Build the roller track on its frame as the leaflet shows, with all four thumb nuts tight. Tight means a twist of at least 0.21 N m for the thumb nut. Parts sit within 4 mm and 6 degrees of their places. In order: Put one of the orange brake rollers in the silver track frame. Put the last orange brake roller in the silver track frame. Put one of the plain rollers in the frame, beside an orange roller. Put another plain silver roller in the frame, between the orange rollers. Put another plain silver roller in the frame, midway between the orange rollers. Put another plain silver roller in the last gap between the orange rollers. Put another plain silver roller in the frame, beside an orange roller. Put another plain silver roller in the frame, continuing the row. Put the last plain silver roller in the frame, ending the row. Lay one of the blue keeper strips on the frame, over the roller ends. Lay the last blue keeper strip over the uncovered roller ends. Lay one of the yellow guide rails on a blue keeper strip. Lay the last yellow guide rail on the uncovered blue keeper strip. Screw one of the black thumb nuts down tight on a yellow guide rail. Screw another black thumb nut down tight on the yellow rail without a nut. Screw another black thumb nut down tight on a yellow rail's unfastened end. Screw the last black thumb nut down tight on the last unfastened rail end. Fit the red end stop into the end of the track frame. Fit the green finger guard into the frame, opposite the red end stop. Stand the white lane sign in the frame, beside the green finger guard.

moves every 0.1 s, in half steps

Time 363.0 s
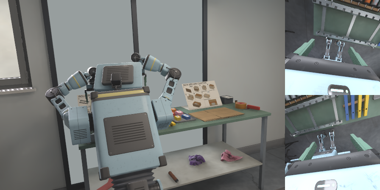C510 R488558660501600499596500529110e554540648 L408579644500600500595500530110e349559610

hold
B500498498
B500494491
B499489482
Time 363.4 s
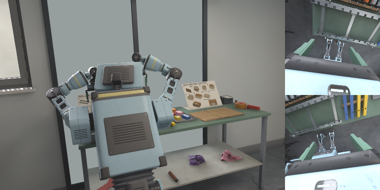C510 R490558660501600499596499527110e556540648 L411579645500600500596500528110e351559611

B498483474
B498477466
B498473459
B497470454
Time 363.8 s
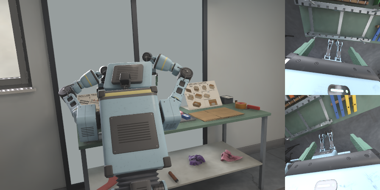C510 R512558658501600499599500517110e573540640 L431579653500600500598500518110e366559624

B497467450
B497465447
B496464446
B496464446
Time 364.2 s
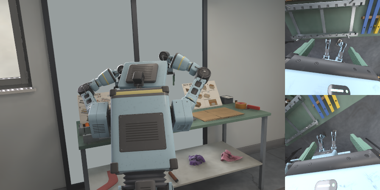C510 R544559653500600499600500501110e601540625 L463579660500600499600500502110e393559642

B497466448
B497468451
B497471456
B498475461
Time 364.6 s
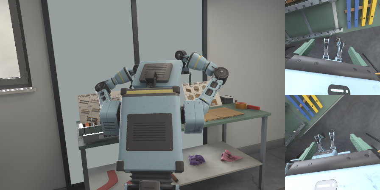C510 R571559643500600499599500487110e624540607 L492579661500600500599500487110e421559654

B498479468
B499484476
B499490485
B500496493
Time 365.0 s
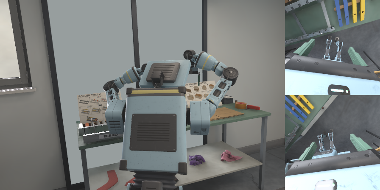C510 R583559637500600499598500480110e635540596 L505579661500600500598500481110e436559659

hold
hold
hold
hold
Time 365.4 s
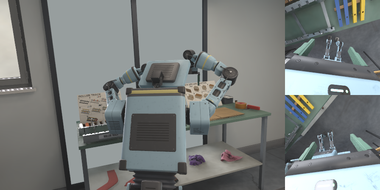C510 R582558637500600499598500480110e635540596 L504579661500600500598500481110e436559659

L517498490487488486460e489494494
L535494481471472472460e474486486
L553482477456456459460e470494488
L567466478446446450460e471518498
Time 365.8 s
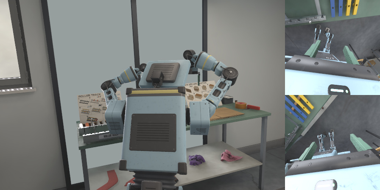C510 R582558637500600499598500480110e635540596 L513576657525595479597476508068e432558657

L571448487439442449463e477538508
L567432502435440451500e480542509
L559418517431440453500
L548408533430440453500
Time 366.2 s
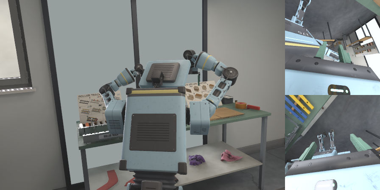C510 R582558637500600499598500480110e635540596 L527561658567563461570463562038e428565659

L536402549429442456500
L524398566427444457500
L511398585424446456500e470520492
L497402598422448457500e472516491
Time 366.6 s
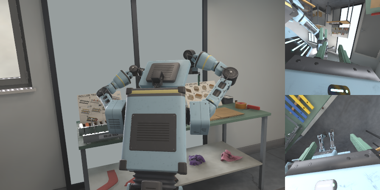C510 R582558637500600499598500480110e635540596 L531540674594518473529493595038e423571658

L480408613422450457500
L465416623422452455500
L447430633420454456500
L435444639419456454500
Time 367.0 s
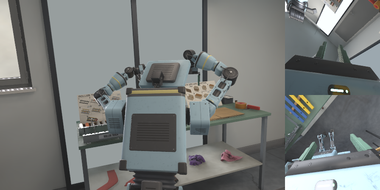C510 R582558637500600499598500480110e635540596 L523524700598481508502545589038e417574656

L420460641422456452500
L411478639422458452500
L400496635424460452500
L393512630426460451500
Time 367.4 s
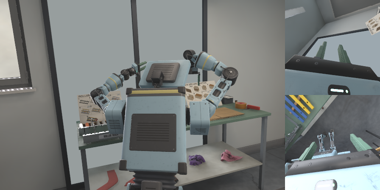C510 R582558637500600499598500480110e635540596 L503521730579467551503586551038e411571652

L387532621428462450500
L383548612430462449500
L381566600430462449500e487458473
L380580587432460450500e493458475
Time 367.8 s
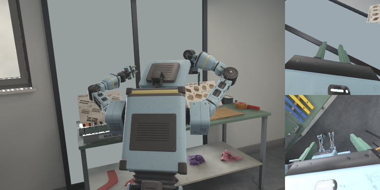C510 R582558637500600499598500480110e635540596 L479532752550478584530595507038e407562646

L380598574432460450500
L384608559432458448500
L390620543432458448500e497496495
L396628524434456449500e488534508
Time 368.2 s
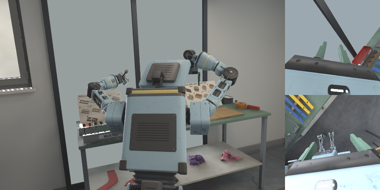C510 R582559637500600499598500480110e635540596 L454556764519511598566572479038e407558643

L404644507433456452500e484552512
L415644489431456453500e491536509
L427646466430452453500e495520504
L440644447430450455500e497514504
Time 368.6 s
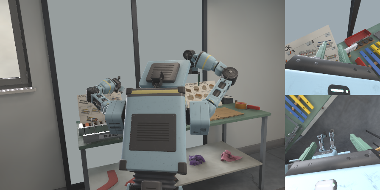C510 R582558637500600499598500480110e635540596 L437587759499556583593532480038e404566645

L451642428429448458500e498514505
L461638412425448462500e501518506
L478626391422450466500e502516508
L490610379422450470500e504512509
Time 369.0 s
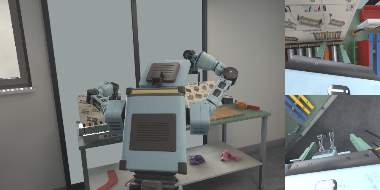C510 R582558637500600499598500480110e635540596 L430615738495592539600501509038e403570646

L498580388431458479500
L505554407443468487500
L505532436461480492500
L504518461476488496500
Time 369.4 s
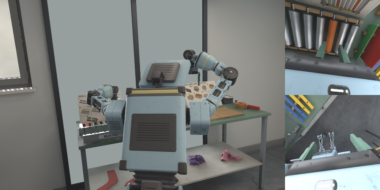C510 R582558637500600499598500480110e635540596 L431626721500600503595499530038e404572647

L500506482488494497500
hold
hold
hold
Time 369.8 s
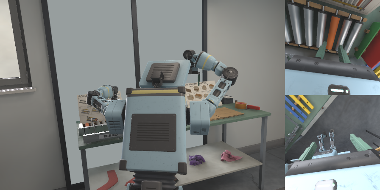C510 R582558637500600499598500480110e635540596 L431626719501600499595499532038e404573647

L500518500
L498536501498500501500
L496556502
L499566503498498501500e504518509
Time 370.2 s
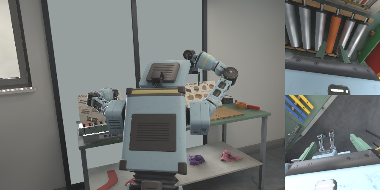C510 R582558637500600499598500480110e635540596 L430636719500600498595500532038e404576648

L500564500
L500552500
L497538499
L500524500
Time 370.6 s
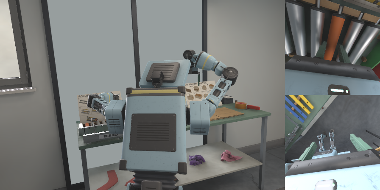C510 R582558637500600499598500480110e635540596 L430646719500600498595501533038e404579649

L500514500
L503508501
hold
hold
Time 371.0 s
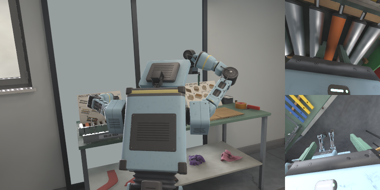C510 R582558637500600499598500480110e635540596 L430647719500600498595501533038e404580649

L503500501499500498483
hold
hold
hold
hold
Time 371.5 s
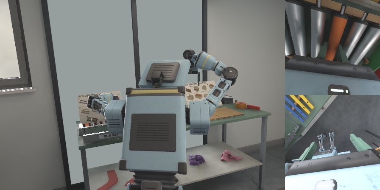C510 R582558637500600499598500480110e635540596 L429647719500600497594501533032e404580649

hold
hold
L507478501
L512454497
L524428484502500499500
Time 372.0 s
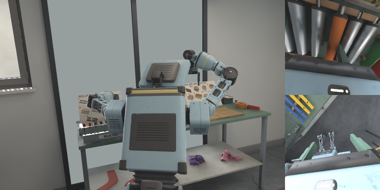C510 R582558638500600499598500480110e635540596 L431641719501600497595500533032e404579649

L533420467e491462485
L548428451
L559442442498500501500
L569462435
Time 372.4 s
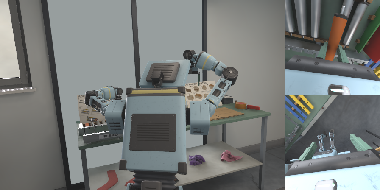C510 R582558637500600499598500480110e635540596 L442627708500600498594501533032e401572645

L574478432
L575488429e499484494
L577494429e503482496
L577498429e508486503
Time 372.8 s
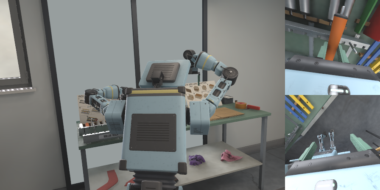C510 R582558637500600499598500480110e635540596 L458626692499600497594501533032e401569643

L576498431e515486508
L571496436e519486511
L561496443e519488511
L543498460e515490508
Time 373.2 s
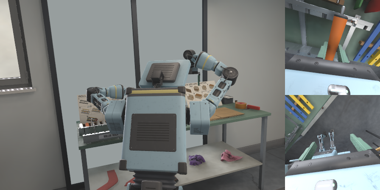C510 R582558637500600499598500480110e635540596 L472625679499600497594502533032e404566645

L526498475e511492506
L516498486
L508498494
hold
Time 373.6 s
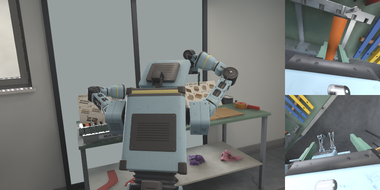C510 R582558637500600499598500480110e635540596 L475625677500600497594501533032e406565646

hold
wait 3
L498516496503500501500
L497536495
L497550495503502501500
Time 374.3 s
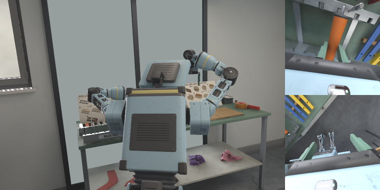C510 R582558637500600499598500480110e635540596 L475630676499600498594501533032e405567646

L496552497
L498542496
L499526498
L500512500
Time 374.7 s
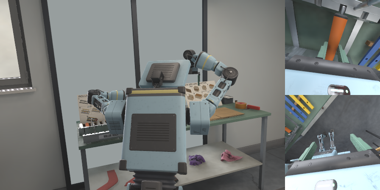C510 R582558637500600499598500480110e635540596 L474638676499600499595501532032e405571647

L500506500
hold
hold
hold
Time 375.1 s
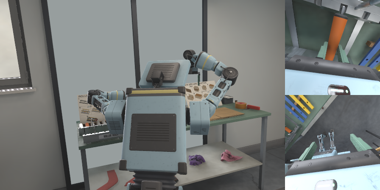C510 R582558637500600499598500480110e635540596 L474639676499600499595502532032e405571648

L502500499502500499514
L502500499502500499507
hold
hold
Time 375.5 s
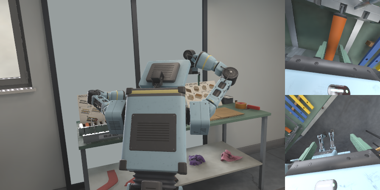C510 R582558637500600499598500480110e635540596 L475639676499600499595501532039e405571648

hold
hold
R500496500 L500496500
R499484498e499482494 L500484500e495522503
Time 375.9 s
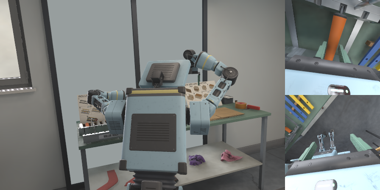C510 R582558637500600499598500480110e635540596 L475638676499600499595501532039e405571647

R498466496e498464490 L500466500e491538504
R499452498502500499500e496454491 L498454501e493536503
R500448500e494454496 L499448503e499526503
R500448500e494454496 L501448502e503518501
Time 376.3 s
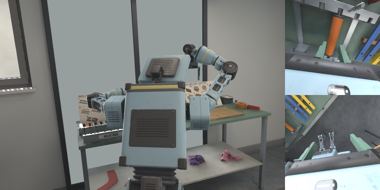C510 R582547637501600500598499480110e634531595 L475627676499600499595501532039e403578648

R500456500e496458495 L500458500e506516499
R501472502e500464496 L499474498e508520498
R500492504498500501500e504480498 L500492500e508530498
Le506524499
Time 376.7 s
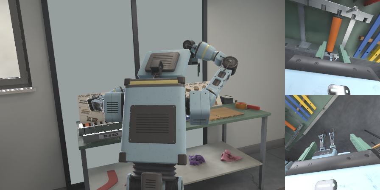C510 R582543637500600499598500480110e633524594 L474623676499600499595501532039e405582648

L500504500
hold
hold
R500498500 L480500505
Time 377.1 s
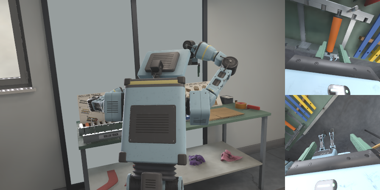C510 R582543637500600499598500480110e633524594 L474623676499600499595501532039e405584648

L457502511
L432502516
L414502518
L402504522
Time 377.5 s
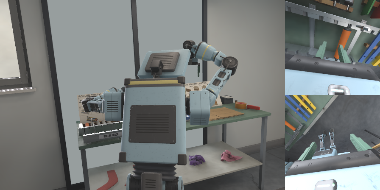C510 R582542637500600499598500480110e633524594 L458624679499600499595501532039e397583641

L400506523
L401504524
L401504524
L400504523
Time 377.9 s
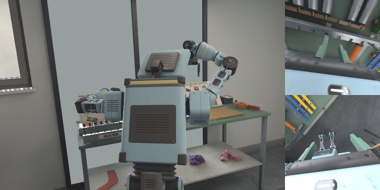C510 R582542637500600499598500480110e633524594 L437625685500600499595501532039e387582630

L400504523
L400506523
L401506524e482486471
L399504525
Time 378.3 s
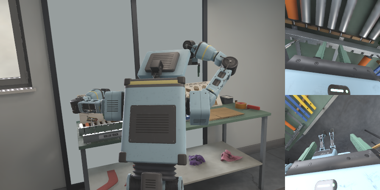C510 R582543637500600499598500480110e633524594 L415626690500600499595501532039e382579622

L401502524
L400506523
L400506523
L400504523
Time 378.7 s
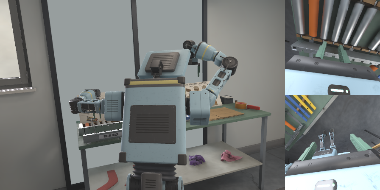C510 R582542637500600499598500480110e633524594 L393627695500600499595501532039e381579620

L403504523
L411506522
L423504519
L445502515
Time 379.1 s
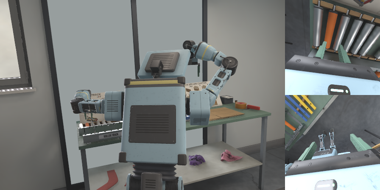C510 R582542637500600499598500480110e633524594 L375628699500600499595500532039e383580623

L467502509
L483500506
L491498504
L496500502500500500500
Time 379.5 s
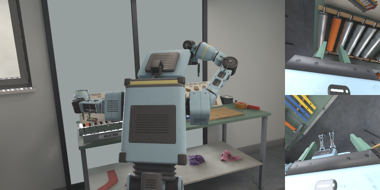C510 R582542637500600499598500480110e633524594 L371628700500600499595501532039e384580625

hold
hold
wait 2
L499516503
L500536504
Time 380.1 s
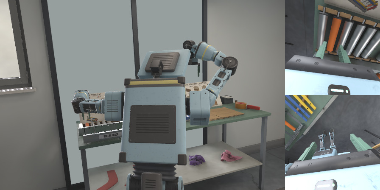C510 R582542637500600499598500480110e633524594 L371629700500600499595501532039e384580625

L499556507e504508505
L498568505500502500500
L500564504
L500556500
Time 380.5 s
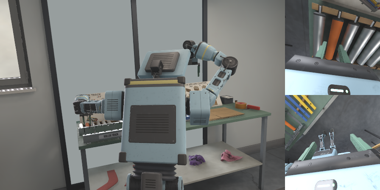C510 R582542637500600499598500480110e633524594 L371643701500600499595501531039e385583626

L500538500
L500524500
L500514500
L501508502
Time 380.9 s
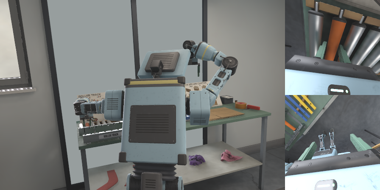C510 R582542637500600499598500480110e633524594 L371649701500600499595501531039e386585627

hold
L500500500
L499500498500500500483
hold
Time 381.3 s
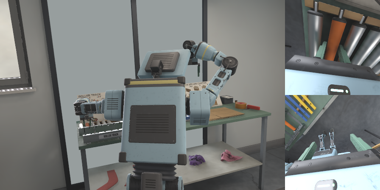C510 R582542637500600499598500480110e633524594 L371649701500600499595501531035e386585627

hold
hold
hold
hold
L501478502
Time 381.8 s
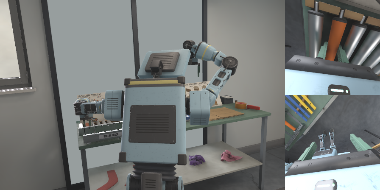C510 R582542637500600499598500480110e633524594 L371649701500600499595501531031e386585627

L501454502
R502500499 L501426502
L501408497
L508400494
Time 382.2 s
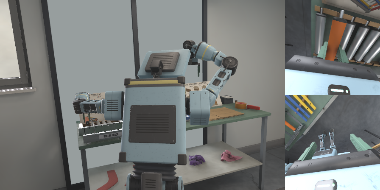C510 R582542637500600499598500480110e633524594 L371632701500600499595501531031e385581626

L518402487
L536414474
L556428460
L568446448
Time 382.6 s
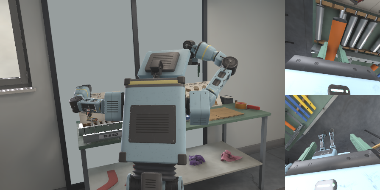C510 R582542637500600499598500480110e633524594 L380615695499600500595501531031e382577621

L576460445
L581478442
L585490440
L585496440
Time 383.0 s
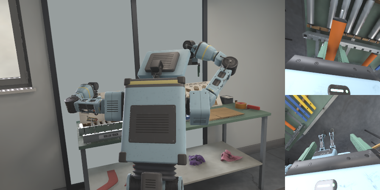C510 R582542637500600499598500480110e633524594 L398611682499600500595501531031e377575612

L585500440
L586502438
L585504440
L581518442
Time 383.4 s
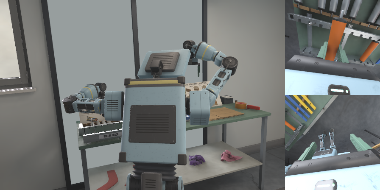C510 R582542637500600499598500480110e633524594 L415612669499600500595501531031e375574607

L575536447
L556556460
L536566474
L518556487
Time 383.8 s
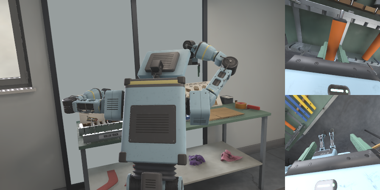C510 R582542637500600499598500480110e633524594 L426624662499600499595501531031e375574605

L508538494
L504520498
L502510499
L500504500
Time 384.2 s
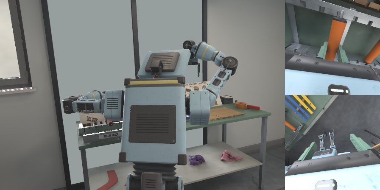C510 R582542637500600499598500480110e633524594 L426628661500600499595501531031e375575605

hold
hold
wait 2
L500516500
L502534499
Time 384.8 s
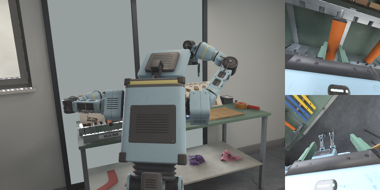C510 R582542637500600499598500480110e633524594 L426629662500600499595501531031e375575605

L501546497
L501548497502500499500
L500538500
L500524500
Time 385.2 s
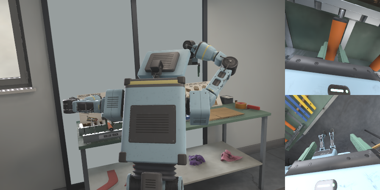C510 R582542637500600499598500480110e633524594 L426639661500600500595500531031e375576605

L500512500
L500504500
L500500500
hold
hold
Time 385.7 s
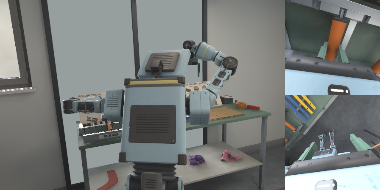C510 R582542637500600499598500480110e633524594 L426641661500600500595500531031e375576605

L502500499500500500514
L502500499500500500507
hold
hold
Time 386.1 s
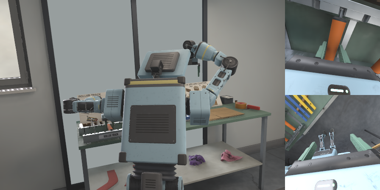C510 R582542637500600499598500480110e633524594 L426641661500600500595500531038e375576605

hold
hold
L502478504
L503454512
L513442536
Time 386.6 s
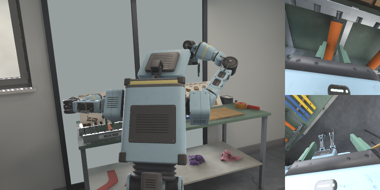C510 R582542637500600499598500480110e633524594 L427635663500600500595500531038e375576606

L524446560
L533464584
L537486598
L539498601e554528592
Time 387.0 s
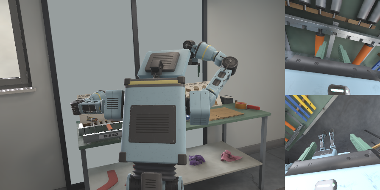C510 R582542637500600499598500480110e633524594 L434628682500600499595500531038e382582622

L539502603e561522588
L539502603e565516582
L539502603
L538502604
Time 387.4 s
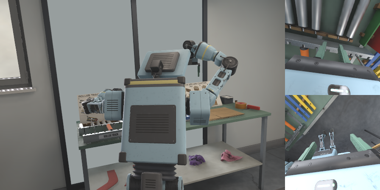C510 R582542637500600499598500480110e633524594 L443629704500600499595500531038e397586640

L539502601
L535502594
L531502585
L523502562
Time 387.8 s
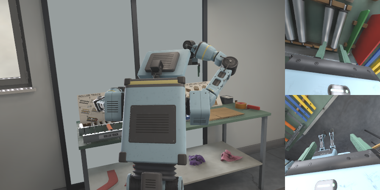C510 R582542637500600499598500480110e633524594 L451629723500600499595500531038e415586654

L515502542
L505500524
L501500513500500500500
hold
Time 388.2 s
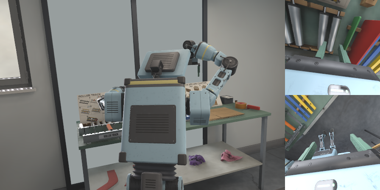C510 R582542637500600499598500480110e633524594 L452629727500600499595500531038e422585658

hold
hold
hold
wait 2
L499518503
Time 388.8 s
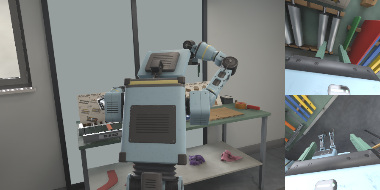C510 R582542637500600499598500480110e633524594 L452629727500600499595500531038e422585658

L498536505
L498556505e504516498
L496564506501498502500
L498564505
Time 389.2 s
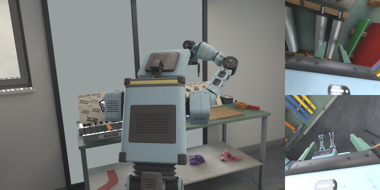C510 R582542637500600499598500480110e634524594 L451641728499600499595501532038e423588657

L501554502
L500536500
L498522501
L500514500
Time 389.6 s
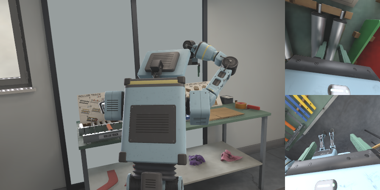C510 R582542637500600499598500480110e634524594 L451649729499600499595501532038e424592657

hold
L500502500
hold
L500500500500500500483
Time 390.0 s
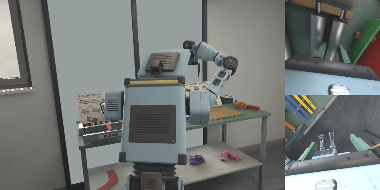C510 R582542637500600499598500480110e634524594 L451649729499600499595501532037e425593657

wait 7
L497500499
hold
hold
L497476499
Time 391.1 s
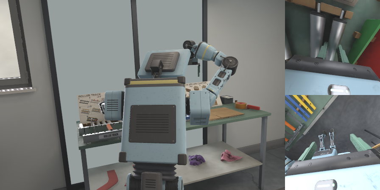C510 R582542637500600499598500480110e634524594 L451649729499600499595501532031e424593657

L497450499
L498418501
L505402496
L517396483e487454501
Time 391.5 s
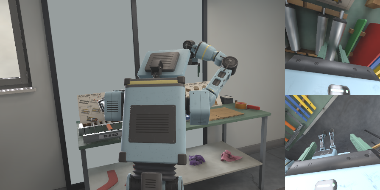C510 R582542637500600499598500480110e633524594 L451634728499600499595501532031e423587658

L528404465
L539418446
L551436430e473478489
L559462419e472480487
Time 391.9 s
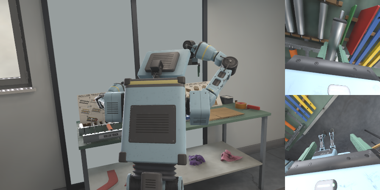C510 R582542637500600499598500480110e633524594 L459617718499600500595501532031e418580656

L563482413e474478486
L566492410e479486488
L565500408e491498495
L566506410e500508500
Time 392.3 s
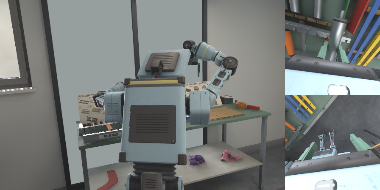C510 R582543637500600499598500480110e634524594 L473614699499600500595501532031e414578654

L563514413e506500504
L555536428e500498500
L541556446e503512501
L522556467e502524499
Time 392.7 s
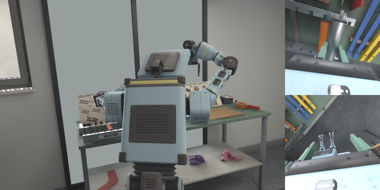C510 R582542637500600499598500480110e634524594 L484621683499600500595501532031e414579654

L509544487e499520498
L504524498
L502514499
hold
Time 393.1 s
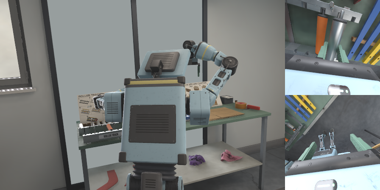C510 R582542637500600499598500480110e634524594 L485628682499600499595501532031e414582654

hold
hold
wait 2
L502518499
L502536499
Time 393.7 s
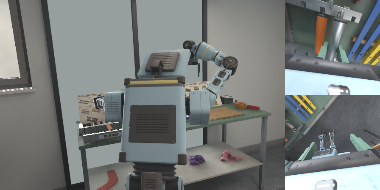C510 R582542637500600499598500480110e634524594 L485629681499600499595501532031e414582654

L501548497
L500548500
L500538500
L500524500
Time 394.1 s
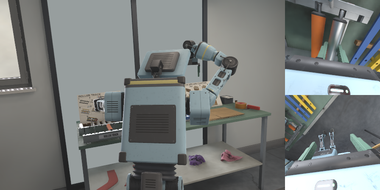C510 R582542637500600499598500480110e634524594 L485639681499600499595501532031e414587653

L500512500
L500506500
hold
hold
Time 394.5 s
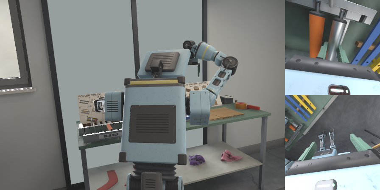C510 R582542637500600499598500480110e634524594 L485641681499600499595501532031e414588653

hold
L499500498500500500514
L499500498500500500507
hold
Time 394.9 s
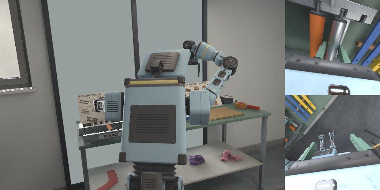C510 R582542637500600499598500480110e634524594 L485641681499600499595501532038e414588653

hold
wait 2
L500480500
L498454501
L493428508e495464503
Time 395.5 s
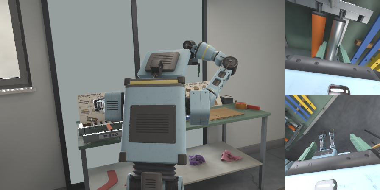C510 R582542637500600499598500480110e634524594 L485637681499600499595501532038e414586653

L483414517e492456502
L464416532e488458497
L449428546
L438446560
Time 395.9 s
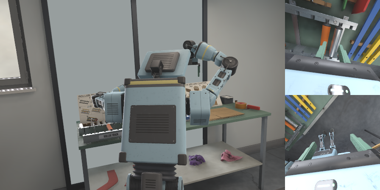C510 R582542637500600499598500480110e633524594 L478619688500600499595501532038e412578653

L429466566
L425482571
L423494571
L424500573
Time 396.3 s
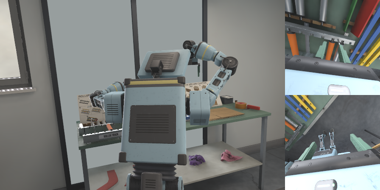C510 R582542637500600499598500480110e633524594 L462614703500600499595501532038e409576651

L424502573e499488498
L425508571e506490504
L428518569
L442542556
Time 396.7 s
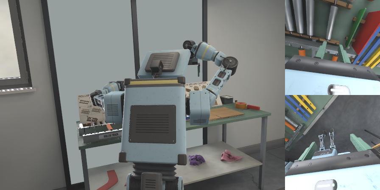C510 R582542637500600499598500480110e633524594 L446616718500600499595500532038e410574652

L461560538
L479556521
L493540508
L499524503
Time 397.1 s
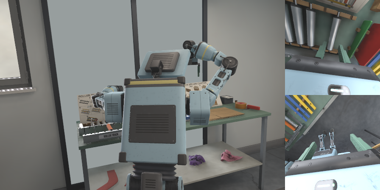C510 R582542637500600499598500480110e633524594 L441627723500600499595501532038e412579653

L500512500
hold
L500502500
hold
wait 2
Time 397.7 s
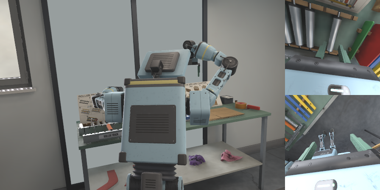C510 R582542637500600499598500480110e633524594 L440628724499600499595501532038e412579653

L501518502
L500538504
L499556507
L499564507
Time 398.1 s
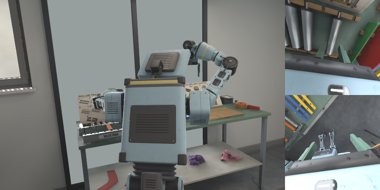C510 R582542637500600499598500480110e633524594 L440636724499600499595501532038e413583653

L499564503
L498556501502502499500e503518501
L500540500
L500524500
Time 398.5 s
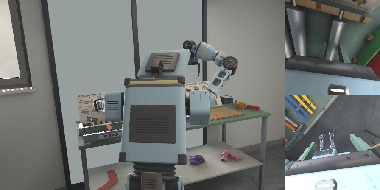C510 R582542637500600499598500480110e633524594 L440648725500600499595500531038e414587653

L500512500
L501506502
hold
hold
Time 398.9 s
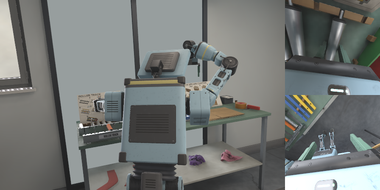C510 R582542637500600499598500480110e634524594 L440649725500600500595500531038e414588653

L500500500500500500483
hold
hold
hold
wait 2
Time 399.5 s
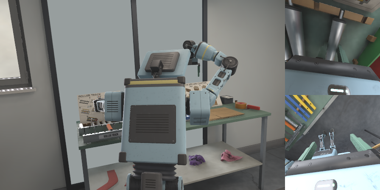C510 R582542637500600499598500480110e634524594 L440649725500600500595500531031e414588653

L501478497
L503452492
L510428475
L518418454
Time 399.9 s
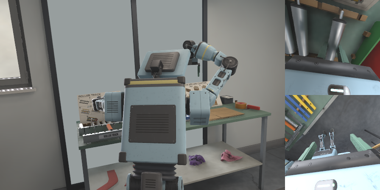C510 R582542637500600499598500480110e634524594 L441641723500600500595500531031e411585652

L528426432e453468471
L535444415
L539470404
L541486399
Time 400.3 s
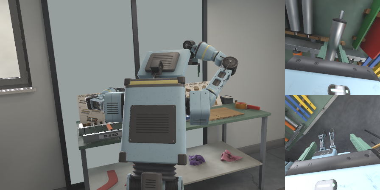C510 R582542637500600499598500480110e633524594 L448629706499600501595500531031e401580645

L543496398
L543498398
L541500404
L537500414
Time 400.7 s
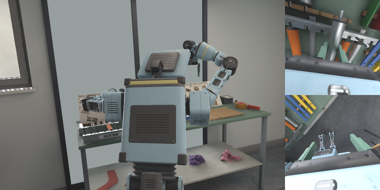C510 R582542637500600499598500480110e633524594 L457628684500600500595500531031e395581639

L528500436e489494490
L516500459
L510498478
L506498489
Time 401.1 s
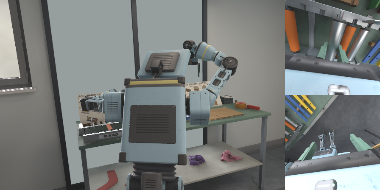C510 R582542637500600499598500480110e633524594 L461628674500600500595500531031e394580638

hold
L501500497
hold
L500500500
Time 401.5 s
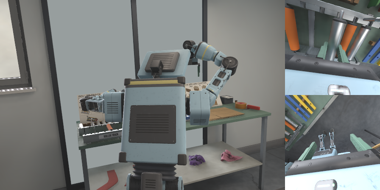C510 R582542637500600499598500480110e633524594 L461628674500600500595500531031e394580638

hold
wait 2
L502516499
L502534499
L502548499
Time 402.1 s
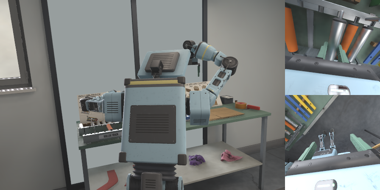C510 R582542637500600499598500480110e633524594 L462632673500600499595501531031e394582638

L500548500
L500538500
L500524500
L500512500
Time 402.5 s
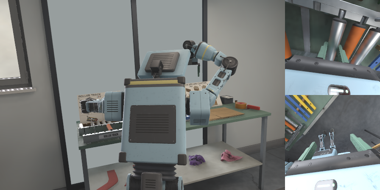C510 R582542637500600499598500480110e633524594 L462641674500600499595500531031e394585638

L500506500
hold
hold
hold
L500500500500500500514
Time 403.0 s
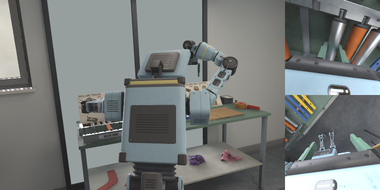C510 R582542637500600499598500480110e633524594 L462641674500600499595500531031e394585638

L500500500500500500507
hold
hold
hold
hold
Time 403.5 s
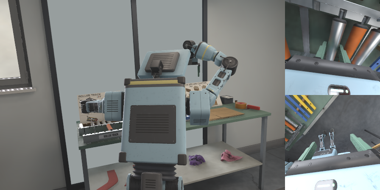C510 R582542637500600499598500480110e633524594 L462641674500600499595500531038e394585638

L496480502
L491458509
L475442523
L459438539
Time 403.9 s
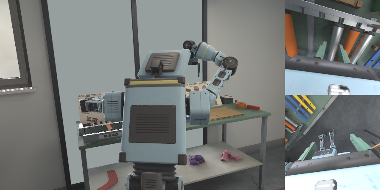C510 R582542637500600499598500480110e633524594 L458632677500600500595500531038e393583637

L445444552
L436456561e492478493
L429474566e496480497
L428488567
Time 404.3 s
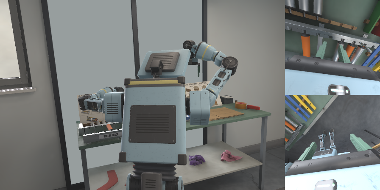C510 R582543637500600499598500480110e633524594 L444624690500600499595500531038e392578636

L427498570
L426500572
L425500571
L428500569501500502500
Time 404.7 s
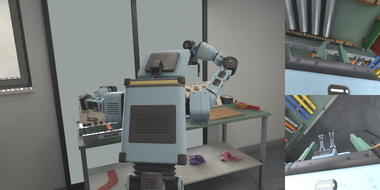C510 R582542637500600499598500480110e633524594 L428624706500600499595500531038e393578637

L435506564
L444512555
L463520535
L483524517
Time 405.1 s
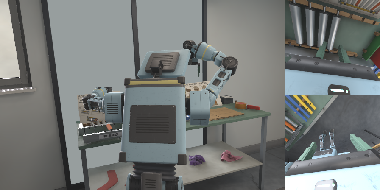C510 R582542637500600499598500480110e633524594 L418627715500600499595500531038e397579642

L496520506
L499512503
hold
hold
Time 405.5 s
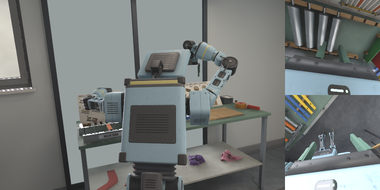C510 R582542637500600499598500480110e633524594 L417629716499600499595501531038e398580642

hold
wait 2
L501516502
L499536503
L498556505e504512503
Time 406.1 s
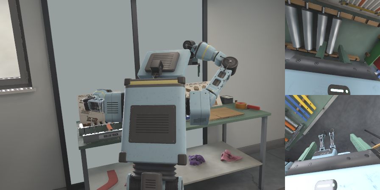C510 R582542637500600499598500480110e633524594 L417634716499600499595501531038e398581642

L498566505499498498500
L499562503
L498554501500500500500
L500538500
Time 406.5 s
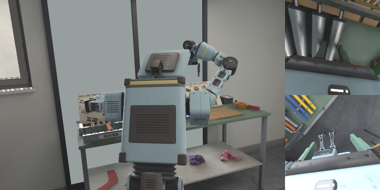C510 R582542637500600499598500480110e633524594 L417647717500600499595501532038e399585643

L500524500
L501512502
L500506500
hold
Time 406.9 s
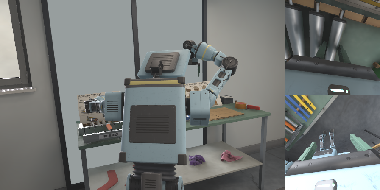C510 R582542637500600499598500480110e633524594 L417649717500600499595501532038e400587643

hold
L500500500500500500483
hold
hold
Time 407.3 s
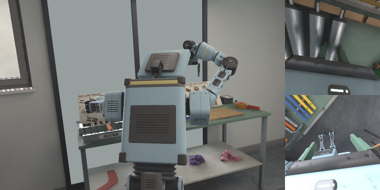C510 R582542637500600499598500480110e633524594 L417649717500600499595501532031e400587643

hold
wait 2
L502480499
L504458494
L512436483
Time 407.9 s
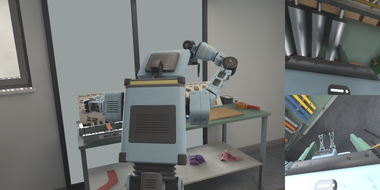C510 R582542637500600499598500480110e633524594 L418644716500600499595501532031e399585642

L522426467
L534428451
L544442438
L552462427e472484469
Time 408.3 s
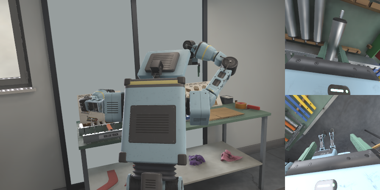C510 R582542637500600499598500480110e633524594 L426630705500600500595501532031e393581637

L556478421e474488468
L558490417e474490468
L558498416
L558498417
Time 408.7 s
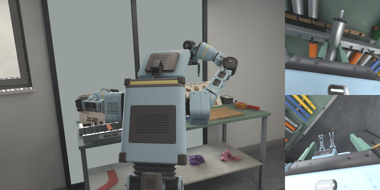C510 R582543637500600499598500480110e633524594 L438628687499600500595501532031e388579631

L558496420
L551500425
L544500438
L531500457
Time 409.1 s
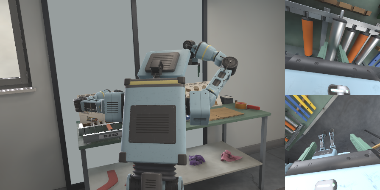C510 R582542637500600499598500480110e633524594 L448628672500600499595501532031e386579628

L520500473
L511500486500500500500
L506500493
hold
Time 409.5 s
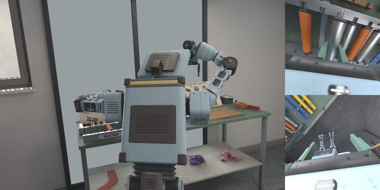C510 R582542637500600499598500480110e633524594 L450628670499600499595501532031e386579628

L502498499
hold
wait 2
L500516500
L502536499
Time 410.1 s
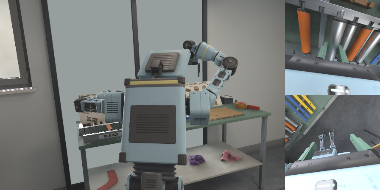C510 R582542637500600499598500480110e633524594 L450630670499600499595501532031e386580628

L501548497
L501550497
L501540497
L500524500
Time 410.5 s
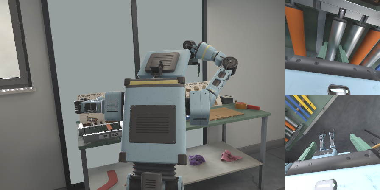C510 R582542637500600499598500480110e633524594 L450640669499600499595501532031e386583628

L500510500
L500506500
hold
hold
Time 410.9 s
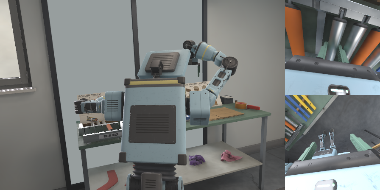C510 R582542637500600499598500480110e633524594 L450641669499600499595501532031e386583628

hold
L500500500500500500514
L500500500500500500507
hold
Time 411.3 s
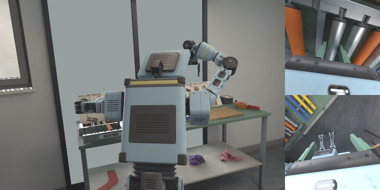C510 R582542637500600499598500480110e633524594 L450641669500600499595501532038e386583628

hold
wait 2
L496480502
L491458509
L476442524
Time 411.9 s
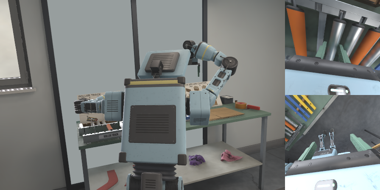C510 R582542637500600499598500480110e633524594 L449637670500600499595501532038e386582628

L459438539e496474495
L445444552
L437456563
L430474568
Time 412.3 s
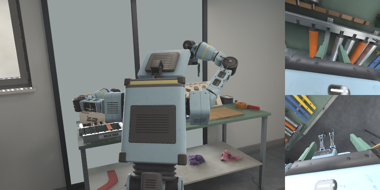C510 R582542637500600499598500480110e633524594 L438625681500600499595500532038e385578627

L428488569
L427496570
L426500572
L426502572
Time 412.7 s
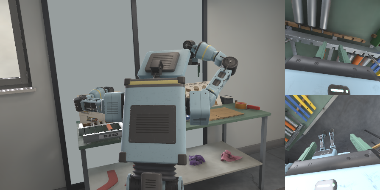C510 R582542637500600499598500480110e633524594 L423624696500600499595500532038e387578629

L428502569
L435506564e523496529
L444512555e524496533
L462518538e517504518
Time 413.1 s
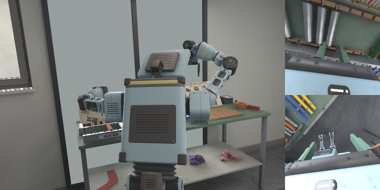C510 R582542637500600499598500480110e633524594 L408625710500600499595500532038e392578636

L483524519e509508509
L494520507e503504505
L498514501
hold
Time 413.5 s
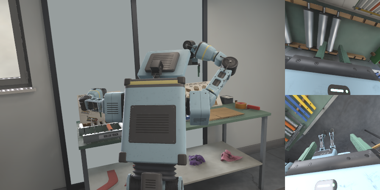C510 R582543637500600499598500480110e633524594 L406629712500600499595501532038e393579637

L500502500500500500500
hold
L502500499
hold
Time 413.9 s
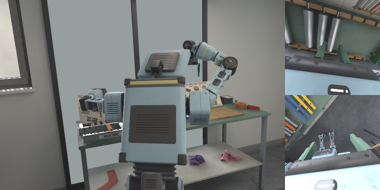C510 R582542637500600499598500480110e633524594 L406629712500600499595501532038e393579637

hold
hold
L499518503
L498536505
L498556505
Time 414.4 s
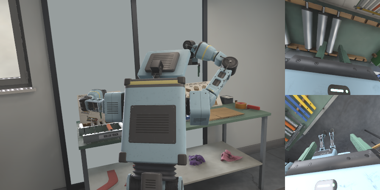C510 R582542637500600499598500480110e633524594 L406633712500600499595501532038e393580637

L497564504
L499564503
L498554501
L500538500
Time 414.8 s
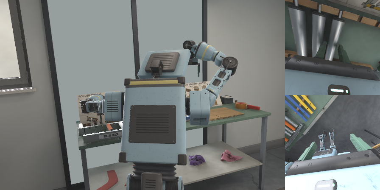C510 R582542637500600499598500480110e633524594 L406646713500600499595501532038e394585638

L500522500
L500512500
L500506500
L500502500
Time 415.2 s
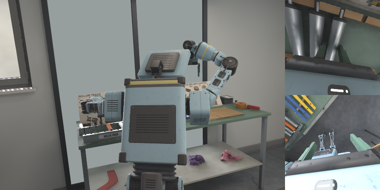C510 R582542637500600499598500480110e633524594 L406649713500600499595501532038e394586638

L500502500500500500483
hold
hold
hold
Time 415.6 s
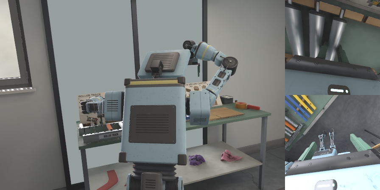C510 R582542637500600499598500480110e633524594 L405649713500600499595501532031e394586638

hold
hold
L502480499
L504458494
L512436483e483472483
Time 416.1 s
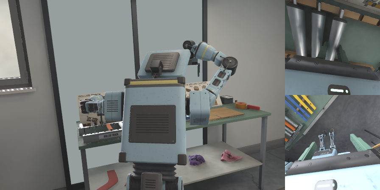C510 R582542637500600499598500480110e633524594 L406644712500600499595501532031e393585637

L522424467e477466480
L534428451
L545444435
L551460425
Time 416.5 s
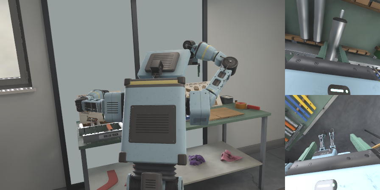C510 R582542637500600499598500480110e633524594 L414630701499600500595501532031e387579630

L553478420
L557490418
L557496418
L558498417
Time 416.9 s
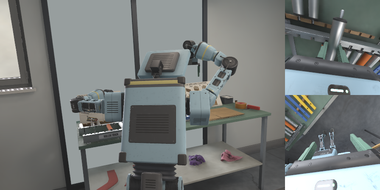C510 R582542637500600499598500480110e633524594 L426628683499600500595501532031e382578622

L557500418
L549500426
L542500438
L531500457
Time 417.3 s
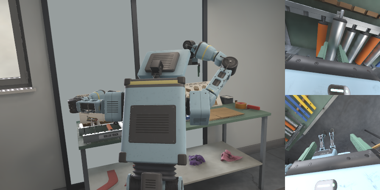C510 R582542637500600499598500480110e633524594 L436628668499600499595501532031e380578617

L520500473
L511498486
L506498493
hold
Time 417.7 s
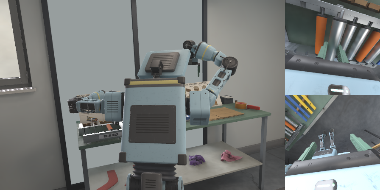C510 R582542637500600499598500480110e633524594 L438628666500600499595501532031e379578617

hold
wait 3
L502518499
L502536499
L501548497
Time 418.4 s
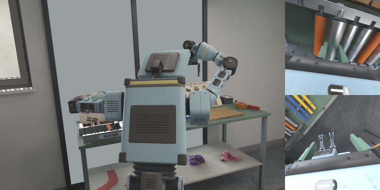C510 R582542637500600499598500480110e633524594 L438632665500600499595501532031e379578617

L502550499503500501500
L502540499
L500524500
L499512498
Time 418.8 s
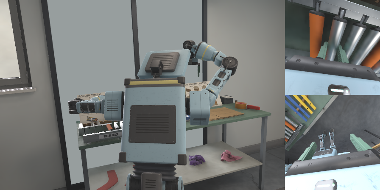C510 R582542637500600499598500480110e633524594 L438641665499600500595501532031e379580617

L499506498
hold
hold
L500500500500500500514
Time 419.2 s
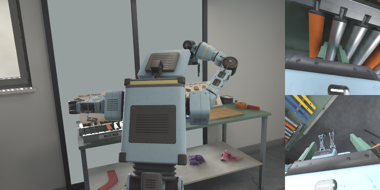C510 R582542637500600499598500480110e633524594 L438641665499600500595501532031e379580617

L500500500500500500507
hold
hold
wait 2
L497480504
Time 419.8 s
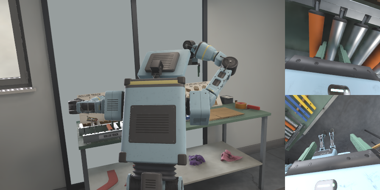C510 R582542637500600499598500480110e633524594 L438641665499600500595501532038e379580617

L493458508
L476444524
L459438539
L445444552e502484504
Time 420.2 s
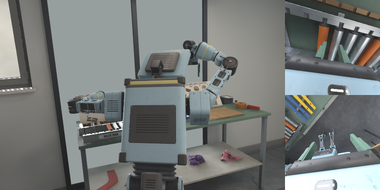C510 R582542637500600499598500480110e633524594 L432629671500600500595500532038e379578616

L436456561e504488509
L430472568e507494514
L429488571e509500520
L427496572e512498525
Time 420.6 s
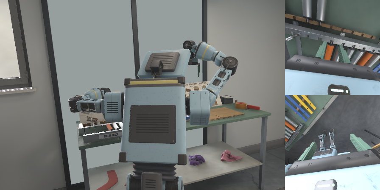C510 R582542637500600499598500480110e634524594 L417624686500600499595500532038e380577619

L427500572e515504528
L426502572e520502537
L427504570e523504540
L433506565501500502500e526506541
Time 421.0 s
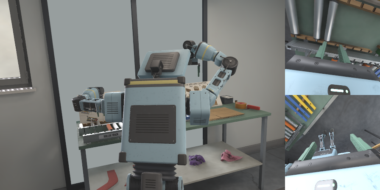C510 R582542637500600499598500480110e634524594 L401624701500600499595500532038e384577626

L442512556e527506538
L462520538e519506526
L482526517501500502500e509506514
L494522505
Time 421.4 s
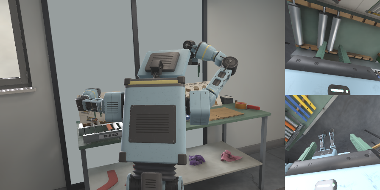C510 R582543637500600499598500480110e634524594 L394628708500600499595501532038e389578632

L499510503
hold
L500502500500500500500
hold
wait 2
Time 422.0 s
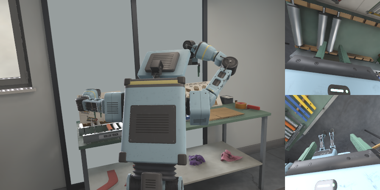C510 R582542637500600499598500480110e633524594 L394629708500600499595501532038e389579632

L501518502
L500536504
L498556505
L498566505
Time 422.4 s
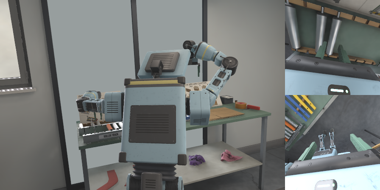C510 R582542637500600499598500480110e633524594 L394636709500600499595501532038e389581633

L499566503
L498554501
L498538501
L500524500
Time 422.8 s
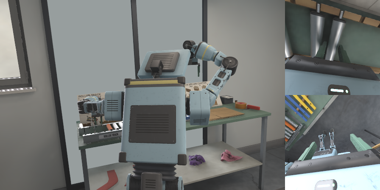C510 R582542637500600499598500480110e633524594 L394648709499600499595501532038e390585633

L502512499
L500506500
hold
hold
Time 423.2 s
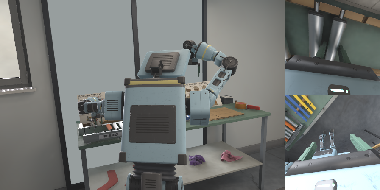C510 R582542637500600499598500480110e633524594 L394649709499600499595501532038e390586633

L500500500499500498483
hold
L500500500500500500500
hold
hold
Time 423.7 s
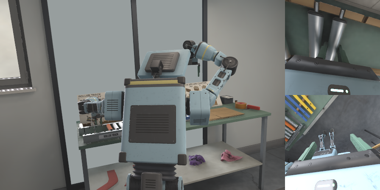C510 R582542637500600499598500480110e633524594 L394649709500600499595500531031e390586633

hold
L501478497
L503452492
L510428475
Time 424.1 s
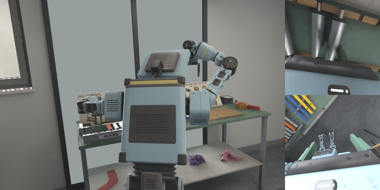C510 R582542637500600499598500480110e633524594 L394643708500600499595500532031e389584632

L518418454e468466460
L528426432e461464445
L534446413
L538470403
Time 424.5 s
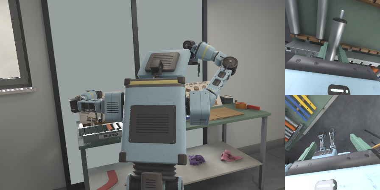C510 R582542637500600499598500480110e633524594 L401629692500600500595501532031e381578621

L539486400
L540494397
L540498397
L539498404
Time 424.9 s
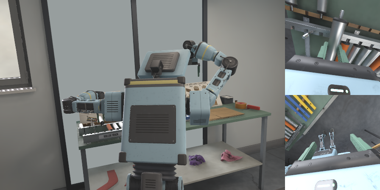C510 R582542637500600499598500480110e633524594 L409628671500600500595501532031e375575604

L534500413
L527500434
L518500458
L510498478
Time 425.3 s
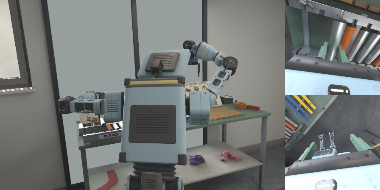C510 R582542637500600499598500480110e633524594 L414628658500600499595500532031e373572595

L504498489
hold
hold
L500500500
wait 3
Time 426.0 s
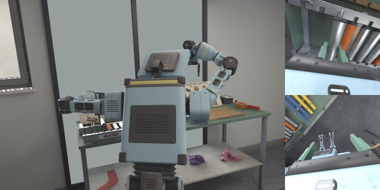C510 R582542637500600499598500480110e633524594 L414628658500600499595500532031e372572594

L502516499
L502534499
L502548499
L502550499
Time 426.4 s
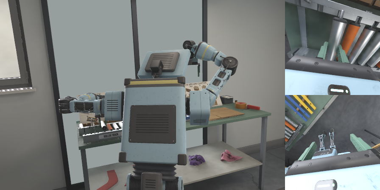C510 R582542637500600499598500480110e633524594 L414635657500600499595500532031e373572594

L502538499
L500524500
L500512500
L500506500
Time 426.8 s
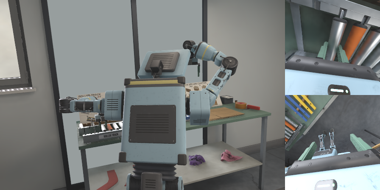C510 R582542637500600499598500480110e633524594 L414641657500600499595500532031e373572595

hold
hold
hold
L502500499500500500514
L502500499500500500507
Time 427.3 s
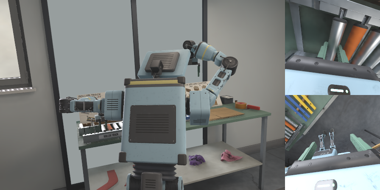C510 R582542637500600499598500480110e633524594 L415642657500600499595500532036e373573595

hold
hold
hold
hold
L497478504
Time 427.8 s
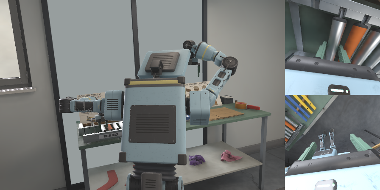C510 R582542637500600499598500480110e633524594 L415641657500600499595500532038e373573595

L492454511
L478438533
L463434553
L452444571
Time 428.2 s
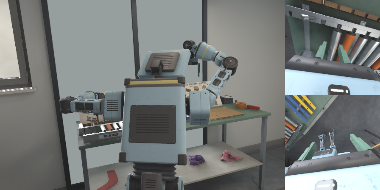C510 R582542637500600499598500480110e633524594 L409628666500600499595500532038e373572597

L445460581
L441478585
L438494589
L437500591
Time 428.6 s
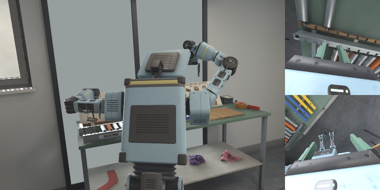C510 R582542637500600499598500480110e633524594 L396624685501600498595500532038e376576609

L437502591e529508571
L439506586e533502571
L446508578
L463520553
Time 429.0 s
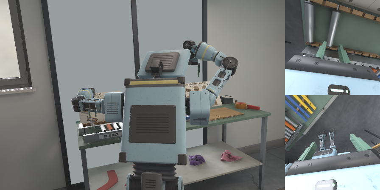C510 R582543637500600499598500480110e633524594 L384625702501600498595499532038e384577625

L480526529
L490524511
L495514504
hold
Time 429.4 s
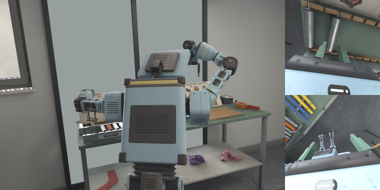C510 R582542637500600499598500480110e633524594 L382629704500600499595500532038e386578628

hold
hold
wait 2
L500518500
L499536503
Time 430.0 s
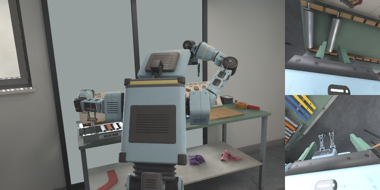C510 R582542637500600499598500480110e633524594 L382630704500600499595500532038e386579628

L496554506
L496564506
L496564502
L498554501
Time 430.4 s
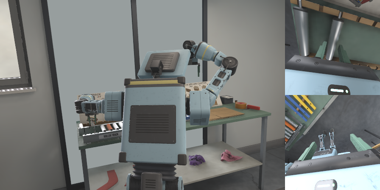C510 R582542637500600499598500480110e633524594 L382643705500600499595500532038e387583629

L500536500
L502522499
L500512500
L500506500
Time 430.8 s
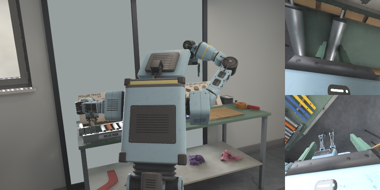C510 R582542637500600499598500480110e633524594 L382649705500600499595500532038e387585629

L500502500
hold
L500500500500500500483
hold
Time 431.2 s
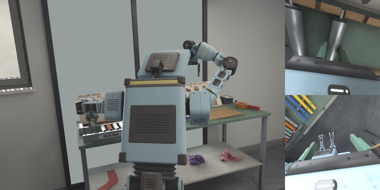C510 R582542637500600499598500480110e633524594 L382649705500600499595500531032e387585629

hold
hold
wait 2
L500478500
L500452500
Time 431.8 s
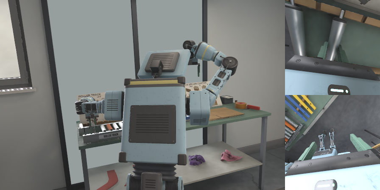C510 R582542637500600499598500480110e633524594 L382646705500600499595500531031e387585629

L500422500
L503404496
L508396483
L514402465e478464468
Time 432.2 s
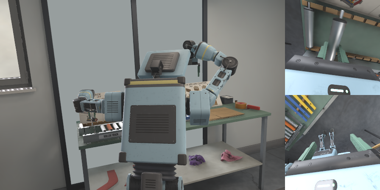C510 R582542637500600499598500480110e633524594 L383626703500600499595500532031e385579627

L524420442e470470450
L531438424
L535460411
L540478402
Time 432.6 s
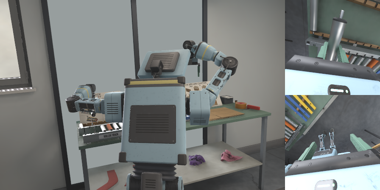C510 R582542637500600499598500480110e633524594 L389615686499600500595501532031e378575614

L541492399
L541498399
L541506399
L541514404
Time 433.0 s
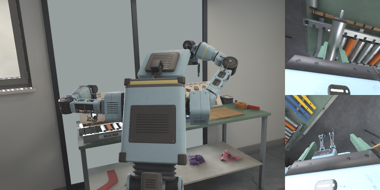C510 R582542637500600499598500480110e633524594 L398615664500600499595501532031e373572596

L533538420
L524558442e497500451
L515556466e499500470
L507540488500500500500e499502489
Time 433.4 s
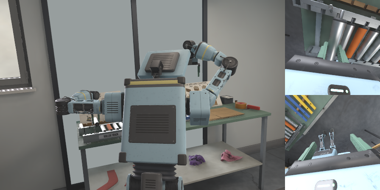C510 R582543637500600499598500480110e633524594 L402625654500600499595500532031e372571584

L503524496e500502500
L500510500e501498502
L499506498
hold
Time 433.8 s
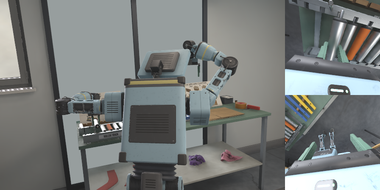C510 R582543637500600499598500480110e634524594 L402628654500600499595501532031e372571584

hold
hold
hold
L502516499
L502536499
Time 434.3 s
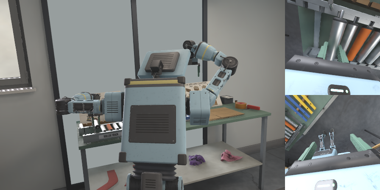C510 R582542637500600499598500480110e633524594 L403630653500600499595501532031e372571584

L502548499
L502550499502500499500
L502538499
L500524500
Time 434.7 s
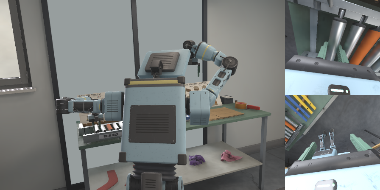C510 R582542637500600499598500480110e633524594 L403640653500600500595500532031e372571585

L500512500
L500506500
hold
hold
hold
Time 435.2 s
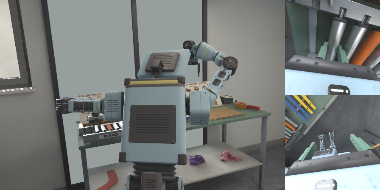C510 R582542637500600499598500480110e633524594 L403641653500600500595500532031e372571585

L500500500500500500514
L500500500500500500507
hold
hold
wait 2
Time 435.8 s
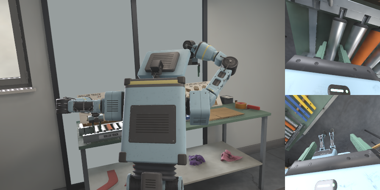C510 R582542637500600499598500480110e633524594 L403641653500600500595500532038e372571585

L500478500
L498454501
L493430508
L483416517e500506504
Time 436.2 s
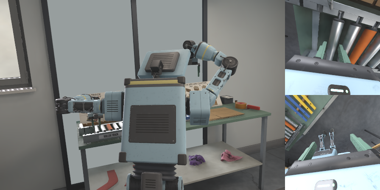C510 R582542637500600499598500480110e633524594 L402632654500600500595500532038e372570584

L467418533
L451430547
L439448559
L432464567
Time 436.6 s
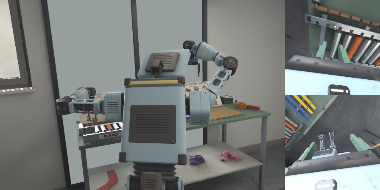C510 R582542637500600499598500480110e633524594 L392617663501600500595500532038e372571590

L427482572
L425496575
L423502576
L424504573
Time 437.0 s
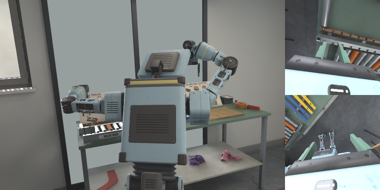C510 R582542637500600499598500480110e634524594 L377614679501600499595499532038e375573604

L426510572
L429522571
L442544556
L459560539
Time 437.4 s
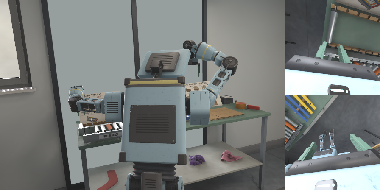C510 R582542637500600499598500480110e634524594 L362619693501600499595499531038e381576620

L477556522
L491540509
L496524502
L498512501e498496501
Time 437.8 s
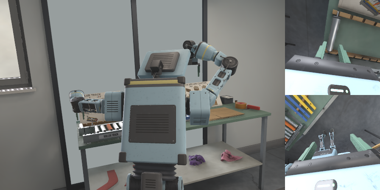C510 R582542637500600499598500480110e634524594 L359628696500600499595500531038e383578623

hold
L500502500500500500500
hold
L500500500
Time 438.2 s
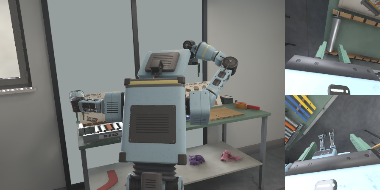C510 R582542637500600499598500480110e633524594 L359629696500600499595500531038e383578623

hold
hold
L499516503
L497536504
L495556504
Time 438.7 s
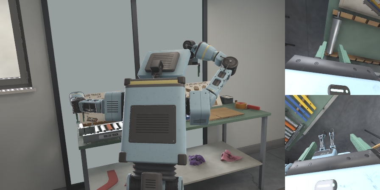C510 R582542637500600499598500480110e633524594 L359634697500600499595500531038e383579624

L496564506
L497562504
L500554500
L500538500
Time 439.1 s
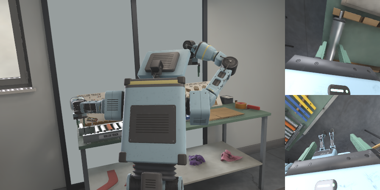C510 R582542637500600499598500480110e633524594 L359647697500600499595500531038e385583626

L500522500
L500512500
L500506500
L500502500
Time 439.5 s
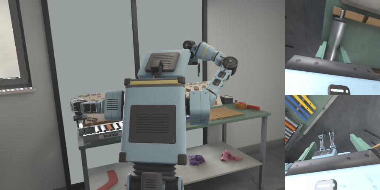C510 R582542637500600499598500480110e633524594 L359649697500600499595500531038e385584626

hold
L500500500500500500483
hold
hold
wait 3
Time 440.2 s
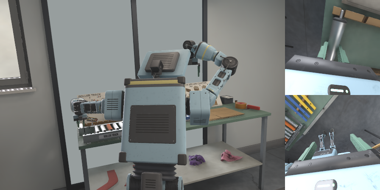C510 R582542637500600499598500480110e633524594 L359649697500600499595500531031e385584626

L499480498
L504458494
L513436481
L524426467
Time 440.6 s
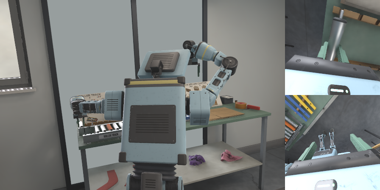C510 R582542637500600499598500480110e633524594 L360641696500600499595500531031e382582622

L534428451
L544442438
L549462426
L555478419
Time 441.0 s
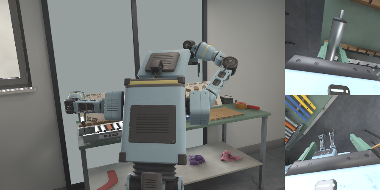C510 R582542637500600499598500480110e633524594 L368629683499600500595501531031e375575606

L558488416
L558496416e485482421
L556500416e491486425
L557498418
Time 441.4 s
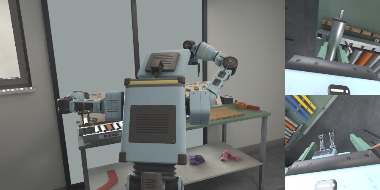C510 R582542637500600499598500480110e633524594 L380628665500600500595500531031e372571589

L551500425
L544498438
L531498457
L519500474
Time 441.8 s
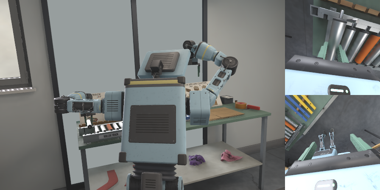C510 R582542637500600499598500480110e633524594 L389628652500600500595500531031e372567577

L510500484
L505500491
hold
hold
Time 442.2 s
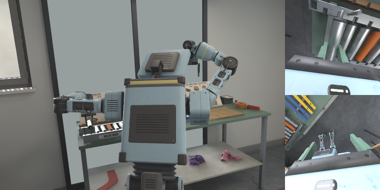C510 R582542637500600499598500480110e633524594 L390628650500600499595500532031e372567576

hold
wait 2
L502516499
L502534499501500502500
L502548499
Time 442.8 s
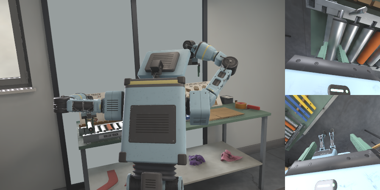C510 R582542637500600499598500480110e634524594 L391633649500600499595501532031e372567576

L502550499
L500540500
L500524500
L501512502
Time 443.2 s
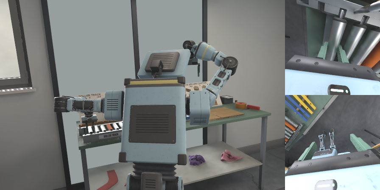C510 R582542637500600499598500480110e634524594 L391641649500600499595501532031e372567578

hold
L500500500
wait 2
L500500500500500500515
L500500500500500500507
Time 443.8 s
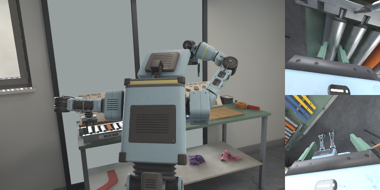C510 R582542637500600499598500480110e633524594 L391641649500600500595501532039e372567578

hold
hold
hold
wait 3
L500480500e500508496
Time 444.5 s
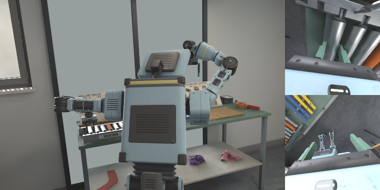C510 R582542637500600499598500480110e634524594 L391641649499600500595501532038e372567578

L500458500
L500434500
L500416500
L500410500
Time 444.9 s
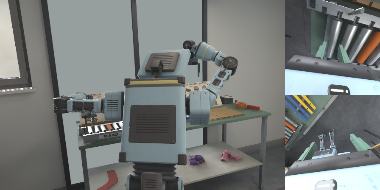C510 R582542637500600499598500480110e633524594 L391628650500600500595500531038e372567575

L500416500
L500436500
L500458500e499506507
L500478500
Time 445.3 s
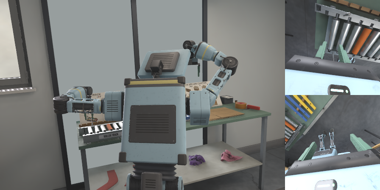C510 R582542637500600499598500480110e633524594 L391613649500600500595500531038e372567576

hold
hold
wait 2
B501499501
B503496501
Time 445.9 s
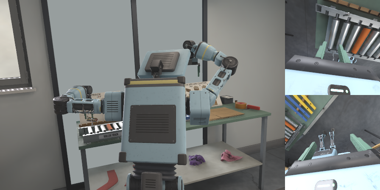C510 R582542637500600499598500480110e634524594 L391613649500600500595500532038e372567576

B505491502
B507487503
B508484504
B510482505
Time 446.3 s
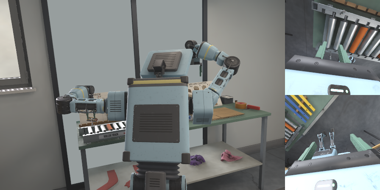C510 R587542640500600499598500481110e639524597 L396613650500600500595500532038e377567576

B512479506
B514475507
B515472507
B516470508
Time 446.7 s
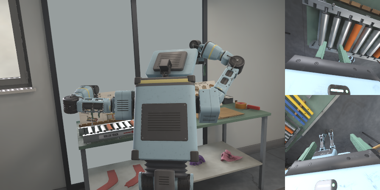C510 R596542645500600499599500483110e649524603 L405613652500600500594500534038e388567577

B518468508
B519467509
B520465509
B520463510
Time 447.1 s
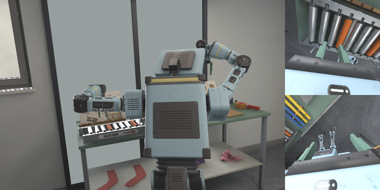C510 R609542652500600499599500486110e663524612 L418613654500600500593500537038e403567579

B521462510
B522462510
B522461510
B522461511
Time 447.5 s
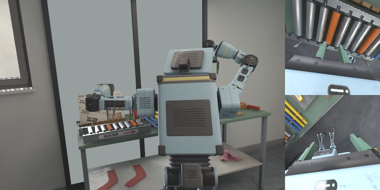C510 R625542661500600499599500489110e680524622 L433613657500600500592500539038e421567582

B521461511
B521462510
B521463509
B520464509
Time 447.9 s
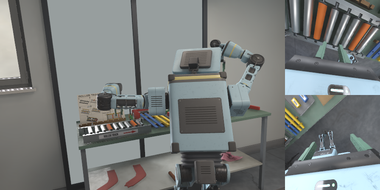C510 R640542670500600499600500492110e696524633 L448612660500600500591500542038e438567585

B519466509
B518467509
B517469508
B516472508
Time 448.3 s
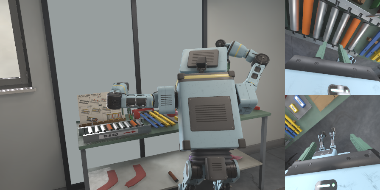C510 R652542679500600499600500494110e709524643 L461613664500600500589500545038e453567588

B514475507
B513477506
B511480505
B509483504
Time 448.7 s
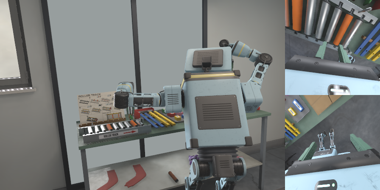C510 R661542685500600499600500496110e718524651 L470612666500600499589501546038e463567591

B507487504
B506490503
B504494502
hold
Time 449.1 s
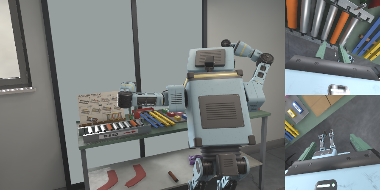C510 R664542688500600499600500497110e722524654 L474613668500600499588501547038e468567592

hold
hold
hold
hold
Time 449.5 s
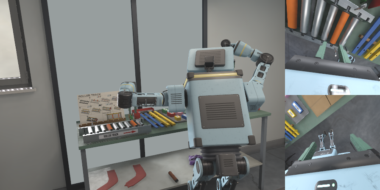C510 R664542688500600499600500497110e722524654 L474613667500600500588500547038e468567592

L517508512500502500503
L533516524500504500500
L552526540500506500495
L566532551500508500500
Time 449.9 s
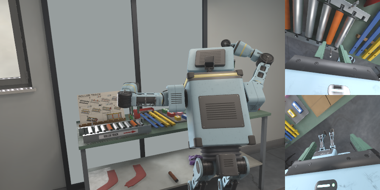C510 R664542688500600499600500497110e722524654 L480616672500600499589501545036e466568597

L573534556500510500500
L576536559500510500500
L578536558500510500500
L577536557499510498500
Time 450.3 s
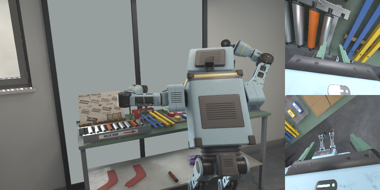C510 R664542688500600499600500497110e722524654 L497624685499600499592501538036e465572615

L568532552501508497500
L559528545502508499500
L541520531
L526514519500504500500
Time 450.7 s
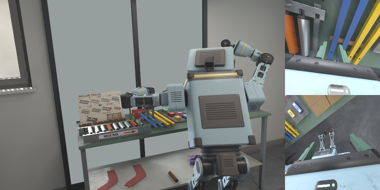C510 R664542688500600499600500497110e722524654 L509630694500600499594501533036e467578630

L514508511
L507504506
hold
hold
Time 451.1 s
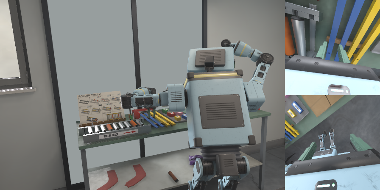C510 R664542688500600499600500497110e722524654 L511631696500600499595501532036e468579633

hold
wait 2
L494504520
L486510542
L478518566e512508541
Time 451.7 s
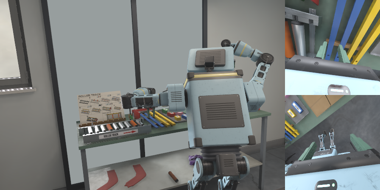C510 R664542688500600499600500497110e722524654 L510632700500600499595500532036e469580636

L474528576
L478542566
L486554542
L493548519
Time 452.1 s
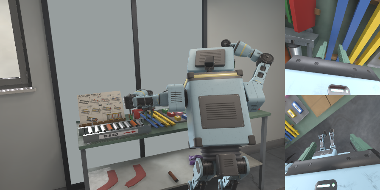C510 R664542688500600499600500497110e722524654 L505640713500600498595501532036e472583645

L498534505
L500518500
L500510500
hold
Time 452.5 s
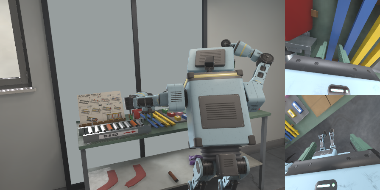C510 R664542688500600499600500497110e722524654 L505645714500600499595501532036e473585645

hold
L500500500502500499477
hold
hold
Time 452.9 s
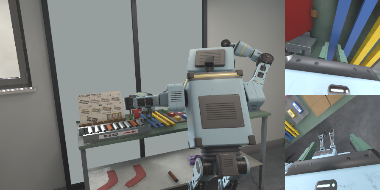C510 R664542688500600499600500497110e722524654 L505646714500600500595500532024e473585645

hold
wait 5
L503500501
hold
hold
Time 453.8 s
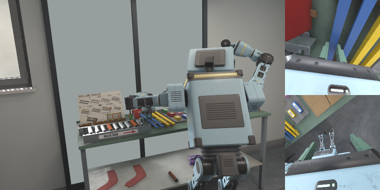C510 R664542688500600499600500497110e722524654 L505646714500600500595500532023e473585645

hold
L500478500
L499452498
L495424498500504500500
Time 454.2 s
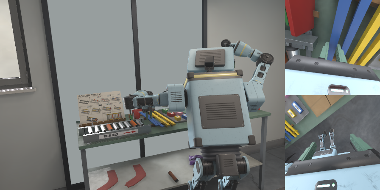C510 R664542688500600499600500497110e722524654 L505639714500600500595500532023e472584645

L489410496500508500500
L471412489498518501500
L449428482498528501500
L437446479500534500500
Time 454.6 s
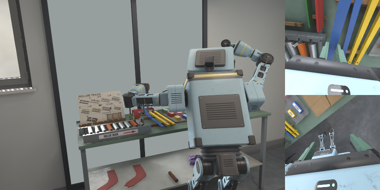C510 R664542688500600499600500497110e722524654 L497622711500600499599500516023e471579642

L434458476500536500500
L435468475500536500500
L436476477501536502500
L434484478501536502500
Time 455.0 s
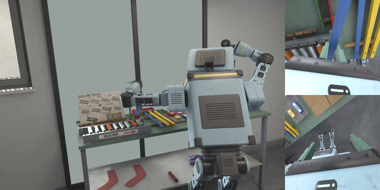C510 R664542688500600499600500497110e722524654 L483615706500600500599500488023e468576634

L434492476498536501500
L434498476498536501500
L434498476500536500500
L434498476500536500500
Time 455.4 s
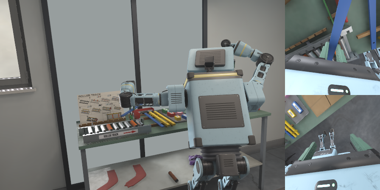C510 R664542688500600499600500497110e722524654 L469614701500600499592499462023e466575627

L435498475500538500500
L435500475501538502500
L435500475501536502500
L434500478500536500500
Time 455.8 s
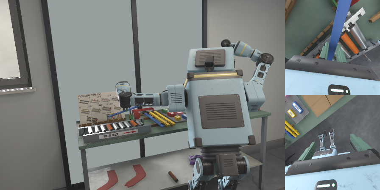C510 R664542688500600499600500497110e722524654 L455614696500600499578499437023e466574622

L434498478500536500500
L434498476500536500500
L435498475501536502500
L435500475501536502500
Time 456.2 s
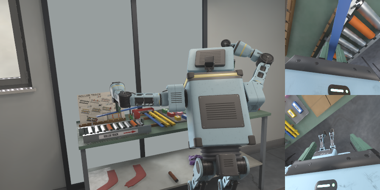C510 R664542688500600499600500497110e722524654 L440614690500600499558499419023e465573620

L436500477498536501500
L439500478498536501500
L445500482500532500500
L457502485501522502500
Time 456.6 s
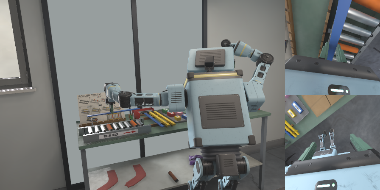C510 R664542688500600499600500497110e722524654 L428614686500600499536499407023e466573621

L475506490501514502500
L489508494500508500500
L496508500
hold
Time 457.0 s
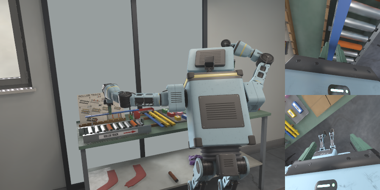C510 R664542688500600499600500497110e722524654 L425616685500600499532499405023e466573621

hold
hold
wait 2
L499510498
L501518497
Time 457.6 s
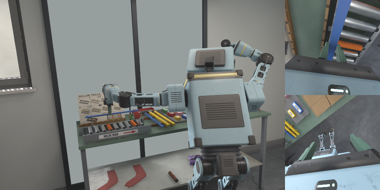C510 R664542688500600499600500497110e722524654 L425618685500600499532499405023e466573621

L501518497
L500512500
L500510500
L500510500
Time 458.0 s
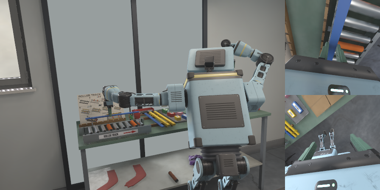C510 R664542688500600499600500497110e722524654 L425620685500600499532499405023e466574620

L500506500
hold
hold
L503518501
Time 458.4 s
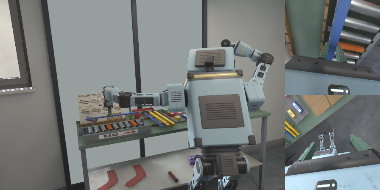C510 R664542688500600499600500497110e722524654 L425621685500600499532499405023e466574620

L503538501
L500548500
L500548500
L500542500
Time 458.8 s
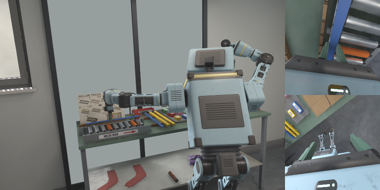C510 R664542688500600499600500497110e722524654 L425631685500600499532499405023e465574620

L500534500502500499500
L500522500
L500510500
L500504500
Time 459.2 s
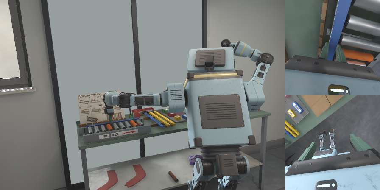C510 R664542688500600499600500497110e722524654 L425636685500600499532499405023e465575620

hold
hold
hold
L500500500499500498514
L500500500499500498507
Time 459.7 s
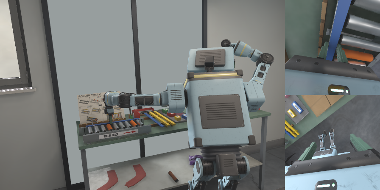C510 R664542688500600499600500497110e722524654 L425636685500600499532499405036e465575620

L501500502502500499500
hold
hold
hold
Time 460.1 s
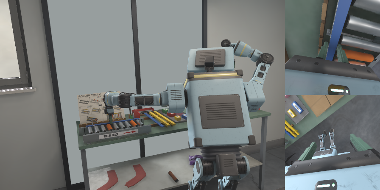C510 R664542688500600499600500497110e722524654 L425636685500600500532500405030e465575620

L504478498500498500500
L512456501500494500500
L533444504500486500500
L555444509500476500500
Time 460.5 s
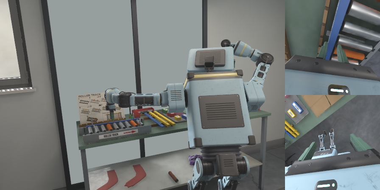C510 R664542688500600499600500497110e722524654 L430627686500600500539500408030e465573618

L569452512500468500500
L576462511500464500500
L578470512500464500500
L578474512499464498506
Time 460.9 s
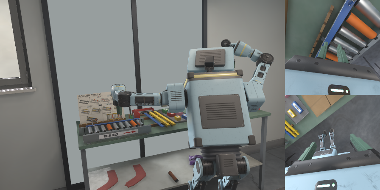C510 R664542688500600499600500497110e722524654 L447619688499600500562500421030e465571614

L580482511499464498500
L579488514499464498500
L578494512499462498500
L578498512502462499500
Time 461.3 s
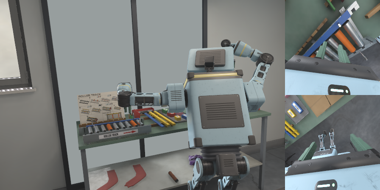C510 R664542688500600499600500497110e722524654 L464616690500600499581500441036e465571614

L578500512502464499500
L578500512499464498500
L578500512499464498500
L578500512500464500500
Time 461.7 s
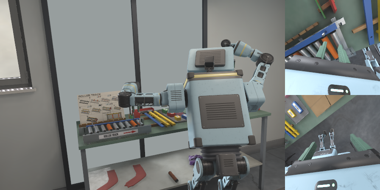C510 R664542688500600499600500497110e722524654 L481616693500600500594500465036e465572618

L578500512500464500500
L578500512499464498500
L578500512499464498500
L578500512500462500500e505510544
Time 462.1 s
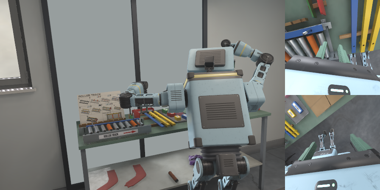C510 R664542688500600499600500497110e722524654 L498616695500600499600500491036e466576626

L578500512502462499500
L578500512501464497500
L578508512499464498500
L576516511500464500500
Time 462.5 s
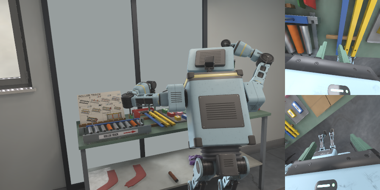C510 R664542688500600499600500497110e722524654 L515617698500600500598500519036e469578637

L562540509500470500500
L545560506499480498500
L524556504499490498500
L510540502502496499500
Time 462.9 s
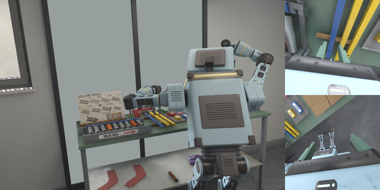C510 R664542688500600499600500497110e722524654 L523628699500600499595500532036e472583643

L503522501502498499500
L500510500
L500504500
hold
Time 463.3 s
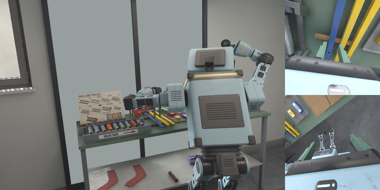C510 R664542688500600499600500497110e722524654 L523630699500600500595500532036e472584643

hold
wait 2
L491506519
L485512543
L478520566
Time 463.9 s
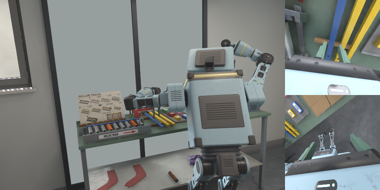C510 R664542688500600499600500497110e722524654 L521632705500600500595500532036e473585645

L473528579e522512543
L478544566
L485554544501502502500
L492548521
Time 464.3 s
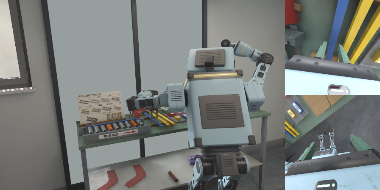C510 R664542688500600499600500497110e722524654 L517642717500600499595501531036e477589652

L496534506500500500500
L500520500
L500512500
hold
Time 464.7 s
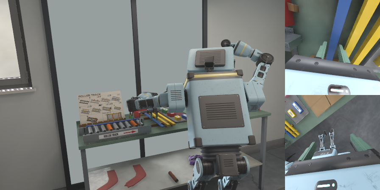C510 R664542688500600499600500497110e722524654 L517646718500600499595500531036e477591652

hold
L500500500500500500477
hold
hold
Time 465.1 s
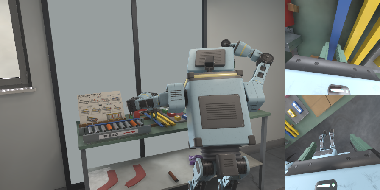C510 R664542688500600499600500497110e722524654 L517646718500600499595500531024e477591652

hold
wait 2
L500478500
L499452498
L492426493500504500500
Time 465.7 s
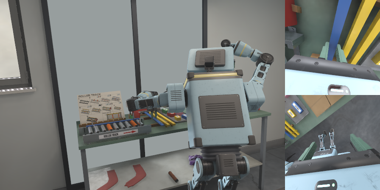C510 R664542688500600499600500497110e722524654 L517641718500600499595500531023e477589652

L483412482500512500500
L467414467500520500500
L451426452500528500500
L442442443500532500500
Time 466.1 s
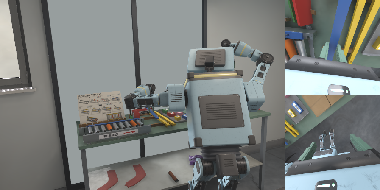C510 R664542688500600499600500497110e722524654 L510623711500600499598500518023e473583645

L438458438498536501500
L438470438498536501500
L438478438500536500500
L438486438500536500500
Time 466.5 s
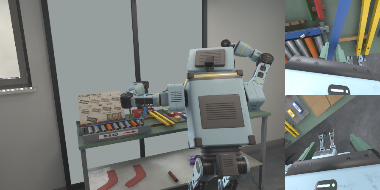C510 R664542688500600499600500497110e722524654 L496616698500600499600500490023e467576629

L437490437498536501500
L437494437500536500500
L437498437500536500500e499472417
L438500438498536501500e503478421
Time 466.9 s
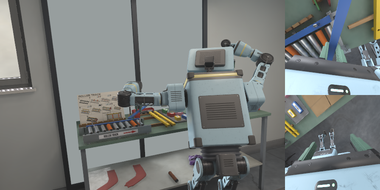C510 R664542688500600499600500497110e722524654 L483615684500600499593500464023e465570610

L436498439501536502500e508478428
L435498438501536502500e512480426
L437498437500536500500
L438500438498536501500
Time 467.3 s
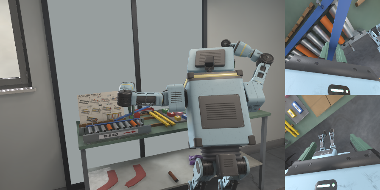C510 R664543688500600499600500497110e722524654 L469615671500600500580500440023e467565594

L438500438498538501500
L437500437500538500500
L437498437500536500500
L438498438500536500500e517498457
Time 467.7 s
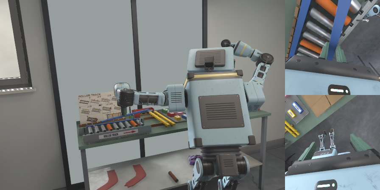C510 R664542688500600499600500497110e722524654 L455615657500600500560500420023e471562582

L439498440500536500500e515504462
L442498441498534501500
L447500448499530503500
L461504463501522502500
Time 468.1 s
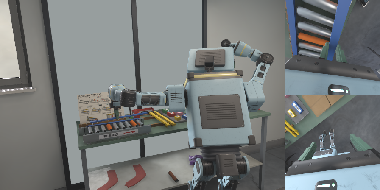C510 R664542688500600499600500497110e722524654 L443614645499600499538500408023e474562575

L476508476500514500500
L488508488
L496506497500502500500
L500504500
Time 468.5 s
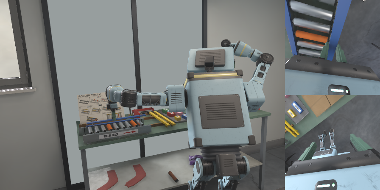C510 R664542688500600499600500497110e722524654 L439616641499600500532500405023e475562573

hold
hold
hold
hold
L502508499
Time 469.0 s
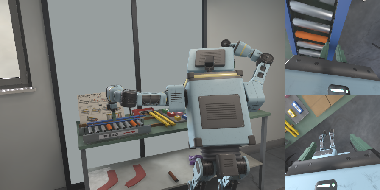C510 R664542688500600499600500497110e722524654 L439616641499600500532500405023e475563573

L504516498
L504518498
L502514499
L500510500
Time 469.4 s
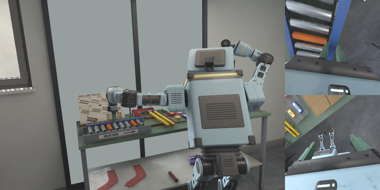C510 R664542688500600499600500497110e722524654 L440620641499600500532500405023e475563573

L500508500
L500506500
hold
hold
hold
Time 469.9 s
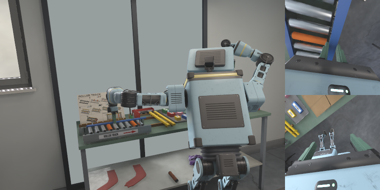C510 R664542688500600499600500497110e722524654 L440621641499600500532500405023e475563573

L500518500
L500536500
L500546500e495514504
L500548500
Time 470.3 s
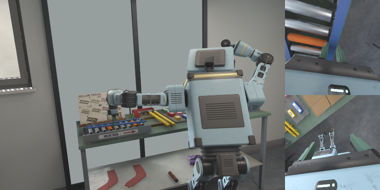C510 R664542688500600499600500497110e722524654 L440627641499600499532500405024e475564573

L503544501500500496500
L502536499
L500522500
L500512500
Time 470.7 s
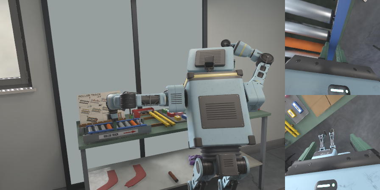C510 R664542688500600499600500497110e722524654 L440635641502600500532499405024e474566574

hold
hold
hold
L500500500499500503515
L500500500499500503507
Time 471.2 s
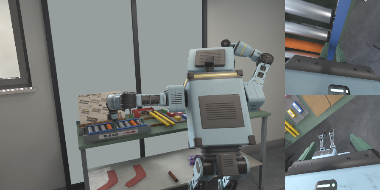C510 R664542688500600499600500497110e722524654 L440636641501600500532499405027e474566575

hold
hold
hold
hold
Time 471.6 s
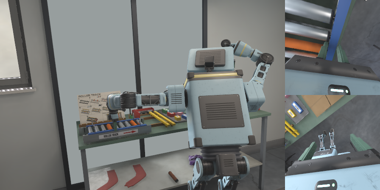C510 R664542688500600499600500497110e722524654 L440636641500600499532499405030e474566574

L508480503500496500500
L519462513500490500500
L542456529500480500500
L564460543500470500500e494500511
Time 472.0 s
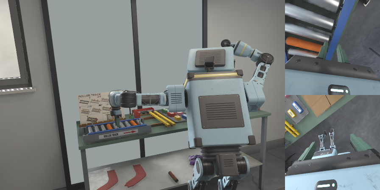C510 R664542688500600499600500497110e722524654 L447628645500600499542499409030e474564574

L577464550500464500500
L579468551500462500500
L580474553499462498500
L579480551499462498506
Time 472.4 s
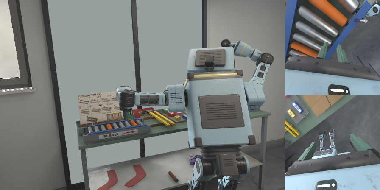C510 R664542688500600499600500497110e722524654 L464622657500600499566499424030e472564580

L579486551500462500500e482510546
L579492551502462499500
L578496554502462499500
L577498552499462498500
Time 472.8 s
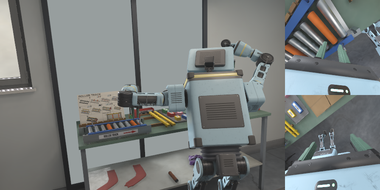C510 R664542688500600499600500497110e722524654 L481620668500600500584500446036e468566590

L579500551499462498500
L579502551502462499500
L579502551502462499500
L579500551500462500500
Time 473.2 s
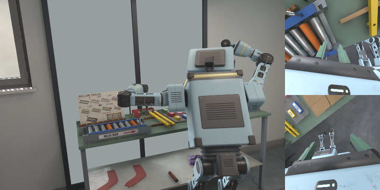C510 R664542688500600499600500497110e722524654 L498620679500600500596500471036e465569607

L578500554499462498500
L578500554499462498500
L579500551500462500500
L579500551502462499500e521524596
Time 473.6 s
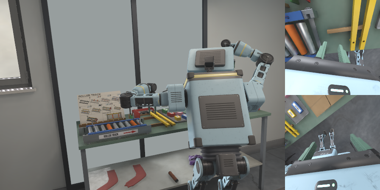C510 R664542688500600499600500497110e722524654 L515620690500600499600500499036e467576629

L579498551502462499500e526518594
L577500552500464500500
L573514547500466500500
L562524542500470500500
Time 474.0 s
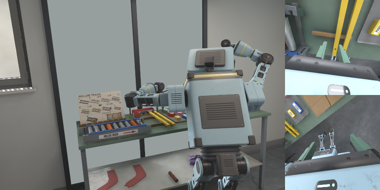C510 R664542688500600499600500497110e722524654 L531622701500600499597500525036e474581649

L539532526500480500500
L518532509
L505524502502498499500
L500514500
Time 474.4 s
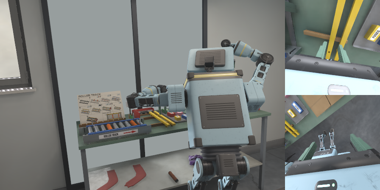C510 R664542688500600499600500497110e722524654 L535628703500600500595500532036e477584654

hold
L500502500
hold
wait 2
L493508519
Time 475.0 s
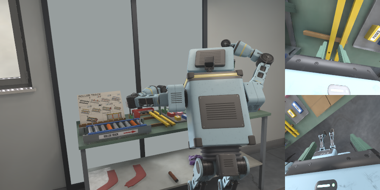C510 R664542688500600499600500497110e722524654 L535628703500600500595500532036e477584654

L486518542
L478530566
L473538579
L478552566500500500500
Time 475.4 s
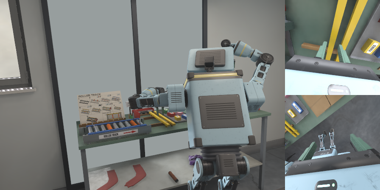C510 R664542688500600499600500497110e722524654 L530635718500600499595500532036e481587658

L485560544e514516516
L492552521
L497536508
L500522500
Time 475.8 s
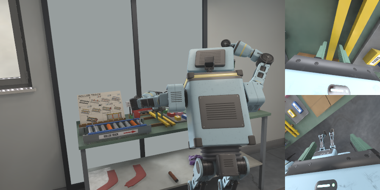C510 R664542688500600499600500497110e722524654 L529645722500600499595500532036e483590661

L500510500
L500504500
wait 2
L500498500500500500475
hold
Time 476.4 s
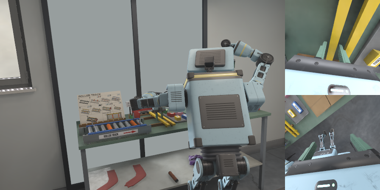C510 R664542688500600499600500497110e722524654 L529646722500600500595500532036e483591660

hold
hold
hold
hold
hold
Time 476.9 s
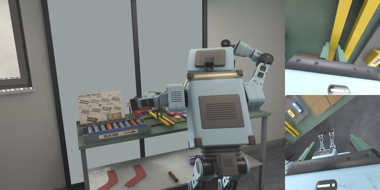C510 R664542688500600499600500497110e722524654 L529646722500600500595500532022e483591660

hold
hold
hold
L500478500
L500452500
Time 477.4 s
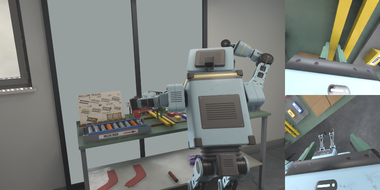C510 R664542688500600499600500497110e722524654 L529643722500600499595500532022e483590661

L495422498500502500500
L484406494500508500500
L464404488500516500500
L445414482500524500500
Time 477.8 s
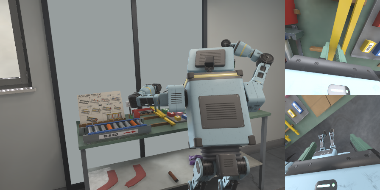C510 R664542688500600499600500497110e722524654 L523624720500600499597500523022e481584659

L428432474500530500500e468464455
L418450470501534502500
L415466469501536502500
L413472470500536500500
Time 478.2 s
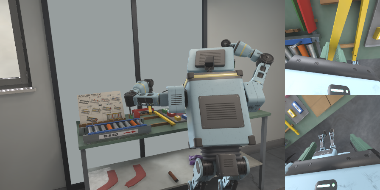C510 R664542688500600499600500497110e722524654 L506614714500600499600500497022e474578649

L413480470500536500500
L413486470500536500500
L415494469501536502500
L415498469501536502500
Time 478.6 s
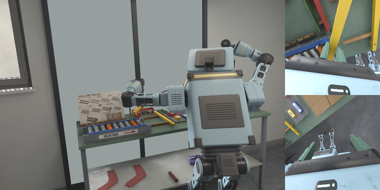C510 R664542688500600499600500497110e722524654 L487612707500600500595500469022e469576637

L415498469500538500500
L413498470500538500500
L413498470501536502500
L415498469501536502500
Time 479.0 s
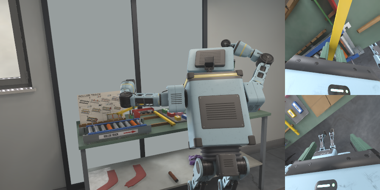C510 R664542688500600499600500497110e722524654 L468612701500600500583500444022e467575627

L415498469498536501500
L415498469498536501500
L413498470501536502500
L413498470501538502500
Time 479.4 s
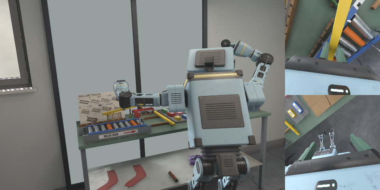C510 R664542688500600499600500497110e722524654 L449611694500600499564499423022e466574622

L414500467500538500500
L415500469500536500500
L420498471501534502500
L431498475501530502500
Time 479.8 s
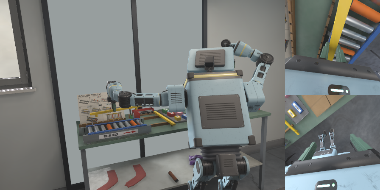C510 R664542688500600499600500497110e722524654 L432611687500600499541499409022e466573621

L449498482500522500500
L469500490500514500500
L483498497500508500500
L492498497
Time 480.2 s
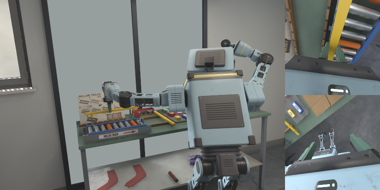C510 R664542688500600499600500497110e722524654 L425611685500600499532499405022e466574623

L497498499
hold
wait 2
L501498502500502500500
hold
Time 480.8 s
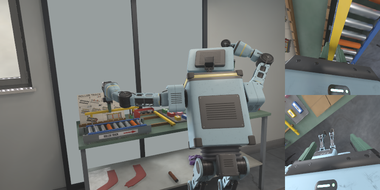C510 R664542688500600499600500497110e722524654 L425611685500600499532499405022e466574623

hold
hold
L501510497
L503518496502500499500
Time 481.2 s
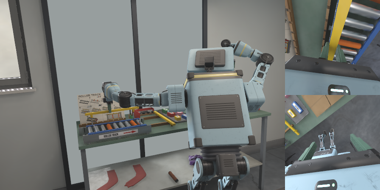C510 R664542688500600499600500497110e722524654 L425613685500600499531499405022e466574623

L503518496
L501512497
L499510498
L500510500
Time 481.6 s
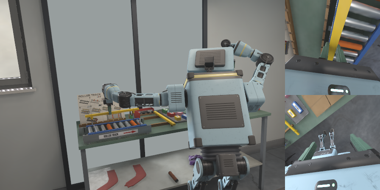C510 R664542688500600499600500497110e722524654 L425616685500600500531500405022e466574621

hold
hold
hold
L500516500499500498500
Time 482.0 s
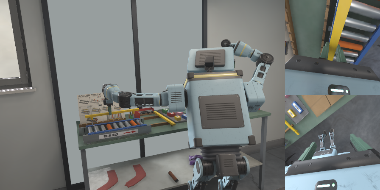C510 R664542688500600499600500497110e722524654 L425617685500600500531500405022e466574621

L500532500
L500542500
L502542499
L502534499
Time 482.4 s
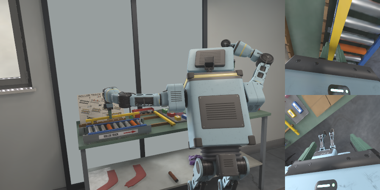C510 R664542688500600499600500497110e722524654 L425626685501600499531499405022e465574620

L502526499
L502516499
L502508499
hold
hold
L500498500500500500500
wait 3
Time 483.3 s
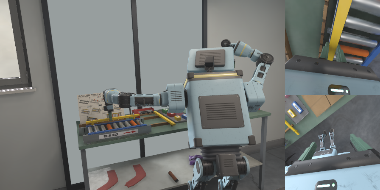C510 R664542688500600499600500497110e722524654 L425629685500600499531499405022e465574620

L500500500500500500515
L500500500500500500508
hold
hold
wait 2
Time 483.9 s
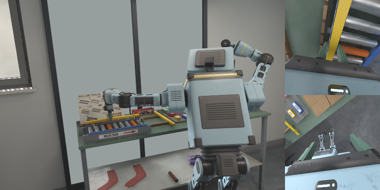C510 R664542688500600499600500497110e722524654 L425629685500600499531499405030e465574620

L507480501500498500500
L517460503500494500500
L543452506500484500500
L572454513500474500500
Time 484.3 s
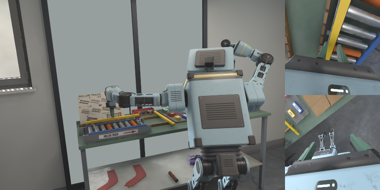C510 R664542688500600499600500497110e722524654 L432621686500600500539500408030e465573618

L590456517500466500500
L594462518499464498500
L599470518499464498500
L602476519499462498506
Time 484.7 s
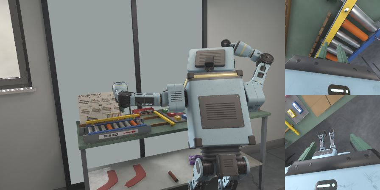C510 R664542688500600499600500497110e722524654 L452613690500600500562500422030e465571615

L600482520499462498500
L600490520499464498500
L600494520499464498500
L600498520499462498500
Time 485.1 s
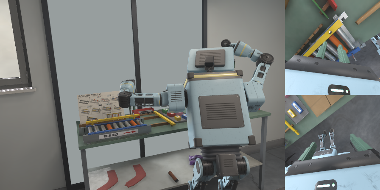C510 R664542688500600499600500497110e722524654 L474611694500600499581499442036e465573619

L600500520500462500500
L599500518500464500500
L599500518501464497500
L600500520501462497500e510512555
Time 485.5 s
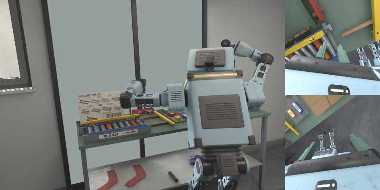C510 R664542688500600499600500497110e722524654 L495611698500600500594500466036e467576628

L599500518499462498500
L599498518499464498500
L599500518499464498500
L600498520500462500500
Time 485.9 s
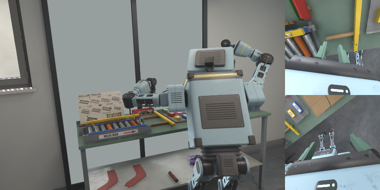C510 R664542688500600499600500497110e722524654 L517611701500600499600499493036e471579642

L599500518500462500500
L599502518499464498500e538500573
L597514519499464498500e537492564
L590530517500466500500
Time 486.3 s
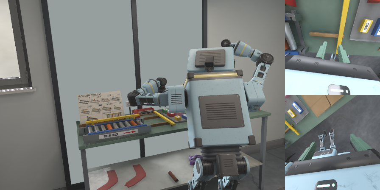C510 R664542688500600499600500497110e722524654 L538613705500600499598500520036e479580658

L570554513500474500500
L546568509501482497500
L524560504501490497500
L509540500
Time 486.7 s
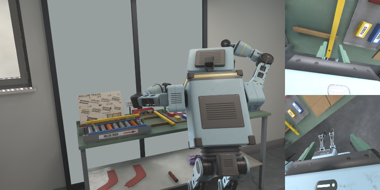C510 R664542688500600499600500497110e722524654 L547625707501600499595499532036e485586664

L502524499
L500512500
hold
hold
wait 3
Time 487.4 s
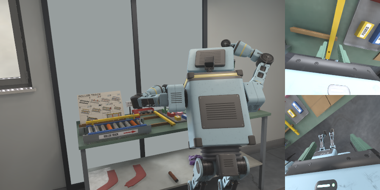C510 R664542688500600499600500497110e722524654 L547628707501600500595499532036e485587664

L491510519
L485520543
L478530566
L473538579
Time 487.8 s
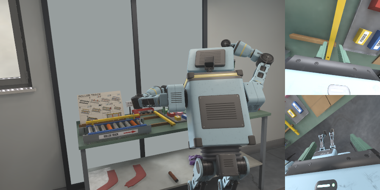C510 R664542688500600499600500497110e722524654 L544631715501600499595499532036e486589666

L476552566501500502500e520512519
L484562545e515514513
L493552523
L497538508
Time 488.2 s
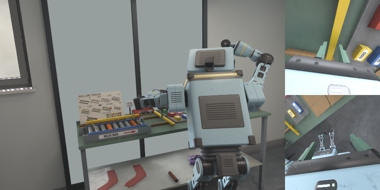C510 R664543688500600499600500497110e722524654 L541643726500600499595500532036e490592668

L500520500500500500500
L500512500
hold
hold
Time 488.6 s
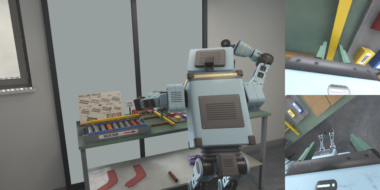C510 R664542688500600499600500497110e722524654 L540646726500600499595500532036e490593668

L501500497500500500475
hold
L500500500
hold
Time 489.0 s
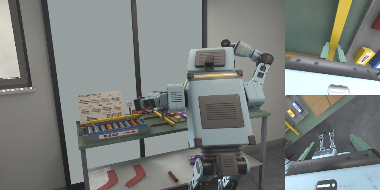C510 R664542688500600499600500497110e722524654 L541646726500600499595500532022e490593668

hold
hold
L500476500
L497450499
L491422495500504500500
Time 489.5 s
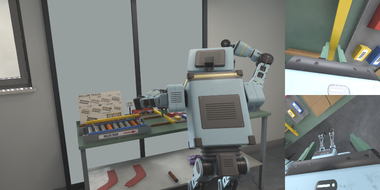C510 R664542688500600499600500497110e722524654 L540639725500600499595500531022e490592668

L484404485500508500500
L467404471501514502500
L447416458501522502500
L432436445500528500500e450466441
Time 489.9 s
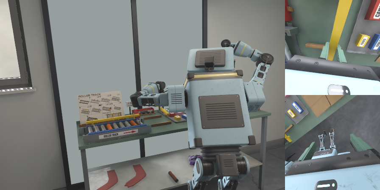C510 R664542688500600499600500497110e722524654 L532620719500600499598500518022e484584664

L424452436500532500500e445468424
L420466434500536500500
L418474433500536500500
L417482431500536500500
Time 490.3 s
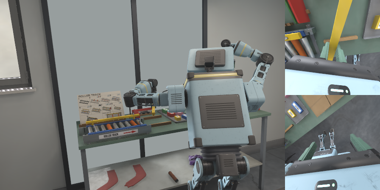C510 R664543688500600499600500497110e722524654 L514613704501600500600499491022e473579646

L416486429500536500500
L416492429498538501500
L416494429499538503500
L414498430501536502500
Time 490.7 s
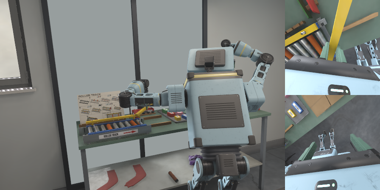C510 R664542688500600499600500497110e722524654 L496612689500600499593500463022e466574623

L414498430500536500500
L416498429500536500500e503478397
L416500429500538500500e510482407
L416498429500538500500e514486412
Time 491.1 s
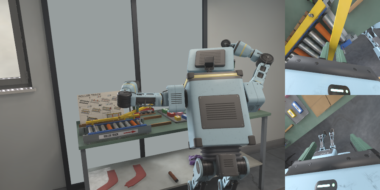C510 R664542688500600499600500497110e722524654 L477612673501600500579499438022e466569601

L416498429498536501500e517486419
L414498430501536502500e520490429
L414498430501538502500
L416498429500538500500
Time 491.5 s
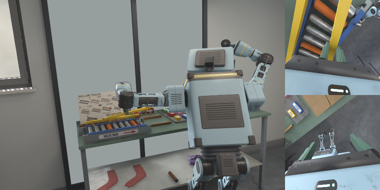C510 R664542688500600499600500497110e722524654 L459612658501600500558500419022e470566584

L417500431498536501500
L421498435499534503500
L431498442501532502500e514502469
L448498456500524500500e509506481
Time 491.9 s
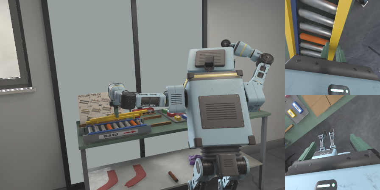C510 R664543688500600499600500497110e722524654 L443612645500600500536500407022e474565576

L467498471500514500500
L482498486498508501500
L492500493
hold
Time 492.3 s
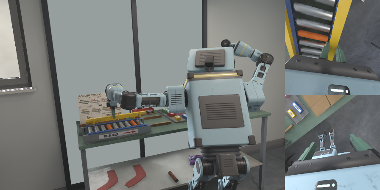C510 R664542688500600499600500497110e722524654 L439612642500600499532499405022e474566574

hold
L500498500
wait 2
L502506499
L504514498
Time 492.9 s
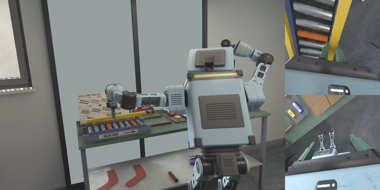C510 R664542688500600499600500497110e722524654 L439613641500600499532499405022e474566574

L504516498
L502512499
L500510500
L500508500
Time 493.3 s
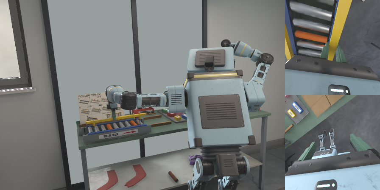C510 R664542688500600499600500497110e722524654 L440616641500600499532499405022e475566574

hold
hold
hold
L500516500
L500534500
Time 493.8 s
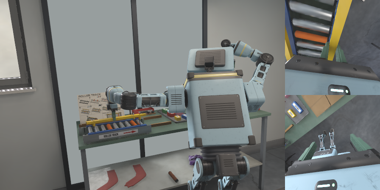C510 R664542688500600499600500497110e722524654 L440617641500600499532499405022e475566573

L502542499502502499500
L503542501e502512495
L500534500e498514501
L500526500500500500500
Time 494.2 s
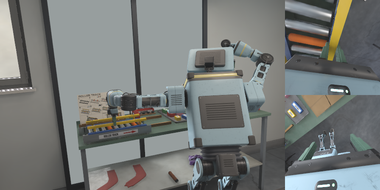C510 R664542688500600499600500497110e722524654 L440626641500600500531500405022e475568573

L500516500
L501508502
hold
hold
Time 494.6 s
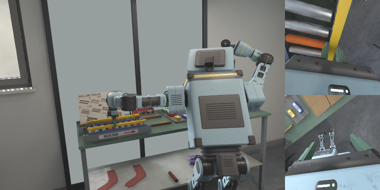C510 R664542688500600499600500497110e722524654 L440629641500600500531500405022e475568573

hold
L502500499500500500514
L502500499500500500508
hold
hold
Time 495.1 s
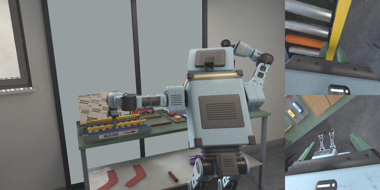C510 R664542688500600499600500497110e722524654 L440629641500600500531500405030e475568573

hold
hold
L500488500500492500510
L500476500500484500500
L500462500500474500500
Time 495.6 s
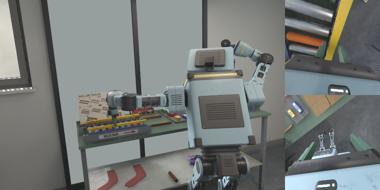C510 R664542688500600499600500497110e722524654 L440626641500600500537500407040e475568573

L500452500500468500500
L500450500500466500500
L500452500500468500500
L500462500500474500500
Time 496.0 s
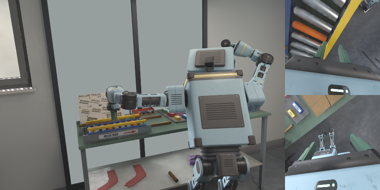C510 R664542688500600499600500497110e722524654 L440616641500600500558500419040e475565573

L500476500500482500500
L500488500
hold
hold
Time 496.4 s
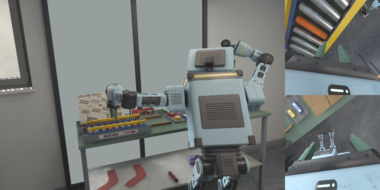C510 R664542688500600499600500497110e722524654 L440612641500600500564500423040e475564573

hold
hold
Le504472503
L500502500e507448506
Le511438506
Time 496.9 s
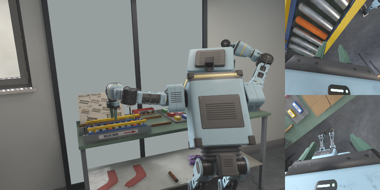C510 R664542688500600499600500497110e722524654 L440613641500600500564500423040e476559574

Le511438510
L500500500500500500500e513440514
Le514434520
Le515438522
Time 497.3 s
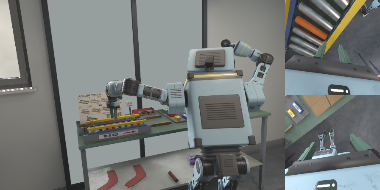C510 R664542688500600499600500497110e722524654 L440612641500600499564500423040e479546576

Le515444522
Le515446526
L502500499e516446530
L503502501499500498500e517448536
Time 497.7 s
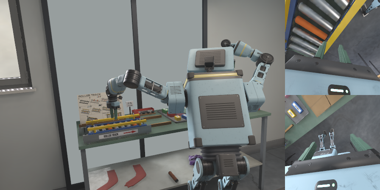C510 R664542688500600499600500497110e722524654 L440612641500600499564500423040e482534582

Le518452538
Le518456538
Le518458538
L499500498e519460540
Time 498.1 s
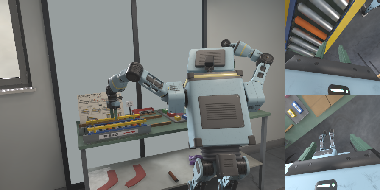C510 R664542688500600499600500497110e722524654 L440612641500600499564499423040e486524590

Le519464544
Le519466544
L500500500e517470545
Le518474547
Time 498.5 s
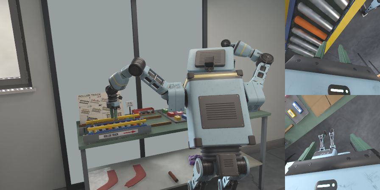C510 R664542688500600499600500497110e722524654 L440612641500600499564500423040e490517600

Le518478547
Le516480548
Le512484541
hold
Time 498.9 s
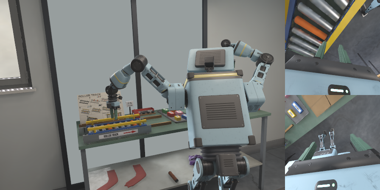C510 R664542688500600499600500497110e722524654 L440612641500600499564500423040e493512610

hold
hold
B502499498
L500502500 B511494490
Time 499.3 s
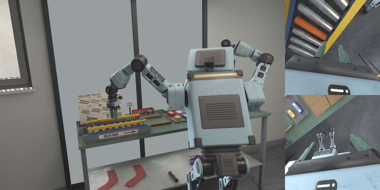C510 R665542688500600499600500497110e723524654 L440612642500600499564500423040e494512611

B525487477
B537480465
B546476457
B549473453
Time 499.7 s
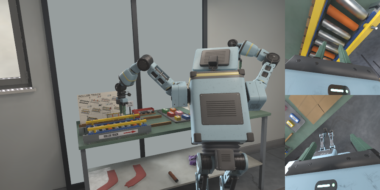C510 R685543699500600499599500486110e736524657 L456613678500600499555500417040e504512635

B547474455
B540478462
B529485472
B515492485
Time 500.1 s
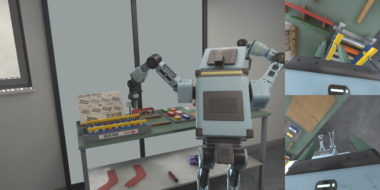C510 R705543706500600499597500476110e753524660 L476612709499600499546499411040e520512665

hold
hold
hold
hold
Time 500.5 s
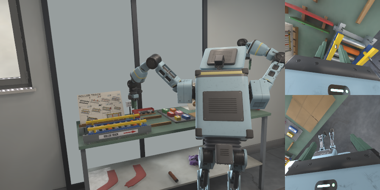C510 R704542705500600499597500476110e754524660 L475613708500600499546500411040e521512666

hold
hold
hold
hold
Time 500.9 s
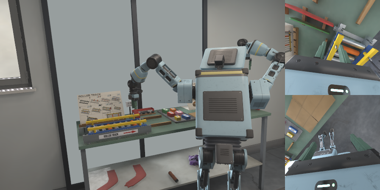C510 R704542705500600499597500476110e754524660 L475613708500600499546500411040e521512666

hold
L502500504
L509506520500494500500e496504506
L519512540500486500500e491510513
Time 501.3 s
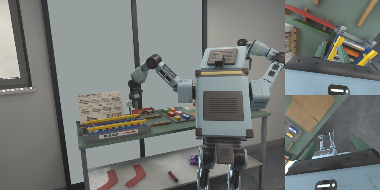C510 R705542705500600499597500476110e754524660 L477613711500600499549500413040e520513667

L530518563500478500500e485518525
L538524581500472500500e480526532
L542526591500470500500e476534538
L544526594500470500500e475540541
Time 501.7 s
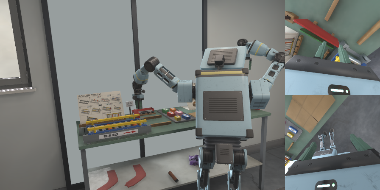C510 R705542705500600499597500476110e754524660 L485618729500600499565499424040e516518674

L544526594500468500500e477544544
L544526594502468499500e478548548
L544526594502468499500e483550554
L544524594500468500500e494548562
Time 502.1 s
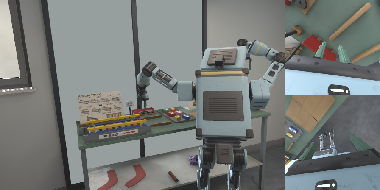C510 R704542705500600499597500476110e754524660 L495624750500600499581499442040e512528685

L541524593500468500500e511540575
L541526593502468499500
L544526594502468499500e525542577
L544526594500468500500e529550577
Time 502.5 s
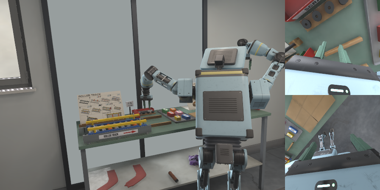C510 R705542705500600499597500476110e754524660 L504629770500600499593499463040e516537701

L542526595501468502500e533556575
L542526595503468501500e536560572
L540522590502470499500e540564567
L536520578502474499500e539564559
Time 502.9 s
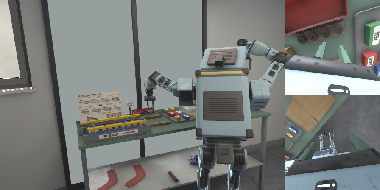C510 R704543705500600499597500476110e754524660 L513635789501600499599499485040e524550717

L528518555502482499500e530550541
L518510538502490499500e521538526
L509506520501494502500e509526514
L505502511e504512505
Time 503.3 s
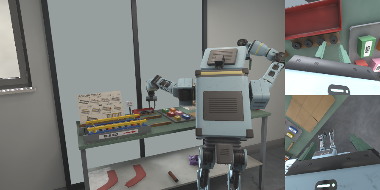C510 R705542705500600499597500476110e754524660 L517637796500600499600500493040e529560724

hold
hold
hold
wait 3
Le489512496
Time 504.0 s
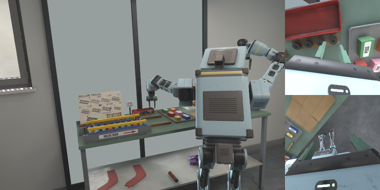C510 R704542705500600499597500476110e754524660 L517637797500600499600500493040e529560724

hold
Le485516492
hold
Le486518493
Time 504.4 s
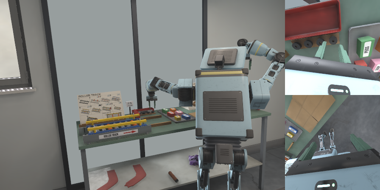C510 R704542705500600499597500476110e754524660 L517637797500600499600500493040e527563723

L500500500
Re501502502 Le489520494
hold
hold
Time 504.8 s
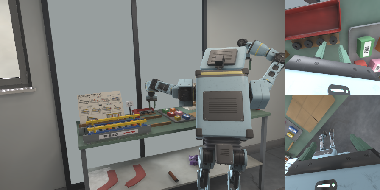C510 R704542705500600499597500476110e754524660 L517637797500600499600500493040e524566722

hold
hold
L501514502
L501532502502500499500
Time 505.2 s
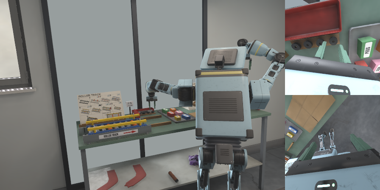C510 R705542705500600499597500476110e754524660 L517639797500600499600500493040e525567722

L501542502
L503542501
L503532501
L503520501
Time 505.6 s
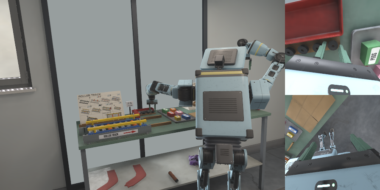C510 R705542705500600499597500476110e754524660 L517647797500600500600500493040e526571723

L501510502
L500506500
hold
hold
hold
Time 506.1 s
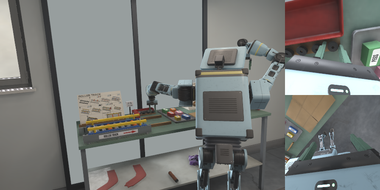C510 R704542705500600499597500476110e754524660 L517648797500600500600500493040e526572723

L500500500500500500479
hold
hold
hold
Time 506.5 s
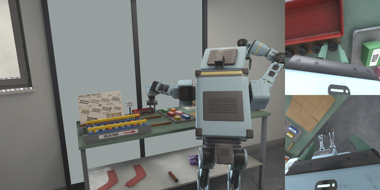C510 R704542705500600499597500476110e754524660 L517648797500600500600500493029e526572723

hold
hold
L500478500
L500454500500498500500
L499426494500496500500
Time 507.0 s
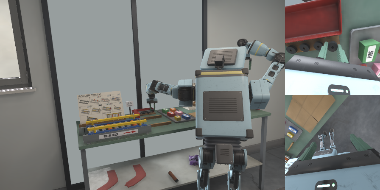C510 R704542705500600499597500476110e754524660 L517642797500600500600500494029e525569722

L496412482499494498500
L491410462499486498500
L486420442500478500500
L484438424498470501500
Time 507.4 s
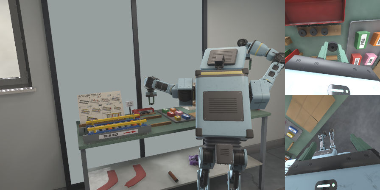C510 R705542705500600499597500476110e754524660 L515623788501600501600499506029e516560712

L483454413497466499500e430506411
L482468409497464499500
L481474407498462501500
L481480407498462501500
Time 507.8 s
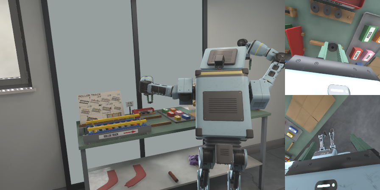C510 R704542705500600499597500476110e754524660 L511616768500600501594500533029e501564693

L481484407499464498500
L480490406499464498500
L480494406497462499500
L481498407496462500500e491578438
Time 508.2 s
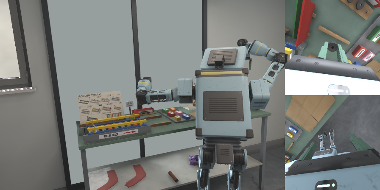C510 R704542705500600499597500476110e754524660 L507614748501600501582498557029e494582677

L482500409496464502500e495566434
L482502414498466501500e496540429
L481500423497470499500e495514432
L481500423497470499500e496500429
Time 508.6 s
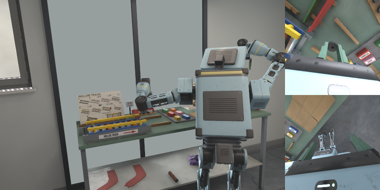C510 R704543705500600499597500476110e754524660 L503614730501600500566499575029e493591663

L482500415498466501500e499498417
L482498409498464501500e503498408
L481498407498464501500e510498407
L481500407499464498500e515488400
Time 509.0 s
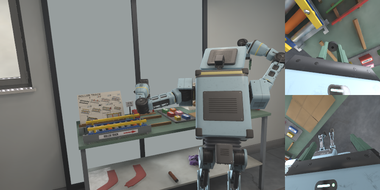C510 R704542705500600499597500476110e754524660 L499614711500600500544500590029e494591643

L482500409499464498500e521474393
L481500407498464501500e527464397
Re500500500 L482498409498464501500e534472402
L482500409500464500500e543472407
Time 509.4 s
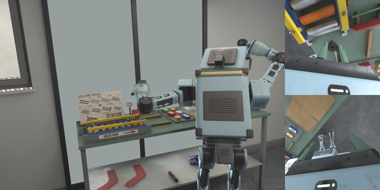C510 R705542705500600499597500476110e754524660 L495614691500600500518500598029e500585621

Re499498498 L482500409500464500500e549480411
L481500407499464498500e551496421
L481500407499462498500
L483502411498464501500
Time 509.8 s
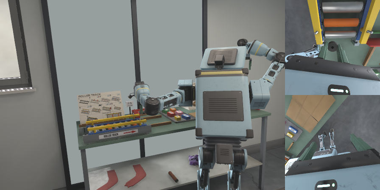C510 R704543705500600499597500476110e754524660 L491614671501600500489500599029e511584603

L485498421498468501500
L489498434498474501500
L491500453500482500500
L494502474500490500500
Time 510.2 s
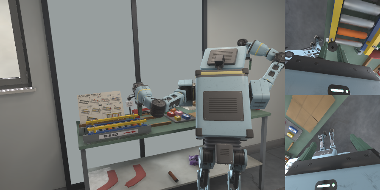C510 R705542705500600499597500476110e754524660 L488614659501600500473500596029e520585594

L497500488e510490489
L497500495498498501500e506484493
Le503490496
hold
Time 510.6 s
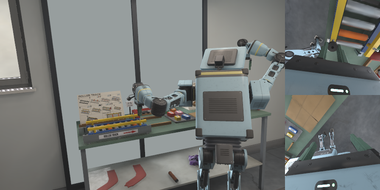C510 R705543705500600499597500476110e754524660 L488614658500600499471501596029e521583592

hold
hold
hold
L499512503
L499524503499500498500
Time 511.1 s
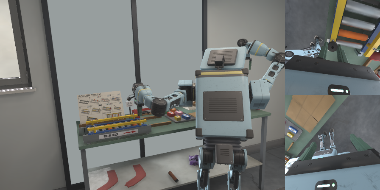C510 R705542705500600499597500476110e754524660 L488615658500600499471501596029e521583592

L499524503
L499518503
L501514502
L500510500
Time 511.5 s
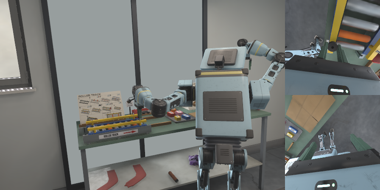C510 R704542705500600499597500476110e754524660 L488619658501600499471501596029e521585592

L500508500
hold
hold
hold
L500504500
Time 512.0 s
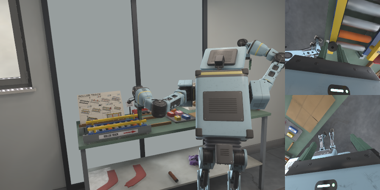C510 R705542705500600499597500476110e754524660 L488620658501600499471501596029e521585592

L500510500
L500510500
L500508500
L500506500
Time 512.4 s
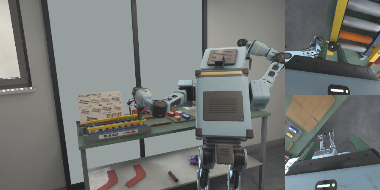C510 R704542705500600499597500476110e754524660 L488622658501600499471501596029e522586592

L500504500500506500500
L500502500500544500500
L501502502502582499500
L501504502502600499500
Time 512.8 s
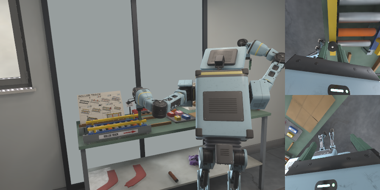C510 R705542705500600499597500476110e754524660 L488622658501600499502501600029e522586592

L501504502502606499500
L499504503501606497500
L499504503501606497500
L499504503502606499500
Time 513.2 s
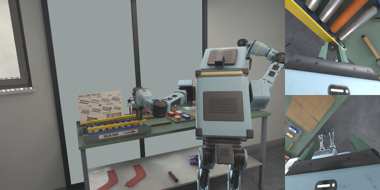C510 R705542705500600499597500476110e754524660 L488622658501600499572500569029e522585592

L501504502502606499500
L502504504501604497500
L502502504501604497500
L502504504501606497500
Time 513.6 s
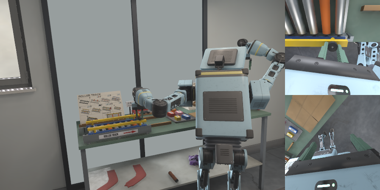C510 R704542705500600499597500476110e754524660 L487622658500600499600500499029e522585592

L502504504501606497500e500508500
L502504504501606497500
L502504504501606497500
L504504503501606497500
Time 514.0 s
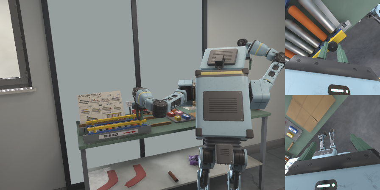C510 R704542705500600499597500476110e754524660 L487622658500600499570500428029e522585592

L504504503499606498500
L504502503499606498500
L504502503498606496500
L504502503498604496500
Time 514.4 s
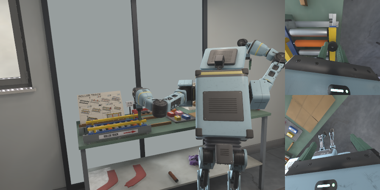C510 R704542705500600499597500476110e754524660 L487622658500600500499500400029e522585591

L504502503499604498500e497506504
L503502501499606498500
L503502501499600498500
L503502501499562498500
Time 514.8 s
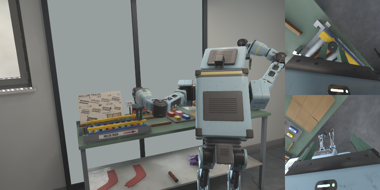C510 R704542705500600499597500476110e754524660 L487622658500600500430500429029e522585592

L503502501499522498500
hold
hold
L500500500500500500500
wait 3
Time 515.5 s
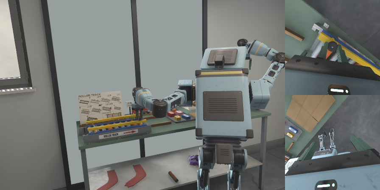C510 R705542705500600499597500476110e754524660 L487622658500600500423500436029e522585592

L500500500500500500514
L500500500500500500510
hold
hold
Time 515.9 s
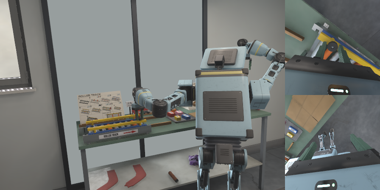C510 R704542705500600499597500476110e754524660 L487622658500600500423500436039e522585592

L500500500499482498500
L502502499499440498500
L502502499500404500500
L502502499498390501500
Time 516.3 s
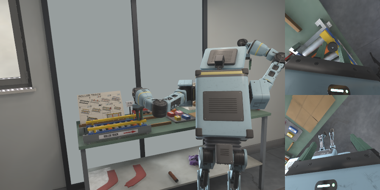C510 R704542705500600499597500476110e754524660 L488623658501600500454500411039e522585591

L500500500498388501500
L501500502500388500500
L501500502500388500500e500506500
L500500500500388500500
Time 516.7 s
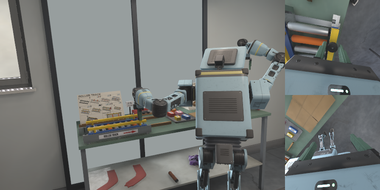C510 R704542705500600499597500476110e754524660 L488623658501600499535499406039e522585592

L500500500498388501500
L500500500498388501500
L500500500500388500500
L500500500500388500500
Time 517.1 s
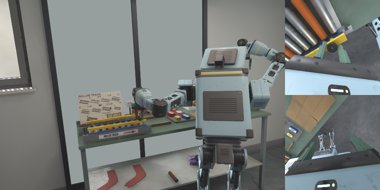C510 R704542705500600499597500476110e754524660 L488623658501600499593499464039e522585592

L500500500500388500500e499506503
L500500500498390501500
L500500500498390501500
L500500500500388500500
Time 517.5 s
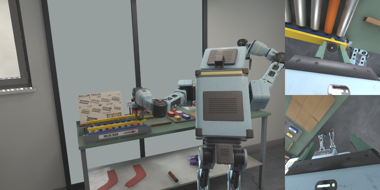C510 R704542705500600499597500476110e754524660 L488623658501600499590500544039e522585592

L500500500500388500500
L500500500500388500500
L500500500498388501500e500508500
L500500500498388501500
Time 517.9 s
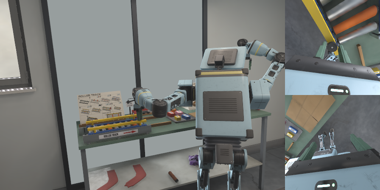C510 R705542705500600499597500476110e754524660 L488623658501600499527501596039e522585592

L500500500501388502500
L500500500501388502500
L500500500500388500500
L500500500500388500500
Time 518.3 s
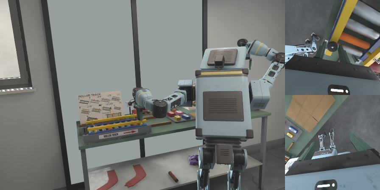C510 R705542705500600499597500476110e754524660 L488623658501600499447501585039e522586592

L500500500500388500500
L500500500500388500500
L500500500500406500500
L500500500500448500500
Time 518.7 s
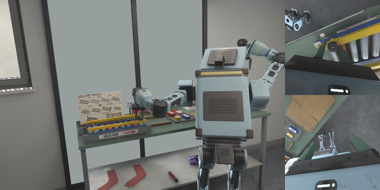C510 R704542705500600499597500476110e754524660 L488623658501600500402501522039e522585592

hold
hold
L500500500500502500481
hold
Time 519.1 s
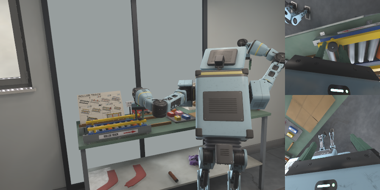C510 R704542705500600499597500476110e754524660 L488623658501600500401501515037e522585592

hold
hold
hold
hold
L500500500500546500500e500506500
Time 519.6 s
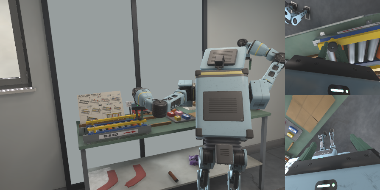C510 R704542705500600499597500476110e754524660 L488623658501600500402501519029e522585592

L502500499500592500500
L500500500500610500500
L500500500500612500500
L500500500500612500500
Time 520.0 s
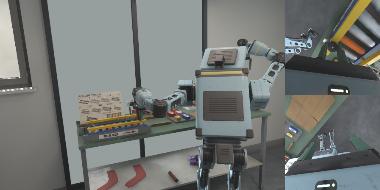C510 R705543705500600499597500476110e754524660 L488623658501600499447501585029e522585592

L500500500500612500500
L500500500500612500500e499506503
L500500500499612498500
L500500500501612497500
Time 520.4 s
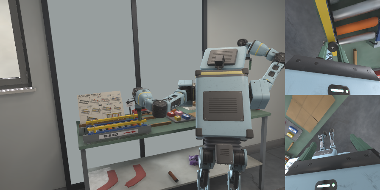C510 R704542705500600499597500476110e754524660 L488623658501600499527501596029e522586592

L501500502502612499500
L499500503502612499500
L501500502500612500500
L501500502500612500500
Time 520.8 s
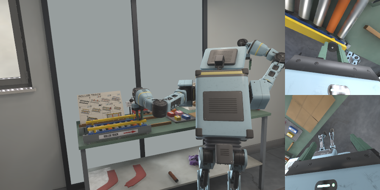C510 R704542705500600499597500476110e754524660 L488623658501600499589500545029e522585591

L501500502502612499500
L501500502502612499500
L501500502499612498500e498506501
L501500502499612498500
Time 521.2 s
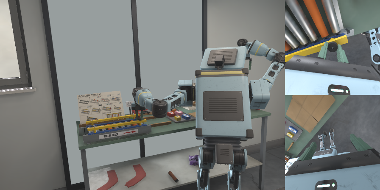C510 R704542705500600499597500476110e754524660 L487623658500600499593499464029e523585591

L502500504501612497500
L502500504499612498500
L503500501499614498500
L503500501499614498500
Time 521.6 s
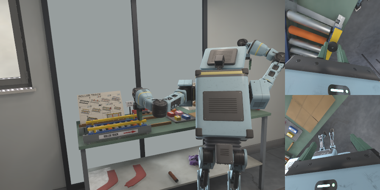C510 R704542705500600499597500476110e754524660 L487623658500600499535499406029e522585591

L503500501499612498500
L503500501499612498500
L503500501499612498500e497506504
L503500501499612498500
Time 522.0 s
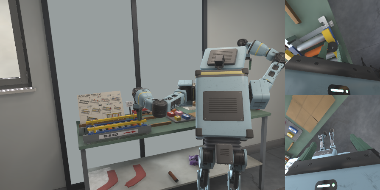C510 R704543705500600499597500476110e754524660 L487623658501600499454500411029e522585591

L503500501499604498500
L503500501499566498500
hold
L503500501500504500500
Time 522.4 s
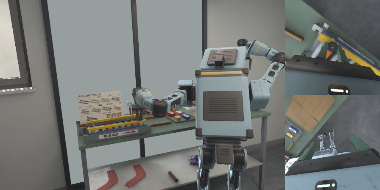C510 R704542705500600499597500476110e754524660 L487623658501600499423500436029e522585592

hold
L503500501499500498514
L503500501500498500510
hold
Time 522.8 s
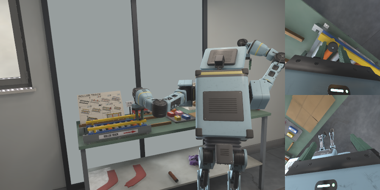C510 R704542705500600499597500476110e754524660 L488623658500600499423500436039e522585592

hold
L499500498499492498500
L499500498500454500500
L500500500500412500500
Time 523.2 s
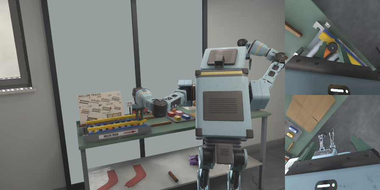C510 R704542705500600499597500476110e754524660 L488623658501600499440500420039e522585592

L500500500500392500500
L500500500500388500500
L500500500500388500500
L500500500500388500500e499508503
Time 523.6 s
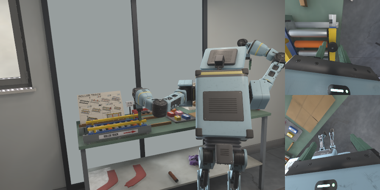C510 R704542705500600499597500476110e754524660 L488623658501600500519499402039e522584591

L500500500498388501500
L500500500498388501500
L500500500498388501500
L500500500500388500500
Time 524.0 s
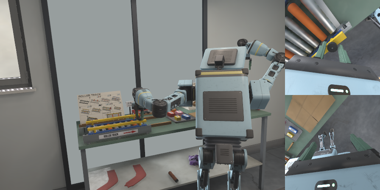C510 R704542705500600499597500476110e754524660 L488623658501600499586499449039e522585592

L500500500500390500500
L500500500500388500500
L500500500498388501500
L500500500498388501500e497506504
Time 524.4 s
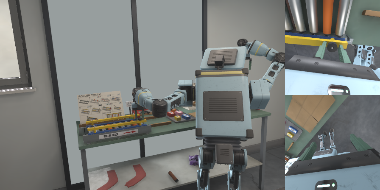C510 R704542705500600499597500476110e754524660 L488623658501600499596499529039e522585592

L500500500500388500500
L500500500501388502500
L500500500500388500500
L500500500500388500500
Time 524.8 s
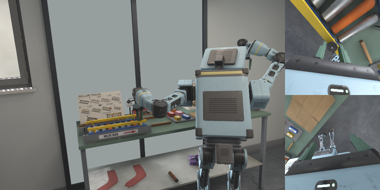C510 R705542705500600499597500476110e754524660 L488623658501600500542500591039e522586592

L500500500500388500500
L500500500498388501500
L500500500498390501500
L500500500500390500500e499506503
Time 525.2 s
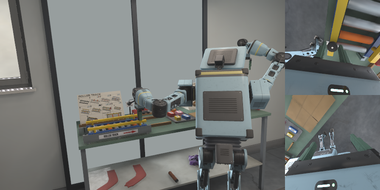C510 R704542705500600499597500476110e754524660 L488623658501600499462501592039e522585592

L500500500500388500500
L500500500500388500500
L500500500499388503500
L500500500499396503500
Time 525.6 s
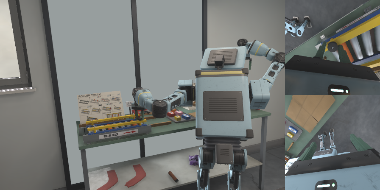C510 R704542705500600499597500476110e754524660 L488623658501600499406501534039e522586592

L500500500500434500500
hold
L500500500500496500500
L500500500500500500481
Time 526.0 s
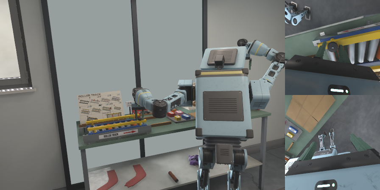C510 R704542705500600499597500476110e754524660 L488623658501600499401501515039e522586592

hold
hold
hold
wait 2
L500500500500546500500
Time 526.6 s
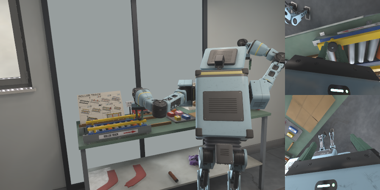C510 R704542705500600499597500476110e754524660 L488623658501600499401501515030e522586592

L500500500500594500500
L500500500500610500500e499506503
L500500500502610499500
L500500500502612499500
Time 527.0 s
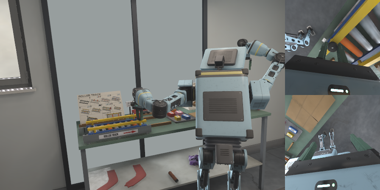C510 R705543705500600499597500476110e754525660 L488623658501600499438501578030e522586592

L500500500500612500500
L501500502500612500500
L501500502500612500500
L501500502502612499500
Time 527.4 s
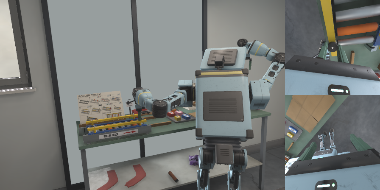C510 R704542705500600499597500476110e754524660 L488623658500600499516501599030e522586592

L501500502501612497500
L501500502499614498500
L501500502502612499500
L501500502502612499500
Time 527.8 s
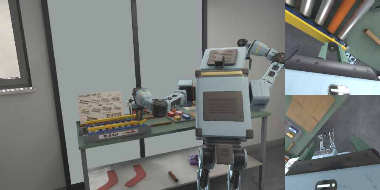C510 R704542705500600499597500476110e754524660 L488623658501600499584500554030e522585591

L501500502502612499500
L501500502499612498500
L501500502499612498500e495504504
L501500502501612497500
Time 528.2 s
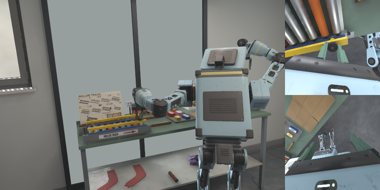C510 R704542705500600499597500476110e754524660 L487623658501600499596499474029e522585592

L501500502502612499500
L501500502500612500500
L501500502500612500500
L501500502500612500500
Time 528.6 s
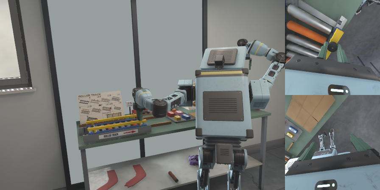C510 R704542705500600499597500476110e754524660 L487623658501600499545499411029e522585591

L501500502502612499500
L501500502501614497500e500508500
L503500501499614498500
L501500502502612499500
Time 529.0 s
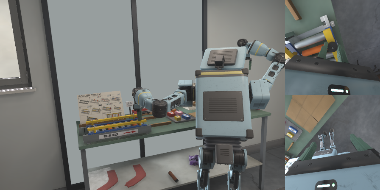C510 R704543705500600499597500476110e754524660 L487623658501600499463499407029e522585592

L501500502502604499500
L501500502502566499500
hold
hold
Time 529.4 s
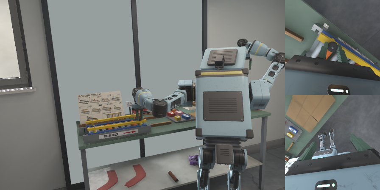C510 R704542705500600499597500476110e754524660 L487623658501600499423500436029e522585592

L503500501500500500500
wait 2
L501500502500500500514
L501500502500500500510
hold
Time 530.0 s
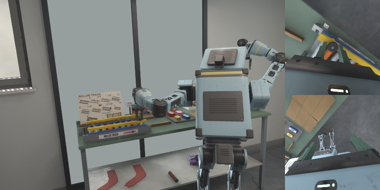C510 R705542705500600499597500476110e754524660 L488623658501600499423500436039e522585592

hold
L499500498500492500500
L499500498500452500500
L500500500500410500500
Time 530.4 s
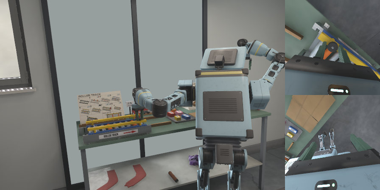C510 R704542705500600499597500476110e754524660 L488623658501600499433500426039e522585592

L500500500500392500500
L500500500500390500500
L500500500500388500500e500504500
L500500500498388501500
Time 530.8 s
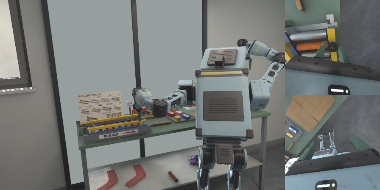C510 R704542705500600499597500476110e754524660 L488623658501600500509500400039e522585591

L500502500498388501500
L502502499498388501500
L502500499500388500500
L500498500500388500500
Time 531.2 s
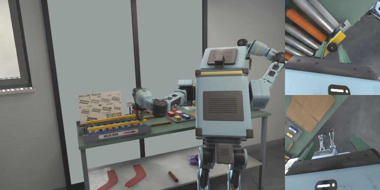C510 R705543705500600499597500476110e754524660 L488623658501600499580499440039e522585591

L498500501500388500500e500506500
L500500500500388500500
L500500500498388501500
L500500500498388501500
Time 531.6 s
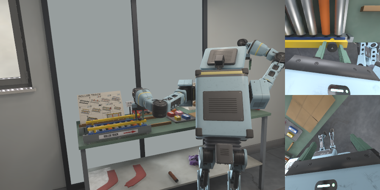C510 R704542705500600499597500476110e754524660 L488623658501600499598499519039e522585592

L500500500500388500500
L500500500500388500500
L500500500500388500500e499506503
L500500500500390500500
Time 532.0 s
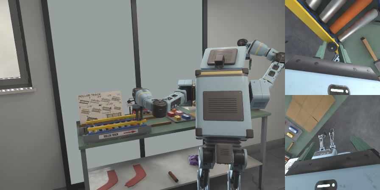C510 R705542705500600499597500476110e754524660 L488623658501600499552500586039e522586592

L500500500500390500500
L500500500498388501500
L500500500498388501500
L500500500500388500500
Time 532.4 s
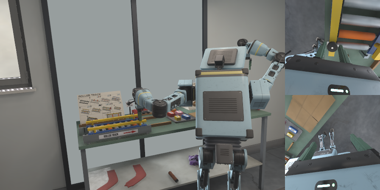C510 R704542705500600499597500476110e754524660 L488623658501600499472501596039e522586592

L500500500501388502500e501510502
L500500500501388502500
L500500500500388500500
L500500500500396500500
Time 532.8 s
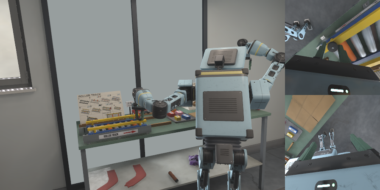C510 R704542705500600499597500476110e754524660 L488623658501600500410501543039e522587592

L500500500500434500500
L500500500500476500500
hold
L500500500500500500481
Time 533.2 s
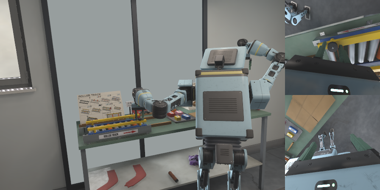C510 R704542705500600499597500476110e754524660 L488623658501600500401501515039e522587592

hold
hold
hold
hold
hold
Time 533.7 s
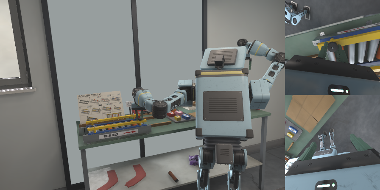C510 R704542705500600499597500476110e754524660 L488623658501600500401501515030e522587592

L500500500500548500500
L500500500500594500500
L500500500500610500500
L500500500500612500500
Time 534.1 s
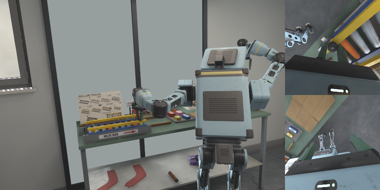C510 R705542705500600499597500476110e754524660 L488623658501600499430501572030e522586592

L500500500500612500500
L500500500500612500500e499506503
L500500500499612498500
L501500502499612498500
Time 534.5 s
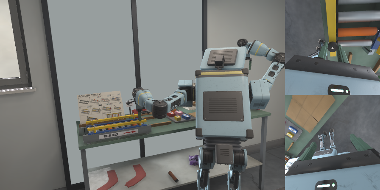C510 R704542705500600499597500476110e754524660 L488623658501600499506501600030e522587592

L501500502500612500500
L501500502502612499500
L501500502502612499500
L501500502500612500500
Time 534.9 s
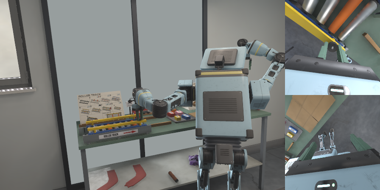C510 R704542705500600499597500476110e754524660 L488623658501600499578500562030e523586591

L501500502499612498500
L501500502499612498500
L501500502501612497500
L501500502501612497500
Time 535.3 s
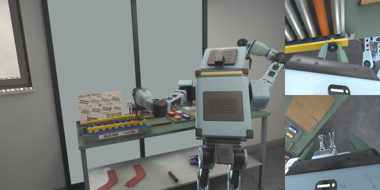C510 R704542705500600499597500476110e754524660 L487623658501600499599499484030e522585591

L501500502502612499500e499506503
L501500502502612499500
L501500502500612500500
L501500502500612500500
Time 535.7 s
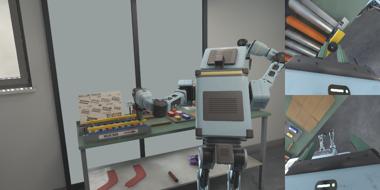C510 R704542705500600499597500476110e754524660 L487623658501600499554499416030e522585591

L501500502502614499500
L503500501501614497500
L503500501499612498500
L503500501500612500500e499508503
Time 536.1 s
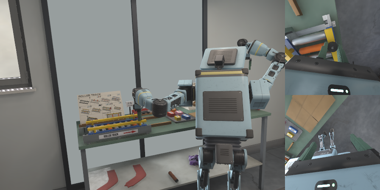C510 R704542705500600499597500476110e754524660 L487623658501600499474499404030e522584591

L503500501502612499500
L503500501502604499500
L503500501500566500500
L503500501499524498500
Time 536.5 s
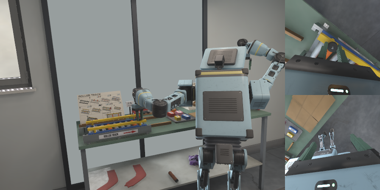C510 R704542705500600499597500476110e754524660 L487624658500600499423500436030e523585591

hold
hold
L503500501502500499515
L503500501502500499510
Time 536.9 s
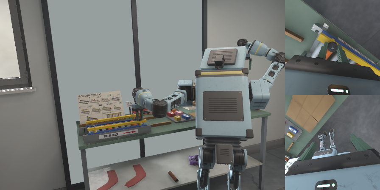C510 R704542705500600499597500476110e754524660 L488624658501600500423500436037e522585591

hold
hold
L497500499500474500500
L499500498500430500500
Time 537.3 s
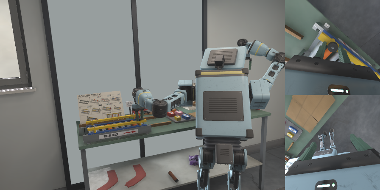C510 R704542705500600499597500476110e754524660 L488623658501600500433500426040e523585591

L500500500498398501500
L500500500498388501500
L500500500500388500500
L500500500500388500500
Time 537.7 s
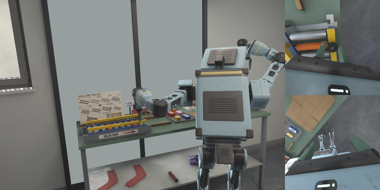C510 R704542705500600499597500476110e754524660 L488623658501600499509499400040e523585591

L500500500500388500500
L500500500500390500500e499508503
L500500500500388500500
L500500500498388501500
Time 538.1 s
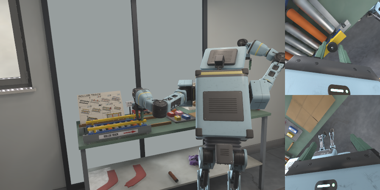C510 R704542705500600499597500476110e754524660 L488623658501600500580499440040e523586591

L500500500498388501500
L500500500500388500500
L500500500500388500500
L500500500500388500500
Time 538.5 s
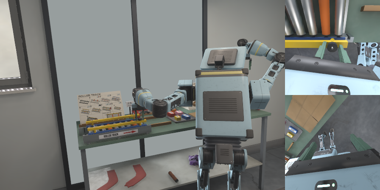C510 R704542705500600499597500476110e754524660 L488623658501600499598499519040e523585591

L500500500500388500500e499508503
L500500500500388500500
L500500500498388501500
L500500500498388501500
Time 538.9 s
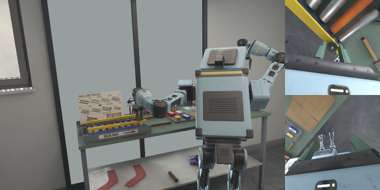C510 R704542705500600499597500476110e754524660 L488623658501600499552500586040e522586592

L500500500500390500500
L500500500500390500500
L500500500500388500500
L500500500500388500500
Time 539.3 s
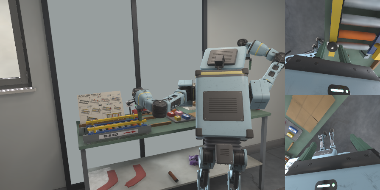C510 R704542705500600499597500476110e754524660 L488623658501600499472501596040e522586592

L500500500500388500500e499506503
L500500500498388501500
L500500500499388503500
L500500500501388502500
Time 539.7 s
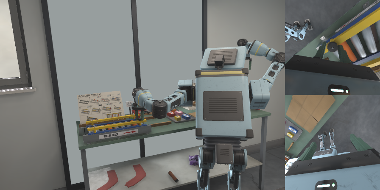C510 R704542705500600499597500476110e754524660 L488623658501600499410501543040e522586592

L500500500500414500500
L500500500500458500500
hold
hold
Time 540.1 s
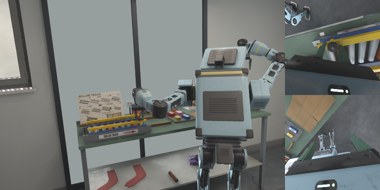C510 R704542705500600499597500476110e754524660 L488623658501600499401501515040e522587592

L501500502500500500481
hold
L500500500
hold
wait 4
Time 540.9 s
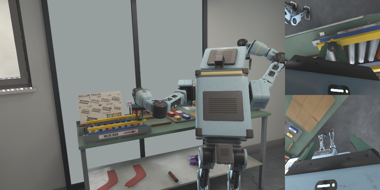C510 R704542705500600499597500476110e754524660 L488623658501600499401501515030e522587592

L502500499500544500500
L502500499500588500500e502506499
L502500499499604498500
L500500500499606498500
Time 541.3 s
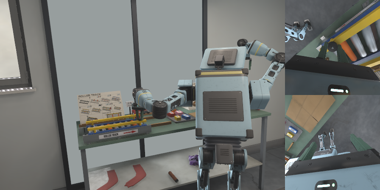C510 R704543705500600499597500476110e754524660 L488623658500600499421501562030e522587592

L500500500499606498500
L500500500499606498500
L500500500499606498500
L500500500499606498500
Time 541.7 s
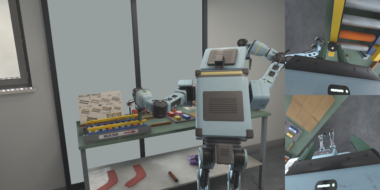C510 R704542705500600499597500476110e754524660 L488624658501600499488501599030e522586592

L498500501500604500500
L498500501502604499500
L499500503502606499500
L499500503500606500500e497504504
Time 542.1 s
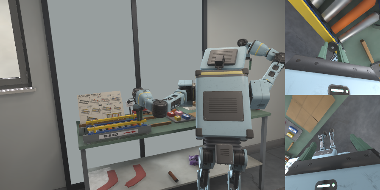C510 R705542705500600499597500476110e754524660 L488624658501600499562500579030e523585591

L499500503500606500500
L499500503502606499500
L499500503502606499500
L502500504501606497500
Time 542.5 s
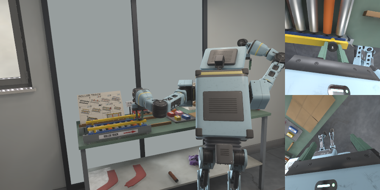C510 R705542705500600499597500476110e754524660 L488624658501600499599500511030e523585591

L502500504499606498500
L502500504500606500500
L502500504502606499500
L502500504501606497500e497508504
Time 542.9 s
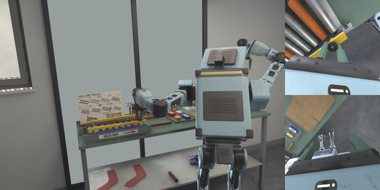C510 R704542705500600499597500476110e754524660 L487624658500600499578499438030e523585591

L502500504501606497500
L504500503502606499500
L504500503502606499500
L504500503502602499500
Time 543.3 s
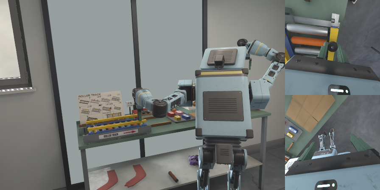C510 R704542705500600499597500476110e754524660 L487624658501600499511499401030e522585591

L503500501502584499500
L503500501499564498500
L503500501499536498500
hold
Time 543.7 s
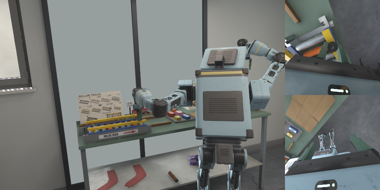C510 R704542705500600499597500476110e754524660 L487624658501600499466499406031e522585592

hold
L501500502502504499515
L501500502502504499510
L500500500500502500500
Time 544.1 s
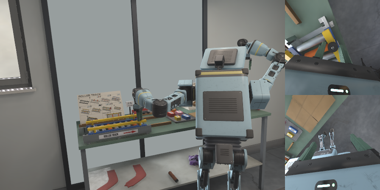C510 R705542705500600499597500476110e754524660 L488624658501600500464500407040e522585591

hold
hold
hold
L501478506500498500500
L503460516500494500500
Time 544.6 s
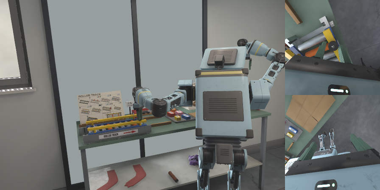C510 R704542705500600499597500476110e754524660 L488621659501600499465500406041e522584592

L506460546500482500500
L509474575500470500500
L510488592500464500500
L512496596500462500500
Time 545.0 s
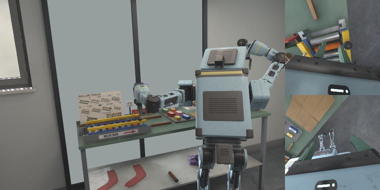C510 R704542705500600499597500476110e754524660 L490616675501600499486499401040e512579601

L512500596500462500500
L511502594500462500500
L512502596500462500500e450508587
L512502596500462500500e456520589
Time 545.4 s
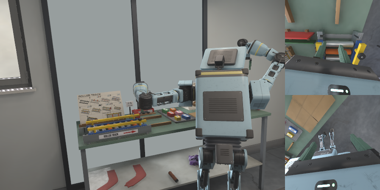C510 R705543705500600499597500476110e754524660 L493616696501600499515499401040e500578619

L512500596503462501500
L514500595500462500500
L513502593500462500500e474508596
L512500596500462500500e481510595
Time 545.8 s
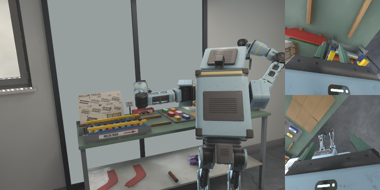C510 R705542705500600499597500476110e754524660 L496616716501600499542498409040e493580639

L512500596501462502500e487496595
L512500596501464502500
L514500595502464499500
L514500595502462499500
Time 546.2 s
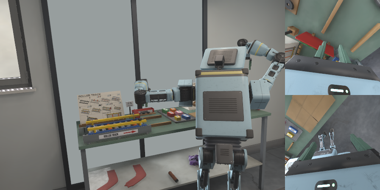C510 R705542705500600499597500476110e754524660 L499616737501600499566498425040e492578660

L511500594500462500500
L512502596500462500500
L512502596501462502500
L512500596501464502500
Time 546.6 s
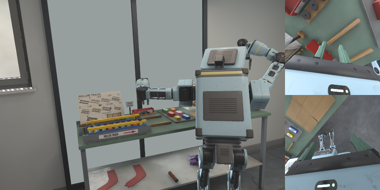C510 R704542705500600499597500476110e754524660 L501617758501600499585499447040e495575680

L512500596500464500500
L513502593500462500500
Re500500500 L514504595501462502500e548470588
L511508594501464502500
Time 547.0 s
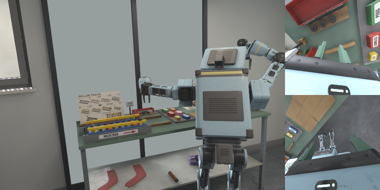C510 R704542705500600499597500476110e754524660 L504617779501600499596499472040e504570700

L511526590503466501500
L510558577500468500500
L505576553500478500500
L502582528501490502500e530522532
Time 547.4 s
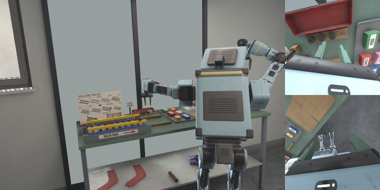C510 R705543706500600499597500476110e754524660 L506629793501600498600499492040e518570717

L500566509e512512512
L499542503
L500522500502500499500
L500512500
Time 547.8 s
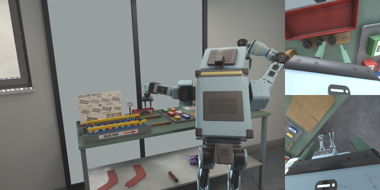C510 R704542705500600499597500476110e754524660 L506637794501600499600499492040e520573719

hold
hold
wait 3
L499522498
L498544496e505508506
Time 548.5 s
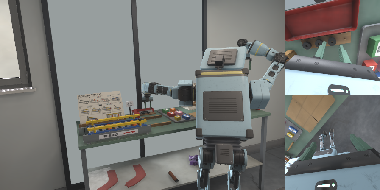C510 R705542705500600499597500476110e754524660 L506639793501600500600499492040e520573719

L499548498e509508509
L500536500e508504507
L499526498e504506505
L500510500e500504500
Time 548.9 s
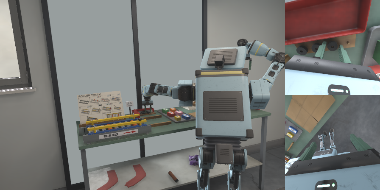C510 R705543705500600499597500476110e754524660 L506648793501600499600499492040e522575720

hold
hold
hold
L500500500498500501478
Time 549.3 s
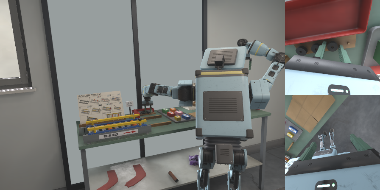C510 R704542705500600499597500476110e754524660 L506648793501600499600499492040e521575720

hold
L500500500500500500500
hold
hold
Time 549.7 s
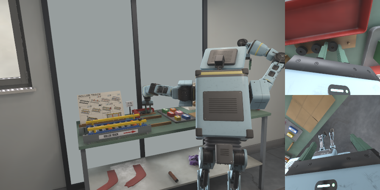C510 R704542705500600499597500476110e754524660 L506648793500600499600499492029e522575720

hold
L500480500
L500454500
L498428496500496500500
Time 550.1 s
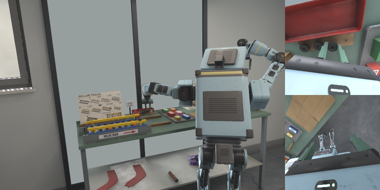C510 R704542705500600499597500476110e754524660 L506642793500600499600499493029e521573719

L497412488500492500500
L489408472500484500500
L484414457497476499500
L482436447497468499500
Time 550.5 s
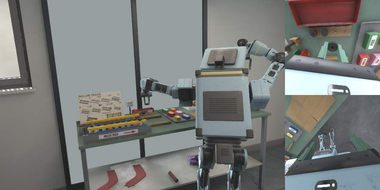C510 R704542705500600499597500476110e754524660 L503623786501600499600499507029e514564712

L480456443500466500500
L478470440500464500500
L478474440497464499500
L478480440497464499500
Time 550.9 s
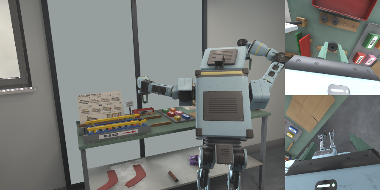C510 R704542705500600499597500476110e754524660 L499616773501600499594500534029e504564698

L481484440500464500500
L481490440500464500500
L478492440498464501500
L478496440498464501500
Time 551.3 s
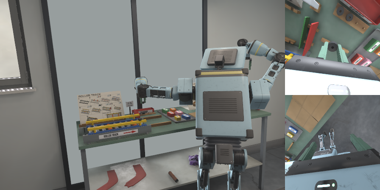C510 R704542705500600499597500476110e754524660 L494614760500600500582500558029e497571686

L479498441500464500500
L479500441499464498500
L478500440497464499500
L478502440498464501500e492538455
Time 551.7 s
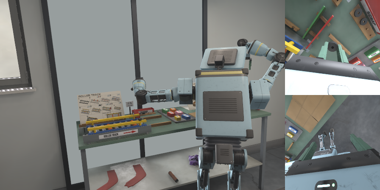C510 R704542705500600499597500476110e754524660 L489614747501600500563500578029e494582675

L479500441498464501500
L480500439498464501500
L481500440500464500500e498528453
L478500440500464500500e497514451
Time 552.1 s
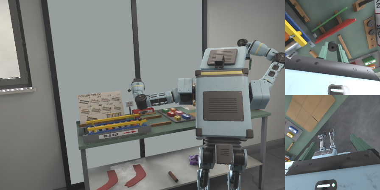C510 R704542705500600499597500476110e754524660 L485614734500600500539500592029e493589665

L478498440498464501500e497502446
L478498440498464501500e499500445
L479500441500464500500e501500445
L481500440499464498500e502500444
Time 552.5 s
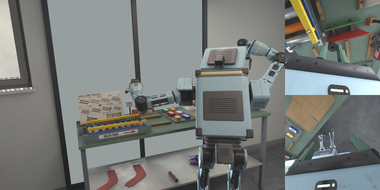C510 R704542705500600499597500476110e754524660 L480614722500600500513500599029e493590653

L480500439499464498500e504502447
L478500440500464500500e506500446
L479500441500466500500e507490444
L482500447498468501500e507480448
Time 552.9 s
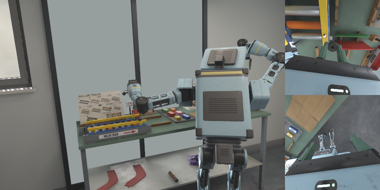C510 R704542705500600499597500476110e754524660 L475614709501600500487501599029e494589641

L484498452498472501500e507476453
L488500466500480500500e506484466
L492500479500488500500e504486476
L496500491500492500500e502486486
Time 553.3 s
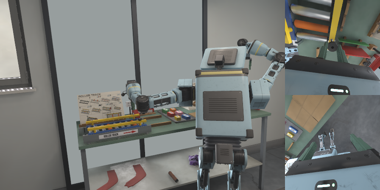C510 R704543705500600499597500476110e754524660 L473614702501600499473501596029e495585633

L497500495e500490491
Le501492497
hold
hold
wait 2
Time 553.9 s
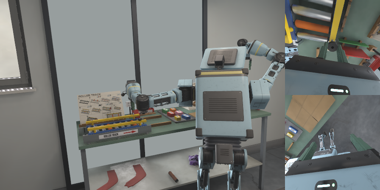C510 R704542705500600499597500476110e754524660 L473613702501600499472501596029e495583632

L502514499
L502526499
L502526499
L503520501
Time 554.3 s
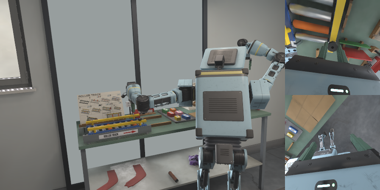C510 R704542705500600499597500476110e754524660 L473617702501600499472501596029e496584631

L501516502
L500512500
hold
hold
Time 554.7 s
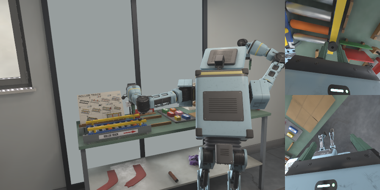C510 R704542705500600499597500476110e754524660 L473620702501600499472501596029e496585631

hold
L500506500
L500510500
L500512500
L500510500
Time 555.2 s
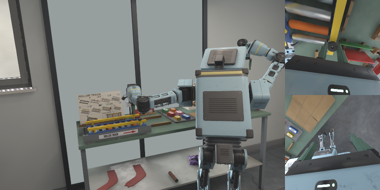C510 R704542705500600499597500476110e754524660 L473622702501600499472501596029e496586631

L500506500
L500504500501506502500
L500506500501544502500
L500506500500586500500
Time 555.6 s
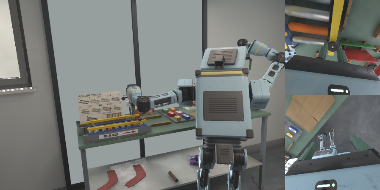C510 R705542705500600499597500476110e754524660 L473622702500600499485501599029e496586630

L500506500500606500500e500492496
L500506500502610499500
L500506500500610500500
L500506500500610500500
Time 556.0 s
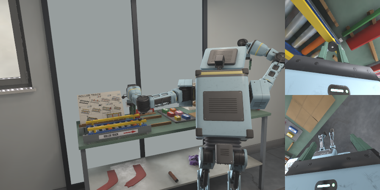C510 R705542705500600499597500476110e754524660 L473622701500600499560501580029e496584630

L501506502499610498500e501492497
L501506502499610498500
L501506502499610498500
L501506502499610498500
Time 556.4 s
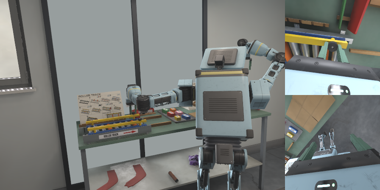C510 R705542705500600499597500476110e754524660 L473622701500600499599500512029e496583630

L501506502499610498500e500496500
L501506502499610498500
L501506502499610498500
L503506501499610498500e500494500
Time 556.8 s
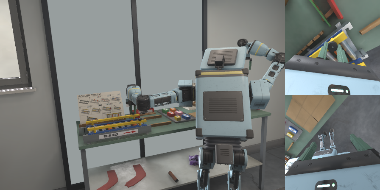C510 R705542705500600499597500476110e754524660 L473622701500600500577500436029e496583629

L503506501499612498500
L503504501499612498500
L503506501499610498500e499490498
L503506501499610498500
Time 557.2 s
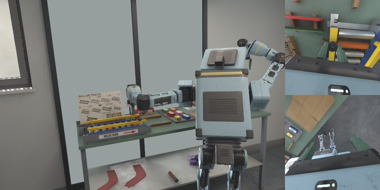C510 R704542705500600499597500476110e754524660 L473622702500600500506500400029e496582629

L503506501500610500500
L504506500500610500500
L504506500497610499500
L504506498497604499500
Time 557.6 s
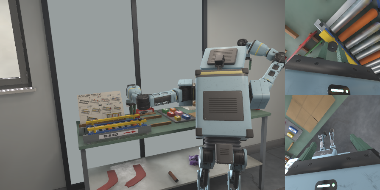C510 R704542705500600499597500476110e754524660 L473622702500600500432500427029e496581629

L502504499500566500500
hold
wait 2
L500500500
hold
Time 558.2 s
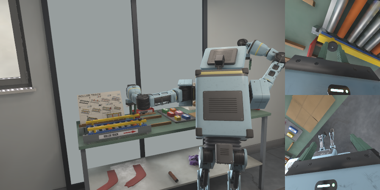C510 R705542705500600499597500476110e754524660 L473622702500600500414500449029e496581629

hold
hold
L500500500500500500515
L500500500500500500510
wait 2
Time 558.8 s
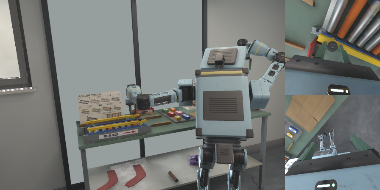C510 R704542705500600499597500476110e754524660 L473622702500600500414500449039e496581629

L500500500500484500500
L502504499500442500500
L502504499500404500500
L502502499500390500500
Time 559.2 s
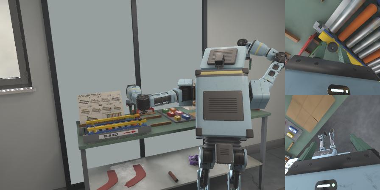C510 R704542705500600499597500476110e754524660 L473623702500600500440500420039e496582629

L500502500500388500500e499498503
L500502500499388498500
L500500500499388498500
L500500500498388501500
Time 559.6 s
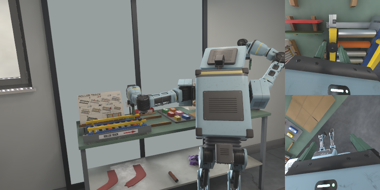C510 R705542705500600499597500476110e754524660 L473623702501600500519500402039e496583629

L500500500498388501500
L500500500500388500500e499502498
L500500500500388500500
L500500500500388500500
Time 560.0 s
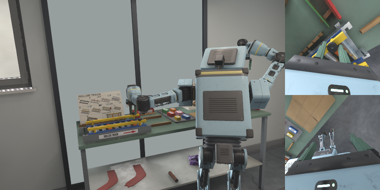C510 R705543705500600499597500476110e754524660 L473623702500600499586499449039e496584630

L500500500500388500500
L500500500500388500500e500502500
L500500500500390500500
L500500500500390500500
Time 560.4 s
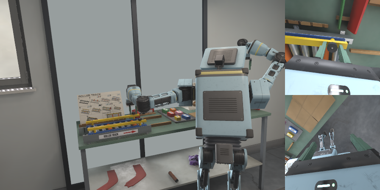C510 R704542705500600499597500476110e754524660 L473623702500600500596500529039e496585630

L500500500500388500500
L500500500500388500500e500502500
L500500500500388500500
L500500500500388500500
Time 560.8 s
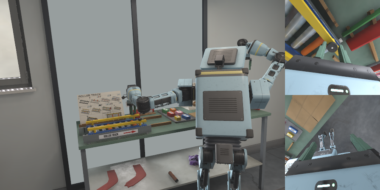C510 R704542705500600499597500476110e754524660 L473623702500600499543500590039e496587630

L500500500500388500500
L500500500500388500500
L500500500500388500500e501508502
L500500500500388500500e499492498
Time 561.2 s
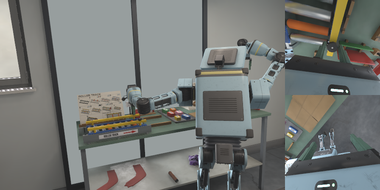C510 R704542705500600499597500476110e754524660 L473623702500600500461501592039e496589631

L500500500500388500500e499482494
L500500500500388500500
L500500500500406500500e501500497
L500502500500448500500
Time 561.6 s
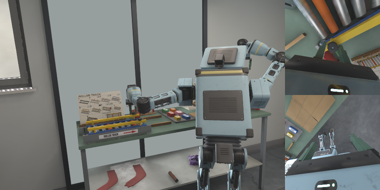C510 R705543705500600499597500476110e754523659 L473623702500600500407501538039e496587631

hold
hold
L499500498500500500481
hold
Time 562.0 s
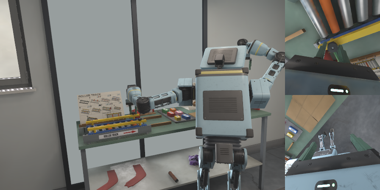C510 R705542705500600499597500476110e754523659 L473623702500600500405500531030e496587630

hold
hold
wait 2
L502500499500548500500
L502500499500594500500
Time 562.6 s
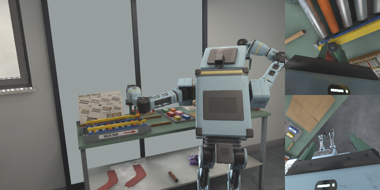C510 R704542705500600499597500476110e754523659 L473623702500600500410500543029e496587630

L502500499500610500500
L500500500500612500500e498486496
L500500500500612500500
L500500500500612500500
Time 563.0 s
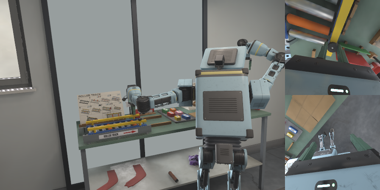C510 R705543705500600499597500476110e754524660 L473623702500600500471500596029e496585630

L500500500500612500500
L500500500500612500500
L500500500500612500500e499490498
L500500500500612500500
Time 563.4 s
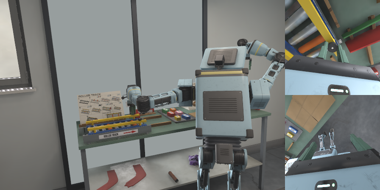C510 R704542705500600499597500476110e754524660 L473623702500600499552500586029e496584630

L500500500500612500500
L500500500500612500500
L501500502499612498500e500492500
L501500502499612498500
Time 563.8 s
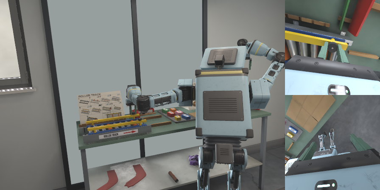C510 R704543705500600499597500476110e754524660 L473623701500600499598500519029e496583629

L501500502500612500500
L501500502500612500500e499490498
L503500501500612500500
L503500501500612500500
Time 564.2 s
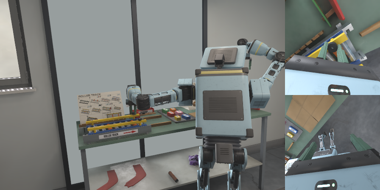C510 R704542705500600499597500476110e754523659 L473623702500600499580500440029e496581629

L503498501499612498500
L503498501499614498500
L503500501500614500500
L503500501500612500500
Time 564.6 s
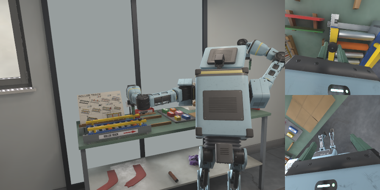C510 R704542705500600499597500476110e754523659 L473623702500600499509499400029e496581629

L503500501500612500500e500494500
L503500501499612498500
L502500499499612498500
L502500499500604500500e501496497
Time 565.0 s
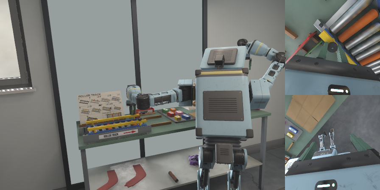C510 R704542705500600499597500476110e754524660 L473623702500600499432500427029e496581629

L502498499500566500500
hold
L503498501500504500500
hold
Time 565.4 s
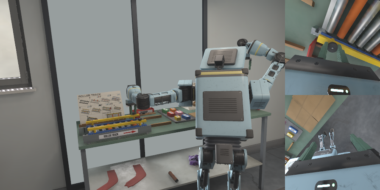C510 R704542705500600499597500476110e754524660 L473623702500600499414500449029e496580629

L502498499500500500514
L502498499500500500510
hold
hold
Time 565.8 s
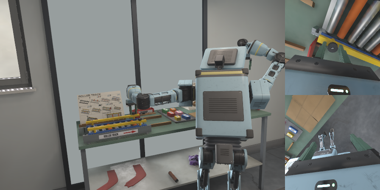C510 R705542705500600499597500476110e754524660 L473623701500600499414500450039e496580629

L498502501500492500500
L498502501500452500500
L500500500500412500500e500502500
L500500500500392500500
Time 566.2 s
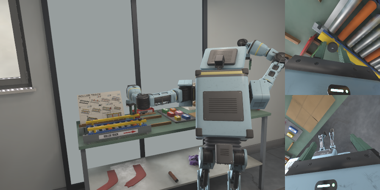C510 R704542705500600499597500476110e754524660 L473623702500600499435499424039e496581629

L500500500500388500500e500502500
L500500500500388500500
L500500500500388500500
L500500500500388500500e500500500
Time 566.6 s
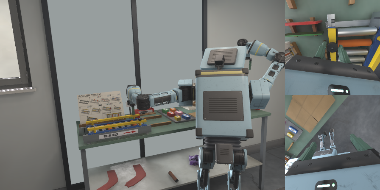C510 R704542705500600499597500476110e754524660 L473623702500600499513499401039e496582629

L500500500500388500500
L500500500500388500500
L500500500500388500500
L500500500500388500500e500498500
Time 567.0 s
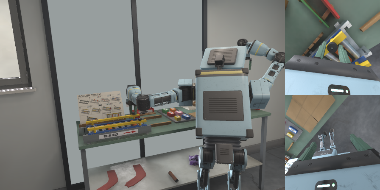C510 R705543705500600499597500476110e754524660 L473623702501600500582499443039e496583629

L500500500500388500500
L500500500500390500500
L500500500500390500500
L500500500500388500500
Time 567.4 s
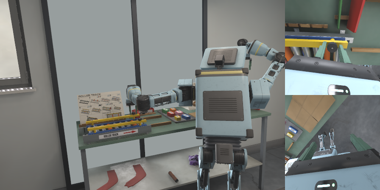C510 R705542705500600499597500476110e754524660 L473623702500600500597500523039e496583629

L500500500500388500500e502498499
L500500500500388500500
L500500500500388500500
L500500500500388500500
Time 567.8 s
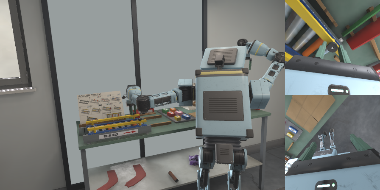C510 R705542705500600499597500476110e754524660 L473623702500600500548500588039e496584630

L500500500500388500500
L500500500500388500500e500502500
L500500500500388500500
L500500500500388500500
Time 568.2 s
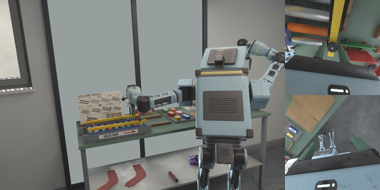C510 R704542705500600499597500476110e754524660 L473623702500600499467501594039e496585630

L500500500500388500500
L500500500500388500500e500502500
L500500500500396500500
L500500500500436500500
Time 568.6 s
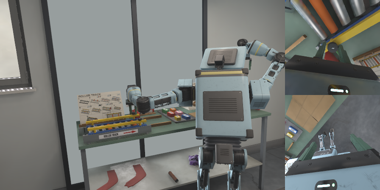C510 R704543705500600499597500476110e754524660 L473623702501600499409501541039e496587630

L500500500500476500500
hold
L500500500500500500481
hold
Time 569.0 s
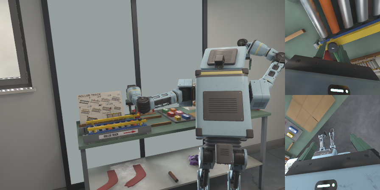C510 R704542705500600499597500476110e754524660 L473623702501600499405501531033e496587630

hold
hold
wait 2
L502500499500548500500
L502500499500594500500
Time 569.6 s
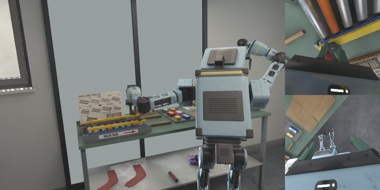C510 R704542705500600499597500476110e754524660 L473623702500600499410501543030e496587630

L502500499500610500500
L502500499500612500500e500490496
L500500500500614500500
L502500499500614500500
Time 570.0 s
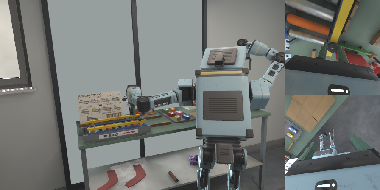C510 R704542705500600499597500476110e754524660 L473623702500600499471501596030e496585630

L502500499500612500500
L502500499499612498500e499492498
L502500499499612498500
L502500499499612498500
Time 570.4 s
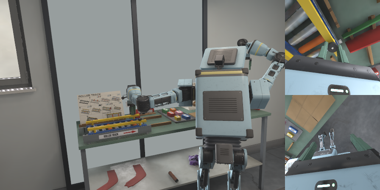C510 R704542705500600499597500476110e754524660 L473623702500600499552501586030e496584630

L502500499500612500500e500492500
L502500499500612500500
L502500499499612498500
L502500499499612498500
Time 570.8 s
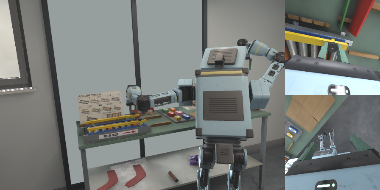C510 R704542705500600499597500476110e754524660 L473624702500600500598500519030e496583629

L503500501499612498500e499488498
L503500501499612498500
L502500499499612498500
L502500499500612500500
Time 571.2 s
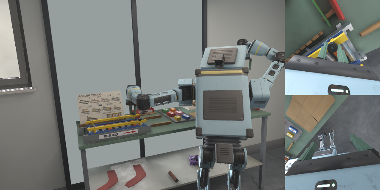C510 R704542705500600499597500476110e754523659 L473624702500600500580500440030e496582629

L502500499500612500500
L502500499500612500500
L503500501500612500500e500494500
L503500501500612500500
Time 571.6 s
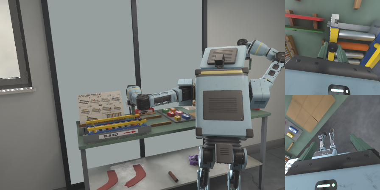C510 R704542705500600499597500476110e754523660 L473624702500600500509500400030e496581629

L502500499499612498500
L502500499499612498500e500494500
L502500499500612500500
L502500499500604500500
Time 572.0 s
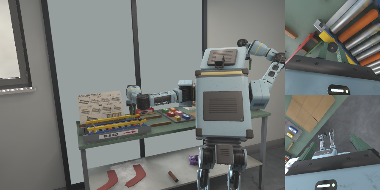C510 R704543705500600499597500476110e754525660 L473624702500600500432500426030e496581629

L502500499500566500500
L503500501500524500500
L502500499500504500500
hold
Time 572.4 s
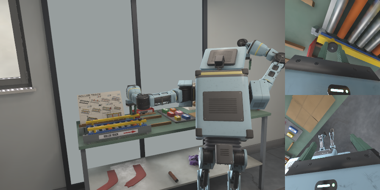C510 R704542705500600499597500476110e754524660 L473624702500600500414500449030e496581629

hold
L502500499500500500515
L502500499500500500510
hold
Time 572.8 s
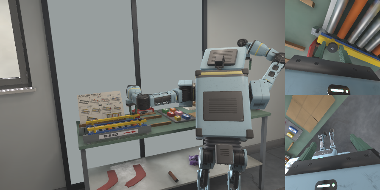C510 R705542705500600499597500476110e754524660 L473624701500600500414500450039e496581629

hold
L498500501500492500500
L498500501500452500500
L501500502500410500500
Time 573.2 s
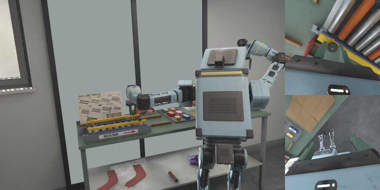C510 R704542705500600499597500476110e754524660 L473624702500600500428500430040e496581629

L500500500500392500500
L500500500500390500500e500498500
L500500500500388500500
L500500500498388501500
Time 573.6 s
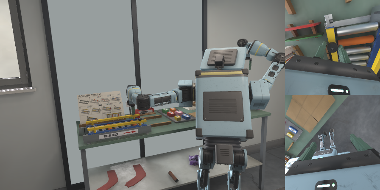C510 R705542705500600499597500476110e754525660 L473624702500600500503500400040e496582629

L500500500500388500500
L500500500500388500500e500500500
L500500500500388500500
L500500500500388500500
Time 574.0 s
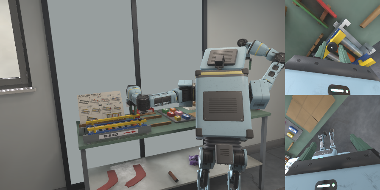C510 R704542705500600499597500476110e754524660 L473624702500600499576500435040e496582629

L500500500500388500500
L500500500500388500500e501500497
L500500500500388500500
L500500500500388500500
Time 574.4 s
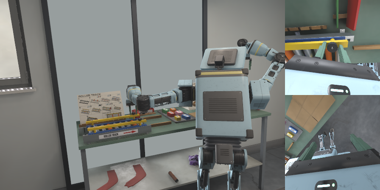C510 R704542705500600499597500476110e754524660 L473624702500600500599500513040e496583629

L500500500500388500500
L500500500500388500500e501502502
L500500500500388500500
L500500500500388500500
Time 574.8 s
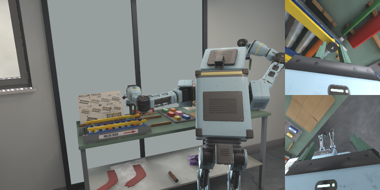C510 R705542705500600499597500476110e754525660 L473624702500600499557501582040e496584630

L500500500500390500500
L500500500500390500500e500502500
L500500500500388500500
L500500500500388500500
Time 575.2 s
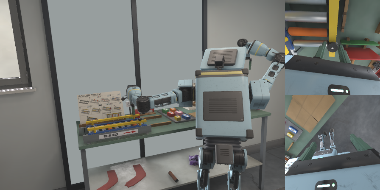C510 R704542705500600499597500476110e754524660 L473624702500600499477501597040e496585630

L500500500500388500500e500502500
L500500500500388500500
L500500500500388500500
L500500500500396500500
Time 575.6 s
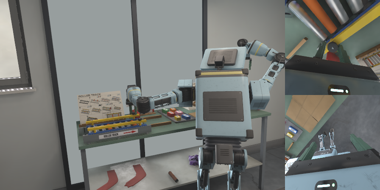C510 R705542705500600499597500476110e754524660 L473624702501600499413501549040e496587630

L500500500500434500500
hold
hold
L500500500500500500481
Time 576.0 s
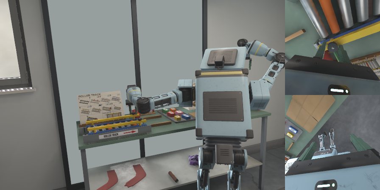C510 R704542705500600499597500476110e754524660 L473624702501600499405501531040e496588631

hold
hold
hold
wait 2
L502500499500546500500
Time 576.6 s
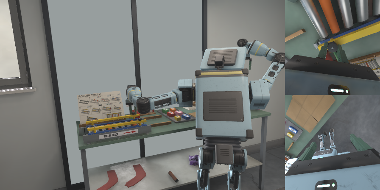C510 R704542705500600499597500476110e754524660 L473624702501600500405501531030e496588631

L502500499500594500500e499490498
L502500499500612500500
L500500500500612500500
L500500500500612500500e500492496
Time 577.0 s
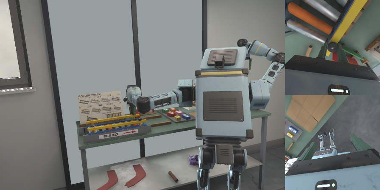C510 R704542705500600499597500476110e754524660 L473624702501600499452501588030e496586630

L500500500500612500500
L500500500500612500500
L500500500500612500500
L500500500500612500500e503488496
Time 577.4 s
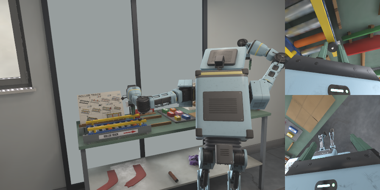C510 R704542705500600499597500476110e754524660 L473624702500600499533501594030e496585630

L500500500500612500500
L500500500500612500500
L501500502500612500500
L501500502499612498500
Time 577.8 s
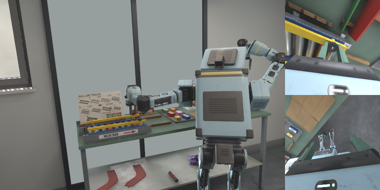C510 R704542705500600499597500476110e754524660 L473624701500600499592500539030e496584629

L501500502499612498500e500494500
L501500502500612500500
L501500502500612500500
L503500501499612498500e499490498
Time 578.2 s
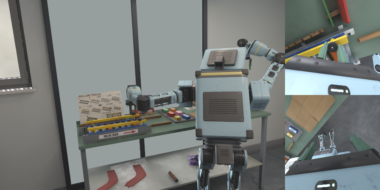C510 R704542705500600499597500476110e753525660 L473624701500600499591500458030e496583629

L503500501499612498500
L503500501499612498500
L503500501500612500500
L503500501499612498500
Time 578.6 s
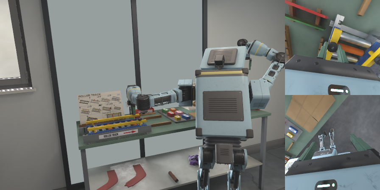C510 R704543705500600499597500475110e754524660 L473624702500600499530499405030e496582629

L503500501499614498500
L503500501500614500500e500494500
L503500501500612500500
L502500499500612500500
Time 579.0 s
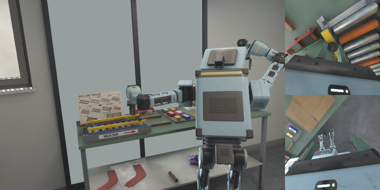C510 R704543705500600499597500476110e754525660 L473624702500600499449500414030e496581629

L502500499499604498500
L502500499499566498500e500496500
hold
L502500499500504500500
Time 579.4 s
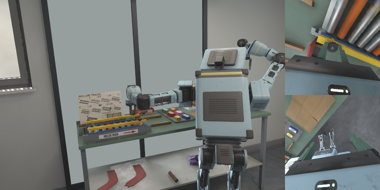C510 R705543705500600499597500475110e753525660 L473624702500600499414500449030e496581629

hold
L502500499500500500515
L502500499500498500509
hold
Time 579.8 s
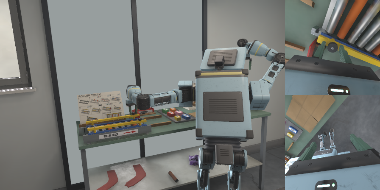C510 R705542705500600499597500476110e753525660 L473624702500600499414500449040e496581629

hold
L500500500500492500500
L500500500500454500500
L500500500500412500500
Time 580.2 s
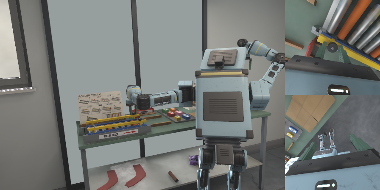C510 R704542705500600499597500476110e753525660 L473624701500600499422500437039e496581629

L500500500500392500500e500498500
L498500501500388500500
L500500500500388500500
L500500500500388500500
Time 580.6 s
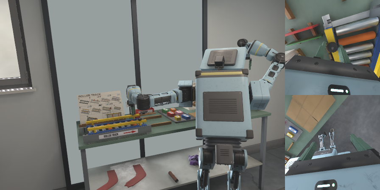C510 R704542705500600499597500476110e753525660 L473624702500600499493499400039e496582629

L500500500500388500500e499500503
L500500500500388500500
L500500500500388500500
L500502500500390500500
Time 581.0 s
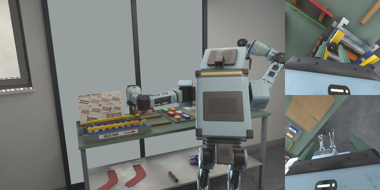C510 R704542705500600499597500476110e754525660 L473624702500600500569499428039e496583629

L500500500500390500500e500500500
L500500500500388500500
L500500500500388500500
L500500500500388500500
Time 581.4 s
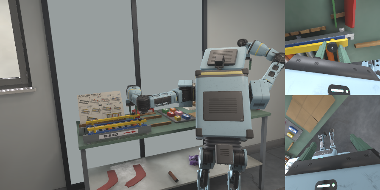C510 R705542705500600499597500476110e754524660 L473624702500600500600500502039e496584629

L500500500500388500500e499498503
L500500500500388500500
L500500500500388500500
L500500500500388500500
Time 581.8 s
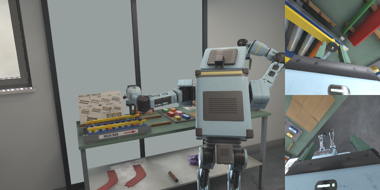C510 R705542705500600499597500476110e754524660 L473624702500600500565500576039e496584629

L500500500500388500500e499504503
L500500500500388500500
L500500500500388500500
L500500500500388500500e500502500
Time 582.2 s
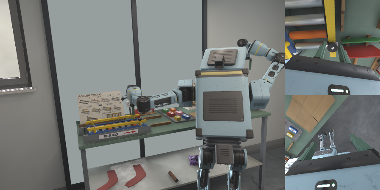C510 R705542705500600499597500476110e754524660 L473624702500600499487501599039e496586630

L500500500500388500500
L500500500500388500500
L500500500500388500500
L500500500500396500500e500502500
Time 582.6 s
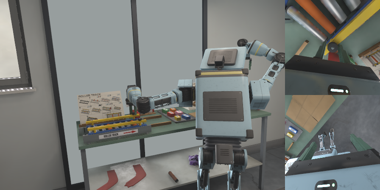C510 R704542705500600499597500476110e754524660 L473624702501600499418501557039e496587630

L500500500500436500500
L500500500500476500500
hold
L500500500500500500481
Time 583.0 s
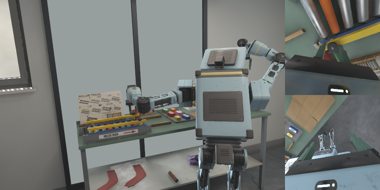C510 R704542705500600499597500476110e753525660 L473624702501600499405501531039e496587630

hold
hold
hold
hold
hold
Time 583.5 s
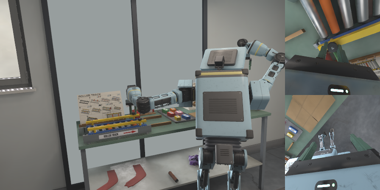C510 R704542705500600499597500476110e753525660 L473624702501600499405501531030e496587630

L502500499500548500500
L502500499500594500500
L502500499500610500500
L500500500500612500500e500490496
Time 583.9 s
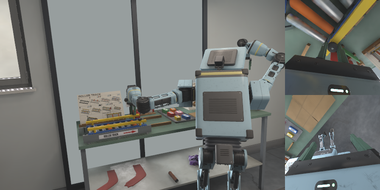C510 R704542705500600499597500476110e753525660 L473624702500600499442501582030e496587630

L500500500500612500500
L500500500500612500500
L500500500500612500500
L500500500500612500500e500494496
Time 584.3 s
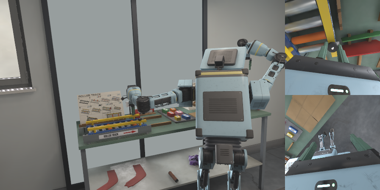C510 R704543705500600499597500476110e754524660 L473624702500600499522501598030e496585630

L500500500500610500500
L500500500499610498500
L500500500499612498500e500494500
L501500502500612500500
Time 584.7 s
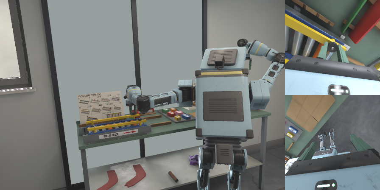C510 R705543705500600499597500476110e754524660 L473624702500600499587500550030e496584630

L501500502500612500500
L501500502500612500500e501494497
Re499498498 L500500500500612500500
L502500499499610498500
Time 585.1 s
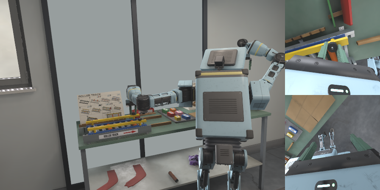C510 R704542705500600499597500476110e753525660 L473624702500600499595500469030e496583629

L503500501499610498500
L503500501499612498500
L503500501499612498500
L503500501499612498500e500496500
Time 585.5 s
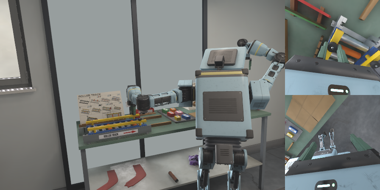C510 R704542705500600499597500476110e753524660 L473624702500600500542500409030e496583629

L503500501499612498500
L502500499499608498500
L502500499499588498500e499492498
L502500499500564500500
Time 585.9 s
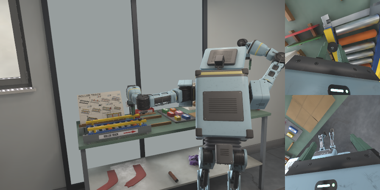C510 R704542705500600499597500476110e754524660 L473624702500600500473500404030e496582629

L503500501500536500500
hold
hold
hold
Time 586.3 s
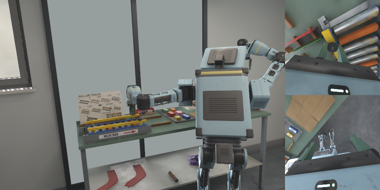C510 R704542705500600499597500476110e754523659 L473624702500600500464500407031e496581629

L500500500500526500500
L500500500500546500500
L500500500500536500500
hold
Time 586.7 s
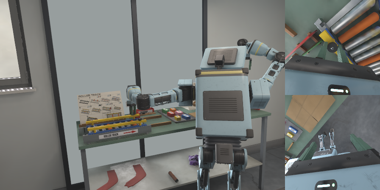C510 R705542705500600499597500476110e754523659 L473624701500600500445500417032e496581629

hold
L501500502500526500500
L501500502500548500500
L501500502500536500500
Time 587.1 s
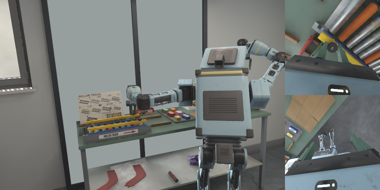C510 R704542705500600499597500476110e754523659 L473624701500600500429500430031e496581629

hold
hold
L501500502500526500500
L501500502500546500500
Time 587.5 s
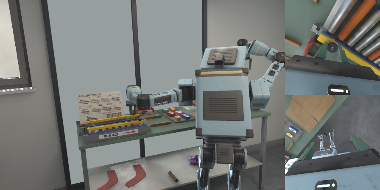C510 R704542705500600499597500476110e754523659 L473624701500600499420500441030e496581629

L501500502500534500500
L501500502500514500500
hold
hold
L500500500500500500500
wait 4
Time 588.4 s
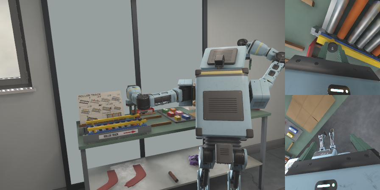C510 R704542705500600499597500476110e754523659 L473624701500600499414500448029e496581629

L500500500500500500515
L500500500500500500511
hold
L500500500
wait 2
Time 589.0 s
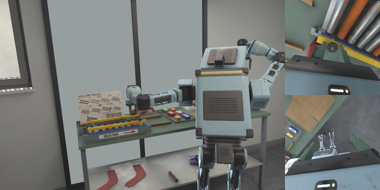C510 R704542705500600499597500476110e754523659 L473624701500600499414500448040e496581629

L500492500500492500500
L500484500500484500500
L500474500500474500500
L500466500500468500500
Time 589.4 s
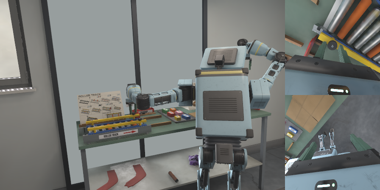C510 R704542705500600499597500476110e754523659 L473620701500600499423500436040e496581629

L500464500500466500500
L500466500500468500500
L500474500500474500500
L500484500500482500500
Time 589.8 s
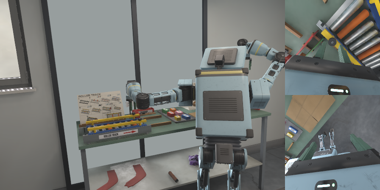C510 R704542705500600499597500476110e754523659 L473613701500600500438500421040e495580630

L498492501
hold
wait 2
B499501500
B497506501
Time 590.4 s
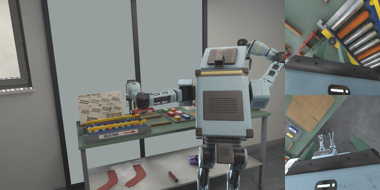C510 R704543705500600499597500476110e754523659 L473613701500600500440500420040e495580631

L500500500 B494512502
B490519503
B487525504
B485529504
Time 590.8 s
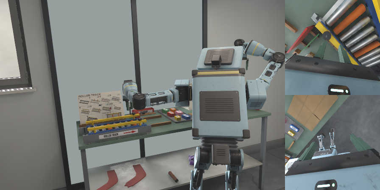C510 R696543704500600499597500476110e745523658 L464613698500600499440500420040e487580628

B483532505
B482534505
B482535506
B482534505
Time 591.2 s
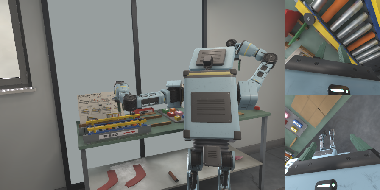C510 R678542701500600499598500478110e729523656 L447613692500600500441500419040e471580622

B483532505
B484529505
B487525504
B490520503
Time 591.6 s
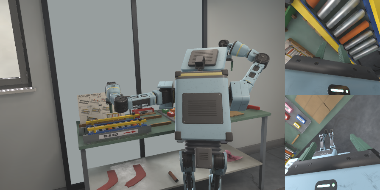C510 R663542698500600499598500479110e714523654 L432613685500600500443500418040e457580616

B493514502
B495508501
hold
hold
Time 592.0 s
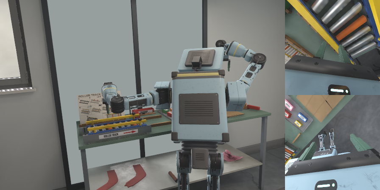C510 R658542697500600499598499480110e710523653 L427613683500600500443500418040e452580614

hold
hold
hold
hold
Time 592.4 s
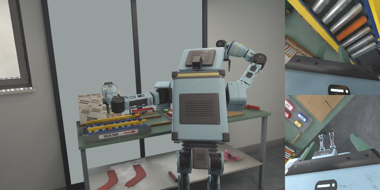C510 R659542697500600499598500480110e710523653 L428613684500600500443500418040e453580614

hold
hold
L509500514500492500500
L518500529500484500500
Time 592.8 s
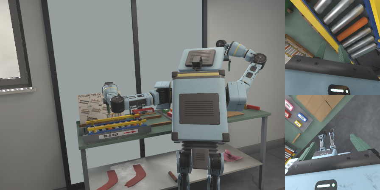C510 R658542697500600499598500480110e710523653 L429613685500600500446500416040e452580614

L528500546500476500500
L535500556500468500500
L539500564500464500500
L539500565500464500500
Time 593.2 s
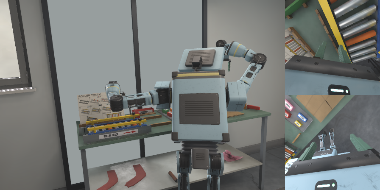C510 R658542697500600499598500480110e710523653 L436613698500600499468499405040e450579623

L539502565500464500500
L539502565500464500500
L539500565502462499500
L541500565502462499500
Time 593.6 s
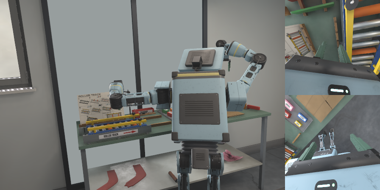C510 R658542697500600499598500480110e710523653 L445613712500600500495500400040e448578636

L541500565500464500500
L539500565500464500500
L539500565500464500500
L539500565500464500500
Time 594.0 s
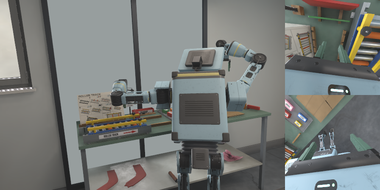C510 R658542697500600499598500480110e710523653 L454613726500600499522499402040e448576649

L539502565500462500500
L539502565500462500500
L541500565502464499500
L541500565502464499500
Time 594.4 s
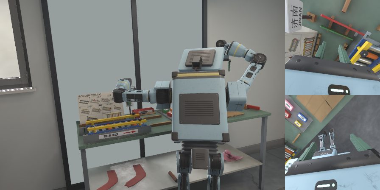C510 R658542697500600499598500480110e710523653 L463613740500600499548499412040e450573663

L539500565500464500500
L539500565500464500500
Re500500500 L539500565500464500500e526478561
L539500564500464500500
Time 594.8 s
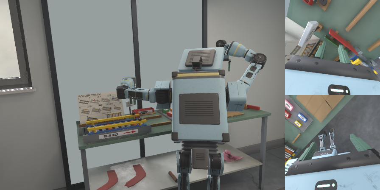C510 R658542697500600499598500480110e710523653 L472613754500600499570499429040e456570678

L541498565501464502500
L541502565501464502500
L539502565502464499500
L539502564500462500500
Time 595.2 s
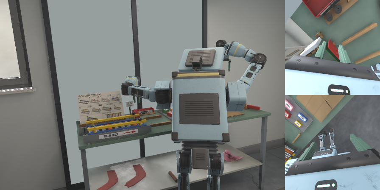C510 R658542697500600499598500480110e710523653 L480613768500600499587499451040e464566691

L539500565500464500500
L541500565500464500500
L541508565500464500500
L539518564503464501500
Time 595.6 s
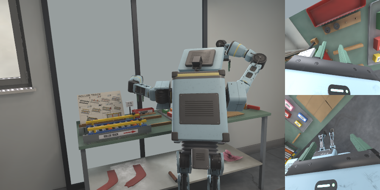C510 R658542697500600499598500480110e710523653 L490614782501600499597499477040e477563704

L534548555503468501500e556522549
L527574543500476500500e549538539
L515588526500486500500e532540525
L505584511e513528509
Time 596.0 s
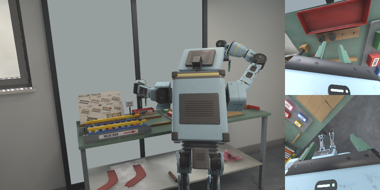C510 R659543697500600499598500480110e710523653 L494630790500600499600500492040e488570713

L502558504
L502538499
L502520499
L500510500500498500500e503492501
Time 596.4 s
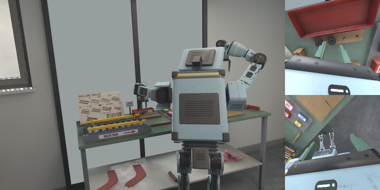C510 R658542697500600499598500480110e710523653 L495638790500600499600500492040e489573714

Le503490501
hold
hold
hold
hold
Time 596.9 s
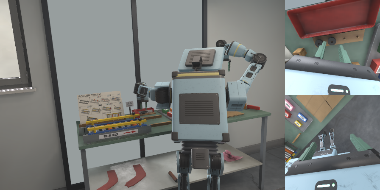C510 R658542697500600499598500480110e710523653 L495638790500600499600500493040e489572714

L497516499
L497532499
L497540499
L499540498
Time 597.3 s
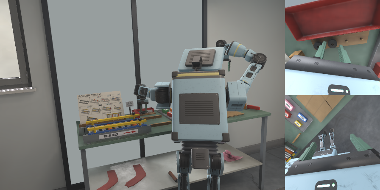C510 R658542697500600499598500480110e710523653 L494644790500600499600500493040e490574714

L499532498
L500520500e505502502
L500510500
L500504500
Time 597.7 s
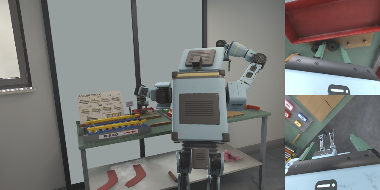C510 R658542697500600499598500480110e710523653 L494648789500600499600500493040e490575715

hold
hold
L501500502500500500479
hold
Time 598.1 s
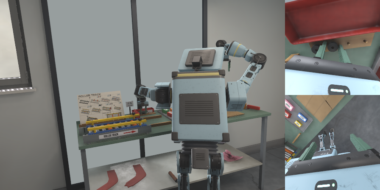C510 R658542697500600499598500480110e710523653 L494648789500600499600500493031e490576715

L500500500
hold
hold
hold
L500478500
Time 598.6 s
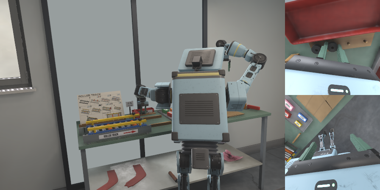C510 R658542697500600499598500480110e710523653 L494648789500600499600500493030e490576715

L500452500
L500422500
L500400500
L497384499
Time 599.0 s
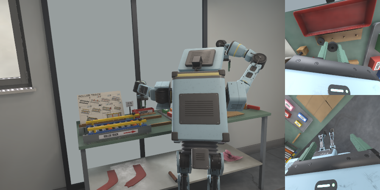C510 R658542697500600499598500480110e710523653 L494630790500600499600500493030e489568713

L492380493500496500500
L474390472500484500500
L454410449498472501500
L434444425497462499500
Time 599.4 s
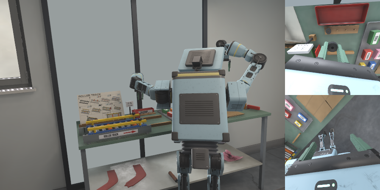C510 R659542697500600499598500480110e710523653 L487608782500600500600500507030e482557707

L422474413500456500500
L416492407500452500500
L416498405497450499500
L417500404497450499500
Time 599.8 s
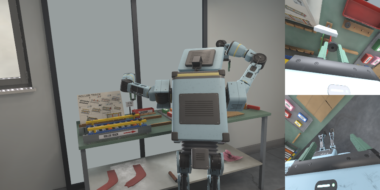C510 R658542697500600499598500480110e710523653 L468606762500600499591500542030e463558688

L416502407498450501500
L416502407500450500500
L416502405498450501500
L416500405498450501500
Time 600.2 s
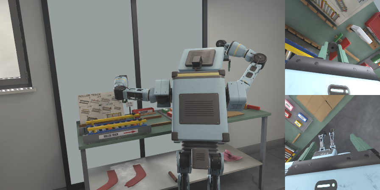C510 R658542697500600499598500480110e710523653 L450606742500600500569500573030e452569669

L416500407498450501500
L416500407498450501500e486556436
L417500408498452501500e491542438
L423500415498456501500e493520442
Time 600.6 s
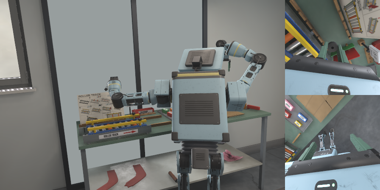C510 R658542697500600499598500480110e710523653 L433606722501600500538500592030e449581655

L430498422498460501500e494504445
L431498424498460501500e496496444
L423498417499454503500e498496444
L417498408499452503500e500498447
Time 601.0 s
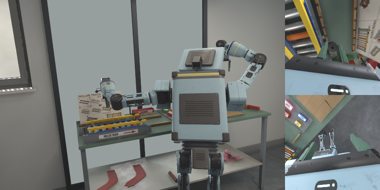C510 R659543697500600499598500480110e710523653 L417606705500600499507501600030e448581642

L416498405500450500500e502500453
L416500405500450500500e500494462
L416500407498450501500
L422504413499454503500
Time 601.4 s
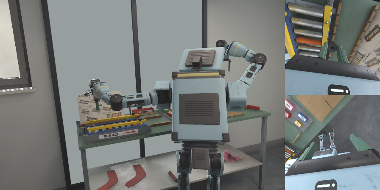C510 R658542697500600499598500480110e710523653 L399606684501600499470501595030e448581634

L434518425499462503500
L451530443499472503500
L473534471498484501500
L489528492500494500500
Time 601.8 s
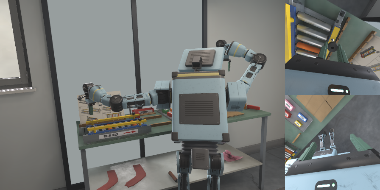C510 R658542697500600499598500480110e710523653 L390612674501600499453501588030e448582632

L497518499
L500510500
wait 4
L500500500
hold
hold
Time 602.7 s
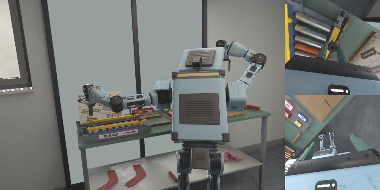C510 R658542697500600499598500480110e710523653 L390614674500600499453501588030e449583631

L502512499
L502524499
L502526499
L500520500
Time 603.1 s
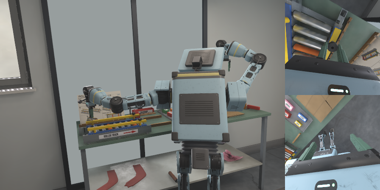C510 R658542697500600499598500480110e710523653 L390617674500600499453501588030e449584630

L500514500
L500510500
hold
hold
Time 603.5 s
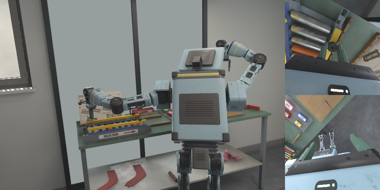C510 R658542697500600499598500480110e710523653 L390620674500600499453501588030e449585629

hold
L500506500e500496496
L500512500
L500512500
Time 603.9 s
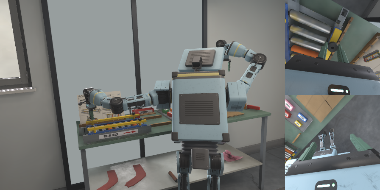C510 R658542697500600499598500480110e710523653 L390621674500600499453501588030e449585629

L500510500
L500506500
L499504498500506500500
L499504498500544500500
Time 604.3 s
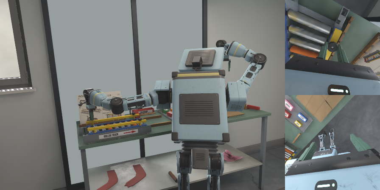C510 R659542697500600499598500480110e710523653 L390622674500600500455501589030e449585629

L499504498500586500500
L499504498500606500500
L499504498500608500500
L500504500500608500500e500486491
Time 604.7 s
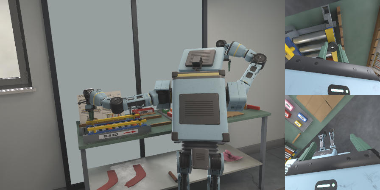C510 R659542697500600499598500480110e710523653 L390622674500600499523500597030e449584628

L500504500500610500500
L500504500500610500500
L499504498500610500500
L500504500499610498500
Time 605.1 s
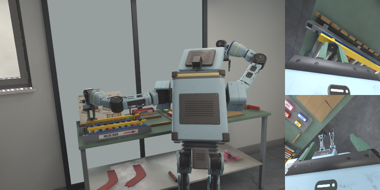C510 R659543697500600499598500480110e710523653 L390622674500600500586500550030e449582627

L500504500499610498500
L500504500500610500500
L500504500500610500500e499490494
L500504500500610500500
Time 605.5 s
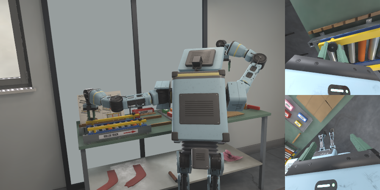C510 R659542697500600499598500480110e710523653 L390622674500600500596500472030e449581626

L500504500500610500500
L500504500499610498500
L500502500500610500500
L500502500500610500500
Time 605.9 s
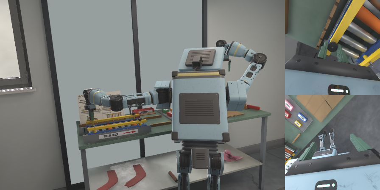C510 R659543697500600499598500480110e710523653 L390622674500600500546500411030e449580626

L500504500500610500500
L500504500500608500500
L500504500500602500500
L502502499500566500500
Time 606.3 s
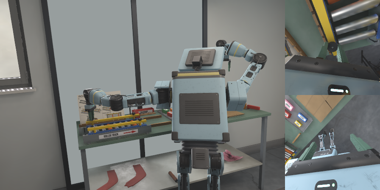C510 R659542697500600499598500480110e710523653 L390622674500600500469500405030e449579626

hold
hold
hold
L500500500
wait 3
L500500500500500500514
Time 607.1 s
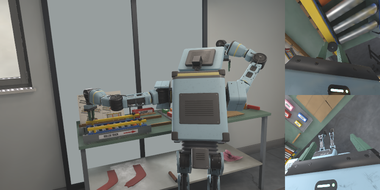C510 R658542697500600499598500480110e710523653 L390622674500600500460500408030e449579626

L500500500500500500510
hold
hold
L500500500500484500500
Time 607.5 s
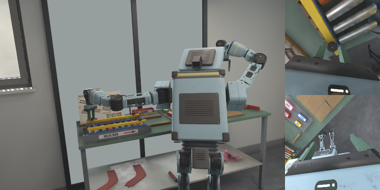C510 R658542697500600499598500480110e710523653 L390622674500600500460500408040e449579626

L502502499499440498500
L502502499499404498500
L500502500500390500500
L500502500500388500500
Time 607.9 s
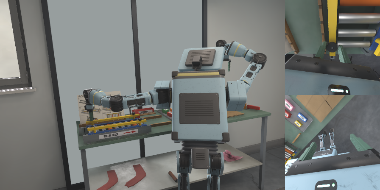C510 R658542697500600499598500480110e710523653 L390623674501600500519500402040e449581626

L500500500500388500500e500504500
L500500500500388500500
L500500500500388500500
L500500500499388498500
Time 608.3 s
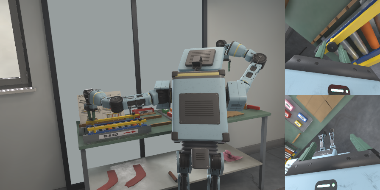C510 R658542697500600499598500480110e710523653 L390623674500600500586500448040e449583627

L500500500499388498500e500504504
L500500500500390500500
L500500500498390501500
L500500500500388500500
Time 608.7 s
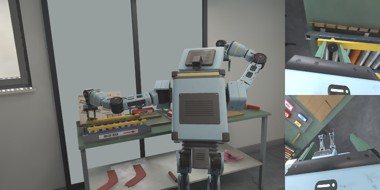C510 R658542697500600499598500480110e710523653 L390623674500600500596500528040e449584627

L500500500500388500500
L500502500499388498500e500502504
L500502500499388498500
L500500500500388500500
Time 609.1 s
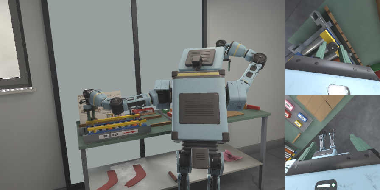C510 R658542697500600499598500480110e710523653 L390623674501600499543500590040e449586629

L500500500500388500500
L500500500500388500500
L500500500500388500500
L500500500500388500500e503508501
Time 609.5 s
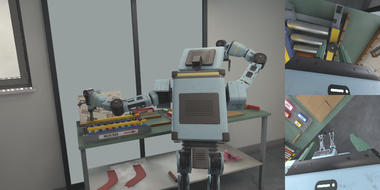C510 R658542697500600499598500480110e710523653 L390623674500600500462500592040e450589630

L500500500500388500500
L500500500500388500500
L500500500500390500500
L500500500500390500500
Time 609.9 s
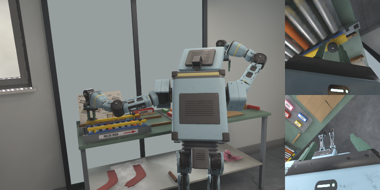C510 R658542697500600499598500480110e710523653 L390623674500600500406500534040e450591632

L500500500499388498500
L500502500499404498500e502508508
L500500500498448501500
hold
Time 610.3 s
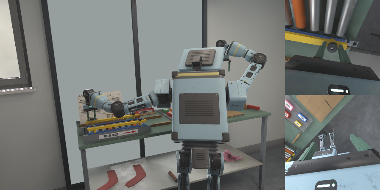C510 R658543697500600499598500480110e710523653 L390623674501600500404500471040e450593633

L500500500
L500502500500500500480
hold
hold
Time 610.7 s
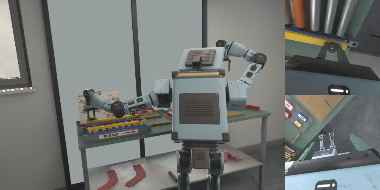C510 R658542697500600499598500480110e710523653 L390623674500600500405500470031e450593633

L500500500
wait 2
L500500500500546500500
L500500500500594500500
L500500500500612500500
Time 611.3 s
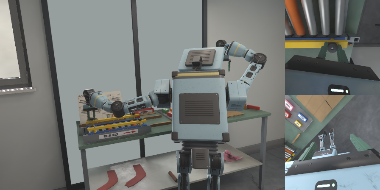C510 R658542697500600499598500480110e710523653 L390623674500600499400500503030e450593633

L500500500502612499500e499484487
L500500500502612499500
L502500499500612500500e499484487
L502498499500612500500e497472484
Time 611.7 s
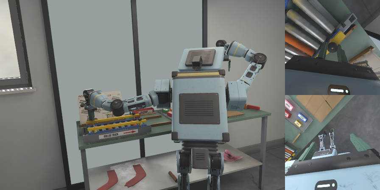C510 R658542697500600499598500480110e710523653 L390623674500600500435500576030e450589630

L502498499500612500500
L502498499500612500500
L502498499500612500500
L502498499500612500500e497486495
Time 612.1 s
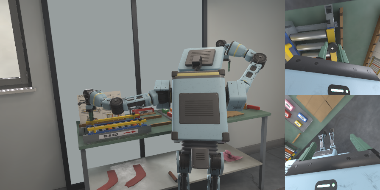C510 R658542697500600499598500480110e710523653 L390623674500600500513500599030e449586628

L502498499500612500500
L502498499500612500500
L502498499500612500500
L502498499500612500500
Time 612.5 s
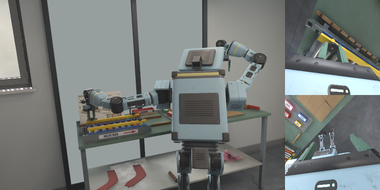C510 R658542697500600499598500480110e710523653 L390623674500600500582500557030e449584627

L501498497500612500500e499486494
L501498497500612500500
L501498497500612500500
L501498497500612500500
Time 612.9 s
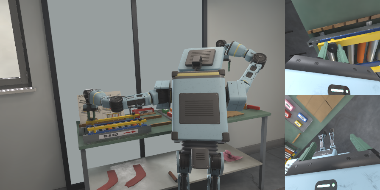C510 R658542697500600499598500480110e710523653 L390623674500600500597500477030e449581626

L501498497500610500500
L499498498500610500500
L499498498500612500500
L499498498500612500500
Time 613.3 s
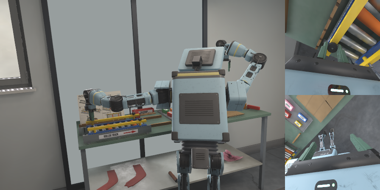C510 R658542697500600499598500480110e710523653 L390623674501600500548500412030e449581626

L499498498500612500500
L499498498501612502500
L499498498501604502500
L499498498500566500500
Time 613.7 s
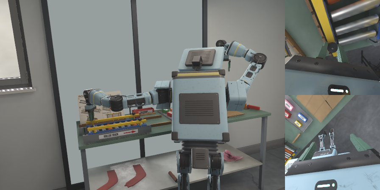C510 R658542697500600499598500480110e710523653 L390623674500600500469500405030e449580626

L500498500500524500500
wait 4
L500496500
hold
hold
L500496500500500500515
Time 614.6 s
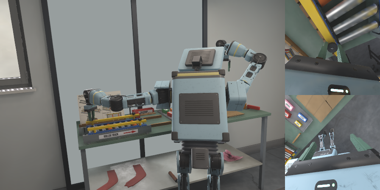C510 R658542697500600499598500480110e710523653 L390623674501600500460500409030e449580626

L500496500500500500509
hold
hold
hold
hold
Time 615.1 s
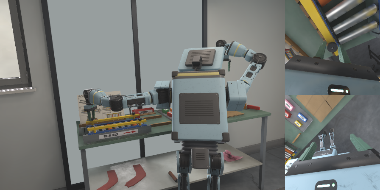C510 R658542697500600499598500480110e710523653 L390623674501600500460500409039e449580626

L500500500500476500500e501492497
L500500500500432500500
L499500498500400500500
L500500500500388500500
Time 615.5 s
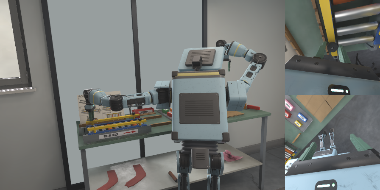C510 R658542697500600499598500480110e710523653 L390623674501600500502500400039e449580626

L500500500500388500500
L500500500500388500500
L500500500500388500500e499506503
L500500500500388500500
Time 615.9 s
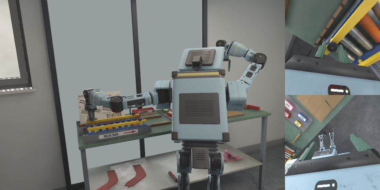C510 R658542697500600499598500480110e710523653 L390623674500600500576500435039e449582626

L500500500499388498500
L500502500499388498500e500504504
L500502500500388500500
L500500500500388500500
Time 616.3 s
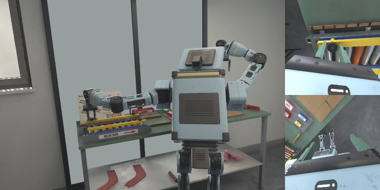C510 R658542697500600499598500480110e710523653 L390623674500600500599500512039e449583627

L500500500500388500500
L500500500499388498500
L500500500500388500500e497502504
L500500500500390500500
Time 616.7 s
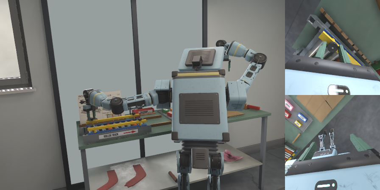C510 R658543697500600499598500480110e710523653 L390623674500600500557500582039e449585628

L502500499500390500500
L500500500500388500500
L500500500499388498500
L500500500499388498500
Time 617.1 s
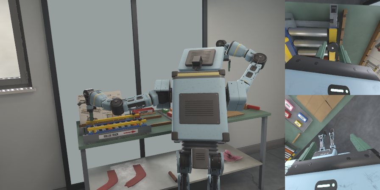C510 R658542697500600499598500480110e710523653 L390623674501600500478500598039e450588629

L500500500500388500500e500508504
L500500500500388500500
L500500500500388500500
L500500500500388500500
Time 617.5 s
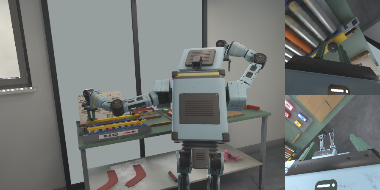C510 R658542697500600499598500480110e710523653 L390623674501600500413501549039e450590631

L500502500498388501500
L500502500498388501500e501508506
L501500502500414500500
L500500500500458500500
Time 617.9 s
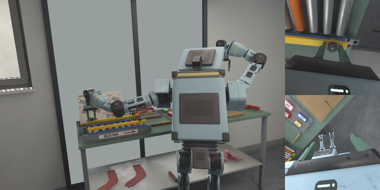C510 R658542697500600499598500480110e710523653 L390623674500600500403500475039e450592632

hold
hold
L500500500500500500481
hold
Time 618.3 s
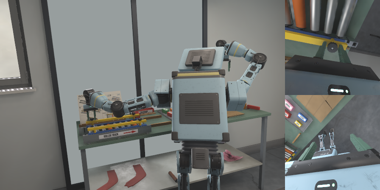C510 R658542697500600499598500480110e710523653 L390623674500600500405500470034e450593633

hold
hold
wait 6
L500500500500548500500
L500500500500594500500
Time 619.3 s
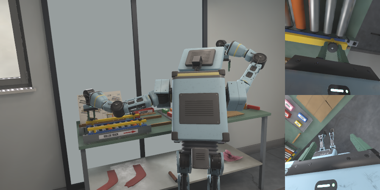C510 R658542697500600499598500480110e710523653 L390623674500600499401500483031e450592632

L500500500500610500500
L502500499500610500500
L502500499500612500500e498482486
L502500499502612499500e496472482
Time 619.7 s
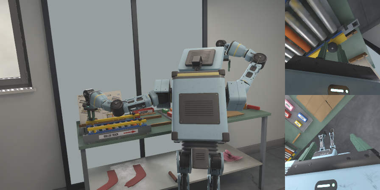C510 R658542697500600499598500480110e710523653 L390623674500600499421500561031e450589630

L502500499502612499500
L502500499500612500500e498480490
L502500499500612500500
L502500499500612500500
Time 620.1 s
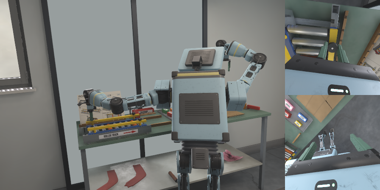C510 R658542697500600499598500480110e710523653 L390623674500600500492500600031e449585628

L502500499500612500500
L502500499500612500500
L502500499500612500500
L502500499500612500500
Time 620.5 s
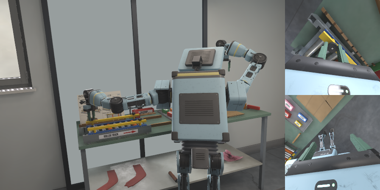C510 R658542697500600499598500480110e710523653 L390623674500600500569500573031e449584627

L502500499500612500500e497484495
L501500497500612500500
L501500497500612500500
L501500497500612500500
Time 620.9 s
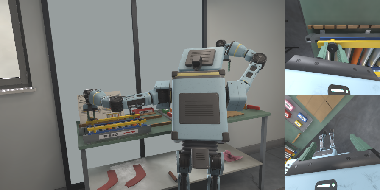C510 R658542697500600499598500480110e710523653 L390623674500600500600500498031e449581626

L501500497500612500500
L501500497500612500500
L501500497500612500500
L499500498500612500500
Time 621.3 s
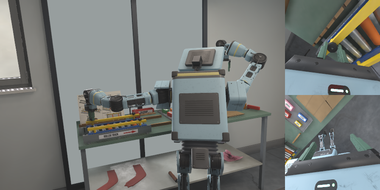C510 R658542697500600499598500480110e710523653 L390623674501600500565500424031e449581626

L499500498500612500500
L499500498500612500500
L499500498500612500500
L499500498500604500500
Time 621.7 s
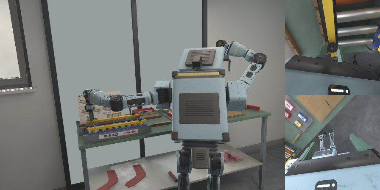C510 R659542697500600499598500480110e710523653 L390623674501600500487500401031e449580626

L500500500500564500500
L500500500500524500500
hold
hold
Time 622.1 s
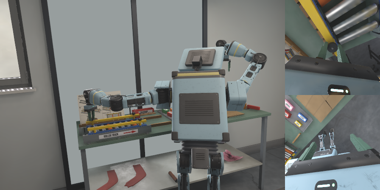C510 R658542697500600499598500480110e710523653 L390624674501600499459500409031e449580626

L500498500500500500514
L500498500500500500509
L500500500
hold
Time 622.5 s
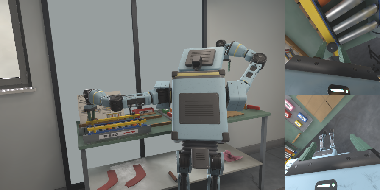C510 R658542697500600499598500480110e710523653 L390623674501600499459500409040e449580626

L500500500500492500500e501492497
L500500500500452500500
L500500500500412500500
L500500500500392500500
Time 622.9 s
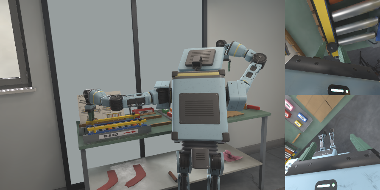C510 R658542697500600499598500480110e710523653 L390623674501600500492500400040e449579626

L500500500500388500500
L500500500500388500500
L500500500500388500500e499500498
L500500500500388500500
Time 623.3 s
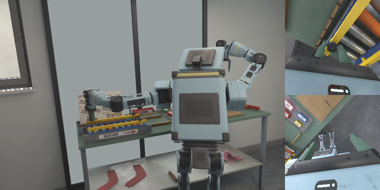C510 R658542697500600499598500480110e710523653 L390623674501600500569500427040e449581626

L500500500500388500500
L500500500500388500500
L500500500499388498500
L500500500499390498500
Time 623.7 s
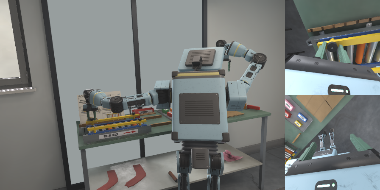C510 R658542697500600499598500480110e710523653 L390623674500600500600500502040e449583627

L500500500500390500500e497502504
L500502500498388501500
L500500500500388500500
L500500500500388500500
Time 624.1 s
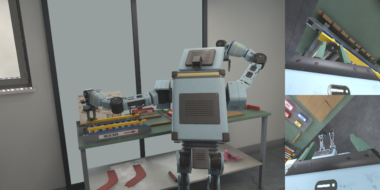C510 R658542697500600499598500480110e710523653 L390623674500600500566500575040e449584627

L500500500500388500500
L500500500500388500500
L500500500500388500500e498504505
L500500500500388500500
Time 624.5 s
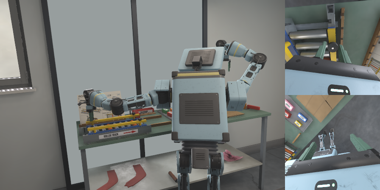C510 R658542697500600499598500480110e710523653 L390623674500600500488500599040e450587629

L500500500500388500500
L500502500500388500500
L500502500500388500500
L500500500500388500500e501510506
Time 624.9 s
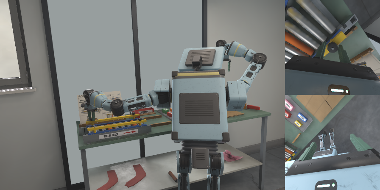C510 R658542697500600499598500480110e710523653 L390623674500600500418500557040e450590630

L500500500500388500500
L500500500500390500500
L500500500500396500500
L500500500500434500500
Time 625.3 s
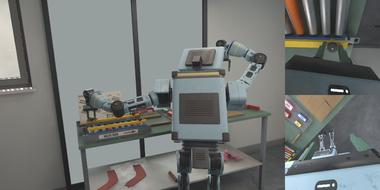C510 R658542697500600499598500480110e710523653 L390623674500600500402500480040e450592632

hold
hold
L500500500500500500481
hold
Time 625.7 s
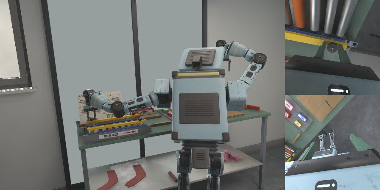C510 R658542697500600499598500480110e710523653 L390623674500600500405500470039e450593632

hold
hold
hold
hold
L500500500500546500500e499488489
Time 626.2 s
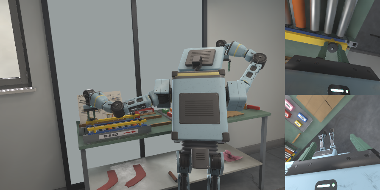C510 R658542697500600499598500480110e710523653 L390623674500600500404500473031e450593632

L500500500500594500500
L500500500500612500500
L500500500500612500500e499484489
L502500499500612500500e498472481
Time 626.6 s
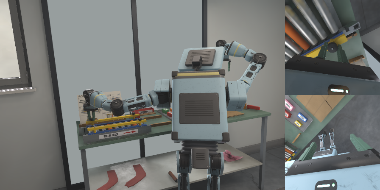C510 R658542697500600499598500480110e710523653 L390623674501600500415501553031e450589630

L502500499500612500500
L502500499500612500500
L502500499500612500500
L502500499500612500500
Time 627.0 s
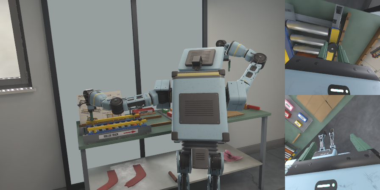C510 R658542697500600499598500480110e710523653 L390624674500600499482501598031e449586628

L502500499500612500500e500486491
L502498499500612500500
L502498499500612500500
L504498498500612500500
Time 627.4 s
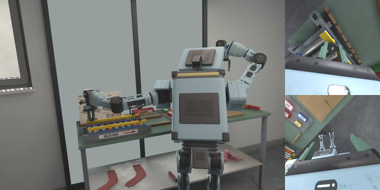C510 R658542697500600499598500480110e710523653 L390624674500600500561500579031e449583627

L504498498500612500500
L502498499500610500500
L501498497500612500500
L501498497500612500500
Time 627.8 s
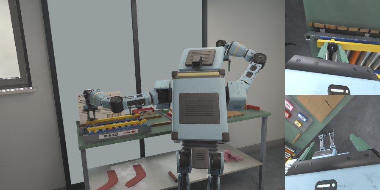C510 R658542697500600499598500480110e710523653 L390624675500600500600500508031e449582627

L501498497500612500500
L501498497500612500500
L501498497500612500500
L501498497500612500500
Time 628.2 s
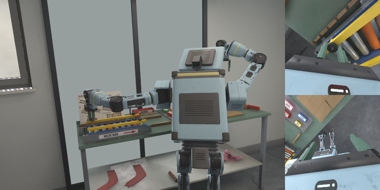C510 R658542697500600499598500480110e710523653 L390624674500600500573500431031e449581626

L499498498500612500500e498488496
L499498498500610500500
L499498498500610500500
L499498498500612500500
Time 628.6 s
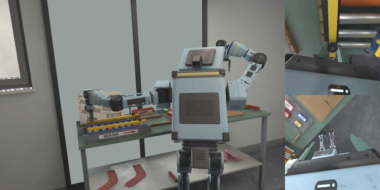C510 R658543697500600499598500480110e710522653 L390624674501600500498500400031e449580626

L499498498500606500500
L499498498500566500500
L500498500500524500500
hold
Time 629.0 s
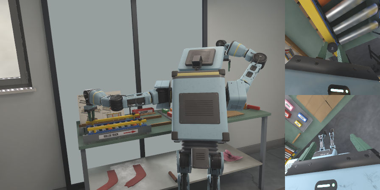C510 R658542697500600499598500480110e710523653 L390624674501600500459500409031e449579626

hold
L500498500500500500515
L500498500500500500508
hold
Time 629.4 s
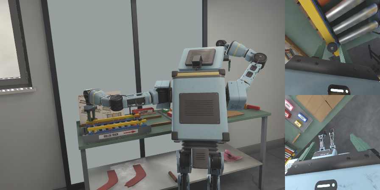C510 R658542697500600499598500480110e710522653 L390624674501600500459500409039e449579626

hold
L500500500500492500500
L500500500500452500500e500496500
L500500500500412500500
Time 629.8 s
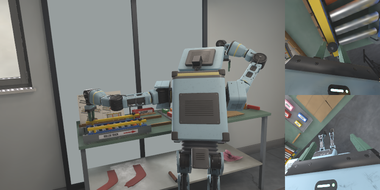C510 R658543697500600499598500480110e710523653 L390624674501600500482500402039e449579626

L500500500500392500500
L500500500500388500500
L500502500500388500500
L500500500500388500500e498502501
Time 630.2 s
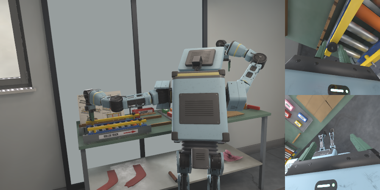C510 R658542697500600499598500480110e710523653 L390624674500600500560500420039e449581626

L500500500500388500500
L499500498499388498500
L500502500499388498500
L500500500500390500500
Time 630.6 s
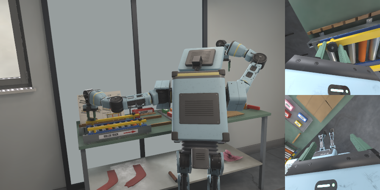C510 R658542697500600499598500480110e710523653 L390624674501600500600499492039e449582627

L500500500500390500500e500504500
L500500500500388500500
L500500500500388500500
L501500502500388500500
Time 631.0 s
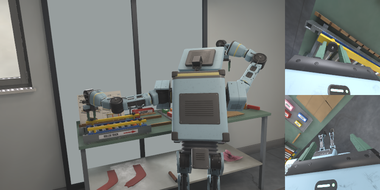C510 R658542697500600499598500480110e710523653 L390624674500600500573500568039e449584627

L500500500499388498500
L500500500499388498500e502504504
L500500500500388500500
L500500500500388500500
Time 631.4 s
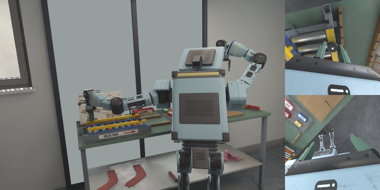C510 R658542697500600499598500480110e710523653 L390624674500600500499500600039e449586628

L500500500500388500500
L500500500500388500500e500508504
L500500500500388500500
L500500500500388500500
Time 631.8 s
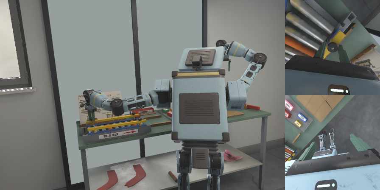C510 R658542697500600499598500480110e710523653 L390624674500600500425500566039e450588629

L500502500500388500500
L500502500500388500500e499510507
L500500500500388500500
L502500499500396500500
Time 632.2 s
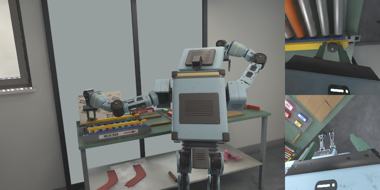C510 R658542697500600499598500480110e710523653 L390624674500600500401500489039e450591631

L500500500500436500500
L500500500499476498500
hold
L500500500500502500481
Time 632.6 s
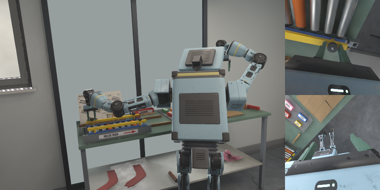C510 R658542697500600499598500480110e710523653 L390624674501600500405501469039e450592632

hold
hold
hold
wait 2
L500500500500546500500
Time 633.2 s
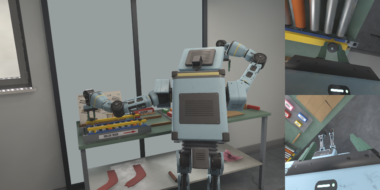C510 R658542697500600499598500480110e710523653 L390624674501600500405501470031e450592632

L500500500500592500500e499486489
L500500500500610500500e500474480
L500500500500610500500e497472484
L502500499500610500500
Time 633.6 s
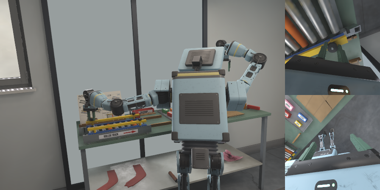C510 R658542697500600499598500480110e710523653 L390624674501600500410501543031e450587629

L502500499501612502500
L502500499500612500500e502490490
L502500499500610500500
L502500499500610500500
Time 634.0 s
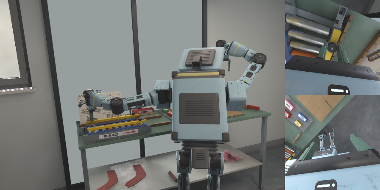C510 R658542697500600499598500480110e710523653 L390624674500600500471500596031e449585628

L502500499500612500500
L502500499500612500500e499488494
L502500499500612500500
L502500499500612500500
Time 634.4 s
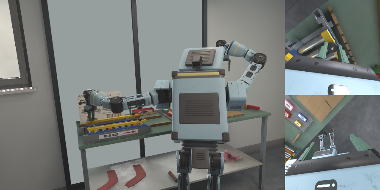C510 R658542697500600499598500480110e710523653 L390624674500600500551500586031e449583627

L502500499500612500500
L502500499500610500500
L501500497500610500500
L501498497500612500500
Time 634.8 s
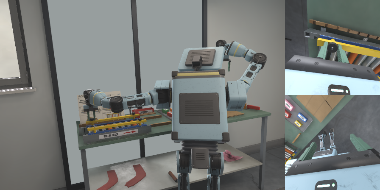C510 R658542697500600499598500480110e710523653 L390624674500600500598500520031e449582627

L501498497500612500500
L501498497500610500500
L501498497500610500500
L501498497500612500500
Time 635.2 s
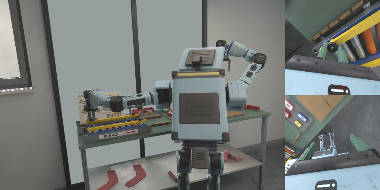C510 R658542697500600499598500480110e710523653 L390624674500600500581500441031e449581626

Re498500501 L501498497500612500500e499488498
L499498498500610500500
L499498498500606500500
L499498498500588500500
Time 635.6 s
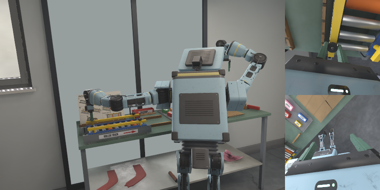C510 R658542697500600499598500480110e710523653 L390624674500600500513500401031e449580626

L499498498500564500500
L500498500500534500500
hold
L500498500500504500500
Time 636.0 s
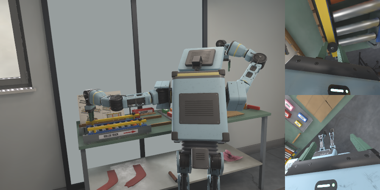C510 R658542697500600499598500480110e710523653 L390624674501600500484500401031e449579626

hold
hold
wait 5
L500496500500526500500
L500496500500546500500
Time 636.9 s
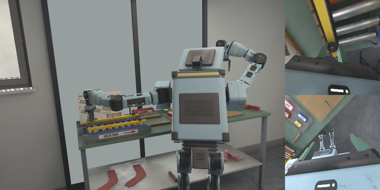C510 R658542697500600499598500480110e710523653 L390624674501600500477500403032e449579626

L502498499500536500500
L502498499
hold
hold
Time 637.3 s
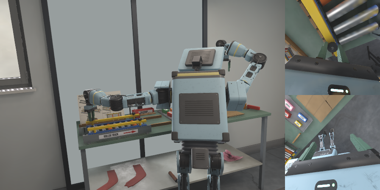C510 R658542697500600499598500480110e710523653 L390624674501600500462500407031e449579626

L502498499500502500514
L502498499500502500509
L500498500500500500500
hold
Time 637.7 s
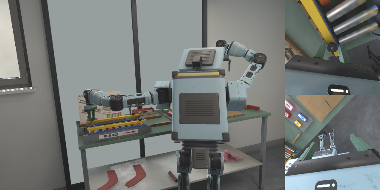C510 R659542697500600499598500480110e710523653 L390624674501600500462500408040e449579626

L500500500500474500500e501496497
L500500500500430500500
L499500498500400500500
L500502500500390500500
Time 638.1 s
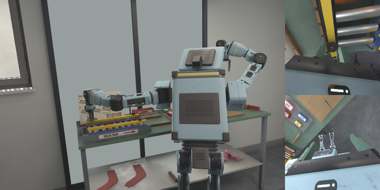C510 R658542697500600499598500480110e710523653 L390624674500600500505500400040e449580626

L500502500500388500500e501500502
L500500500500388500500
L499498498500388500500
L500500500500388500500
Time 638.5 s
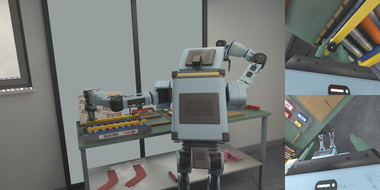C510 R658542697500600499598500480110e710523653 L390624674500600500577500437040e449581626

L500500500499388498500
L500500500499388498500e498502505
L500500500500388500500
L500500500500388500500
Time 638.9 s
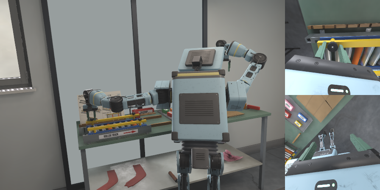C510 R658543697500600499598500480110e710523653 L390624674500600500599500515040e449582626

L501500502500390500500
L500502500500390500500
L500500500500388500500e501508502
L502500499499388498500
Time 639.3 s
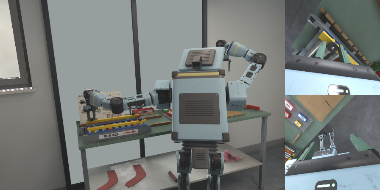C510 R658542697500600499598500480110e710523653 L390624674500600500555500583040e449584627

L500500500499388498500
L500500500500388500500e501506502
L500500500500388500500
L500500500500388500500
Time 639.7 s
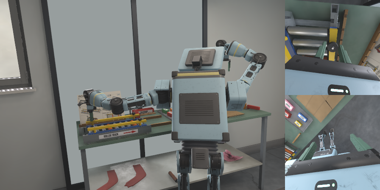C510 R658542697500600499598500480110e710523653 L390624674501600500475500597040e450586628

L500500500500388500500
L500500500500388500500
L500500500500388500500e500508504
L500500500500388500500
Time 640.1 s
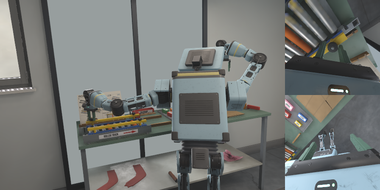C510 R658542697500600499598500480110e710523653 L390624674501600500411500546040e450589629

L500500500498388501500
L500502500500388500500
L500502500500414500500e501506502
L500500500500458500500
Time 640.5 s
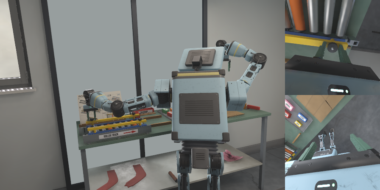C510 R658542697500600499598500480110e710523653 L390624674500600500404500472040e450591631

hold
hold
L500500500500500500481
hold
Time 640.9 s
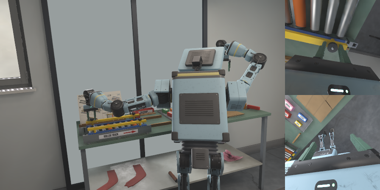C510 R658542697500600499598500480110e710523653 L390624674500600500406500467036e450591631

hold
hold
hold
hold
L500500500500526500500
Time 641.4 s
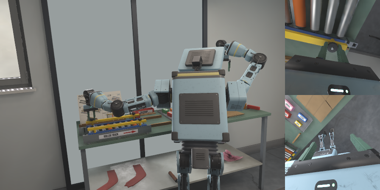C510 R658542697500600499598500480110e710523653 L390624674500600500405500469030e450591631

L500500500500550500500e498486492
L500500500500558500500
L500500500500554500500e498486492
L500500500500538500500
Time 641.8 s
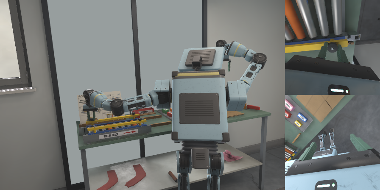C510 R659543697500600499598500480110e710523653 L390624674500600500400500506030e450588629

L500500500500480500500
L500500500500470500500
L500500500
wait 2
L500500500500498500515
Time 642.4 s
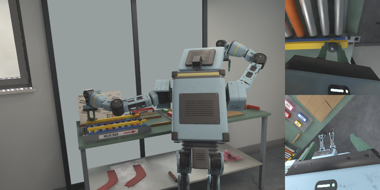C510 R658542697500600499598500480110e710523653 L390624674500600500400500496029e450589629

L500500500500498500511
hold
hold
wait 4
L500502500
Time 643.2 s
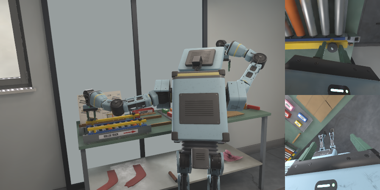C510 R658542697500600499598500480110e710523653 L390624674500600500400500495040e450589629

hold
hold
hold
L500500500500500500480
hold
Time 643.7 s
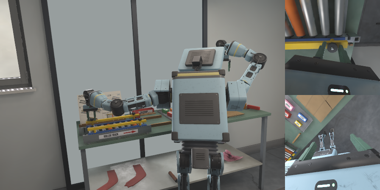C510 R658542697500600499598500480110e710523653 L390624674500600500400500495034e450589629

hold
hold
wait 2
L500500500500506500500
L500500500500512500500
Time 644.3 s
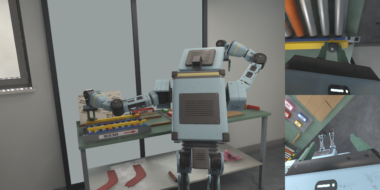C510 R658542697500600499598500480110e710523653 L390624674500600500400500496029e450589629

L500500500500514500500e498490496
L500500500500514500500
L500500500500514500500
L500500500500512500500
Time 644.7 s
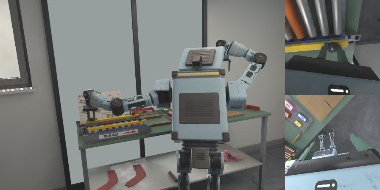C510 R658542697500600499598500480110e710523653 L390624674500600500400500503029e450587629

L500500500500508500500
hold
hold
L500500500500504500515
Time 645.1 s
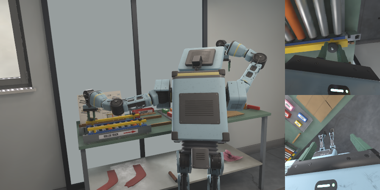C510 R658542697500600499598500480110e710523653 L390624674500600500400500505029e450587629

L500500500500504500511
hold
hold
hold
hold
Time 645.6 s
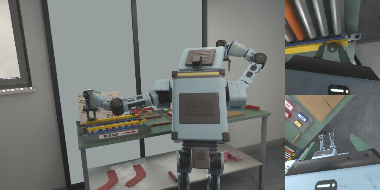C510 R658542697500600499598500480110e710523653 L390624674500600500400500507040e450587629

L502476504500498500500e498486501
L508454512500492500500e495470503
L528444536500472500500e496474506
L549446557500454500500e494484516
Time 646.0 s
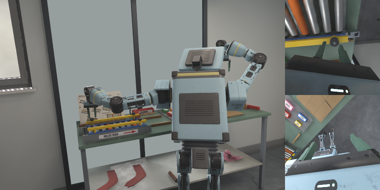C510 R658542697500600499598500480110e710523653 L393616677500600500400500497040e449583629

L562452575500442500500
L563464579499438498500
L540480552499458498500
L514492520500482500500
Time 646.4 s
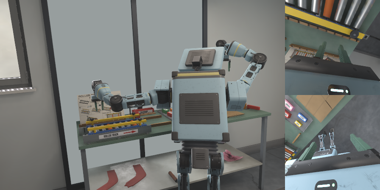C510 R659542697500600499598500480110e710523653 L404608692500600500409500460040e448582635

hold
hold
L499502498
hold
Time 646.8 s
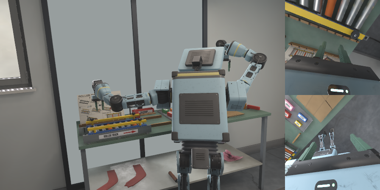C510 R658542697500600499598500480110e710523653 L405608692500600500409500458040e448583635

hold
hold
L514496516500526500500
L530492535500554500500e496484511
L546488556500570500500
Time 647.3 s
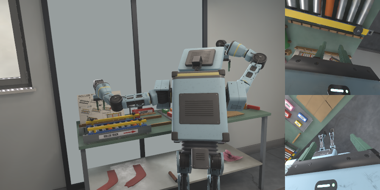C510 R658542697500600499598500480110e710523653 L408607695500600500403500476040e448581636

L556486569500576500500
L562486577500582500500
L563486579500588500500
L563490579500592500500
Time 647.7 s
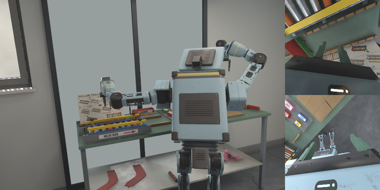C510 R658542697500600499598500480110e710523653 L421604711500600500407500536040e448579645

L565492578502596499500
L565494578501600497500
L563496579499604498500
L563498579500604500500
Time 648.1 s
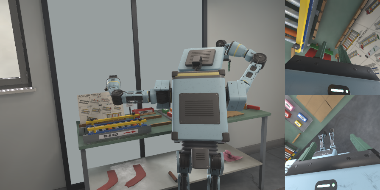C510 R658542697500600499598500480110e710523653 L435603728500600499457501590040e449574657

L565500578502604499500
L565500578502606499500
L562500577500606500500
L563500579500602500500
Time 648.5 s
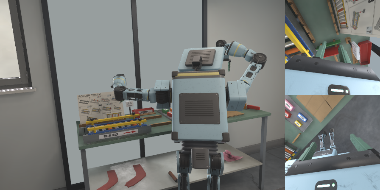C510 R658542697500600499598500480110e710523653 L449603744500600499533501594040e453569670

L565500578502598499500e530482570
L565500578502596499500
L565500578502592499500
L565498578502586499500
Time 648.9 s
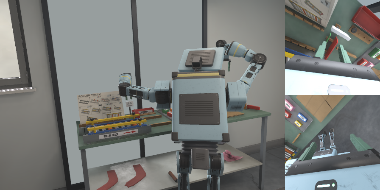C510 R658542697500600499598500480110e710523653 L463603761501600499587500549040e461565686

L563502579503578501500
L563504579503572501500
R500500500 L562514575500562500500
L552540564500536500500
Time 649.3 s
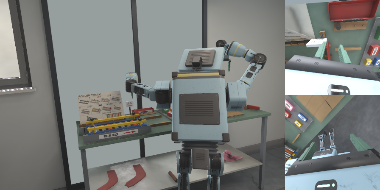C510 R658542697500600499598500480110e710523653 L477604778501600499600499497040e475561702

L541566549
L523586529
L510594513e505528506
L503592501e498518501
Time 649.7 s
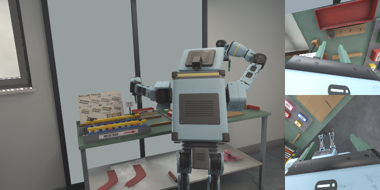C510 R658542697500600499598500480110e710523653 L483621785501600499600499492040e481566708

L502582499e500512500
L500562500e503512501
L500536500e502508504
L500518500
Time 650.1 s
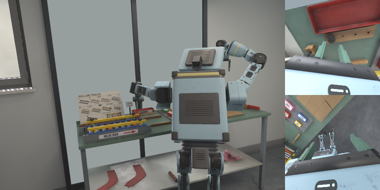C510 R658542697500600499598500480110e710523653 L483635785501600500600499492040e481569709

L500510500
hold
hold
hold
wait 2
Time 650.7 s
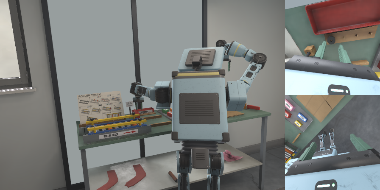C510 R658542697500600499598500480110e710523653 L483636785501600500600499492040e482569709

L497516499
L496534500
L496544500e508512507
L496542502
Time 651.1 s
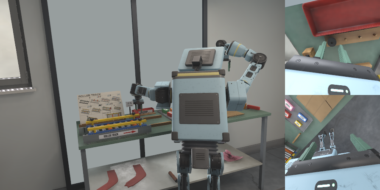C510 R658542697500600499598500480110e710523653 L483642785501600500600499492040e482571709

L496532502
L498522501
L500512500
L500508500
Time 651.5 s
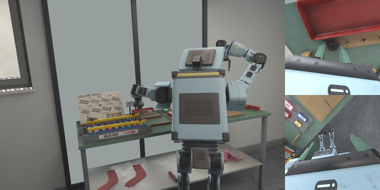C510 R658542697500600499598500480110e710523653 L482648785501600500600499492040e484574710

hold
hold
L500500500500500500478
hold
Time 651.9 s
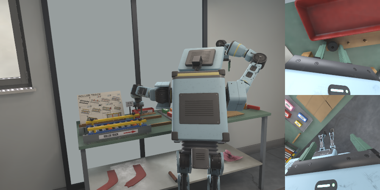C510 R658542697500600499598500480110e710523653 L482648785501600500600499492032e484574710

hold
hold
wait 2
L500476500
L500450500
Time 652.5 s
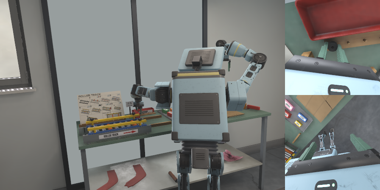C510 R658542697500600499598500480110e710523653 L482646785501600500600499492029e483573710

L500420500
L499398498
L498382496
L494378487500496500500
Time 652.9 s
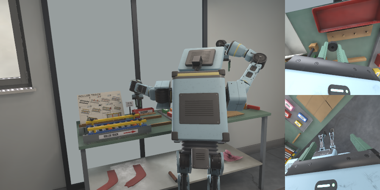C510 R658542697500600499598500480110e710523653 L482625785501600500600499492029e481563708

L482390462498484501500
L467412434498472501500
L452448408500462500500
L445478391499454498500
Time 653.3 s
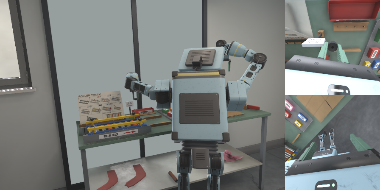C510 R659542697500600499598500480110e710523653 L475606772500600501599500511029e469555695

L443496383497452499500
L443500383497452499500
L443502383497450499500
L443504383497450499500
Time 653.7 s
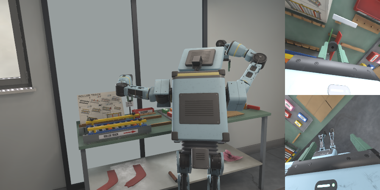C510 R658542697500600499598500480110e710523653 L463605747501600500589499546029e454566672

L443504383498450501500
L445502387498452501500
L454502407497460499500e490556427
L463502427497468499500e493516437
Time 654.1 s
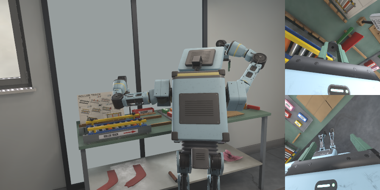C510 R658542697500600499598500480110e710523653 L452606725501600501569499573029e449583654

L468502437498474501500e494502441
L466500432498472501500e497504437
L454500411498462501500e500502416
L445500393500454500500e505492394
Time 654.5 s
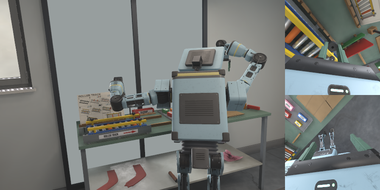C510 R658542697500600499598500480110e710523653 L443606709500600500550500587029e448583639

L444498385500452500500e512488393
Re500500500 L444498385500452500500e520484396
L444500385498452501500e526490404
L444498385498452501500e529498416
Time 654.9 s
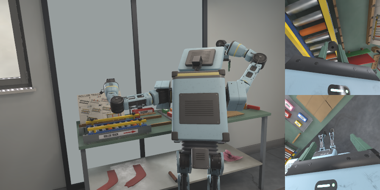C510 R658543697500600499598500480110e710523653 L431606684500600500516500599029e452581616

L444498385500452500500e530504426
L444500385500452500500e532486427
L444502385498452501500e537476428
L444502385498452501500e533482443
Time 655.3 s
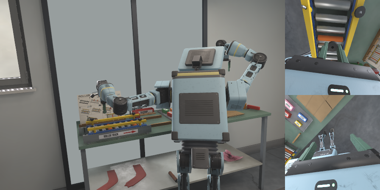C510 R658543697500600499598500480110e710523653 L418606659500600500479500598029e459579600

L443498388500452500500e530496455
L445504391500454500500e522498467
L452516403498460501500
L465526426498470501500
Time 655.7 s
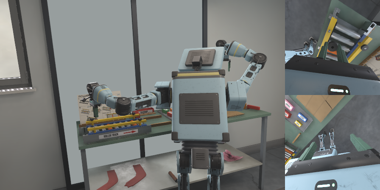C510 R658542697500600499598500480110e710523653 L407607636501600500448500585029e464578592

L480532458498482501500
L491532485
L496522497
L500512500
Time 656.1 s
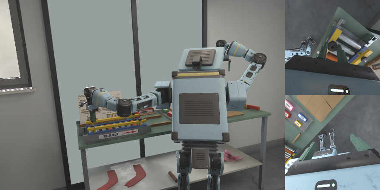C510 R658542697500600499598500480110e710523653 L404613630500600499441501581029e466580590

hold
hold
hold
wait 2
L501512502
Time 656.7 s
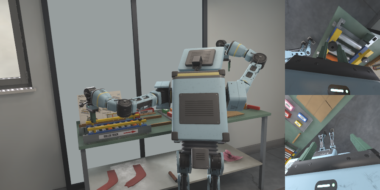C510 R658542697500600499598500480110e710523653 L404614630500600499441501581029e466581590

L502524504
L504526503
L503520501501500502500
L500514500
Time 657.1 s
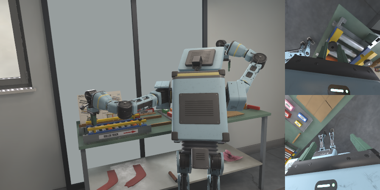C510 R658542697500600499598500480110e710523653 L404619631500600500442500581029e467583589

L500510500
L500506500
hold
hold
L500506500
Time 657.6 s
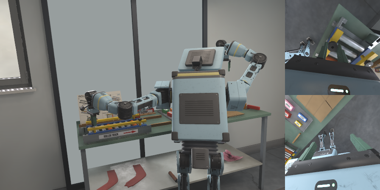C510 R658542697500600499598500480110e710523653 L404620631500600500441500581029e467584589

L500510500
L500512500
L500510500
L500506500
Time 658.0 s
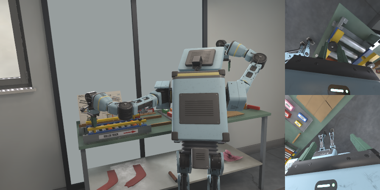C510 R658542697500600499598500480110e710523653 L405622631500600500441500581029e467585589

L498506501500506500500
L498508501500546500500
L498508501500588500500
L498508501500608500500
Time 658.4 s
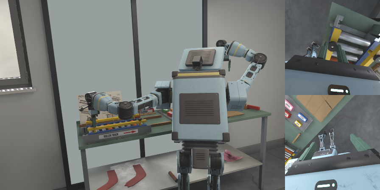C510 R659542697500600499598500480110e710523653 L405622631500600500470500596029e467584589

L498506501498612501500
L498506501498612501500
L498506501498612501500
L499506503498612501500
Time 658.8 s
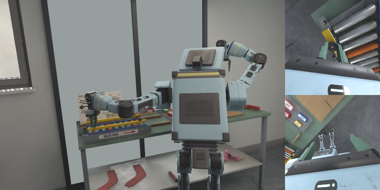C510 R659542697500600499598500480110e710523653 L405622630500600500550500587029e467582588

L499506503498612501500
L499506503498612501500
L499506503498612501500
L499506503498612501500
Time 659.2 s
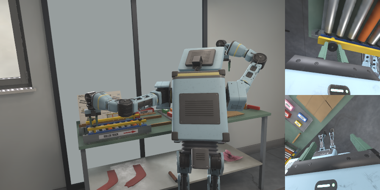C510 R659542697500600499598500480110e710523653 L404622630500600500597500522029e468580588

L500506504498612501500
L500506504498612501500
L500506504500614500500
L502506504500614500500
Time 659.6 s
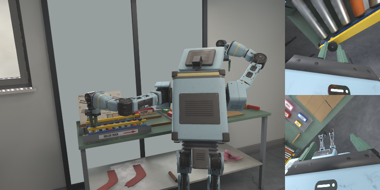C510 R659542697500600499598500480110e710523653 L404622630500600500582500443029e467578588

L502506504500612500500
L502506504500612500500e499520503
L502506504500612500500
L502506504500612500500
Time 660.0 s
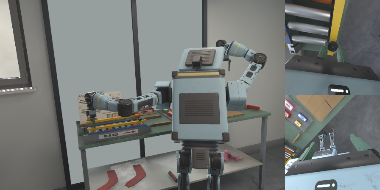C510 R658542697500600499598500480110e710523653 L404622631500600500514500401029e467580588

L502506504500606500500
L503506501500568500500
hold
hold
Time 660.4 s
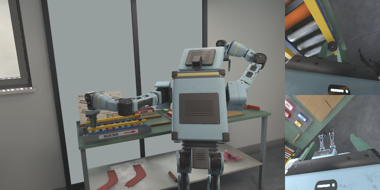C510 R658542697500600499598500480110e710523653 L404622631500600500465500406029e467579588

hold
L500500500
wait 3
L500500500500500500514
L500500500500500500510
hold
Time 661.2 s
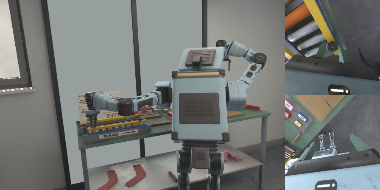C510 R658542697500600499598500480110e710523653 L404622631500600500465500406043e467579588

hold
L500502500500484500500
L501504502500440500500
L503506501500404500500
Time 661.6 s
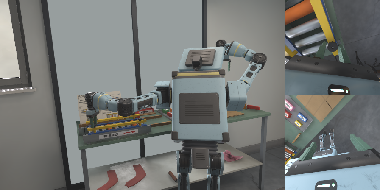C510 R658542697500600499598500480110e710523653 L404623631500600500484500401039e467579588

L502504499500392500500
L500500500500388500500
L500500500500388500500
L500500500500388500500
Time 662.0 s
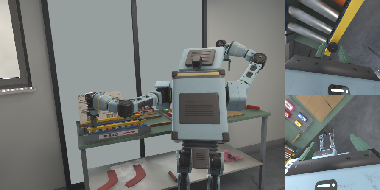C510 R658542697500600499598500480110e710523653 L404623631500600500561500421039e467581588

L500500500500388500500
L500500500500388500500
L500500500502388499500
L500500500502388499500
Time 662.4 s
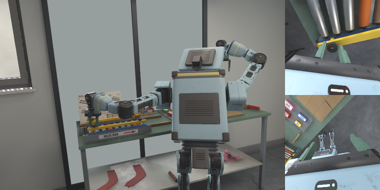C510 R658542697500600499598500480110e710523653 L404623631500600500600500493039e467583588

L500500500500388500500
L500500500500388500500
L500500500500388500500
L500500500500388500500
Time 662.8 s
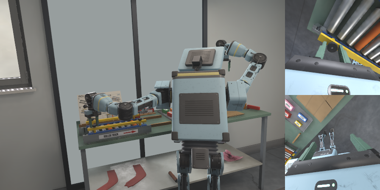C510 R658542697500600499598500480110e710523653 L404623631500600500572500569039e467586589

L500500500500388500500
L500500500502390499500
L500500500502388499500
L500500500500388500500
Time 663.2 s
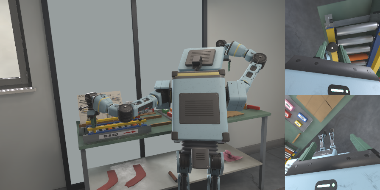C510 R658542697500600499598500480110e710523653 L404623631500600500497500600039e467590590

L500502500500388500500
L500502500500390500500
L500500500500392500500e499504503
L500500500500392500500
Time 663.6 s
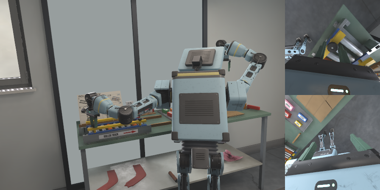C510 R658542697500600499598500480110e710523653 L404623631500600500425500566039e467593592

L500500500500392500500e499504503
L500500500502394499500e501496497
L500500500500392500500
L500500500500400500500e501506502
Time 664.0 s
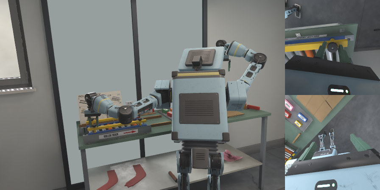C510 R658542697500600499598500480110e710523653 L404623631500600500400500491039e467593592

L500500500501440502500
L500500500500478500500
L500500500
L500500500500502500481
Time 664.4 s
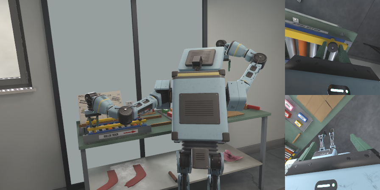C510 R658542697500600499598500480110e710523653 L404623631500600500407500464039e466594593

hold
L500500500500500500500
hold
hold
hold
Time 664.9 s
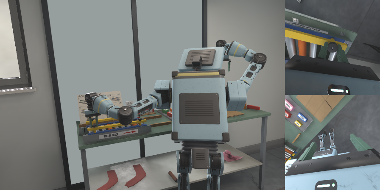C510 R658542697500600499598500480110e710523653 L404623631500600500406500465029e467594592

L500500500500546500500e506472484
L500500500500594500500
L500500500500612500500
L500500500498612501500
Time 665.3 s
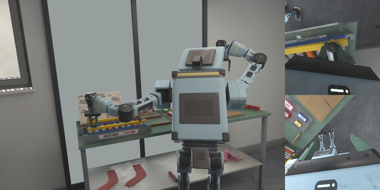C510 R658542697500600499598500480110e710523653 L404623631500600500402500519029e467588590

L500500500498612501500
L500500500500612500500
L500500500500612500500
L500500500500612500500
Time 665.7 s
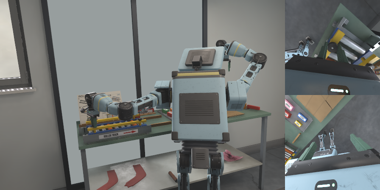C510 R658542697500600499598500480110e710523653 L404623631500600500448500585029e467585589

L500500500500612500500
L500500500498612501500e498496501
L500500500498612501500
L499500503498612501500
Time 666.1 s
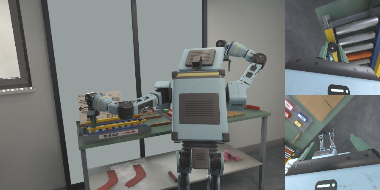C510 R658543697500600499598500480110e710523653 L404623631500600500528500596029e468584588

L499500503498612501500
L499498503498612501500
L501498502500612500500
L501498502500612500500
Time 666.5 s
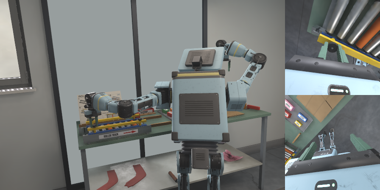C510 R658542697500600499598500480110e710523653 L404623631500600500590500543029e468581588

L501498502500612500500
L501498502500612500500
L501498502500612500500
L501498502500612500500
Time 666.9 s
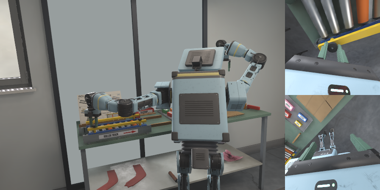C510 R658542697500600499598500480110e710523653 L404623631500600500593500462029e468580588

L501498502500612500500
L501498502500612500500
L501498502498612501500
L501498502498612501500
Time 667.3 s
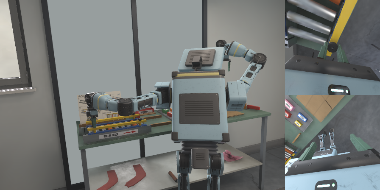C510 R658542697500600499598500480110e710523653 L404624631500600500534500406029e468578587

L501498502500612500500
L501498502500606500500
L501498502500566500500
L501498502500524500500
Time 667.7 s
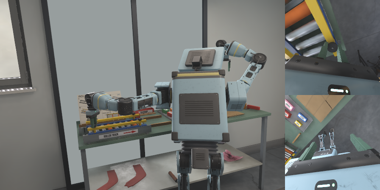C510 R658542697500600499598500480110e710523653 L404624631500600500466500406029e468577587

hold
hold
L501498502500500500515
L501498502500500500510
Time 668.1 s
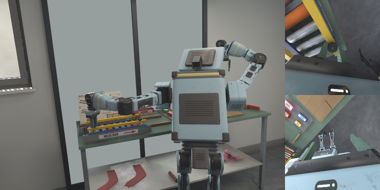C510 R658542697500600499598500480110e710523653 L404624631500600500464500407030e468577587

hold
hold
L499502498500492500500
L499502498500452500500e501526502
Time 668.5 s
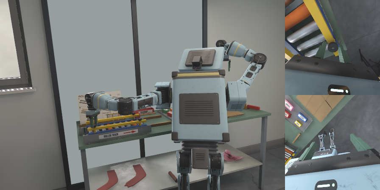C510 R658542697500600499598500480110e710523653 L404623631500600500466500406039e468577587

L500500500500410500500
L501500502500392500500
L500500500500390500500
L500500500500388500500e500520504
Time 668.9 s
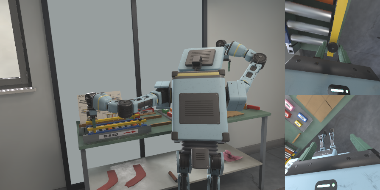C510 R658542697500600499598500480110e710523653 L404623631500600500538500407039e467582588

L500500500500388500500
L500500500500388500500e500500500
L500500500500388500500
L500500500500388500500
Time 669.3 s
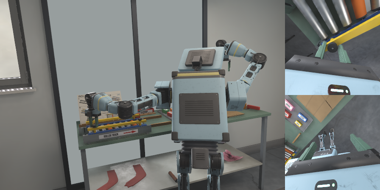C510 R658542697500600499598500480110e710523653 L404623631500600499594500466039e467583588

L500500500502388499500
L500500500501388502500
L500500500500388500500
L500500500500388500500
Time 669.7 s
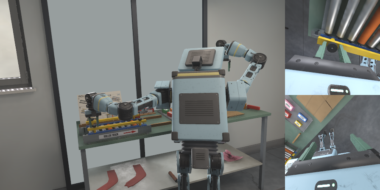C510 R658542697500600499598500480110e710523653 L404623631500600500588500547039e467586589

L500502500500388500500
L500500500502388499500
L500500500502388499500
L500500500500388500500
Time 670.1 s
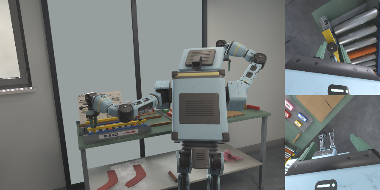C510 R658542697500600499598500480110e710523653 L404623631500600500524500597039e467590591

L500500500500390500500
L500500500500392500500
L500502500500392500500e501516506
L500500500500392500500e499504503
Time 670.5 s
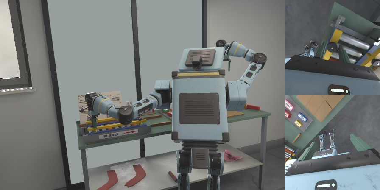C510 R658542697500600499598500480110e710523653 L404623631500600500446500584039e467594592

L500500500500394500500e500490496
L500500500500394500500
L502500499502394499500e504504498
L500500500503394501500e500492496
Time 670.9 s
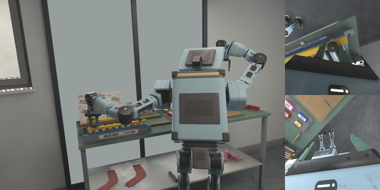C510 R658542697500600499598500480110e710523653 L404623631500600500402500520039e467593592

L499500498500394500500
L500500500500420500500
L501500502500464500500
L500500500500492500500
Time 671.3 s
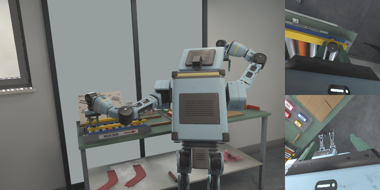C510 R658542697500600499598500480110e710523653 L404623631500600500406500465039e467594592

L500500500500500500481
hold
L500500500
hold
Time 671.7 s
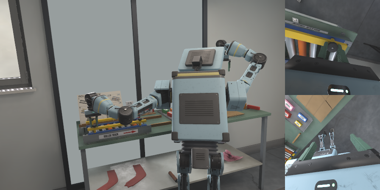C510 R658542697500600499598500480110e710523653 L404623631500600500406500465030e467594592

hold
hold
L500500500500546500500e502468486
L500500500500594500500
L500500500498610501500
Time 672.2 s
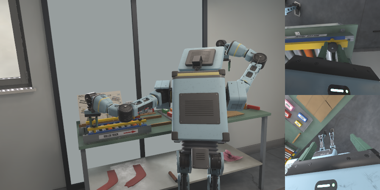C510 R659542697500600499598500480110e710523653 L404623631500600500400500508030e467589590

L500500500498612501500
L500500500500612500500
L500500500500612500500
L500500500500612500500
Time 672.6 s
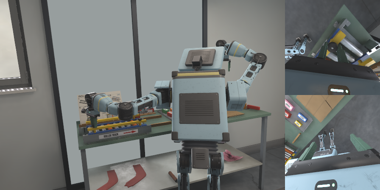C510 R658542697500600499598500480110e710523653 L404624631500600500439500579030e467586589

L500500500500612500500
L500500500500612500500
L500500500498612501500e498498501
L498500501498612501500
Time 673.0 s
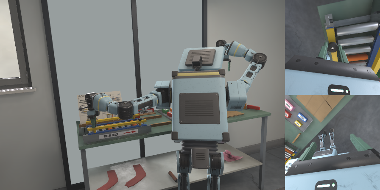C510 R658542697500600499598500480110e710523653 L404624631500600500518500598030e467584588

L499500503500612500500
L499500503500612500500
L499500503498612501500
L499500503498612501500
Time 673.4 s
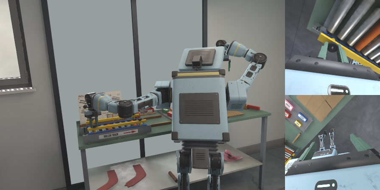C510 R658542697500600499598500480110e710523653 L404624631500600500585500553030e467582588

L499500503500612500500
L499500503500612500500
L499500503500612500500
L501500502500612500500
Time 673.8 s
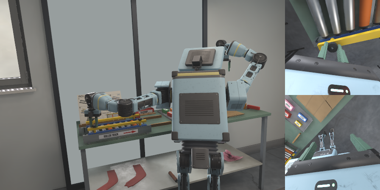C510 R658542697500600499598500480110e710523653 L404624630500600500596500473030e468580588

L501500502500614500500
L501500502500614500500
L501500502500612500500
L501500502500612500500
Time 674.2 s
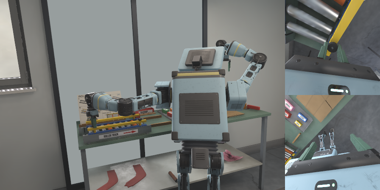C510 R658542697500600499598500480110e710523653 L404624631500600500544500410030e468578587

L501500502500612500500e502504499
L501500502500612500500
L501500502500604500500
L501500502500566500500
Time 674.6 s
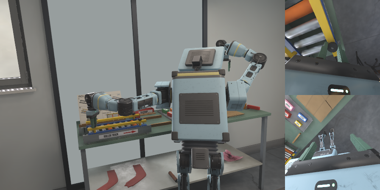C510 R658542697500600499598500480110e710523653 L404624631500600500469500405030e468578587

hold
hold
hold
L501500502498500501514
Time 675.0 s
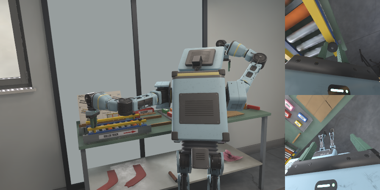C510 R658542697500600499598500480110e710523653 L404624631500600500464500407030e468578587

L501500502498500501510
hold
hold
L499500498500474500500
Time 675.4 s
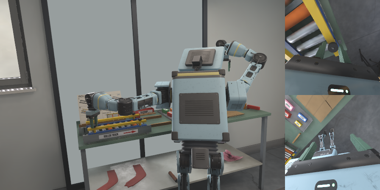C510 R658542697500600499598500480110e710523653 L404624631500600499466500406040e468578587

L500500500502430499500
L500500500502400499500
L500500500500390500500
L500500500500388500500
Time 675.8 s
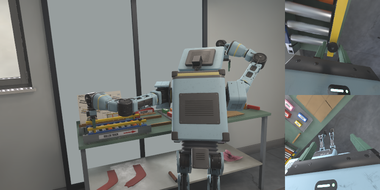C510 R658542697500600499598500480110e710523653 L404624631500600500538500407040e468579587

L500500500500388500500
L500500500500388500500
L500500500500388500500
L500500500500388500500
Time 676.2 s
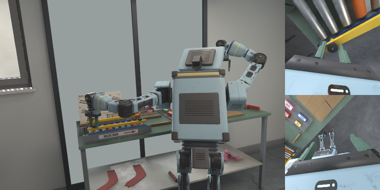C510 R658542697500600499598500480110e710523653 L404624631500600500594500466040e468581588

L500500500500388500500
L500500500500388500500
L500500500500388500500
L500500500502388499500
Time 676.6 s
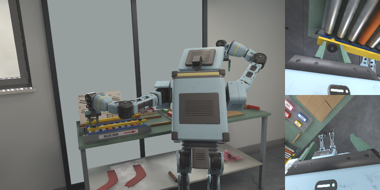C510 R658542697500600499598500480110e710523653 L404624631500600500588500547040e467583588

L500500500502388499500e500520504
L500500500500388500500
L500500500500388500500
L500500500500390500500
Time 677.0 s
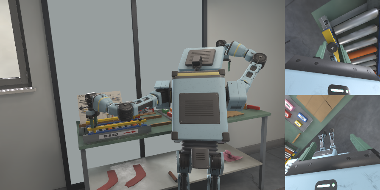C510 R658542697500600499598500480110e710523653 L404624631500600500524500597040e467587589

L500500500500390500500
L500500500500388500500
L500500500502388499500
L500500500502388499500
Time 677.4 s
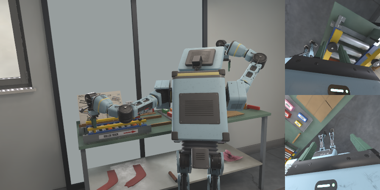C510 R658542697500600499598500480110e710523653 L404624631500600500444500583040e467591591

L500500500500388500500
L500500500500390500500e498510505
L500500500500392500500e501496497
L502500499500392500500
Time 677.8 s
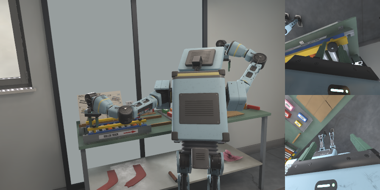C510 R658542697500600499598500480110e710523653 L404624631500600500401500516040e467593592

L502500499500390500500
L500502500500410500500
L498502501500452500500
L500500500
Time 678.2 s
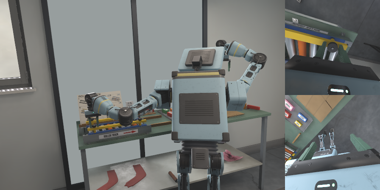C510 R658542697500600499598500480110e710523653 L404624631500600500407500465040e466596593

hold
L500500500500502500481
hold
L500500500500500500500
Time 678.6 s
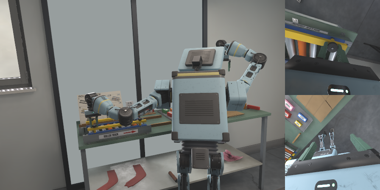C510 R658542697500600499598500480110e710523653 L404624631500600500406500465030e466596593

hold
hold
hold
L500500500500546500500e502450477
L500500500500594500500e505432469
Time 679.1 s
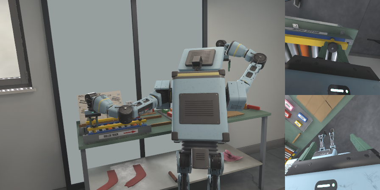C510 R658543697500600499598500480110e710523653 L404624631500600500401500487030e467592591

L500500500500610500500
L500500500498612501500
L500500500498612501500
L500500500500612500500
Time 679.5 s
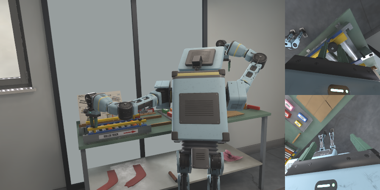C510 R658542697500600499598500480110e710523653 L404624631500600500424500565030e467585589

L500500500500612500500
L500500500500612500500e498498501
L500500500500612500500
L501500502498612501500
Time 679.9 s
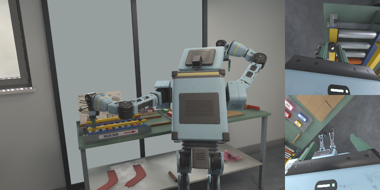C510 R658542697500600499598500480110e710522653 L404624631500600500497500600030e468584588

L501500502498612501500
L501500502498612501500
L500500500498612501500
L501498502498612501500
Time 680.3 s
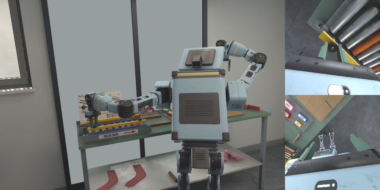C510 R658542697500600499598500480110e710523653 L404624631500600500572500569030e468581588

L501498502498612501500
L501498502498614501500
L501498502500614500500
L501498502500612500500
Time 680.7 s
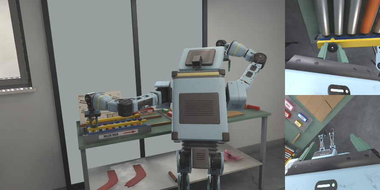C510 R658542697500600499598500480110e710523653 L404624631500600500600500493030e468579587

L501498502500612500500
L501498502500612500500
L501498502500612500500
L501498502500612500500e499510503
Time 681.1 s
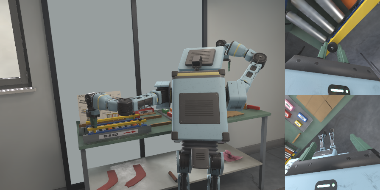C510 R658542697500600499598500480110e710523653 L404624631500600500561500421030e468578587

L501498502500612500500e501518502
L501498502498612501500
L501498502498612501500
L501498502500604500500
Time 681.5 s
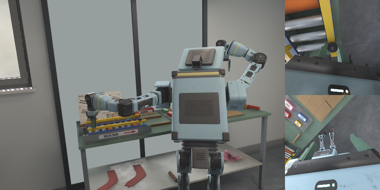C510 R658542697500600499598500480110e710522653 L404624631500600500483500401030e468579587

L501498502500566500500
L501498502500524500500
hold
hold
L501498502500500500514
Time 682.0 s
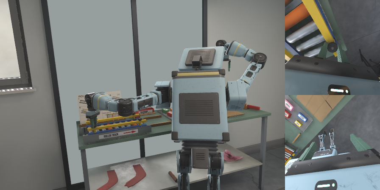C510 R658542697500600499598500480110e710522653 L404624631500600500464500407030e468579587

L501498502500500500509
hold
hold
L499500498500474500500
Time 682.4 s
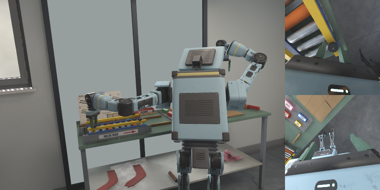C510 R658542697500600499598500480110e710522653 L404624631500600500464500407039e468579587

L499502498500430500500
L500502500500400500500
L500500500500390500500
L500500500500388500500
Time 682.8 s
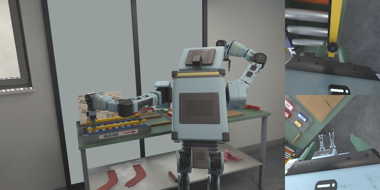C510 R658542697500600499598500480110e710522653 L404624631500600500528500404039e468580588

L500500500500388500500
L500500500500388500500
L500500500500388500500
L500500500500388500500
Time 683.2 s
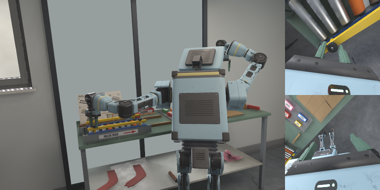C510 R658542697500600499598500480110e710522653 L404624631500600500590500456039e467582588

L500500500500388500500
L500500500500388500500
L500500500500388500500e497522508
L500500500500388500500
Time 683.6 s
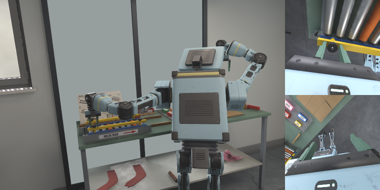C510 R658542697500600499598500480110e710523653 L404624631500600500593500538039e467585589

L500500500502388499500
L500500500502388499500
L500500500500388500500
L500500500500388500500
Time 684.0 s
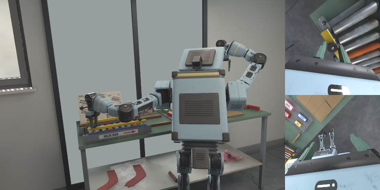C510 R658542697500600499598500480110e710523653 L404624631500600500534500594039e467589590

L501500502500388500500
L500502500500388500500
L500500500500388500500
L500500500500390500500e499504503
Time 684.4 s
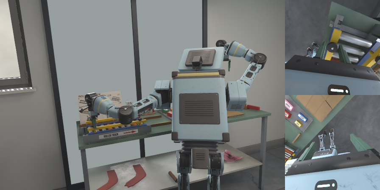C510 R658542697500600499598500480110e710523653 L404624631500600500453500588039e467594592

L500500500500392500500e503496496
L501500497500394500500
L500500500500394500500e503496496
L500500500500392500500
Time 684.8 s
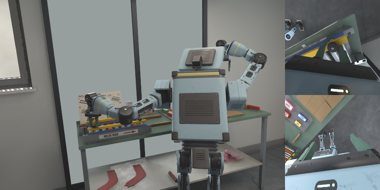C510 R658542697500600499598500480110e710523653 L404624631500600500404500528039e467593592

L500500500500390500500
L500502500503406501500e500514504
L500500500501448502500
hold
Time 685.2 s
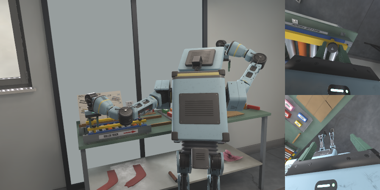C510 R658543697500600499598500480110e710523653 L404624631500600500406500465039e467595593

hold
L500500500500502500481
hold
hold
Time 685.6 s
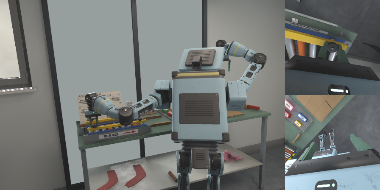C510 R658542697500600499598500480110e710523653 L404624631499600500406499465031e467595593

hold
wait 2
L501500502499546498500e502456481
L501500502499590498500e502438475
L500500500500608500500
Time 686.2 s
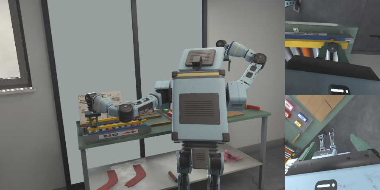C510 R659542697500600499598500480110e710523653 L404624631500600500400500497030e467588590

L500500500500610500500
L501500502500610500500
L501500502498610501500
L501500502498610501500
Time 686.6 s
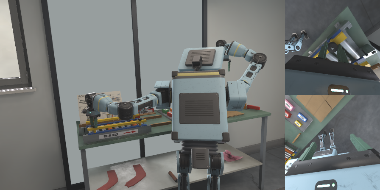C510 R658542697500600499598500480110e710523653 L404624631500600500429500571030e468585588

L501500502497610499500e500496500
L501500502499610498500
L501500502499610498500
L501500502498610501500
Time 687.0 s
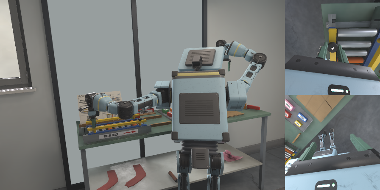C510 R658542697500600499598500480110e710523653 L404624631500600500504500600030e468583588

L501500502498610501500
L501500502498610501500
L501500502498610501500
L501500502498610501500
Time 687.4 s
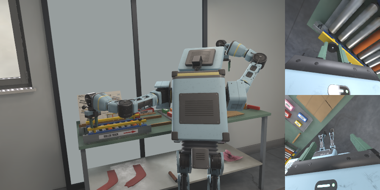C510 R658542697500600499598500480110e710523653 L404624631500600500576500566030e468581588

L501500502498610501500
L501500502500610500500
L501500502500610500500
L501500502500608500500
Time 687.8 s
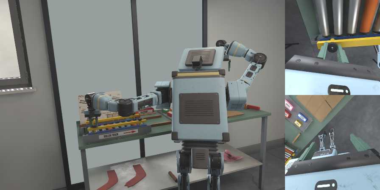C510 R658542697500600499598500480110e710523653 L404624631500600500599500490030e468579587

L501500502500608500500
L501500502500610500500
L501500502500606500500e501518502
L501500502500586500500
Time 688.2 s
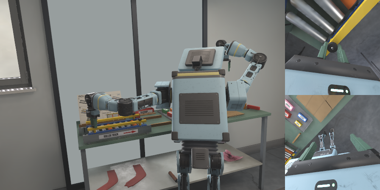C510 R658542697500600499598500480110e710523653 L404624631500600500562500421030e468580587

L501500502500564500500
L501500502500546500500
L501500502500532500500
L501500502500516500500
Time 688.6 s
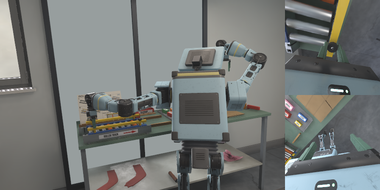C510 R658542697500600499598500480110e710523653 L404624631500600500529500404030e468580587

hold
hold
L501500502500516500500
L501500502500530500500
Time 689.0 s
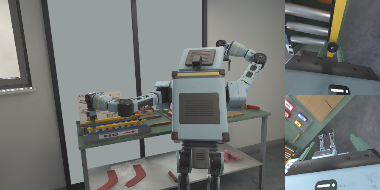C510 R658542697500600499598500480110e710523653 L404624631500600500523500403030e468580587

L501500502500522500500
hold
hold
L501500502500518500500
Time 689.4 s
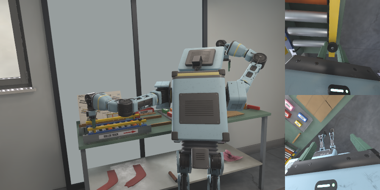C510 R658542697500600499598500480110e710523653 L404624631500600500514500401030e468580587

L501500502500530500500
L501500502500522500500
L501500502500510500500
hold
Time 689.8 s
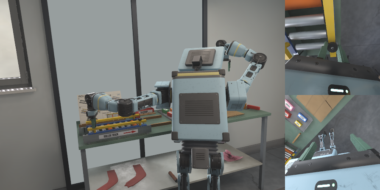C510 R658542697500600499598500480110e710523653 L404624631500600500500500400030e468579587

hold
L501500502500502500515
L501500502500502500510
hold
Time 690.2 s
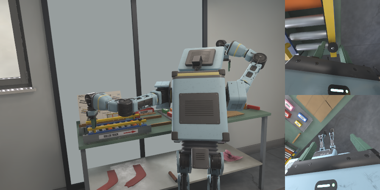C510 R658542697500600499598500480110e710523653 L404624631500600500499500400042e468579588

hold
hold
hold
L500492500500492500500
L500482500500484500500
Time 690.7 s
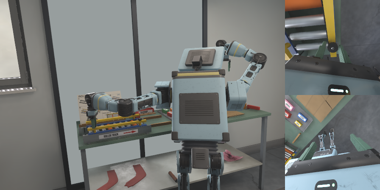C510 R658542697500600499598500480110e710523653 L404624631500600500501500400040e468579587

L500472500500474500500
L500468500500468500500
L500466500500466500500
L500466500500468500500
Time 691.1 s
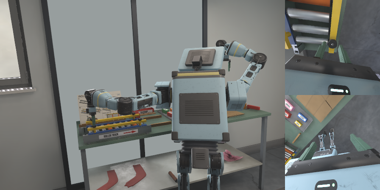C510 R658542697500600499598500480110e710523653 L405617631500600500523500403040e467576588

L500474500500474500500
L500482500500482500500
hold
L499498503500498500500
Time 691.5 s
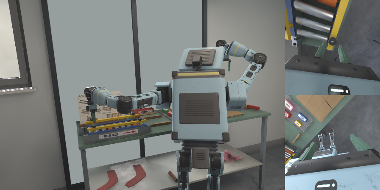C510 R658542697500600499598500480110e710523653 L404613631500600500536500407040e467575588

hold
L500500500
hold
B498502499
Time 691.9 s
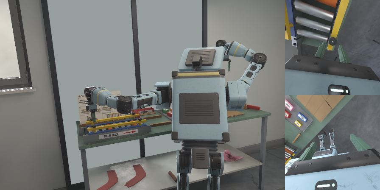C510 R658542697500600499598500480110e710523653 L404613631500600500536500407040e467575588

B495507499
B491512498
B487517497
B483521496
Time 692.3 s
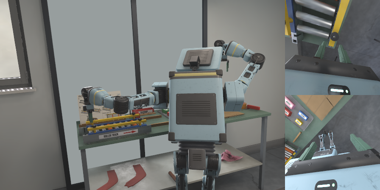C510 R653542693500600499598500479110e705523650 L398613629500600500535500406040e461575586

B480525495
B477528495
B475531494
B473534494
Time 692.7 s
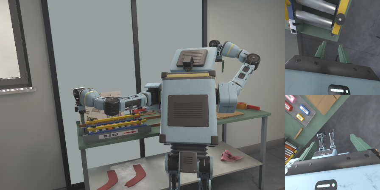C510 R640542685500600499597500477110e692523641 L384613625500600500534500406040e447575581

B472536493
B471537493
B471537493
B471537493
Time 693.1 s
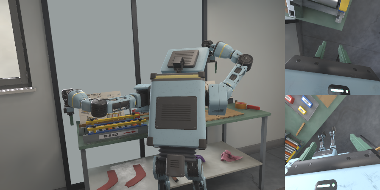C510 R623542674500600499597500475110e674523630 L366613620500600500532500405040e429575575

B471537493
B472535493
B474533494
B476530494
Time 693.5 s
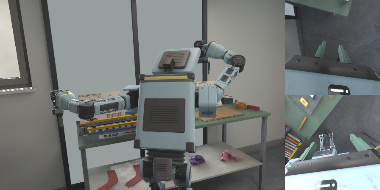C510 R606542665500600499596500473110e657523619 L349613616500600500530500405040e410575570

B478527495
B481524496
B485520497
B488515497
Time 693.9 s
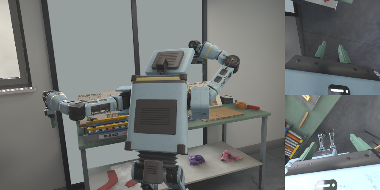C510 R596542659500600499596499472110e645523612 L338613613500600500529500404040e398575566

B492510498
B496505499
hold
hold
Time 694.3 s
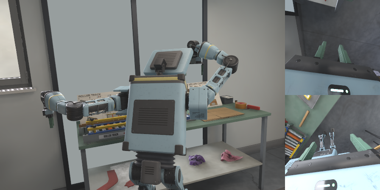C510 R594542658500600499596500472110e642523610 L336613613500600500529500404040e394575565

hold
hold
hold
L518500514500494500500
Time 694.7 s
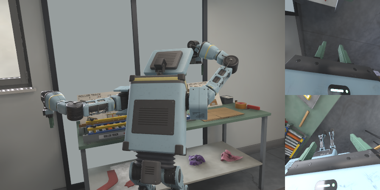C510 R594542658500600499596500472110e642523610 L336613613500600500529500404040e394575565

L539502531500488500500
L560502549500482500500
L575502560500476500484
L583502565499474498500
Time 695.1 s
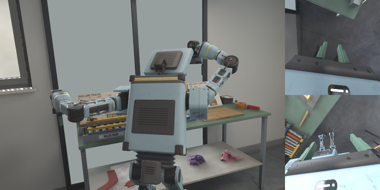C510 R594542658500600499596500472110e642523610 L350613624500600500543500410027e395577564

L586504566499474498500
L586504570502472499500
L586502570502472499500
L586502570501472497500
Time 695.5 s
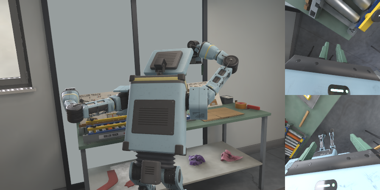C510 R594542658500600499596500472110e642523610 L369614639500600500560500420024e394578567

L588504569499474498500
L588504569499474498500
L585504568501472497500
L585502568501472497500
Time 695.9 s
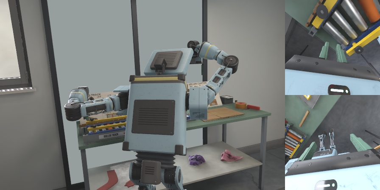C510 R594542658500600499596500472110e642523610 L388615653501600500575499434024e388578576

L585504568501474497500e470500572
L585504568500474500500e469512585
L586502570500472500500
L586502570501472497500
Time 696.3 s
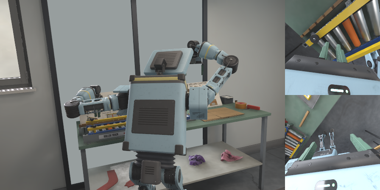C510 R594542658500600499596500472110e642523610 L406615668500600499587499451024e382579595

L587504568501472497500e483500605
L587502568501472497500e490500611
L585502568502472499500
L585504568499474498500
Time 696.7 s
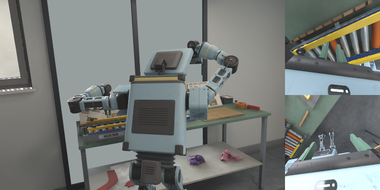C510 R594542658500600499596500472110e642523610 L425616682501600500595499469024e379577618

L585504568499474498500
L585502568502472499500
L587502568502472499500
L587502568501472497500
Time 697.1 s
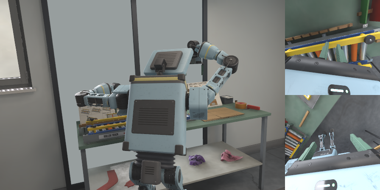C510 R594542658500600499596500472110e642523610 L444617697501600500599499489024e385572643

Re502500499 L585502568499474498500e549468601
L585502568500474500500
L585502568502472499500
L587504568501472497500
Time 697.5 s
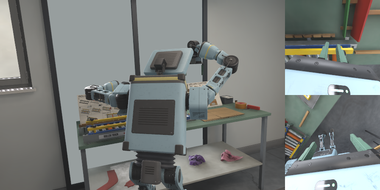C510 R594542658500600499596500472110e642523610 L463617712501600500599499510024e397566664

L584504567501474497500
L578504563500476500500e572488570
L571502557500478500500e570494560
L553502543502484499500e552496540
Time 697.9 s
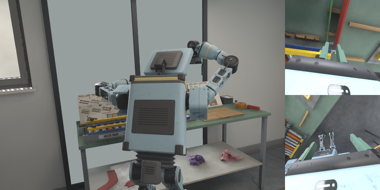C510 R594542658500600499596500472110e642523610 L479618724501600500596499527024e413562680

L532502527502490499500e531498523
L516500515502494499500
L508500507
L504500503
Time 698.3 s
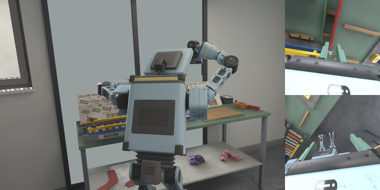C510 R594542658500600499596500472110e642523610 L483618727502600500595498531024e418562683

hold
hold
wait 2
L495516504498498501500
L493534510e506496504
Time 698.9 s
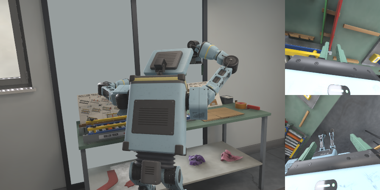C510 R594542658500600499596500472110e642523610 L482619728501600500595499531024e418562683

L493548510499500503500
L497550504
L499546498e504504505
L500526500e503496501
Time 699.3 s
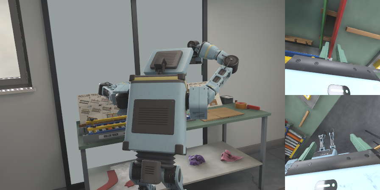C510 R594543658500600499596500472110e642523610 L482629729500600500595500531024e420563684

L500512500e503494501
L500504500e500498500
hold
L500502500
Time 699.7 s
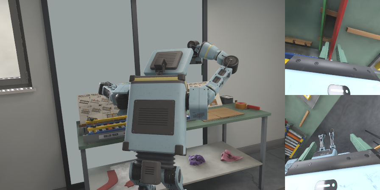C510 R594543658500600499596500472110e642523610 L482631729500600500595500531024e420562684

hold
L500500500500500500476
hold
hold
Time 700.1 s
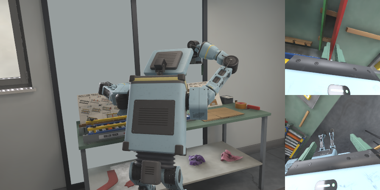C510 R594542658500600499596500472110e642523610 L482631729500600500595500531009e420562684

hold
hold
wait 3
L500482500
L499460498
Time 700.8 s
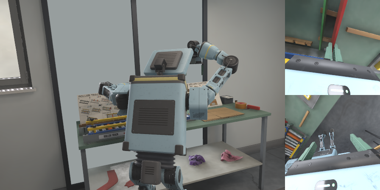C510 R594542658500600499596500472110e642523610 L482630729500600500595500531006e420562684

L502434490
L509424476
L517436452
L525462426
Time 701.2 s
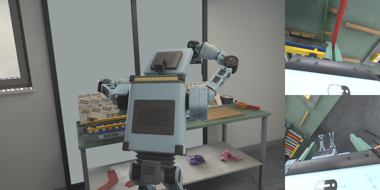C510 R594542658500600499596500472110e642523610 L483616723500600500595500531006e418555682

L529482411e486494489
L532494408
L531500406
L531500406
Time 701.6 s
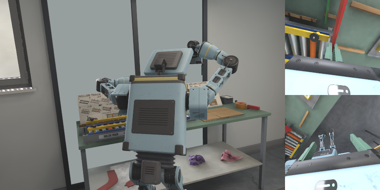C510 R594542658500600499596500472110e642523610 L490613704500600500595500531006e416553680

L533500405
L532500408e517490508
L528500418e520492510
L524500434e522488510
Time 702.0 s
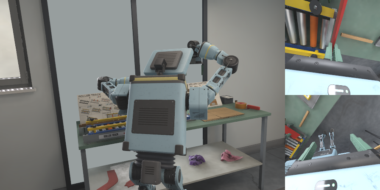C510 R594542658500600499596500472110e642523610 L496613684500600500595500531006e419551681

L517498452e519488507
L510498469498500501500e511494506
L506498484
hold
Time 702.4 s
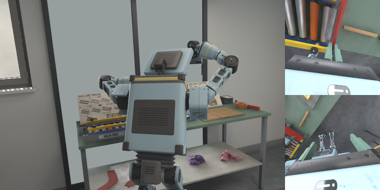C510 R594542658500600499596500472110e642523610 L499613677500600499595501531006e422549682

L501500497
hold
hold
hold
hold
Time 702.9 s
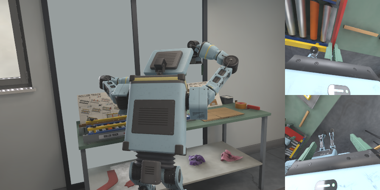C510 R594542658500600499596500472110e642523610 L499613676500600499595501531006e422549682

L501510502
L501518502
L500518500
L499514498
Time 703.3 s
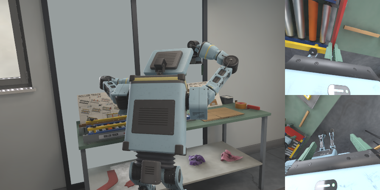C510 R594542658500600499596500472110e642523610 L499617676500600499595501531006e423550683

L500512500
L500510500
hold
L500500500502500499500
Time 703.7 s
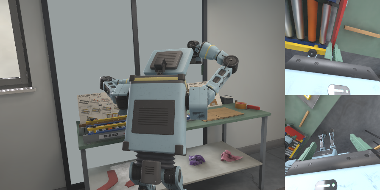C510 R594542658500600499596500472110e642523610 L499618676500600499595501531006e423551683

hold
hold
L502518499
L502534499
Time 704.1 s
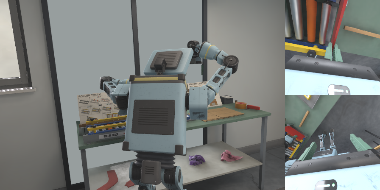C510 R594542658500600499596500472110e642523610 L499621676500600500595500531006e423551683

L499538498
L499530498e503522507
L499520498
L500512500
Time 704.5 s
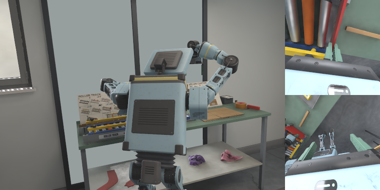C510 R594542658500600499596500472110e642522610 L499627676500600500595500531006e424555685

hold
hold
L500500500500500500515
L500500500500500500511
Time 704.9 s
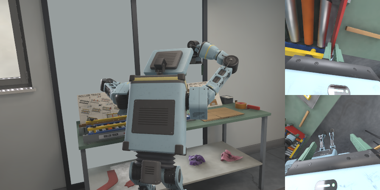C510 R594542658500600499596500472110e642523610 L499627676500600500595500531018e424555685

hold
hold
hold
hold
L494482507
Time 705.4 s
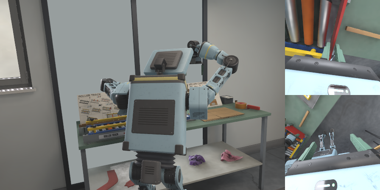C510 R594542658500600499596500472110e642523610 L499627676500600500595500531017e424555685

L489464519
L478452539
L467450557500500500508
L458456571e460502472
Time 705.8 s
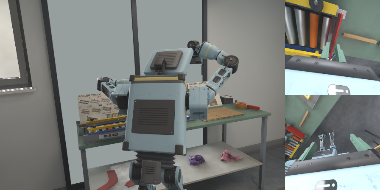C510 R594542658500600499596500472110e642523610 L493617686500600500595500531025e418552680

L453468579e465510477
L451484585498500501500e472512482
L450494586e478510486
L450502586e485512492
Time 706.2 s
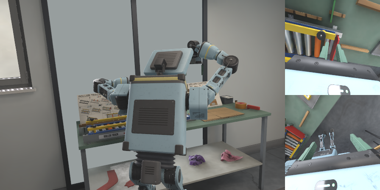C510 R594542658500600499596500472110e642523610 L483613704500600499595500531025e411554676

L450506586e492514497
L452520582
L456536576
L467554557
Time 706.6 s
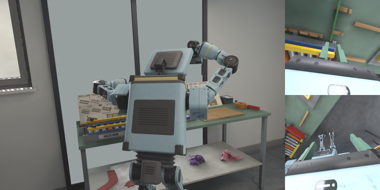C510 R594542658500600499596500472110e642523610 L473619721500600499595500531025e410558676

L480562533
L492552515
L498536505
L501520502
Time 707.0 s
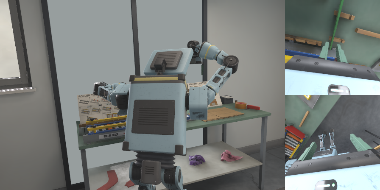C510 R594542658500600499596500472110e642523610 L471629724500600499595500531025e411561678

L500512500500500500500
hold
hold
hold
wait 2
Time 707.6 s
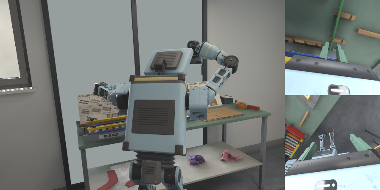C510 R594542658500600499596500472110e642523610 L471630724500600499595500531025e411561678

L500518504
L498536510e503518507
L497548508
L499550503
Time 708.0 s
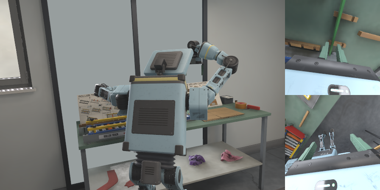C510 R594542659500600499596500472110e642523611 L471638726500600499595500531025e412564679

L501540502e507500506
L500528500e506494504
L500514500
L499510498
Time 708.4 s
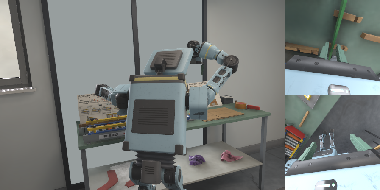C510 R594542658500600499596500472110e642522610 L471643725500600499595500531025e413564680

hold
hold
L500500500500500500476
hold
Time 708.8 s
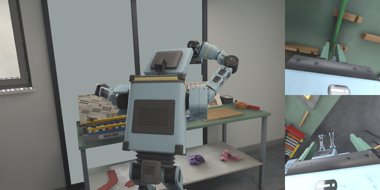C510 R594542658500600499596500472110e642522610 L471643725500600499595500531014e413565680

hold
hold
hold
hold
L500476500
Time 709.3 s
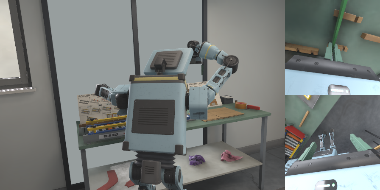C510 R594542658500600499596500472110e642522610 L471643725500600499595500531005e413565680

L500450500
L501422502
L500406500
L492398493e484472481
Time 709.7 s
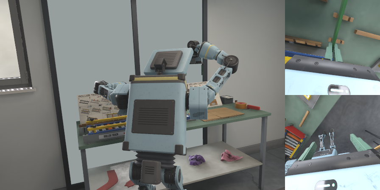C510 R594542658500600499596500472110e642522610 L471625726500600499595500531005e412559678

L480400481
L462418461
L444440442
L431470428
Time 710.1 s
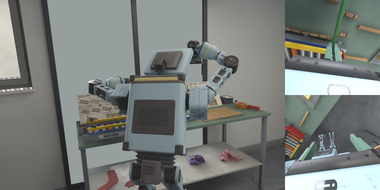C510 R594542658500600499596500472110e642523610 L461609716500600499595500531005e403556669

L425488425
L424498423
L423500421
L423502421
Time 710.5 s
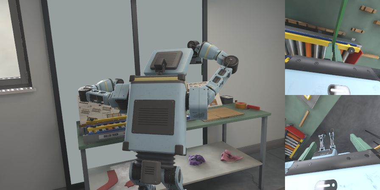C510 R594542658500600499596500472110e642523610 L445608699501600499595500531005e389565652

L423502421
L423500421499498503500e466572408
L423500421
L423502421e485568403
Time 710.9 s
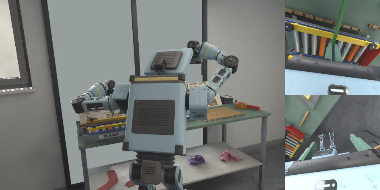C510 R594542658500600499596500472110e642523610 L428608683500600499595500532005e382581632

L423500421e491546396
L422500419e496514383
L422498419e502500377
L423498421e512496380
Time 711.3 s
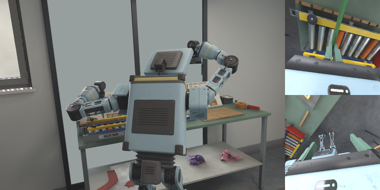C510 R594542658500600499596500472110e642523610 L412608666500600499595500531005e381587607

L423500421e521496384
L424498423e528484381
L426502422e537468386
L427512424e544468391
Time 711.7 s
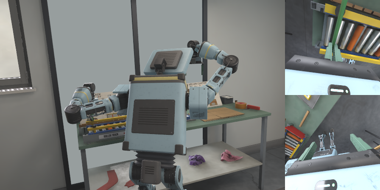C510 R594542658500600499596500472110e642522610 L395609649501600499595500531005e386584581

L431526428499500503500
L445548444
L462566462
L480562481
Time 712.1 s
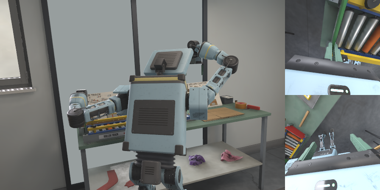C510 R594542658500600499596500472110e642523610 L385620638500600499595500531005e395586566

L492542493
L499524498
L502512499
hold
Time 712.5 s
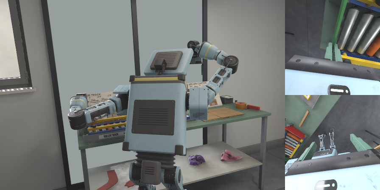C510 R594542658500600499596500472110e642523610 L384625638500600499595501531005e397588564

hold
L501500502
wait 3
L499510503
L499522507
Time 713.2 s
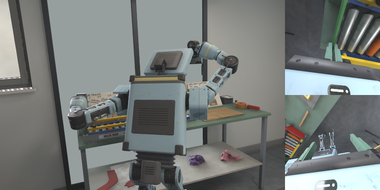C510 R594542658500600499596500472110e642523610 L384626638500600499595501531005e397588564

L499522507501502497500
L499518503
L500514500
L500512500
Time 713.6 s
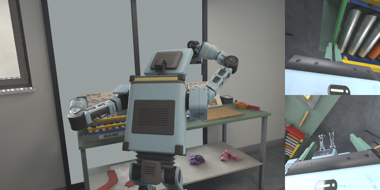C510 R594542658500600499596500472110e642523611 L384630639501600499595500531005e397590565

hold
hold
hold
L500516500
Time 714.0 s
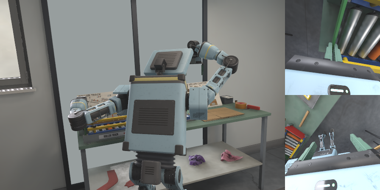C510 R594542658500600499596500472110e642523610 L384631639501600499595500531005e397590564

L500534500
L500538500
L500532500
L502520499
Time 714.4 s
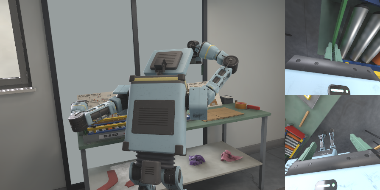C510 R594542658500600499596500472110e642523610 L384638639501600499595500531005e398592564

L500510500
L500504500
hold
hold
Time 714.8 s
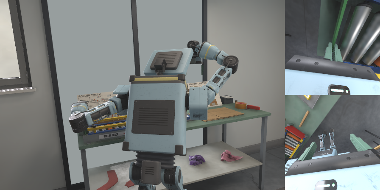C510 R594542658500600499596500472110e642523610 L384640639501600499595500531005e398593564

L500500500500500500515
L500500500500500500511
hold
hold
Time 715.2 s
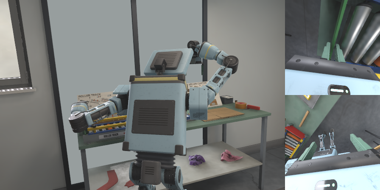C510 R594542658500600499596500472110e642523610 L384640639501600499595500531016e398593564

hold
hold
L500480500
L500460500
L500438500
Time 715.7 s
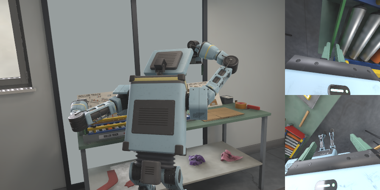C510 R594542658500600499596500472110e642523610 L384634639501600499595500531016e398591564

L500422500
L500416500
L500420500
L500438500
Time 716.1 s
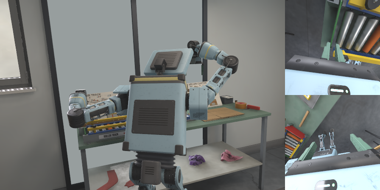C510 R594542658500600499596500472110e642523611 L384616639500600499595500531016e395586566

L500460500
L500480500
hold
hold
hold
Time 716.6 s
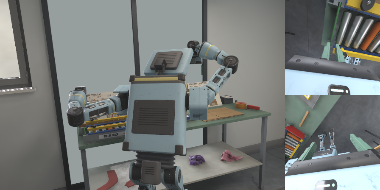C510 R594542658500600499596500472110e642523611 L384612639501600499595500531016e394584567

B502498500
B507491500
B513483499
B519476499
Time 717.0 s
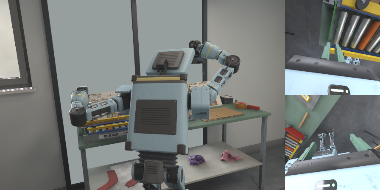C510 R599542660500600499596499472110e646523612 L390613641501600499595499530016e398584569

B522472499
B522471499
B520475499
B515481499
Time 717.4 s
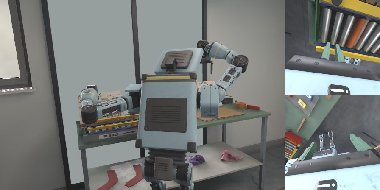C510 R615543666500600499596500471110e660523617 L404612647501600499595500530016e412584575

B508490500
hold
hold
hold
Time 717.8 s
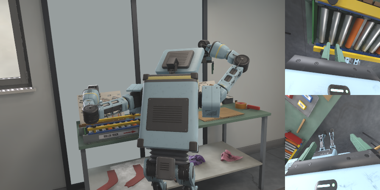C510 R615542666500600499596500472110e663523619 L405613648501600499595500530016e415584576

hold
hold
hold
hold
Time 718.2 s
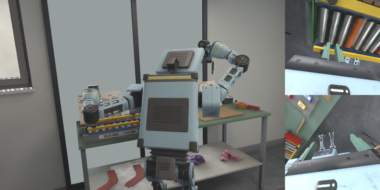C510 R616542667500600499596500471110e663523618 L406613648501600499595500530016e415584576

hold
hold
hold
L508492518
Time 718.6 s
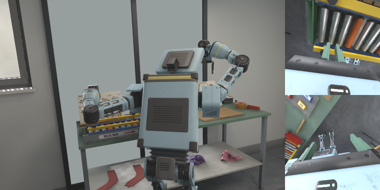C510 R616542667500600499596500471110e663523618 L406612648501600499595500530016e415584576

L519484540
L530476563
L537470580
L540468590
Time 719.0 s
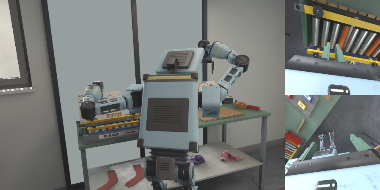C510 R616542667500600499596500471110e663523618 L413607663501600499595500530016e408580589

L541472593
L544476594
L545482596502500499540
L545488596502500499540
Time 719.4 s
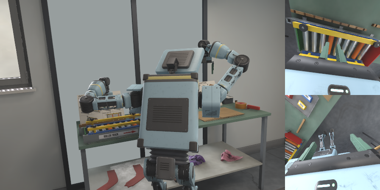C510 R616542667500600499596500471110e663523619 L422602683501600499595500530030e401575612

L545492596502500499540e494494611
L545496596500500500540e502500612
L546500598501500502535e508496607
L546502598e515488603
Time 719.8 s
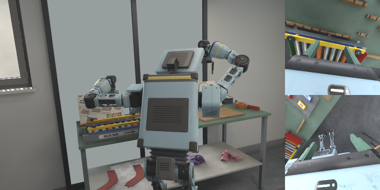C510 R616542667500600499596500471110e663523619 L432601704500600499595500531086e402574636

L546500598
L545500596502500499500
L543500597
L543500597
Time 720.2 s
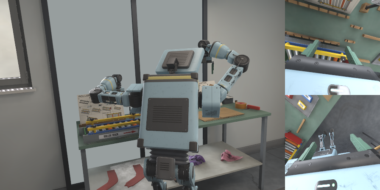C510 R616542667500600499596500471110e663523619 L442601725500600499595500531086e408570657

Re500500500 L546500598e547466582
L546502598e553464579
L543498597e561468578
L543502597
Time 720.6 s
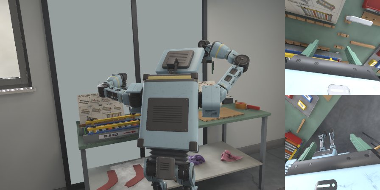C510 R616543667500600499596500471110e663523618 L452601746500600499595500531086e420563675

L543502597
L543502592e582470567
L538504581e582482561
L526504561e565494545
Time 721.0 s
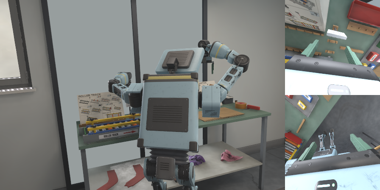C510 R616542667500600499596500472110e663523618 L461601765500600499595500531086e438558690

L516510539
L505510520
L501508506
hold
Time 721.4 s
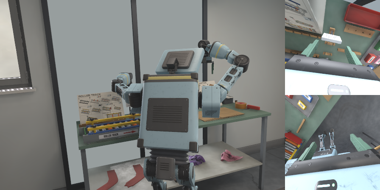C510 R616542667500600499596500471110e663523619 L463603768500600499595500531086e444558694

hold
hold
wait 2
L497522504
L494544505
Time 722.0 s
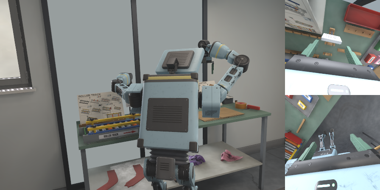C510 R616542667500600499596500471110e663523619 L463605768500600500595500531086e444559694

L492564506
L494568505
L496558502
L498538501
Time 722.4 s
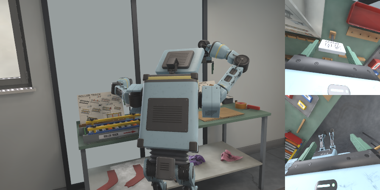C510 R616542667500600499596500471110e663523619 L461618769500600499595500531086e443564694

L500520500
L500510500
hold
hold
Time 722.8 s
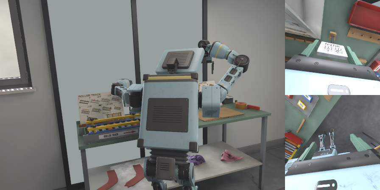C510 R616542667500600499596500471110e663523619 L461621769500600500595500531086e443566694

L502500499500500500477
hold
hold
hold
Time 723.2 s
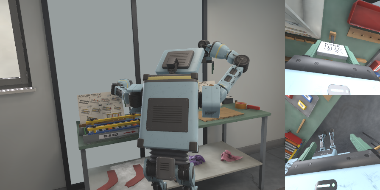C510 R616542667500600499596500471110e663523619 L461621769500600500595500531074e443566694

hold
hold
L500478500
L500458500
L500444500
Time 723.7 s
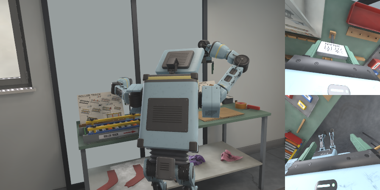C510 R616542667500600499596500471110e663523619 L461616769500600500595500531073e443564694

L496444497
L485444483
L468452464
L446470441e429502452
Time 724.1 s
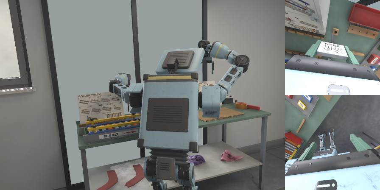C510 R616542667500600499596500471110e663523619 L457604764500600500595500531073e439559691

L432490426
L424500418
L426502418
L426500418
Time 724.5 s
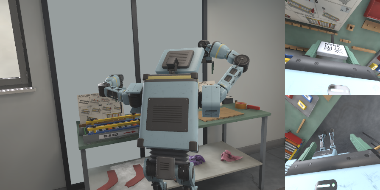C510 R616542667500600499596500471110e663523618 L441604747500600500595500531073e421562676

L426500418
L424500418
L427500419
L427500419
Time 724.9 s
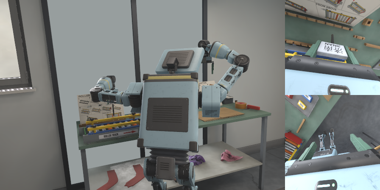C510 R616542667500600499596500471110e663523618 L424604729500600500595500531073e409568658

L426500418
L424500418
L427500419
L427498419e485538430
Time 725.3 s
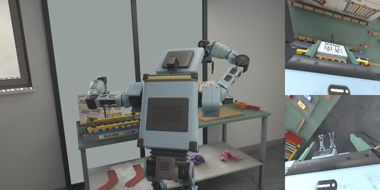C510 R616542667500600499596500471110e663523618 L408604712501600500595499531073e403577642

L426500418e488528428
L424500418499500503500e490510427
L425498420e493498424
L427498419e497500428
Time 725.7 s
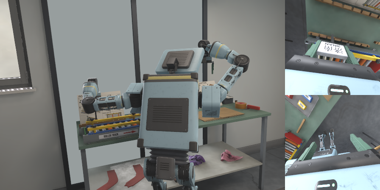C510 R616542667500600499596500471110e663523618 L392604694500600500595500530073e401580626

L427498419e500500434
L427500419e502498437
L427500419e502500444
L431500424e507498453
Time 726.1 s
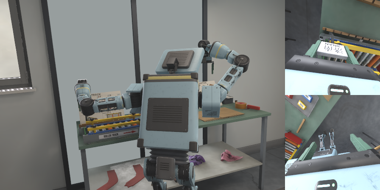C510 R616542667500600499596500471110e663523618 L376604677500600500595500530073e401581613

L439500431e505494463
L455500451
L472500469
L483500483
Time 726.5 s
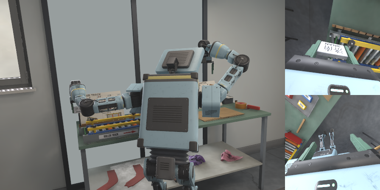C510 R616542667500600499596500471110e663523618 L367604667500600500595500530073e402580606

L491500491
hold
hold
hold
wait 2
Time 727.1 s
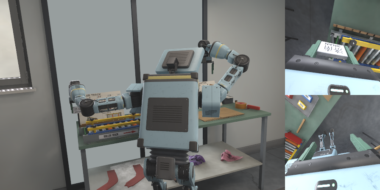C510 R616542667500600499596500471110e663523618 L366604667500600500595500531073e402580606

L500510500499500498500
L502518499
L501520497
L502514499
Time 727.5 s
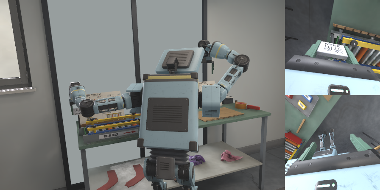C510 R616542667500600499596500471110e663523618 L367607667501600499595500531073e403581605

L500512500
L500510500
L499506498
L500502500
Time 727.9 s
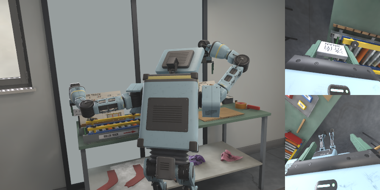C510 R616542667500600499596500471110e663523618 L367609667501600499595500531073e403582604

hold
L500500500
L500502500
L500516500
L500530500
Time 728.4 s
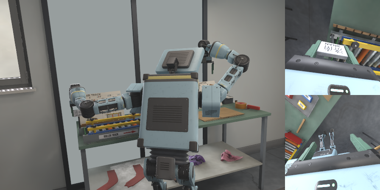C510 R616542667500600499596500471110e663523618 L367611667501600499595500531073e403582604

L499532498500502500500
L500526500
L500516500
L500508500
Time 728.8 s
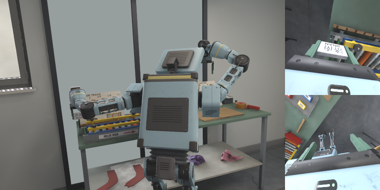C510 R616542667500600499596500471110e663523618 L366616666501600499595500530073e403584603

hold
hold
L500500500500500500514
L500500500500500500511
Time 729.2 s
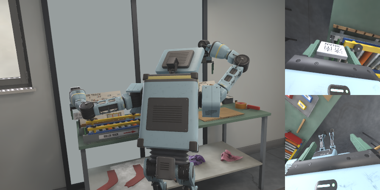C510 R616542667500600499596500471110e663523618 L367616667501600499595500530086e403584603

hold
hold
hold
hold
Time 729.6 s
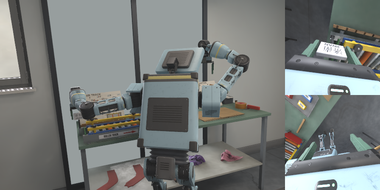C510 R616542667500600499596500471110e663523618 L367616667501600499595500530084e403584603

L505492482
L511482462
L511474439e512496450
Re500502500 L506472422500500500526e520476435
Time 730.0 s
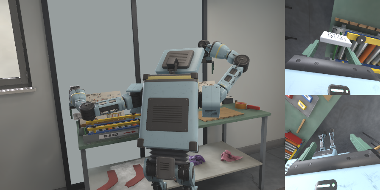C510 R616543667500600499596500471110e663523618 L368612657500600499595500530085e405584597

L489476410e522472434
L473482409
L468488413
L470490421
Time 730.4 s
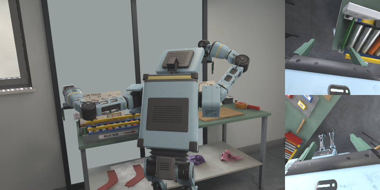C510 R616542667500600499596500471110e663523618 L363609638501600500595499530110e410580584

L476492439
L485496458
L492498479
hold
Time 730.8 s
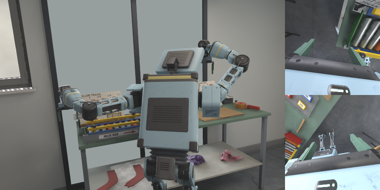C510 R616542667500600499596500471110e663523618 L360608630501600500595499530110e412579580

hold
hold
hold
hold
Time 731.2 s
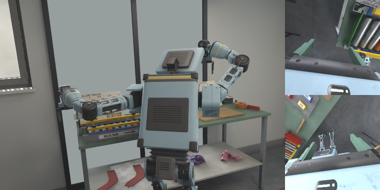C510 R616542667500600499596500471110e663523618 L360608630501600499595500530110e412579580

hold
hold
hold
hold
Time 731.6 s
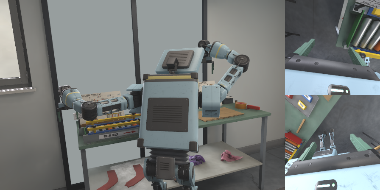C510 R616542667500600499596500471110e663523618 L360608630501600499595500530110e412579580

done
